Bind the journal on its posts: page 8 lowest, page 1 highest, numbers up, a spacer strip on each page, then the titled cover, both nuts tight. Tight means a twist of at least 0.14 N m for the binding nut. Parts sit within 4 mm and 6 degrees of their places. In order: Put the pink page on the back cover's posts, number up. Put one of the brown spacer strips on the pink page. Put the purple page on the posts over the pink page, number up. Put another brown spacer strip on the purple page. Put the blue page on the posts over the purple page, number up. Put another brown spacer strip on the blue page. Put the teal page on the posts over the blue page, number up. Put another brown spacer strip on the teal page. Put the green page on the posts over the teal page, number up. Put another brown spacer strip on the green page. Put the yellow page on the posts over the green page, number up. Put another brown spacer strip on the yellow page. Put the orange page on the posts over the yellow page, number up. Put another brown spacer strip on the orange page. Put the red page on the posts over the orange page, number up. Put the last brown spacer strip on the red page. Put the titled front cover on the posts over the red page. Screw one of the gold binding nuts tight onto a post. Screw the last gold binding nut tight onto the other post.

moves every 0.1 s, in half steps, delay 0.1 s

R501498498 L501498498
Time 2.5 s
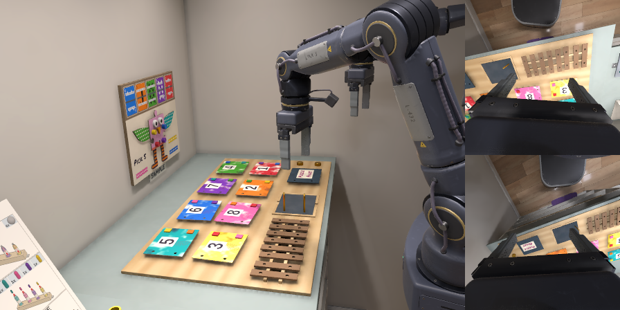C517 R594568557500600500447500415110e669504534 L538583494501600499448500415110e571505426

B502495503
B508484511
B516470521
B521460527
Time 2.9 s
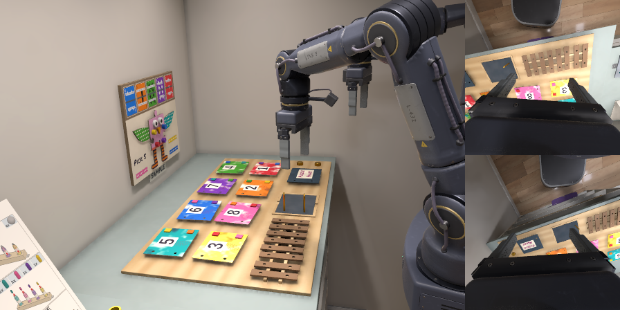C517 R592567562500600500450500413110e667504541 L537583497501600500450500413110e572505431

B522458529
R503500499 B519464525
B512477516
B504491506
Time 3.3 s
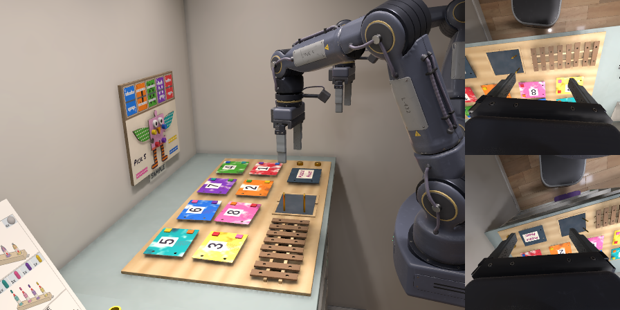C517 R586568577500600499456500410110e662504559 L535583509501600499456499410110e575505442

hold
B500500501
B501498502
B502496502
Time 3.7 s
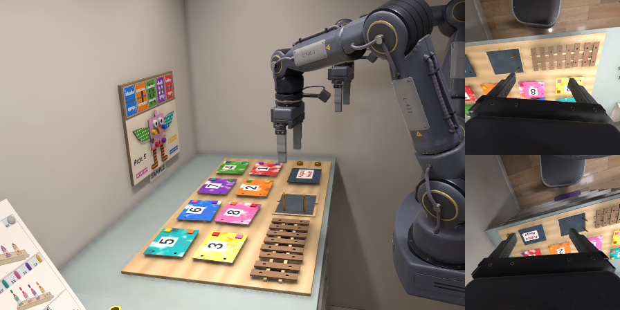C517 R585568576500600500457500410110e662504560 L535583507501600500457500410110e575505443

B503495503
B503494504
B503494504
B503493504
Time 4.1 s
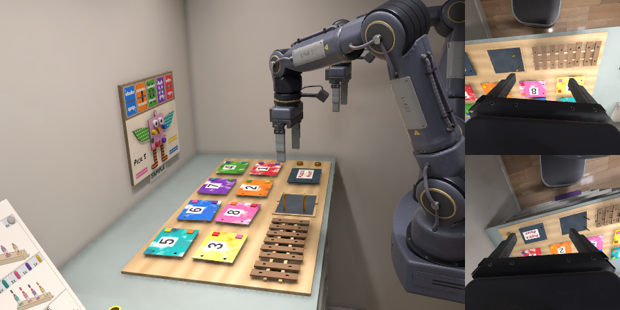C517 R584568578500600500458500409110e661504563 L535583509501600499458500409110e576505445

B504493505
B504492506
B504491506
B505491506
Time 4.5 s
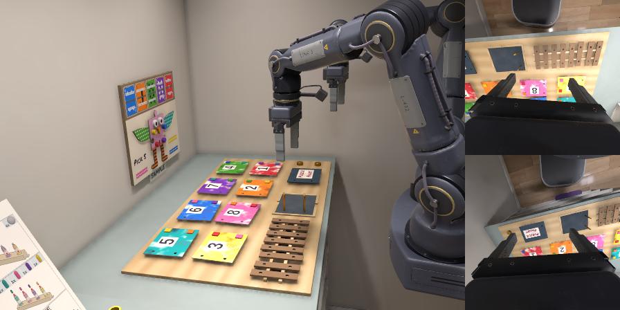C517 R583568581500600500459500409110e660504567 L534583511501600499459500409110e576505447

B505491506
L501500498 B505490507
B505490507
B505490507
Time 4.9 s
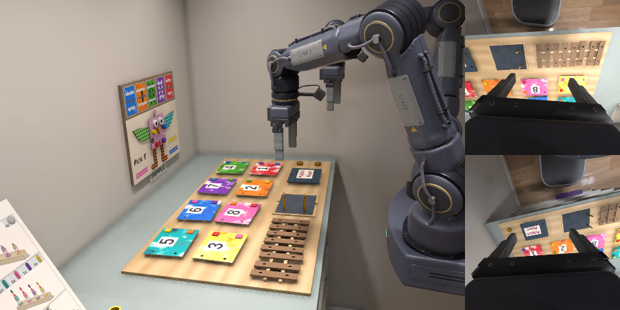C517 R581568584500600500461500408110e658504571 L534583513501600499461500408110e576505450

B505490506
B505490507
B505491507
B504491506
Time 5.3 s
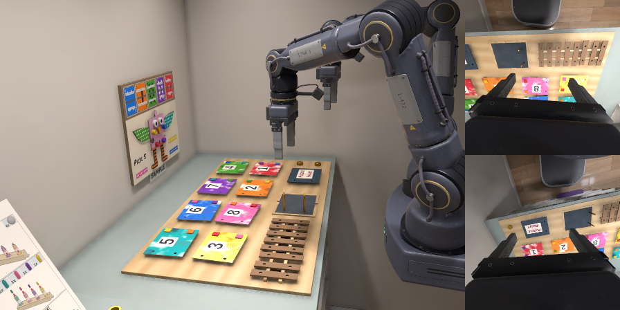C517 R578568588500600500463500407110e656504577 L533583516501600499463500407110e577505454

B504491506
B504492506
B504492505
B504493505
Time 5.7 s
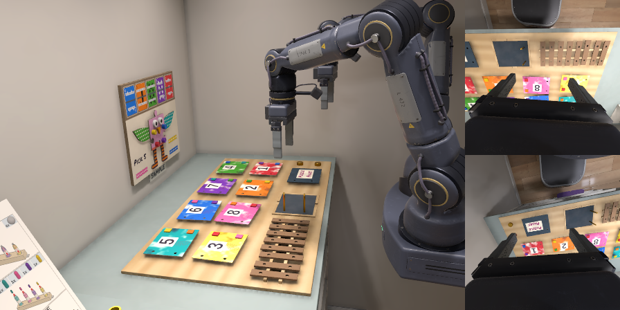C517 R577568590500600500464500407110e655504580 L533583518501600499464500407110e578505456

B503493504
B503494504
B502495503
B502497503
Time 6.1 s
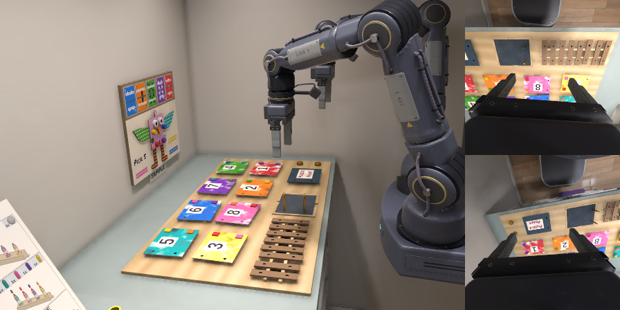C517 R575568593500600500465500406110e653504584 L532583520501600499465500406110e578505459

B501497502
hold
B501499501
hold
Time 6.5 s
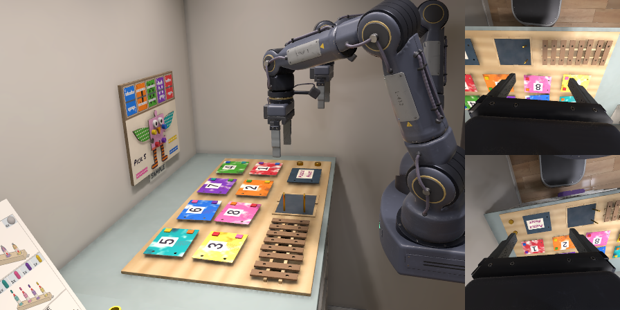C517 R575568593500600500466500406110e653504585 L532583520501600499466500406110e578505459

hold
B500499500
hold
B500499501
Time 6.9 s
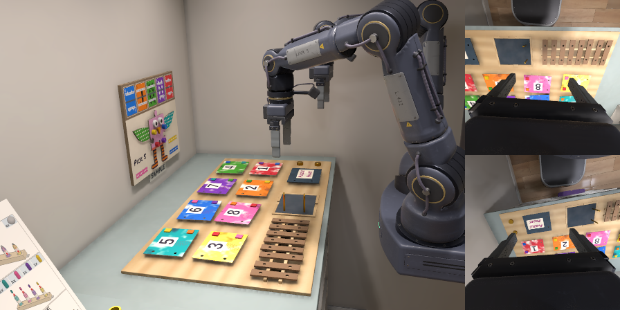C517 R575568593500600500466500406110e653504585 L532583520501600499466500406110e578505460

B501498501
B501498502
B501498502
B501497502
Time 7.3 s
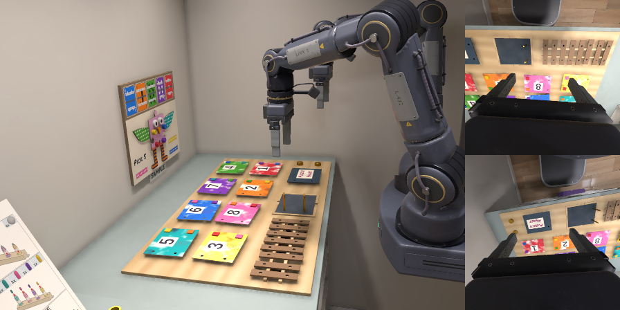C517 R574568594500600500466500406110e652504586 L532583520501600499466500406110e578505460

B502497502
B502497502
B502497502
B502496502
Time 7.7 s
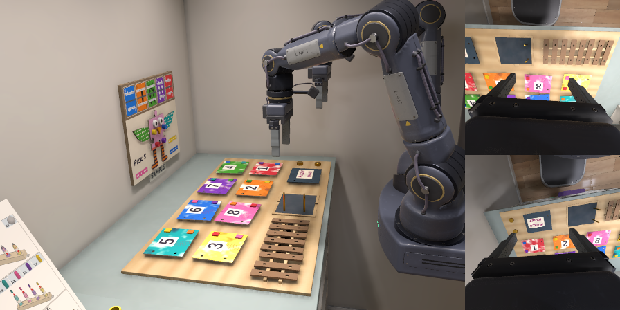C517 R573568595500600500467500406110e651504587 L531583521501600499467500406110e578505461

B502496502
B502496503
B502496503
B502495503
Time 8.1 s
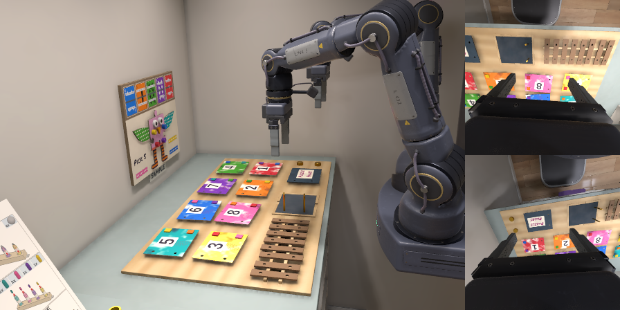C517 R573568596500600500467500405110e651504589 L531583522501600499467500405110e578505462

B502495503
B502495504
B502495504
B503495503
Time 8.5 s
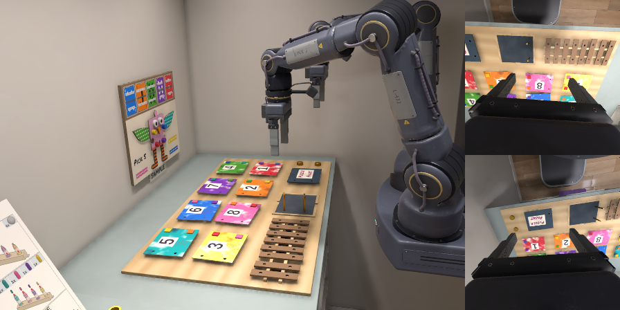C517 R572568598500600500468500405110e650504591 L531583523501600500468500405110e578505464

B503495503
B503495503
B502495504
B502495503
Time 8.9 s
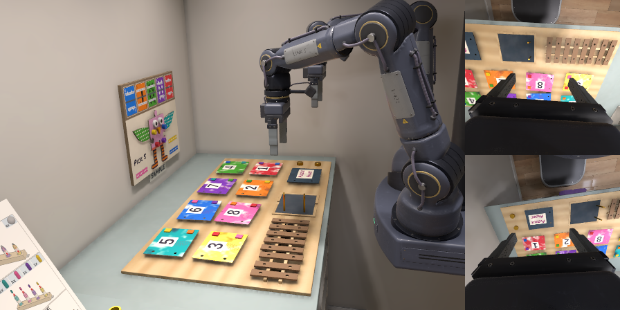C517 R570568600500600500469500405110e648504594 L530583525501600499469500405110e578505466

B502495504
B503495503
B503495503
B502495503
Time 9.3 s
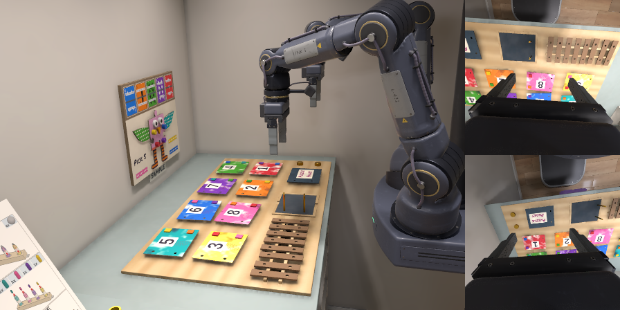C517 R569568601500600500470500405110e647504596 L530583526501600500470500405110e579505467

B502496504
B502496503
B502496503
B502496503
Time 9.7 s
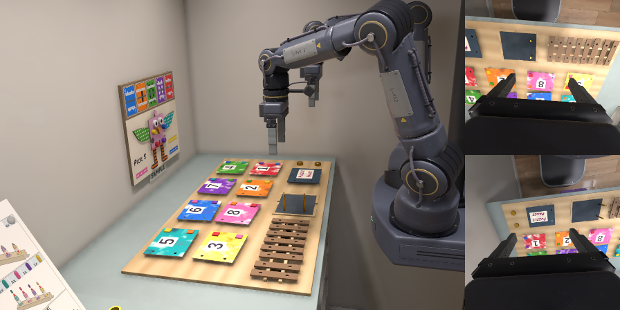C517 R568568602500600500471500404110e646504599 L529583527501600500471500404110e579505469

B502496503
B502496502
B502496502
B502497502
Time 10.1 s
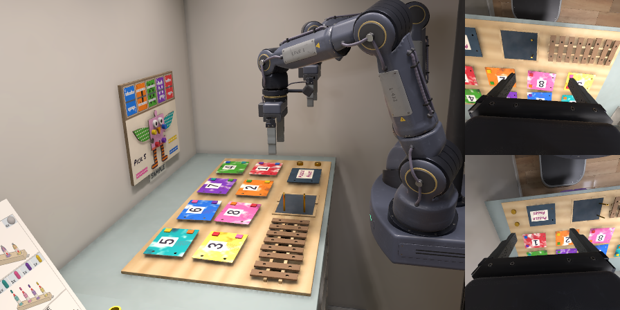C517 R567568604500600500472500404110e645504600 L529583528501600500472500404110e579505470

B502497502
B501497502
hold
B501498502
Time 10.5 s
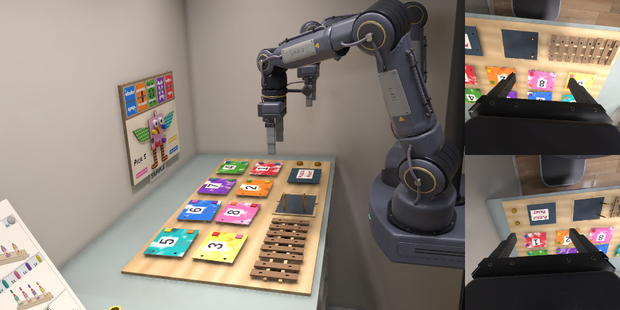C517 R566568605500600500472500404110e645504602 L529583529501600500472500404110e579505471

hold
B501498501
hold
hold
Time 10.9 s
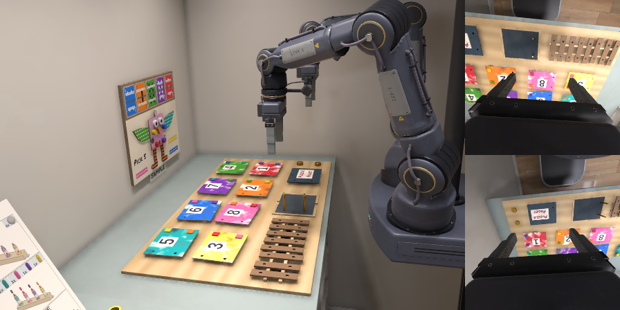C517 R566568605500600500473500404110e644504602 L528583529501600500473500404110e579505472

B500500501
hold
B501499501
hold
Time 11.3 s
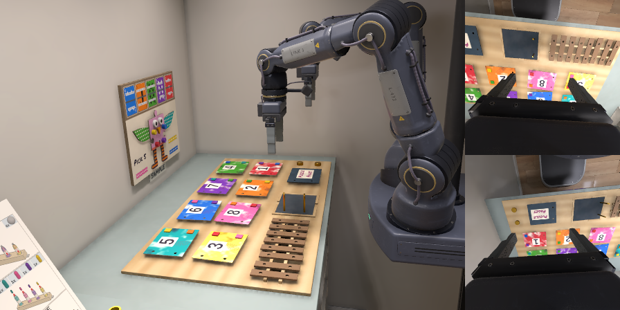C517 R566568605500600500473500404110e644504603 L528583529501600500473500404110e579505472

hold
hold
hold
R494506488500516500500 L501506484502520501500
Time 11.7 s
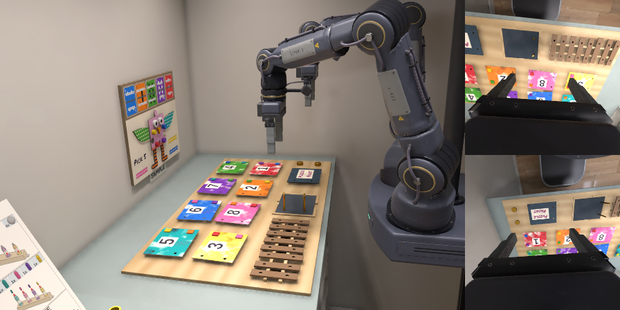C517 R565568605500600500473500404110e644504603 L528583529501600500473500404110e579505472

R480518476500532500500 L497516466501538503500
R461532454500540500500 L493528437501548503500
R447544439500540500500 L491538418500548500500
R439550429500540500500 L491544404500548500500
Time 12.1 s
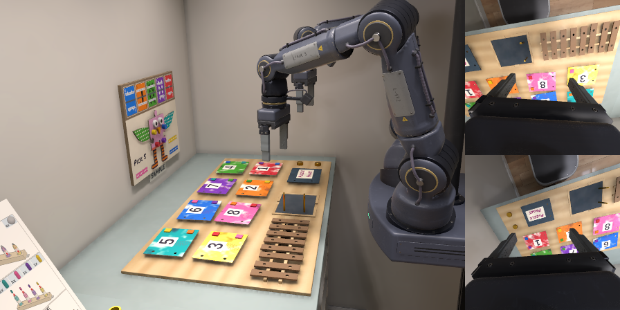C517 R559573599500600500452500412110e639504604 L527588520500600500448500414110e580505468

R438552428500540500500 L490546401500546500500
R436554427502542501500 L491548397500548500500
R435554426501542503500 L490548398499548502500
R435554426499540502500 L490548398499550502500
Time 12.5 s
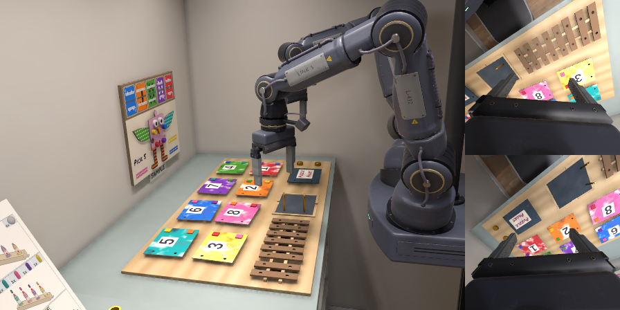C517 R544586582500600501426501433110e616508604 L524599496500600501420500440110e584506458

R437552430499540502500 L490546401497548501500
R437552430500540500500 L491548399497548501500
R437552430500540500500 L490548401500548500500
R435554429499540502500 L490546401500548500500
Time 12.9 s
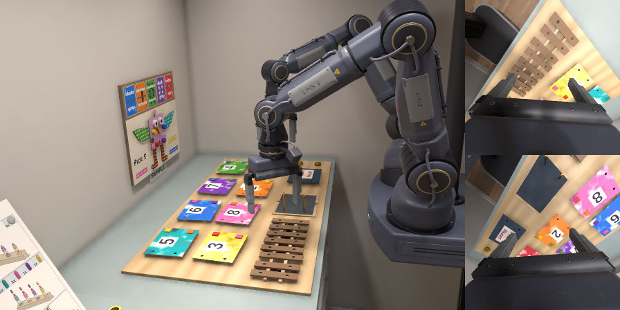C517 R532596569501600500412501453110e602511600 L522608478500600500406500467110e584507454

R435554429501542503500 L490546401499548502500
R438552428501540503500 L490544406499548502500
R438554428499540502500 L491546414497550501500
R437554430499540502500e430558440 L495550443497550501500
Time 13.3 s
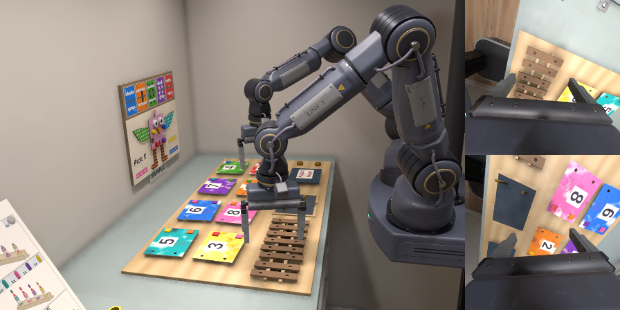C517 R518607553500600500402501482110e585519588 L519618458500600501400500502110e581509450

R437552433499540502500e435562439 L499552473499544502500
R440550435499542502500e440566435 L501544491500528500500
R448548442499540502500 L501530498500512500500
R464552461501540503500 L502514501
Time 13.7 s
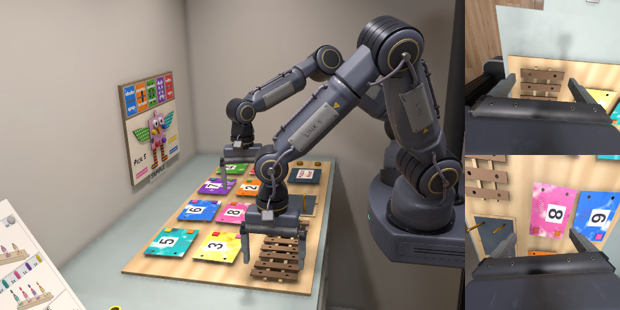C517 R503620537501600500401501515110e569535571 L519629451500600501404500528110e574514447

R484554481501538503500
R496546495499524502500
R502530501
R501514503
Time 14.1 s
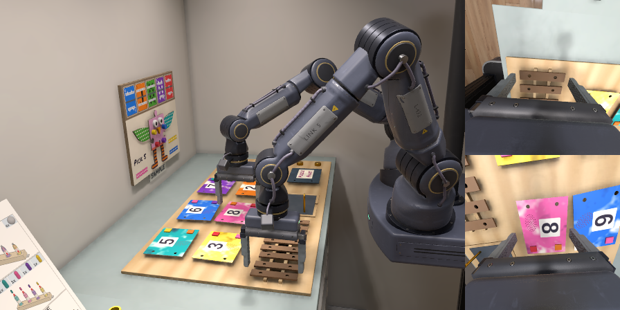C517 R500629535500600500405500532110e566540567 L519630452500600500404500528110e573514447

R502502501500500500500
hold
R503498502
L503498502
hold
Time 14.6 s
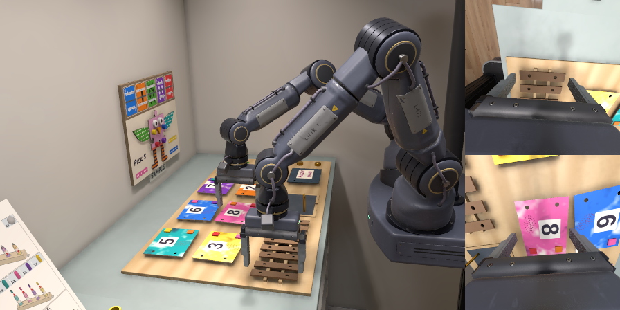C517 R500630535500600500405500533110e565541567 L519630452500600500404500528110e573514447

R503498502
R505496503
hold
hold
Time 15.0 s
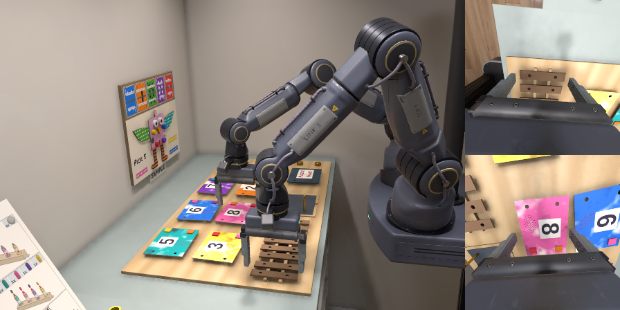C517 R501630535500600500405500532110e566541567 L519630452500600500404500528110e573514447

hold
R498508503
R495518504
R495524504
R499522502
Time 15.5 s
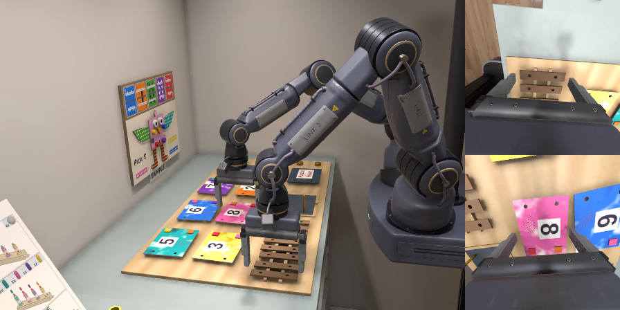C517 R500632535500600500405500532110e565542567 L519630452500600500404500528110e573514447

R502512501
hold
hold
R502498501500500500491
hold
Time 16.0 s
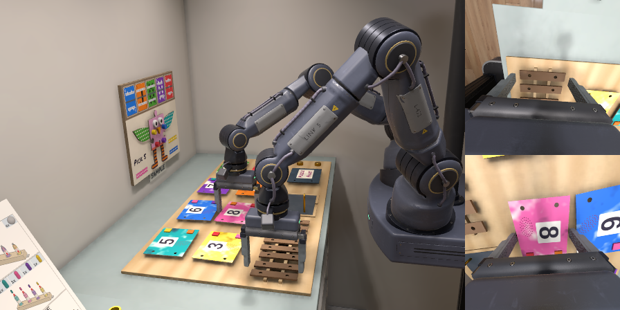C517 R499635535500600500405500532110e564544567 L519630452500600500404500528110e573514447

hold
hold
R504496501
R504482501
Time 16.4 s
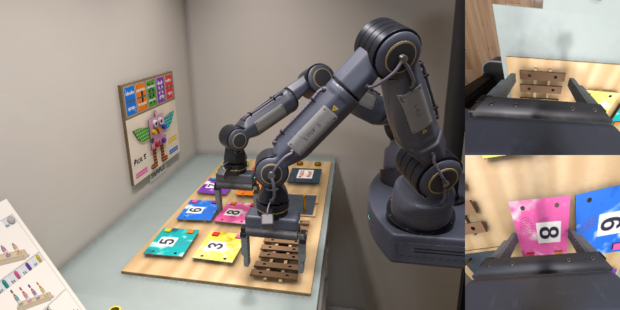C517 R499635535500600500405500532104e564544567 L519630452500600500404500528110e573514447

R509464504500500500496
R534444511
R564434520
R585436525e558416542
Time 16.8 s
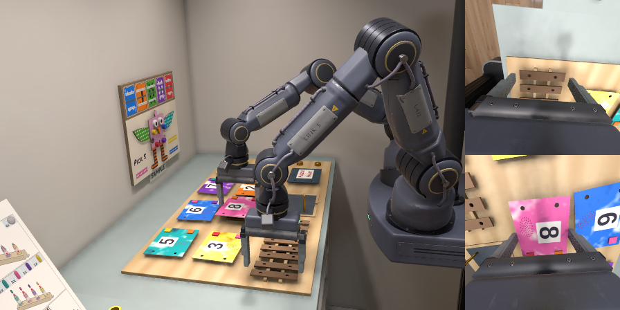C517 R504627537500600500405500532104e570534570 L519630452500600500404500528110e573514447

R597442528e566420545
R602458531500498500500e570428543
R605470531500494500500e570438539
R609482532501494498500e570446539
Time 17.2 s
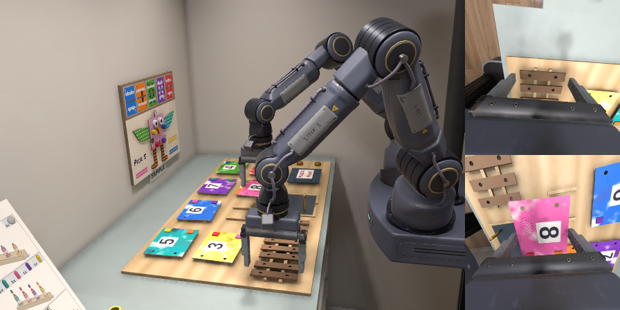C517 R524617543499600500405499531104e585518579 L519630452500600500404500528110e573514447

R606494529499494497500
R587508526498494499500
R560518519500496500500
R534524511
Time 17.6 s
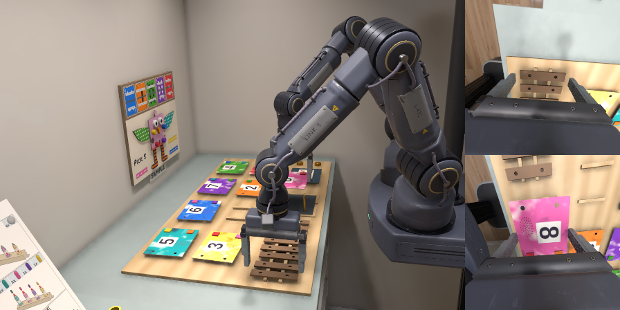C517 R543616548500600500404500527104e596511585 L519630452500600500404500528110e573514447

R512522504
hold
R502504501
hold
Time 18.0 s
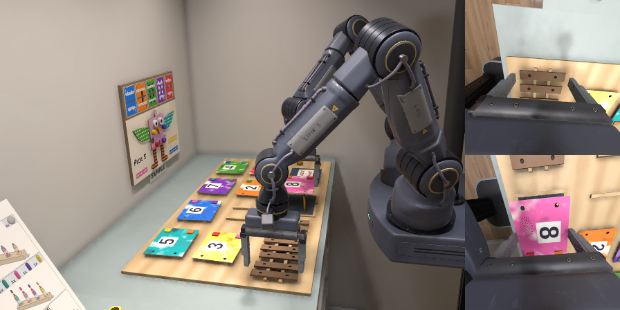C517 R546620549500600500404500527104e595512584 L519630452500600500404500528110e573514447

hold
R499500502
R498502503
R501506503
R502510501
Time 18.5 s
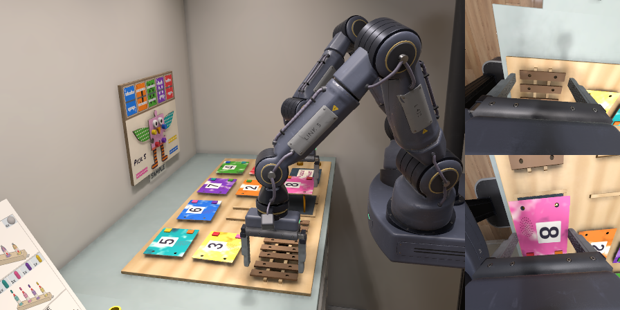C517 R545621549500600500404500527104e594512584 L519630452500600500404500528110e573514447

R502514501
R502514501
R502510501
hold
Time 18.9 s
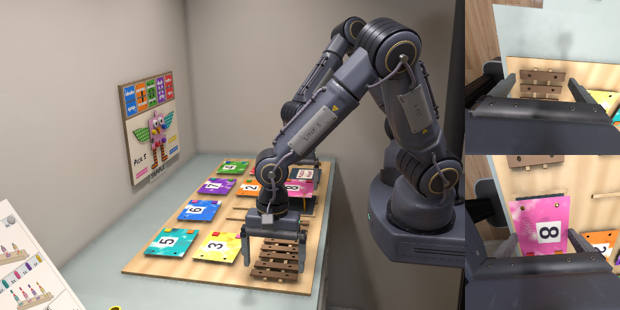C517 R545624549500600500404500527104e593513584 L519630452500600500404500528110e573514447

hold
hold
R503512502
R503528502 L502500501
R502542501 L502510501500498500500
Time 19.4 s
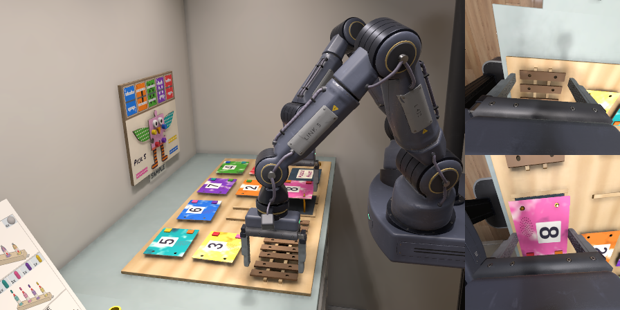C517 R545625549500600500404500527104e592513583 L519630452500600500404500528110e573514447

R502548501 L502520501500496500500
R502540501 L503524502
R502526501 L503520502
R503512499 L503510502
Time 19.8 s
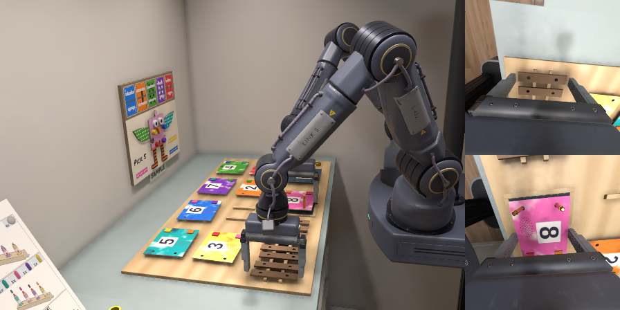C517 R545635549500600500404500527104e586517580 L519634452500600500403500526110e570516446

hold
hold
R502498501500500500510 L502498501500500500491
hold
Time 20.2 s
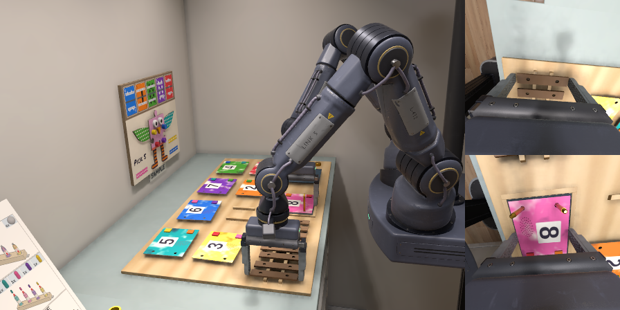C517 R545636549500600500404500527104e586517580 L519635452500600500403500526110e570517446

hold
hold
hold
L502498501499500502496
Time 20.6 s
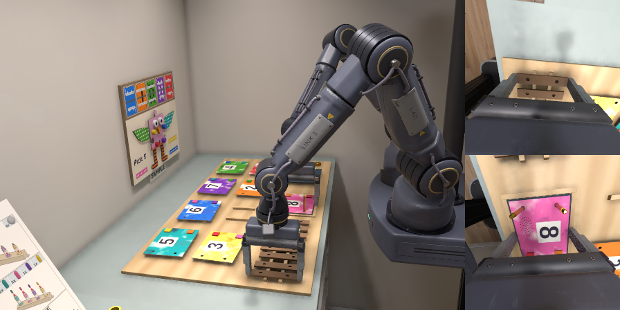C517 R545636549500600500404500527110e586518580 L519635452500600501403500526104e570517446

R503496502 L502496501
R501484503 L503482502
R495470507 L505466511
R469468525 L513456541
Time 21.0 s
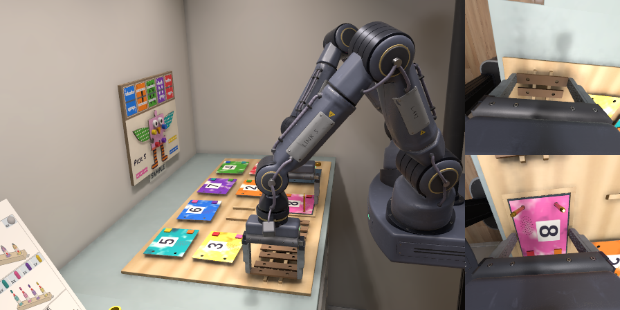C517 R545633549500600500404500527110e587516581 L519632452500600500403500526104e572515447

R438474545e488514535 L521456575
R418486560 L526460596
R415492563 L531466604
R414492562 L531470606
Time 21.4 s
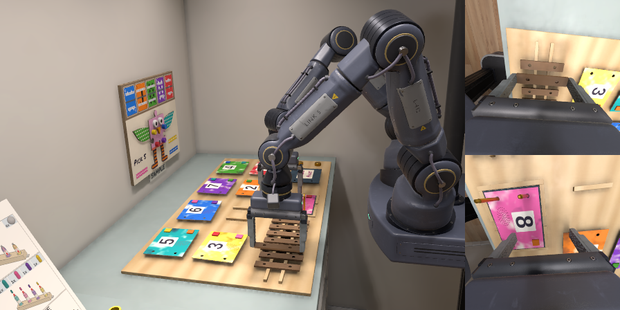C517 R529629560500600500404500527110e583521588 L524624471499600500403500526104e578510452

R414492562 L531470606
R412492561 L530470605
R411492562 L533470608
R414492562e459556518 L531476606
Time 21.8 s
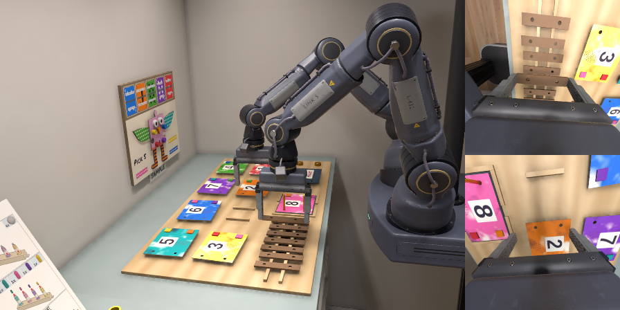C517 R510628573501600500404501527110e575530591 L530618493499600499403500526104e579508457

R413492564499502502500e455564515 L530482608
R414494562e454570507 L530488608
R413494559502502501500e451582498 L530494608503500499500
R423500552 L532498612
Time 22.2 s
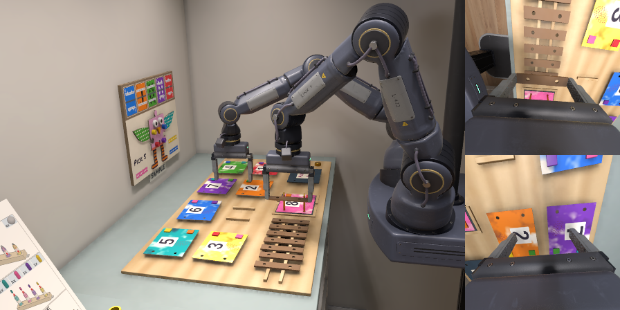C517 R491626587501600500404501528110e566545593 L536615516499600500403500526104e574508466

R441508540 L531500604
R468514522 L525508583
R492518509 L519518557
R502512501 L510522528
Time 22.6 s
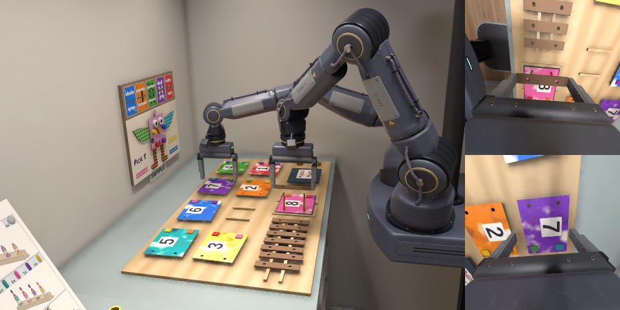C517 R483630592501600500404501528110e560556592 L541617534500600500403500526104e569510478

L505520511
L500512500
L501504498500502500500
hold
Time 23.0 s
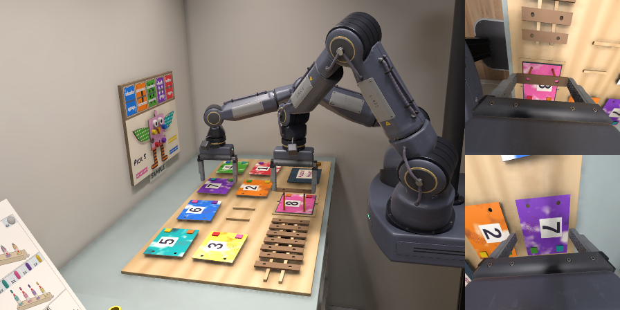C517 R483630592500600500404500528110e560556592 L541620535500600500403500526104e567511480

hold
L501498498
hold
R502498497
L504498498
R502498497
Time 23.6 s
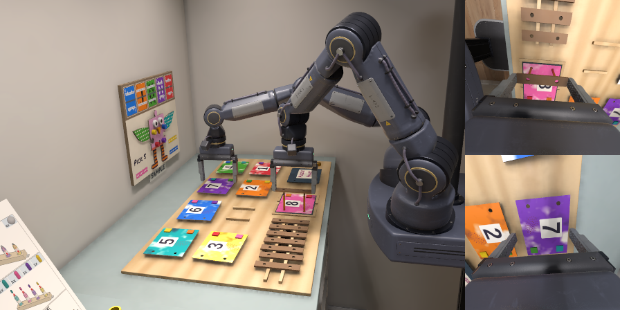C517 R483630592500600500404500528110e560556592 L541620535500600500404500527104e567511480

hold
L500498500
hold
L501502498
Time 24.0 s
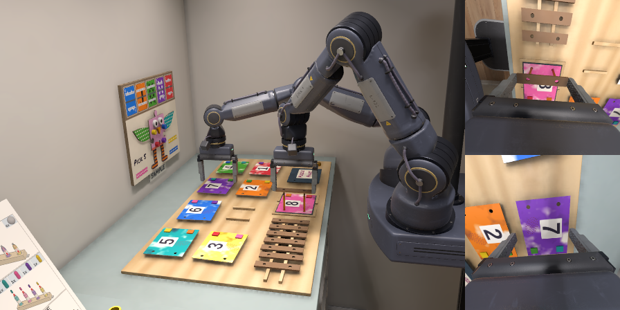C517 R483630592500600500404500528110e560556592 L541620535500600500404500527104e567511480

L503508499500498500500
L503516499
L503520499
L503516499
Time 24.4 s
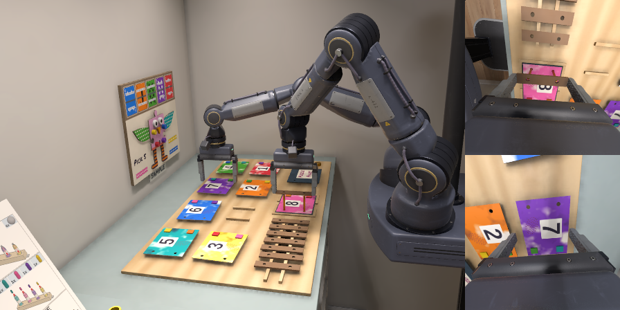C517 R483630592500600500404500528110e560556592 L542623535500600500403500526104e566512481

hold
hold
hold
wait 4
R499504502 L502512501
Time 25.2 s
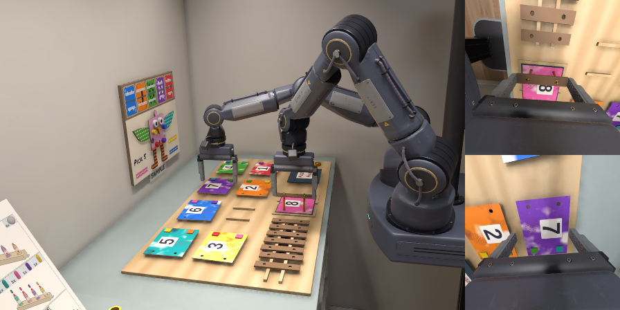C517 R483630592500600500404500528110e560556592 L542624535500600500403500526104e566512481

R495510504 L502528501
R495516504500498500500 L503542499
R496518502 L503546499
R499516502 L503540499
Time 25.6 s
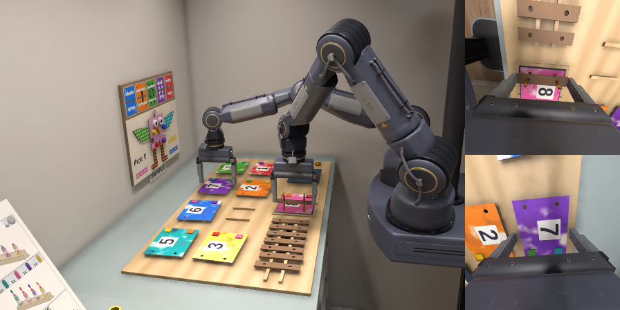C517 R482633592500600500404500527110e559559591 L542630535500600500403500526104e563514484

R502514501 L502524501
L501510498
R504502498
hold
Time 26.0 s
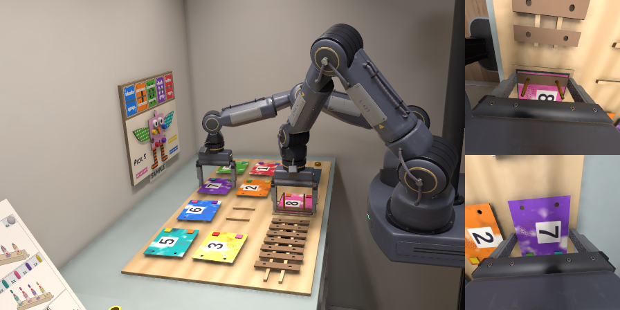C517 R482635593500600500404500527110e559561591 L542635535500600500403500526104e560517487

R503498499500500500491 L503498499500500500510
R503498499
hold
hold
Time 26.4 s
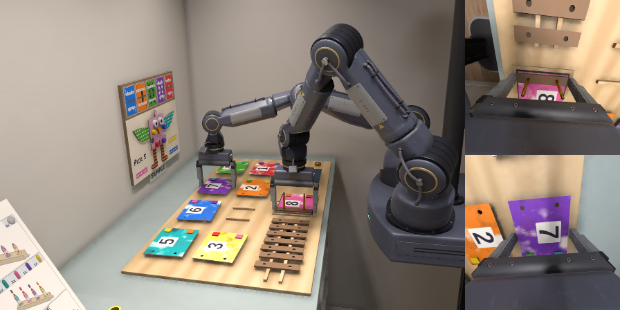C517 R482635593500600500404500527105e559561591 L542635535500600500403500526110e560517487

R503496499 L500496500
R503484499 L499484497
R508470496500500500496 L500470490
R529458479 L491468457
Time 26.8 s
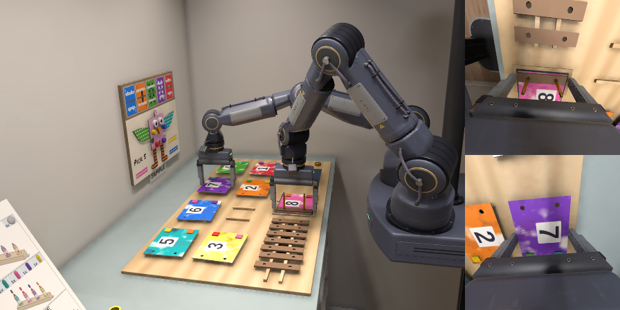C517 R482634593500600500404500527104e559561591 L541633535500600500404500526110e561516486

R555454463 L483476423
R573456451 L477486399
R585462444 L473490391
R586468442 L473492391
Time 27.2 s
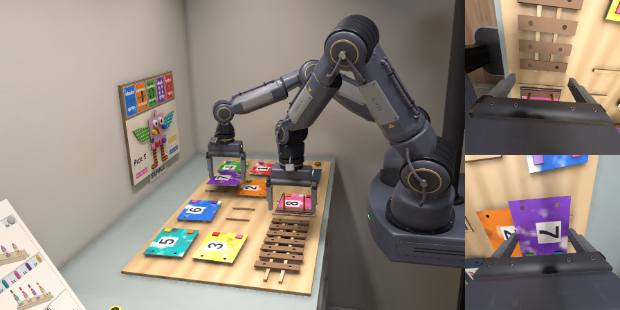C517 R493625585500600501404500527104e566544593 L537629518500600500403500526110e565513474

R586470442e553430500 L473492391
R586470442e552438499 L473494394
R587472444e551442494 L473494394
R587476444e551448489 L473492391
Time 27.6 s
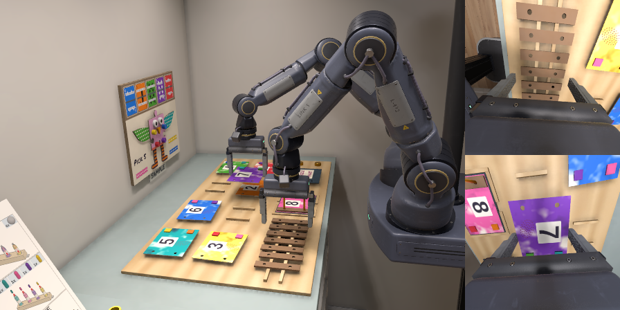C517 R513618571500600500404500527104e580524592 L530627493500600501404500526110e572511458

R589480442e550454488 L472492389
R589486442e545460487 L473492391
R586492442e541466487 L475494398
R586498442500498500500 L477500409
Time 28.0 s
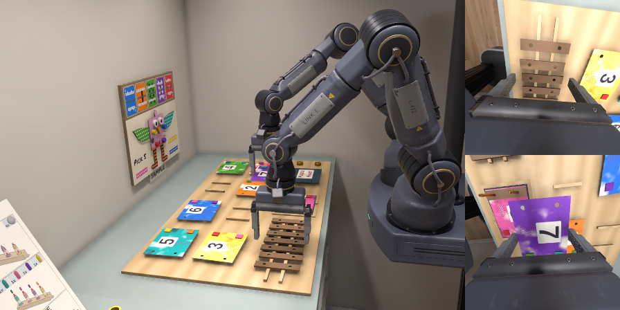C517 R531615559500600500404500527104e590515589 L524626470500600501403500526110e576511450

R586500442 L481506426
R566510458 L490516459
R543520473 L497520486
R520522489 L502514501
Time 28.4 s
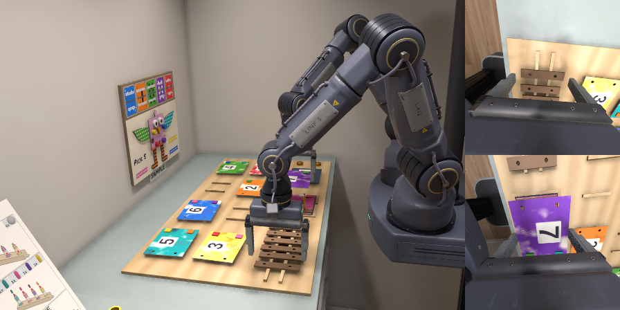C517 R544617549500600501404499527104e596511586 L521629460500600501403500526110e575513448

R508520498
hold
R502504501
hold
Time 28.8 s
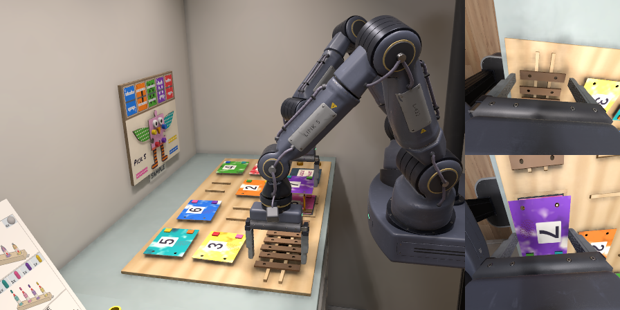C517 R545620549500600501404500527104e594512584 L522630460500600501403500526110e574514448

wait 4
R501498503 L501498503
hold
hold
hold
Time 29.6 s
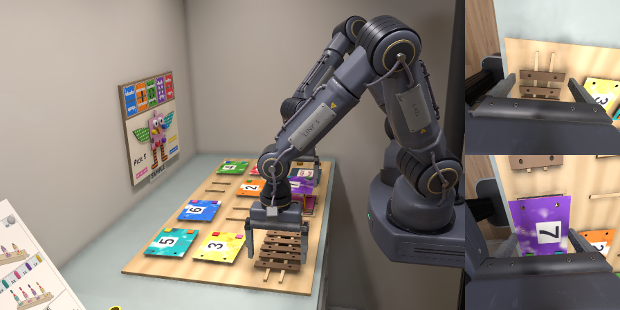C517 R545620549500600501404500527104e594512584 L521630460500600501403500526110e574514448

R503506502
R505512503
R505518503
R503516502
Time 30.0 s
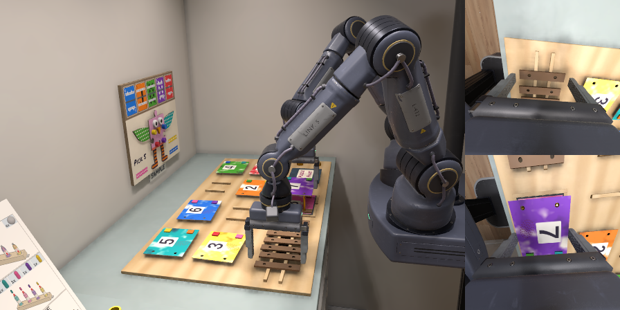C517 R545623549500600500404500527104e593513584 L521630460500600501403500526110e574514448

R502510501
hold
hold
hold
R502510501
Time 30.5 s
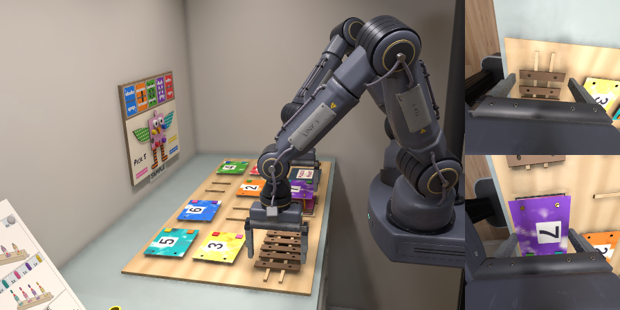C517 R545624549500600500404500527104e592513584 L521630460500600501403500526110e574514448

R502524501 L503500502
R502540501 L503508502
R502544501 L503518502
R503536499 L503522502
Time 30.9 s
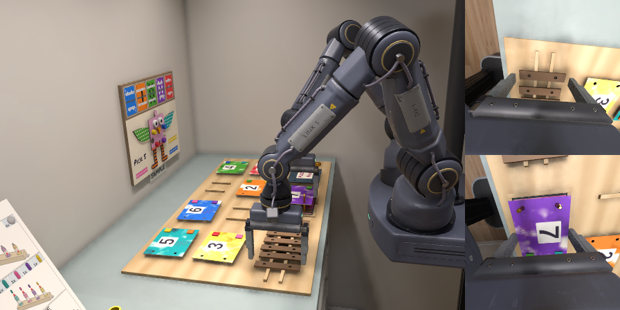C517 R545632549500600501404500527104e588516582 L521632461500600501403500526110e572514448

R502522501 L503522502
R503510502 L503512502
hold
hold
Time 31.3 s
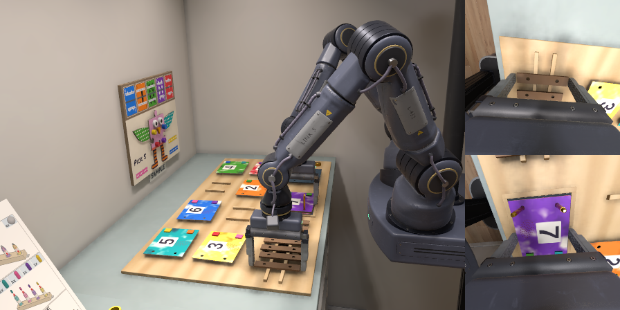C517 R545635549500600501404500527104e586517581 L522635461500600501403500526110e570516448

R502498501500498500510 L502498501499500502491
hold
hold
hold
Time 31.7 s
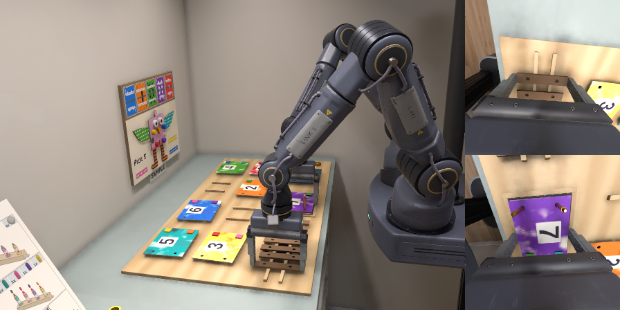C517 R545635549500600501403500526104e586517581 L522635461500600500403500526104e570515448

hold
L503498499500500500496
R502496501 L502496501
R501482503 L503484502
R498468511e514492522 L504470508
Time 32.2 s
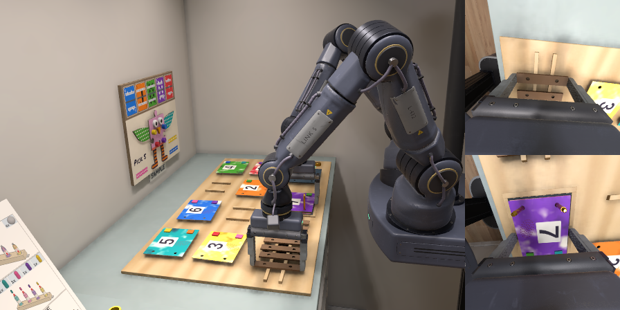C517 R545634549500600501403500526110e587517581 L522634461500600500403500526104e571515448

R482468541 L512458532
R463480574 L517456563
R451488595 L523458586
R449494599 L526466596
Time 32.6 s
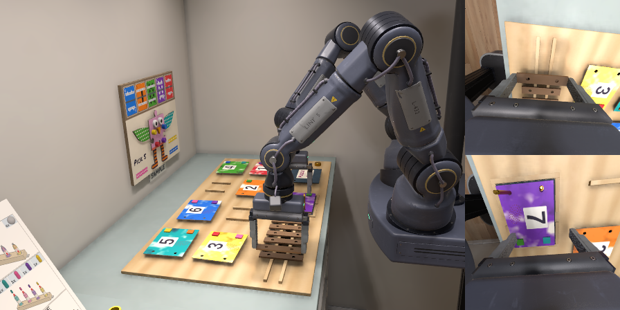C517 R538629562500600500403500526110e589517590 L525625472499600500403499526104e576511451

R448494600 L530468598
R449496599 L530470598
R449496599 L528470597
R448496600 L527472599501500498500
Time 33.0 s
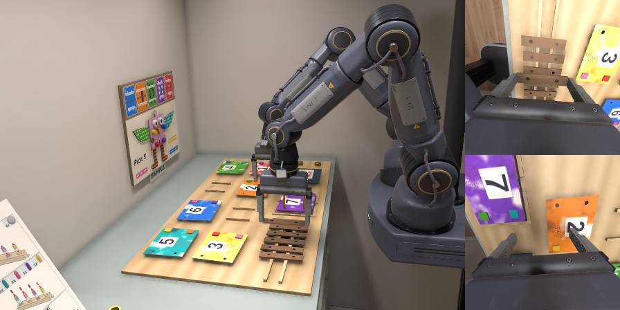C517 R527628583500600500403500526110e587521599 L530619492499600500403499526104e578509456

R447494602 L528476600
R448494600500498500500e482538544 L528480600
R448494600 L529486602
R448496600 L529494602
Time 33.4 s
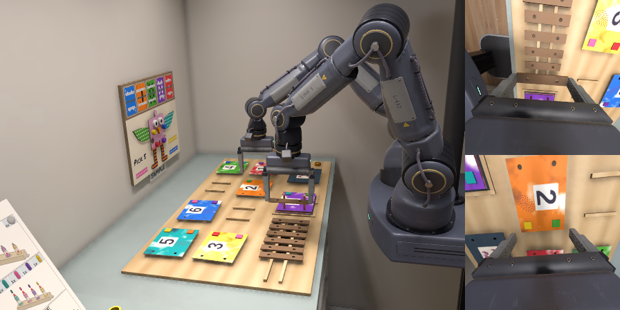C517 R516627604501600500403501525110e583529608 L536615513500600500403500526104e574508464

R446496599 L529498602
R449494596 L526500593
R450494597 L520510570
R449496596 L514520546
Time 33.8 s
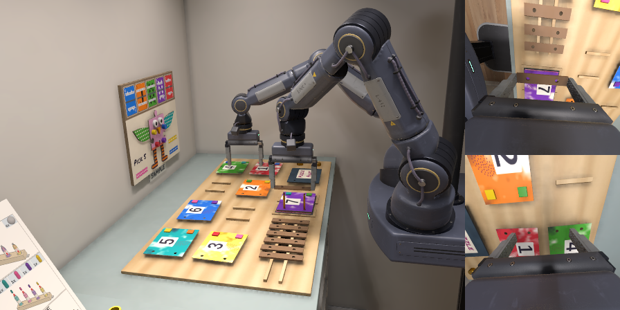C517 R505626626501600500403501525110e577540613 L541616533500600499403500526104e569510476

R455502583501498503500 L507522522
R464508567 L504520505
R480514540502500501500
R494520513
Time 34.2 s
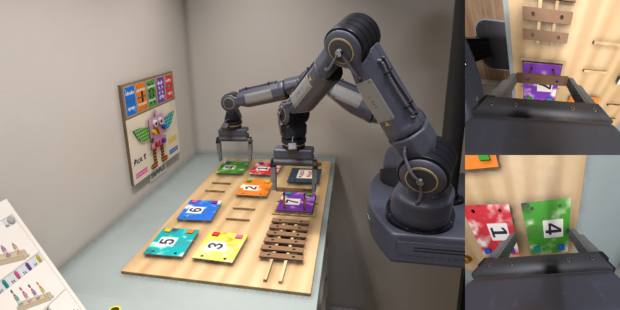C517 R497628640500600499403501524110e570555616 L542620536500600500403500526104e566512479

R500514500
hold
L501500498
hold
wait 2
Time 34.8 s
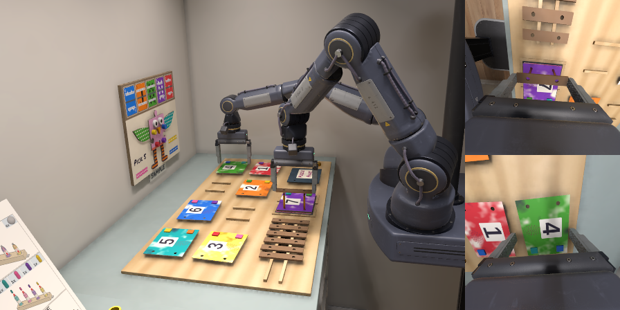C517 R497630640500600500403500524110e570556616 L542620535500600500403500526104e566512479

R502496497
R502496494 L501500496
hold
hold
R503498499
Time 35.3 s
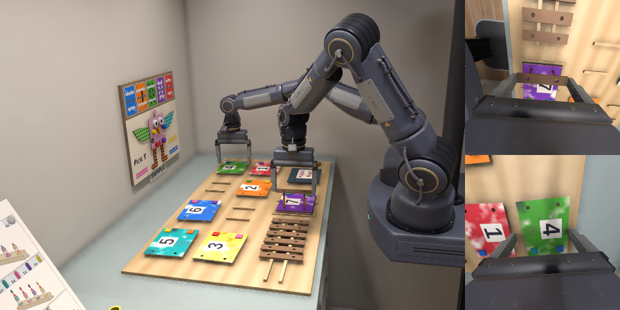C517 R497630640500600500403500524110e570556615 L542620535500600500403500526104e566512479

hold
L503502499
L503506499500502500500
L503514499
L501518498
L501516498
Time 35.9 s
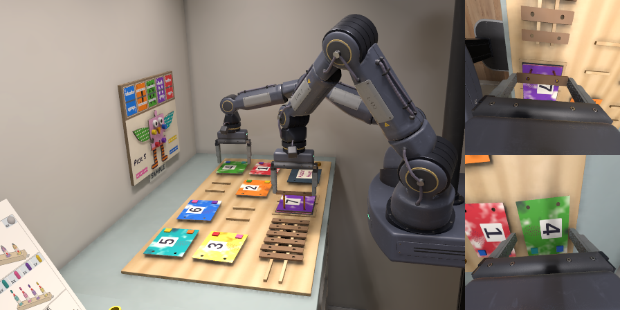C517 R497630640500600500403500524110e570556616 L542623535500600500404500527104e565513480

hold
hold
hold
L502510501
L502522501
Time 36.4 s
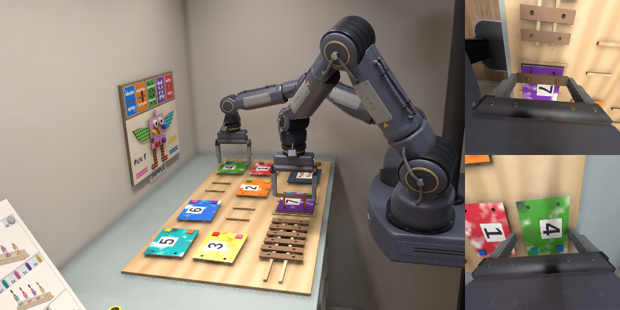C517 R497630640500600500403500524110e570556616 L542624535500600500404500527104e564513481

L501536498
L501540498
L501534498
L501520498502500501510
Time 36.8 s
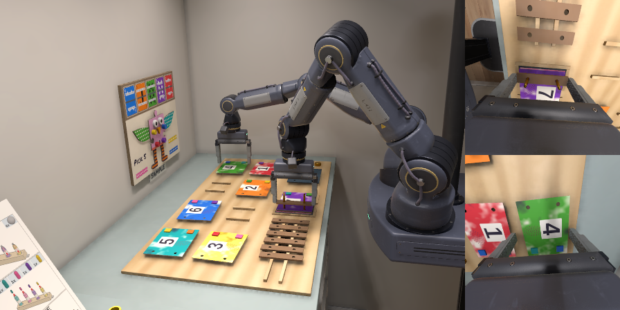C517 R497630640500600500403500524110e570556616 L542631535500600500404500527104e561516484

hold
L503502499
hold
L501496498
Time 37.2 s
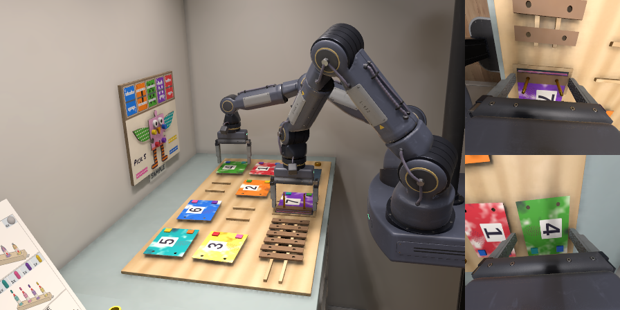C517 R497630640500600500403500524110e570556616 L542634535500600500404500527110e560517485

L501482498
L498462499
L486436500
L466420501
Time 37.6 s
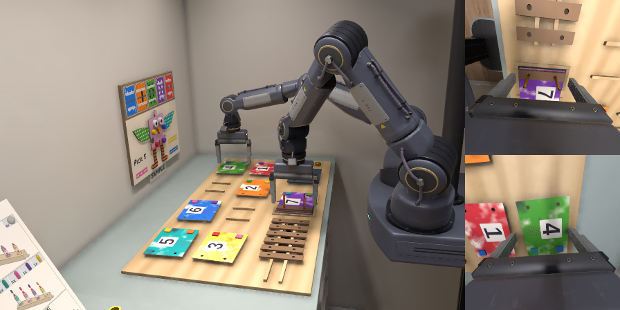C517 R497630640500600500403500524110e570556616 L541629535500600500404500527110e562515483

L435434506500498500500
L409468508
L391496510498496499500
L388510511
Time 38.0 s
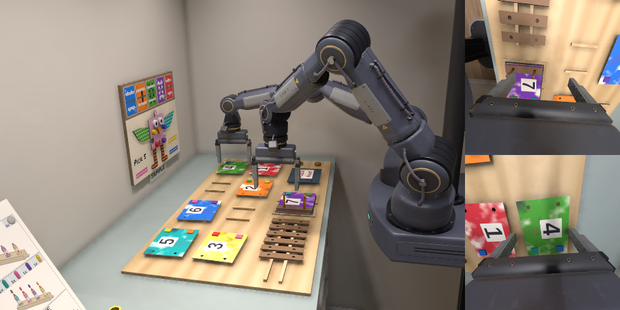C517 R497630640500600500403500524110e570556616 L523618537500600500403500525110e559517481

L388516511500496500500
L391516510
L389516509501498503500
L389516509501496503500
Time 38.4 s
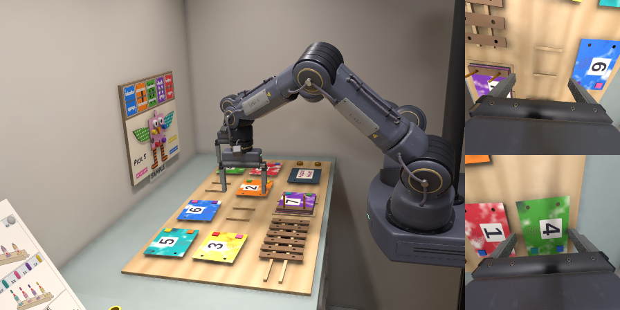C517 R497630640500600500403500524110e570556616 L499621540501600500403501524110e547529487

L388516511
L394518510
L404520509501498503500
L425524507501496503500
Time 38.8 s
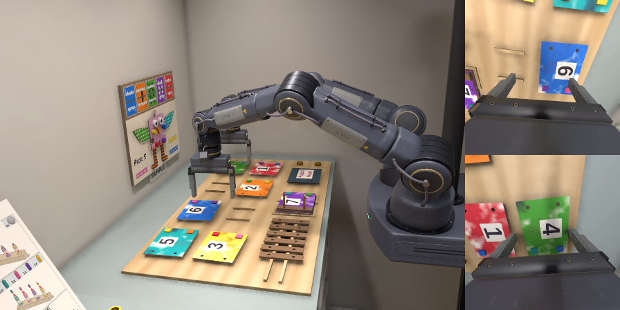C517 R497630640500600500403500524110e570556616 L479625542501600500402501522110e539542493

L459524503
L488524499
L500512500
L503506499500500500500
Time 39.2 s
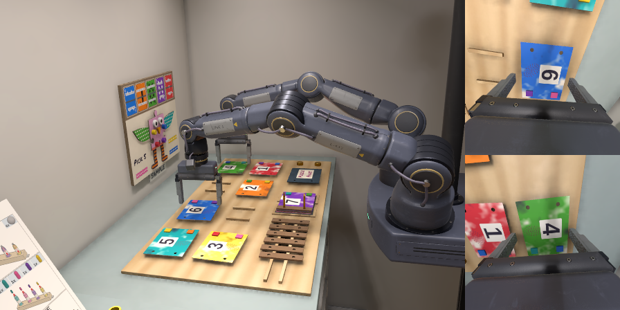C517 R497630640500600500403500524110e570555616 L471630543500600500402500521110e535554499

hold
hold
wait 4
L504496498
hold
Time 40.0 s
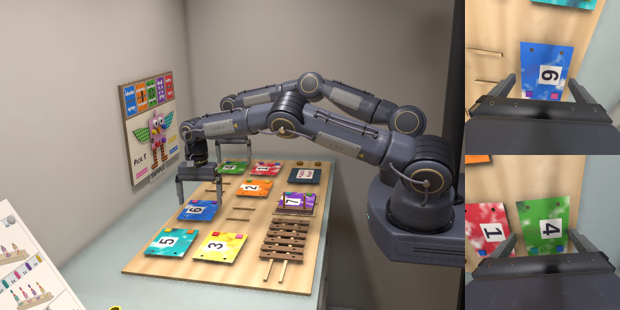C517 R497630640500600500403500524110e570556616 L471630543500600500402500521110e535554499

hold
L501500498
L500504500
L500510500
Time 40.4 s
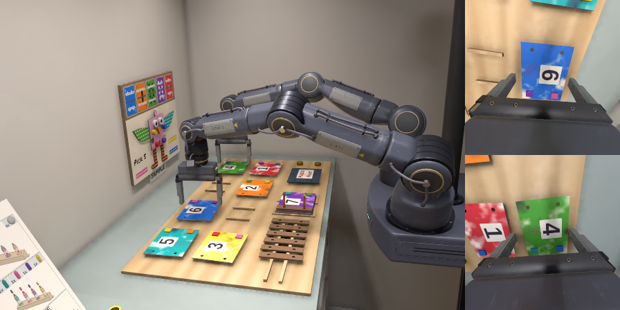C517 R497630640500600500403500524110e570556616 L471630543500600500402500521110e535555499

L499514502500502500500
L499518502
L500518500
L501516498
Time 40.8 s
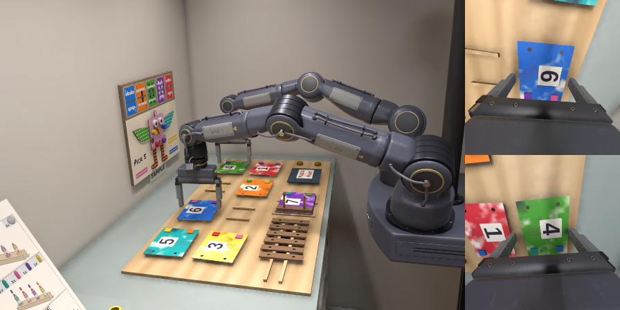C517 R497630640500600500403500524110e570556616 L471634544500600500402500521110e534557500

L501510498
hold
hold
L501498498500500500491
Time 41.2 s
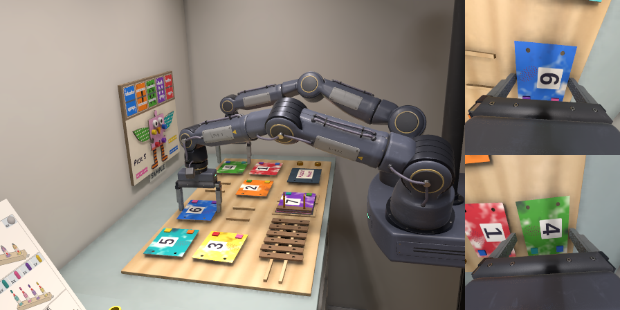C517 R497630640500600500403500524110e570556616 L471636544500600500402500521110e534558500

hold
hold
hold
L504496498
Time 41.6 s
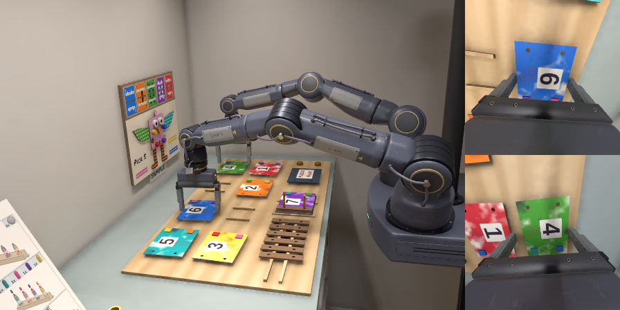C517 R497630640500600500403500524110e570556616 L470636544500600500402500521104e534558501

L506482499
L513466499502500501496
L542454502
L577452504500500500500
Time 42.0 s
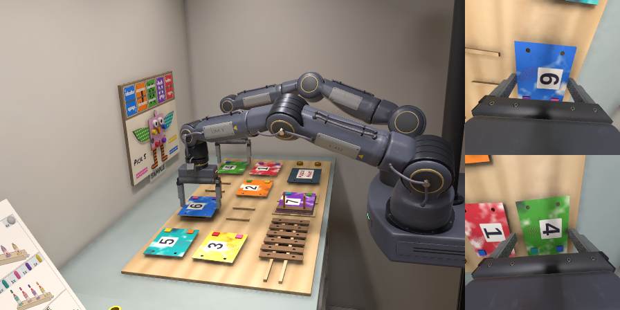C517 R497630640500600500403500524110e570555616 L474630544500600501402500521104e536552498

L603454505
L612458507
L612464507
L614466508
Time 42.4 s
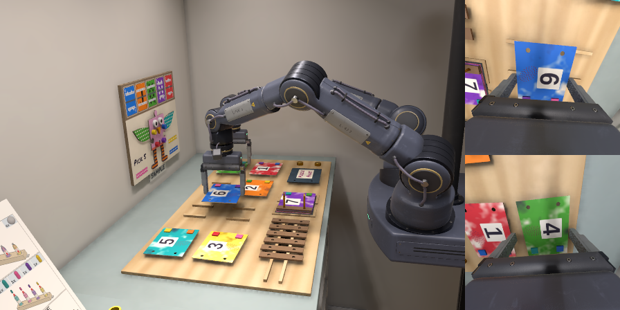C517 R497630640500600500403500524110e570556616 L496622546499600500402499521104e546532492

L612468507
L614470508
L612480507500504500500
L615488506500506500500
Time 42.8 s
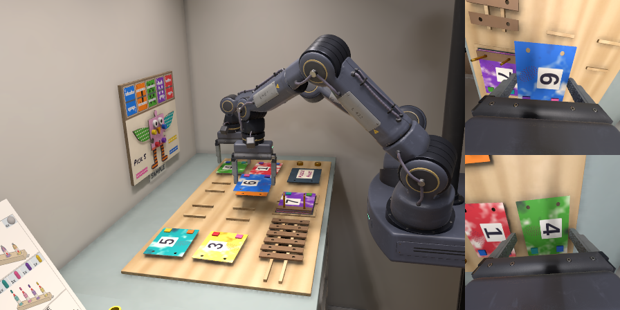C517 R497630640500600500403500524110e570556616 L519616547499600500402499522104e557520488

L616494507499506497500
L614498508499506497500
L593508506
L564518503500504500500
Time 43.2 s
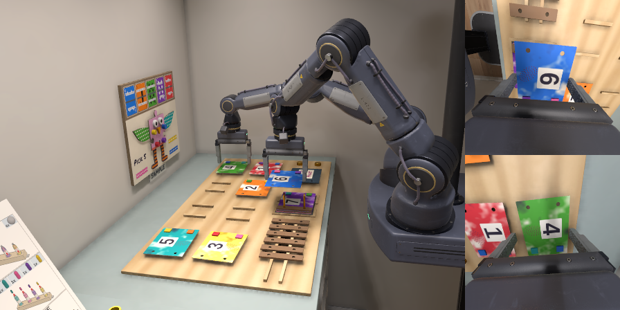C517 R497630640500600500403500524110e570556616 L541616549500600500403500526104e565513488

L533522501
L513520499
L504512498
hold
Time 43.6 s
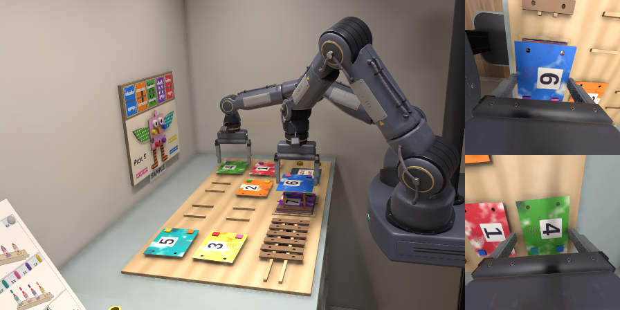C517 R497630640500600500403500524110e570556615 L546620549500600500404500527104e565513489

L501500498
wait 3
L499498497
hold
hold
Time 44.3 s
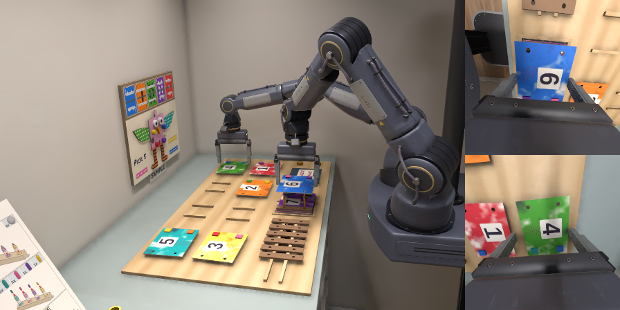C517 R497630640500600500403500524110e570556616 L545620549500600500404500527104e565514489

L501500498
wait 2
L501506498
L501512498
L501516498
L501516498
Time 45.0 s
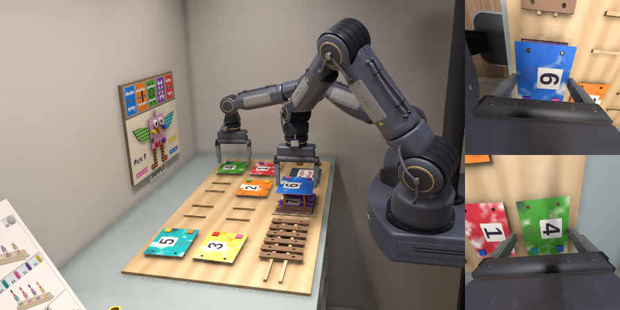C517 R497630640500600500403500524110e570556616 L545622549500600500404500527104e564514490

L501510498
hold
hold
L503508499
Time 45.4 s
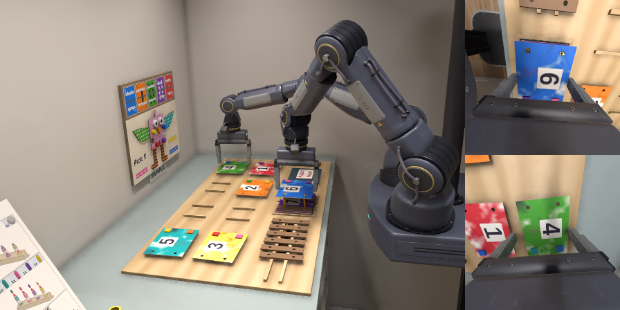C517 R497630640500600500403500524110e570556616 L545624549500600500404500527104e564515491

L503520499
L501532498
L501536498
L501532498
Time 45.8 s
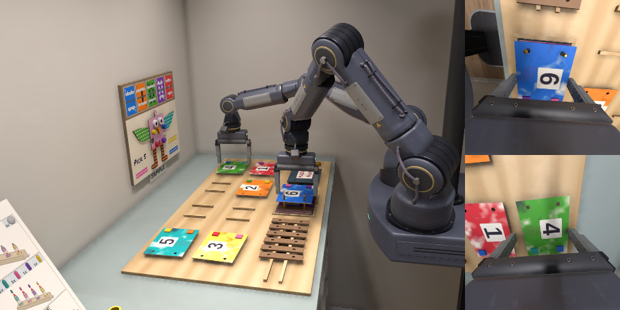C517 R497630640500600500403500524110e570556616 L545630549500600500404500527104e561517494

L501520498500498500510
hold
hold
hold
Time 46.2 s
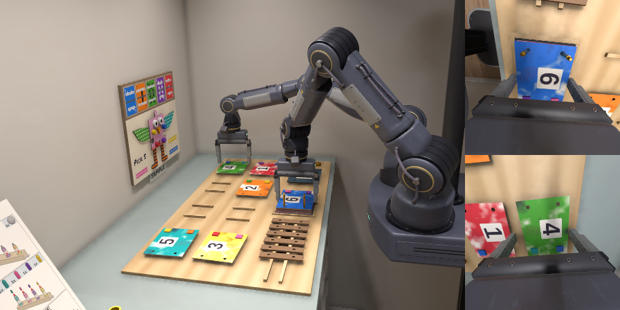C517 R497630640500600500403500524110e570556616 L545633549500600500403500526104e560518496

hold
hold
hold
L501488498
L500474493
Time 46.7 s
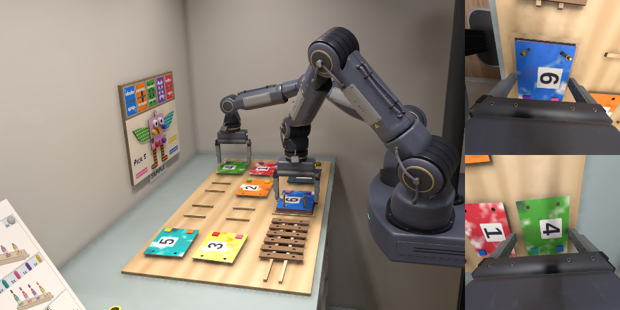C517 R497630640500600500403500524110e570556616 L545633549500600500403500526110e561518495

L494468467
L485474437
R502498497 L478480415
L478488405
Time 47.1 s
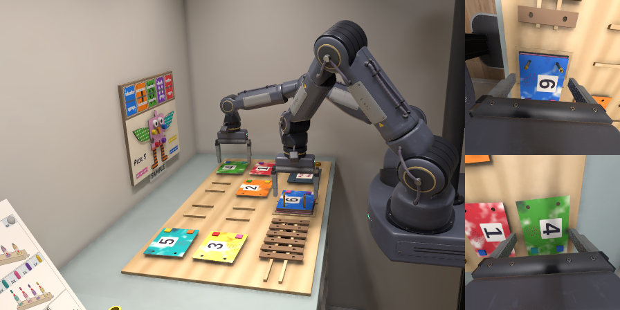C517 R497630640500600500403500524110e570556616 L543627540500600500403500526110e563515488

L476492401500502500500
L475494405
L483502423
L489510446
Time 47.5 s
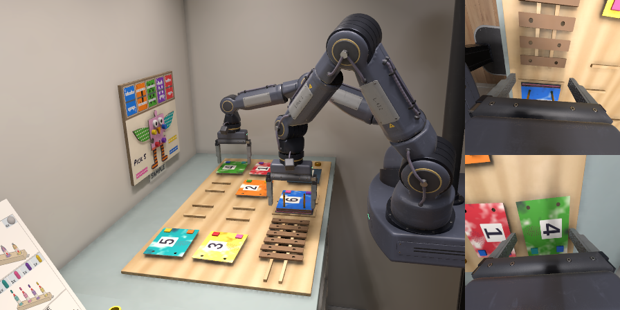C517 R497630640500600500403500524110e570556616 L537626519500600500404500527110e566512471

L493518471
L498520489
hold
hold
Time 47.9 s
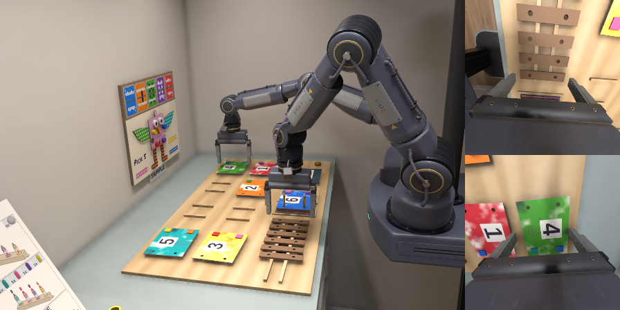C517 R497630640500600500403500524110e570556616 L536630515500600500404500527110e565513470

hold
hold
L502512501
L502522501500498500500
L502526501
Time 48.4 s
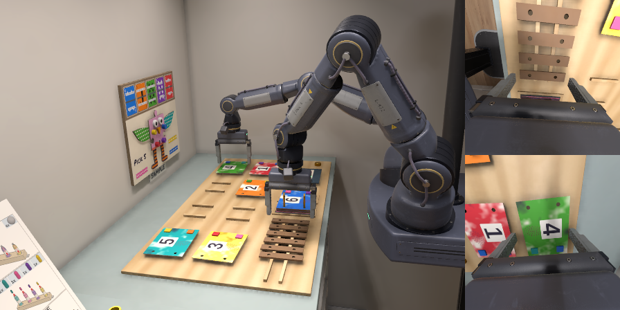C517 R497630640500600500403500524110e570556616 L536631516500600500404500527110e564514472

L503522499
L501512498
L501504498
hold
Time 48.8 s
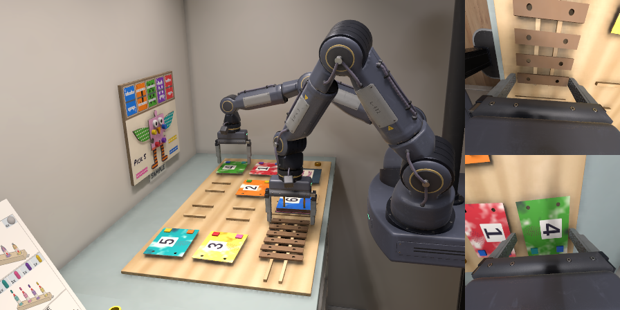C517 R497630640500600500403500524110e570556616 L536635516500600500403500526110e562515473

L503498499502500501491
hold
hold
hold
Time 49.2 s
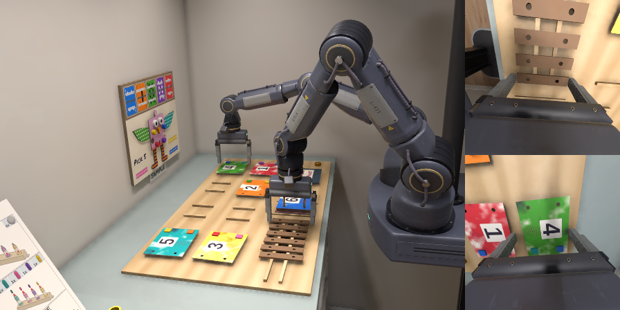C517 R497630640500600500403500524110e570556616 L536635516500600501403500526104e562515473

L501498498
L501484498
L502466504500500500496
L507440522
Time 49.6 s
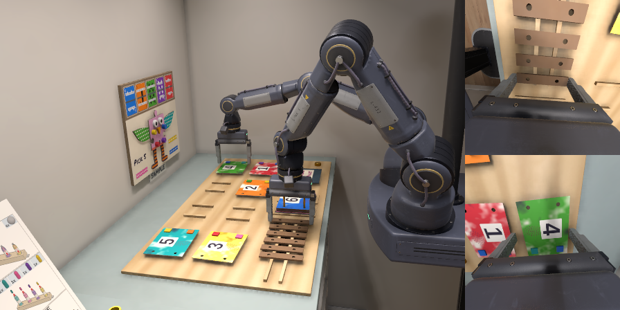C517 R497630640500600500403500524110e570556616 L536633516500600501403500526104e564514472

L514424543
L519422564
L522434574
L520470567
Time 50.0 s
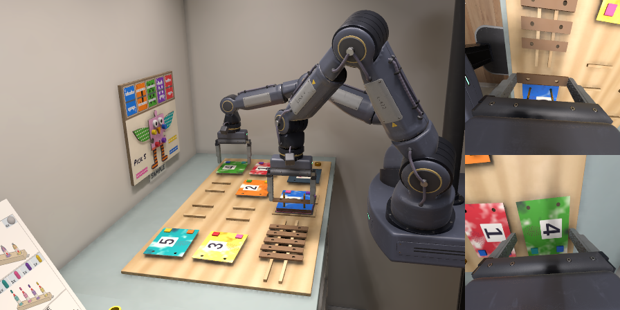C517 R497630640500600500403500524110e570556616 L539620524500600501403500526104e569510472

L515506549
L509522526
L504522508
hold
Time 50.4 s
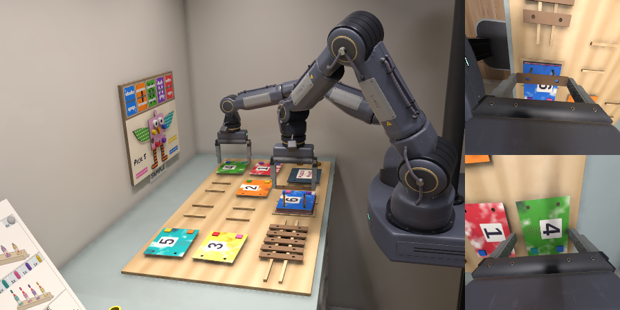C517 R497630640500600500403500524110e570556616 L542618535500600500403500526104e568511478

L501504498
hold
hold
L501504498
L501512498
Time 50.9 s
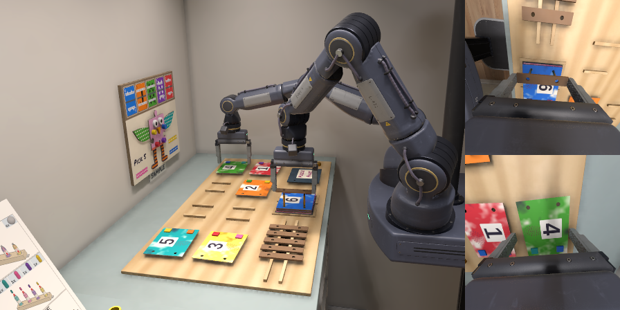C517 R497630640500600500403500524110e570556616 L542620535500600500403500526104e567512479

L501518498
L501518498
L501510498
hold
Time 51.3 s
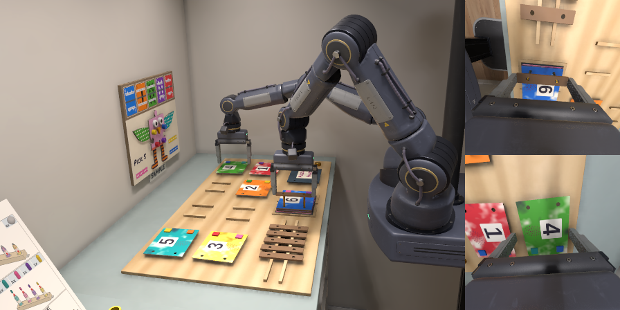C517 R497630640500600500403500524110e570556616 L541624535500600500403500526104e565513481

hold
L503508499
L503520499
L501530498
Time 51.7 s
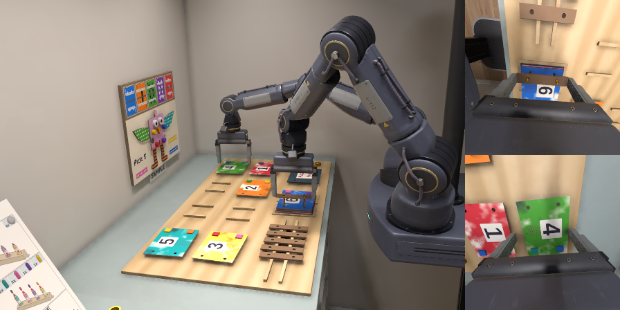C517 R497630640500600500403500524110e570556616 L542626535500600500403500526104e564513482

L501536498
L502528497
L503518499500502500510
hold
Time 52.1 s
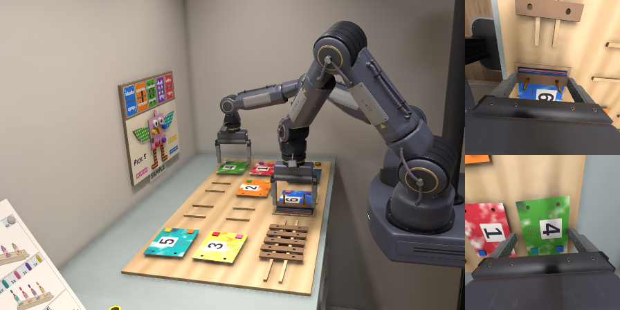C517 R497630640500600500403500524110e570556616 L542632535500600500403500526104e562515484

L501502498
hold
hold
hold
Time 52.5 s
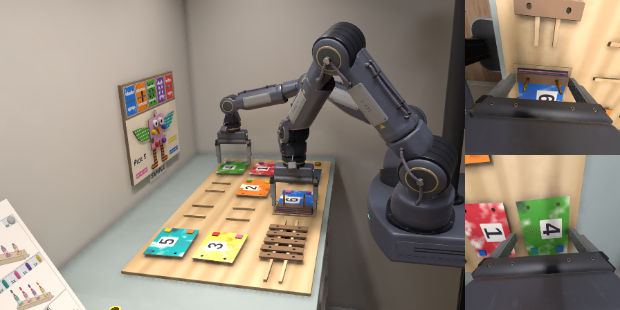C517 R497630640500600500403500524110e570556616 L542632535500600500404500527110e561516485

L501496498
L501482498
L498466499
L482442490
L463430479
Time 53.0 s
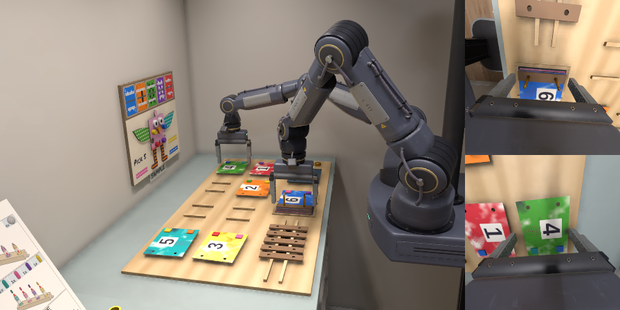C517 R497630640500600500403500524110e570556616 L541628535500600500404500527110e564514481

L435446465500498500500
L415478458
L402500452500498500500
L400508451
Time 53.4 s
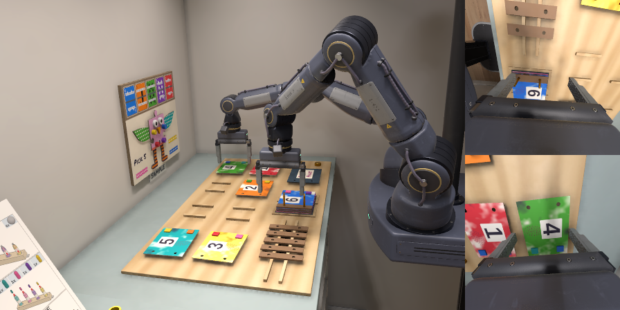C517 R497630640500600500403500524110e570556616 L526619528500600500403500526110e562515474

L402508452499498502500
L402508452
L400508451499498502500
L402510452
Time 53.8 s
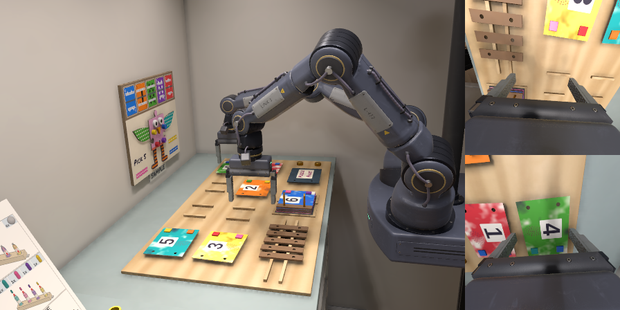C517 R497630640500600500403500524110e570556616 L507621519500600500403500525110e556520473

L402510452
L400508451
L402508452501498503500
L400508451
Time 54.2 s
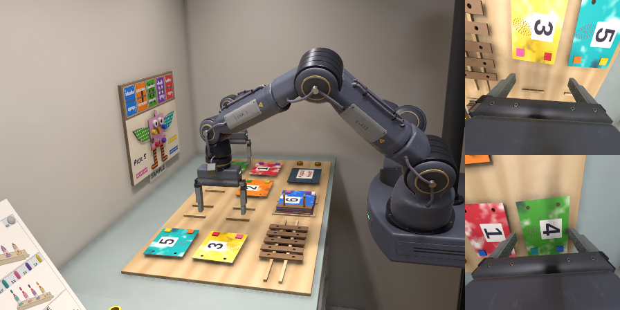C517 R497630640500600500403500524110e570556616 L486623509500600500403500525110e546529471

L404508453500498500500
L402510452500498500500
L418514461
L437518469499498502500
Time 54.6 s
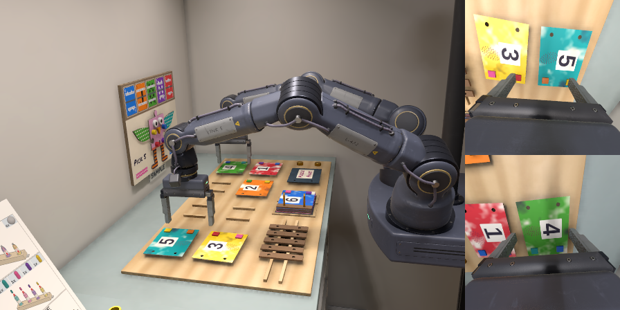C517 R497630640500600500403500524110e570555616 L463625498501600501403501524110e534549474

L464520482
L489522495
L500512500
L503504499
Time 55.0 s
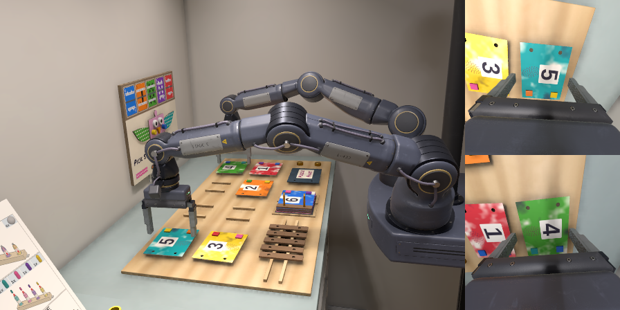C517 R497630640500600500403500524110e570555616 L456630495501600500403501523110e531557476

hold
hold
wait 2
L504496501
hold
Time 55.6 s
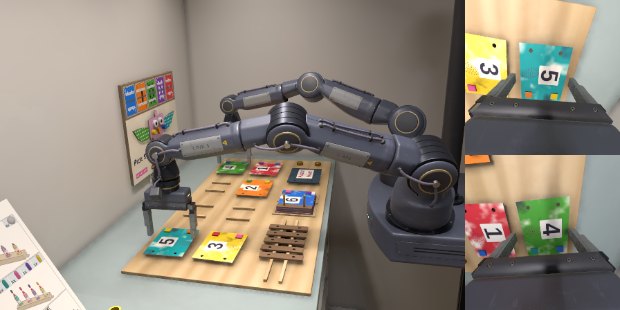C517 R497630640500600500403500524110e570555616 L456630495500600500403500523110e531557476

hold
hold
L503506502
L502514504
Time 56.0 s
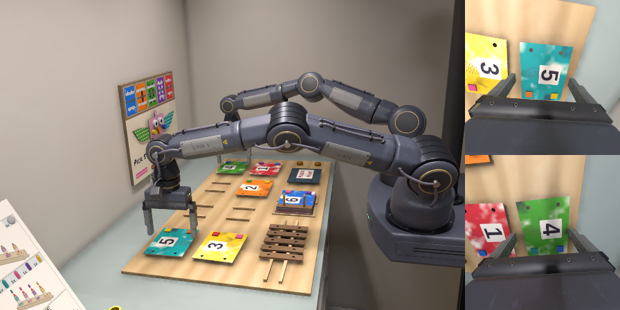C517 R497630640500600500403500524110e570555616 L456630496500600500403500523110e531556476

L501518503
L499518502
L502518501
L502514501
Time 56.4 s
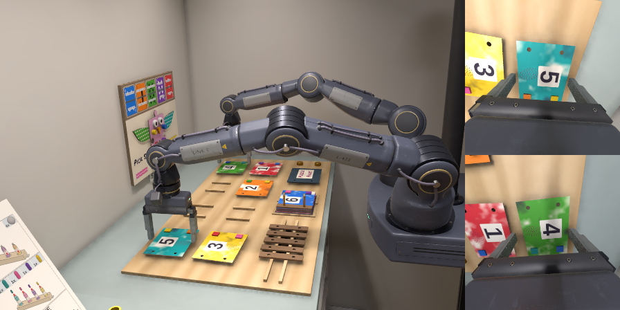C517 R497630640500600500403500524110e570555616 L456635496500600500403500523110e530559476

L503506499
hold
L503498499500500500491
hold
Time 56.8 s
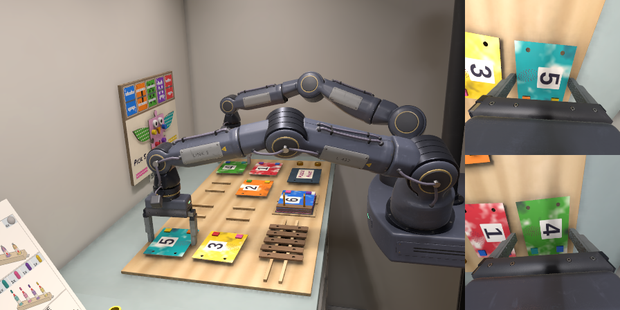C517 R497630640500600500403500524110e570555616 L456636496500600500403500523110e530559476

hold
hold
hold
hold
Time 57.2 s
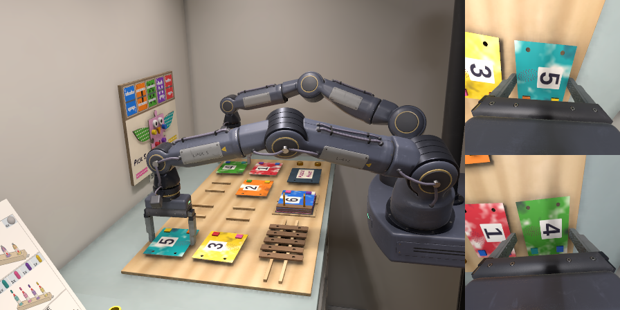C517 R497630640500600500403500524110e570555616 L456636496500600500403500523104e530560477

L503496499
L504484501502500501496
L511468502
L536458518
L563458536
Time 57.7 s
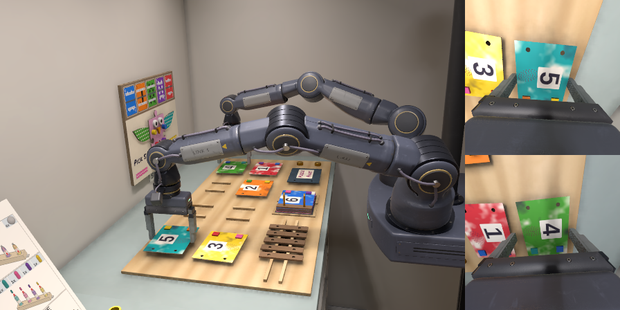C517 R497630640500600500403500524110e570555616 L457632497500600501403500523104e532553475

L582464547
L590470552
L594474555
L594474555
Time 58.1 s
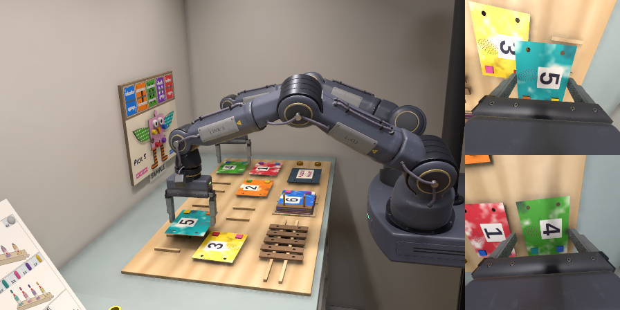C517 R497630640500600500403500524110e570556616 L474625507499600500403499523104e542536474

L595476553
L595474553
L592474553
L594476555
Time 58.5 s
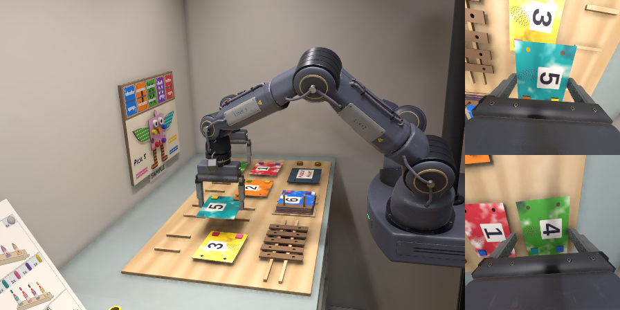C517 R497630640500600500403500524110e570556616 L493620518499600500403499523104e551524475

L592480553
L595482553
L595488553500502500500
L595494556500504500500
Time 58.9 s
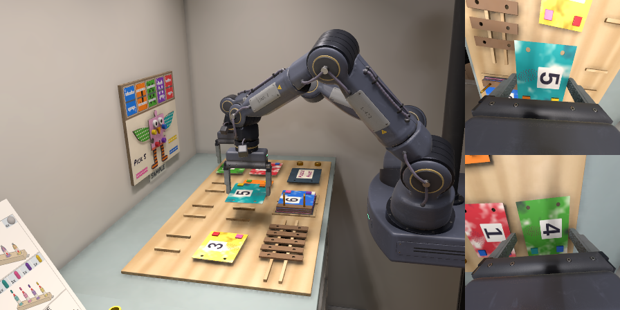C517 R497630640500600500403500524110e570556616 L513616530499600500403499523104e559517478

L595496556
L596498554501504498500
L595498553
L589500551501502498500
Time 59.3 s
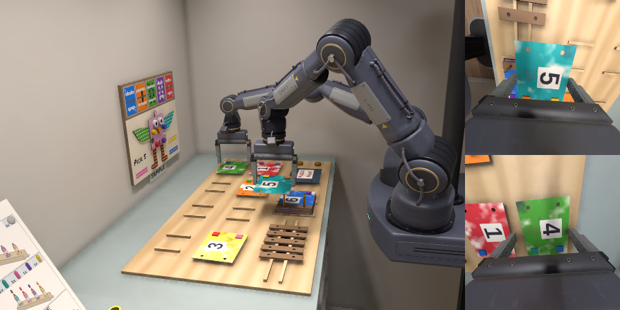C517 R497630640500600500403500524110e570556616 L530616540499600500403499525104e563514482

L572508540
L548518526500502500500
L524524511
L509522504
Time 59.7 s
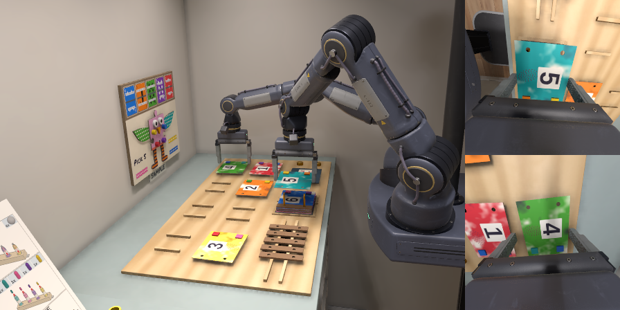C517 R497630640500600500403500524110e570556616 L545617548500600500403499526104e566513488

L501512498
hold
hold
hold
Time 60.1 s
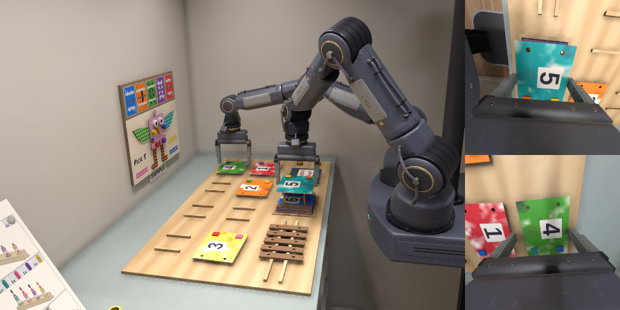C517 R497630640500600500403500524110e570556616 L546620549500600500404500526104e565513490

hold
hold
hold
L499500497
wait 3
L503504499
L503512499
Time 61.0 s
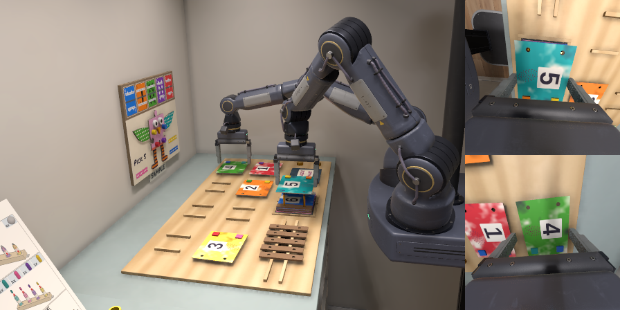C517 R497630640500600500403500524110e570556616 L545621549500600500404500526104e565514490

L503516499
L501516498
hold
L501502498
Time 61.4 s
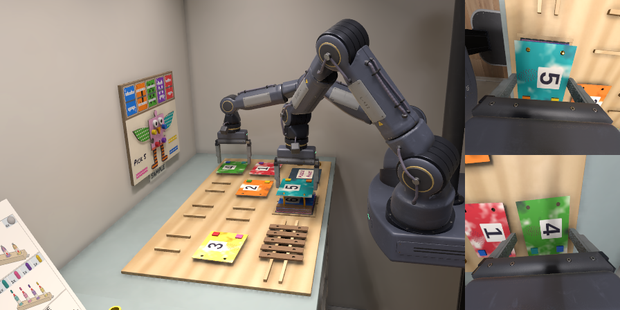C517 R497630640500600500403500524110e570556616 L545624549500600500404500526104e564515491

hold
hold
L503508499
L503518499
L501526498
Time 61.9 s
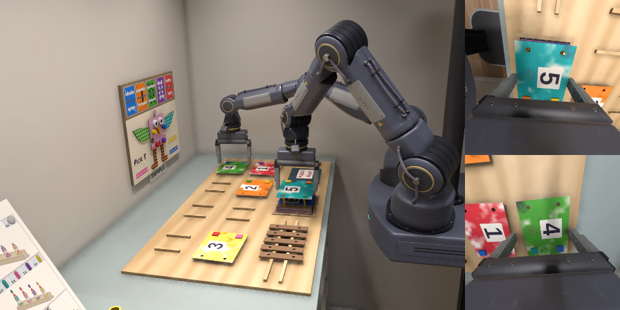C517 R497630640500600500403500524110e570556616 L546626549500600500404500526104e563515492

L501530498
L501526498
L501516498500500500510
L501506498
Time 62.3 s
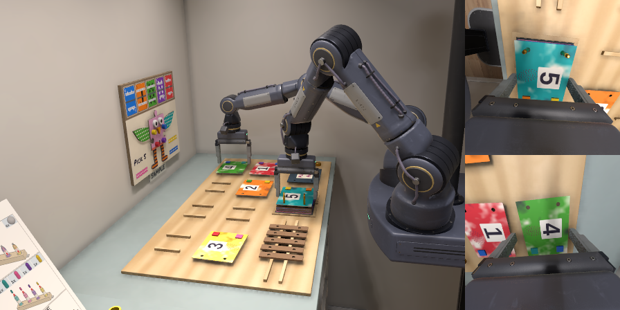C517 R497630640500600500403500524110e570556616 L545631549500600500404500526104e561517495

hold
hold
L502496497
L501482496
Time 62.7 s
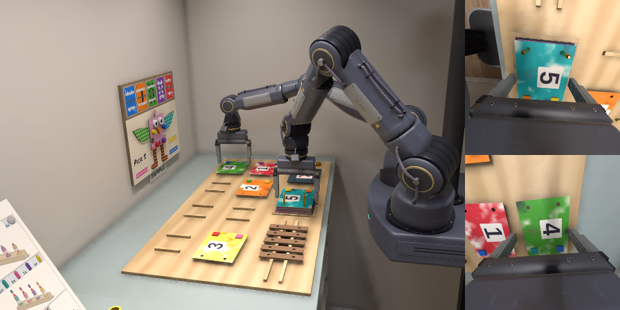C517 R497630640500600500403500524110e570556616 L545632549500600500404500526110e561518495

L499470487
L490470454
L480480416
L473488394
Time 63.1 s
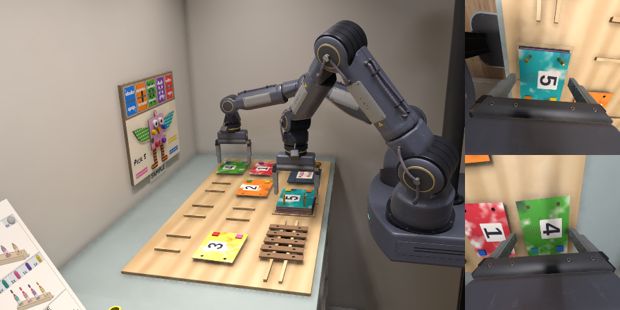C517 R497630640500600500403500524110e570556616 L544627543500600500404500526110e563515490

L471494388
L472496389
L474498393
L476502401
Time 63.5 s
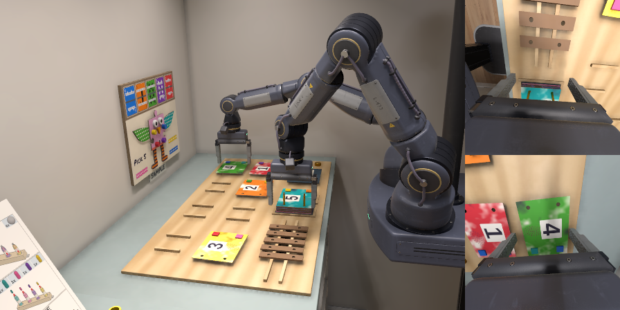C517 R497630640500600500403500524110e570556616 L537626517500600501404500526110e568511470

L480510420
L490518452
L497522483
L501514498
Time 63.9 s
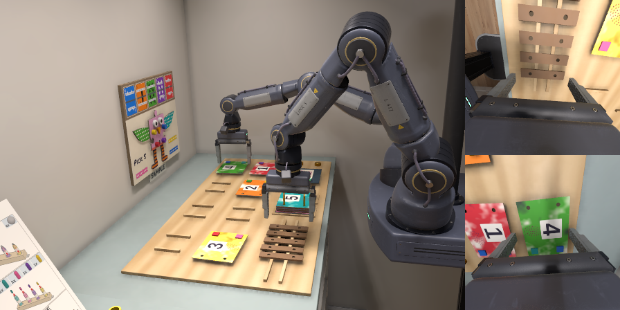C517 R497630640500600500403500524110e570556616 L534629506500600501404500527110e568512465

L502504501
hold
hold
L502510501
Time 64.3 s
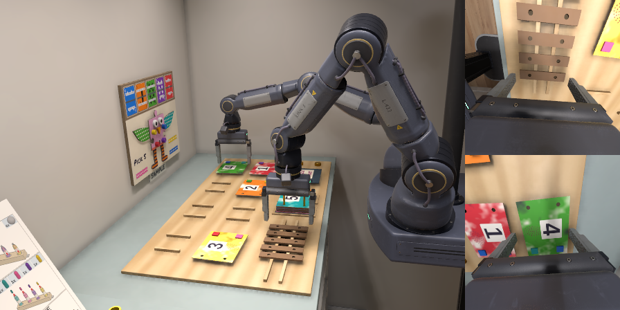C517 R497630640500600500403500524110e570556616 L534630506500600500404500526110e567512465

L502522501
L502526501
L503522499
L503512499
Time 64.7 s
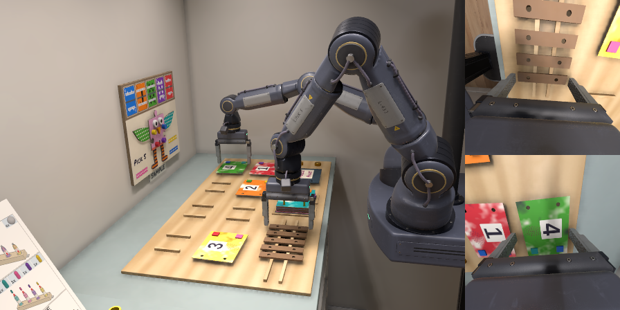C517 R497630640500600500403500524110e570556616 L534635507500600500404500526110e564514468

hold
hold
L501500498500500500491
hold
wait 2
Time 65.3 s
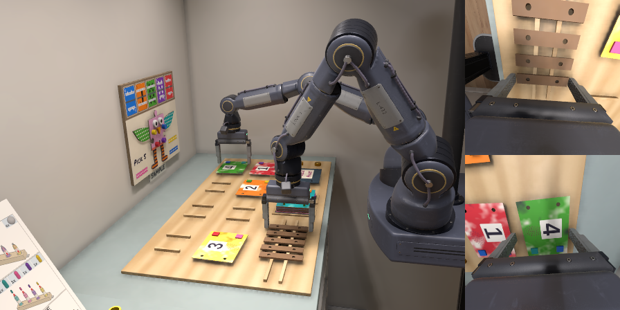C517 R497630640500600500403500524110e570556616 L534635507500600500404500526104e563514468

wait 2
L502496501500500500496
L502484501
L502468504
L509450523
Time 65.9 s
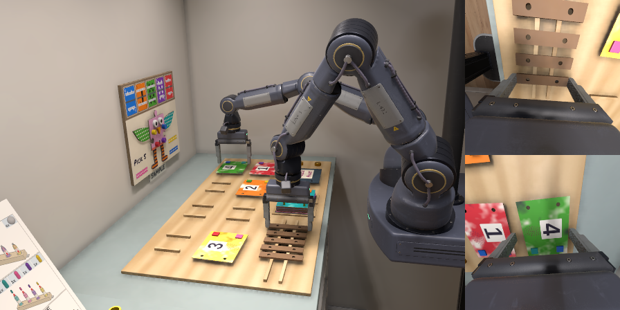C517 R497630640500600500403500524110e570556616 L534633507500600500404500526104e565513467

L514436546
L519432564
L523436576
L524454585
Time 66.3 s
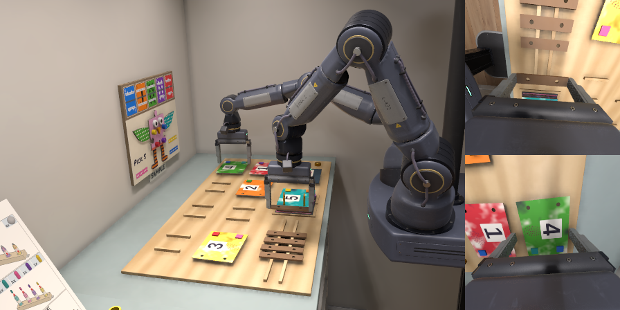C517 R497630640500600500403500524110e570556616 L537620517500600500404500526104e571510469

L526472589
L520498570
L514516546
L507522522
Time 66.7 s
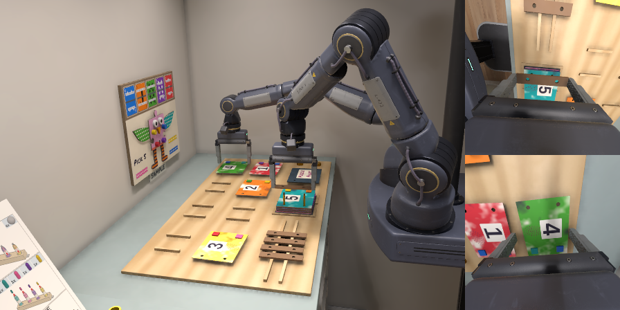C517 R497630640500600500403500524110e570556616 L541617533500600500404500526104e568511478

L504520505
hold
L502504497
hold
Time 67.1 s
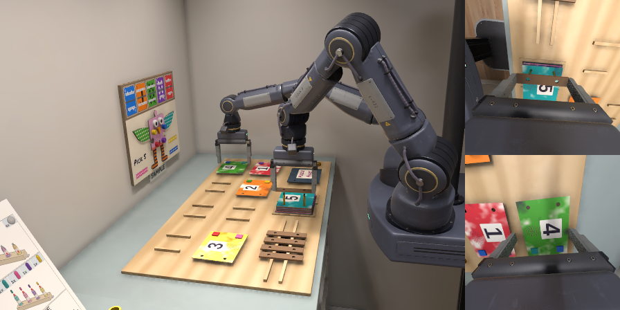C517 R497630640500600500403500524110e570556616 L542620535500600500404500526104e567512479

hold
L501504498
L501512498
L501518498
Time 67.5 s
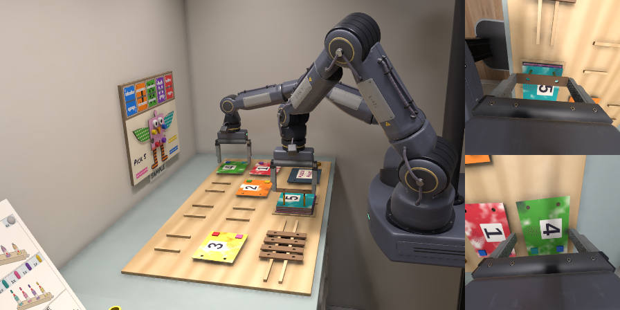C517 R497630640500600500403500524110e570556616 L542621535500600500404500526104e566512480

L501518498
L501512498
hold
hold
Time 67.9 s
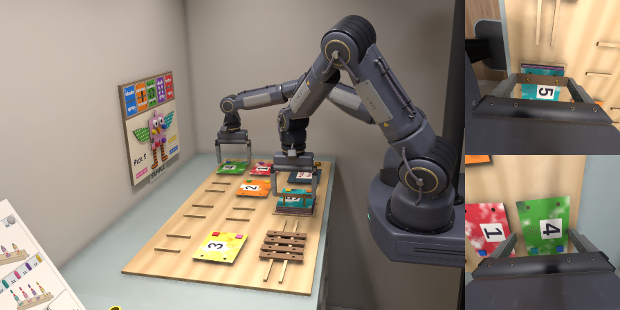C517 R497630640500600500403500524110e570556616 L541624535500600500404500526104e565513481

hold
R499504502 L503514499
R496512502500498500500 L503528499
R495518504 L501532498
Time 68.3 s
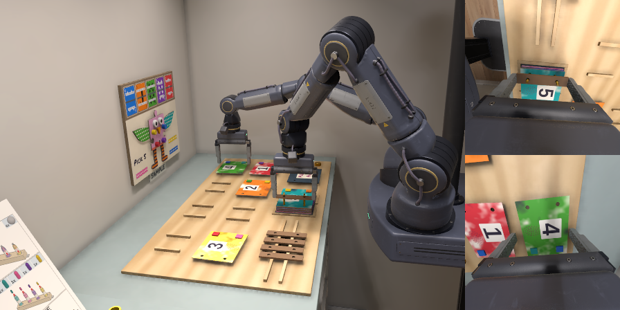C517 R496631640500600500403500524110e569558615 L542627535500600500404500526104e563514483

R496518502500498500500 L501526498
R499516502
R501514498 L503504499
hold
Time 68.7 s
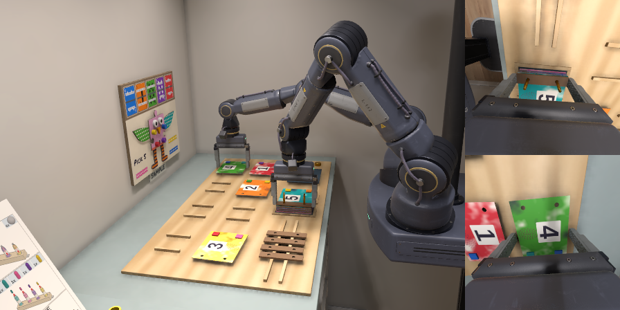C517 R495635641500600500403500523110e568561615 L542631535500600500404500526104e562515484

hold
L501498498
R503498499500500500491 L501498498500502500510
hold
hold
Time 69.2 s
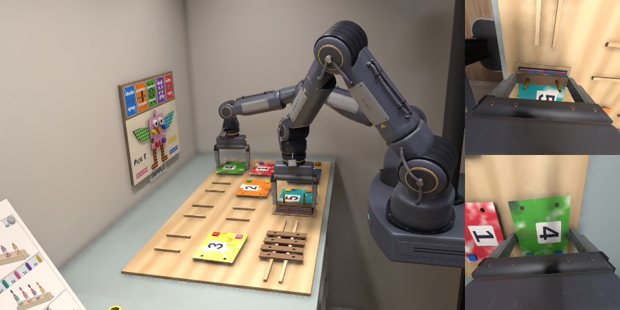C517 R495635641500600500403500523110e568561615 L542631535500600500404500527104e562515484

hold
hold
hold
R502490497502500501496 L501490498
R503476495 L501476496
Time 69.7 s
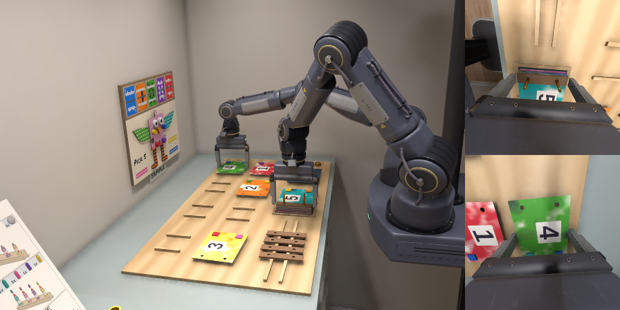C517 R495635641500600500403500523104e568561615 L542631535500600500404500527110e562515484

R512462479 L495468472
R528456452 L487474435
R542460425 L478486405
R551466409e544412489 L474494390
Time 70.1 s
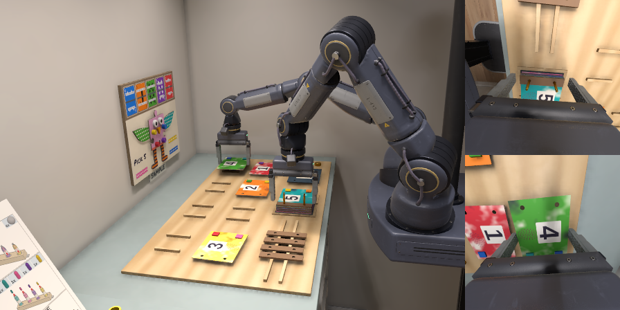C517 R499628634500600501403500523104e574546614 L539626527500600500404500527110e566512474

R553472405498500499500 L472498389
R553474405 L474500390
R552476407 L474500393
R553474405 L472500389499500502500
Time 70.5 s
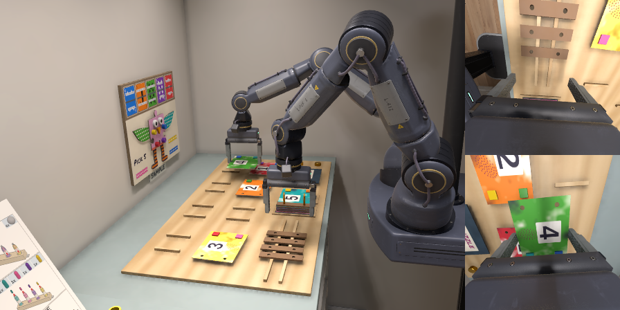C517 R509623615500600501403500523104e582531610 L534625504500600501404500527110e571511461

R554474404 L472498389
R553476408 L474498393
R555478406 L475502398
R552480407 L480508416
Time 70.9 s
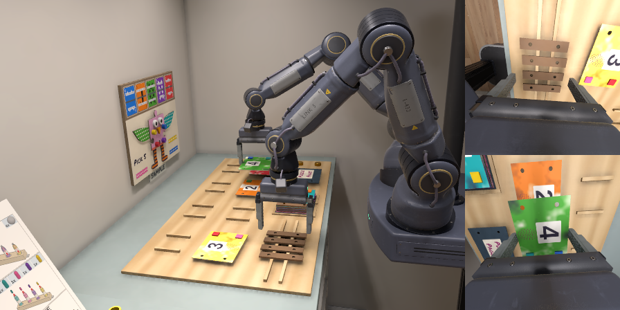C517 R520618595500600501403500523104e589521603 L527625480500600501404500527110e576511452

R553484405 L486514439
R555490406500502500500 L495522472
R556496405e516480473 L501520496
R554498404498502499500
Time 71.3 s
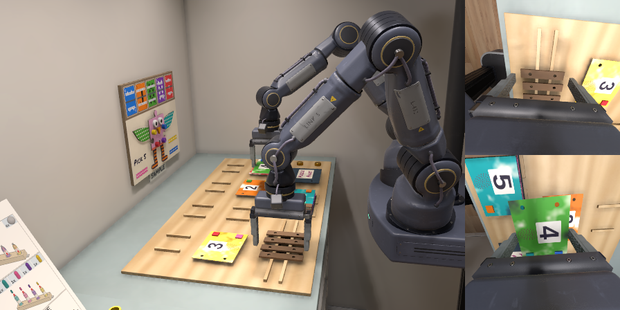C517 R531615575500600501403500524104e594514596 L525629470500600501404500527110e574512450

R554498404498502499500
R555498406500504500500 L503498499
R548504419
R535514442
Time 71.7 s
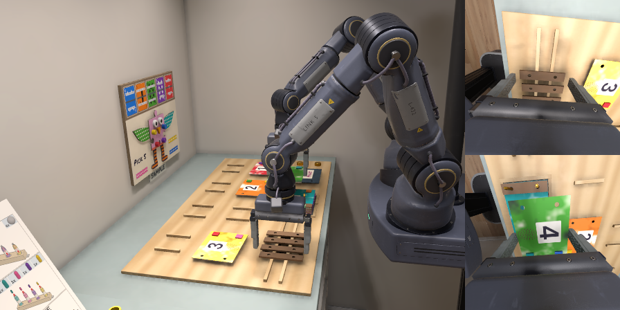C517 R542615555500600501403500526104e596511588 L525630470500600500404500527110e574513450

R521522466
R508522488
R503518499
hold
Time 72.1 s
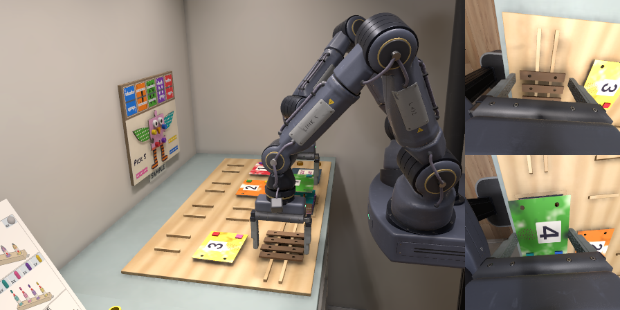C517 R545620548500600501403500526104e594512585 L525630470500600500404500527110e574513450

hold
hold
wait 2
R502500504 L502498504
hold
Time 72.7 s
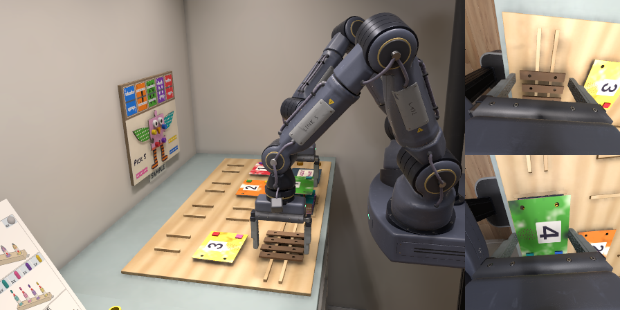C517 R545620549500600501403500526104e594512585 L525630470500600500404500527110e574513450

hold
R502498501
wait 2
R502506501500502500500
R503512502
R503516502
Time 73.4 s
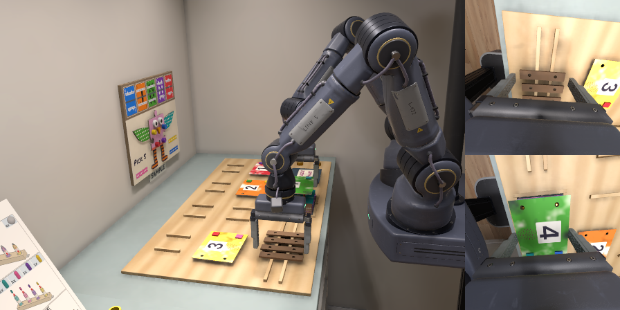C517 R545621549500600501404500527104e593513585 L525630471500600500404500527110e574513450

R503516502
R502510501
R502502501
hold
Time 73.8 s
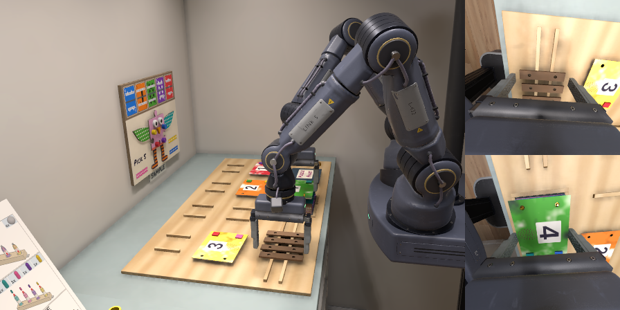C517 R545624549500600501404500527104e592514584 L525630471500600500404500527110e574513450

hold
R503514499 L502510501
R503528499 L503520502500498500500
R502530501 L503526502
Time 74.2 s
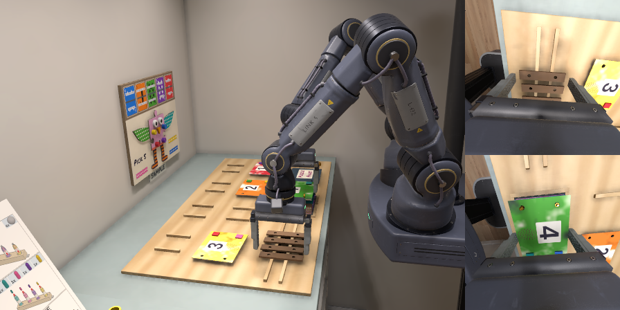C517 R545627549500600501404500527104e590515584 L525632471500600500404500527110e572513451

R502522501499500502500 L502522501
R503512502 L503512499
R503504502
hold
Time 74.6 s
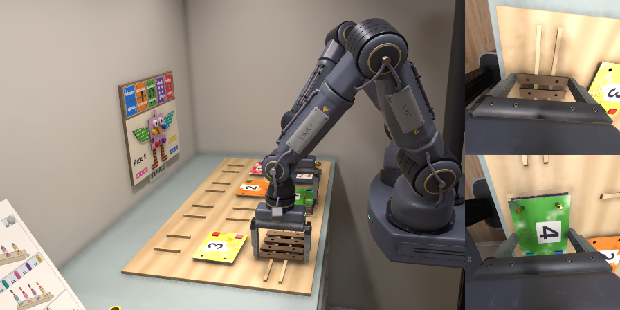C517 R545630549500600500404500527104e589516583 L525635471500600500404500527110e570515451

R502498501500500500510 L502498501500500500491
hold
hold
hold
hold
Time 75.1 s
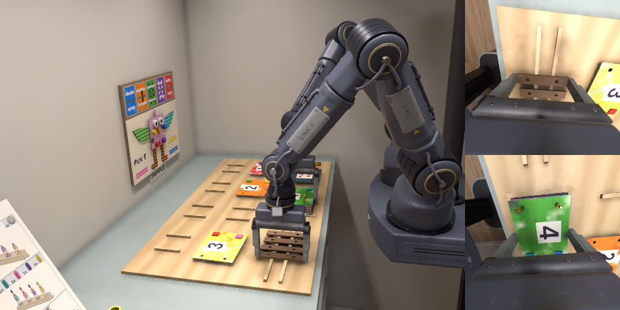C517 R545630549500600500404500527104e589516583 L525635470500600500404500526104e570515451

L503498502500500500496
R502496501 L503496502
R501482503 L502484501
R493470510 L503470507
R471472536 L509456533
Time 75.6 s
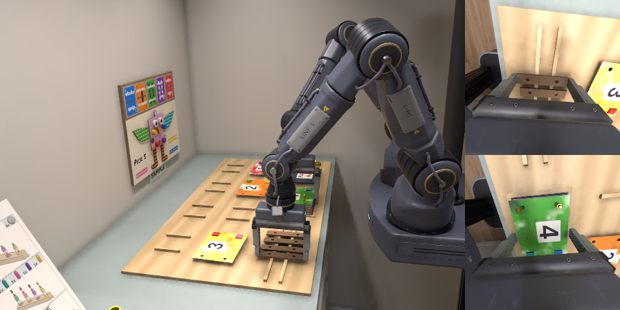C517 R545628550500600500404500527110e590515584 L525633471500600501404500526104e572513451

R446484565e489514541 L517452563
R429494585 L523454586
R424498589 L526460596
R427500585 L528464597
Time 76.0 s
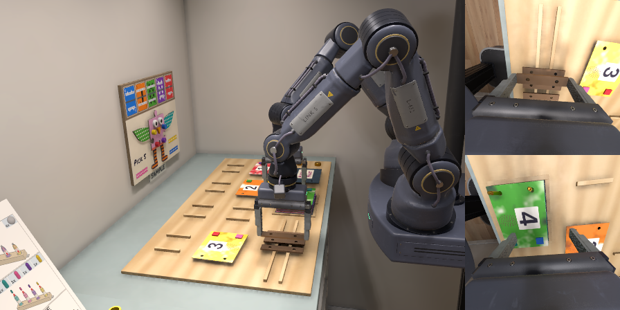C517 R533625563500600500404500527110e587519592 L528624485500600500404500526104e576510455

R429502582 L528466597
R436506575 L527470599
R448512561 L527474599
R469520537 L528480600
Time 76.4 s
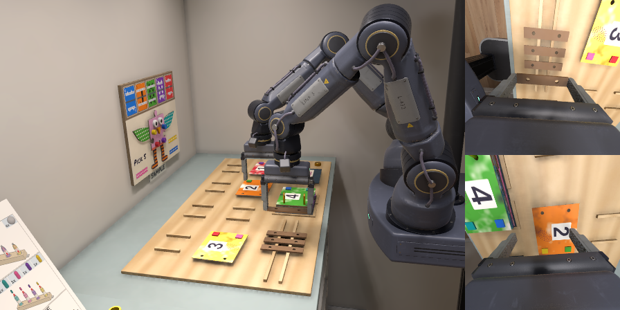C517 R520626578500600500404500527110e582524597 L533618502500600500404500526104e576509460

R491524513 L528486600
R500514500 L527492601
L526498596
L519510574
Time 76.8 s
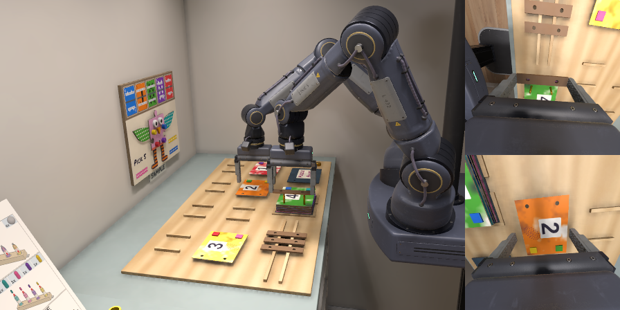C517 R516630583500600500404500527110e579528598 L539615526500600500404500526104e570510473

L515520549
L507522522
L504520505
L501512498
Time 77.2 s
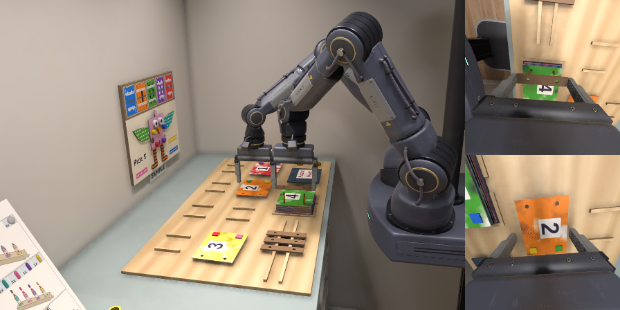C517 R515630583500600500404500527110e579528598 L542619536500600500404500526104e566512479

hold
R503500499
hold
hold
hold
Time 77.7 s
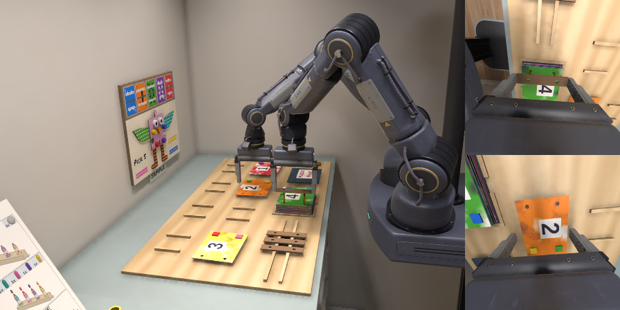C517 R516630583500600500404500527110e579528598 L542620535500600500404500526104e566512479

R501498498
L502498497
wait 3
L502506501
L500514500
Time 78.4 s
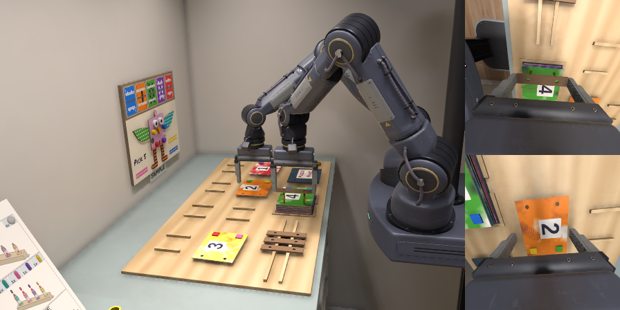C517 R516630583500600500404500527110e579528598 L542620535500600500404500526104e566512479

L501518498
L503518499
L503512499
hold
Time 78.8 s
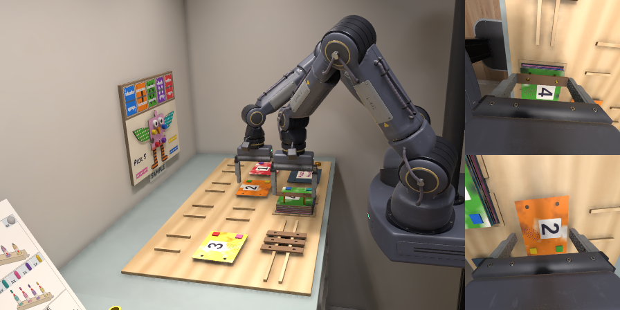C517 R516630583500600500404500527110e579528598 L542624535500600500404500526104e564513481

hold
hold
L500510500
L500522500
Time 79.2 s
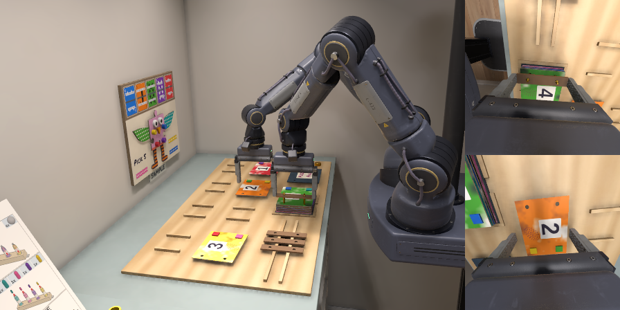C517 R516630583500600500404500527110e579528598 L542625535500600500404500526104e564513481

L503526499
L503520499500502500510
L503510499
hold
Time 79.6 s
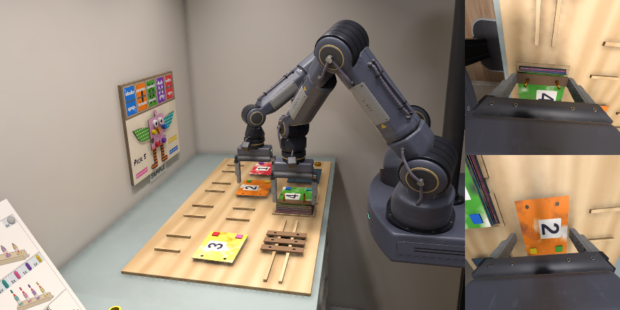C517 R516630583500600500404500527110e579528598 L542629535500600500404500527104e562515483

hold
L503496499
L501484498
L495474494
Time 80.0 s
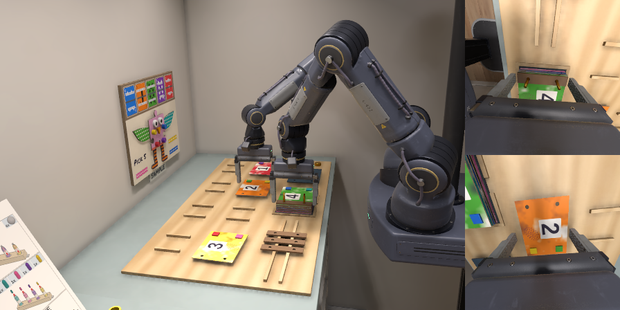C517 R516630583500600500404500527110e579528598 L542629535500600500404500527110e562515483

L472472474
L449480450
L430492435
L423498428
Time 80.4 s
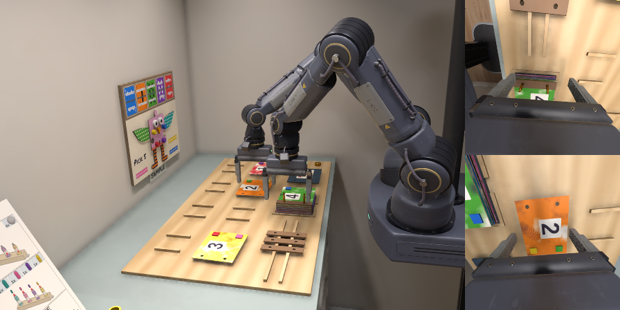C517 R516630583500600500404500527110e579528598 L532624526500600500404500527110e562514475

L423500428499502502500
L425502429
L423502428
L422502427500502500500
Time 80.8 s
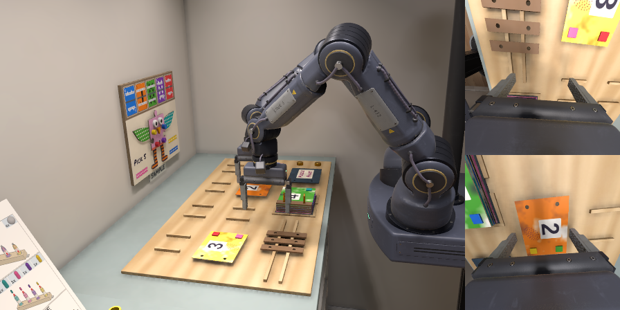C517 R516630583500600500404500527110e579528598 L517625513500600500404500528110e560516469

L425502429
L425502429
L423500428
L425502429499502502500
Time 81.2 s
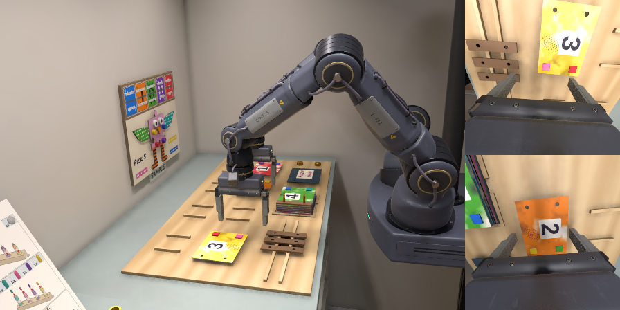C517 R515630583500600500404500527110e579528598 L499625496501600500404500529110e554523461

L440508442
L453514455
L476520479
L492520494
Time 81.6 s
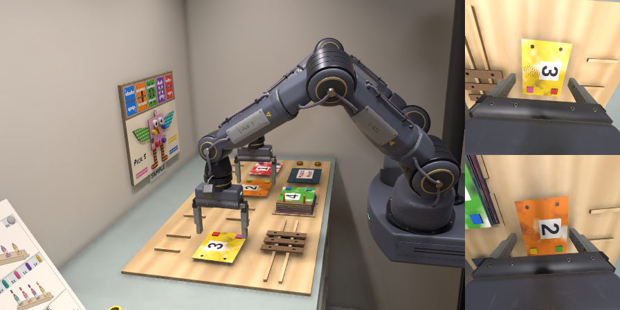C517 R515630583500600500404500527110e579528598 L488629487501600500405500530110e550528459

L502512501
hold
hold
hold
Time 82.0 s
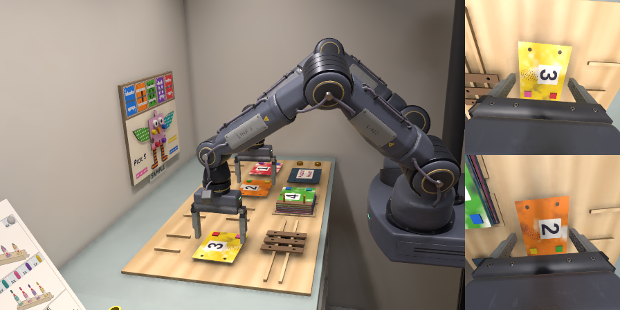C517 R515630583500600500404500527110e579528598 L488630487500600500405500530110e549529459

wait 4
L503508502
L503520502
L503526502
L502522501
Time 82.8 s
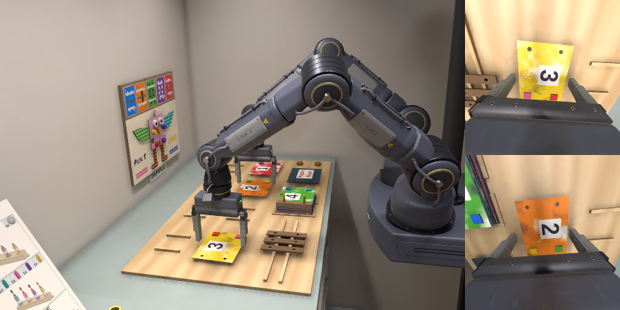C517 R515630583500600500404500527110e579528598 L488633487500600500405500530110e548530459

L502512501
hold
hold
L503498499500502500491
hold
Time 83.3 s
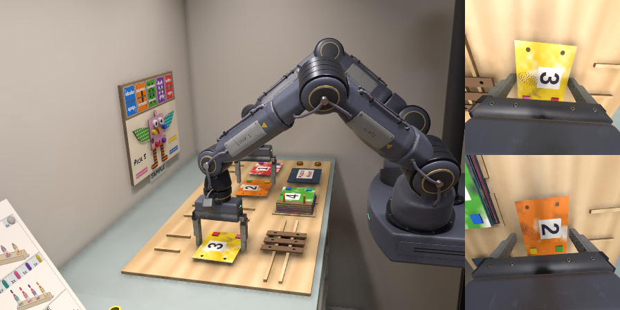C517 R515630583500600500404500527110e579528598 L488636487500600500405500530110e547531460

hold
hold
hold
L502498501
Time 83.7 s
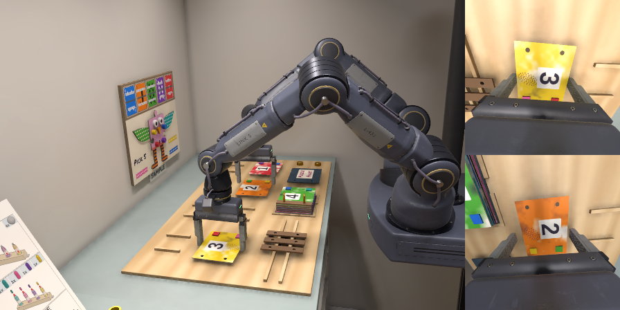C517 R515630583500600500404500527110e579528598 L488636487500600500405500531104e547531459

L502494501
L503482502500500500496
L507466507
L528458529
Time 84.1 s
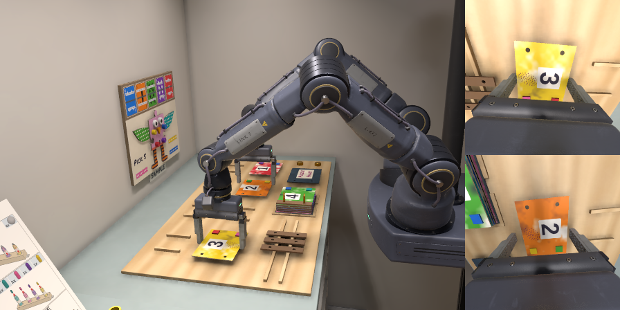C517 R515630583500600500404500527110e579528598 L489632488500600500405500531104e548530459

L552456555
L567460573
L573464577
L577468579
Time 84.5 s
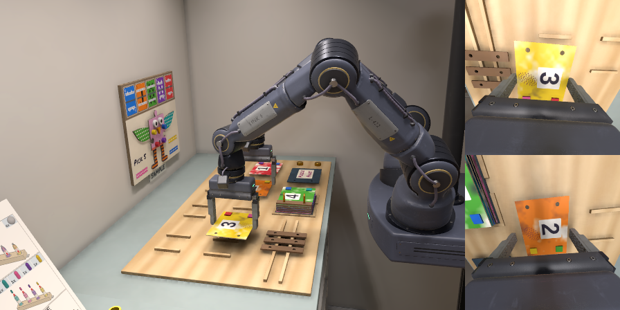C517 R516630583500600500404500527110e579528598 L499625499500600500405500531104e553524462

L575470578
L572470579
L574472580
L577476579
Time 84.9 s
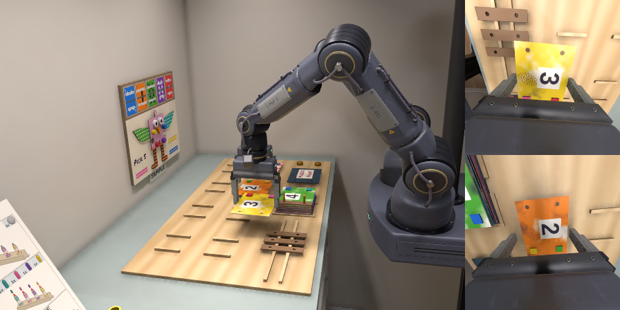C517 R516630583500600500404500527110e579528598 L514619516500600500405500531104e560517468

L578480580502498501500
L577488582502496501500
L577494582501496498500
L579498583501496498500
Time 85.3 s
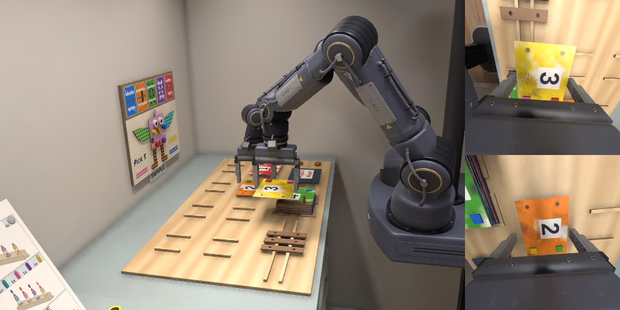C517 R516630583500600500404500527110e579528598 L532616535499600500404500529104e564513477

L575500581
L559508562500498500500
L541518543501498498500
L520522521
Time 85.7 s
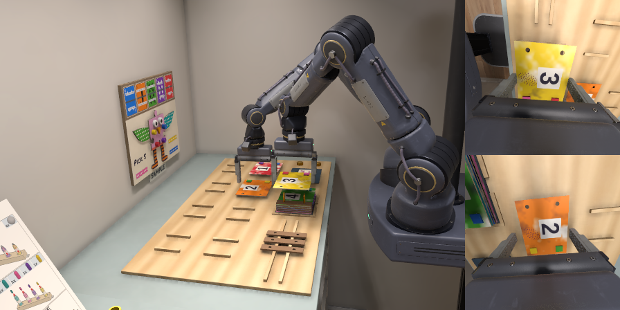C517 R516630583500600500404500527110e579528598 L544617547499600500404500527104e565513486

L508520506
L501512498
hold
hold
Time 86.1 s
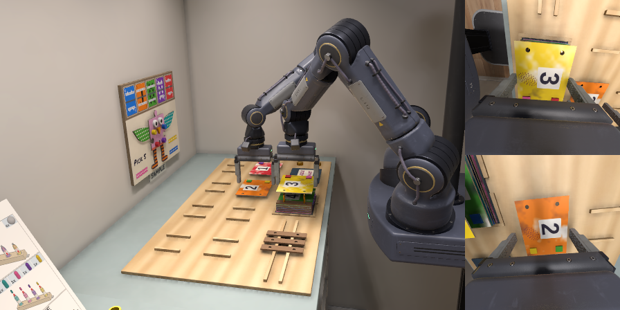C517 R516630583500600500404500527110e579528598 L545621549500600500404500527104e564514489

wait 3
L501498498
hold
hold
L501506498
L501512498
L503516499
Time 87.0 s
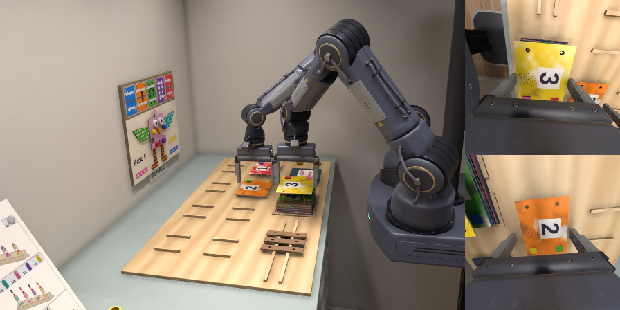C517 R516630583500600500404500527110e579528598 L545622549500600500404500527104e564515489

L503516499
L503510499
hold
hold
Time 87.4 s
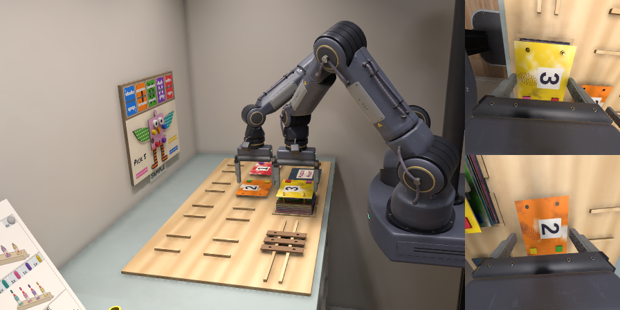C517 R516630583500600500404500527110e579528598 L545624549500600500404500527104e563515490

L500510500
L500520500
L503522499
L503516499500500500510
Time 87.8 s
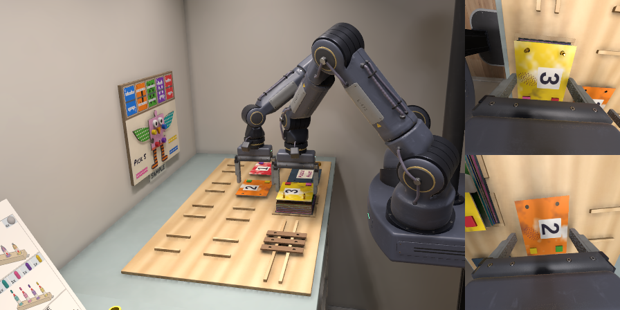C517 R516630583500600500404500527110e579528598 L545627549500600500404500527104e562516492

L501510498
hold
hold
hold
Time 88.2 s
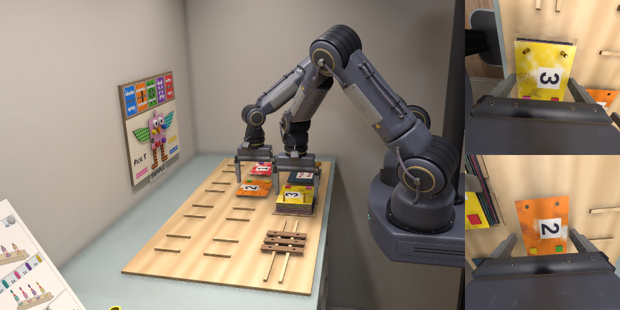C517 R516630583500600500404500527110e579528598 L545629549500600500404500527110e561517493

L503498499
L503496499
L502482497
L498470489
L489472456
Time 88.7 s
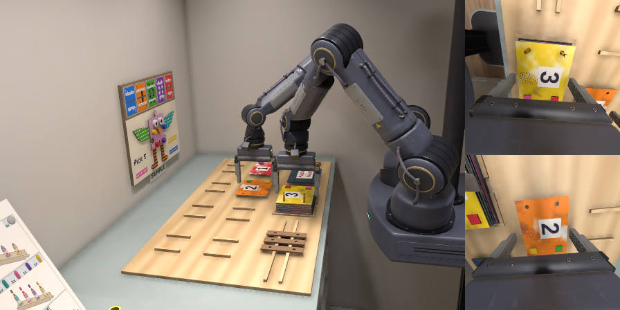C517 R516630583500600500404500527110e579528598 L545626548500600500404500527110e562516491

L481484422
L476494401
L473500394499500502500
L473502391
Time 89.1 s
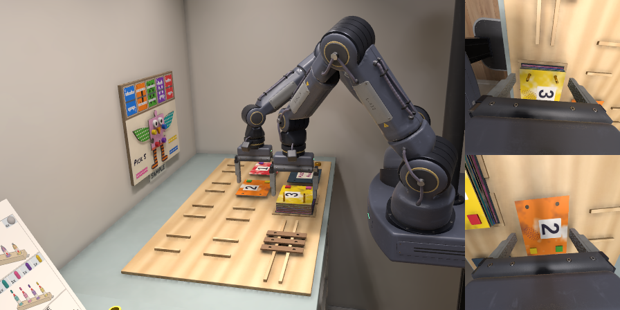C517 R516630583500600500404500527110e579528598 L540624530500600501404500527110e565512477

L473502391
L472502393
L472504396
L477508409
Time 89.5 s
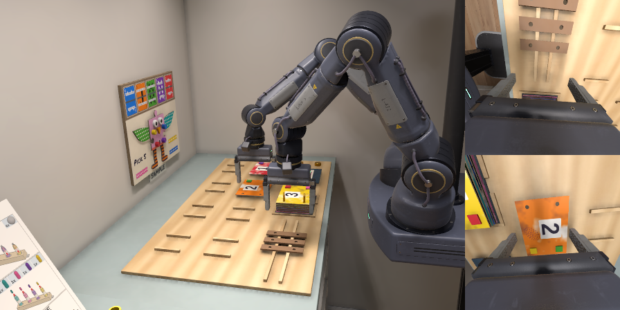C517 R516630583500600500404500527110e579528598 L534625507500600501404500527110e570511463

L483514425
L491520460
L497522486
L502514501
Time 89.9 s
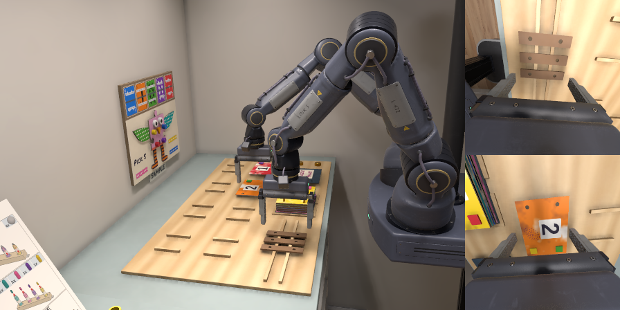C517 R515630583500600500404500527110e579528598 L531629497500600501404500527110e569512460

L503504502
L503500499500498500500
hold
L502500501
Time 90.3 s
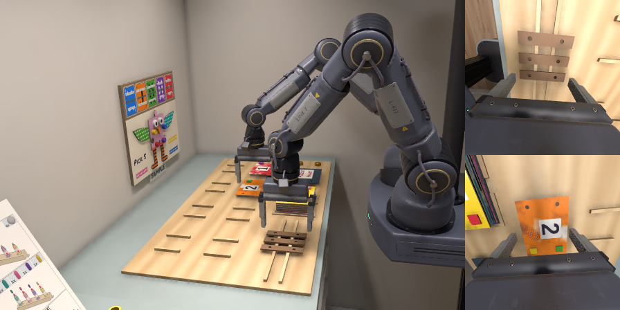C517 R516630583500600500404500527110e579528598 L531630497500600500403500526110e569512460

L503510502
L503520502
L502524501
L502520501
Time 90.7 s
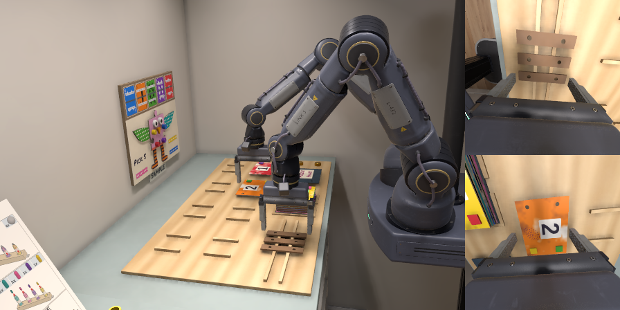C517 R515630583500600500404500527110e579528598 L531633497500600500403500526110e566514461

L502512501
hold
hold
L503498499500500500491
hold
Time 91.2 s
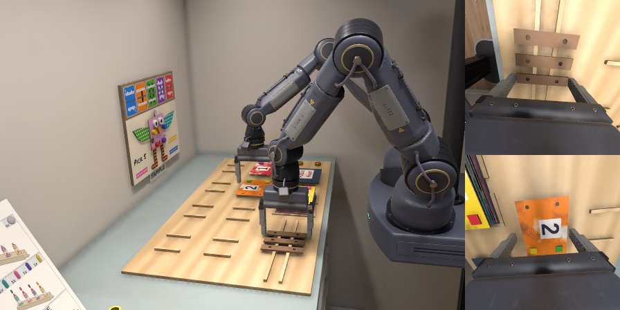C517 R516630583500600500404500527110e579528598 L531635498500600500403500526110e565514462

hold
hold
hold
L502486501500500500496
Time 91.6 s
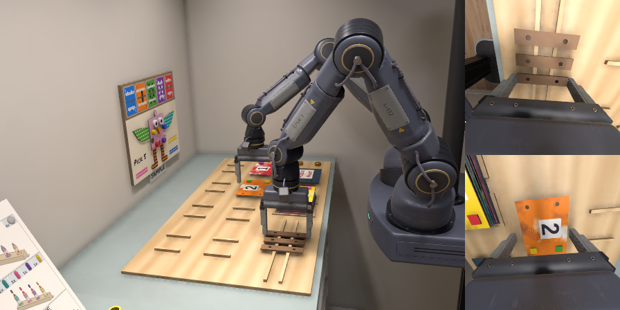C517 R516630583500600500404500527110e579528598 L531635497500600500403500526104e565514462

L502472504
L507454525
L515444549
L521442568
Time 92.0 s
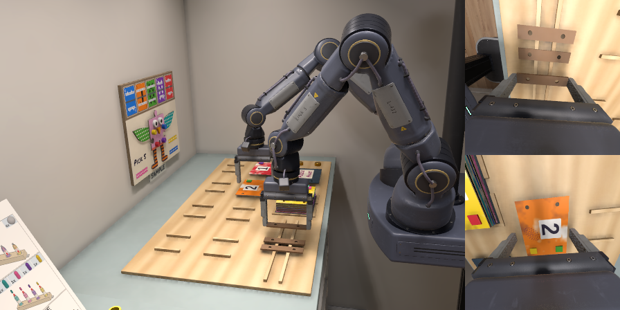C517 R516630583500600500404500527110e579528598 L533627503500600500403500526104e569511462

L523446579
L526452586
L526460589500500500500
L526474593
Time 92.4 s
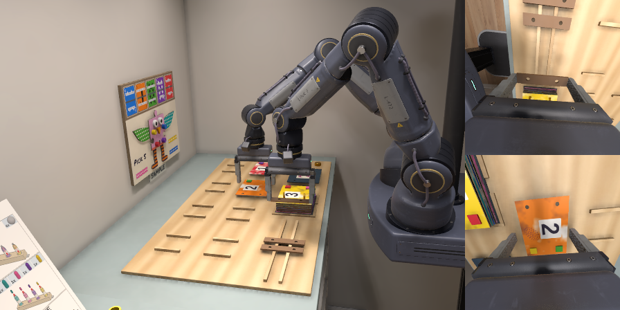C517 R516630583500600500404500527110e579528598 L538617520500600500403500526104e571509468

L525488587
L521506568
L515520542
L506524516
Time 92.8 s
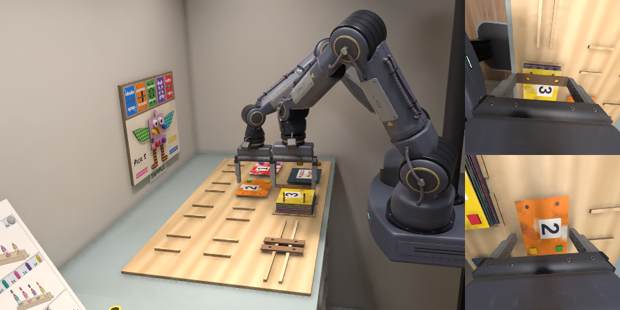C517 R516630583500600500404500527110e579528598 L542617534500600500403500526104e567511477

L502520504
hold
hold
hold
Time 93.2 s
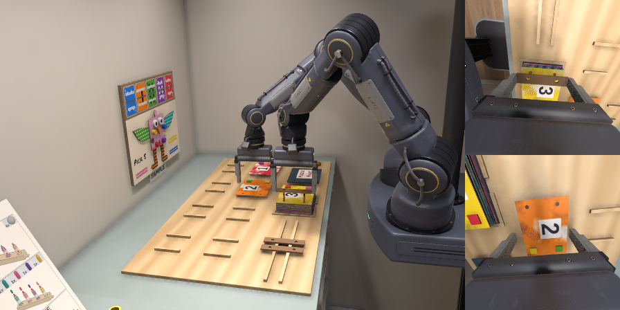C517 R516630583500600500404500527110e579528598 L542620535500600500403500526104e566512479

L503506499
L502512501
L502518501500502500500
L501518498
L501512498
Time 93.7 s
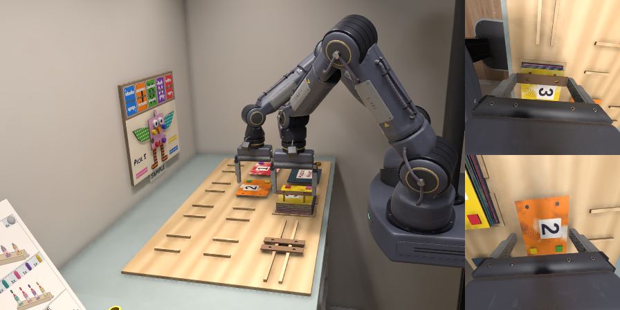C517 R516630583500600500404500527110e579528598 L542623535500600500404500527104e564513480

hold
hold
hold
R500504500500498500500 L503506499
R496512502 L503516499
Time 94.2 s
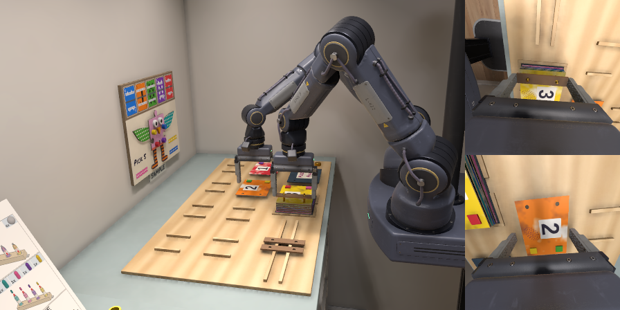C517 R516630583500600500404500527110e579528598 L542624535500600500404500527104e564513480

R496518502 L501520498
R498518503e490516508 L501514498
R500516500 L503506499
R501512498
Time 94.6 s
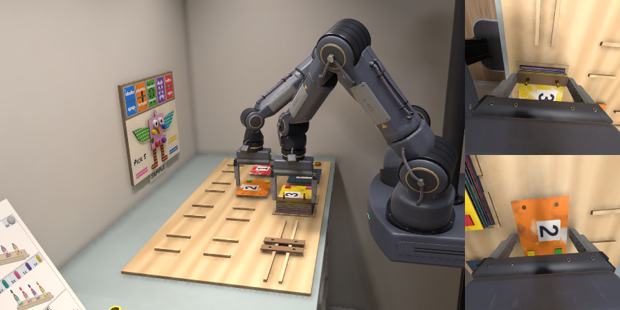C517 R515634583500600500403500526110e577530598 L541627535500600500404500527104e562514482

R503506499
R502502501
hold
R500498500500500500491 L501500498500500500510
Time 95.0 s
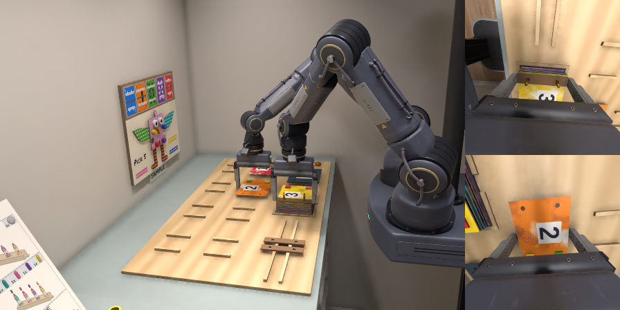C517 R515636583500600500403500526110e577531599 L542628535500600500404500527104e562515482

hold
hold
hold
R503498499
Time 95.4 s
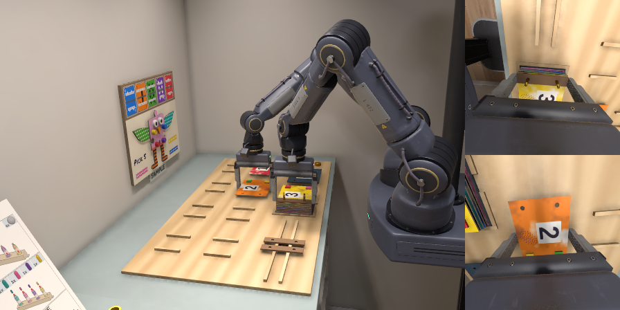C517 R514636583500600500403500526104e576531599 L541628535500600500404500527104e562515482

R503498499500500500496
R503496499 L502496501
R501484498 L501484498
R506468495 L500474493
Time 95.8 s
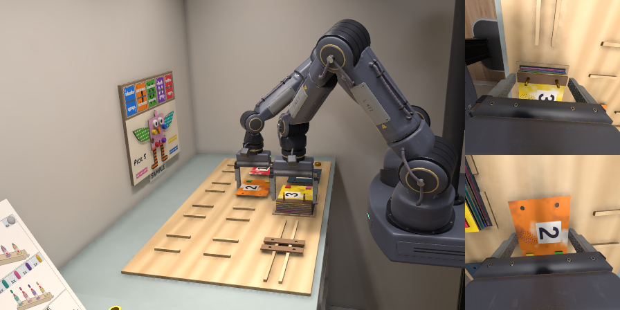C517 R514634583500600500403500526104e577531599 L541627535500600500404500527110e563514481

R525450474 L493474464
R546442451 L483482433
R558442433 L477492409
R565448426 L476500401
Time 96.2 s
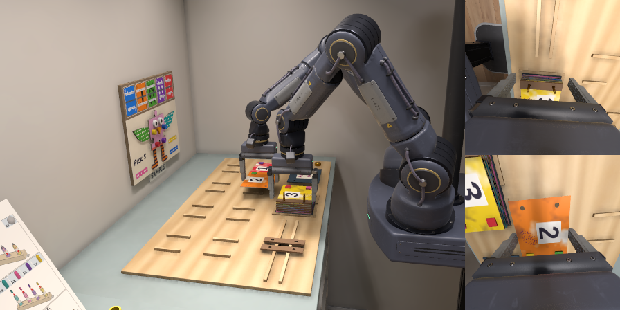C517 R522624575500600500403500526104e584522596 L538623523500600500404500527110e567512472

R569454424 L474504400
R571462425 L474504400499498502500
R573474422e534470479 L474504400
R572488421e525478478 L474504400
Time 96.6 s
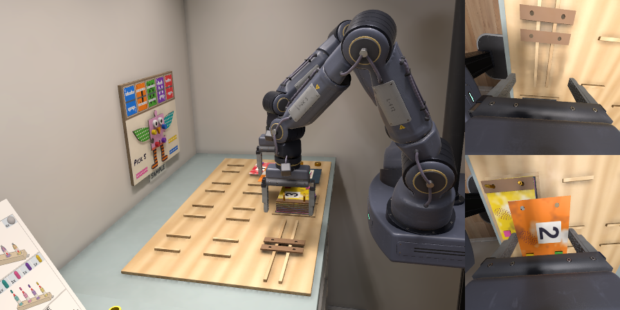C517 R535616561500600500403500526104e592515591 L533624505500600500403500526110e570511463

R557506438 L474504400
R540518460 L476504404
R521522480500502500500 L481510422
R508520496 L487518445
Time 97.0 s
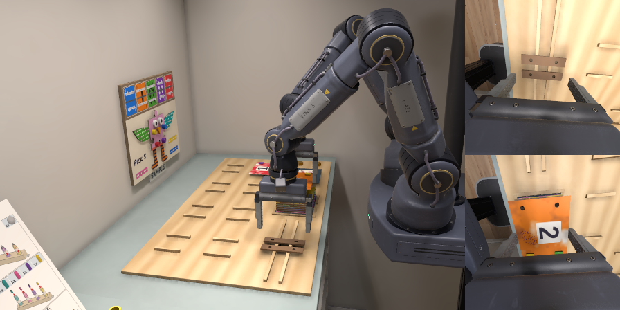C517 R545618549500600500403500526104e595512587 L528625484500600501403500526110e574511454

R502512501 L493522471
R502504501 L498520492
L502510501
hold
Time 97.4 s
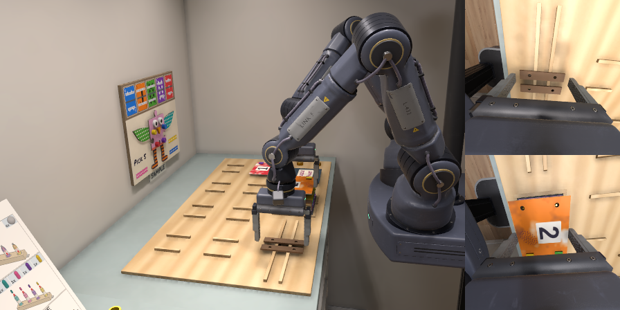C517 R545621549500600500404500527104e594512585 L526630479500600500403500526110e572512452

hold
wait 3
L503498502
hold
hold
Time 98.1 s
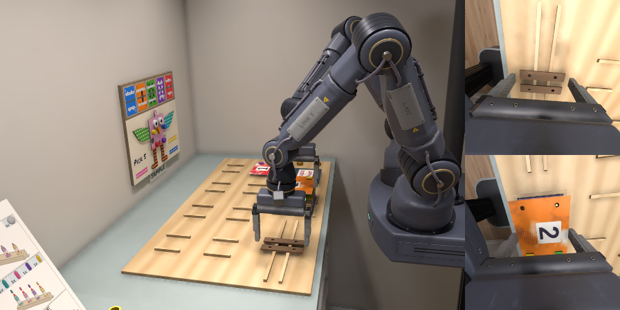C517 R545621549500600500404500527104e594512585 L526630479500600500403500526110e572512453

L502500501
R502500501
R502506501
R503512502
R503516502
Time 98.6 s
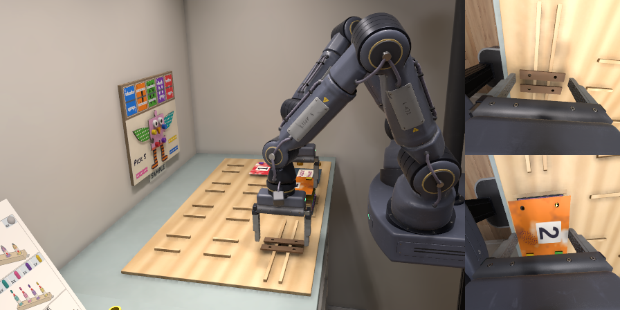C517 R545621549500600500404500527104e593513585 L526630479500600500403500526110e572512453

R502516501
R502510501
hold
hold
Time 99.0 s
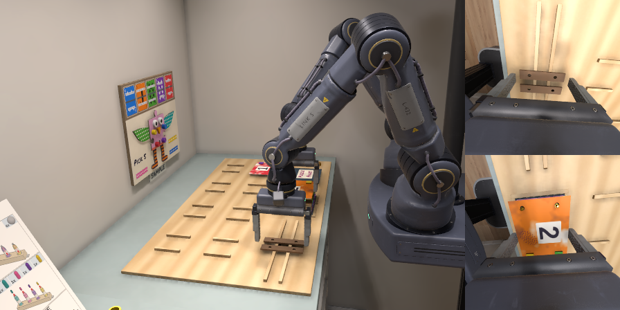C517 R545624549500600500404500527104e592514585 L526630479500600500403500526110e572512453

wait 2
R502506501 L502510501
R502512501 L503520502
R502516501 L503524502
R502512501 L502520501
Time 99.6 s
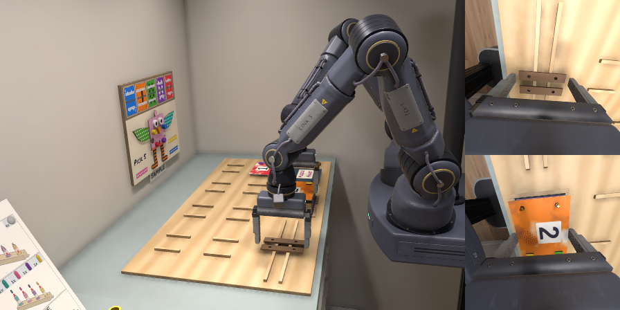C517 R545626549500600500404500527104e590514584 L526633479500600500403500526110e569514453

R503506499 L502512501
hold
hold
R502498501500500500510 L502498501500500500491
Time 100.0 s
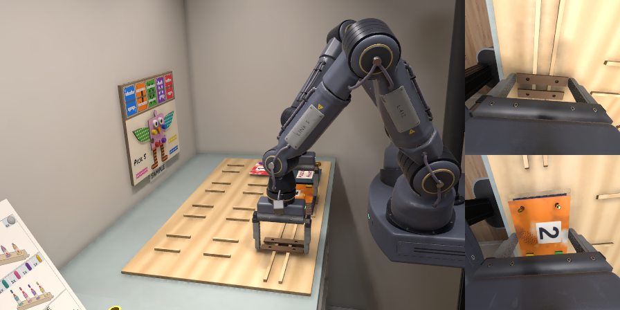C517 R545628549500600500404500527104e590515584 L526635479500600500403500526110e568515454

hold
hold
hold
hold
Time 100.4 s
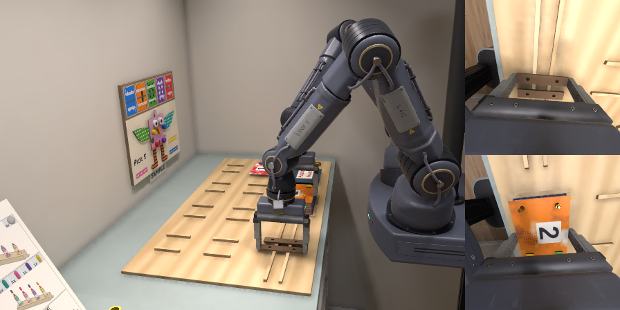C517 R545628549500600500404500527107e590515584 L526635479500600500403500526104e568515454

hold
R503498502 L502496501500500500496
R503486502 L503484502
R500472510 L504468508
R493472539 L511454534
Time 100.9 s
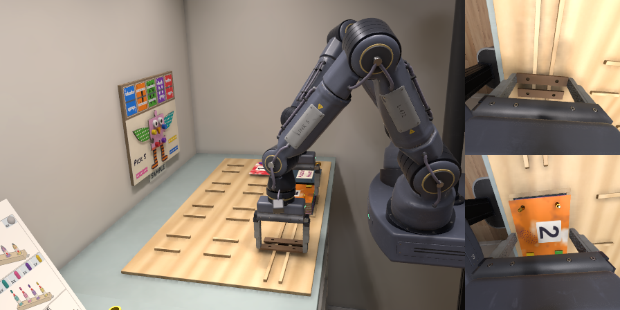C517 R545626549500600501404500527110e592514585 L526633480500600500403500526104e570513453

R488482574 L519448564
R483494595 L525452587
R482500604e510508556 L528454597
R481504606500502500500 L530458601
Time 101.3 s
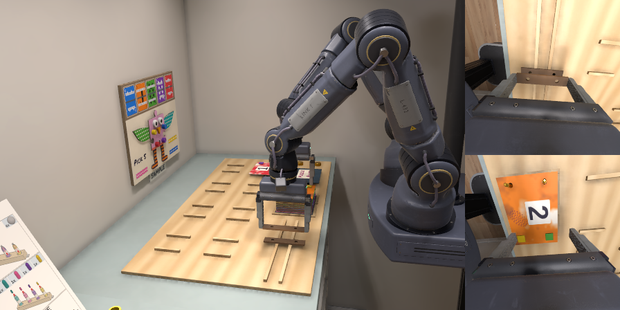C517 R542623565500600500404500527110e595514594 L530623493500600500403500526104e574510458

R482504604 L530462598
R480502603 L530470601
R480502603 L529478602
R482504604500502500500 L530488605
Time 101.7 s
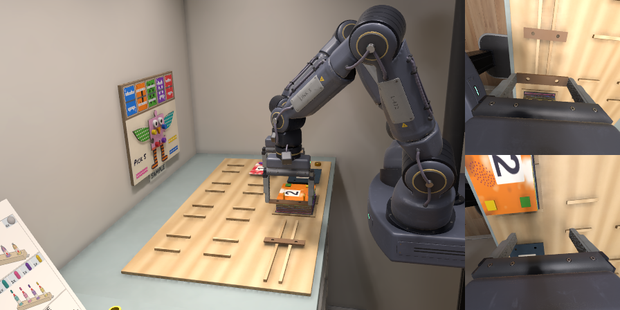C517 R538624587500600500404500528110e597516604 L536616515500600500403500526104e572509466

R480504603 L528496600
R480504603 L525508580
R480504603502502501500 L517518553
R480502603e496528541 L509522526
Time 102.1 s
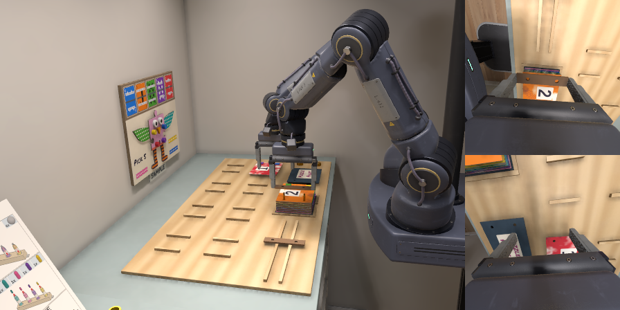C517 R534625606501600500404501528110e596519609 L541616532500600499403500526104e568511475

R482504597 L503520507
R485510585 L501512498
R490516561
R495520533
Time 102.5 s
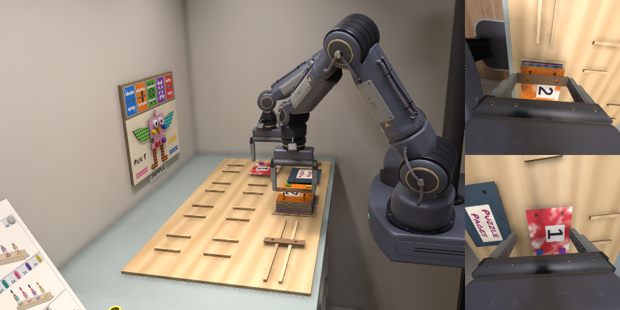C517 R530627628500600500404500529110e595526618 L542620536500600500403500526104e566512479

R498520511 L501500498500502500500
R501512498
hold
hold
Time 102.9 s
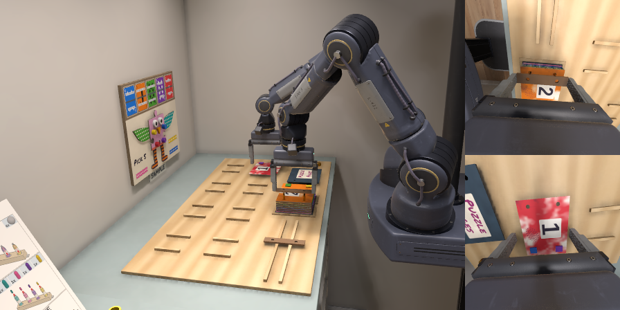C517 R529630631500600500404500529110e593528619 L542620536500600500404500527104e566512479

R501498498
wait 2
L502498497
L501498496
hold
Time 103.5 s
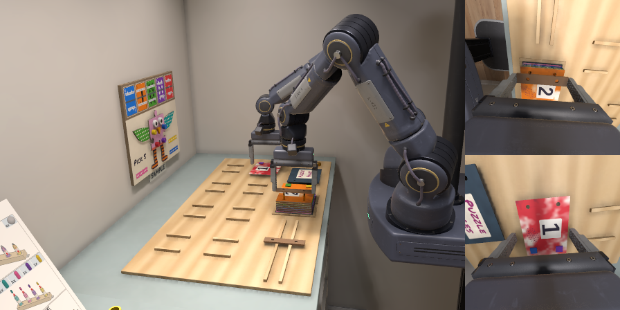C517 R529630631500600500404500529110e593528619 L542620535500600500404500527104e566512479

hold
hold
L503506499
L503512499
L501518498
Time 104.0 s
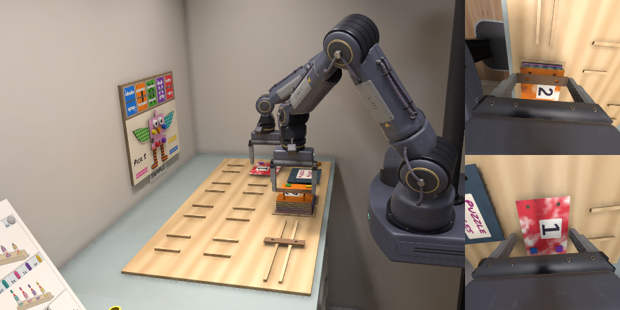C517 R529630631500600500404500529110e593528619 L542621535500600500404500527104e565513479

L501518498
L501512498
hold
hold
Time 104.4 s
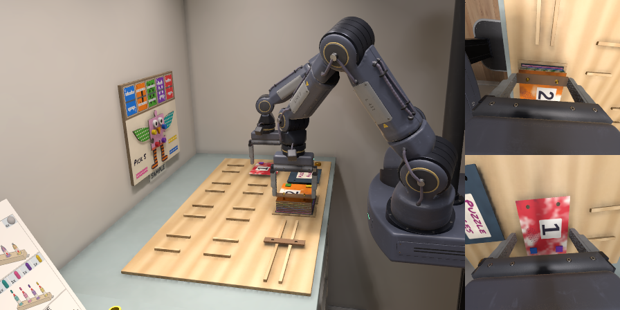C517 R529630631500600500404500529110e593528619 L541624535500600500404500527104e564514480

hold
R499504502 L503504499
R496512502 L501508498
R496516502500502500500 L501510498
R496518502 L501508498
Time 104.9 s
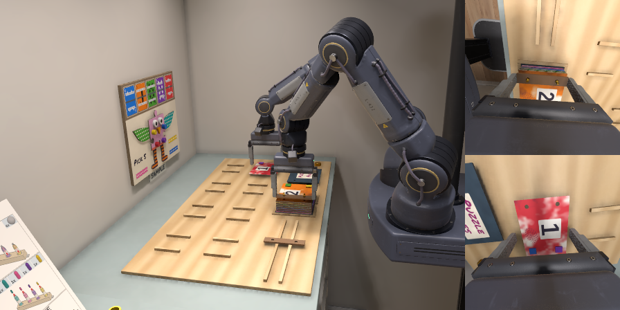C517 R528632631500600500404500529110e592529619 L541625535500600500404500527104e563514481

R499514502
R501512498 L501502498
R501506498
R501502498
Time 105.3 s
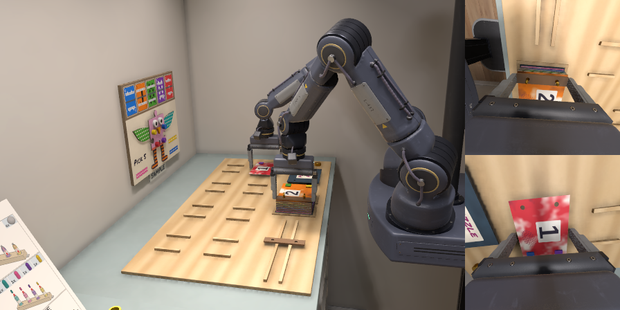C517 R528635632500600500405500530110e591530620 L541626535500600500404500527104e563514481

hold
R501498498500500500491 L503498499500500500510
hold
hold
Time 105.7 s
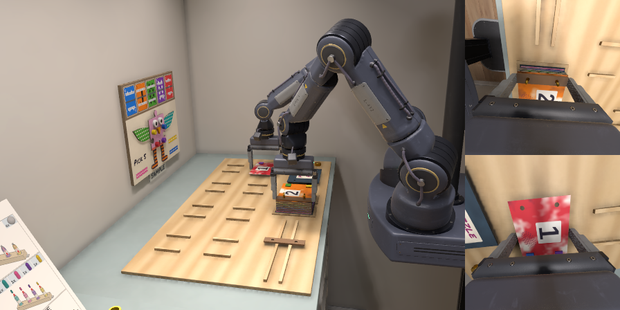C517 R528636632500600500405500530105e590531620 L542627535500600500404500527108e563514481

hold
R501496498 L501496498
R502482497500500500496 L501484496
R504466491 L500474490
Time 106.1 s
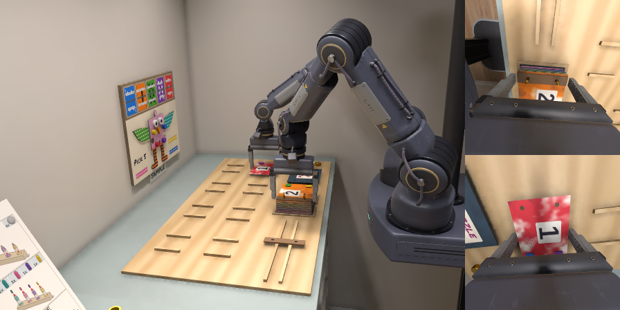C517 R528635632500600500405500530104e590531620 L542626535500600500404500527110e563514481

R511456459 L493476461
R517456426 L484486428
R521460403 L475496405
R524466395 L474504400
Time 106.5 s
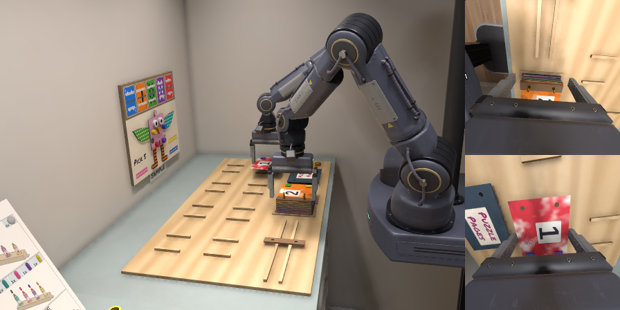C517 R530626619500600500405500530104e595522614 L538622523500600500404500527110e567512471

R525468393e518468466 L474508397500498500500
R524468395 L474508400
R525470393 L473508399
R524472391 L474510400
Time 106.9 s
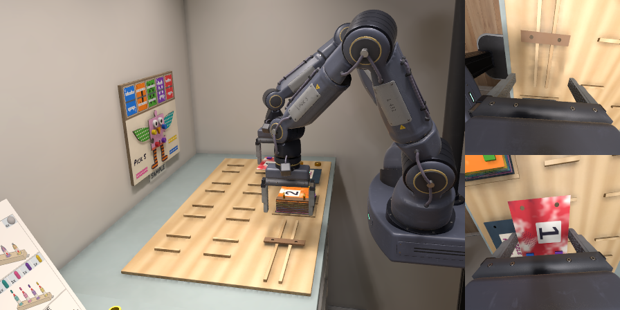C517 R535620597500600500405500530104e599516606 L532624502500600500403500526110e571511460

R524474391 L480514416
R525480393500498500500 L486518439
R525488393 L493522468
R525494393500496500500 L498522489
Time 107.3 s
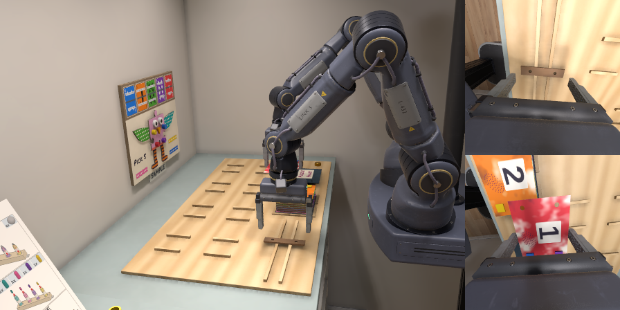C517 R540616573500600501404500529104e600512597 L529628488500600501403500526110e572512455

R525498393e486498464
R524500398497496501500 L502502501
R522510415
R515518443
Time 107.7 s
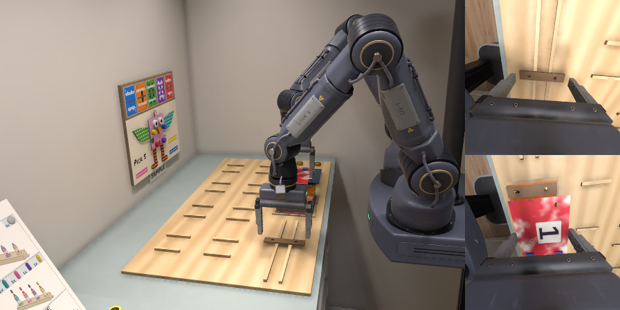C517 R544616554500600500404500527104e598511591 L529630488500600500403500526110e570513456

R506522473
R503520492
R502514501500500500500
hold
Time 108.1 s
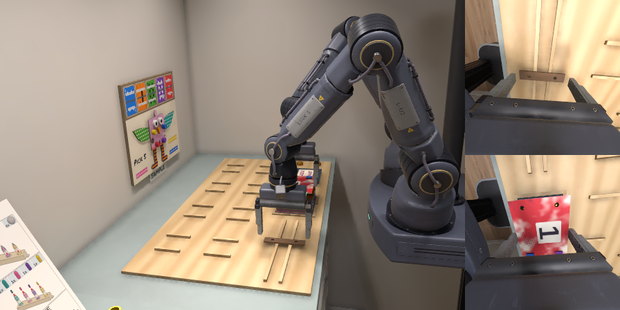C517 R545621549500600500404500527104e594513586 L528630488500600500403500526110e570513456

hold
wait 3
L503498502
hold
hold
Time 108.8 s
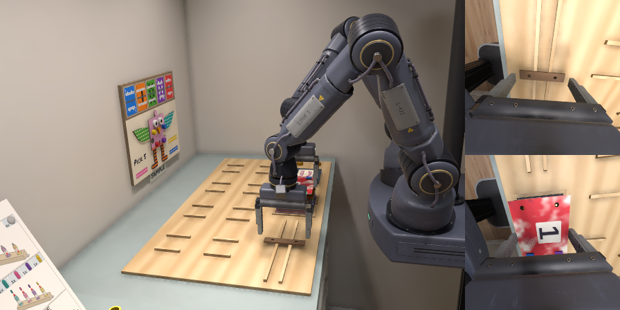C517 R545621549500600500404500527104e594513586 L529630488500600500403500526110e570513456

hold
R503506502
R503514502
R503518502
R502516501
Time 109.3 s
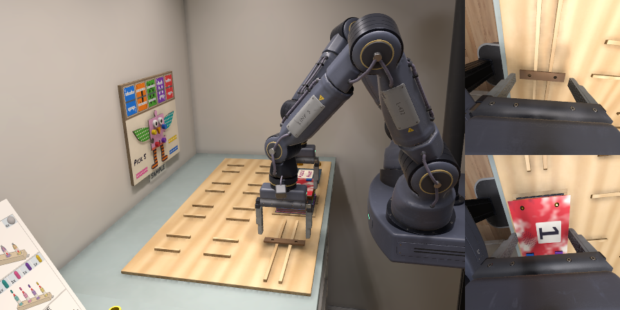C517 R545623549500600500404500527104e593513586 L529630488500600500403500526110e571513456

R502510501
hold
hold
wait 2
R503504499 L503510502
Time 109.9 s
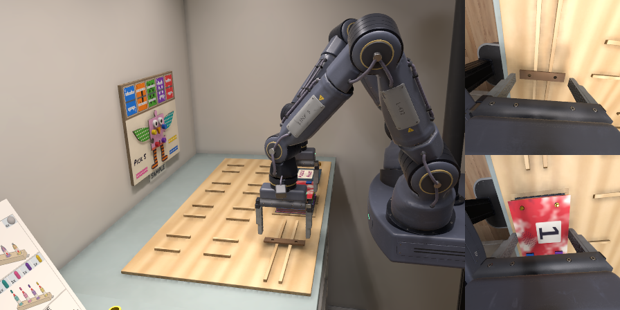C517 R545625549500600500404500527104e592514585 L529630488500600500403500526110e571513456

R503510499 L502522504
R502510501 L503526502
R502504501500500500510 L502522501500500500491
hold
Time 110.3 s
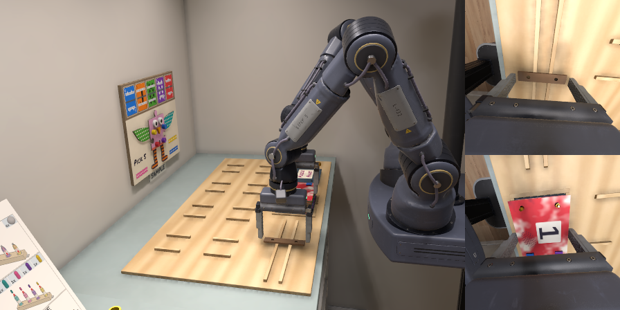C517 R545626549500600500404500527104e591515585 L529634488500600500403500526110e567515457

L502504501
hold
hold
hold
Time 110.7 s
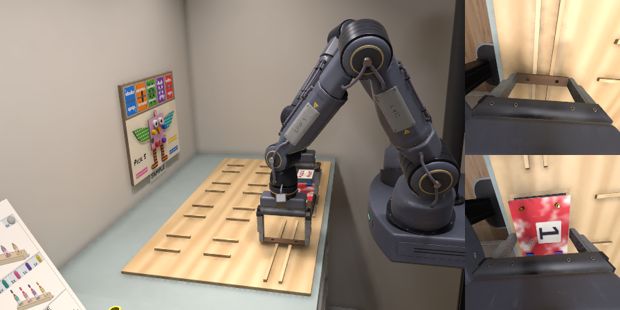C517 R545626549500600500404500527110e591515585 L529635488500600500403500526104e566515457

R502496501 L502494501
R502484501 L503482502499500502496
R502466504 L504466508
R508446520 L512452535
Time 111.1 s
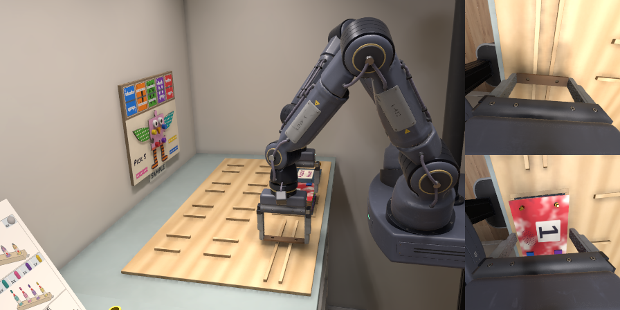C517 R545623549500600500404500527110e593513586 L529632489500600500403500526104e569513457

R514436539500494500460 L521444565
R522450571500464500500 L525442590
R529478593500434500500 L526448596
R531492604500418500500 L529456602
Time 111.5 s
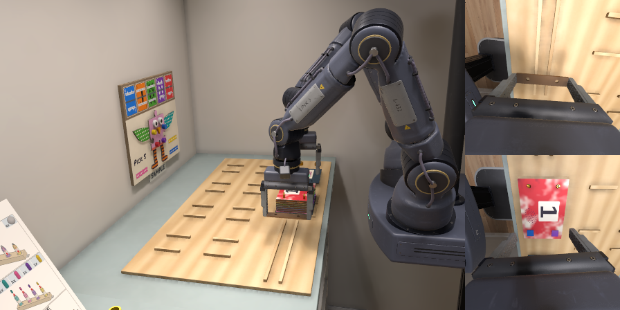C517 R549614563500600500400500502095e604509596 L533620506499600500403500526104e573510461

R531494604500414500500 L532464602501500498500
R531494604500414500500 L530476605
R532494602501414498500 L527490601
R532494602501414498500 L524506582
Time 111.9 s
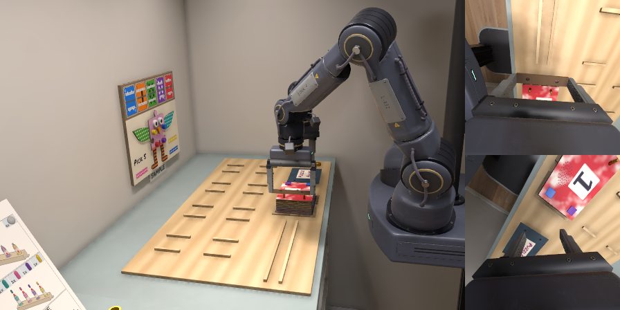C517 R555612584500600500417500444070e616509606 L539615527500600499403500526104e569510472

R532494602500414500500 L518516559502502501500
R530492601500414500500 L510522528
R530492601502414501500 L504520508
R532494602502412501500 L501512498
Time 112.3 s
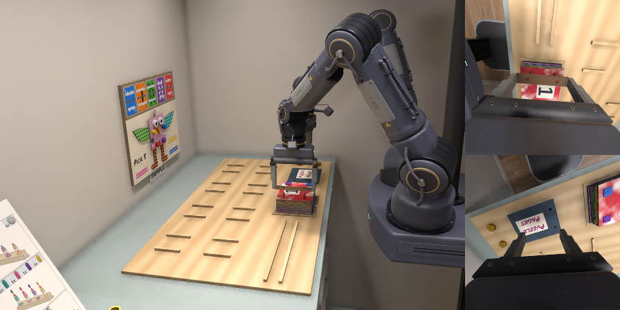C517 R562611607500600499466499406070e627508611 L542619535500600500404500527104e566512478

R530496598503414499500
R526502589501412498500e518508520 L501500498
R522514571501412498500e507510525
R513536541500414500500
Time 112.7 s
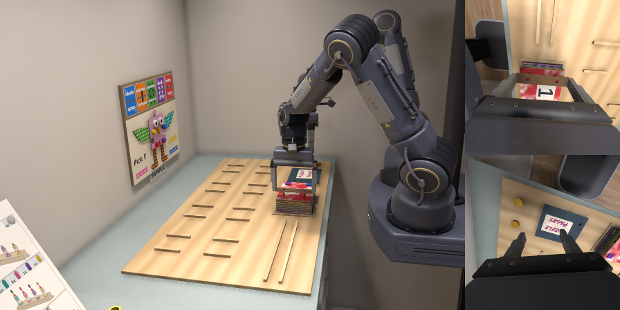C517 R567612624500600500520500402070e631509613 L542620535500600500404500527104e566512478

R505554513502412501500
R503564499502412501500
R501562498502412501500
R501550498500416500500
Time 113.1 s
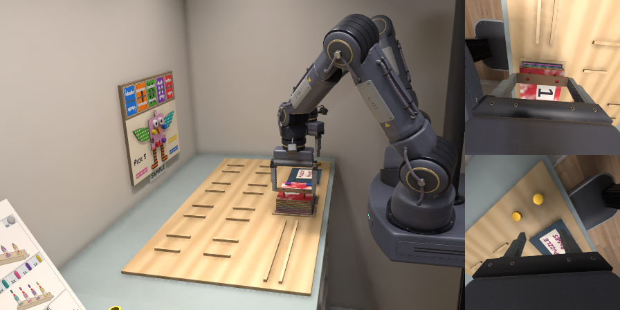C517 R568625627500600500579500439070e626514621 L542620535500600500404500527104e565512478

R501536498500420500500
R501518498500450500500
hold
R502498497502498501500
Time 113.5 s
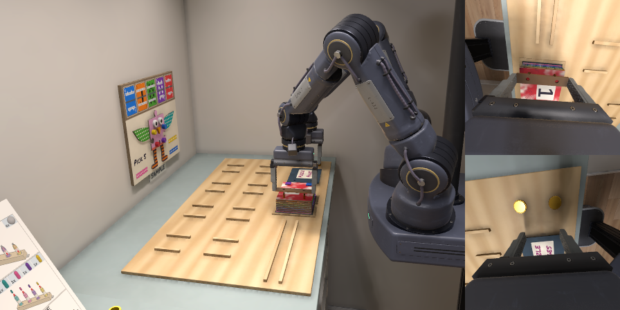C517 R568630627500600500596499473070e624517625 L542620536500600500404500527104e565512478

R501496498502500501500
hold
R501498498
hold
L502500497
L501500496
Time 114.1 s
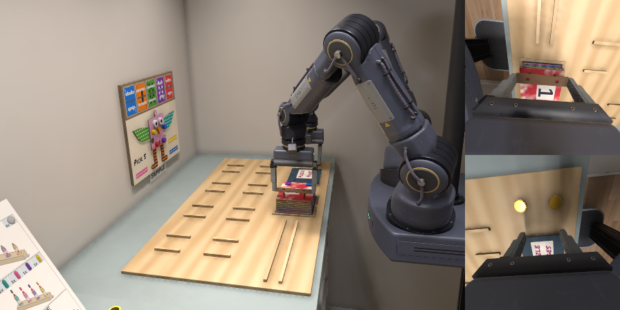C517 R568630627500600500596500473070e624517625 L542620535500600500404500527104e565512478

hold
hold
hold
L501506498500498500500
L503512499
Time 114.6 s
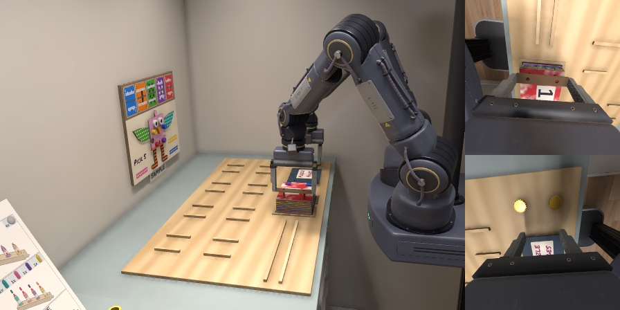C517 R568630627500600500596500473070e624517625 L541620535500600500404500527104e565512479

L503518499
L501518498
L501512498
hold
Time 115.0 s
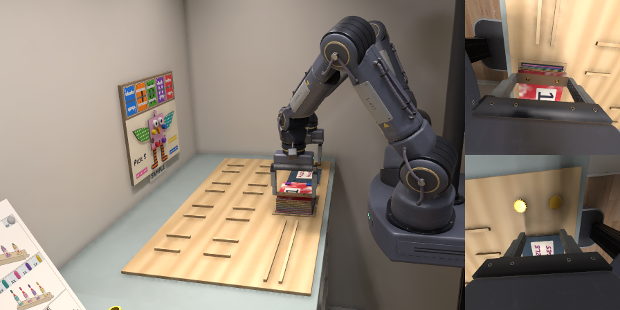C517 R568630627500600500596500473070e624517625 L541624535500600500403500526104e564514480

hold
hold
L501502498
L501504498500500500510
hold
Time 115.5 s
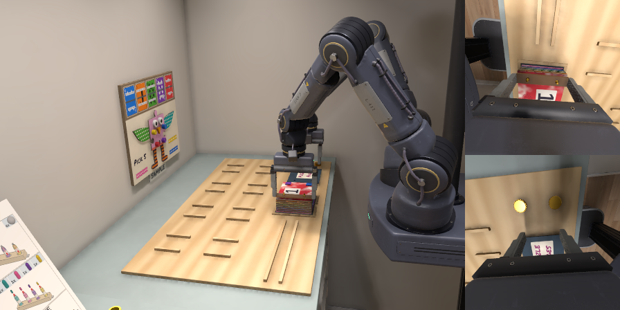C517 R568630627500600500596500473070e624517625 L542625535500600500403500526104e563514481

L501500498
hold
L501496498
L501482498
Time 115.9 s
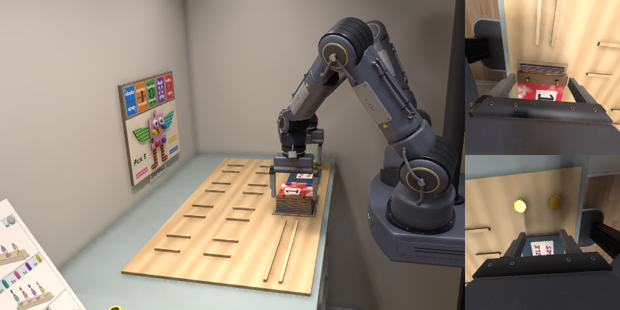C517 R568630627500600500596500473070e624517625 L542625535500600500403500526110e563514481

L503466502
L510448524
L516440550500500500460
L524456577
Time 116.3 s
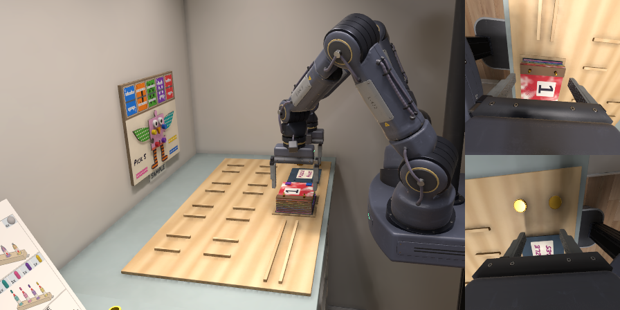C517 R568630627500600500596500473070e624517625 L543615541500600500403500526110e567512480

L529480595
L531490606
L533492608
L533490608
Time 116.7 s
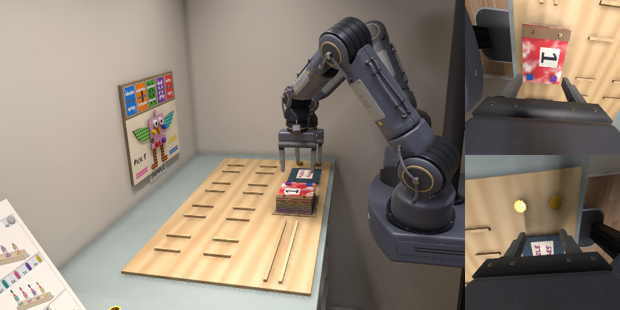C517 R568630627500600500596500473070e624517625 L549612562500600499403500526070e565515495

L532492605
L528496597503500499500
L525508583
L515530549
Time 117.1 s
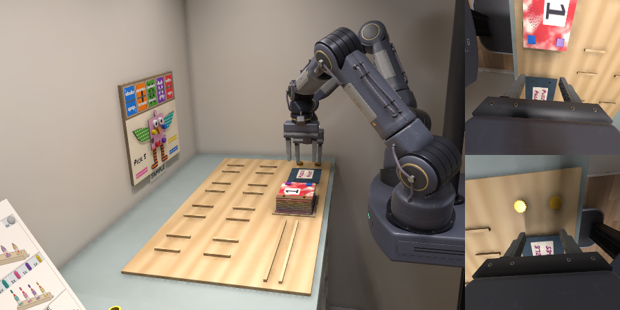C517 R568630627500600500596500473070e624517625 L555611581500600500403500526070e566519508

L508554520
L500564500502502501500
L501566496
L502554497
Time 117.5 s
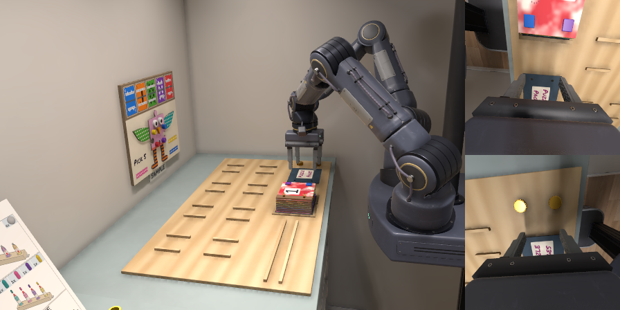C517 R568630627500600500596500473070e624517625 L556623585500600500404500527070e565525517

L502540497
R501498498 L501520498
hold
hold
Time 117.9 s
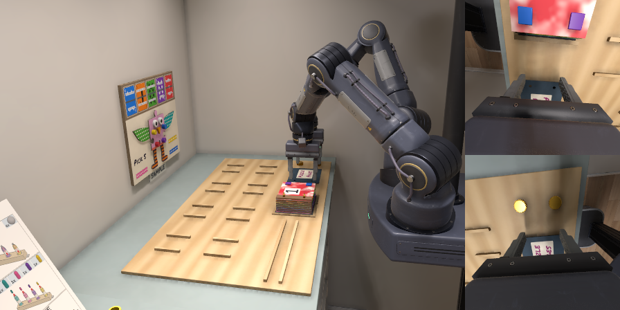C517 R568630627500600500596500473070e624517625 L556630585500600500404500527070e563528520

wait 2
R498506499 L499506497
R498514499 L499514497
R498518499 L499520497
R499518497 L499520497
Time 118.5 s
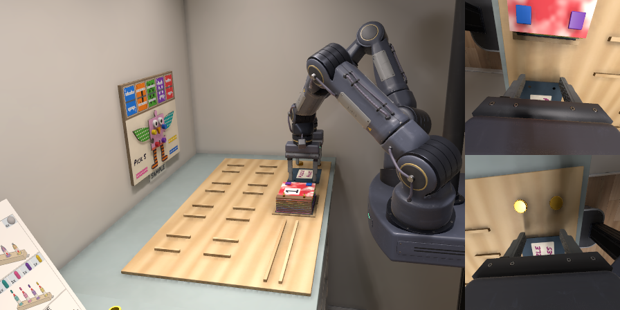C517 R567632628500600500596500473070e623518626 L556632585500600500404499527070e563529521

R501518498 L501518498
R501514498 L500514500
R499508494 L503508502
R498502489 L504502505
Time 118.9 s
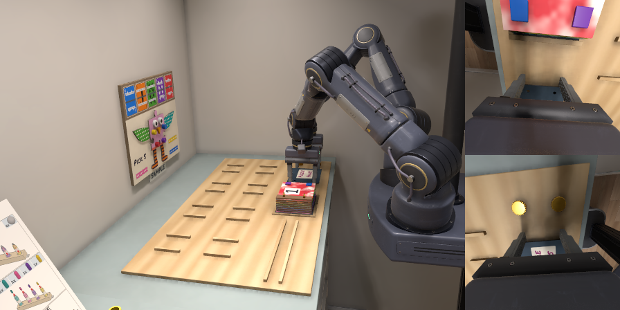C517 R567636628500600500596500473070e621520627 L555636586500600500404499527070e562531522

R498498489 L504498508
R500494490 L504496505
R500480490 L502480504
R497462486 L501462498
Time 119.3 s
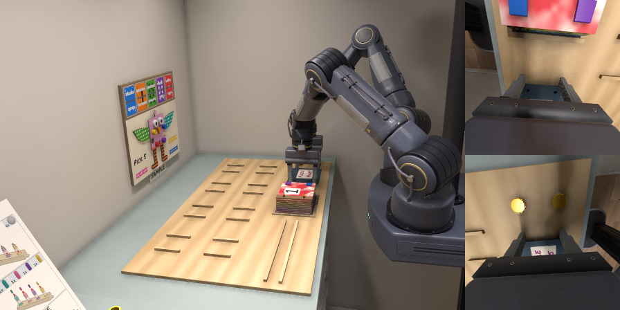C517 R567635626500600501596500473070e621519626 L556636586499600499404500527070e563531522

R492444463 L494440477
R484430435 L487428448e495458433
R478430412 L482428424
R475440398 L479438410
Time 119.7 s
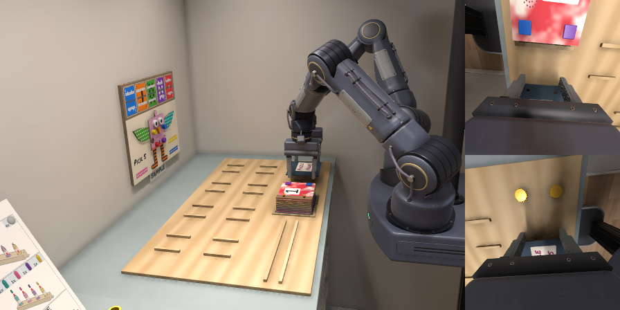C517 R565624619500600501596500473070e624514620 L553624579499600499404499527070e563522510

R472456389 L476454401
R470472385 L474472397
R469486379e450508495 L473486391
R469494379e440514492 L473494391
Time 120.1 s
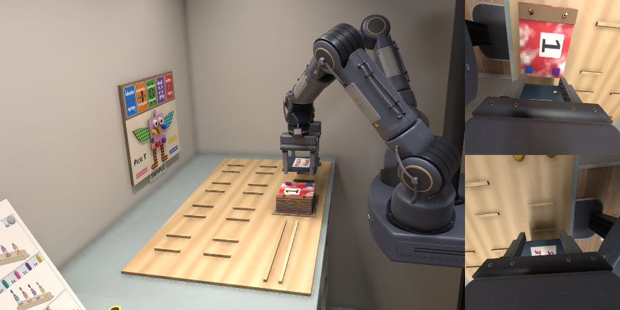C517 R560616601501600502596500473070e621512617 L549617560499600500404499527070e564516495

R468498381 L473498391
R470500382 L473500394
R476506404 L480508416
R484516428 L488516440
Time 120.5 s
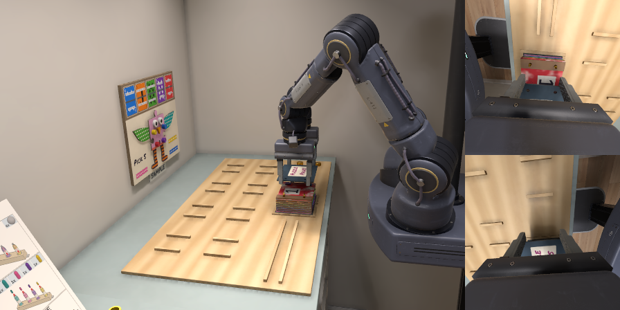C517 R553616575501600502596500473070e604516612 L541617535500600500404500527070e567512475

R491522460496498502500 L495520472
R495520482 L499520494
R500512493
L504502505
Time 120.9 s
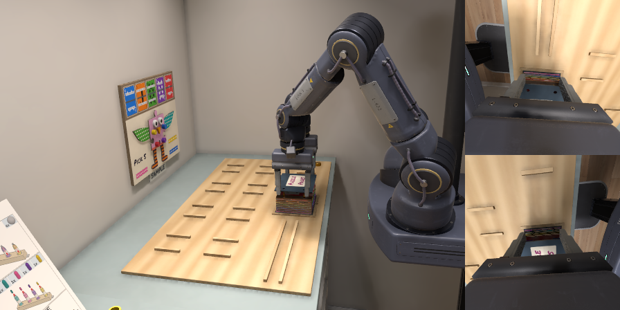C517 R551620569501600501596500473070e600518610 L540621529500600500404500527070e566512474

L504498505
hold
hold
R500504493 L502504504
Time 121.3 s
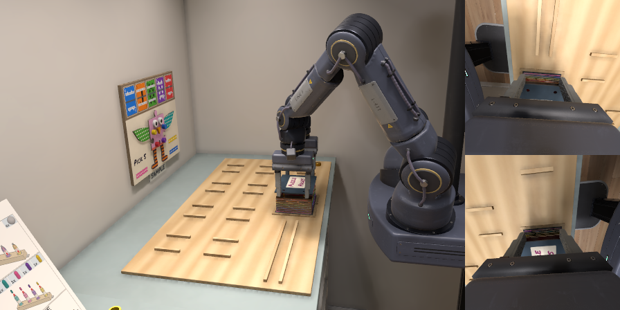C517 R551621569500600501596500473070e599518610 L540621529500600500404500527070e566512474

R500510493 L502510504
R500512493 L504514505
R499512494 L504512505
R500510493 L504508505
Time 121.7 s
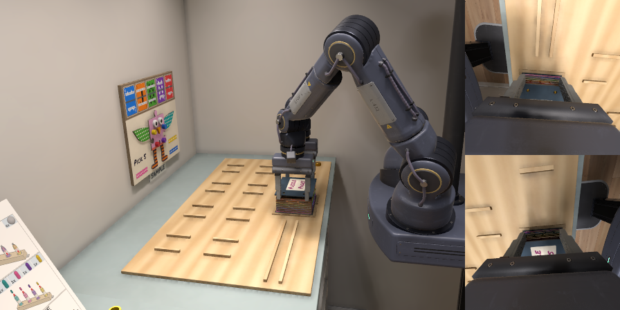C517 R551623569501600501596500473070e598518610 L540624529500600500404500527070e565513475

R500506493 L504506505
R500502493
hold
hold
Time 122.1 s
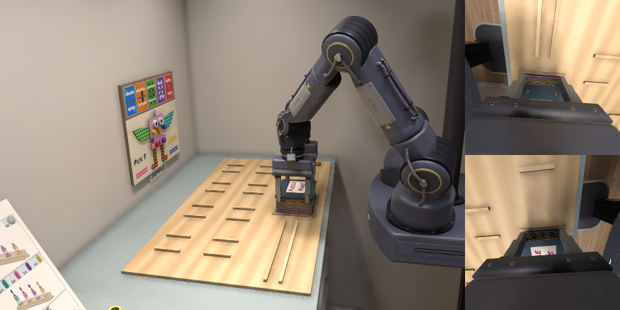C517 R551625569500600501596500473070e597519610 L540625529500600500404500527070e564513476

hold
R502498501 L501498498
R503494507 L499496494
R504482508 L500484493
R506472509 L500470490500498500500
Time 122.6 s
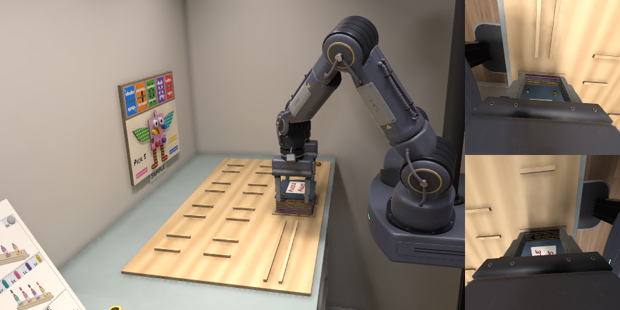C517 R551624570500600500597500474070e598519611 L540624528500600500404500527070e564513475

R517474536 L493462468
R528482565 L488462440
R539494588 L480472416
R544504596500498500470 L476484404
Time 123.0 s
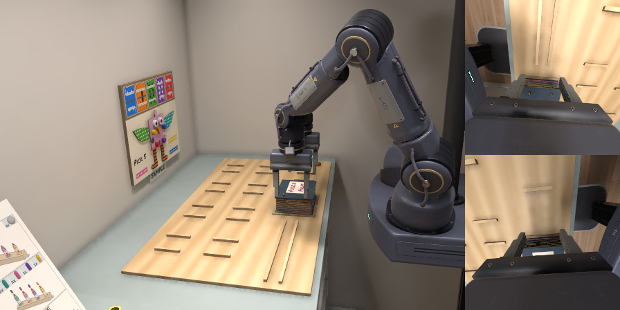C517 R556620582500600500597500474070e610515615 L537617517500600501403500526070e572510465

R543508600501488498500 L472492396
R541508599500478500500 L474492397
R544508598500472500500 L475492395
R544508596502472501500 L475492398
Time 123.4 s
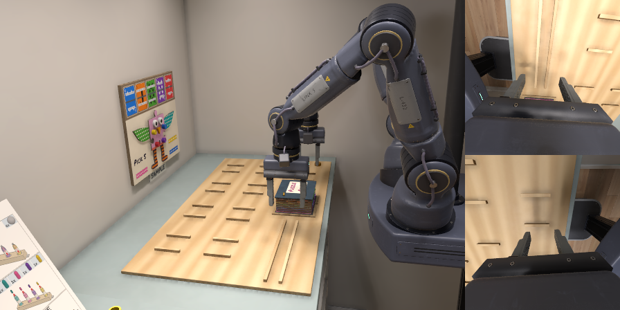C517 R565622602500600499599500487040e623513618 L531615496500600501403500526070e579508455

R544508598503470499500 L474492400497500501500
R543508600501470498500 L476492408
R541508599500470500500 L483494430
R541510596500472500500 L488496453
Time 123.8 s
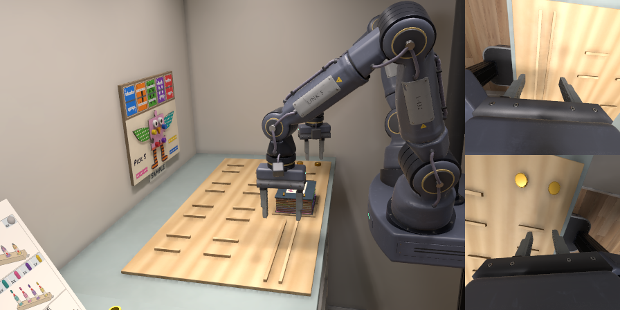C517 R573623621500600500600500505040e630512619 L526614479500600500403500526070e583508451

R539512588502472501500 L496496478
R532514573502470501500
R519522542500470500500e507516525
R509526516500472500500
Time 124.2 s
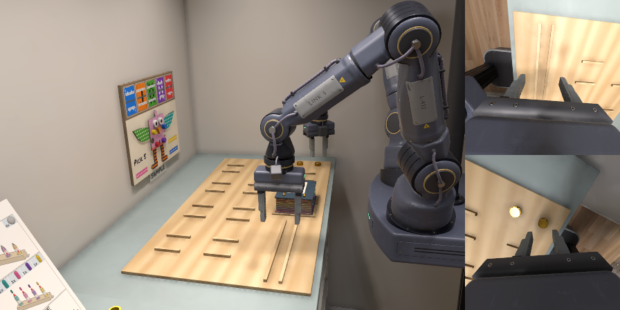C517 R580627638500600500596500528040e635515623 L525613474500600500403500526070e584508450

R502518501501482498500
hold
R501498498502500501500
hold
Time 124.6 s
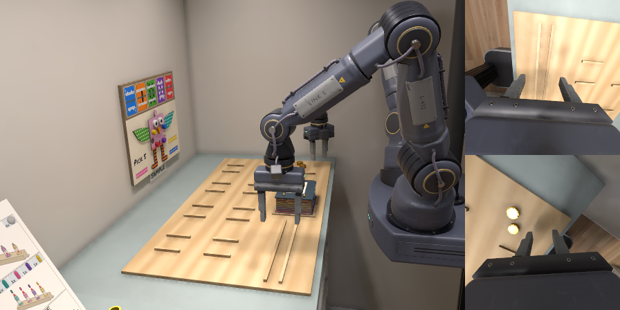C517 R580630639500600500593500536040e634516625 L525613475500600500403500526070e584508450

hold
R491500496
R478500492
R462500488
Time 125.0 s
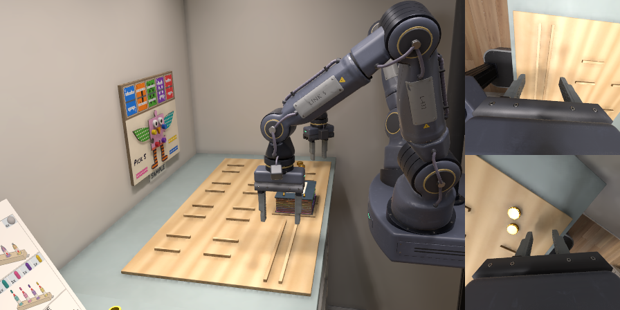C517 R579630638500600500593500536040e634516625 L525613475500600500403500526070e584508450

R451498486
R447498485
R449498486
R459498489
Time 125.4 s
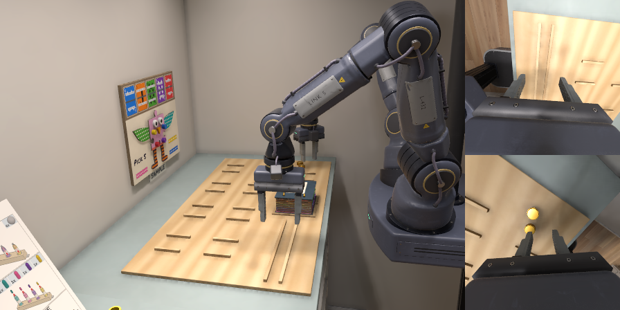C517 R567630635500600500593500535040e626520629 L525613475500600500403500526070e584508450

R471498492
R486500495
hold
hold
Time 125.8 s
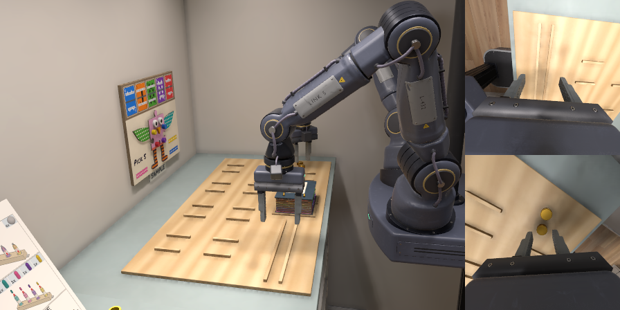C517 R563630634500600500593500536040e624521630 L525613475500600500403500526070e584508450

hold
R501508498
R500516500
R500522500
R503522499
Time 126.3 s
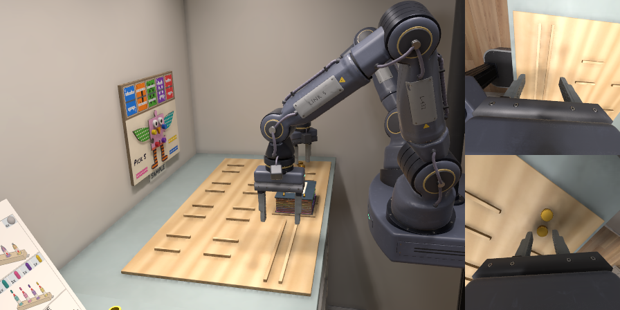C517 R563632634500600500593500536040e623522631 L525613475500600500403500526070e584508450

R503520499
R503516499500500500478
R501510498
hold
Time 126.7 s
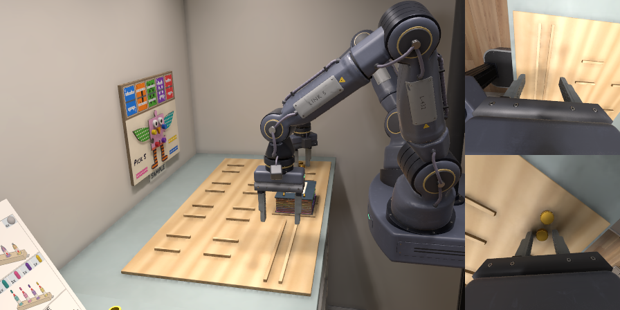C517 R563637634500600500593500536030e620525632 L525613475500600500403500526070e584508450

hold
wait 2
R500494500500500500493
R501482498500500500504
R500468493500496500500
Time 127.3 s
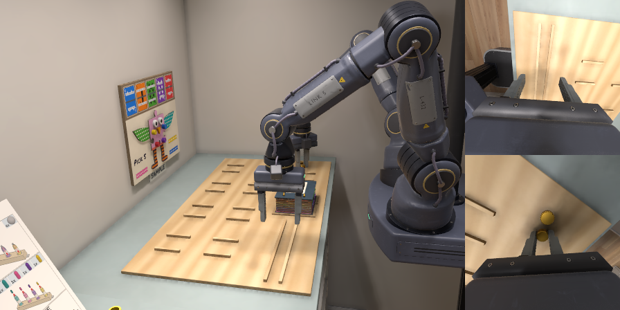C517 R563636634500600500593500536024e621524632 L525613475500600500403500526070e584508450

R497462462500480500500
R493464429500462500500
R488470404500452500500
R489476396500450500500
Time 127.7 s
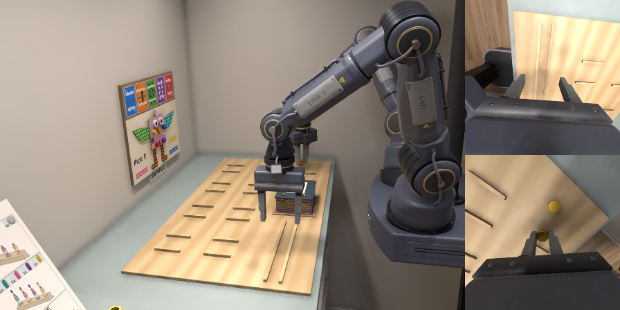C517 R561629625500600500585500552024e622520628 L525613475500600500403500526070e584508450

R489478393500450500500
R487478392500450500500
R486480393498452499500e466506493
R488480394498452499500e460510494
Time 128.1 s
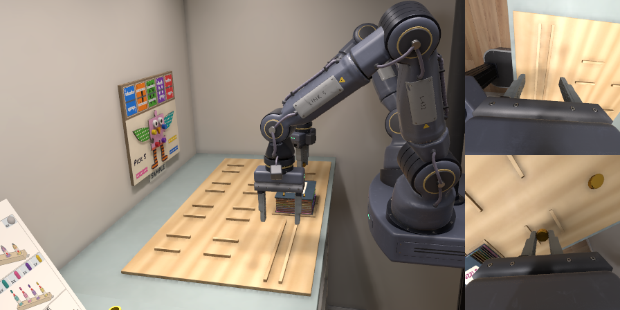C517 R558624602500600501561499579024e616519625 L525613474500600500403500526070e584508450

R488480394498450499500
R486480393499450502500
R487480392499450502500
R487480392500450500500
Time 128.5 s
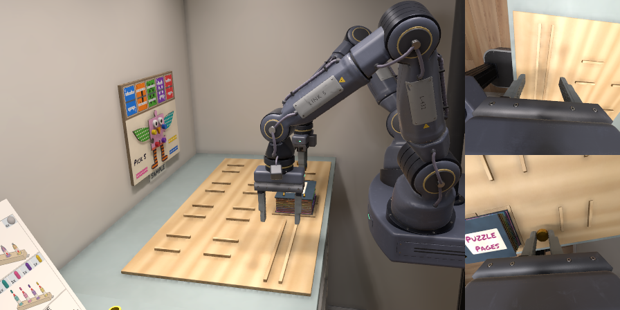C517 R555620580500600500529500596024e605521621 L525613474500600500403500526070e584508450

R487478392500450500500
R488478394500452500500
R488480397498452499500
R488480394498450499500
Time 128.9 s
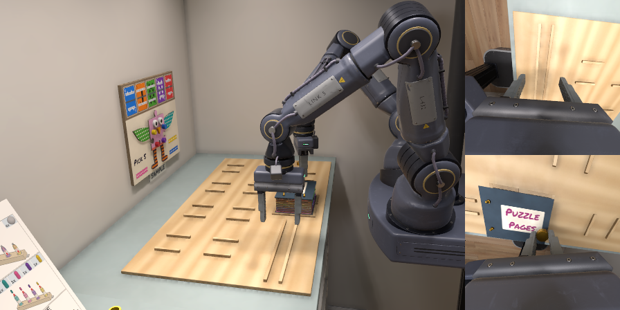C517 R552616557500600501493499600024e591525613 L525613474500600500403500526070e584508450

R488480397499452502500
R490482406499452502500
R494492431499450502500
R497502462500454500500
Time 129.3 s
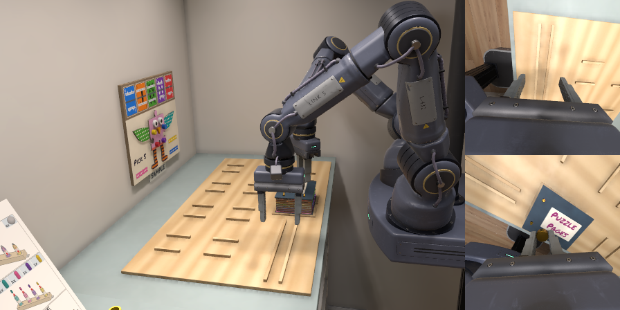C517 R549613536500600500458500591024e580529602 L525613474500600500403500526070e584508450

R500504486500470500500
hold
hold
hold
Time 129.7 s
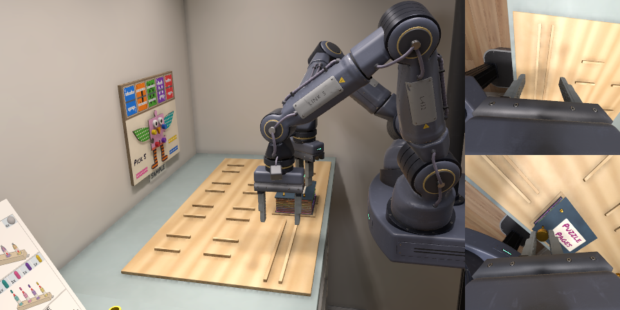C517 R549613533500600501442500582024e578531601 L525613474500600500403500526070e584508450

hold
hold
R502500504
hold
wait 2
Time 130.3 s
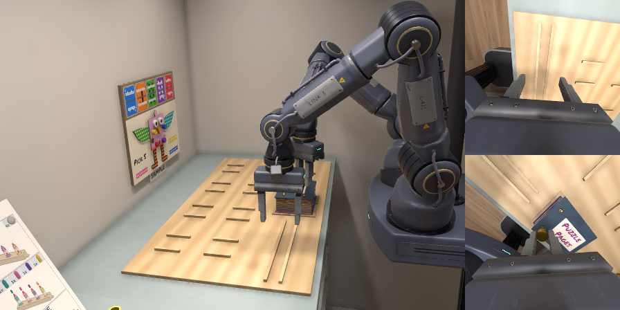C517 R549614533500600501443500582024e578531601 L525613474500600500403500526070e584508450

R503512499
R503526499
R502532501
R502528501
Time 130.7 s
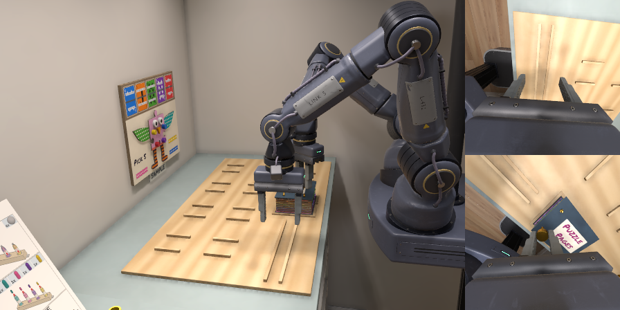C517 R549616533500600501443500582024e577532601 L525613474500600500403500526070e584508450

R502522501
R504518501500508500500
R502510501499548502500e501498496
R502502501499594502500
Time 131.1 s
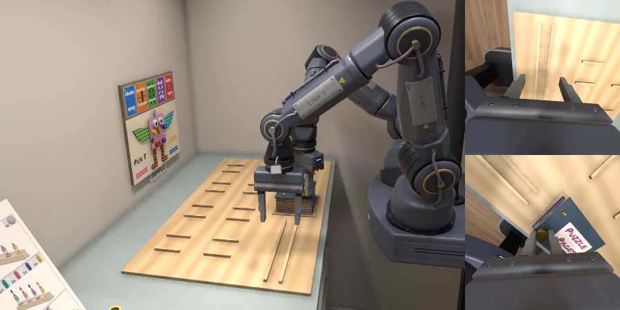C517 R549622533500600501448500585024e576533600 L525613474500600500403500526070e584508450

R502498501500616500500
R502500501500622500500
R502500501500620500500
R501500503500620500500
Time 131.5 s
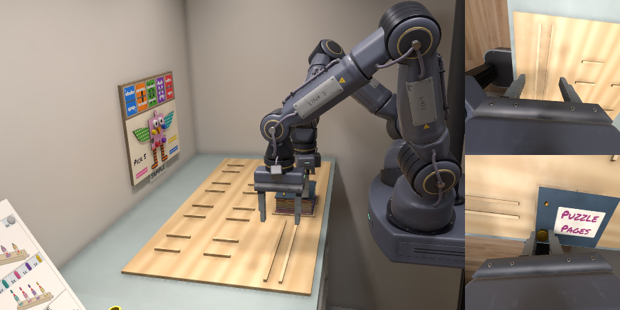C517 R549622533500600500517500599024e578528597 L525613474500600500403500526070e584508450

R501500503502620501500
R501498503502624501500
R502500504502622501500
R502500504500622500500
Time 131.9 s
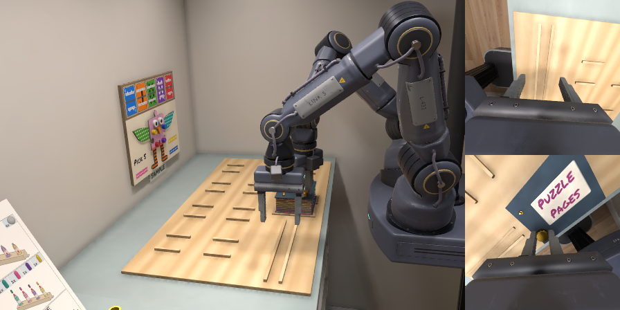C517 R549622533500600500591500540024e584521589 L525613474500600500403500526070e584508450

R503500502500620500500e515480474
R503498502502620501500
R503500502500622500500
R503500502500622500500
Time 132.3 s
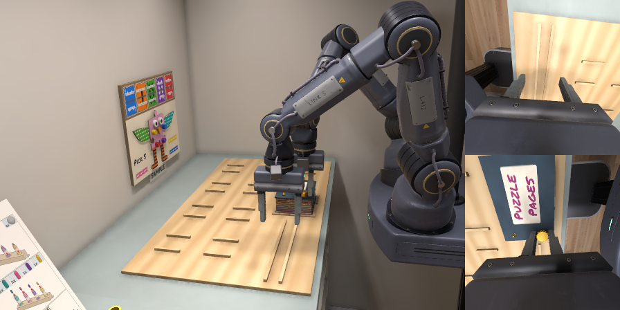C517 R549622533500600500594500466024e586518585 L525613474500600500403500526070e584508450

R503500502500620500500
R505500503500622500500
R506500502500620500500
R504500501501620498500
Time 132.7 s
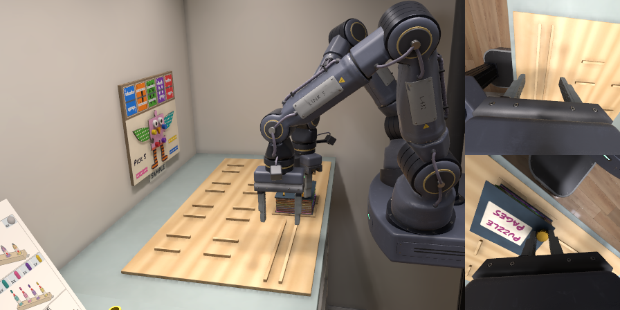C517 R548622533499600500523500403024e592513575 L525614474500600500403500526070e584508450

R504500501501622498500
R504500501500622500500
R504500501500622500500
R504500501500620500500
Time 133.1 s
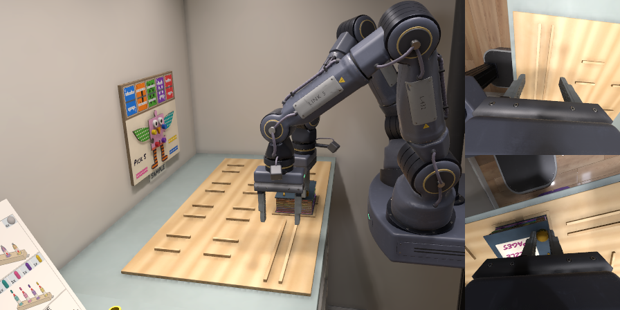C517 R549622533500600500439500421024e596511567 L525613474500600500403500526070e584508450

R503500499500620500500
R503500499500620500500e516498463
R503500499500620500500
R503500499500620500500
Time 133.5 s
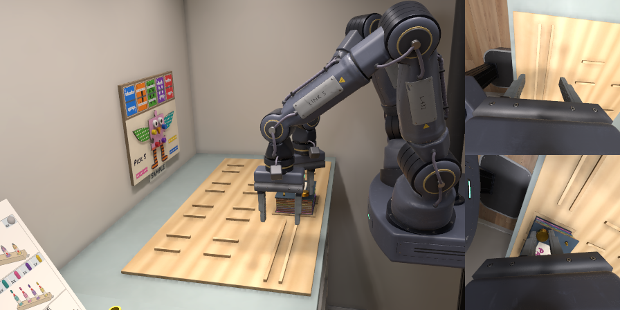C517 R549622533500600500400500496024e600510559 L525613474500600500403500526070e584508450

R503500499502622501500
R502500501500620500500
R502500501500622500500e528512427
R502500501502614501500e538524400
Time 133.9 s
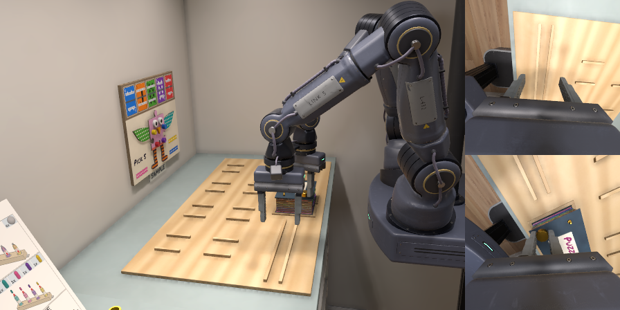C517 R549622533500600500433500574024e605511547 L525613474500600500403500526070e584508450

R502498501502574501500e530522421
hold
hold
hold
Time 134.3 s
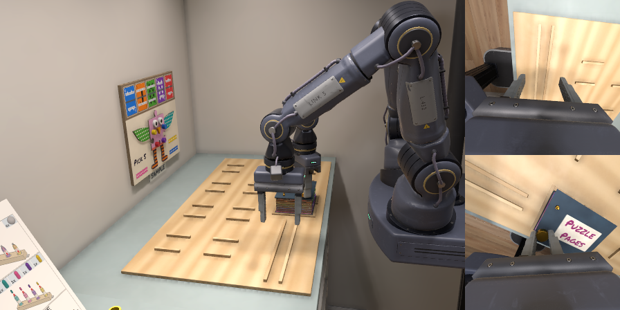C517 R549622533500600500471500596024e609513537 L525613474500600500403500526070e584508450

R501498503500500500510
R501498503500500500508
hold
hold
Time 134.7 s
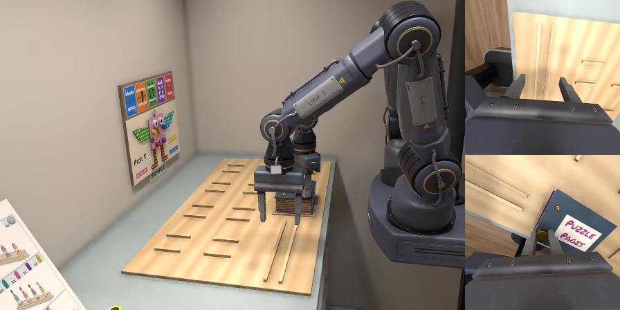C517 R549622533500600500471500596024e609513537 L525613474500600500403500526070e584508450

hold
hold
R503500499500492500500e503502492
R503498499500452500500e501500498
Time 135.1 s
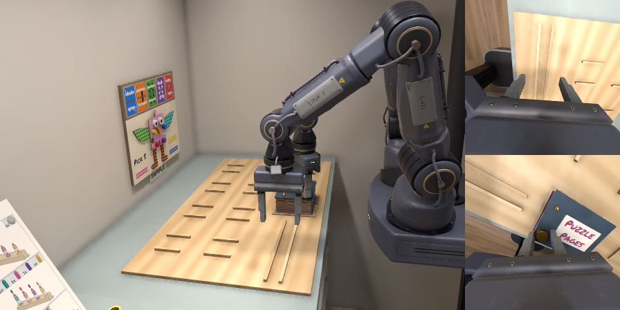C517 R549622533500600500470500595032e609513537 L525613474500600500403500526070e584508450

R504498501500406500500
R503498502500384500500
R503498502500378500500
R502498501500378500500
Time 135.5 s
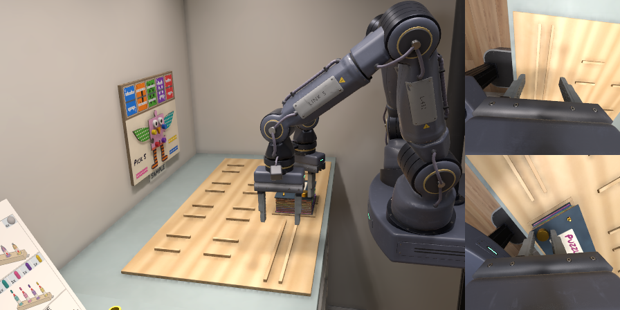C517 R549622533500600501412500548032e606511544 L525613474500600500403500526070e584508450

R502498501498378499500
R502498501498378499500
R502498501500380500500
R502498501499380502500
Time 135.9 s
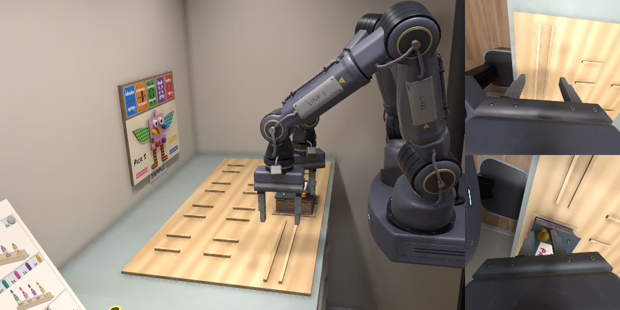C517 R549622533500600500403500474032e603510552 L525613474500600500403500526070e584508450

R502500501500378500500
R503500502500378500500
R503500502500376500500
R502498501498378499500
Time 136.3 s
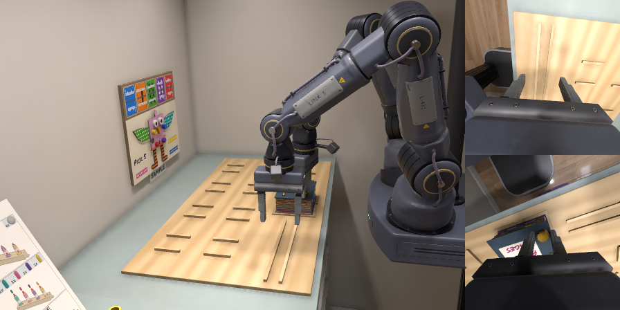C517 R549622533500600500459500409032e599510561 L525613474500600500403500526070e584508450

R502498501499378497500
R502498501500380500500
R504500501500380500500
R504500501500380500500
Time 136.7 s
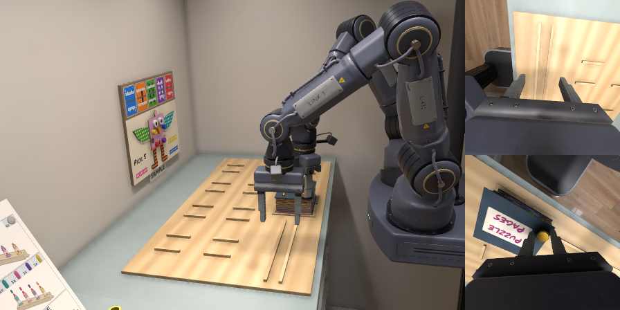C517 R549622533500600500553500415032e593512572 L525613474500600500403500526070e584508450

R502500501500378500500
R502498501500380500500
R502498501500378500500
R502498501500380500500
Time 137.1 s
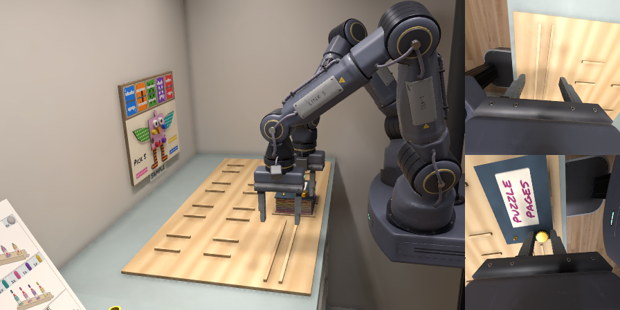C517 R549622533500600500599500488032e589515580 L525613474500600500403500526070e584508450

R503500502500380500500
R503500499500380500500
R502500501500378500500
R502498501498380499500
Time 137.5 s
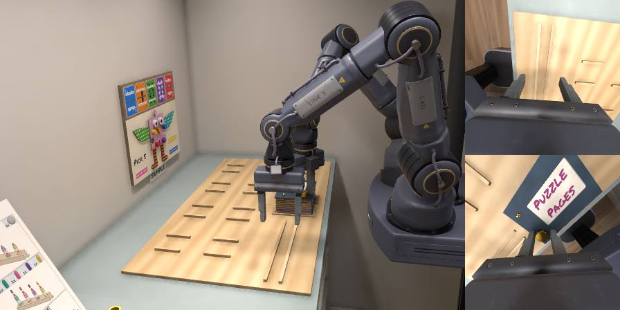C517 R549622533500600500573500569032e585519587 L525613474500600500403500526070e584508450

R503498502500378500500
R502500501500380500500
R503500499500380500500
R502500501500380500500
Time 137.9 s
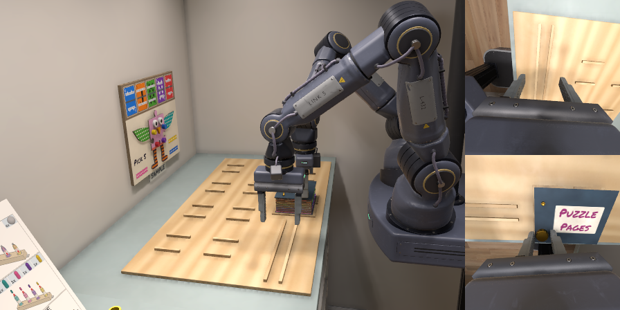C517 R549622533500600500505500600032e582523592 L525613474500600500403500526070e584508450

R503498502500386500486e478534531
R502498501500428500500
R502500501500474500500
hold
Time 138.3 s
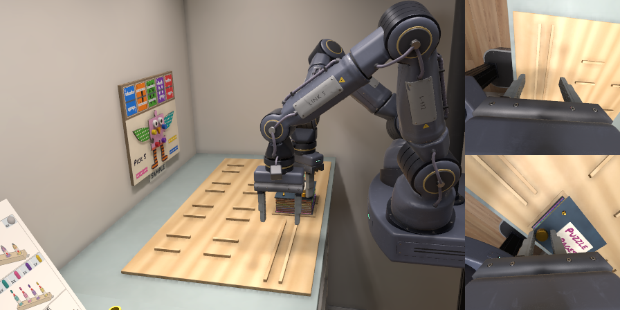C517 R549622533500600500443499582032e578529597 L525613474500600500403500526070e584508450

hold
hold
R502498501500508500500
R502498501500548500493
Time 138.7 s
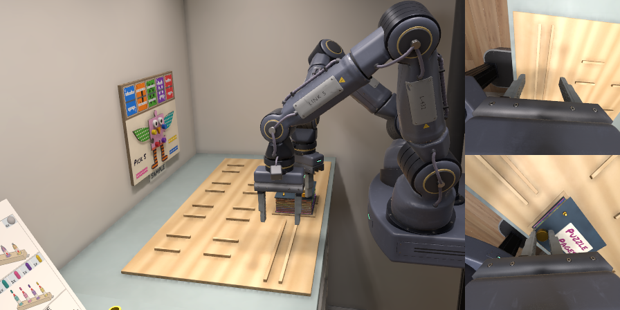C517 R549622533500600500444500583024e578529597 L525613474500600500403500526070e584508450

R502500501500594500500
R503500502500616500500
R503500502500622500504
R503500502500620500500
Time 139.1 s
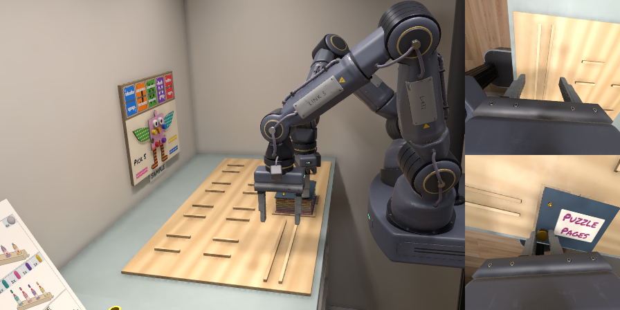C517 R549622533500600500517500599024e581524592 L525613474500600500403500526070e584508450

R503500502500616500500
R503498502502590501500
R503498502502560501500
R503500502500542500500
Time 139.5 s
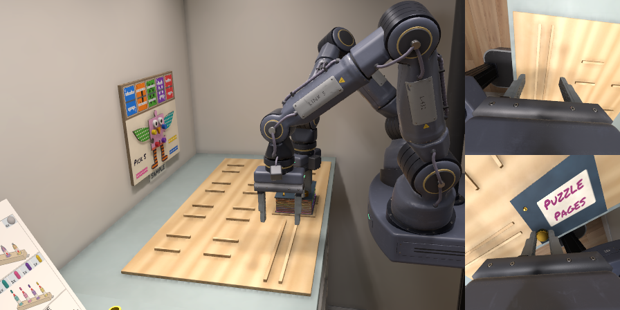C517 R549622533500600500571500571024e584520588 L525614474500600500403500526070e584508450

R503498502500540500500
R503498502500540500500
R503500502500546500500
R502500501500572500500
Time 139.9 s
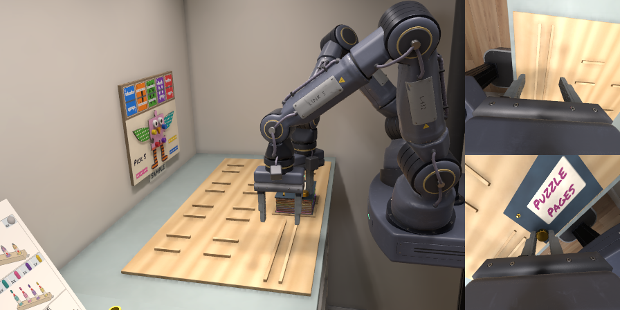C517 R549622533500600500591500542024e586518585 L525613474500600500403500526070e584508450

R502500501502602501500
R503500502502618501500
R503500502500622500500
R503500502500622500500
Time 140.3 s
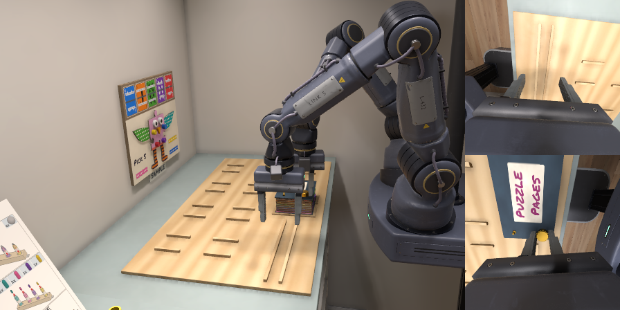C517 R549622533500600500594500466024e590514579 L525613474500600500403500526070e584508450

R503500502500622500500
R503500502500620500500
R503500502500620500500
R503500502500622500500
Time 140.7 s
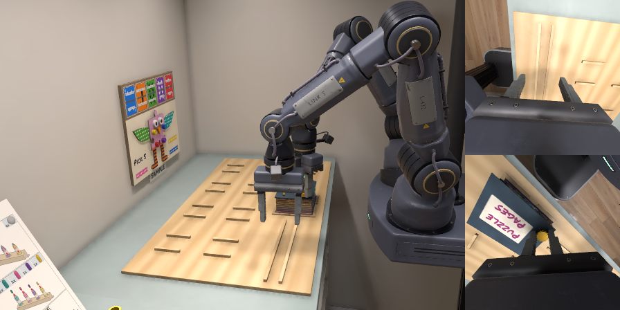C517 R549622533500600500543500410024e593512573 L525613474500600500403500526070e584508450

R503500502500620500500
R504500501500622500500
R504500501500620500500
R504500501500622500500
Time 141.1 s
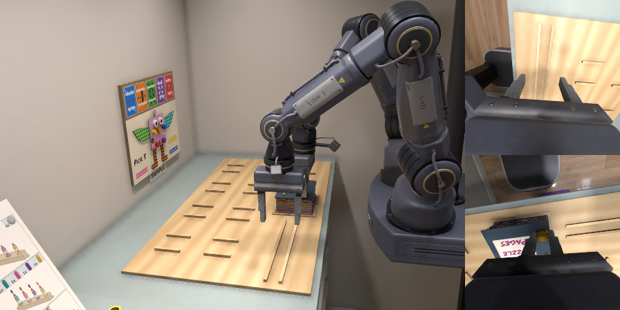C517 R549622533500600500447500415024e598510563 L525613474500600500403500526070e584508450

R504500501500618500500
R504500501500622500500
R503500499500622500500
R503500499500620500500
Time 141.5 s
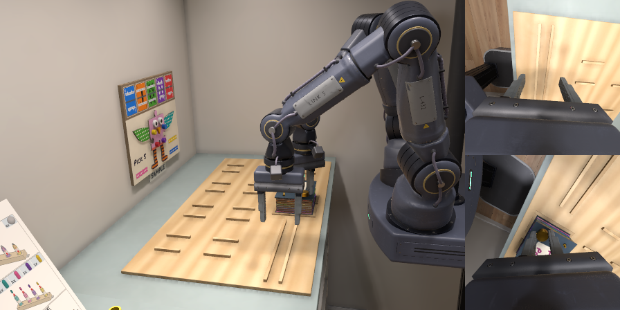C517 R549622533500600500403500475024e601510556 L525613474500600500403500526070e584508450

R503500499500620500500
R503500499500622500500
R502500501500620500500
R502500501500620500500
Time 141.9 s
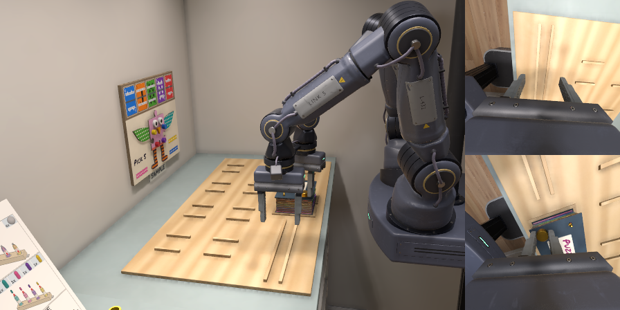C517 R549622533500600500427500568024e607511543 L525613474500600500403500526070e584508450

R502500501500610500500e525526428
R502500501500572500500
hold
hold
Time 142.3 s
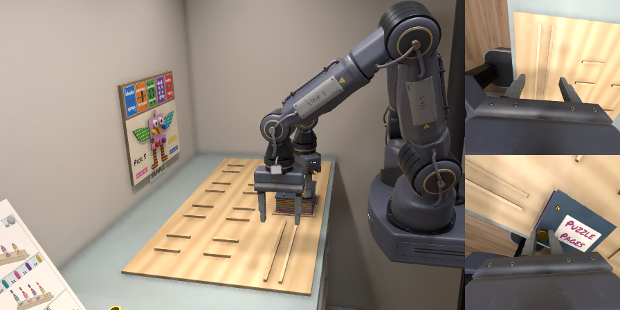C517 R549622533500600500472500596024e610515533 L525613474500600500403500526070e584508450

hold
R502498501500500500510
R502498501500500500508
hold
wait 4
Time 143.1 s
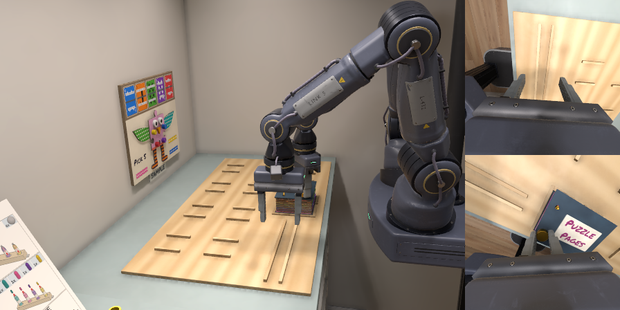C517 R549622533500600500471500596032e610515533 L525613474500600500403500526070e584508450

hold
R502500501500492500500
R502500501500450500500
R503498502500406500500
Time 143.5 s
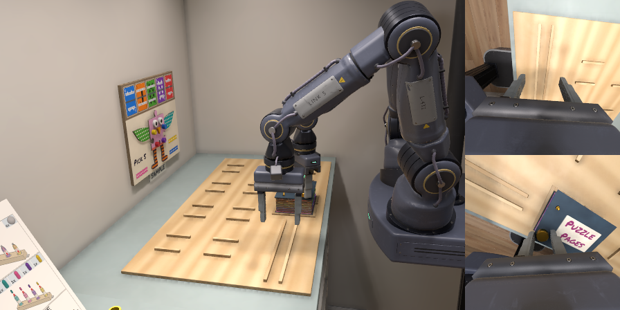C517 R549622533500600500466500594032e610515533 L525613474500600500403500526070e584508450

R503498502500384500500
R503498502500380500500
R502498501500380500500
R502498501500380500500
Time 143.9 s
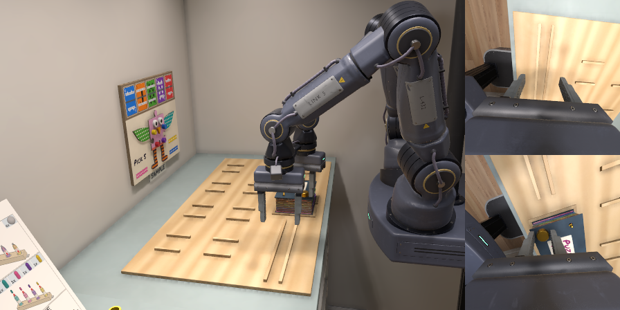C517 R549622533500600501404500529032e606511545 L525613474500600500403500526070e584508450

R502500501500376500500
R502500501498380499500
R502498501498378499500
R502498501500378500500
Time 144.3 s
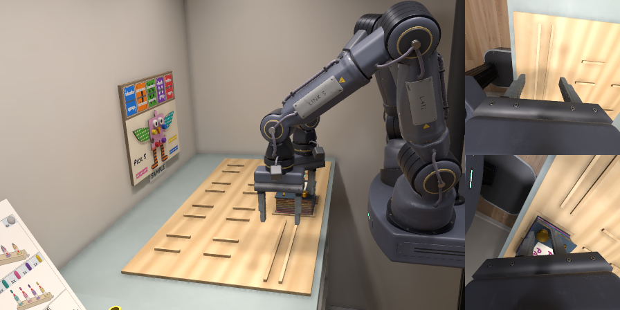C517 R549622533500600500412500453032e602510553 L525613474500600500403500526070e584508450

R503498502500378500500
R503498502500382500500
R502500501498380499500
R502500501498380499500
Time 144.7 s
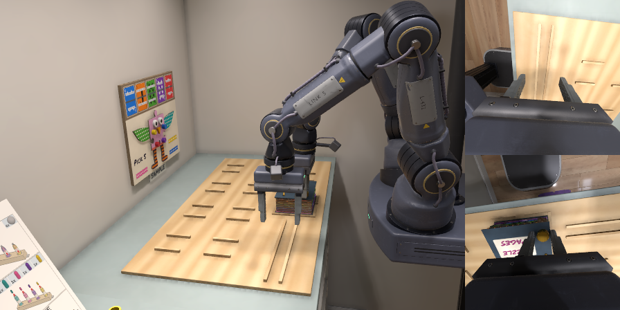C517 R549622533500600500481500402032e598510563 L525613474500600500403500526070e584508450

R502498501500380500500
R503498502500380500500
R504500501500380500500
R502500501500378500500
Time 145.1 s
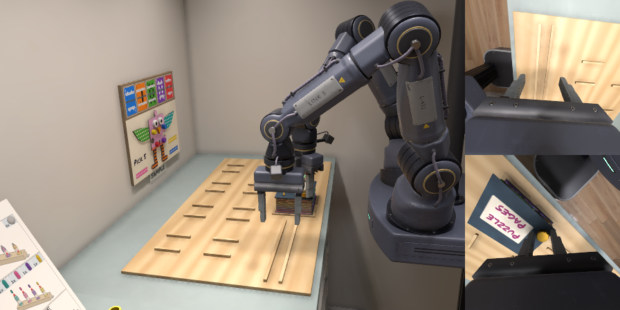C517 R549622533500600500563500422032e594512571 L525613474500600500403500526070e584508450

R502500501500380500500
R502498501500378500500
R503498499500378500500
R502498501500378500500
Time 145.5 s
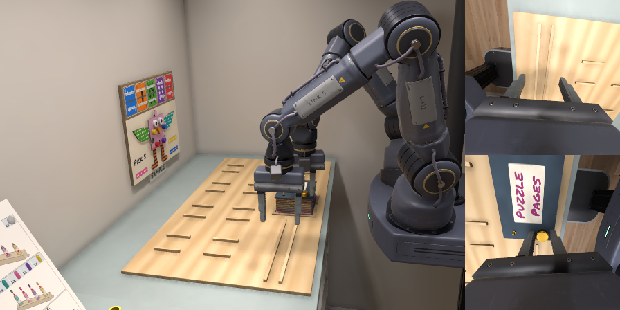C517 R549622533500600500600500509032e588516581 L525613474500600500403500526070e584508450

R503500502500378500500
R503500502500380500500
R503500499500380500500
R502498501500380500500
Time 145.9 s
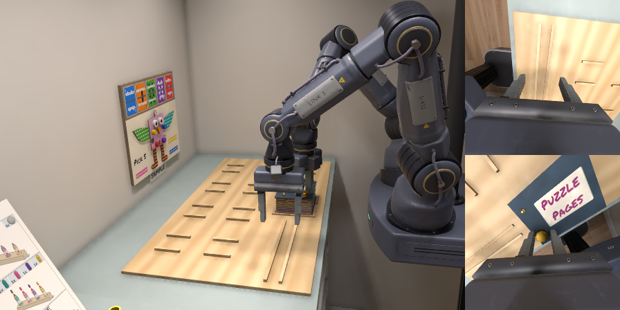C517 R549622533500600500555500583032e584520588 L525613474500600500403500526070e584508450

R502498501498380499500
R502500501500380500500
R502500501500380500500
R504500501500388500486
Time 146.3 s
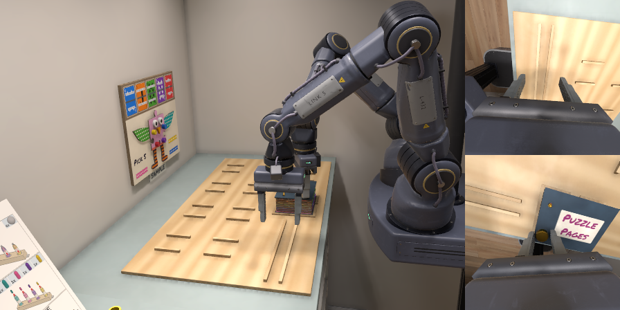C517 R549622533500600500472500596032e580526594 L525613474500600500403500526070e584508450

R502498501500428500500
R502498501500470500500
hold
hold
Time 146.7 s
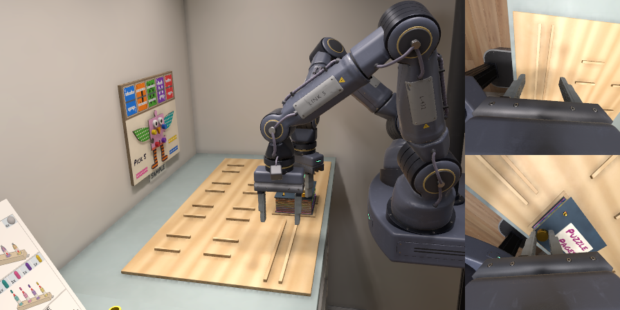C517 R549622533500600500442500582024e579528596 L525613474500600500403500526070e584508450

hold
R502500501500508500493
R502500501500550500504
R502500501500594500500
R502500501500616500500
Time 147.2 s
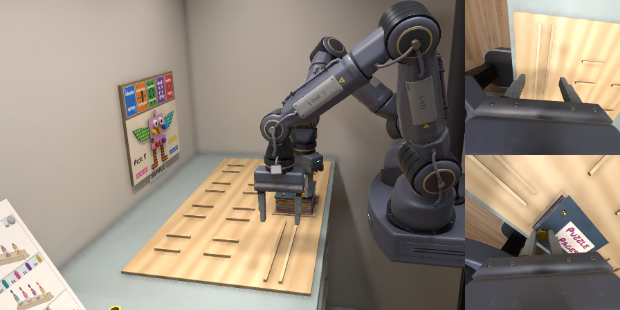C517 R549622533500600500454500589024e579527595 L525613474500600500403500526070e584508450

R502500501500620500500
R502500501500622500500
R503500502502622501500
R503500502502622501500
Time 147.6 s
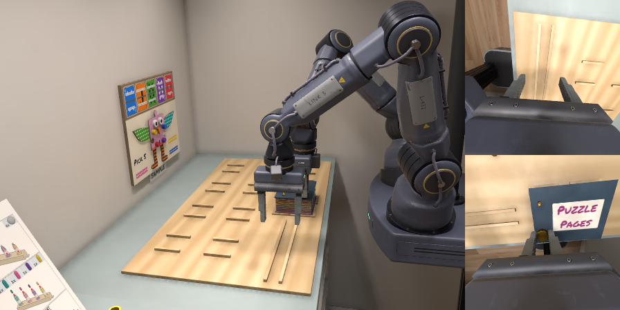C517 R549622533501600500547500588024e584520588 L525613474500600500403500526070e584508450

R503500502502622501500
R503500502500622500500
R503500502500622500500
R503500502500620500500
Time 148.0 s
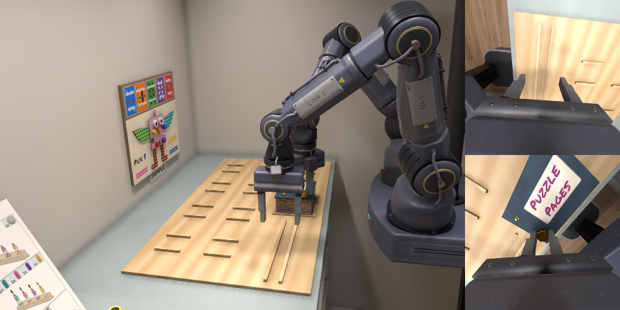C517 R549622533500600500598500519024e588516581 L525614474500600500403500526070e584508450

R503500502502622501500
R503500502502620501500
R503500502500622500500
R503500502500622500500e523488455
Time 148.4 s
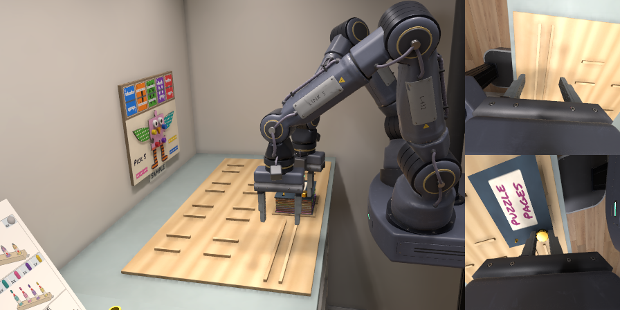C517 R549622533500600500584500446024e591513575 L525613474500600500403500526070e584508450

R503500502500622500500
R503500502500622500500
R503500502500622500500
R504500501500622500500
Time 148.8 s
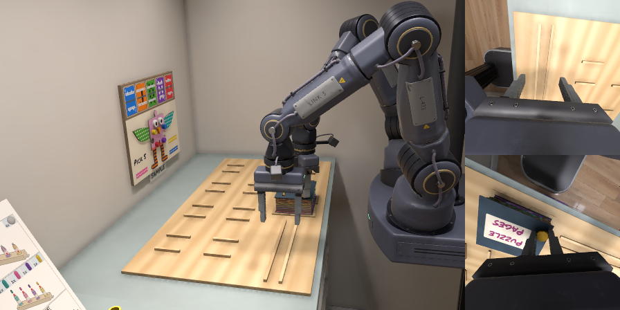C517 R548622533500600500512500401024e596511567 L525613474500600500403500526070e584508450

R504500501500620500500
R504500501500620500500
R504500501500620500500
R504500501500620500500
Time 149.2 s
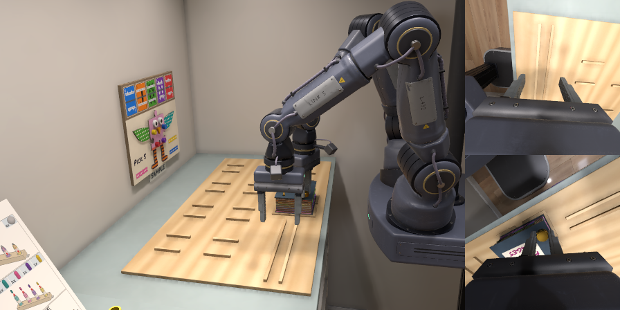C517 R549622533500600500423500437024e602510555 L525613474500600500403500526070e584508450

R504500501500620500500
R504500501500622500500
R503500499500618500500
R502500501500620500500
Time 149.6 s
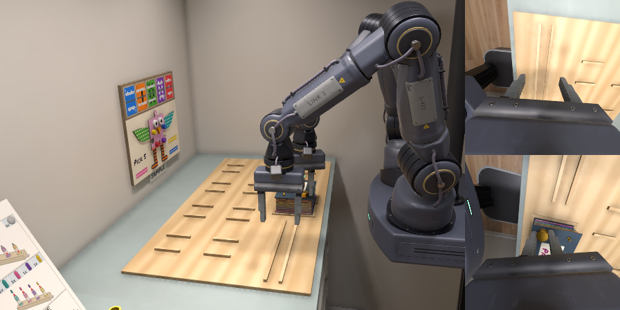C517 R549622533500600500402500520024e606511545 L525613474500600500403500526070e584508450

R502500501500618500500
R502500501500620500500
R502500501500614500500e520524439
R502500501500570500500
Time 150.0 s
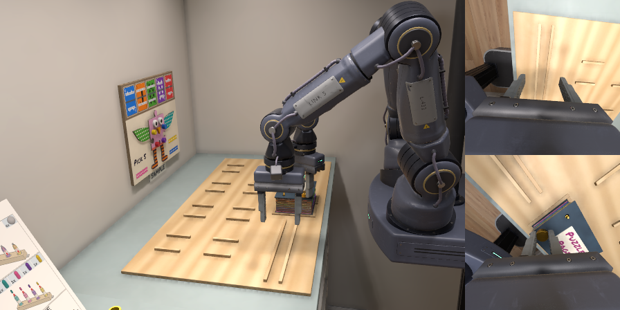C517 R549622533500600500443500582024e609514537 L525613474500600500403500526070e584508450

R502500501500526500500
R502500501500504500500
hold
R502500501500500500510
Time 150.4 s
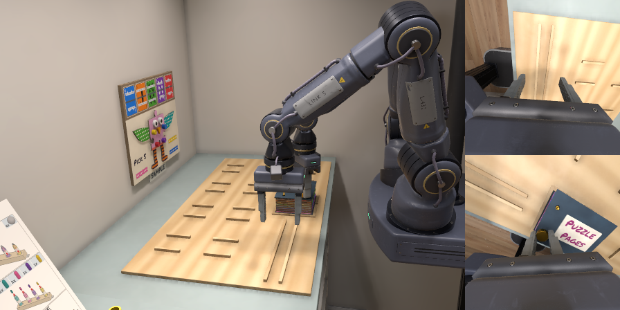C517 R549622533500600500471500596024e611516531 L525613474500600500403500526070e584508450

R502500501500500500508
hold
hold
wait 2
R503498502500492500500
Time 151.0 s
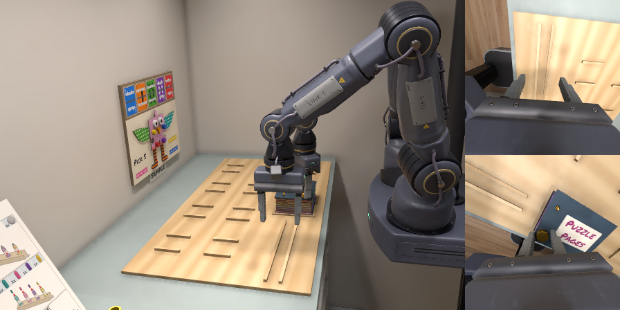C517 R549622533500600500471500596032e611516531 L525614474500600500403500526070e584508450

R503498502500450500500
R503498502500406500500
R502498501500384500500
R502498501500380500500
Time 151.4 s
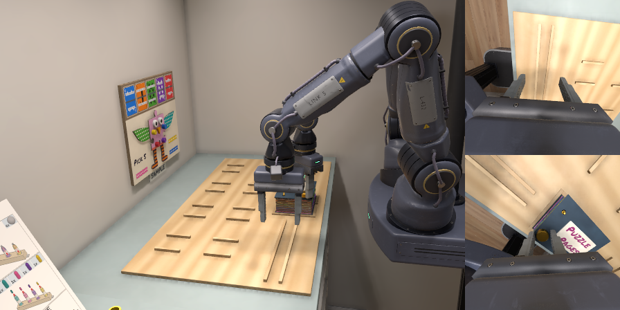C517 R549622533500600500432500573032e608513538 L525613474500600500403500526070e584508450

R502498501500382500500
R502498501498380499500
R503498502498378499500
R502498501500380500500
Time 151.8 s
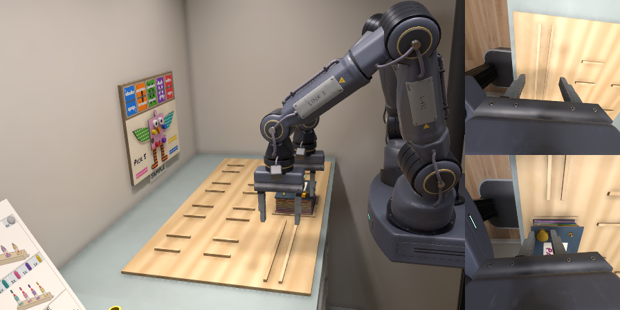C517 R549622533500600501400500506032e605511546 L525613474500600500403500526070e584508450

R502500501500380500500
R502498501498380499500
R503498502498380499500
R503498502500380500500
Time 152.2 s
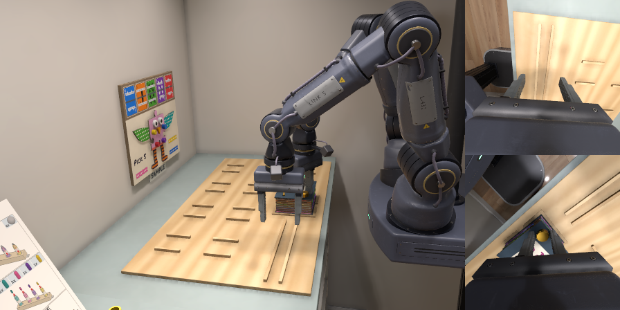C517 R549622533500600500441500419032e599510560 L525613474500600500403500526070e584508450

R504500501500382500500
R503500499500378500500
R502500501500378500500
R502498501500378500500
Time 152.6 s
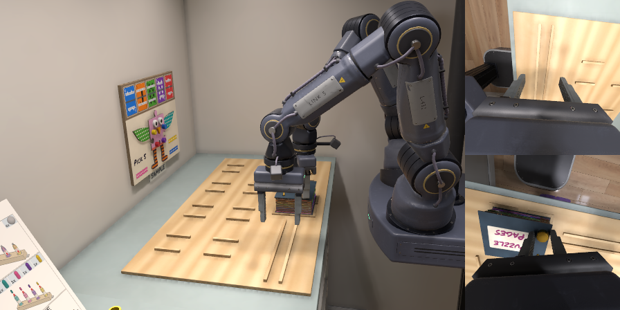C517 R549622533500600500524500403032e595511568 L525613474500600500403500526070e584508450

R502498501498380499500
R502498501498380499500
R503500502500378500500
R503500502500380500500
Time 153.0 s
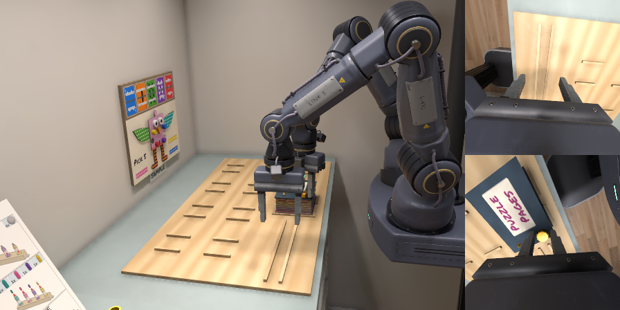C517 R549622533500600500590500456032e591514577 L525613474500600500403500526070e584508450

R503500502500378500500
R502498501500380500500
R503498499500378500500
R503500499500380500500
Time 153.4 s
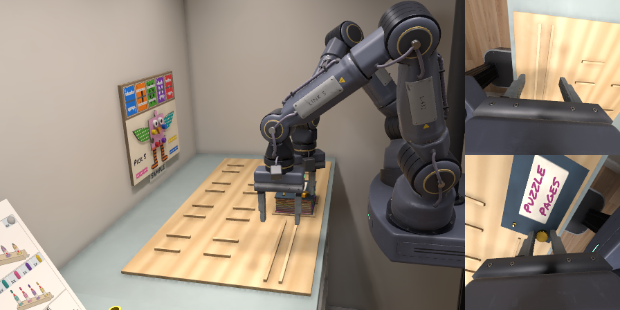C517 R549622533500600500595500531032e588516582 L525613474500600500403500526070e584508450

R502500501500380500500
R502498501500378500500
R502498501498378499500
R503500502498382499500
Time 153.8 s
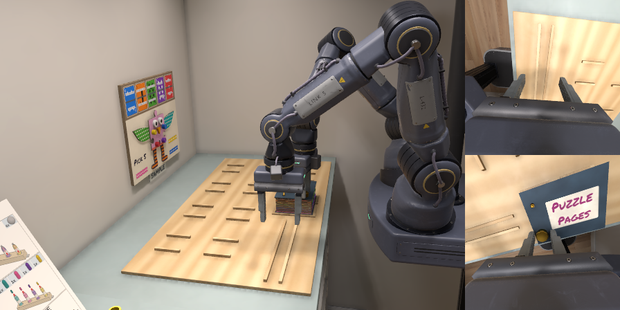C517 R549622533500600501526499597032e582522590 L525613474500600500403500526070e584508450

R502500501500380500500e483522525
R503500499500386500486
R503498499500426500500
R502498501500472500500
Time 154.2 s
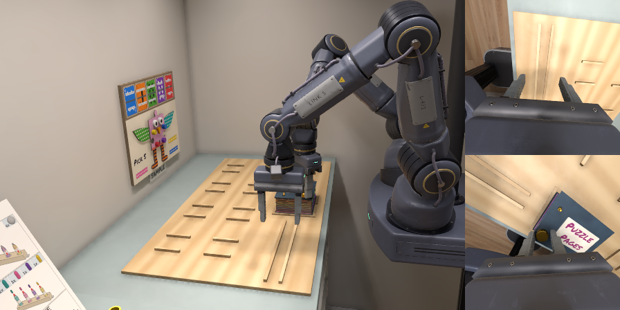C517 R549622533500600500447500585032e579527595 L525613474500600500403500526070e584508450

hold
hold
hold
hold
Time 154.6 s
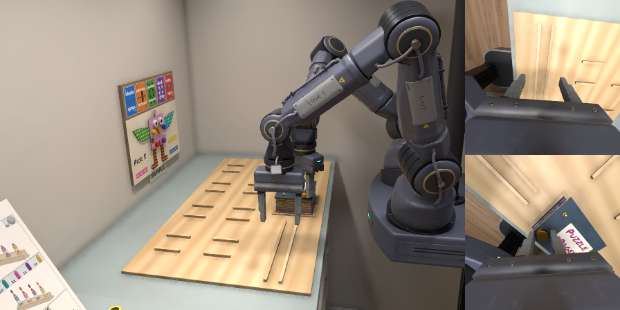C517 R549622533500600501442500582028e579527595 L525613474500600500403500526070e584508450

hold
R503500502499508502500
R503500502499550502493
R503500502500594500500
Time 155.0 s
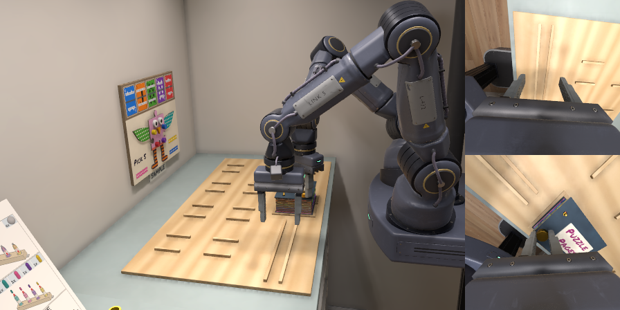C517 R549622533500600500444500583024e579526595 L525613474500600500403500526070e584508450

R503500502500614500504
R503500502500620500500
R503500502500620500500
R503500502500622500500
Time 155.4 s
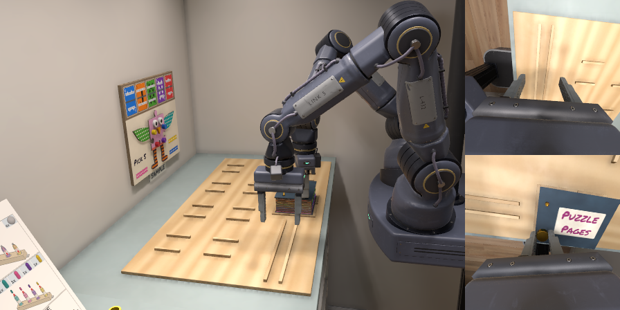C517 R549622533500600500527500596024e584520588 L525613474500600500403500526070e584508450

R503500502500618500500
R503500502500620500500
R503500502500622500500
R503500502500620500500
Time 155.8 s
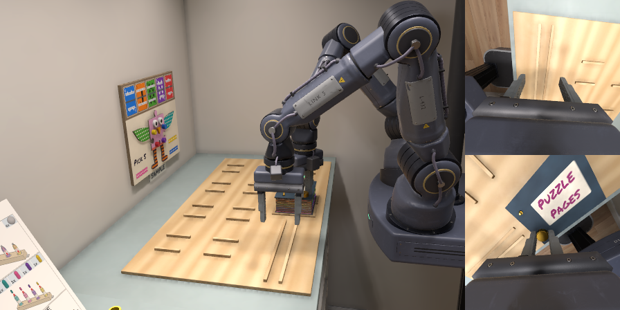C517 R549622533500600500591500541024e588516582 L525614474500600500403500526070e584508450

R503500502500618500500
R503500502500620500500
R503500502500622500500
R503500502501622498500
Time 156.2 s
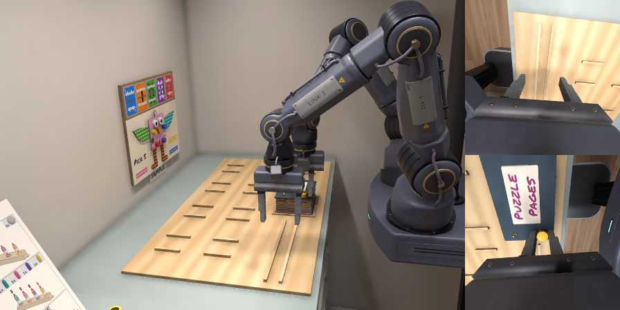C517 R549622533500600500591500457024e592513575 L525613474500600500403500526070e584508450

R503500502501622498500
R503500502500620500500
R503500502500620500500
R503500502500620500500
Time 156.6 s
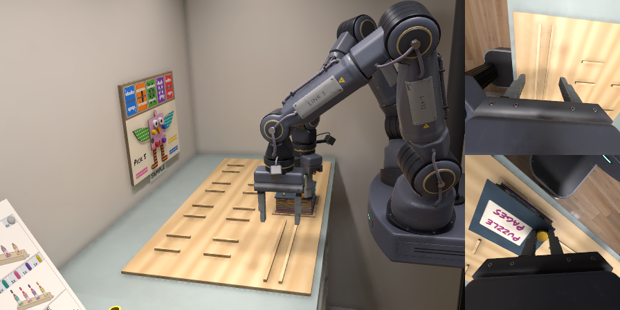C517 R549622533500600500535500406024e595511569 L525613474500600500403500526070e584508450

R503500502500620500500
R503500502500620500500
R503500502500622500500
R503500502500618500500
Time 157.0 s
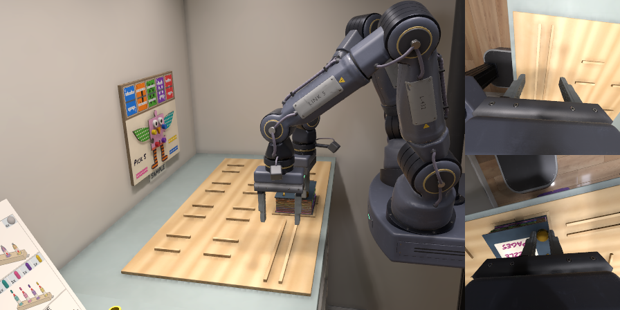C517 R549622533500600500441500419024e600510558 L525613474500600500403500526070e584508450

R503500502500600500500
R503500502500584500500e517506458
R503500502503576499500
R502500501503576499500
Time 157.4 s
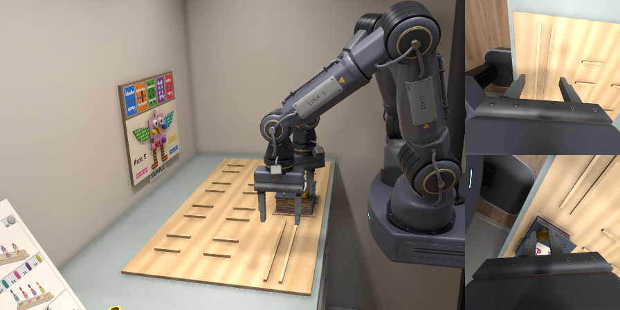C517 R549622533500600500403500476024e604510549 L525614474500600500403500526070e584508450

R502500501500576500500
R502500501499576502500
R502500501499576502500
R503500499500570500500
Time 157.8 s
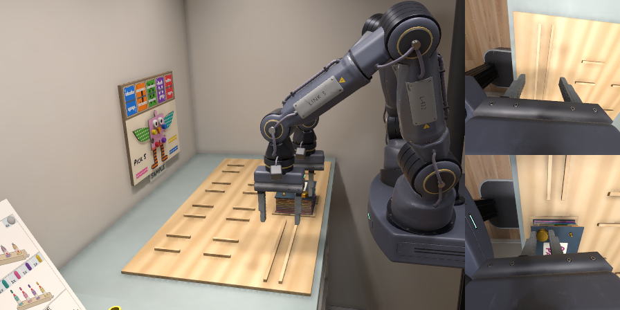C517 R549622533500600500405500530024e607512543 L525613474500600500403500526070e584508450

R502500501500546500500
hold
hold
hold
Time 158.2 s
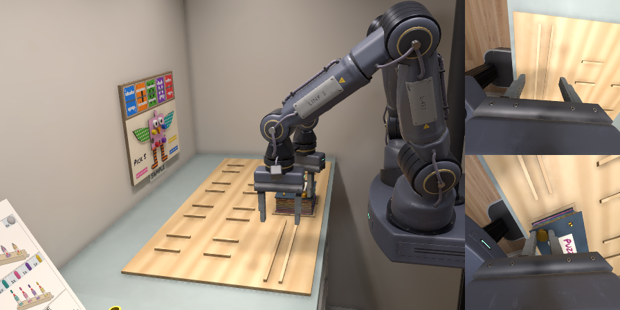C517 R549622533500600500416500554024e608512540 L525613474500600500403500526070e584508450

R502500501500502500516
hold
hold
hold
hold
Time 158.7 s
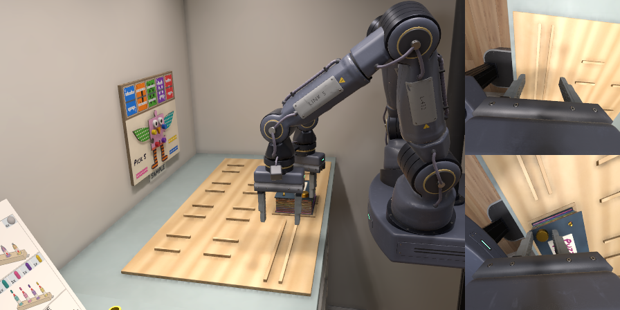C517 R549623533500600500416500555040e607513540 L525613474500600500403500526070e584508450

hold
R503490502500486500500
R503474502500464500500
R505462518500448500500
R509458550500444500500
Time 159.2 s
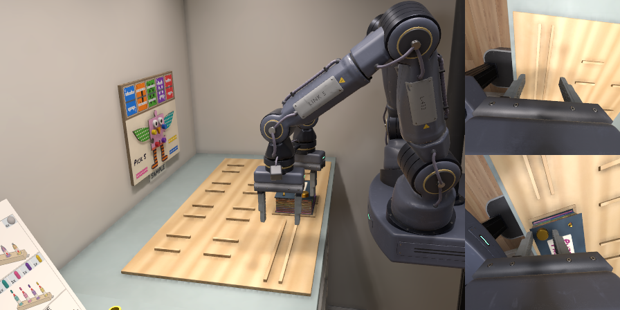C517 R549620533500600500410500544040e608511542 L525613474500600500403500526070e584508450

R512466581500444500500
R514480600500444500500
R514492609500442500500
R514496609500442500500
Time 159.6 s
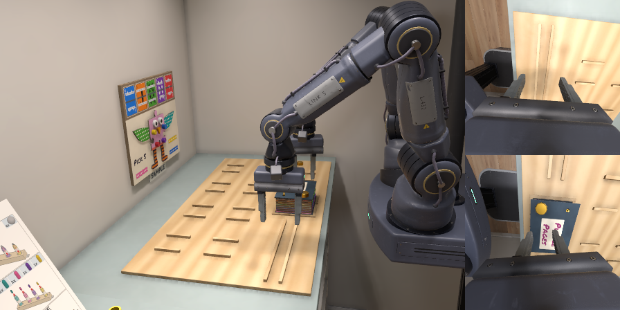C517 R551614548500600500400500505040e611505557 L525613474500600500403500526070e584508450

R516494611500442500500
R516494611500442500500
R517496613500442500500
R514496609502444501500
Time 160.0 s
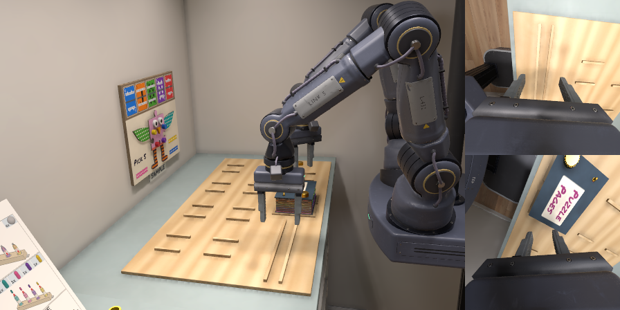C517 R554613571500600500407500463040e613503575 L525613474500600500403500526070e584508450

R516496608502444501500
R516494611500442500500
R515494612501440498500
R516496608503442499500
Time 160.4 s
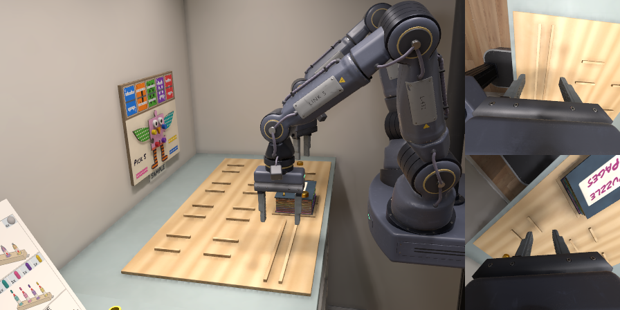C517 R557612597500600499433499425040e617503592 L525613474500600500403500526070e584508450

R514496609502442501500
R516494611500442500500
R514494609500442500500
R514496609502442501500
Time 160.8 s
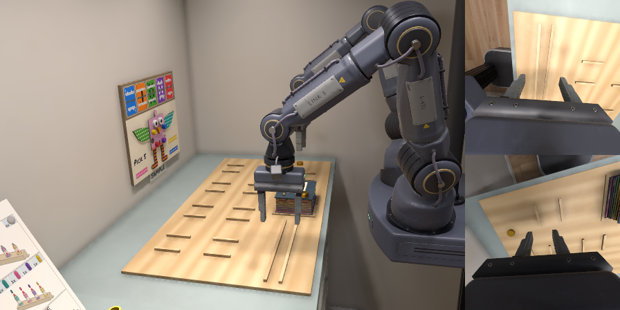C517 R559611618500600500465500406040e619505598 L525613474500600500403500526070e584508450

R515500602502442501500
R513504594501440498500
R510520567501442498500
R505544535502442501500
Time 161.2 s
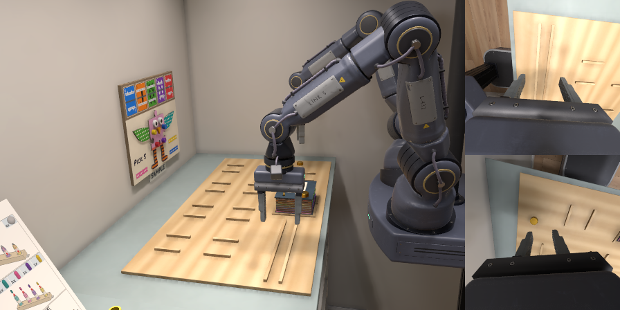C517 R562612642500600500512500401040e616509607 L525613475500600500403500526070e584508450

R503562509502442501500
R501566498500442500500
R501558498500442500500
R501546498500442500500
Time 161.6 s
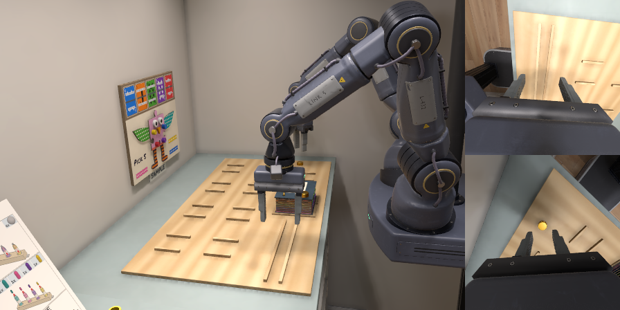C517 R563624644501600500551500414040e610514613 L525613475500600500403500526070e584508450

R503528499502454501500
R503512499501476503500
hold
R501498498500500500500
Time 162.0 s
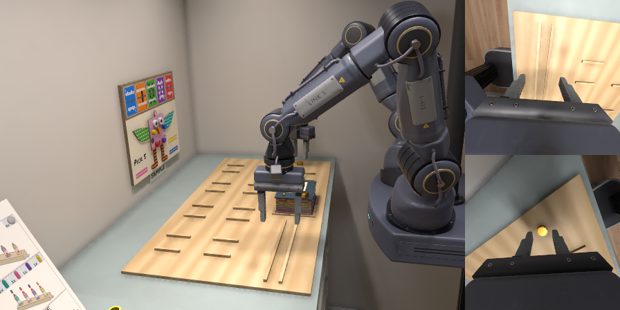C517 R563630644500600500572500431040e610515615 L525613475500600500403500526070e584508450

hold
hold
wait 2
R502498497
hold
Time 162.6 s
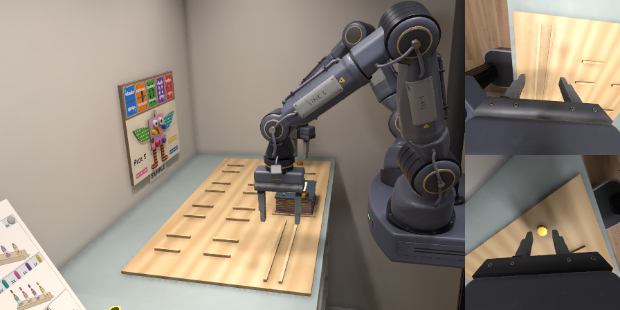C517 R563630644500600500572500431040e610515615 L525613475500600500403500526070e584508450

hold
hold
R500508500
R497518501
R499522502
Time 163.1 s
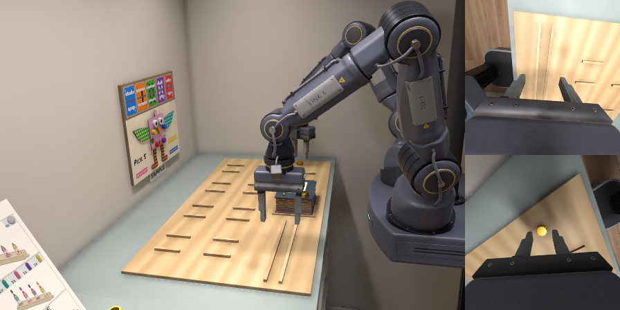C517 R563631644500600500572500430040e608516615 L525613475500600500403500526070e584508450

R500522500
R503520499
R501518498500500500478e483508500
hold
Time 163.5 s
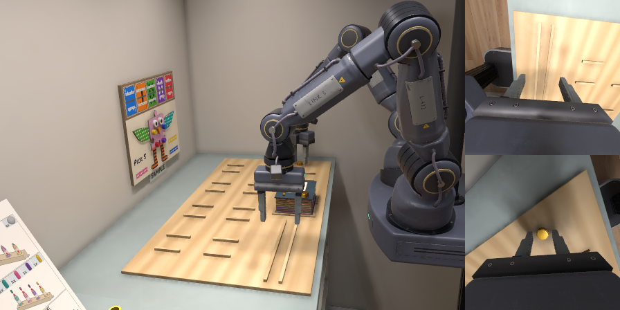C517 R562636644500600500572500431040e605518616 L525613475500600500403500526070e584508450

R501502498
hold
hold
hold
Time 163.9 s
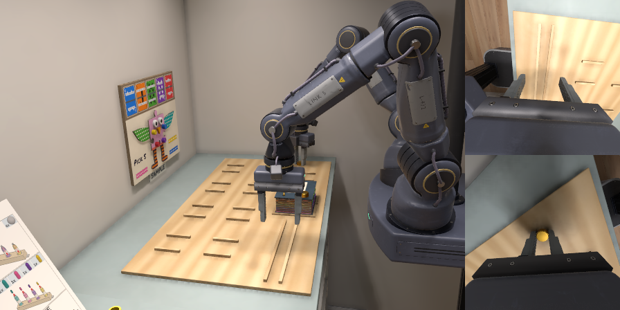C517 R562637644500600500572500430024e605518616 L525613475500600500403500526070e584508450

R503496499
R501484498500500500493
R500470493500496500504
R492464465500470500500
R485462434500444500500
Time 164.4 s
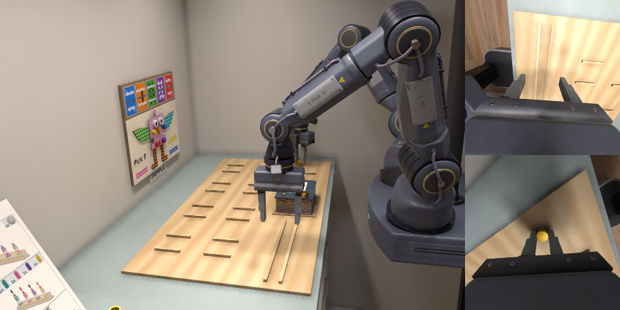C517 R562634643500600500573500431024e606517615 L525613475500600500403500526070e584508450

R479470410500430500500
R476476401500426500500
R475480398500426500500
R475482398500428500500
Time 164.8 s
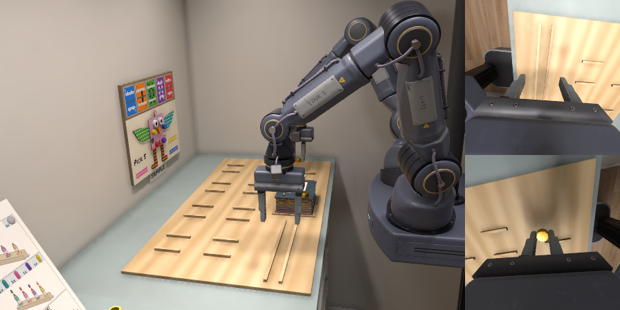C517 R558627627500600500596500471024e610512611 L525613474500600500403500526070e584508450

R477482396500426500500
R477482396498426499500
R475482398498428499500
R476482401498428499500
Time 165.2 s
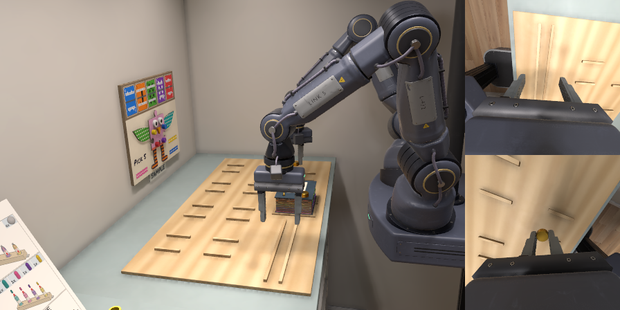C517 R551623602500600501595499531024e608511606 L525613474500600500403500526070e584508450

R474480400499428502500
R475480395499426502500
R475482398500428500500e468506473
R476482401500428500500e464508471
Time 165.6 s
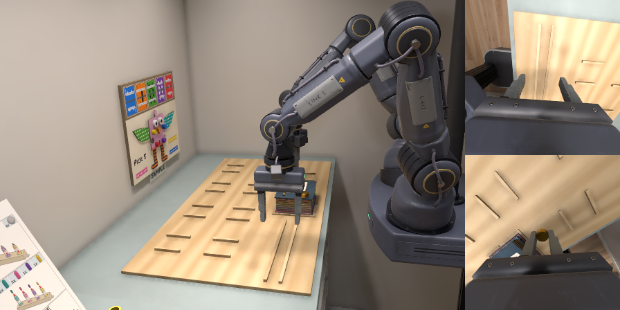C517 R546619581500600501566499576024e602512601 L525613474500600500403500526070e584508450

R477480399498428499500e462510471
R475480398497428501500
R475482398499428502500
R476482401500428500500
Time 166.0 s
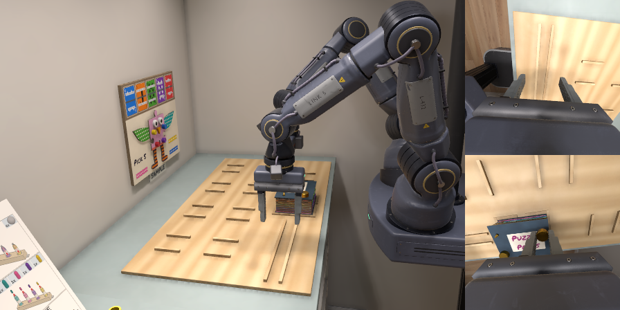C517 R540616559500600500518500598024e594515595 L525613474500600500403500526070e584508450

R478482402500428500500
R479484410498428499500
R486494439497428501500
R492502465499432502500
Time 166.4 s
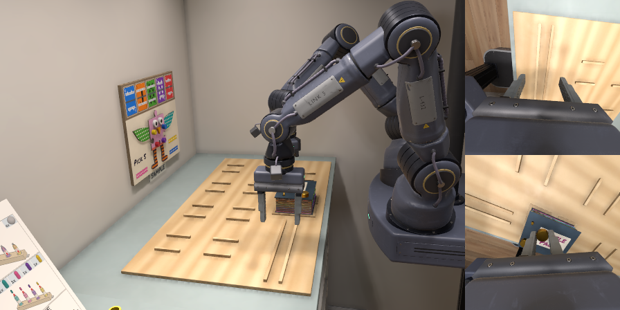C517 R536613542501600501472500596024e586518589 L525613474500600500403500526070e584508450

R499504487499458502500
R502502497500484500500
R503500502500498500500
hold
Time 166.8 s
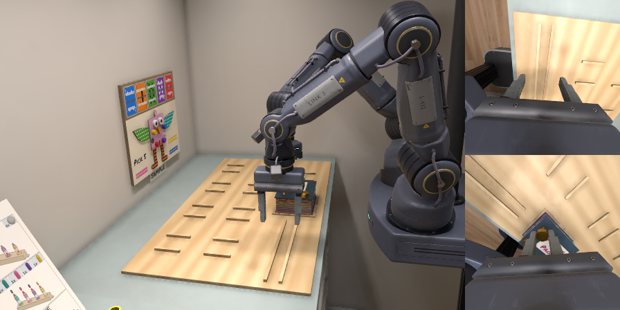C517 R534613537500600500442500581024e583521589 L525613474500600500403500526070e584508450

R501500503
R501512503
R502526504
R505532503
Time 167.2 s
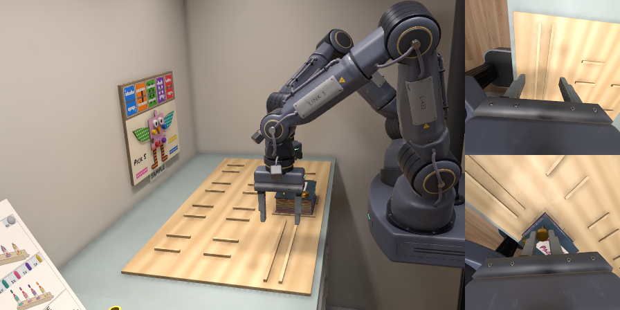C517 R534614537500600500443500582024e582522589 L525613474500600500403500526070e584508450

R503530502
R503524502
R502516501500508500500
R503508499500548500500
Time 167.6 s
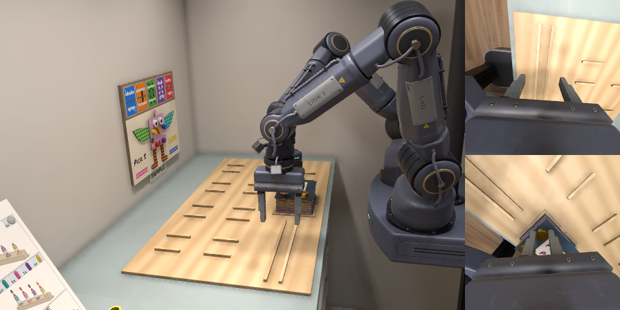C517 R534621537500600500443500582024e580524588 L525613474500600500403500526070e584508450

R503502499499592502500
R503500499499616502500
R502500501500622500500e516480460
R502500501500622500500
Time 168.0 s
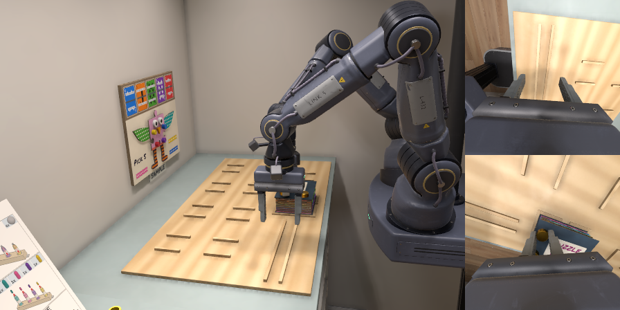C517 R534622537500600500494500600024e582521584 L525613474500600500403500526070e584508450

R502500501500622500500
R502500501500624500500
R502500501502622501500
R502500501502620501500
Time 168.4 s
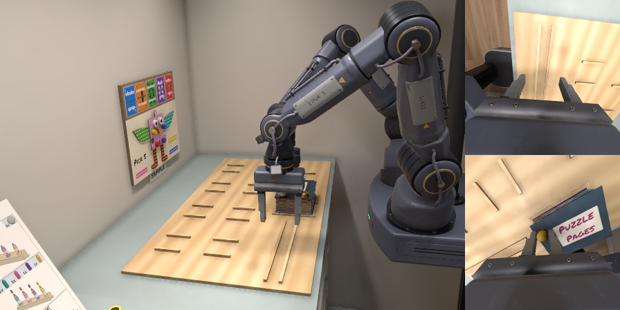C517 R534622537500600500580500559024e586517574 L525613474500600500403500526070e584508450

R502500501500622500500
R503500502500620500500
R503500502500622500500e516494453
R503500502500620500500
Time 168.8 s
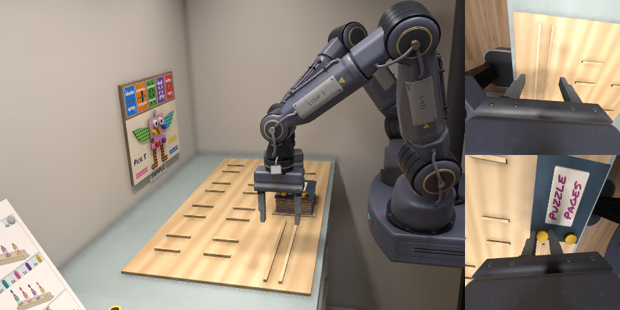C517 R534622537500600500597500476024e589515566 L525614474500600500403500526070e584508450

R503500502500620500500
R503500502500620500500
R503500502500620500500
R503500502500622500500
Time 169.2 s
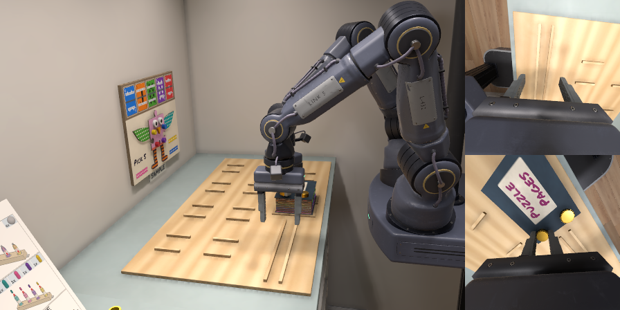C517 R534622537500600500544500410024e593514557 L525613474500600500403500526070e584508450

R504500501500622500500e515506447
R504500501500622500500
R504500501500622500500
R504500501500622500500
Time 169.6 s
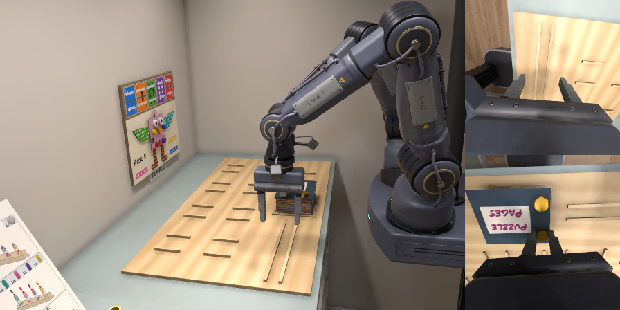C517 R534622537500600500458500409024e596516547 L525613474500600500403500526070e584508450

R504500501500622500500
R504500501500622500500e513520446
R504500501500622500500
R504500501500622500500
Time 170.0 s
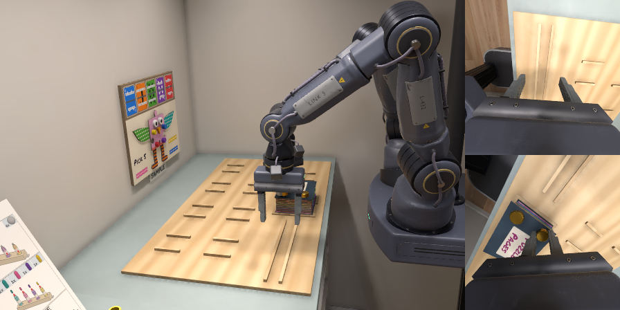C517 R534622537500600500403500474024e599519536 L525614474500600500403500526070e584508450

R503500499500622500500
R502500501500620500500
R502500501500620500500e511532449
R502500501500620500500
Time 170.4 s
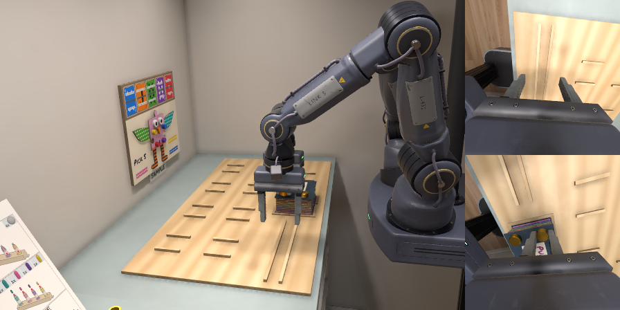C517 R534622537500600500413500549024e601523529 L525613474500600500403500526070e584508450

R502500501502610501500
R502500501502572501500
R502500501500528500500
hold
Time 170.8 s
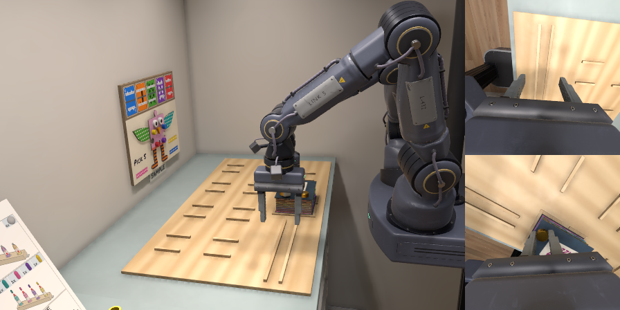C517 R534622537500600500470500595024e603529521 L525613474500600500403500526070e584508450

hold
R502500501500500500510
R502500501500500500508
hold
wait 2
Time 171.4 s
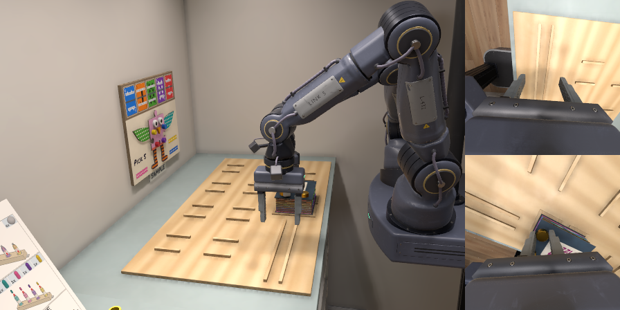C517 R534622537500600500471500596033e603529521 L525613474500600500403500526070e584508450

hold
R503498502500474500500
R502496501500428500500
R502496501500394500500
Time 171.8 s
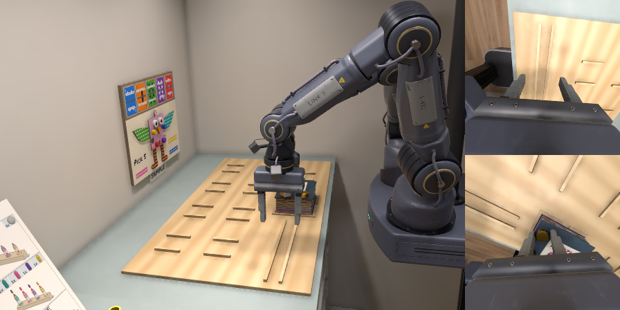C517 R534622537500600500464500593032e602528521 L525613474500600500403500526070e584508450

R502498501500382500500e492472540
R503498502500378500500
R502498501498380499500
R502498501498380499500
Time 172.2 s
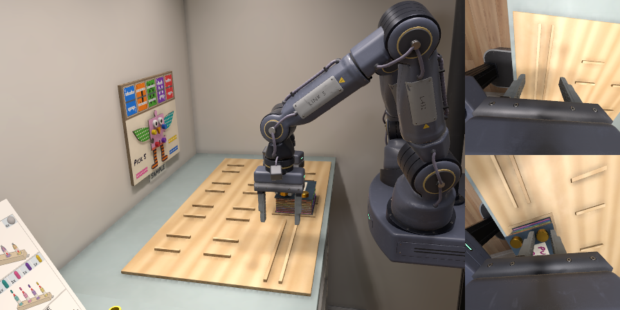C517 R534622537500600501407500538032e601522530 L525614474500600500403500526070e584508450

R502498501499380502500e488480545
R503498502499378502500
R503498502500378500500
R502500501500378500500
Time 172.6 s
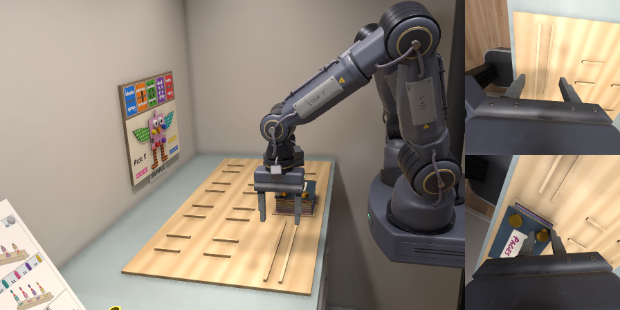C517 R534622537500600500417500444032e597516543 L525613474500600500403500526070e584508450

R502500501500378500500
R502498501500380500500
R503498502501382498500e483496542
R502498501500380500500
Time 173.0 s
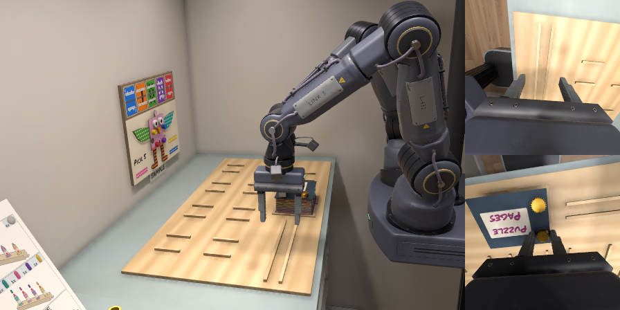C517 R534622537500600500481500402032e595515551 L525613474500600500403500526070e584508450

R503498499500380500500
R503498502500378500500
R503500502500382500500
R502500501498378499500e483506539
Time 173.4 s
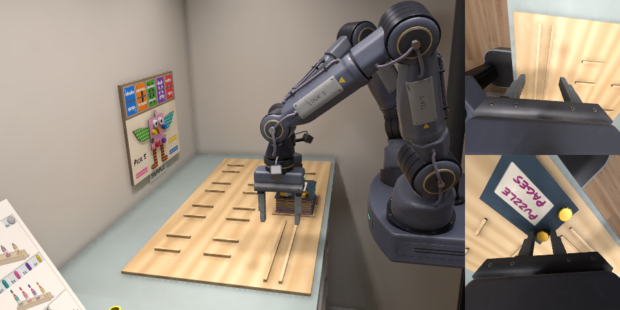C517 R534622537500600500572501430032e590515563 L525613474500600500403500526070e584508450

R502498501500382500500
R502498501500380500500
R503498502500380500500
R502500501500378500500
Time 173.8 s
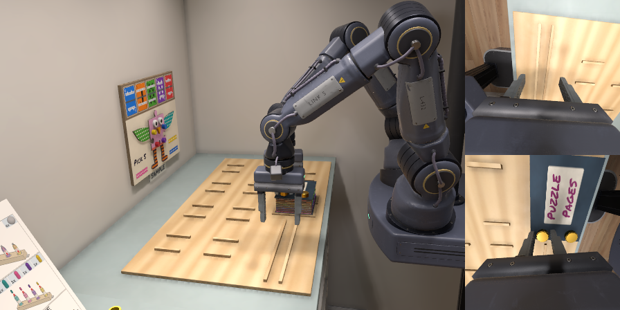C517 R534622537500600500600500499032e588516569 L525613474500600500403500526070e584508450

R503500499500380500500
R503498499500380500500
R503498502500380500500
R503500502500380500500e484514530
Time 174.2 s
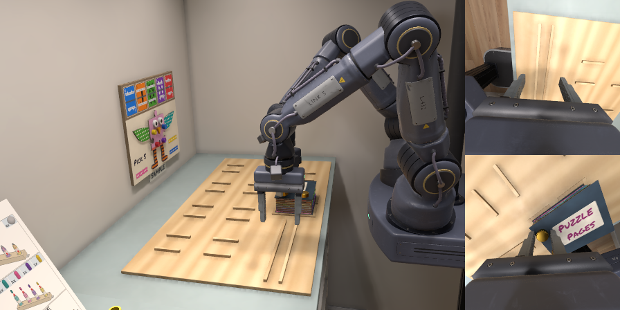C517 R534622537500600500556500583032e584519580 L525613474500600500403500526070e584508450

R502500501500378500500
R503498499500380500500
R502498501500380500500
R502498501498406499486
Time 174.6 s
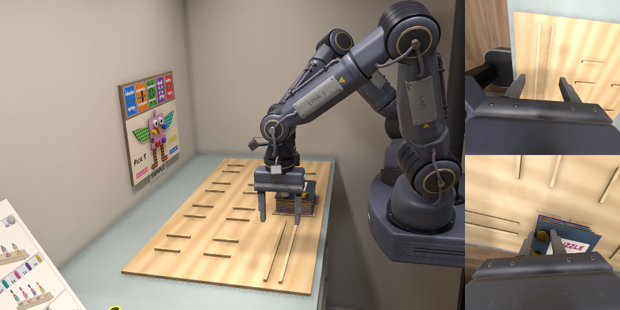C517 R534622537500600501472499596032e580523586 L525614474500600500403500526070e584508450

R502500501498452499500
hold
hold
hold
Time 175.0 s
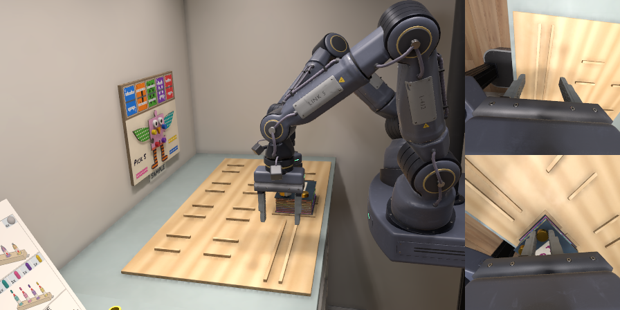C517 R534622537500600500443500582024e579524588 L525613474500600500403500526070e584508450

hold
R503500502500526500493
R503500502500572500504
R503500502502608501500
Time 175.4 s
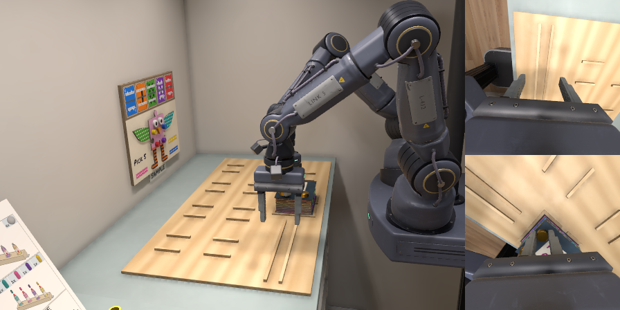C517 R534622537500600500454500589024e580524588 L525613474500600500403500526070e584508450

R503500502502620501500
R503500502500620500500e517480461
R503500502500620500500
R503500502502624501500
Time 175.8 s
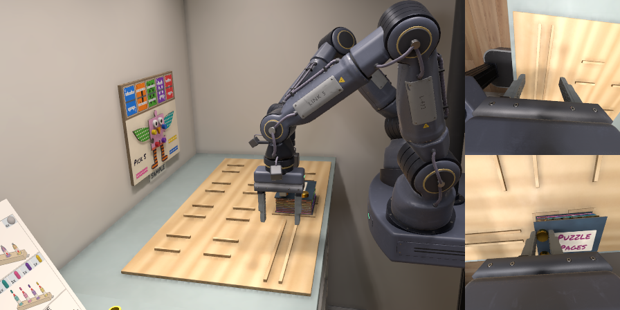C517 R534622537500600500538500593024e583520581 L525614474500600500403500526070e584508450

R503500502500620500500
R503500502500620500500
R503500502501622498500
R503500502501620498500
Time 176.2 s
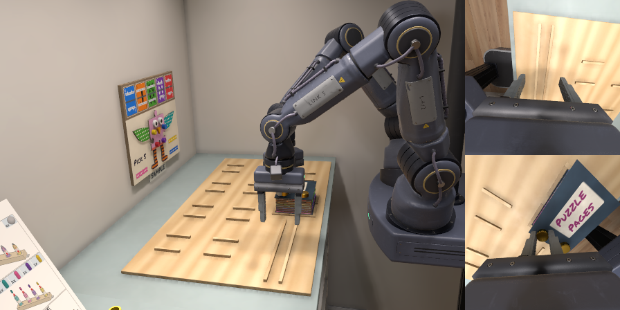C517 R534622537500600500596500530024e586517574 L525613474500600500403500526070e584508450

R503500502500620500500e517492454
R503500502502620501500
R503500502501620498500
R503500502500622500500
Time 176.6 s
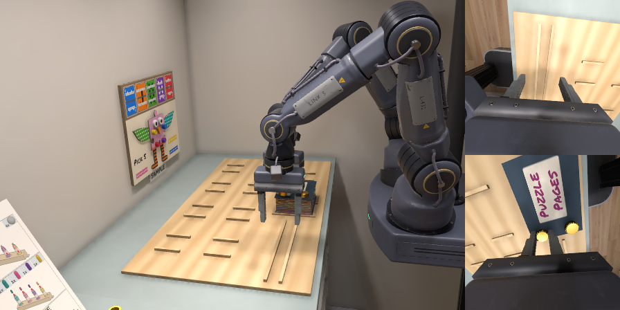C517 R534622537500600500577500436024e591515562 L525613474500600500403500526070e584508450

R503500502500620500500
R503500502500620500500
R503500502501618498500
R503500502500622500500e516508445
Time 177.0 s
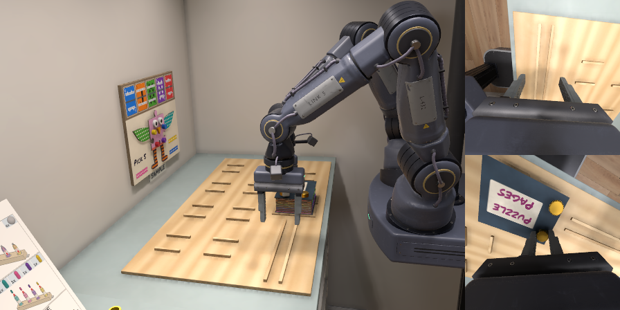C517 R534622537500600500511500401024e593514556 L525613474500600500403500526070e584508450

R503500502500620500500
R503500502500620500500
R503500502500620500500
R503500502501622498500
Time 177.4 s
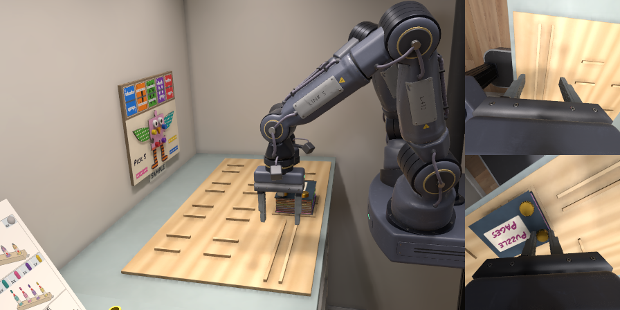C517 R534622537500600500431500428024e596516545 L525613474500600500403500526070e584508450

R503500502501622498500
R503500502502620501500
R503500502502620501500e514526444
R503500502500622500500
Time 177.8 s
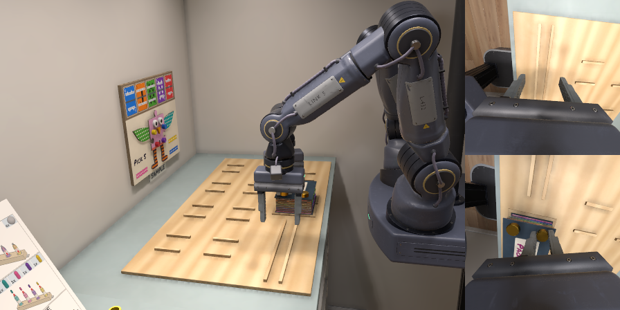C517 R534622537500600500402500519024e600521532 L525613474500600500403500526070e584508450

R503500502500620500500
R503500502501620498500
R503500502501622498500
R502500501502594501500
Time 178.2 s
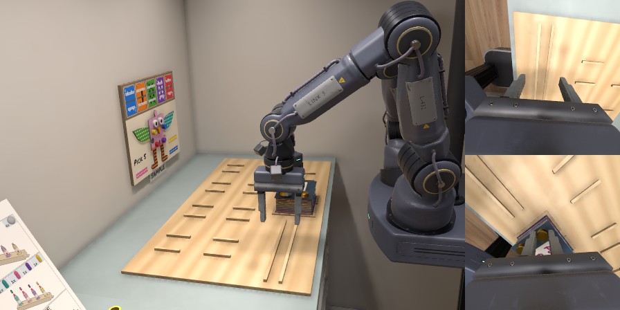C517 R534622537500600500452500587024e602527523 L525613474500600500403500526070e584508450

R502500501502548501500
R502500501500514500500
hold
hold
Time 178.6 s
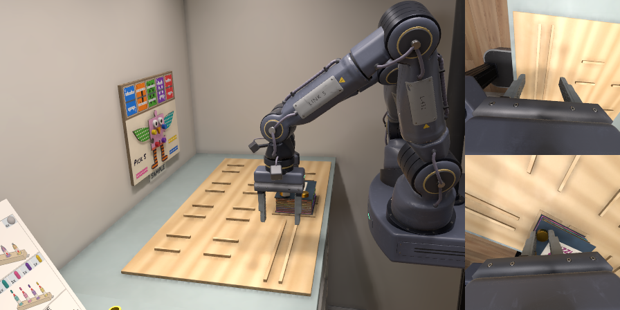C517 R534622537500600500472500596024e602528521 L525613474500600500403500526070e584508450

R502500501500498500510
R502500501500498500508
hold
hold
hold
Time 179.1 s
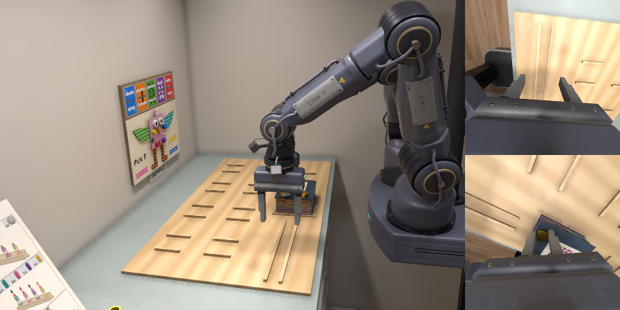C517 R534622537500600500471500596032e602528521 L525613474500600500403500526070e584508450

R503498502
R503498502500474500500e501498503
R503498502500428500500
R502498501500392500500
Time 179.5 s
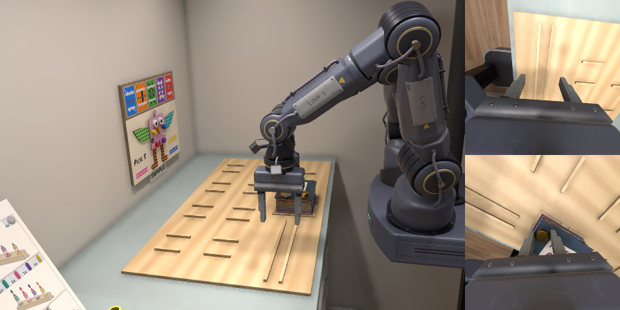C517 R534622537500600500450500586032e602527523 L525614474500600500403500526070e584508450

R502498501500382500500
R503498499500378500500
R502498501500380500500e489474544
R502498501498380499500
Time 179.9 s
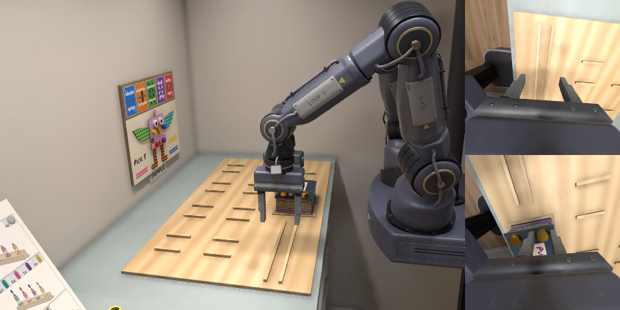C517 R534622537500600501404500527032e601522530 L525613474500600500403500526070e584508450

R503498502498380499500
R503498502500378500500
R503498502500378500500
R502498501500380500500e485490543
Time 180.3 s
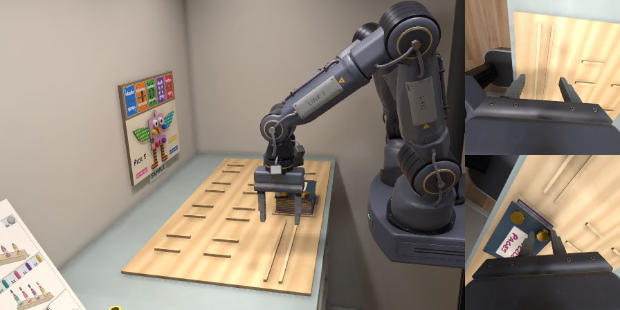C517 R534622537500600501418500443032e598517541 L525613474500600500403500526070e584508450

R502498501500380500500
R503500499500378500500
R503500502498382499500
R502498501498380499500
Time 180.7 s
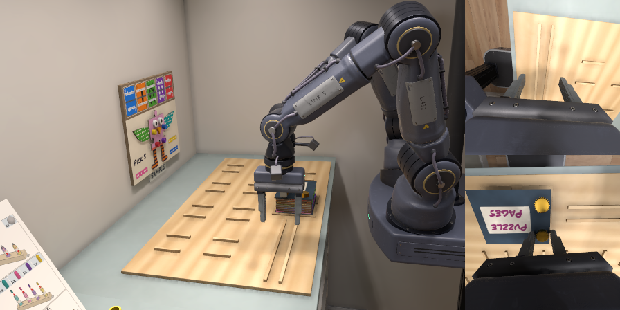C517 R534622537500600500502500400032e594515553 L525613474500600500403500526070e584508450

R502498501500380500500
R502498501500378500500
R503500502500380500500e484502537
R502498501500378500500
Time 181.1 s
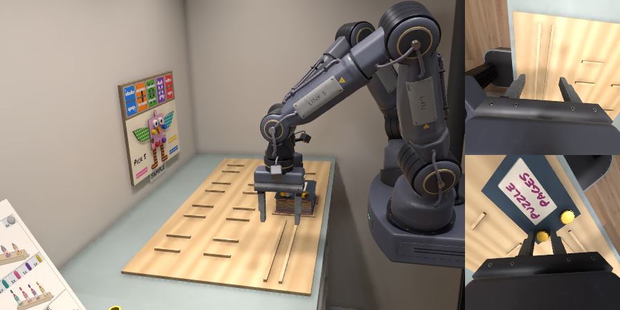C517 R534622537500600500578500438032e590515563 L525613474500600500403500526070e584508450

R503498499500380500500
R503498502500380500500
R503500502500382500500
R502500501500380500500
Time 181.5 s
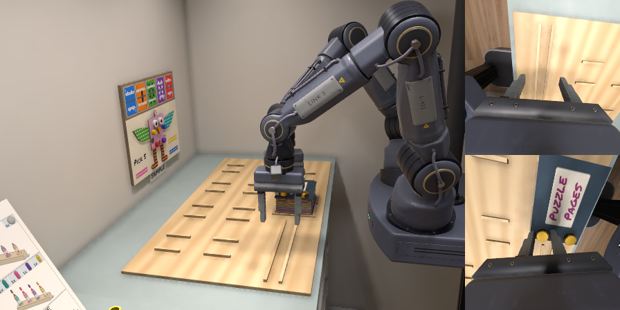C517 R534622537500600500598500521032e587516572 L525613474500600500403500526070e584508450

R502500501500380500500
R503498502500380500500e485514533
R504498501498380499500
R503498499498378499500
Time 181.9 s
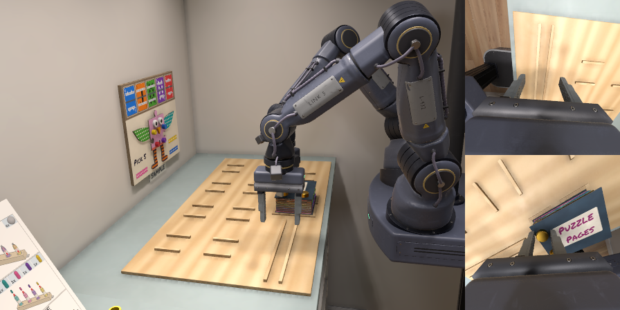C517 R534622537500600500547500588032e584519579 L525613474500600500403500526070e584508450

R502500501500378500500
R502500501500380500500
R502498501500380500500
R502498501500404500486e490514522
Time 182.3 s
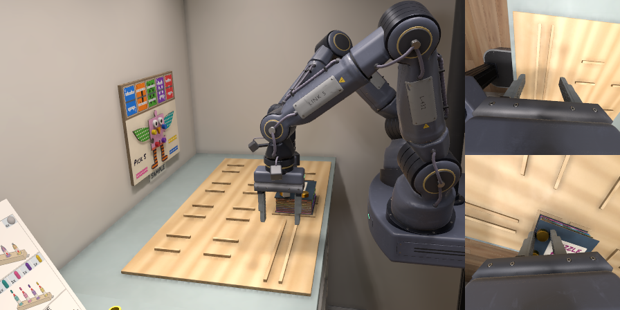C517 R534622537500600501462500593032e580523587 L525613474500600500403500526070e584508450

R502500501500450500500
hold
hold
hold
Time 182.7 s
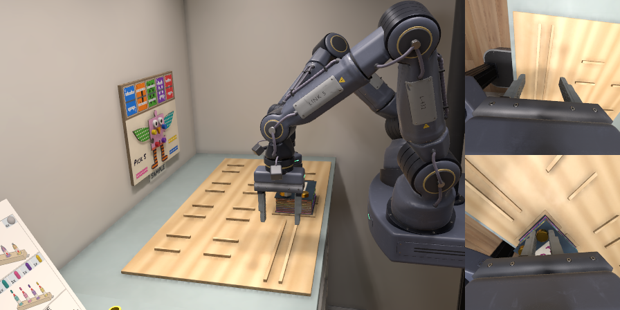C517 R534622537500600501442500582024e579524588 L525613474500600500403500526070e584508450

hold
R503498502499526502493
R503498502499574502504
R504498501500608500500
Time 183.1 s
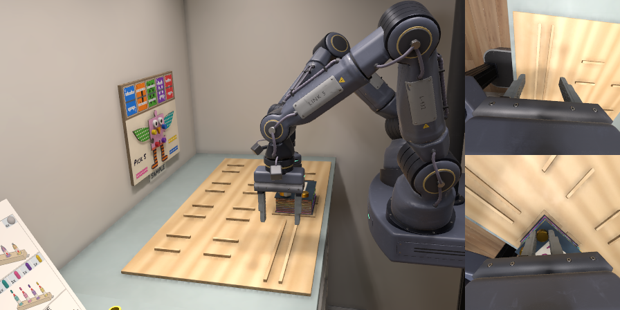C517 R534622537500600500463500593024e580523586 L525613474500600500403500526070e584508450

R504498501500620500500
R504498501500622500500
R503498502500620500500
R502498501500622500500e517484458
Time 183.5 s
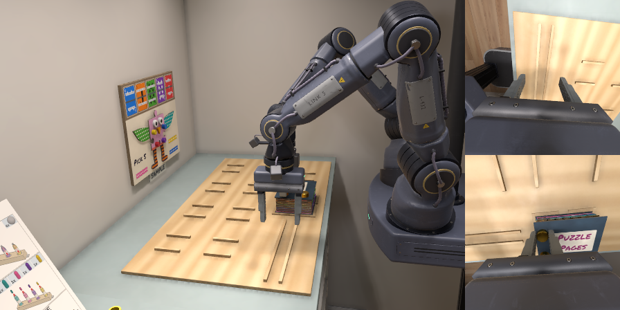C517 R534622537500600500548500588024e583519580 L525613474500600500403500526070e584508450

R502498501500622500500
R502498501500620500500
R502498501500622500500
R502498501502622501500
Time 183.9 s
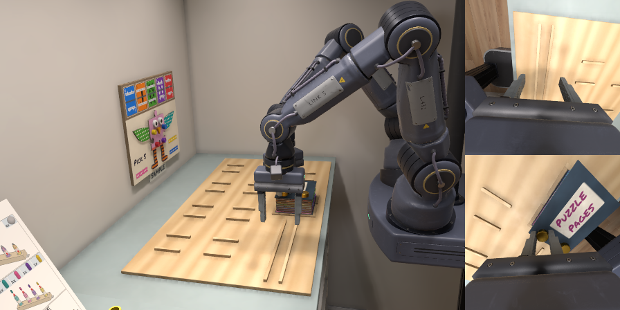C517 R534622537500600500598500518024e587516571 L525613474500600500403500526070e584508450

R502498501502620501500
R502498501500620500500
R502498501500622500500e518494452
R502498501502618501500
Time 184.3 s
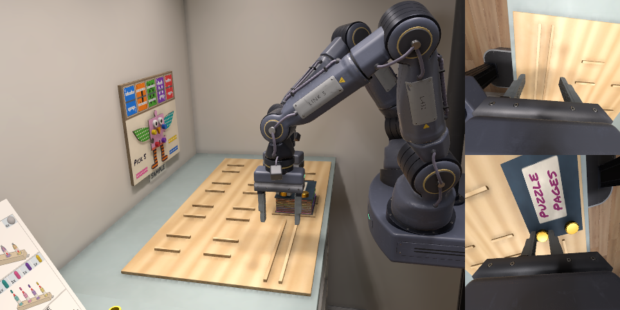C517 R534622537500600500577500437024e590515562 L525613474500600500403500526070e584508450

R502498501502622501500
R502498501500624500500
R503498502500620500500
R503500502502620501500
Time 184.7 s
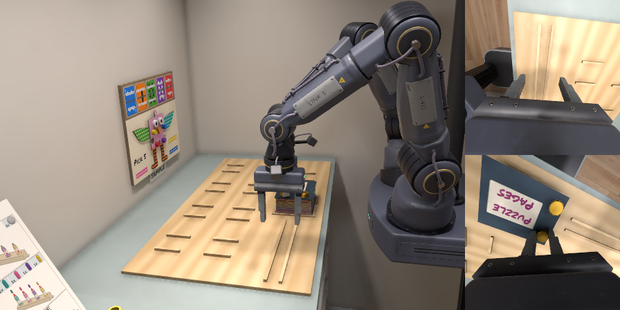C517 R534622537501600500512500401024e593515555 L525613474500600500403500526070e584508450

R503500502502622501500
R503500502500620500500e516510445
R503500502500624500500
R503498502502622501500
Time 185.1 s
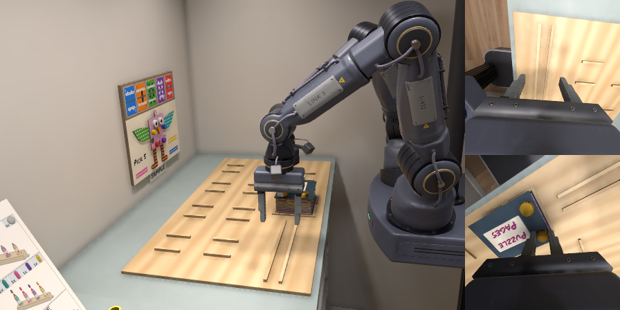C517 R534622537500600500423500436024e597517542 L525613474500600500403500526070e584508450

R503500502502620501500
R503500502500622500500
R504498501500622500500
R503498502500624500500
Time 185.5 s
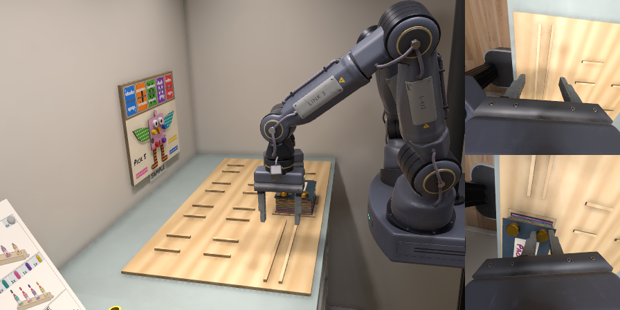C517 R534622537500600500402500519024e600521532 L525614474500600500403500526070e584508450

R502500501500620500500e511532449
R502500501500620500500
R503498502500622500500
R503498502500592500500
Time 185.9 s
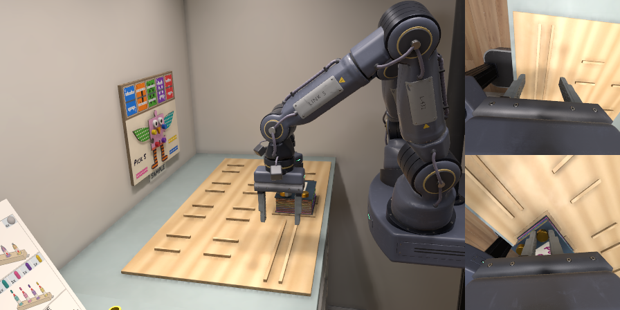C517 R534622537500600500452500588024e602527523 L525613474500600500403500526070e584508450

R502498501500548500500
hold
hold
hold
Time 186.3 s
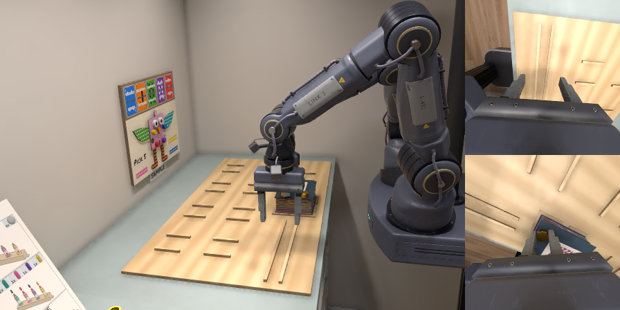C517 R534622537500600500472500596024e603529521 L525613474500600500403500526070e584508450

R502498501500500500510
R502498501500500500508
hold
hold
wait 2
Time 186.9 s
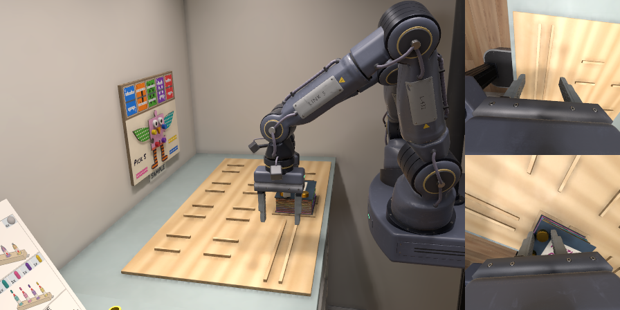C517 R534622537500600500472500596032e602529521 L525613474500600500403500526070e584508450

R503500502500472500500
R503500502500426500500
R503498502500394500500e493476534
R502498501500380500500
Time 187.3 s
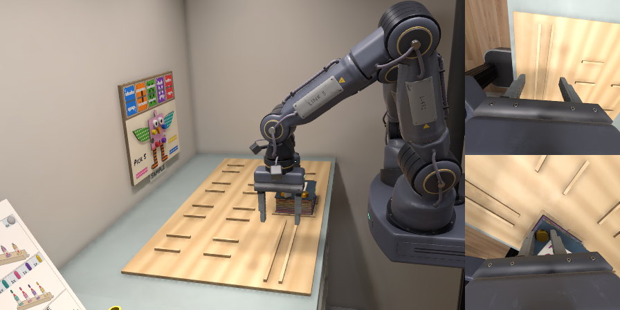C517 R534623537500600500450500587032e602527523 L525613474500600500403500526070e584508450

R503498499500378500500
R502498501500376500500
R503498502500380500500
R502498501500378500500
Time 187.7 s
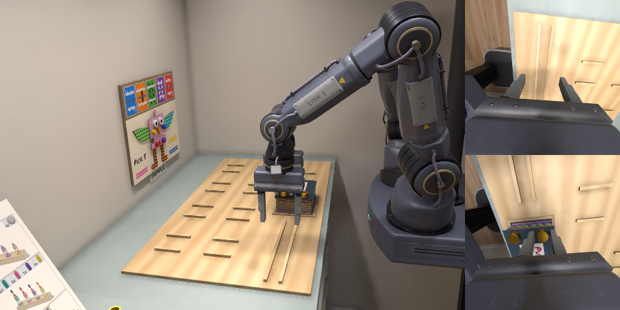C517 R534622537500600501400500506032e599520535 L525613474500600500403500526070e584508450

R502498501500380500500e487482544
R502498501498378499500
R503498502498380499500
R502498501500378500500
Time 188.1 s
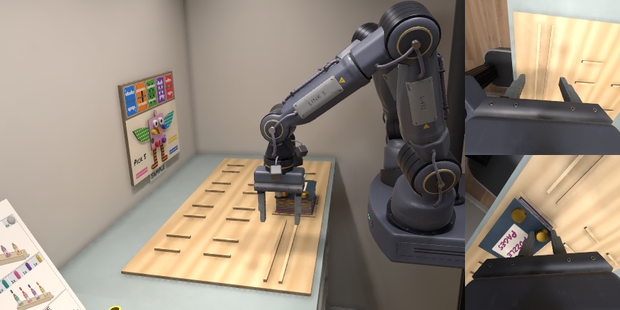C517 R534622537500600500432500427032e596516546 L525613474500600500403500526070e584508450

R502498501500380500500
R503498499500378500500e485496543
R503498502500378500500
R504500501500378500500
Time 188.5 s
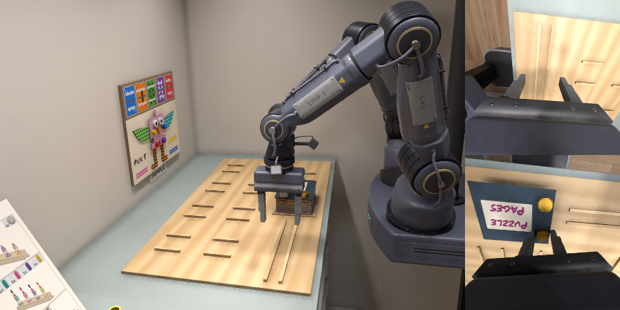C517 R534622537500600500513500401032e593515555 L525614474500600500403500526070e584508450

R502498501500380500500
R502500501500380500500
R502498501500378500500
R503498502498378499500e483506539
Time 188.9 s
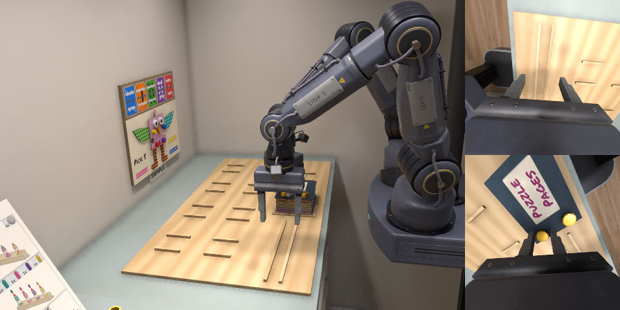C517 R534622537500600500585500447032e589515565 L525613474500600500403500526070e584508450

R503498502500380500500
R503500502500378500500
R502500501500380500500
R502498501500378500500
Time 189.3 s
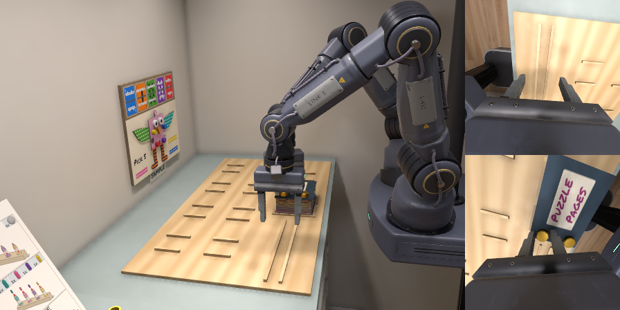C517 R534622537500600500598500520032e587516571 L525613474500600500403500526070e584508450

R503498499500378500500
R503500502500380500500
R502500501500380500500
R502500501500378500500e484518530
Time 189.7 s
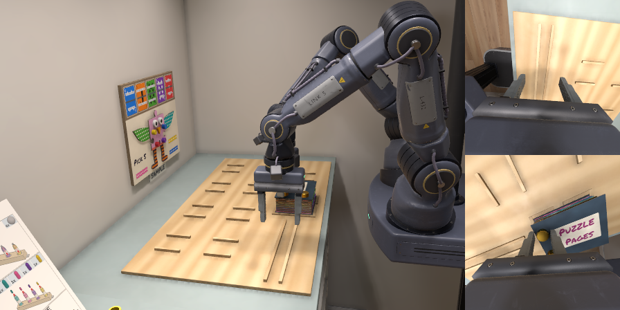C517 R534622537500600500537500593032e582520581 L525613474500600500403500526070e584508450

R502498501498378499500
R503498502500378500500
R502498501500404500486
R503500499500450500500
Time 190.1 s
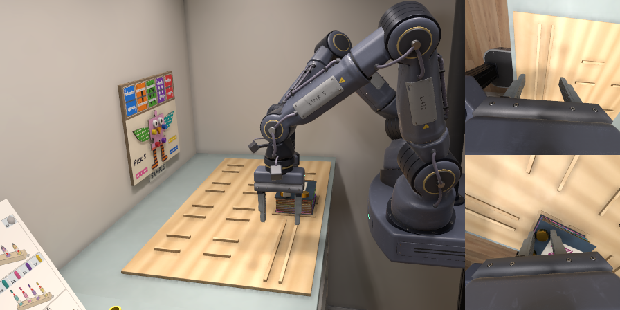C517 R534622537500600500454500589032e580524588 L525613474500600500403500526070e584508450

hold
hold
R503498502500500500500
hold
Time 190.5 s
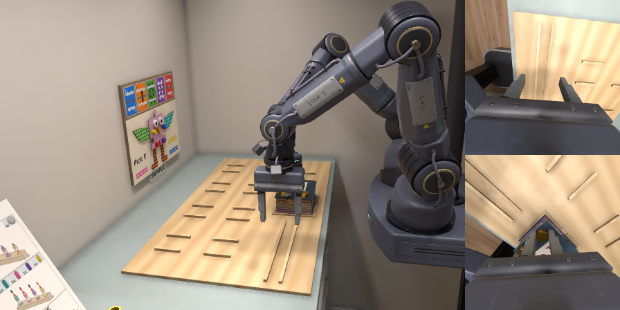C517 R534622537500600500443500582024e579525588 L525613474500600500403500526070e584508450

R503498502500526500500
R503498502500572500493
R502500501500606500504
R502500501500620500500
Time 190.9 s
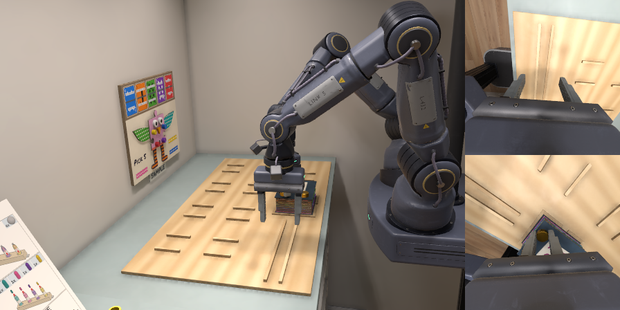C517 R534622537500600500463500593024e580523586 L525613474500600500403500526070e584508450

R502498501500622500500e517478461
R502500501500620500500
R503500499502620501500
R503498499502620501500
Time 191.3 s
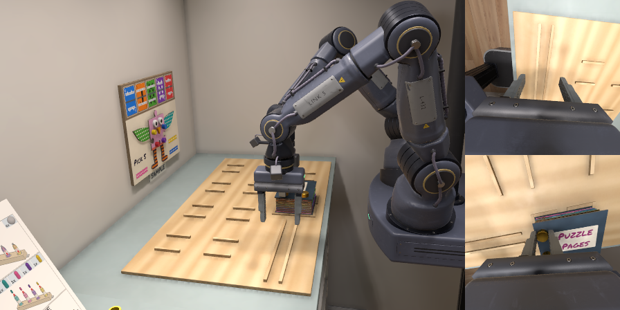C517 R534622537501600500557500582024e584518577 L525613474500600500403500526070e584508450

R503498499500620500500
R502500501500620500500
R502500501502622501500
R502498501502618501500
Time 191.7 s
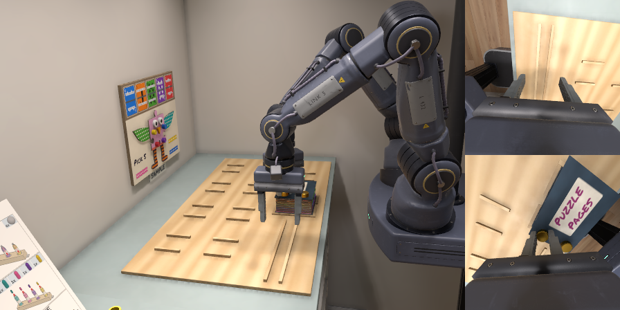C517 R534622537500600500600500510024e587516569 L525613474500600500403500526070e584508450

R502500501500620500500e517492454
R502500501500620500500
R502500501502622501500
R502498501502618501500
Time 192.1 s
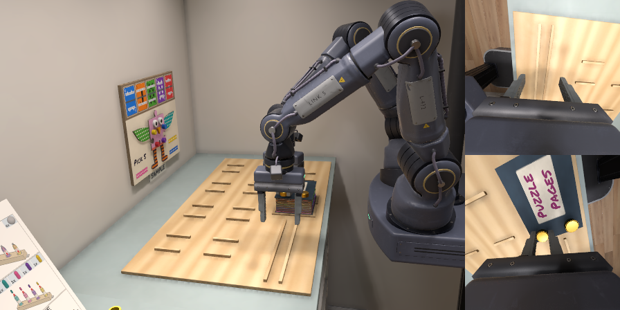C517 R534622537501600500571500429024e591515560 L525613474500600500403500526070e584508450

R502500501502618501500
R502500501502618501500
R502500501501618503500
R502500501502620501500e519508448
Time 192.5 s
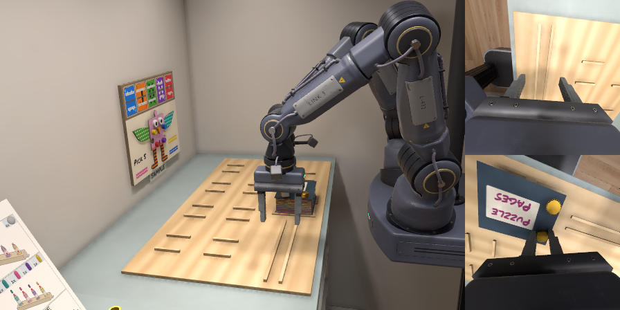C517 R534622537501600500493500400024e594515551 L525613474500600500403500526070e584508450

R502500501500620500500
R502500501500618500500
R502498501502612501500
R503498502502594501500
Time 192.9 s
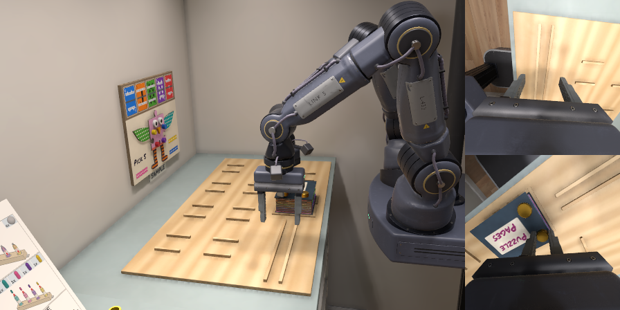C517 R534623537500600500420500441024e597517541 L525613474500600500403500526070e584508450

R503498502500582500500e510514461
R503498502500576500500
R503498502500576500500
R503498502500576500500
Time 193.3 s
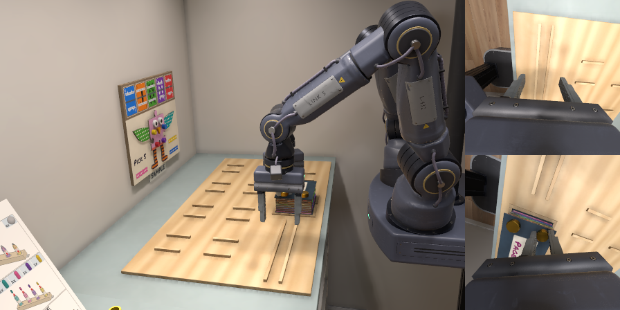C517 R534623537500600500401500489024e599519535 L525613474500600500403500526070e584508450

R503500502500578500500
R503500502500578500500
R504500501500560500500
R504500501500530500500
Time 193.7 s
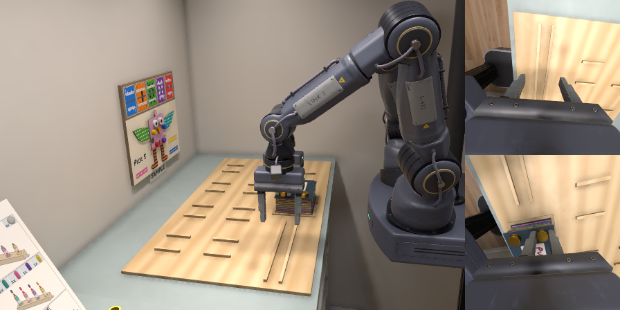C517 R534623537500600500410500543025e600522529 L525613474500600500403500526070e584508450

hold
R503500502500502500500
hold
hold
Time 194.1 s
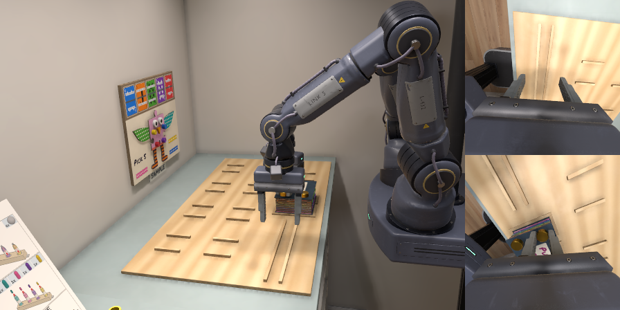C517 R534623537500600500416500555024e601523528 L525613474500600500403500526070e584508450

R504500501500522500500
R504500501500540500500
R503500499500532500500
hold
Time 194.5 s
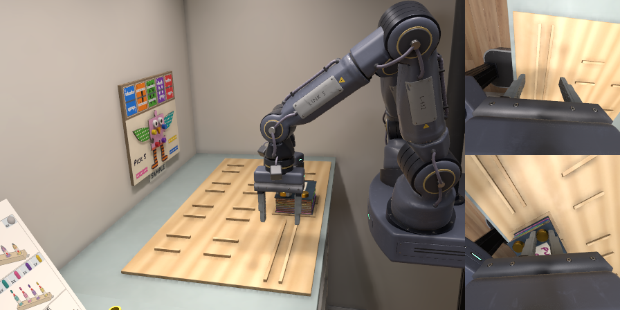C517 R534623537500600500425500566024e601524526 L525613474500600500403500526070e584508450

R503498499500504500500
hold
hold
R503498502500522500500
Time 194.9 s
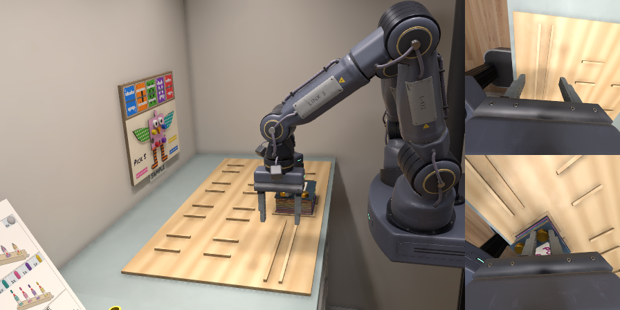C517 R534623537500600500429500570024e602525526 L525614474500600500403500526070e584508450

R503498502500540500500
R503498499500532500500
hold
hold
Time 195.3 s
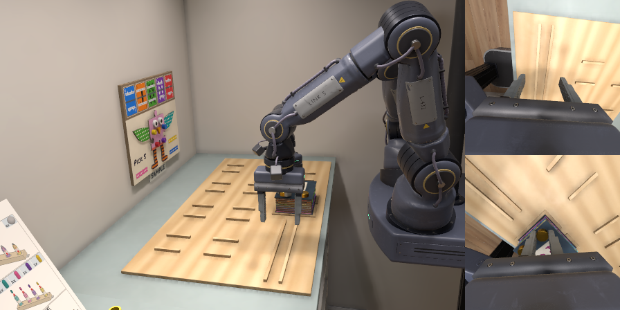C517 R534623537500600501443500582024e602526524 L525613474500600500403500526070e584508450

hold
R502498501500502500516
hold
hold
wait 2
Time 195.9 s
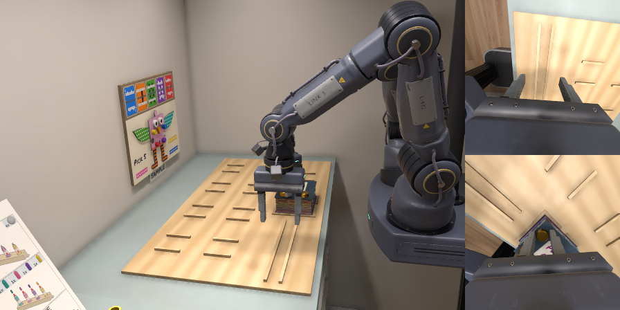C517 R534622537500600501444500583040e602526524 L525613474500600500403500526070e584508450

hold
R503490502
R503474502e510494500
R505448511e519484508
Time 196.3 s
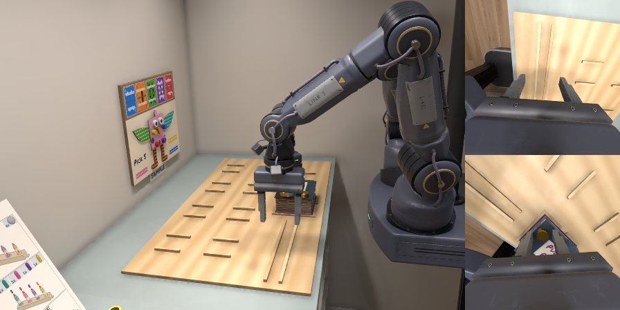C517 R534621537500600501444500583040e602526524 L525613474500600500403500526070e584508450

R510424528e526468523
R515412552e527458535
R522420571e525458541
R521438568e520466538
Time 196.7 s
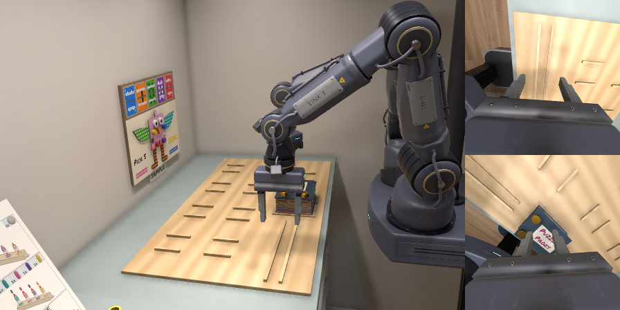C517 R537604547500600500444500583040e609518530 L525613474500600500403500526070e584508450

R515454552e512476528
R511474530e506488516
R505488513e501496506
hold
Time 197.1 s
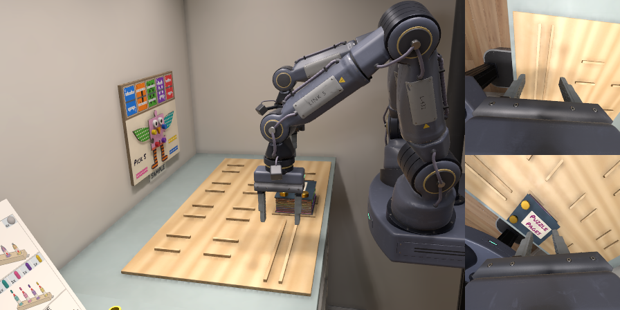C517 R539598554500600500444500583040e611514534 L525614474500600500403500526070e584508450

hold
hold
hold
R503500502
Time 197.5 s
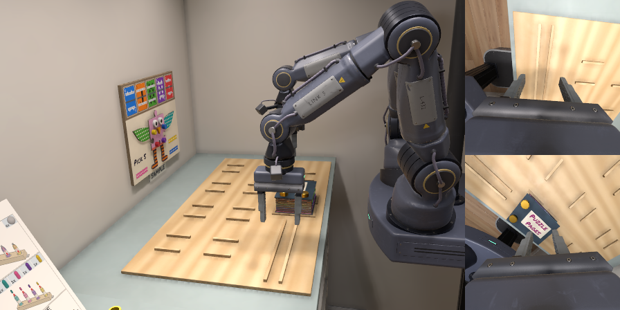C517 R539597554500600501444500583040e611514534 L525613474500600500403500526070e584508450

hold
hold
hold
hold
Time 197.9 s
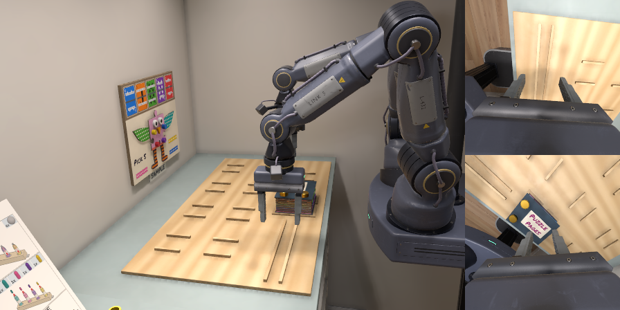C517 R539598554500600501444500583040e611514534 L525613474500600500403500526070e584508450

done
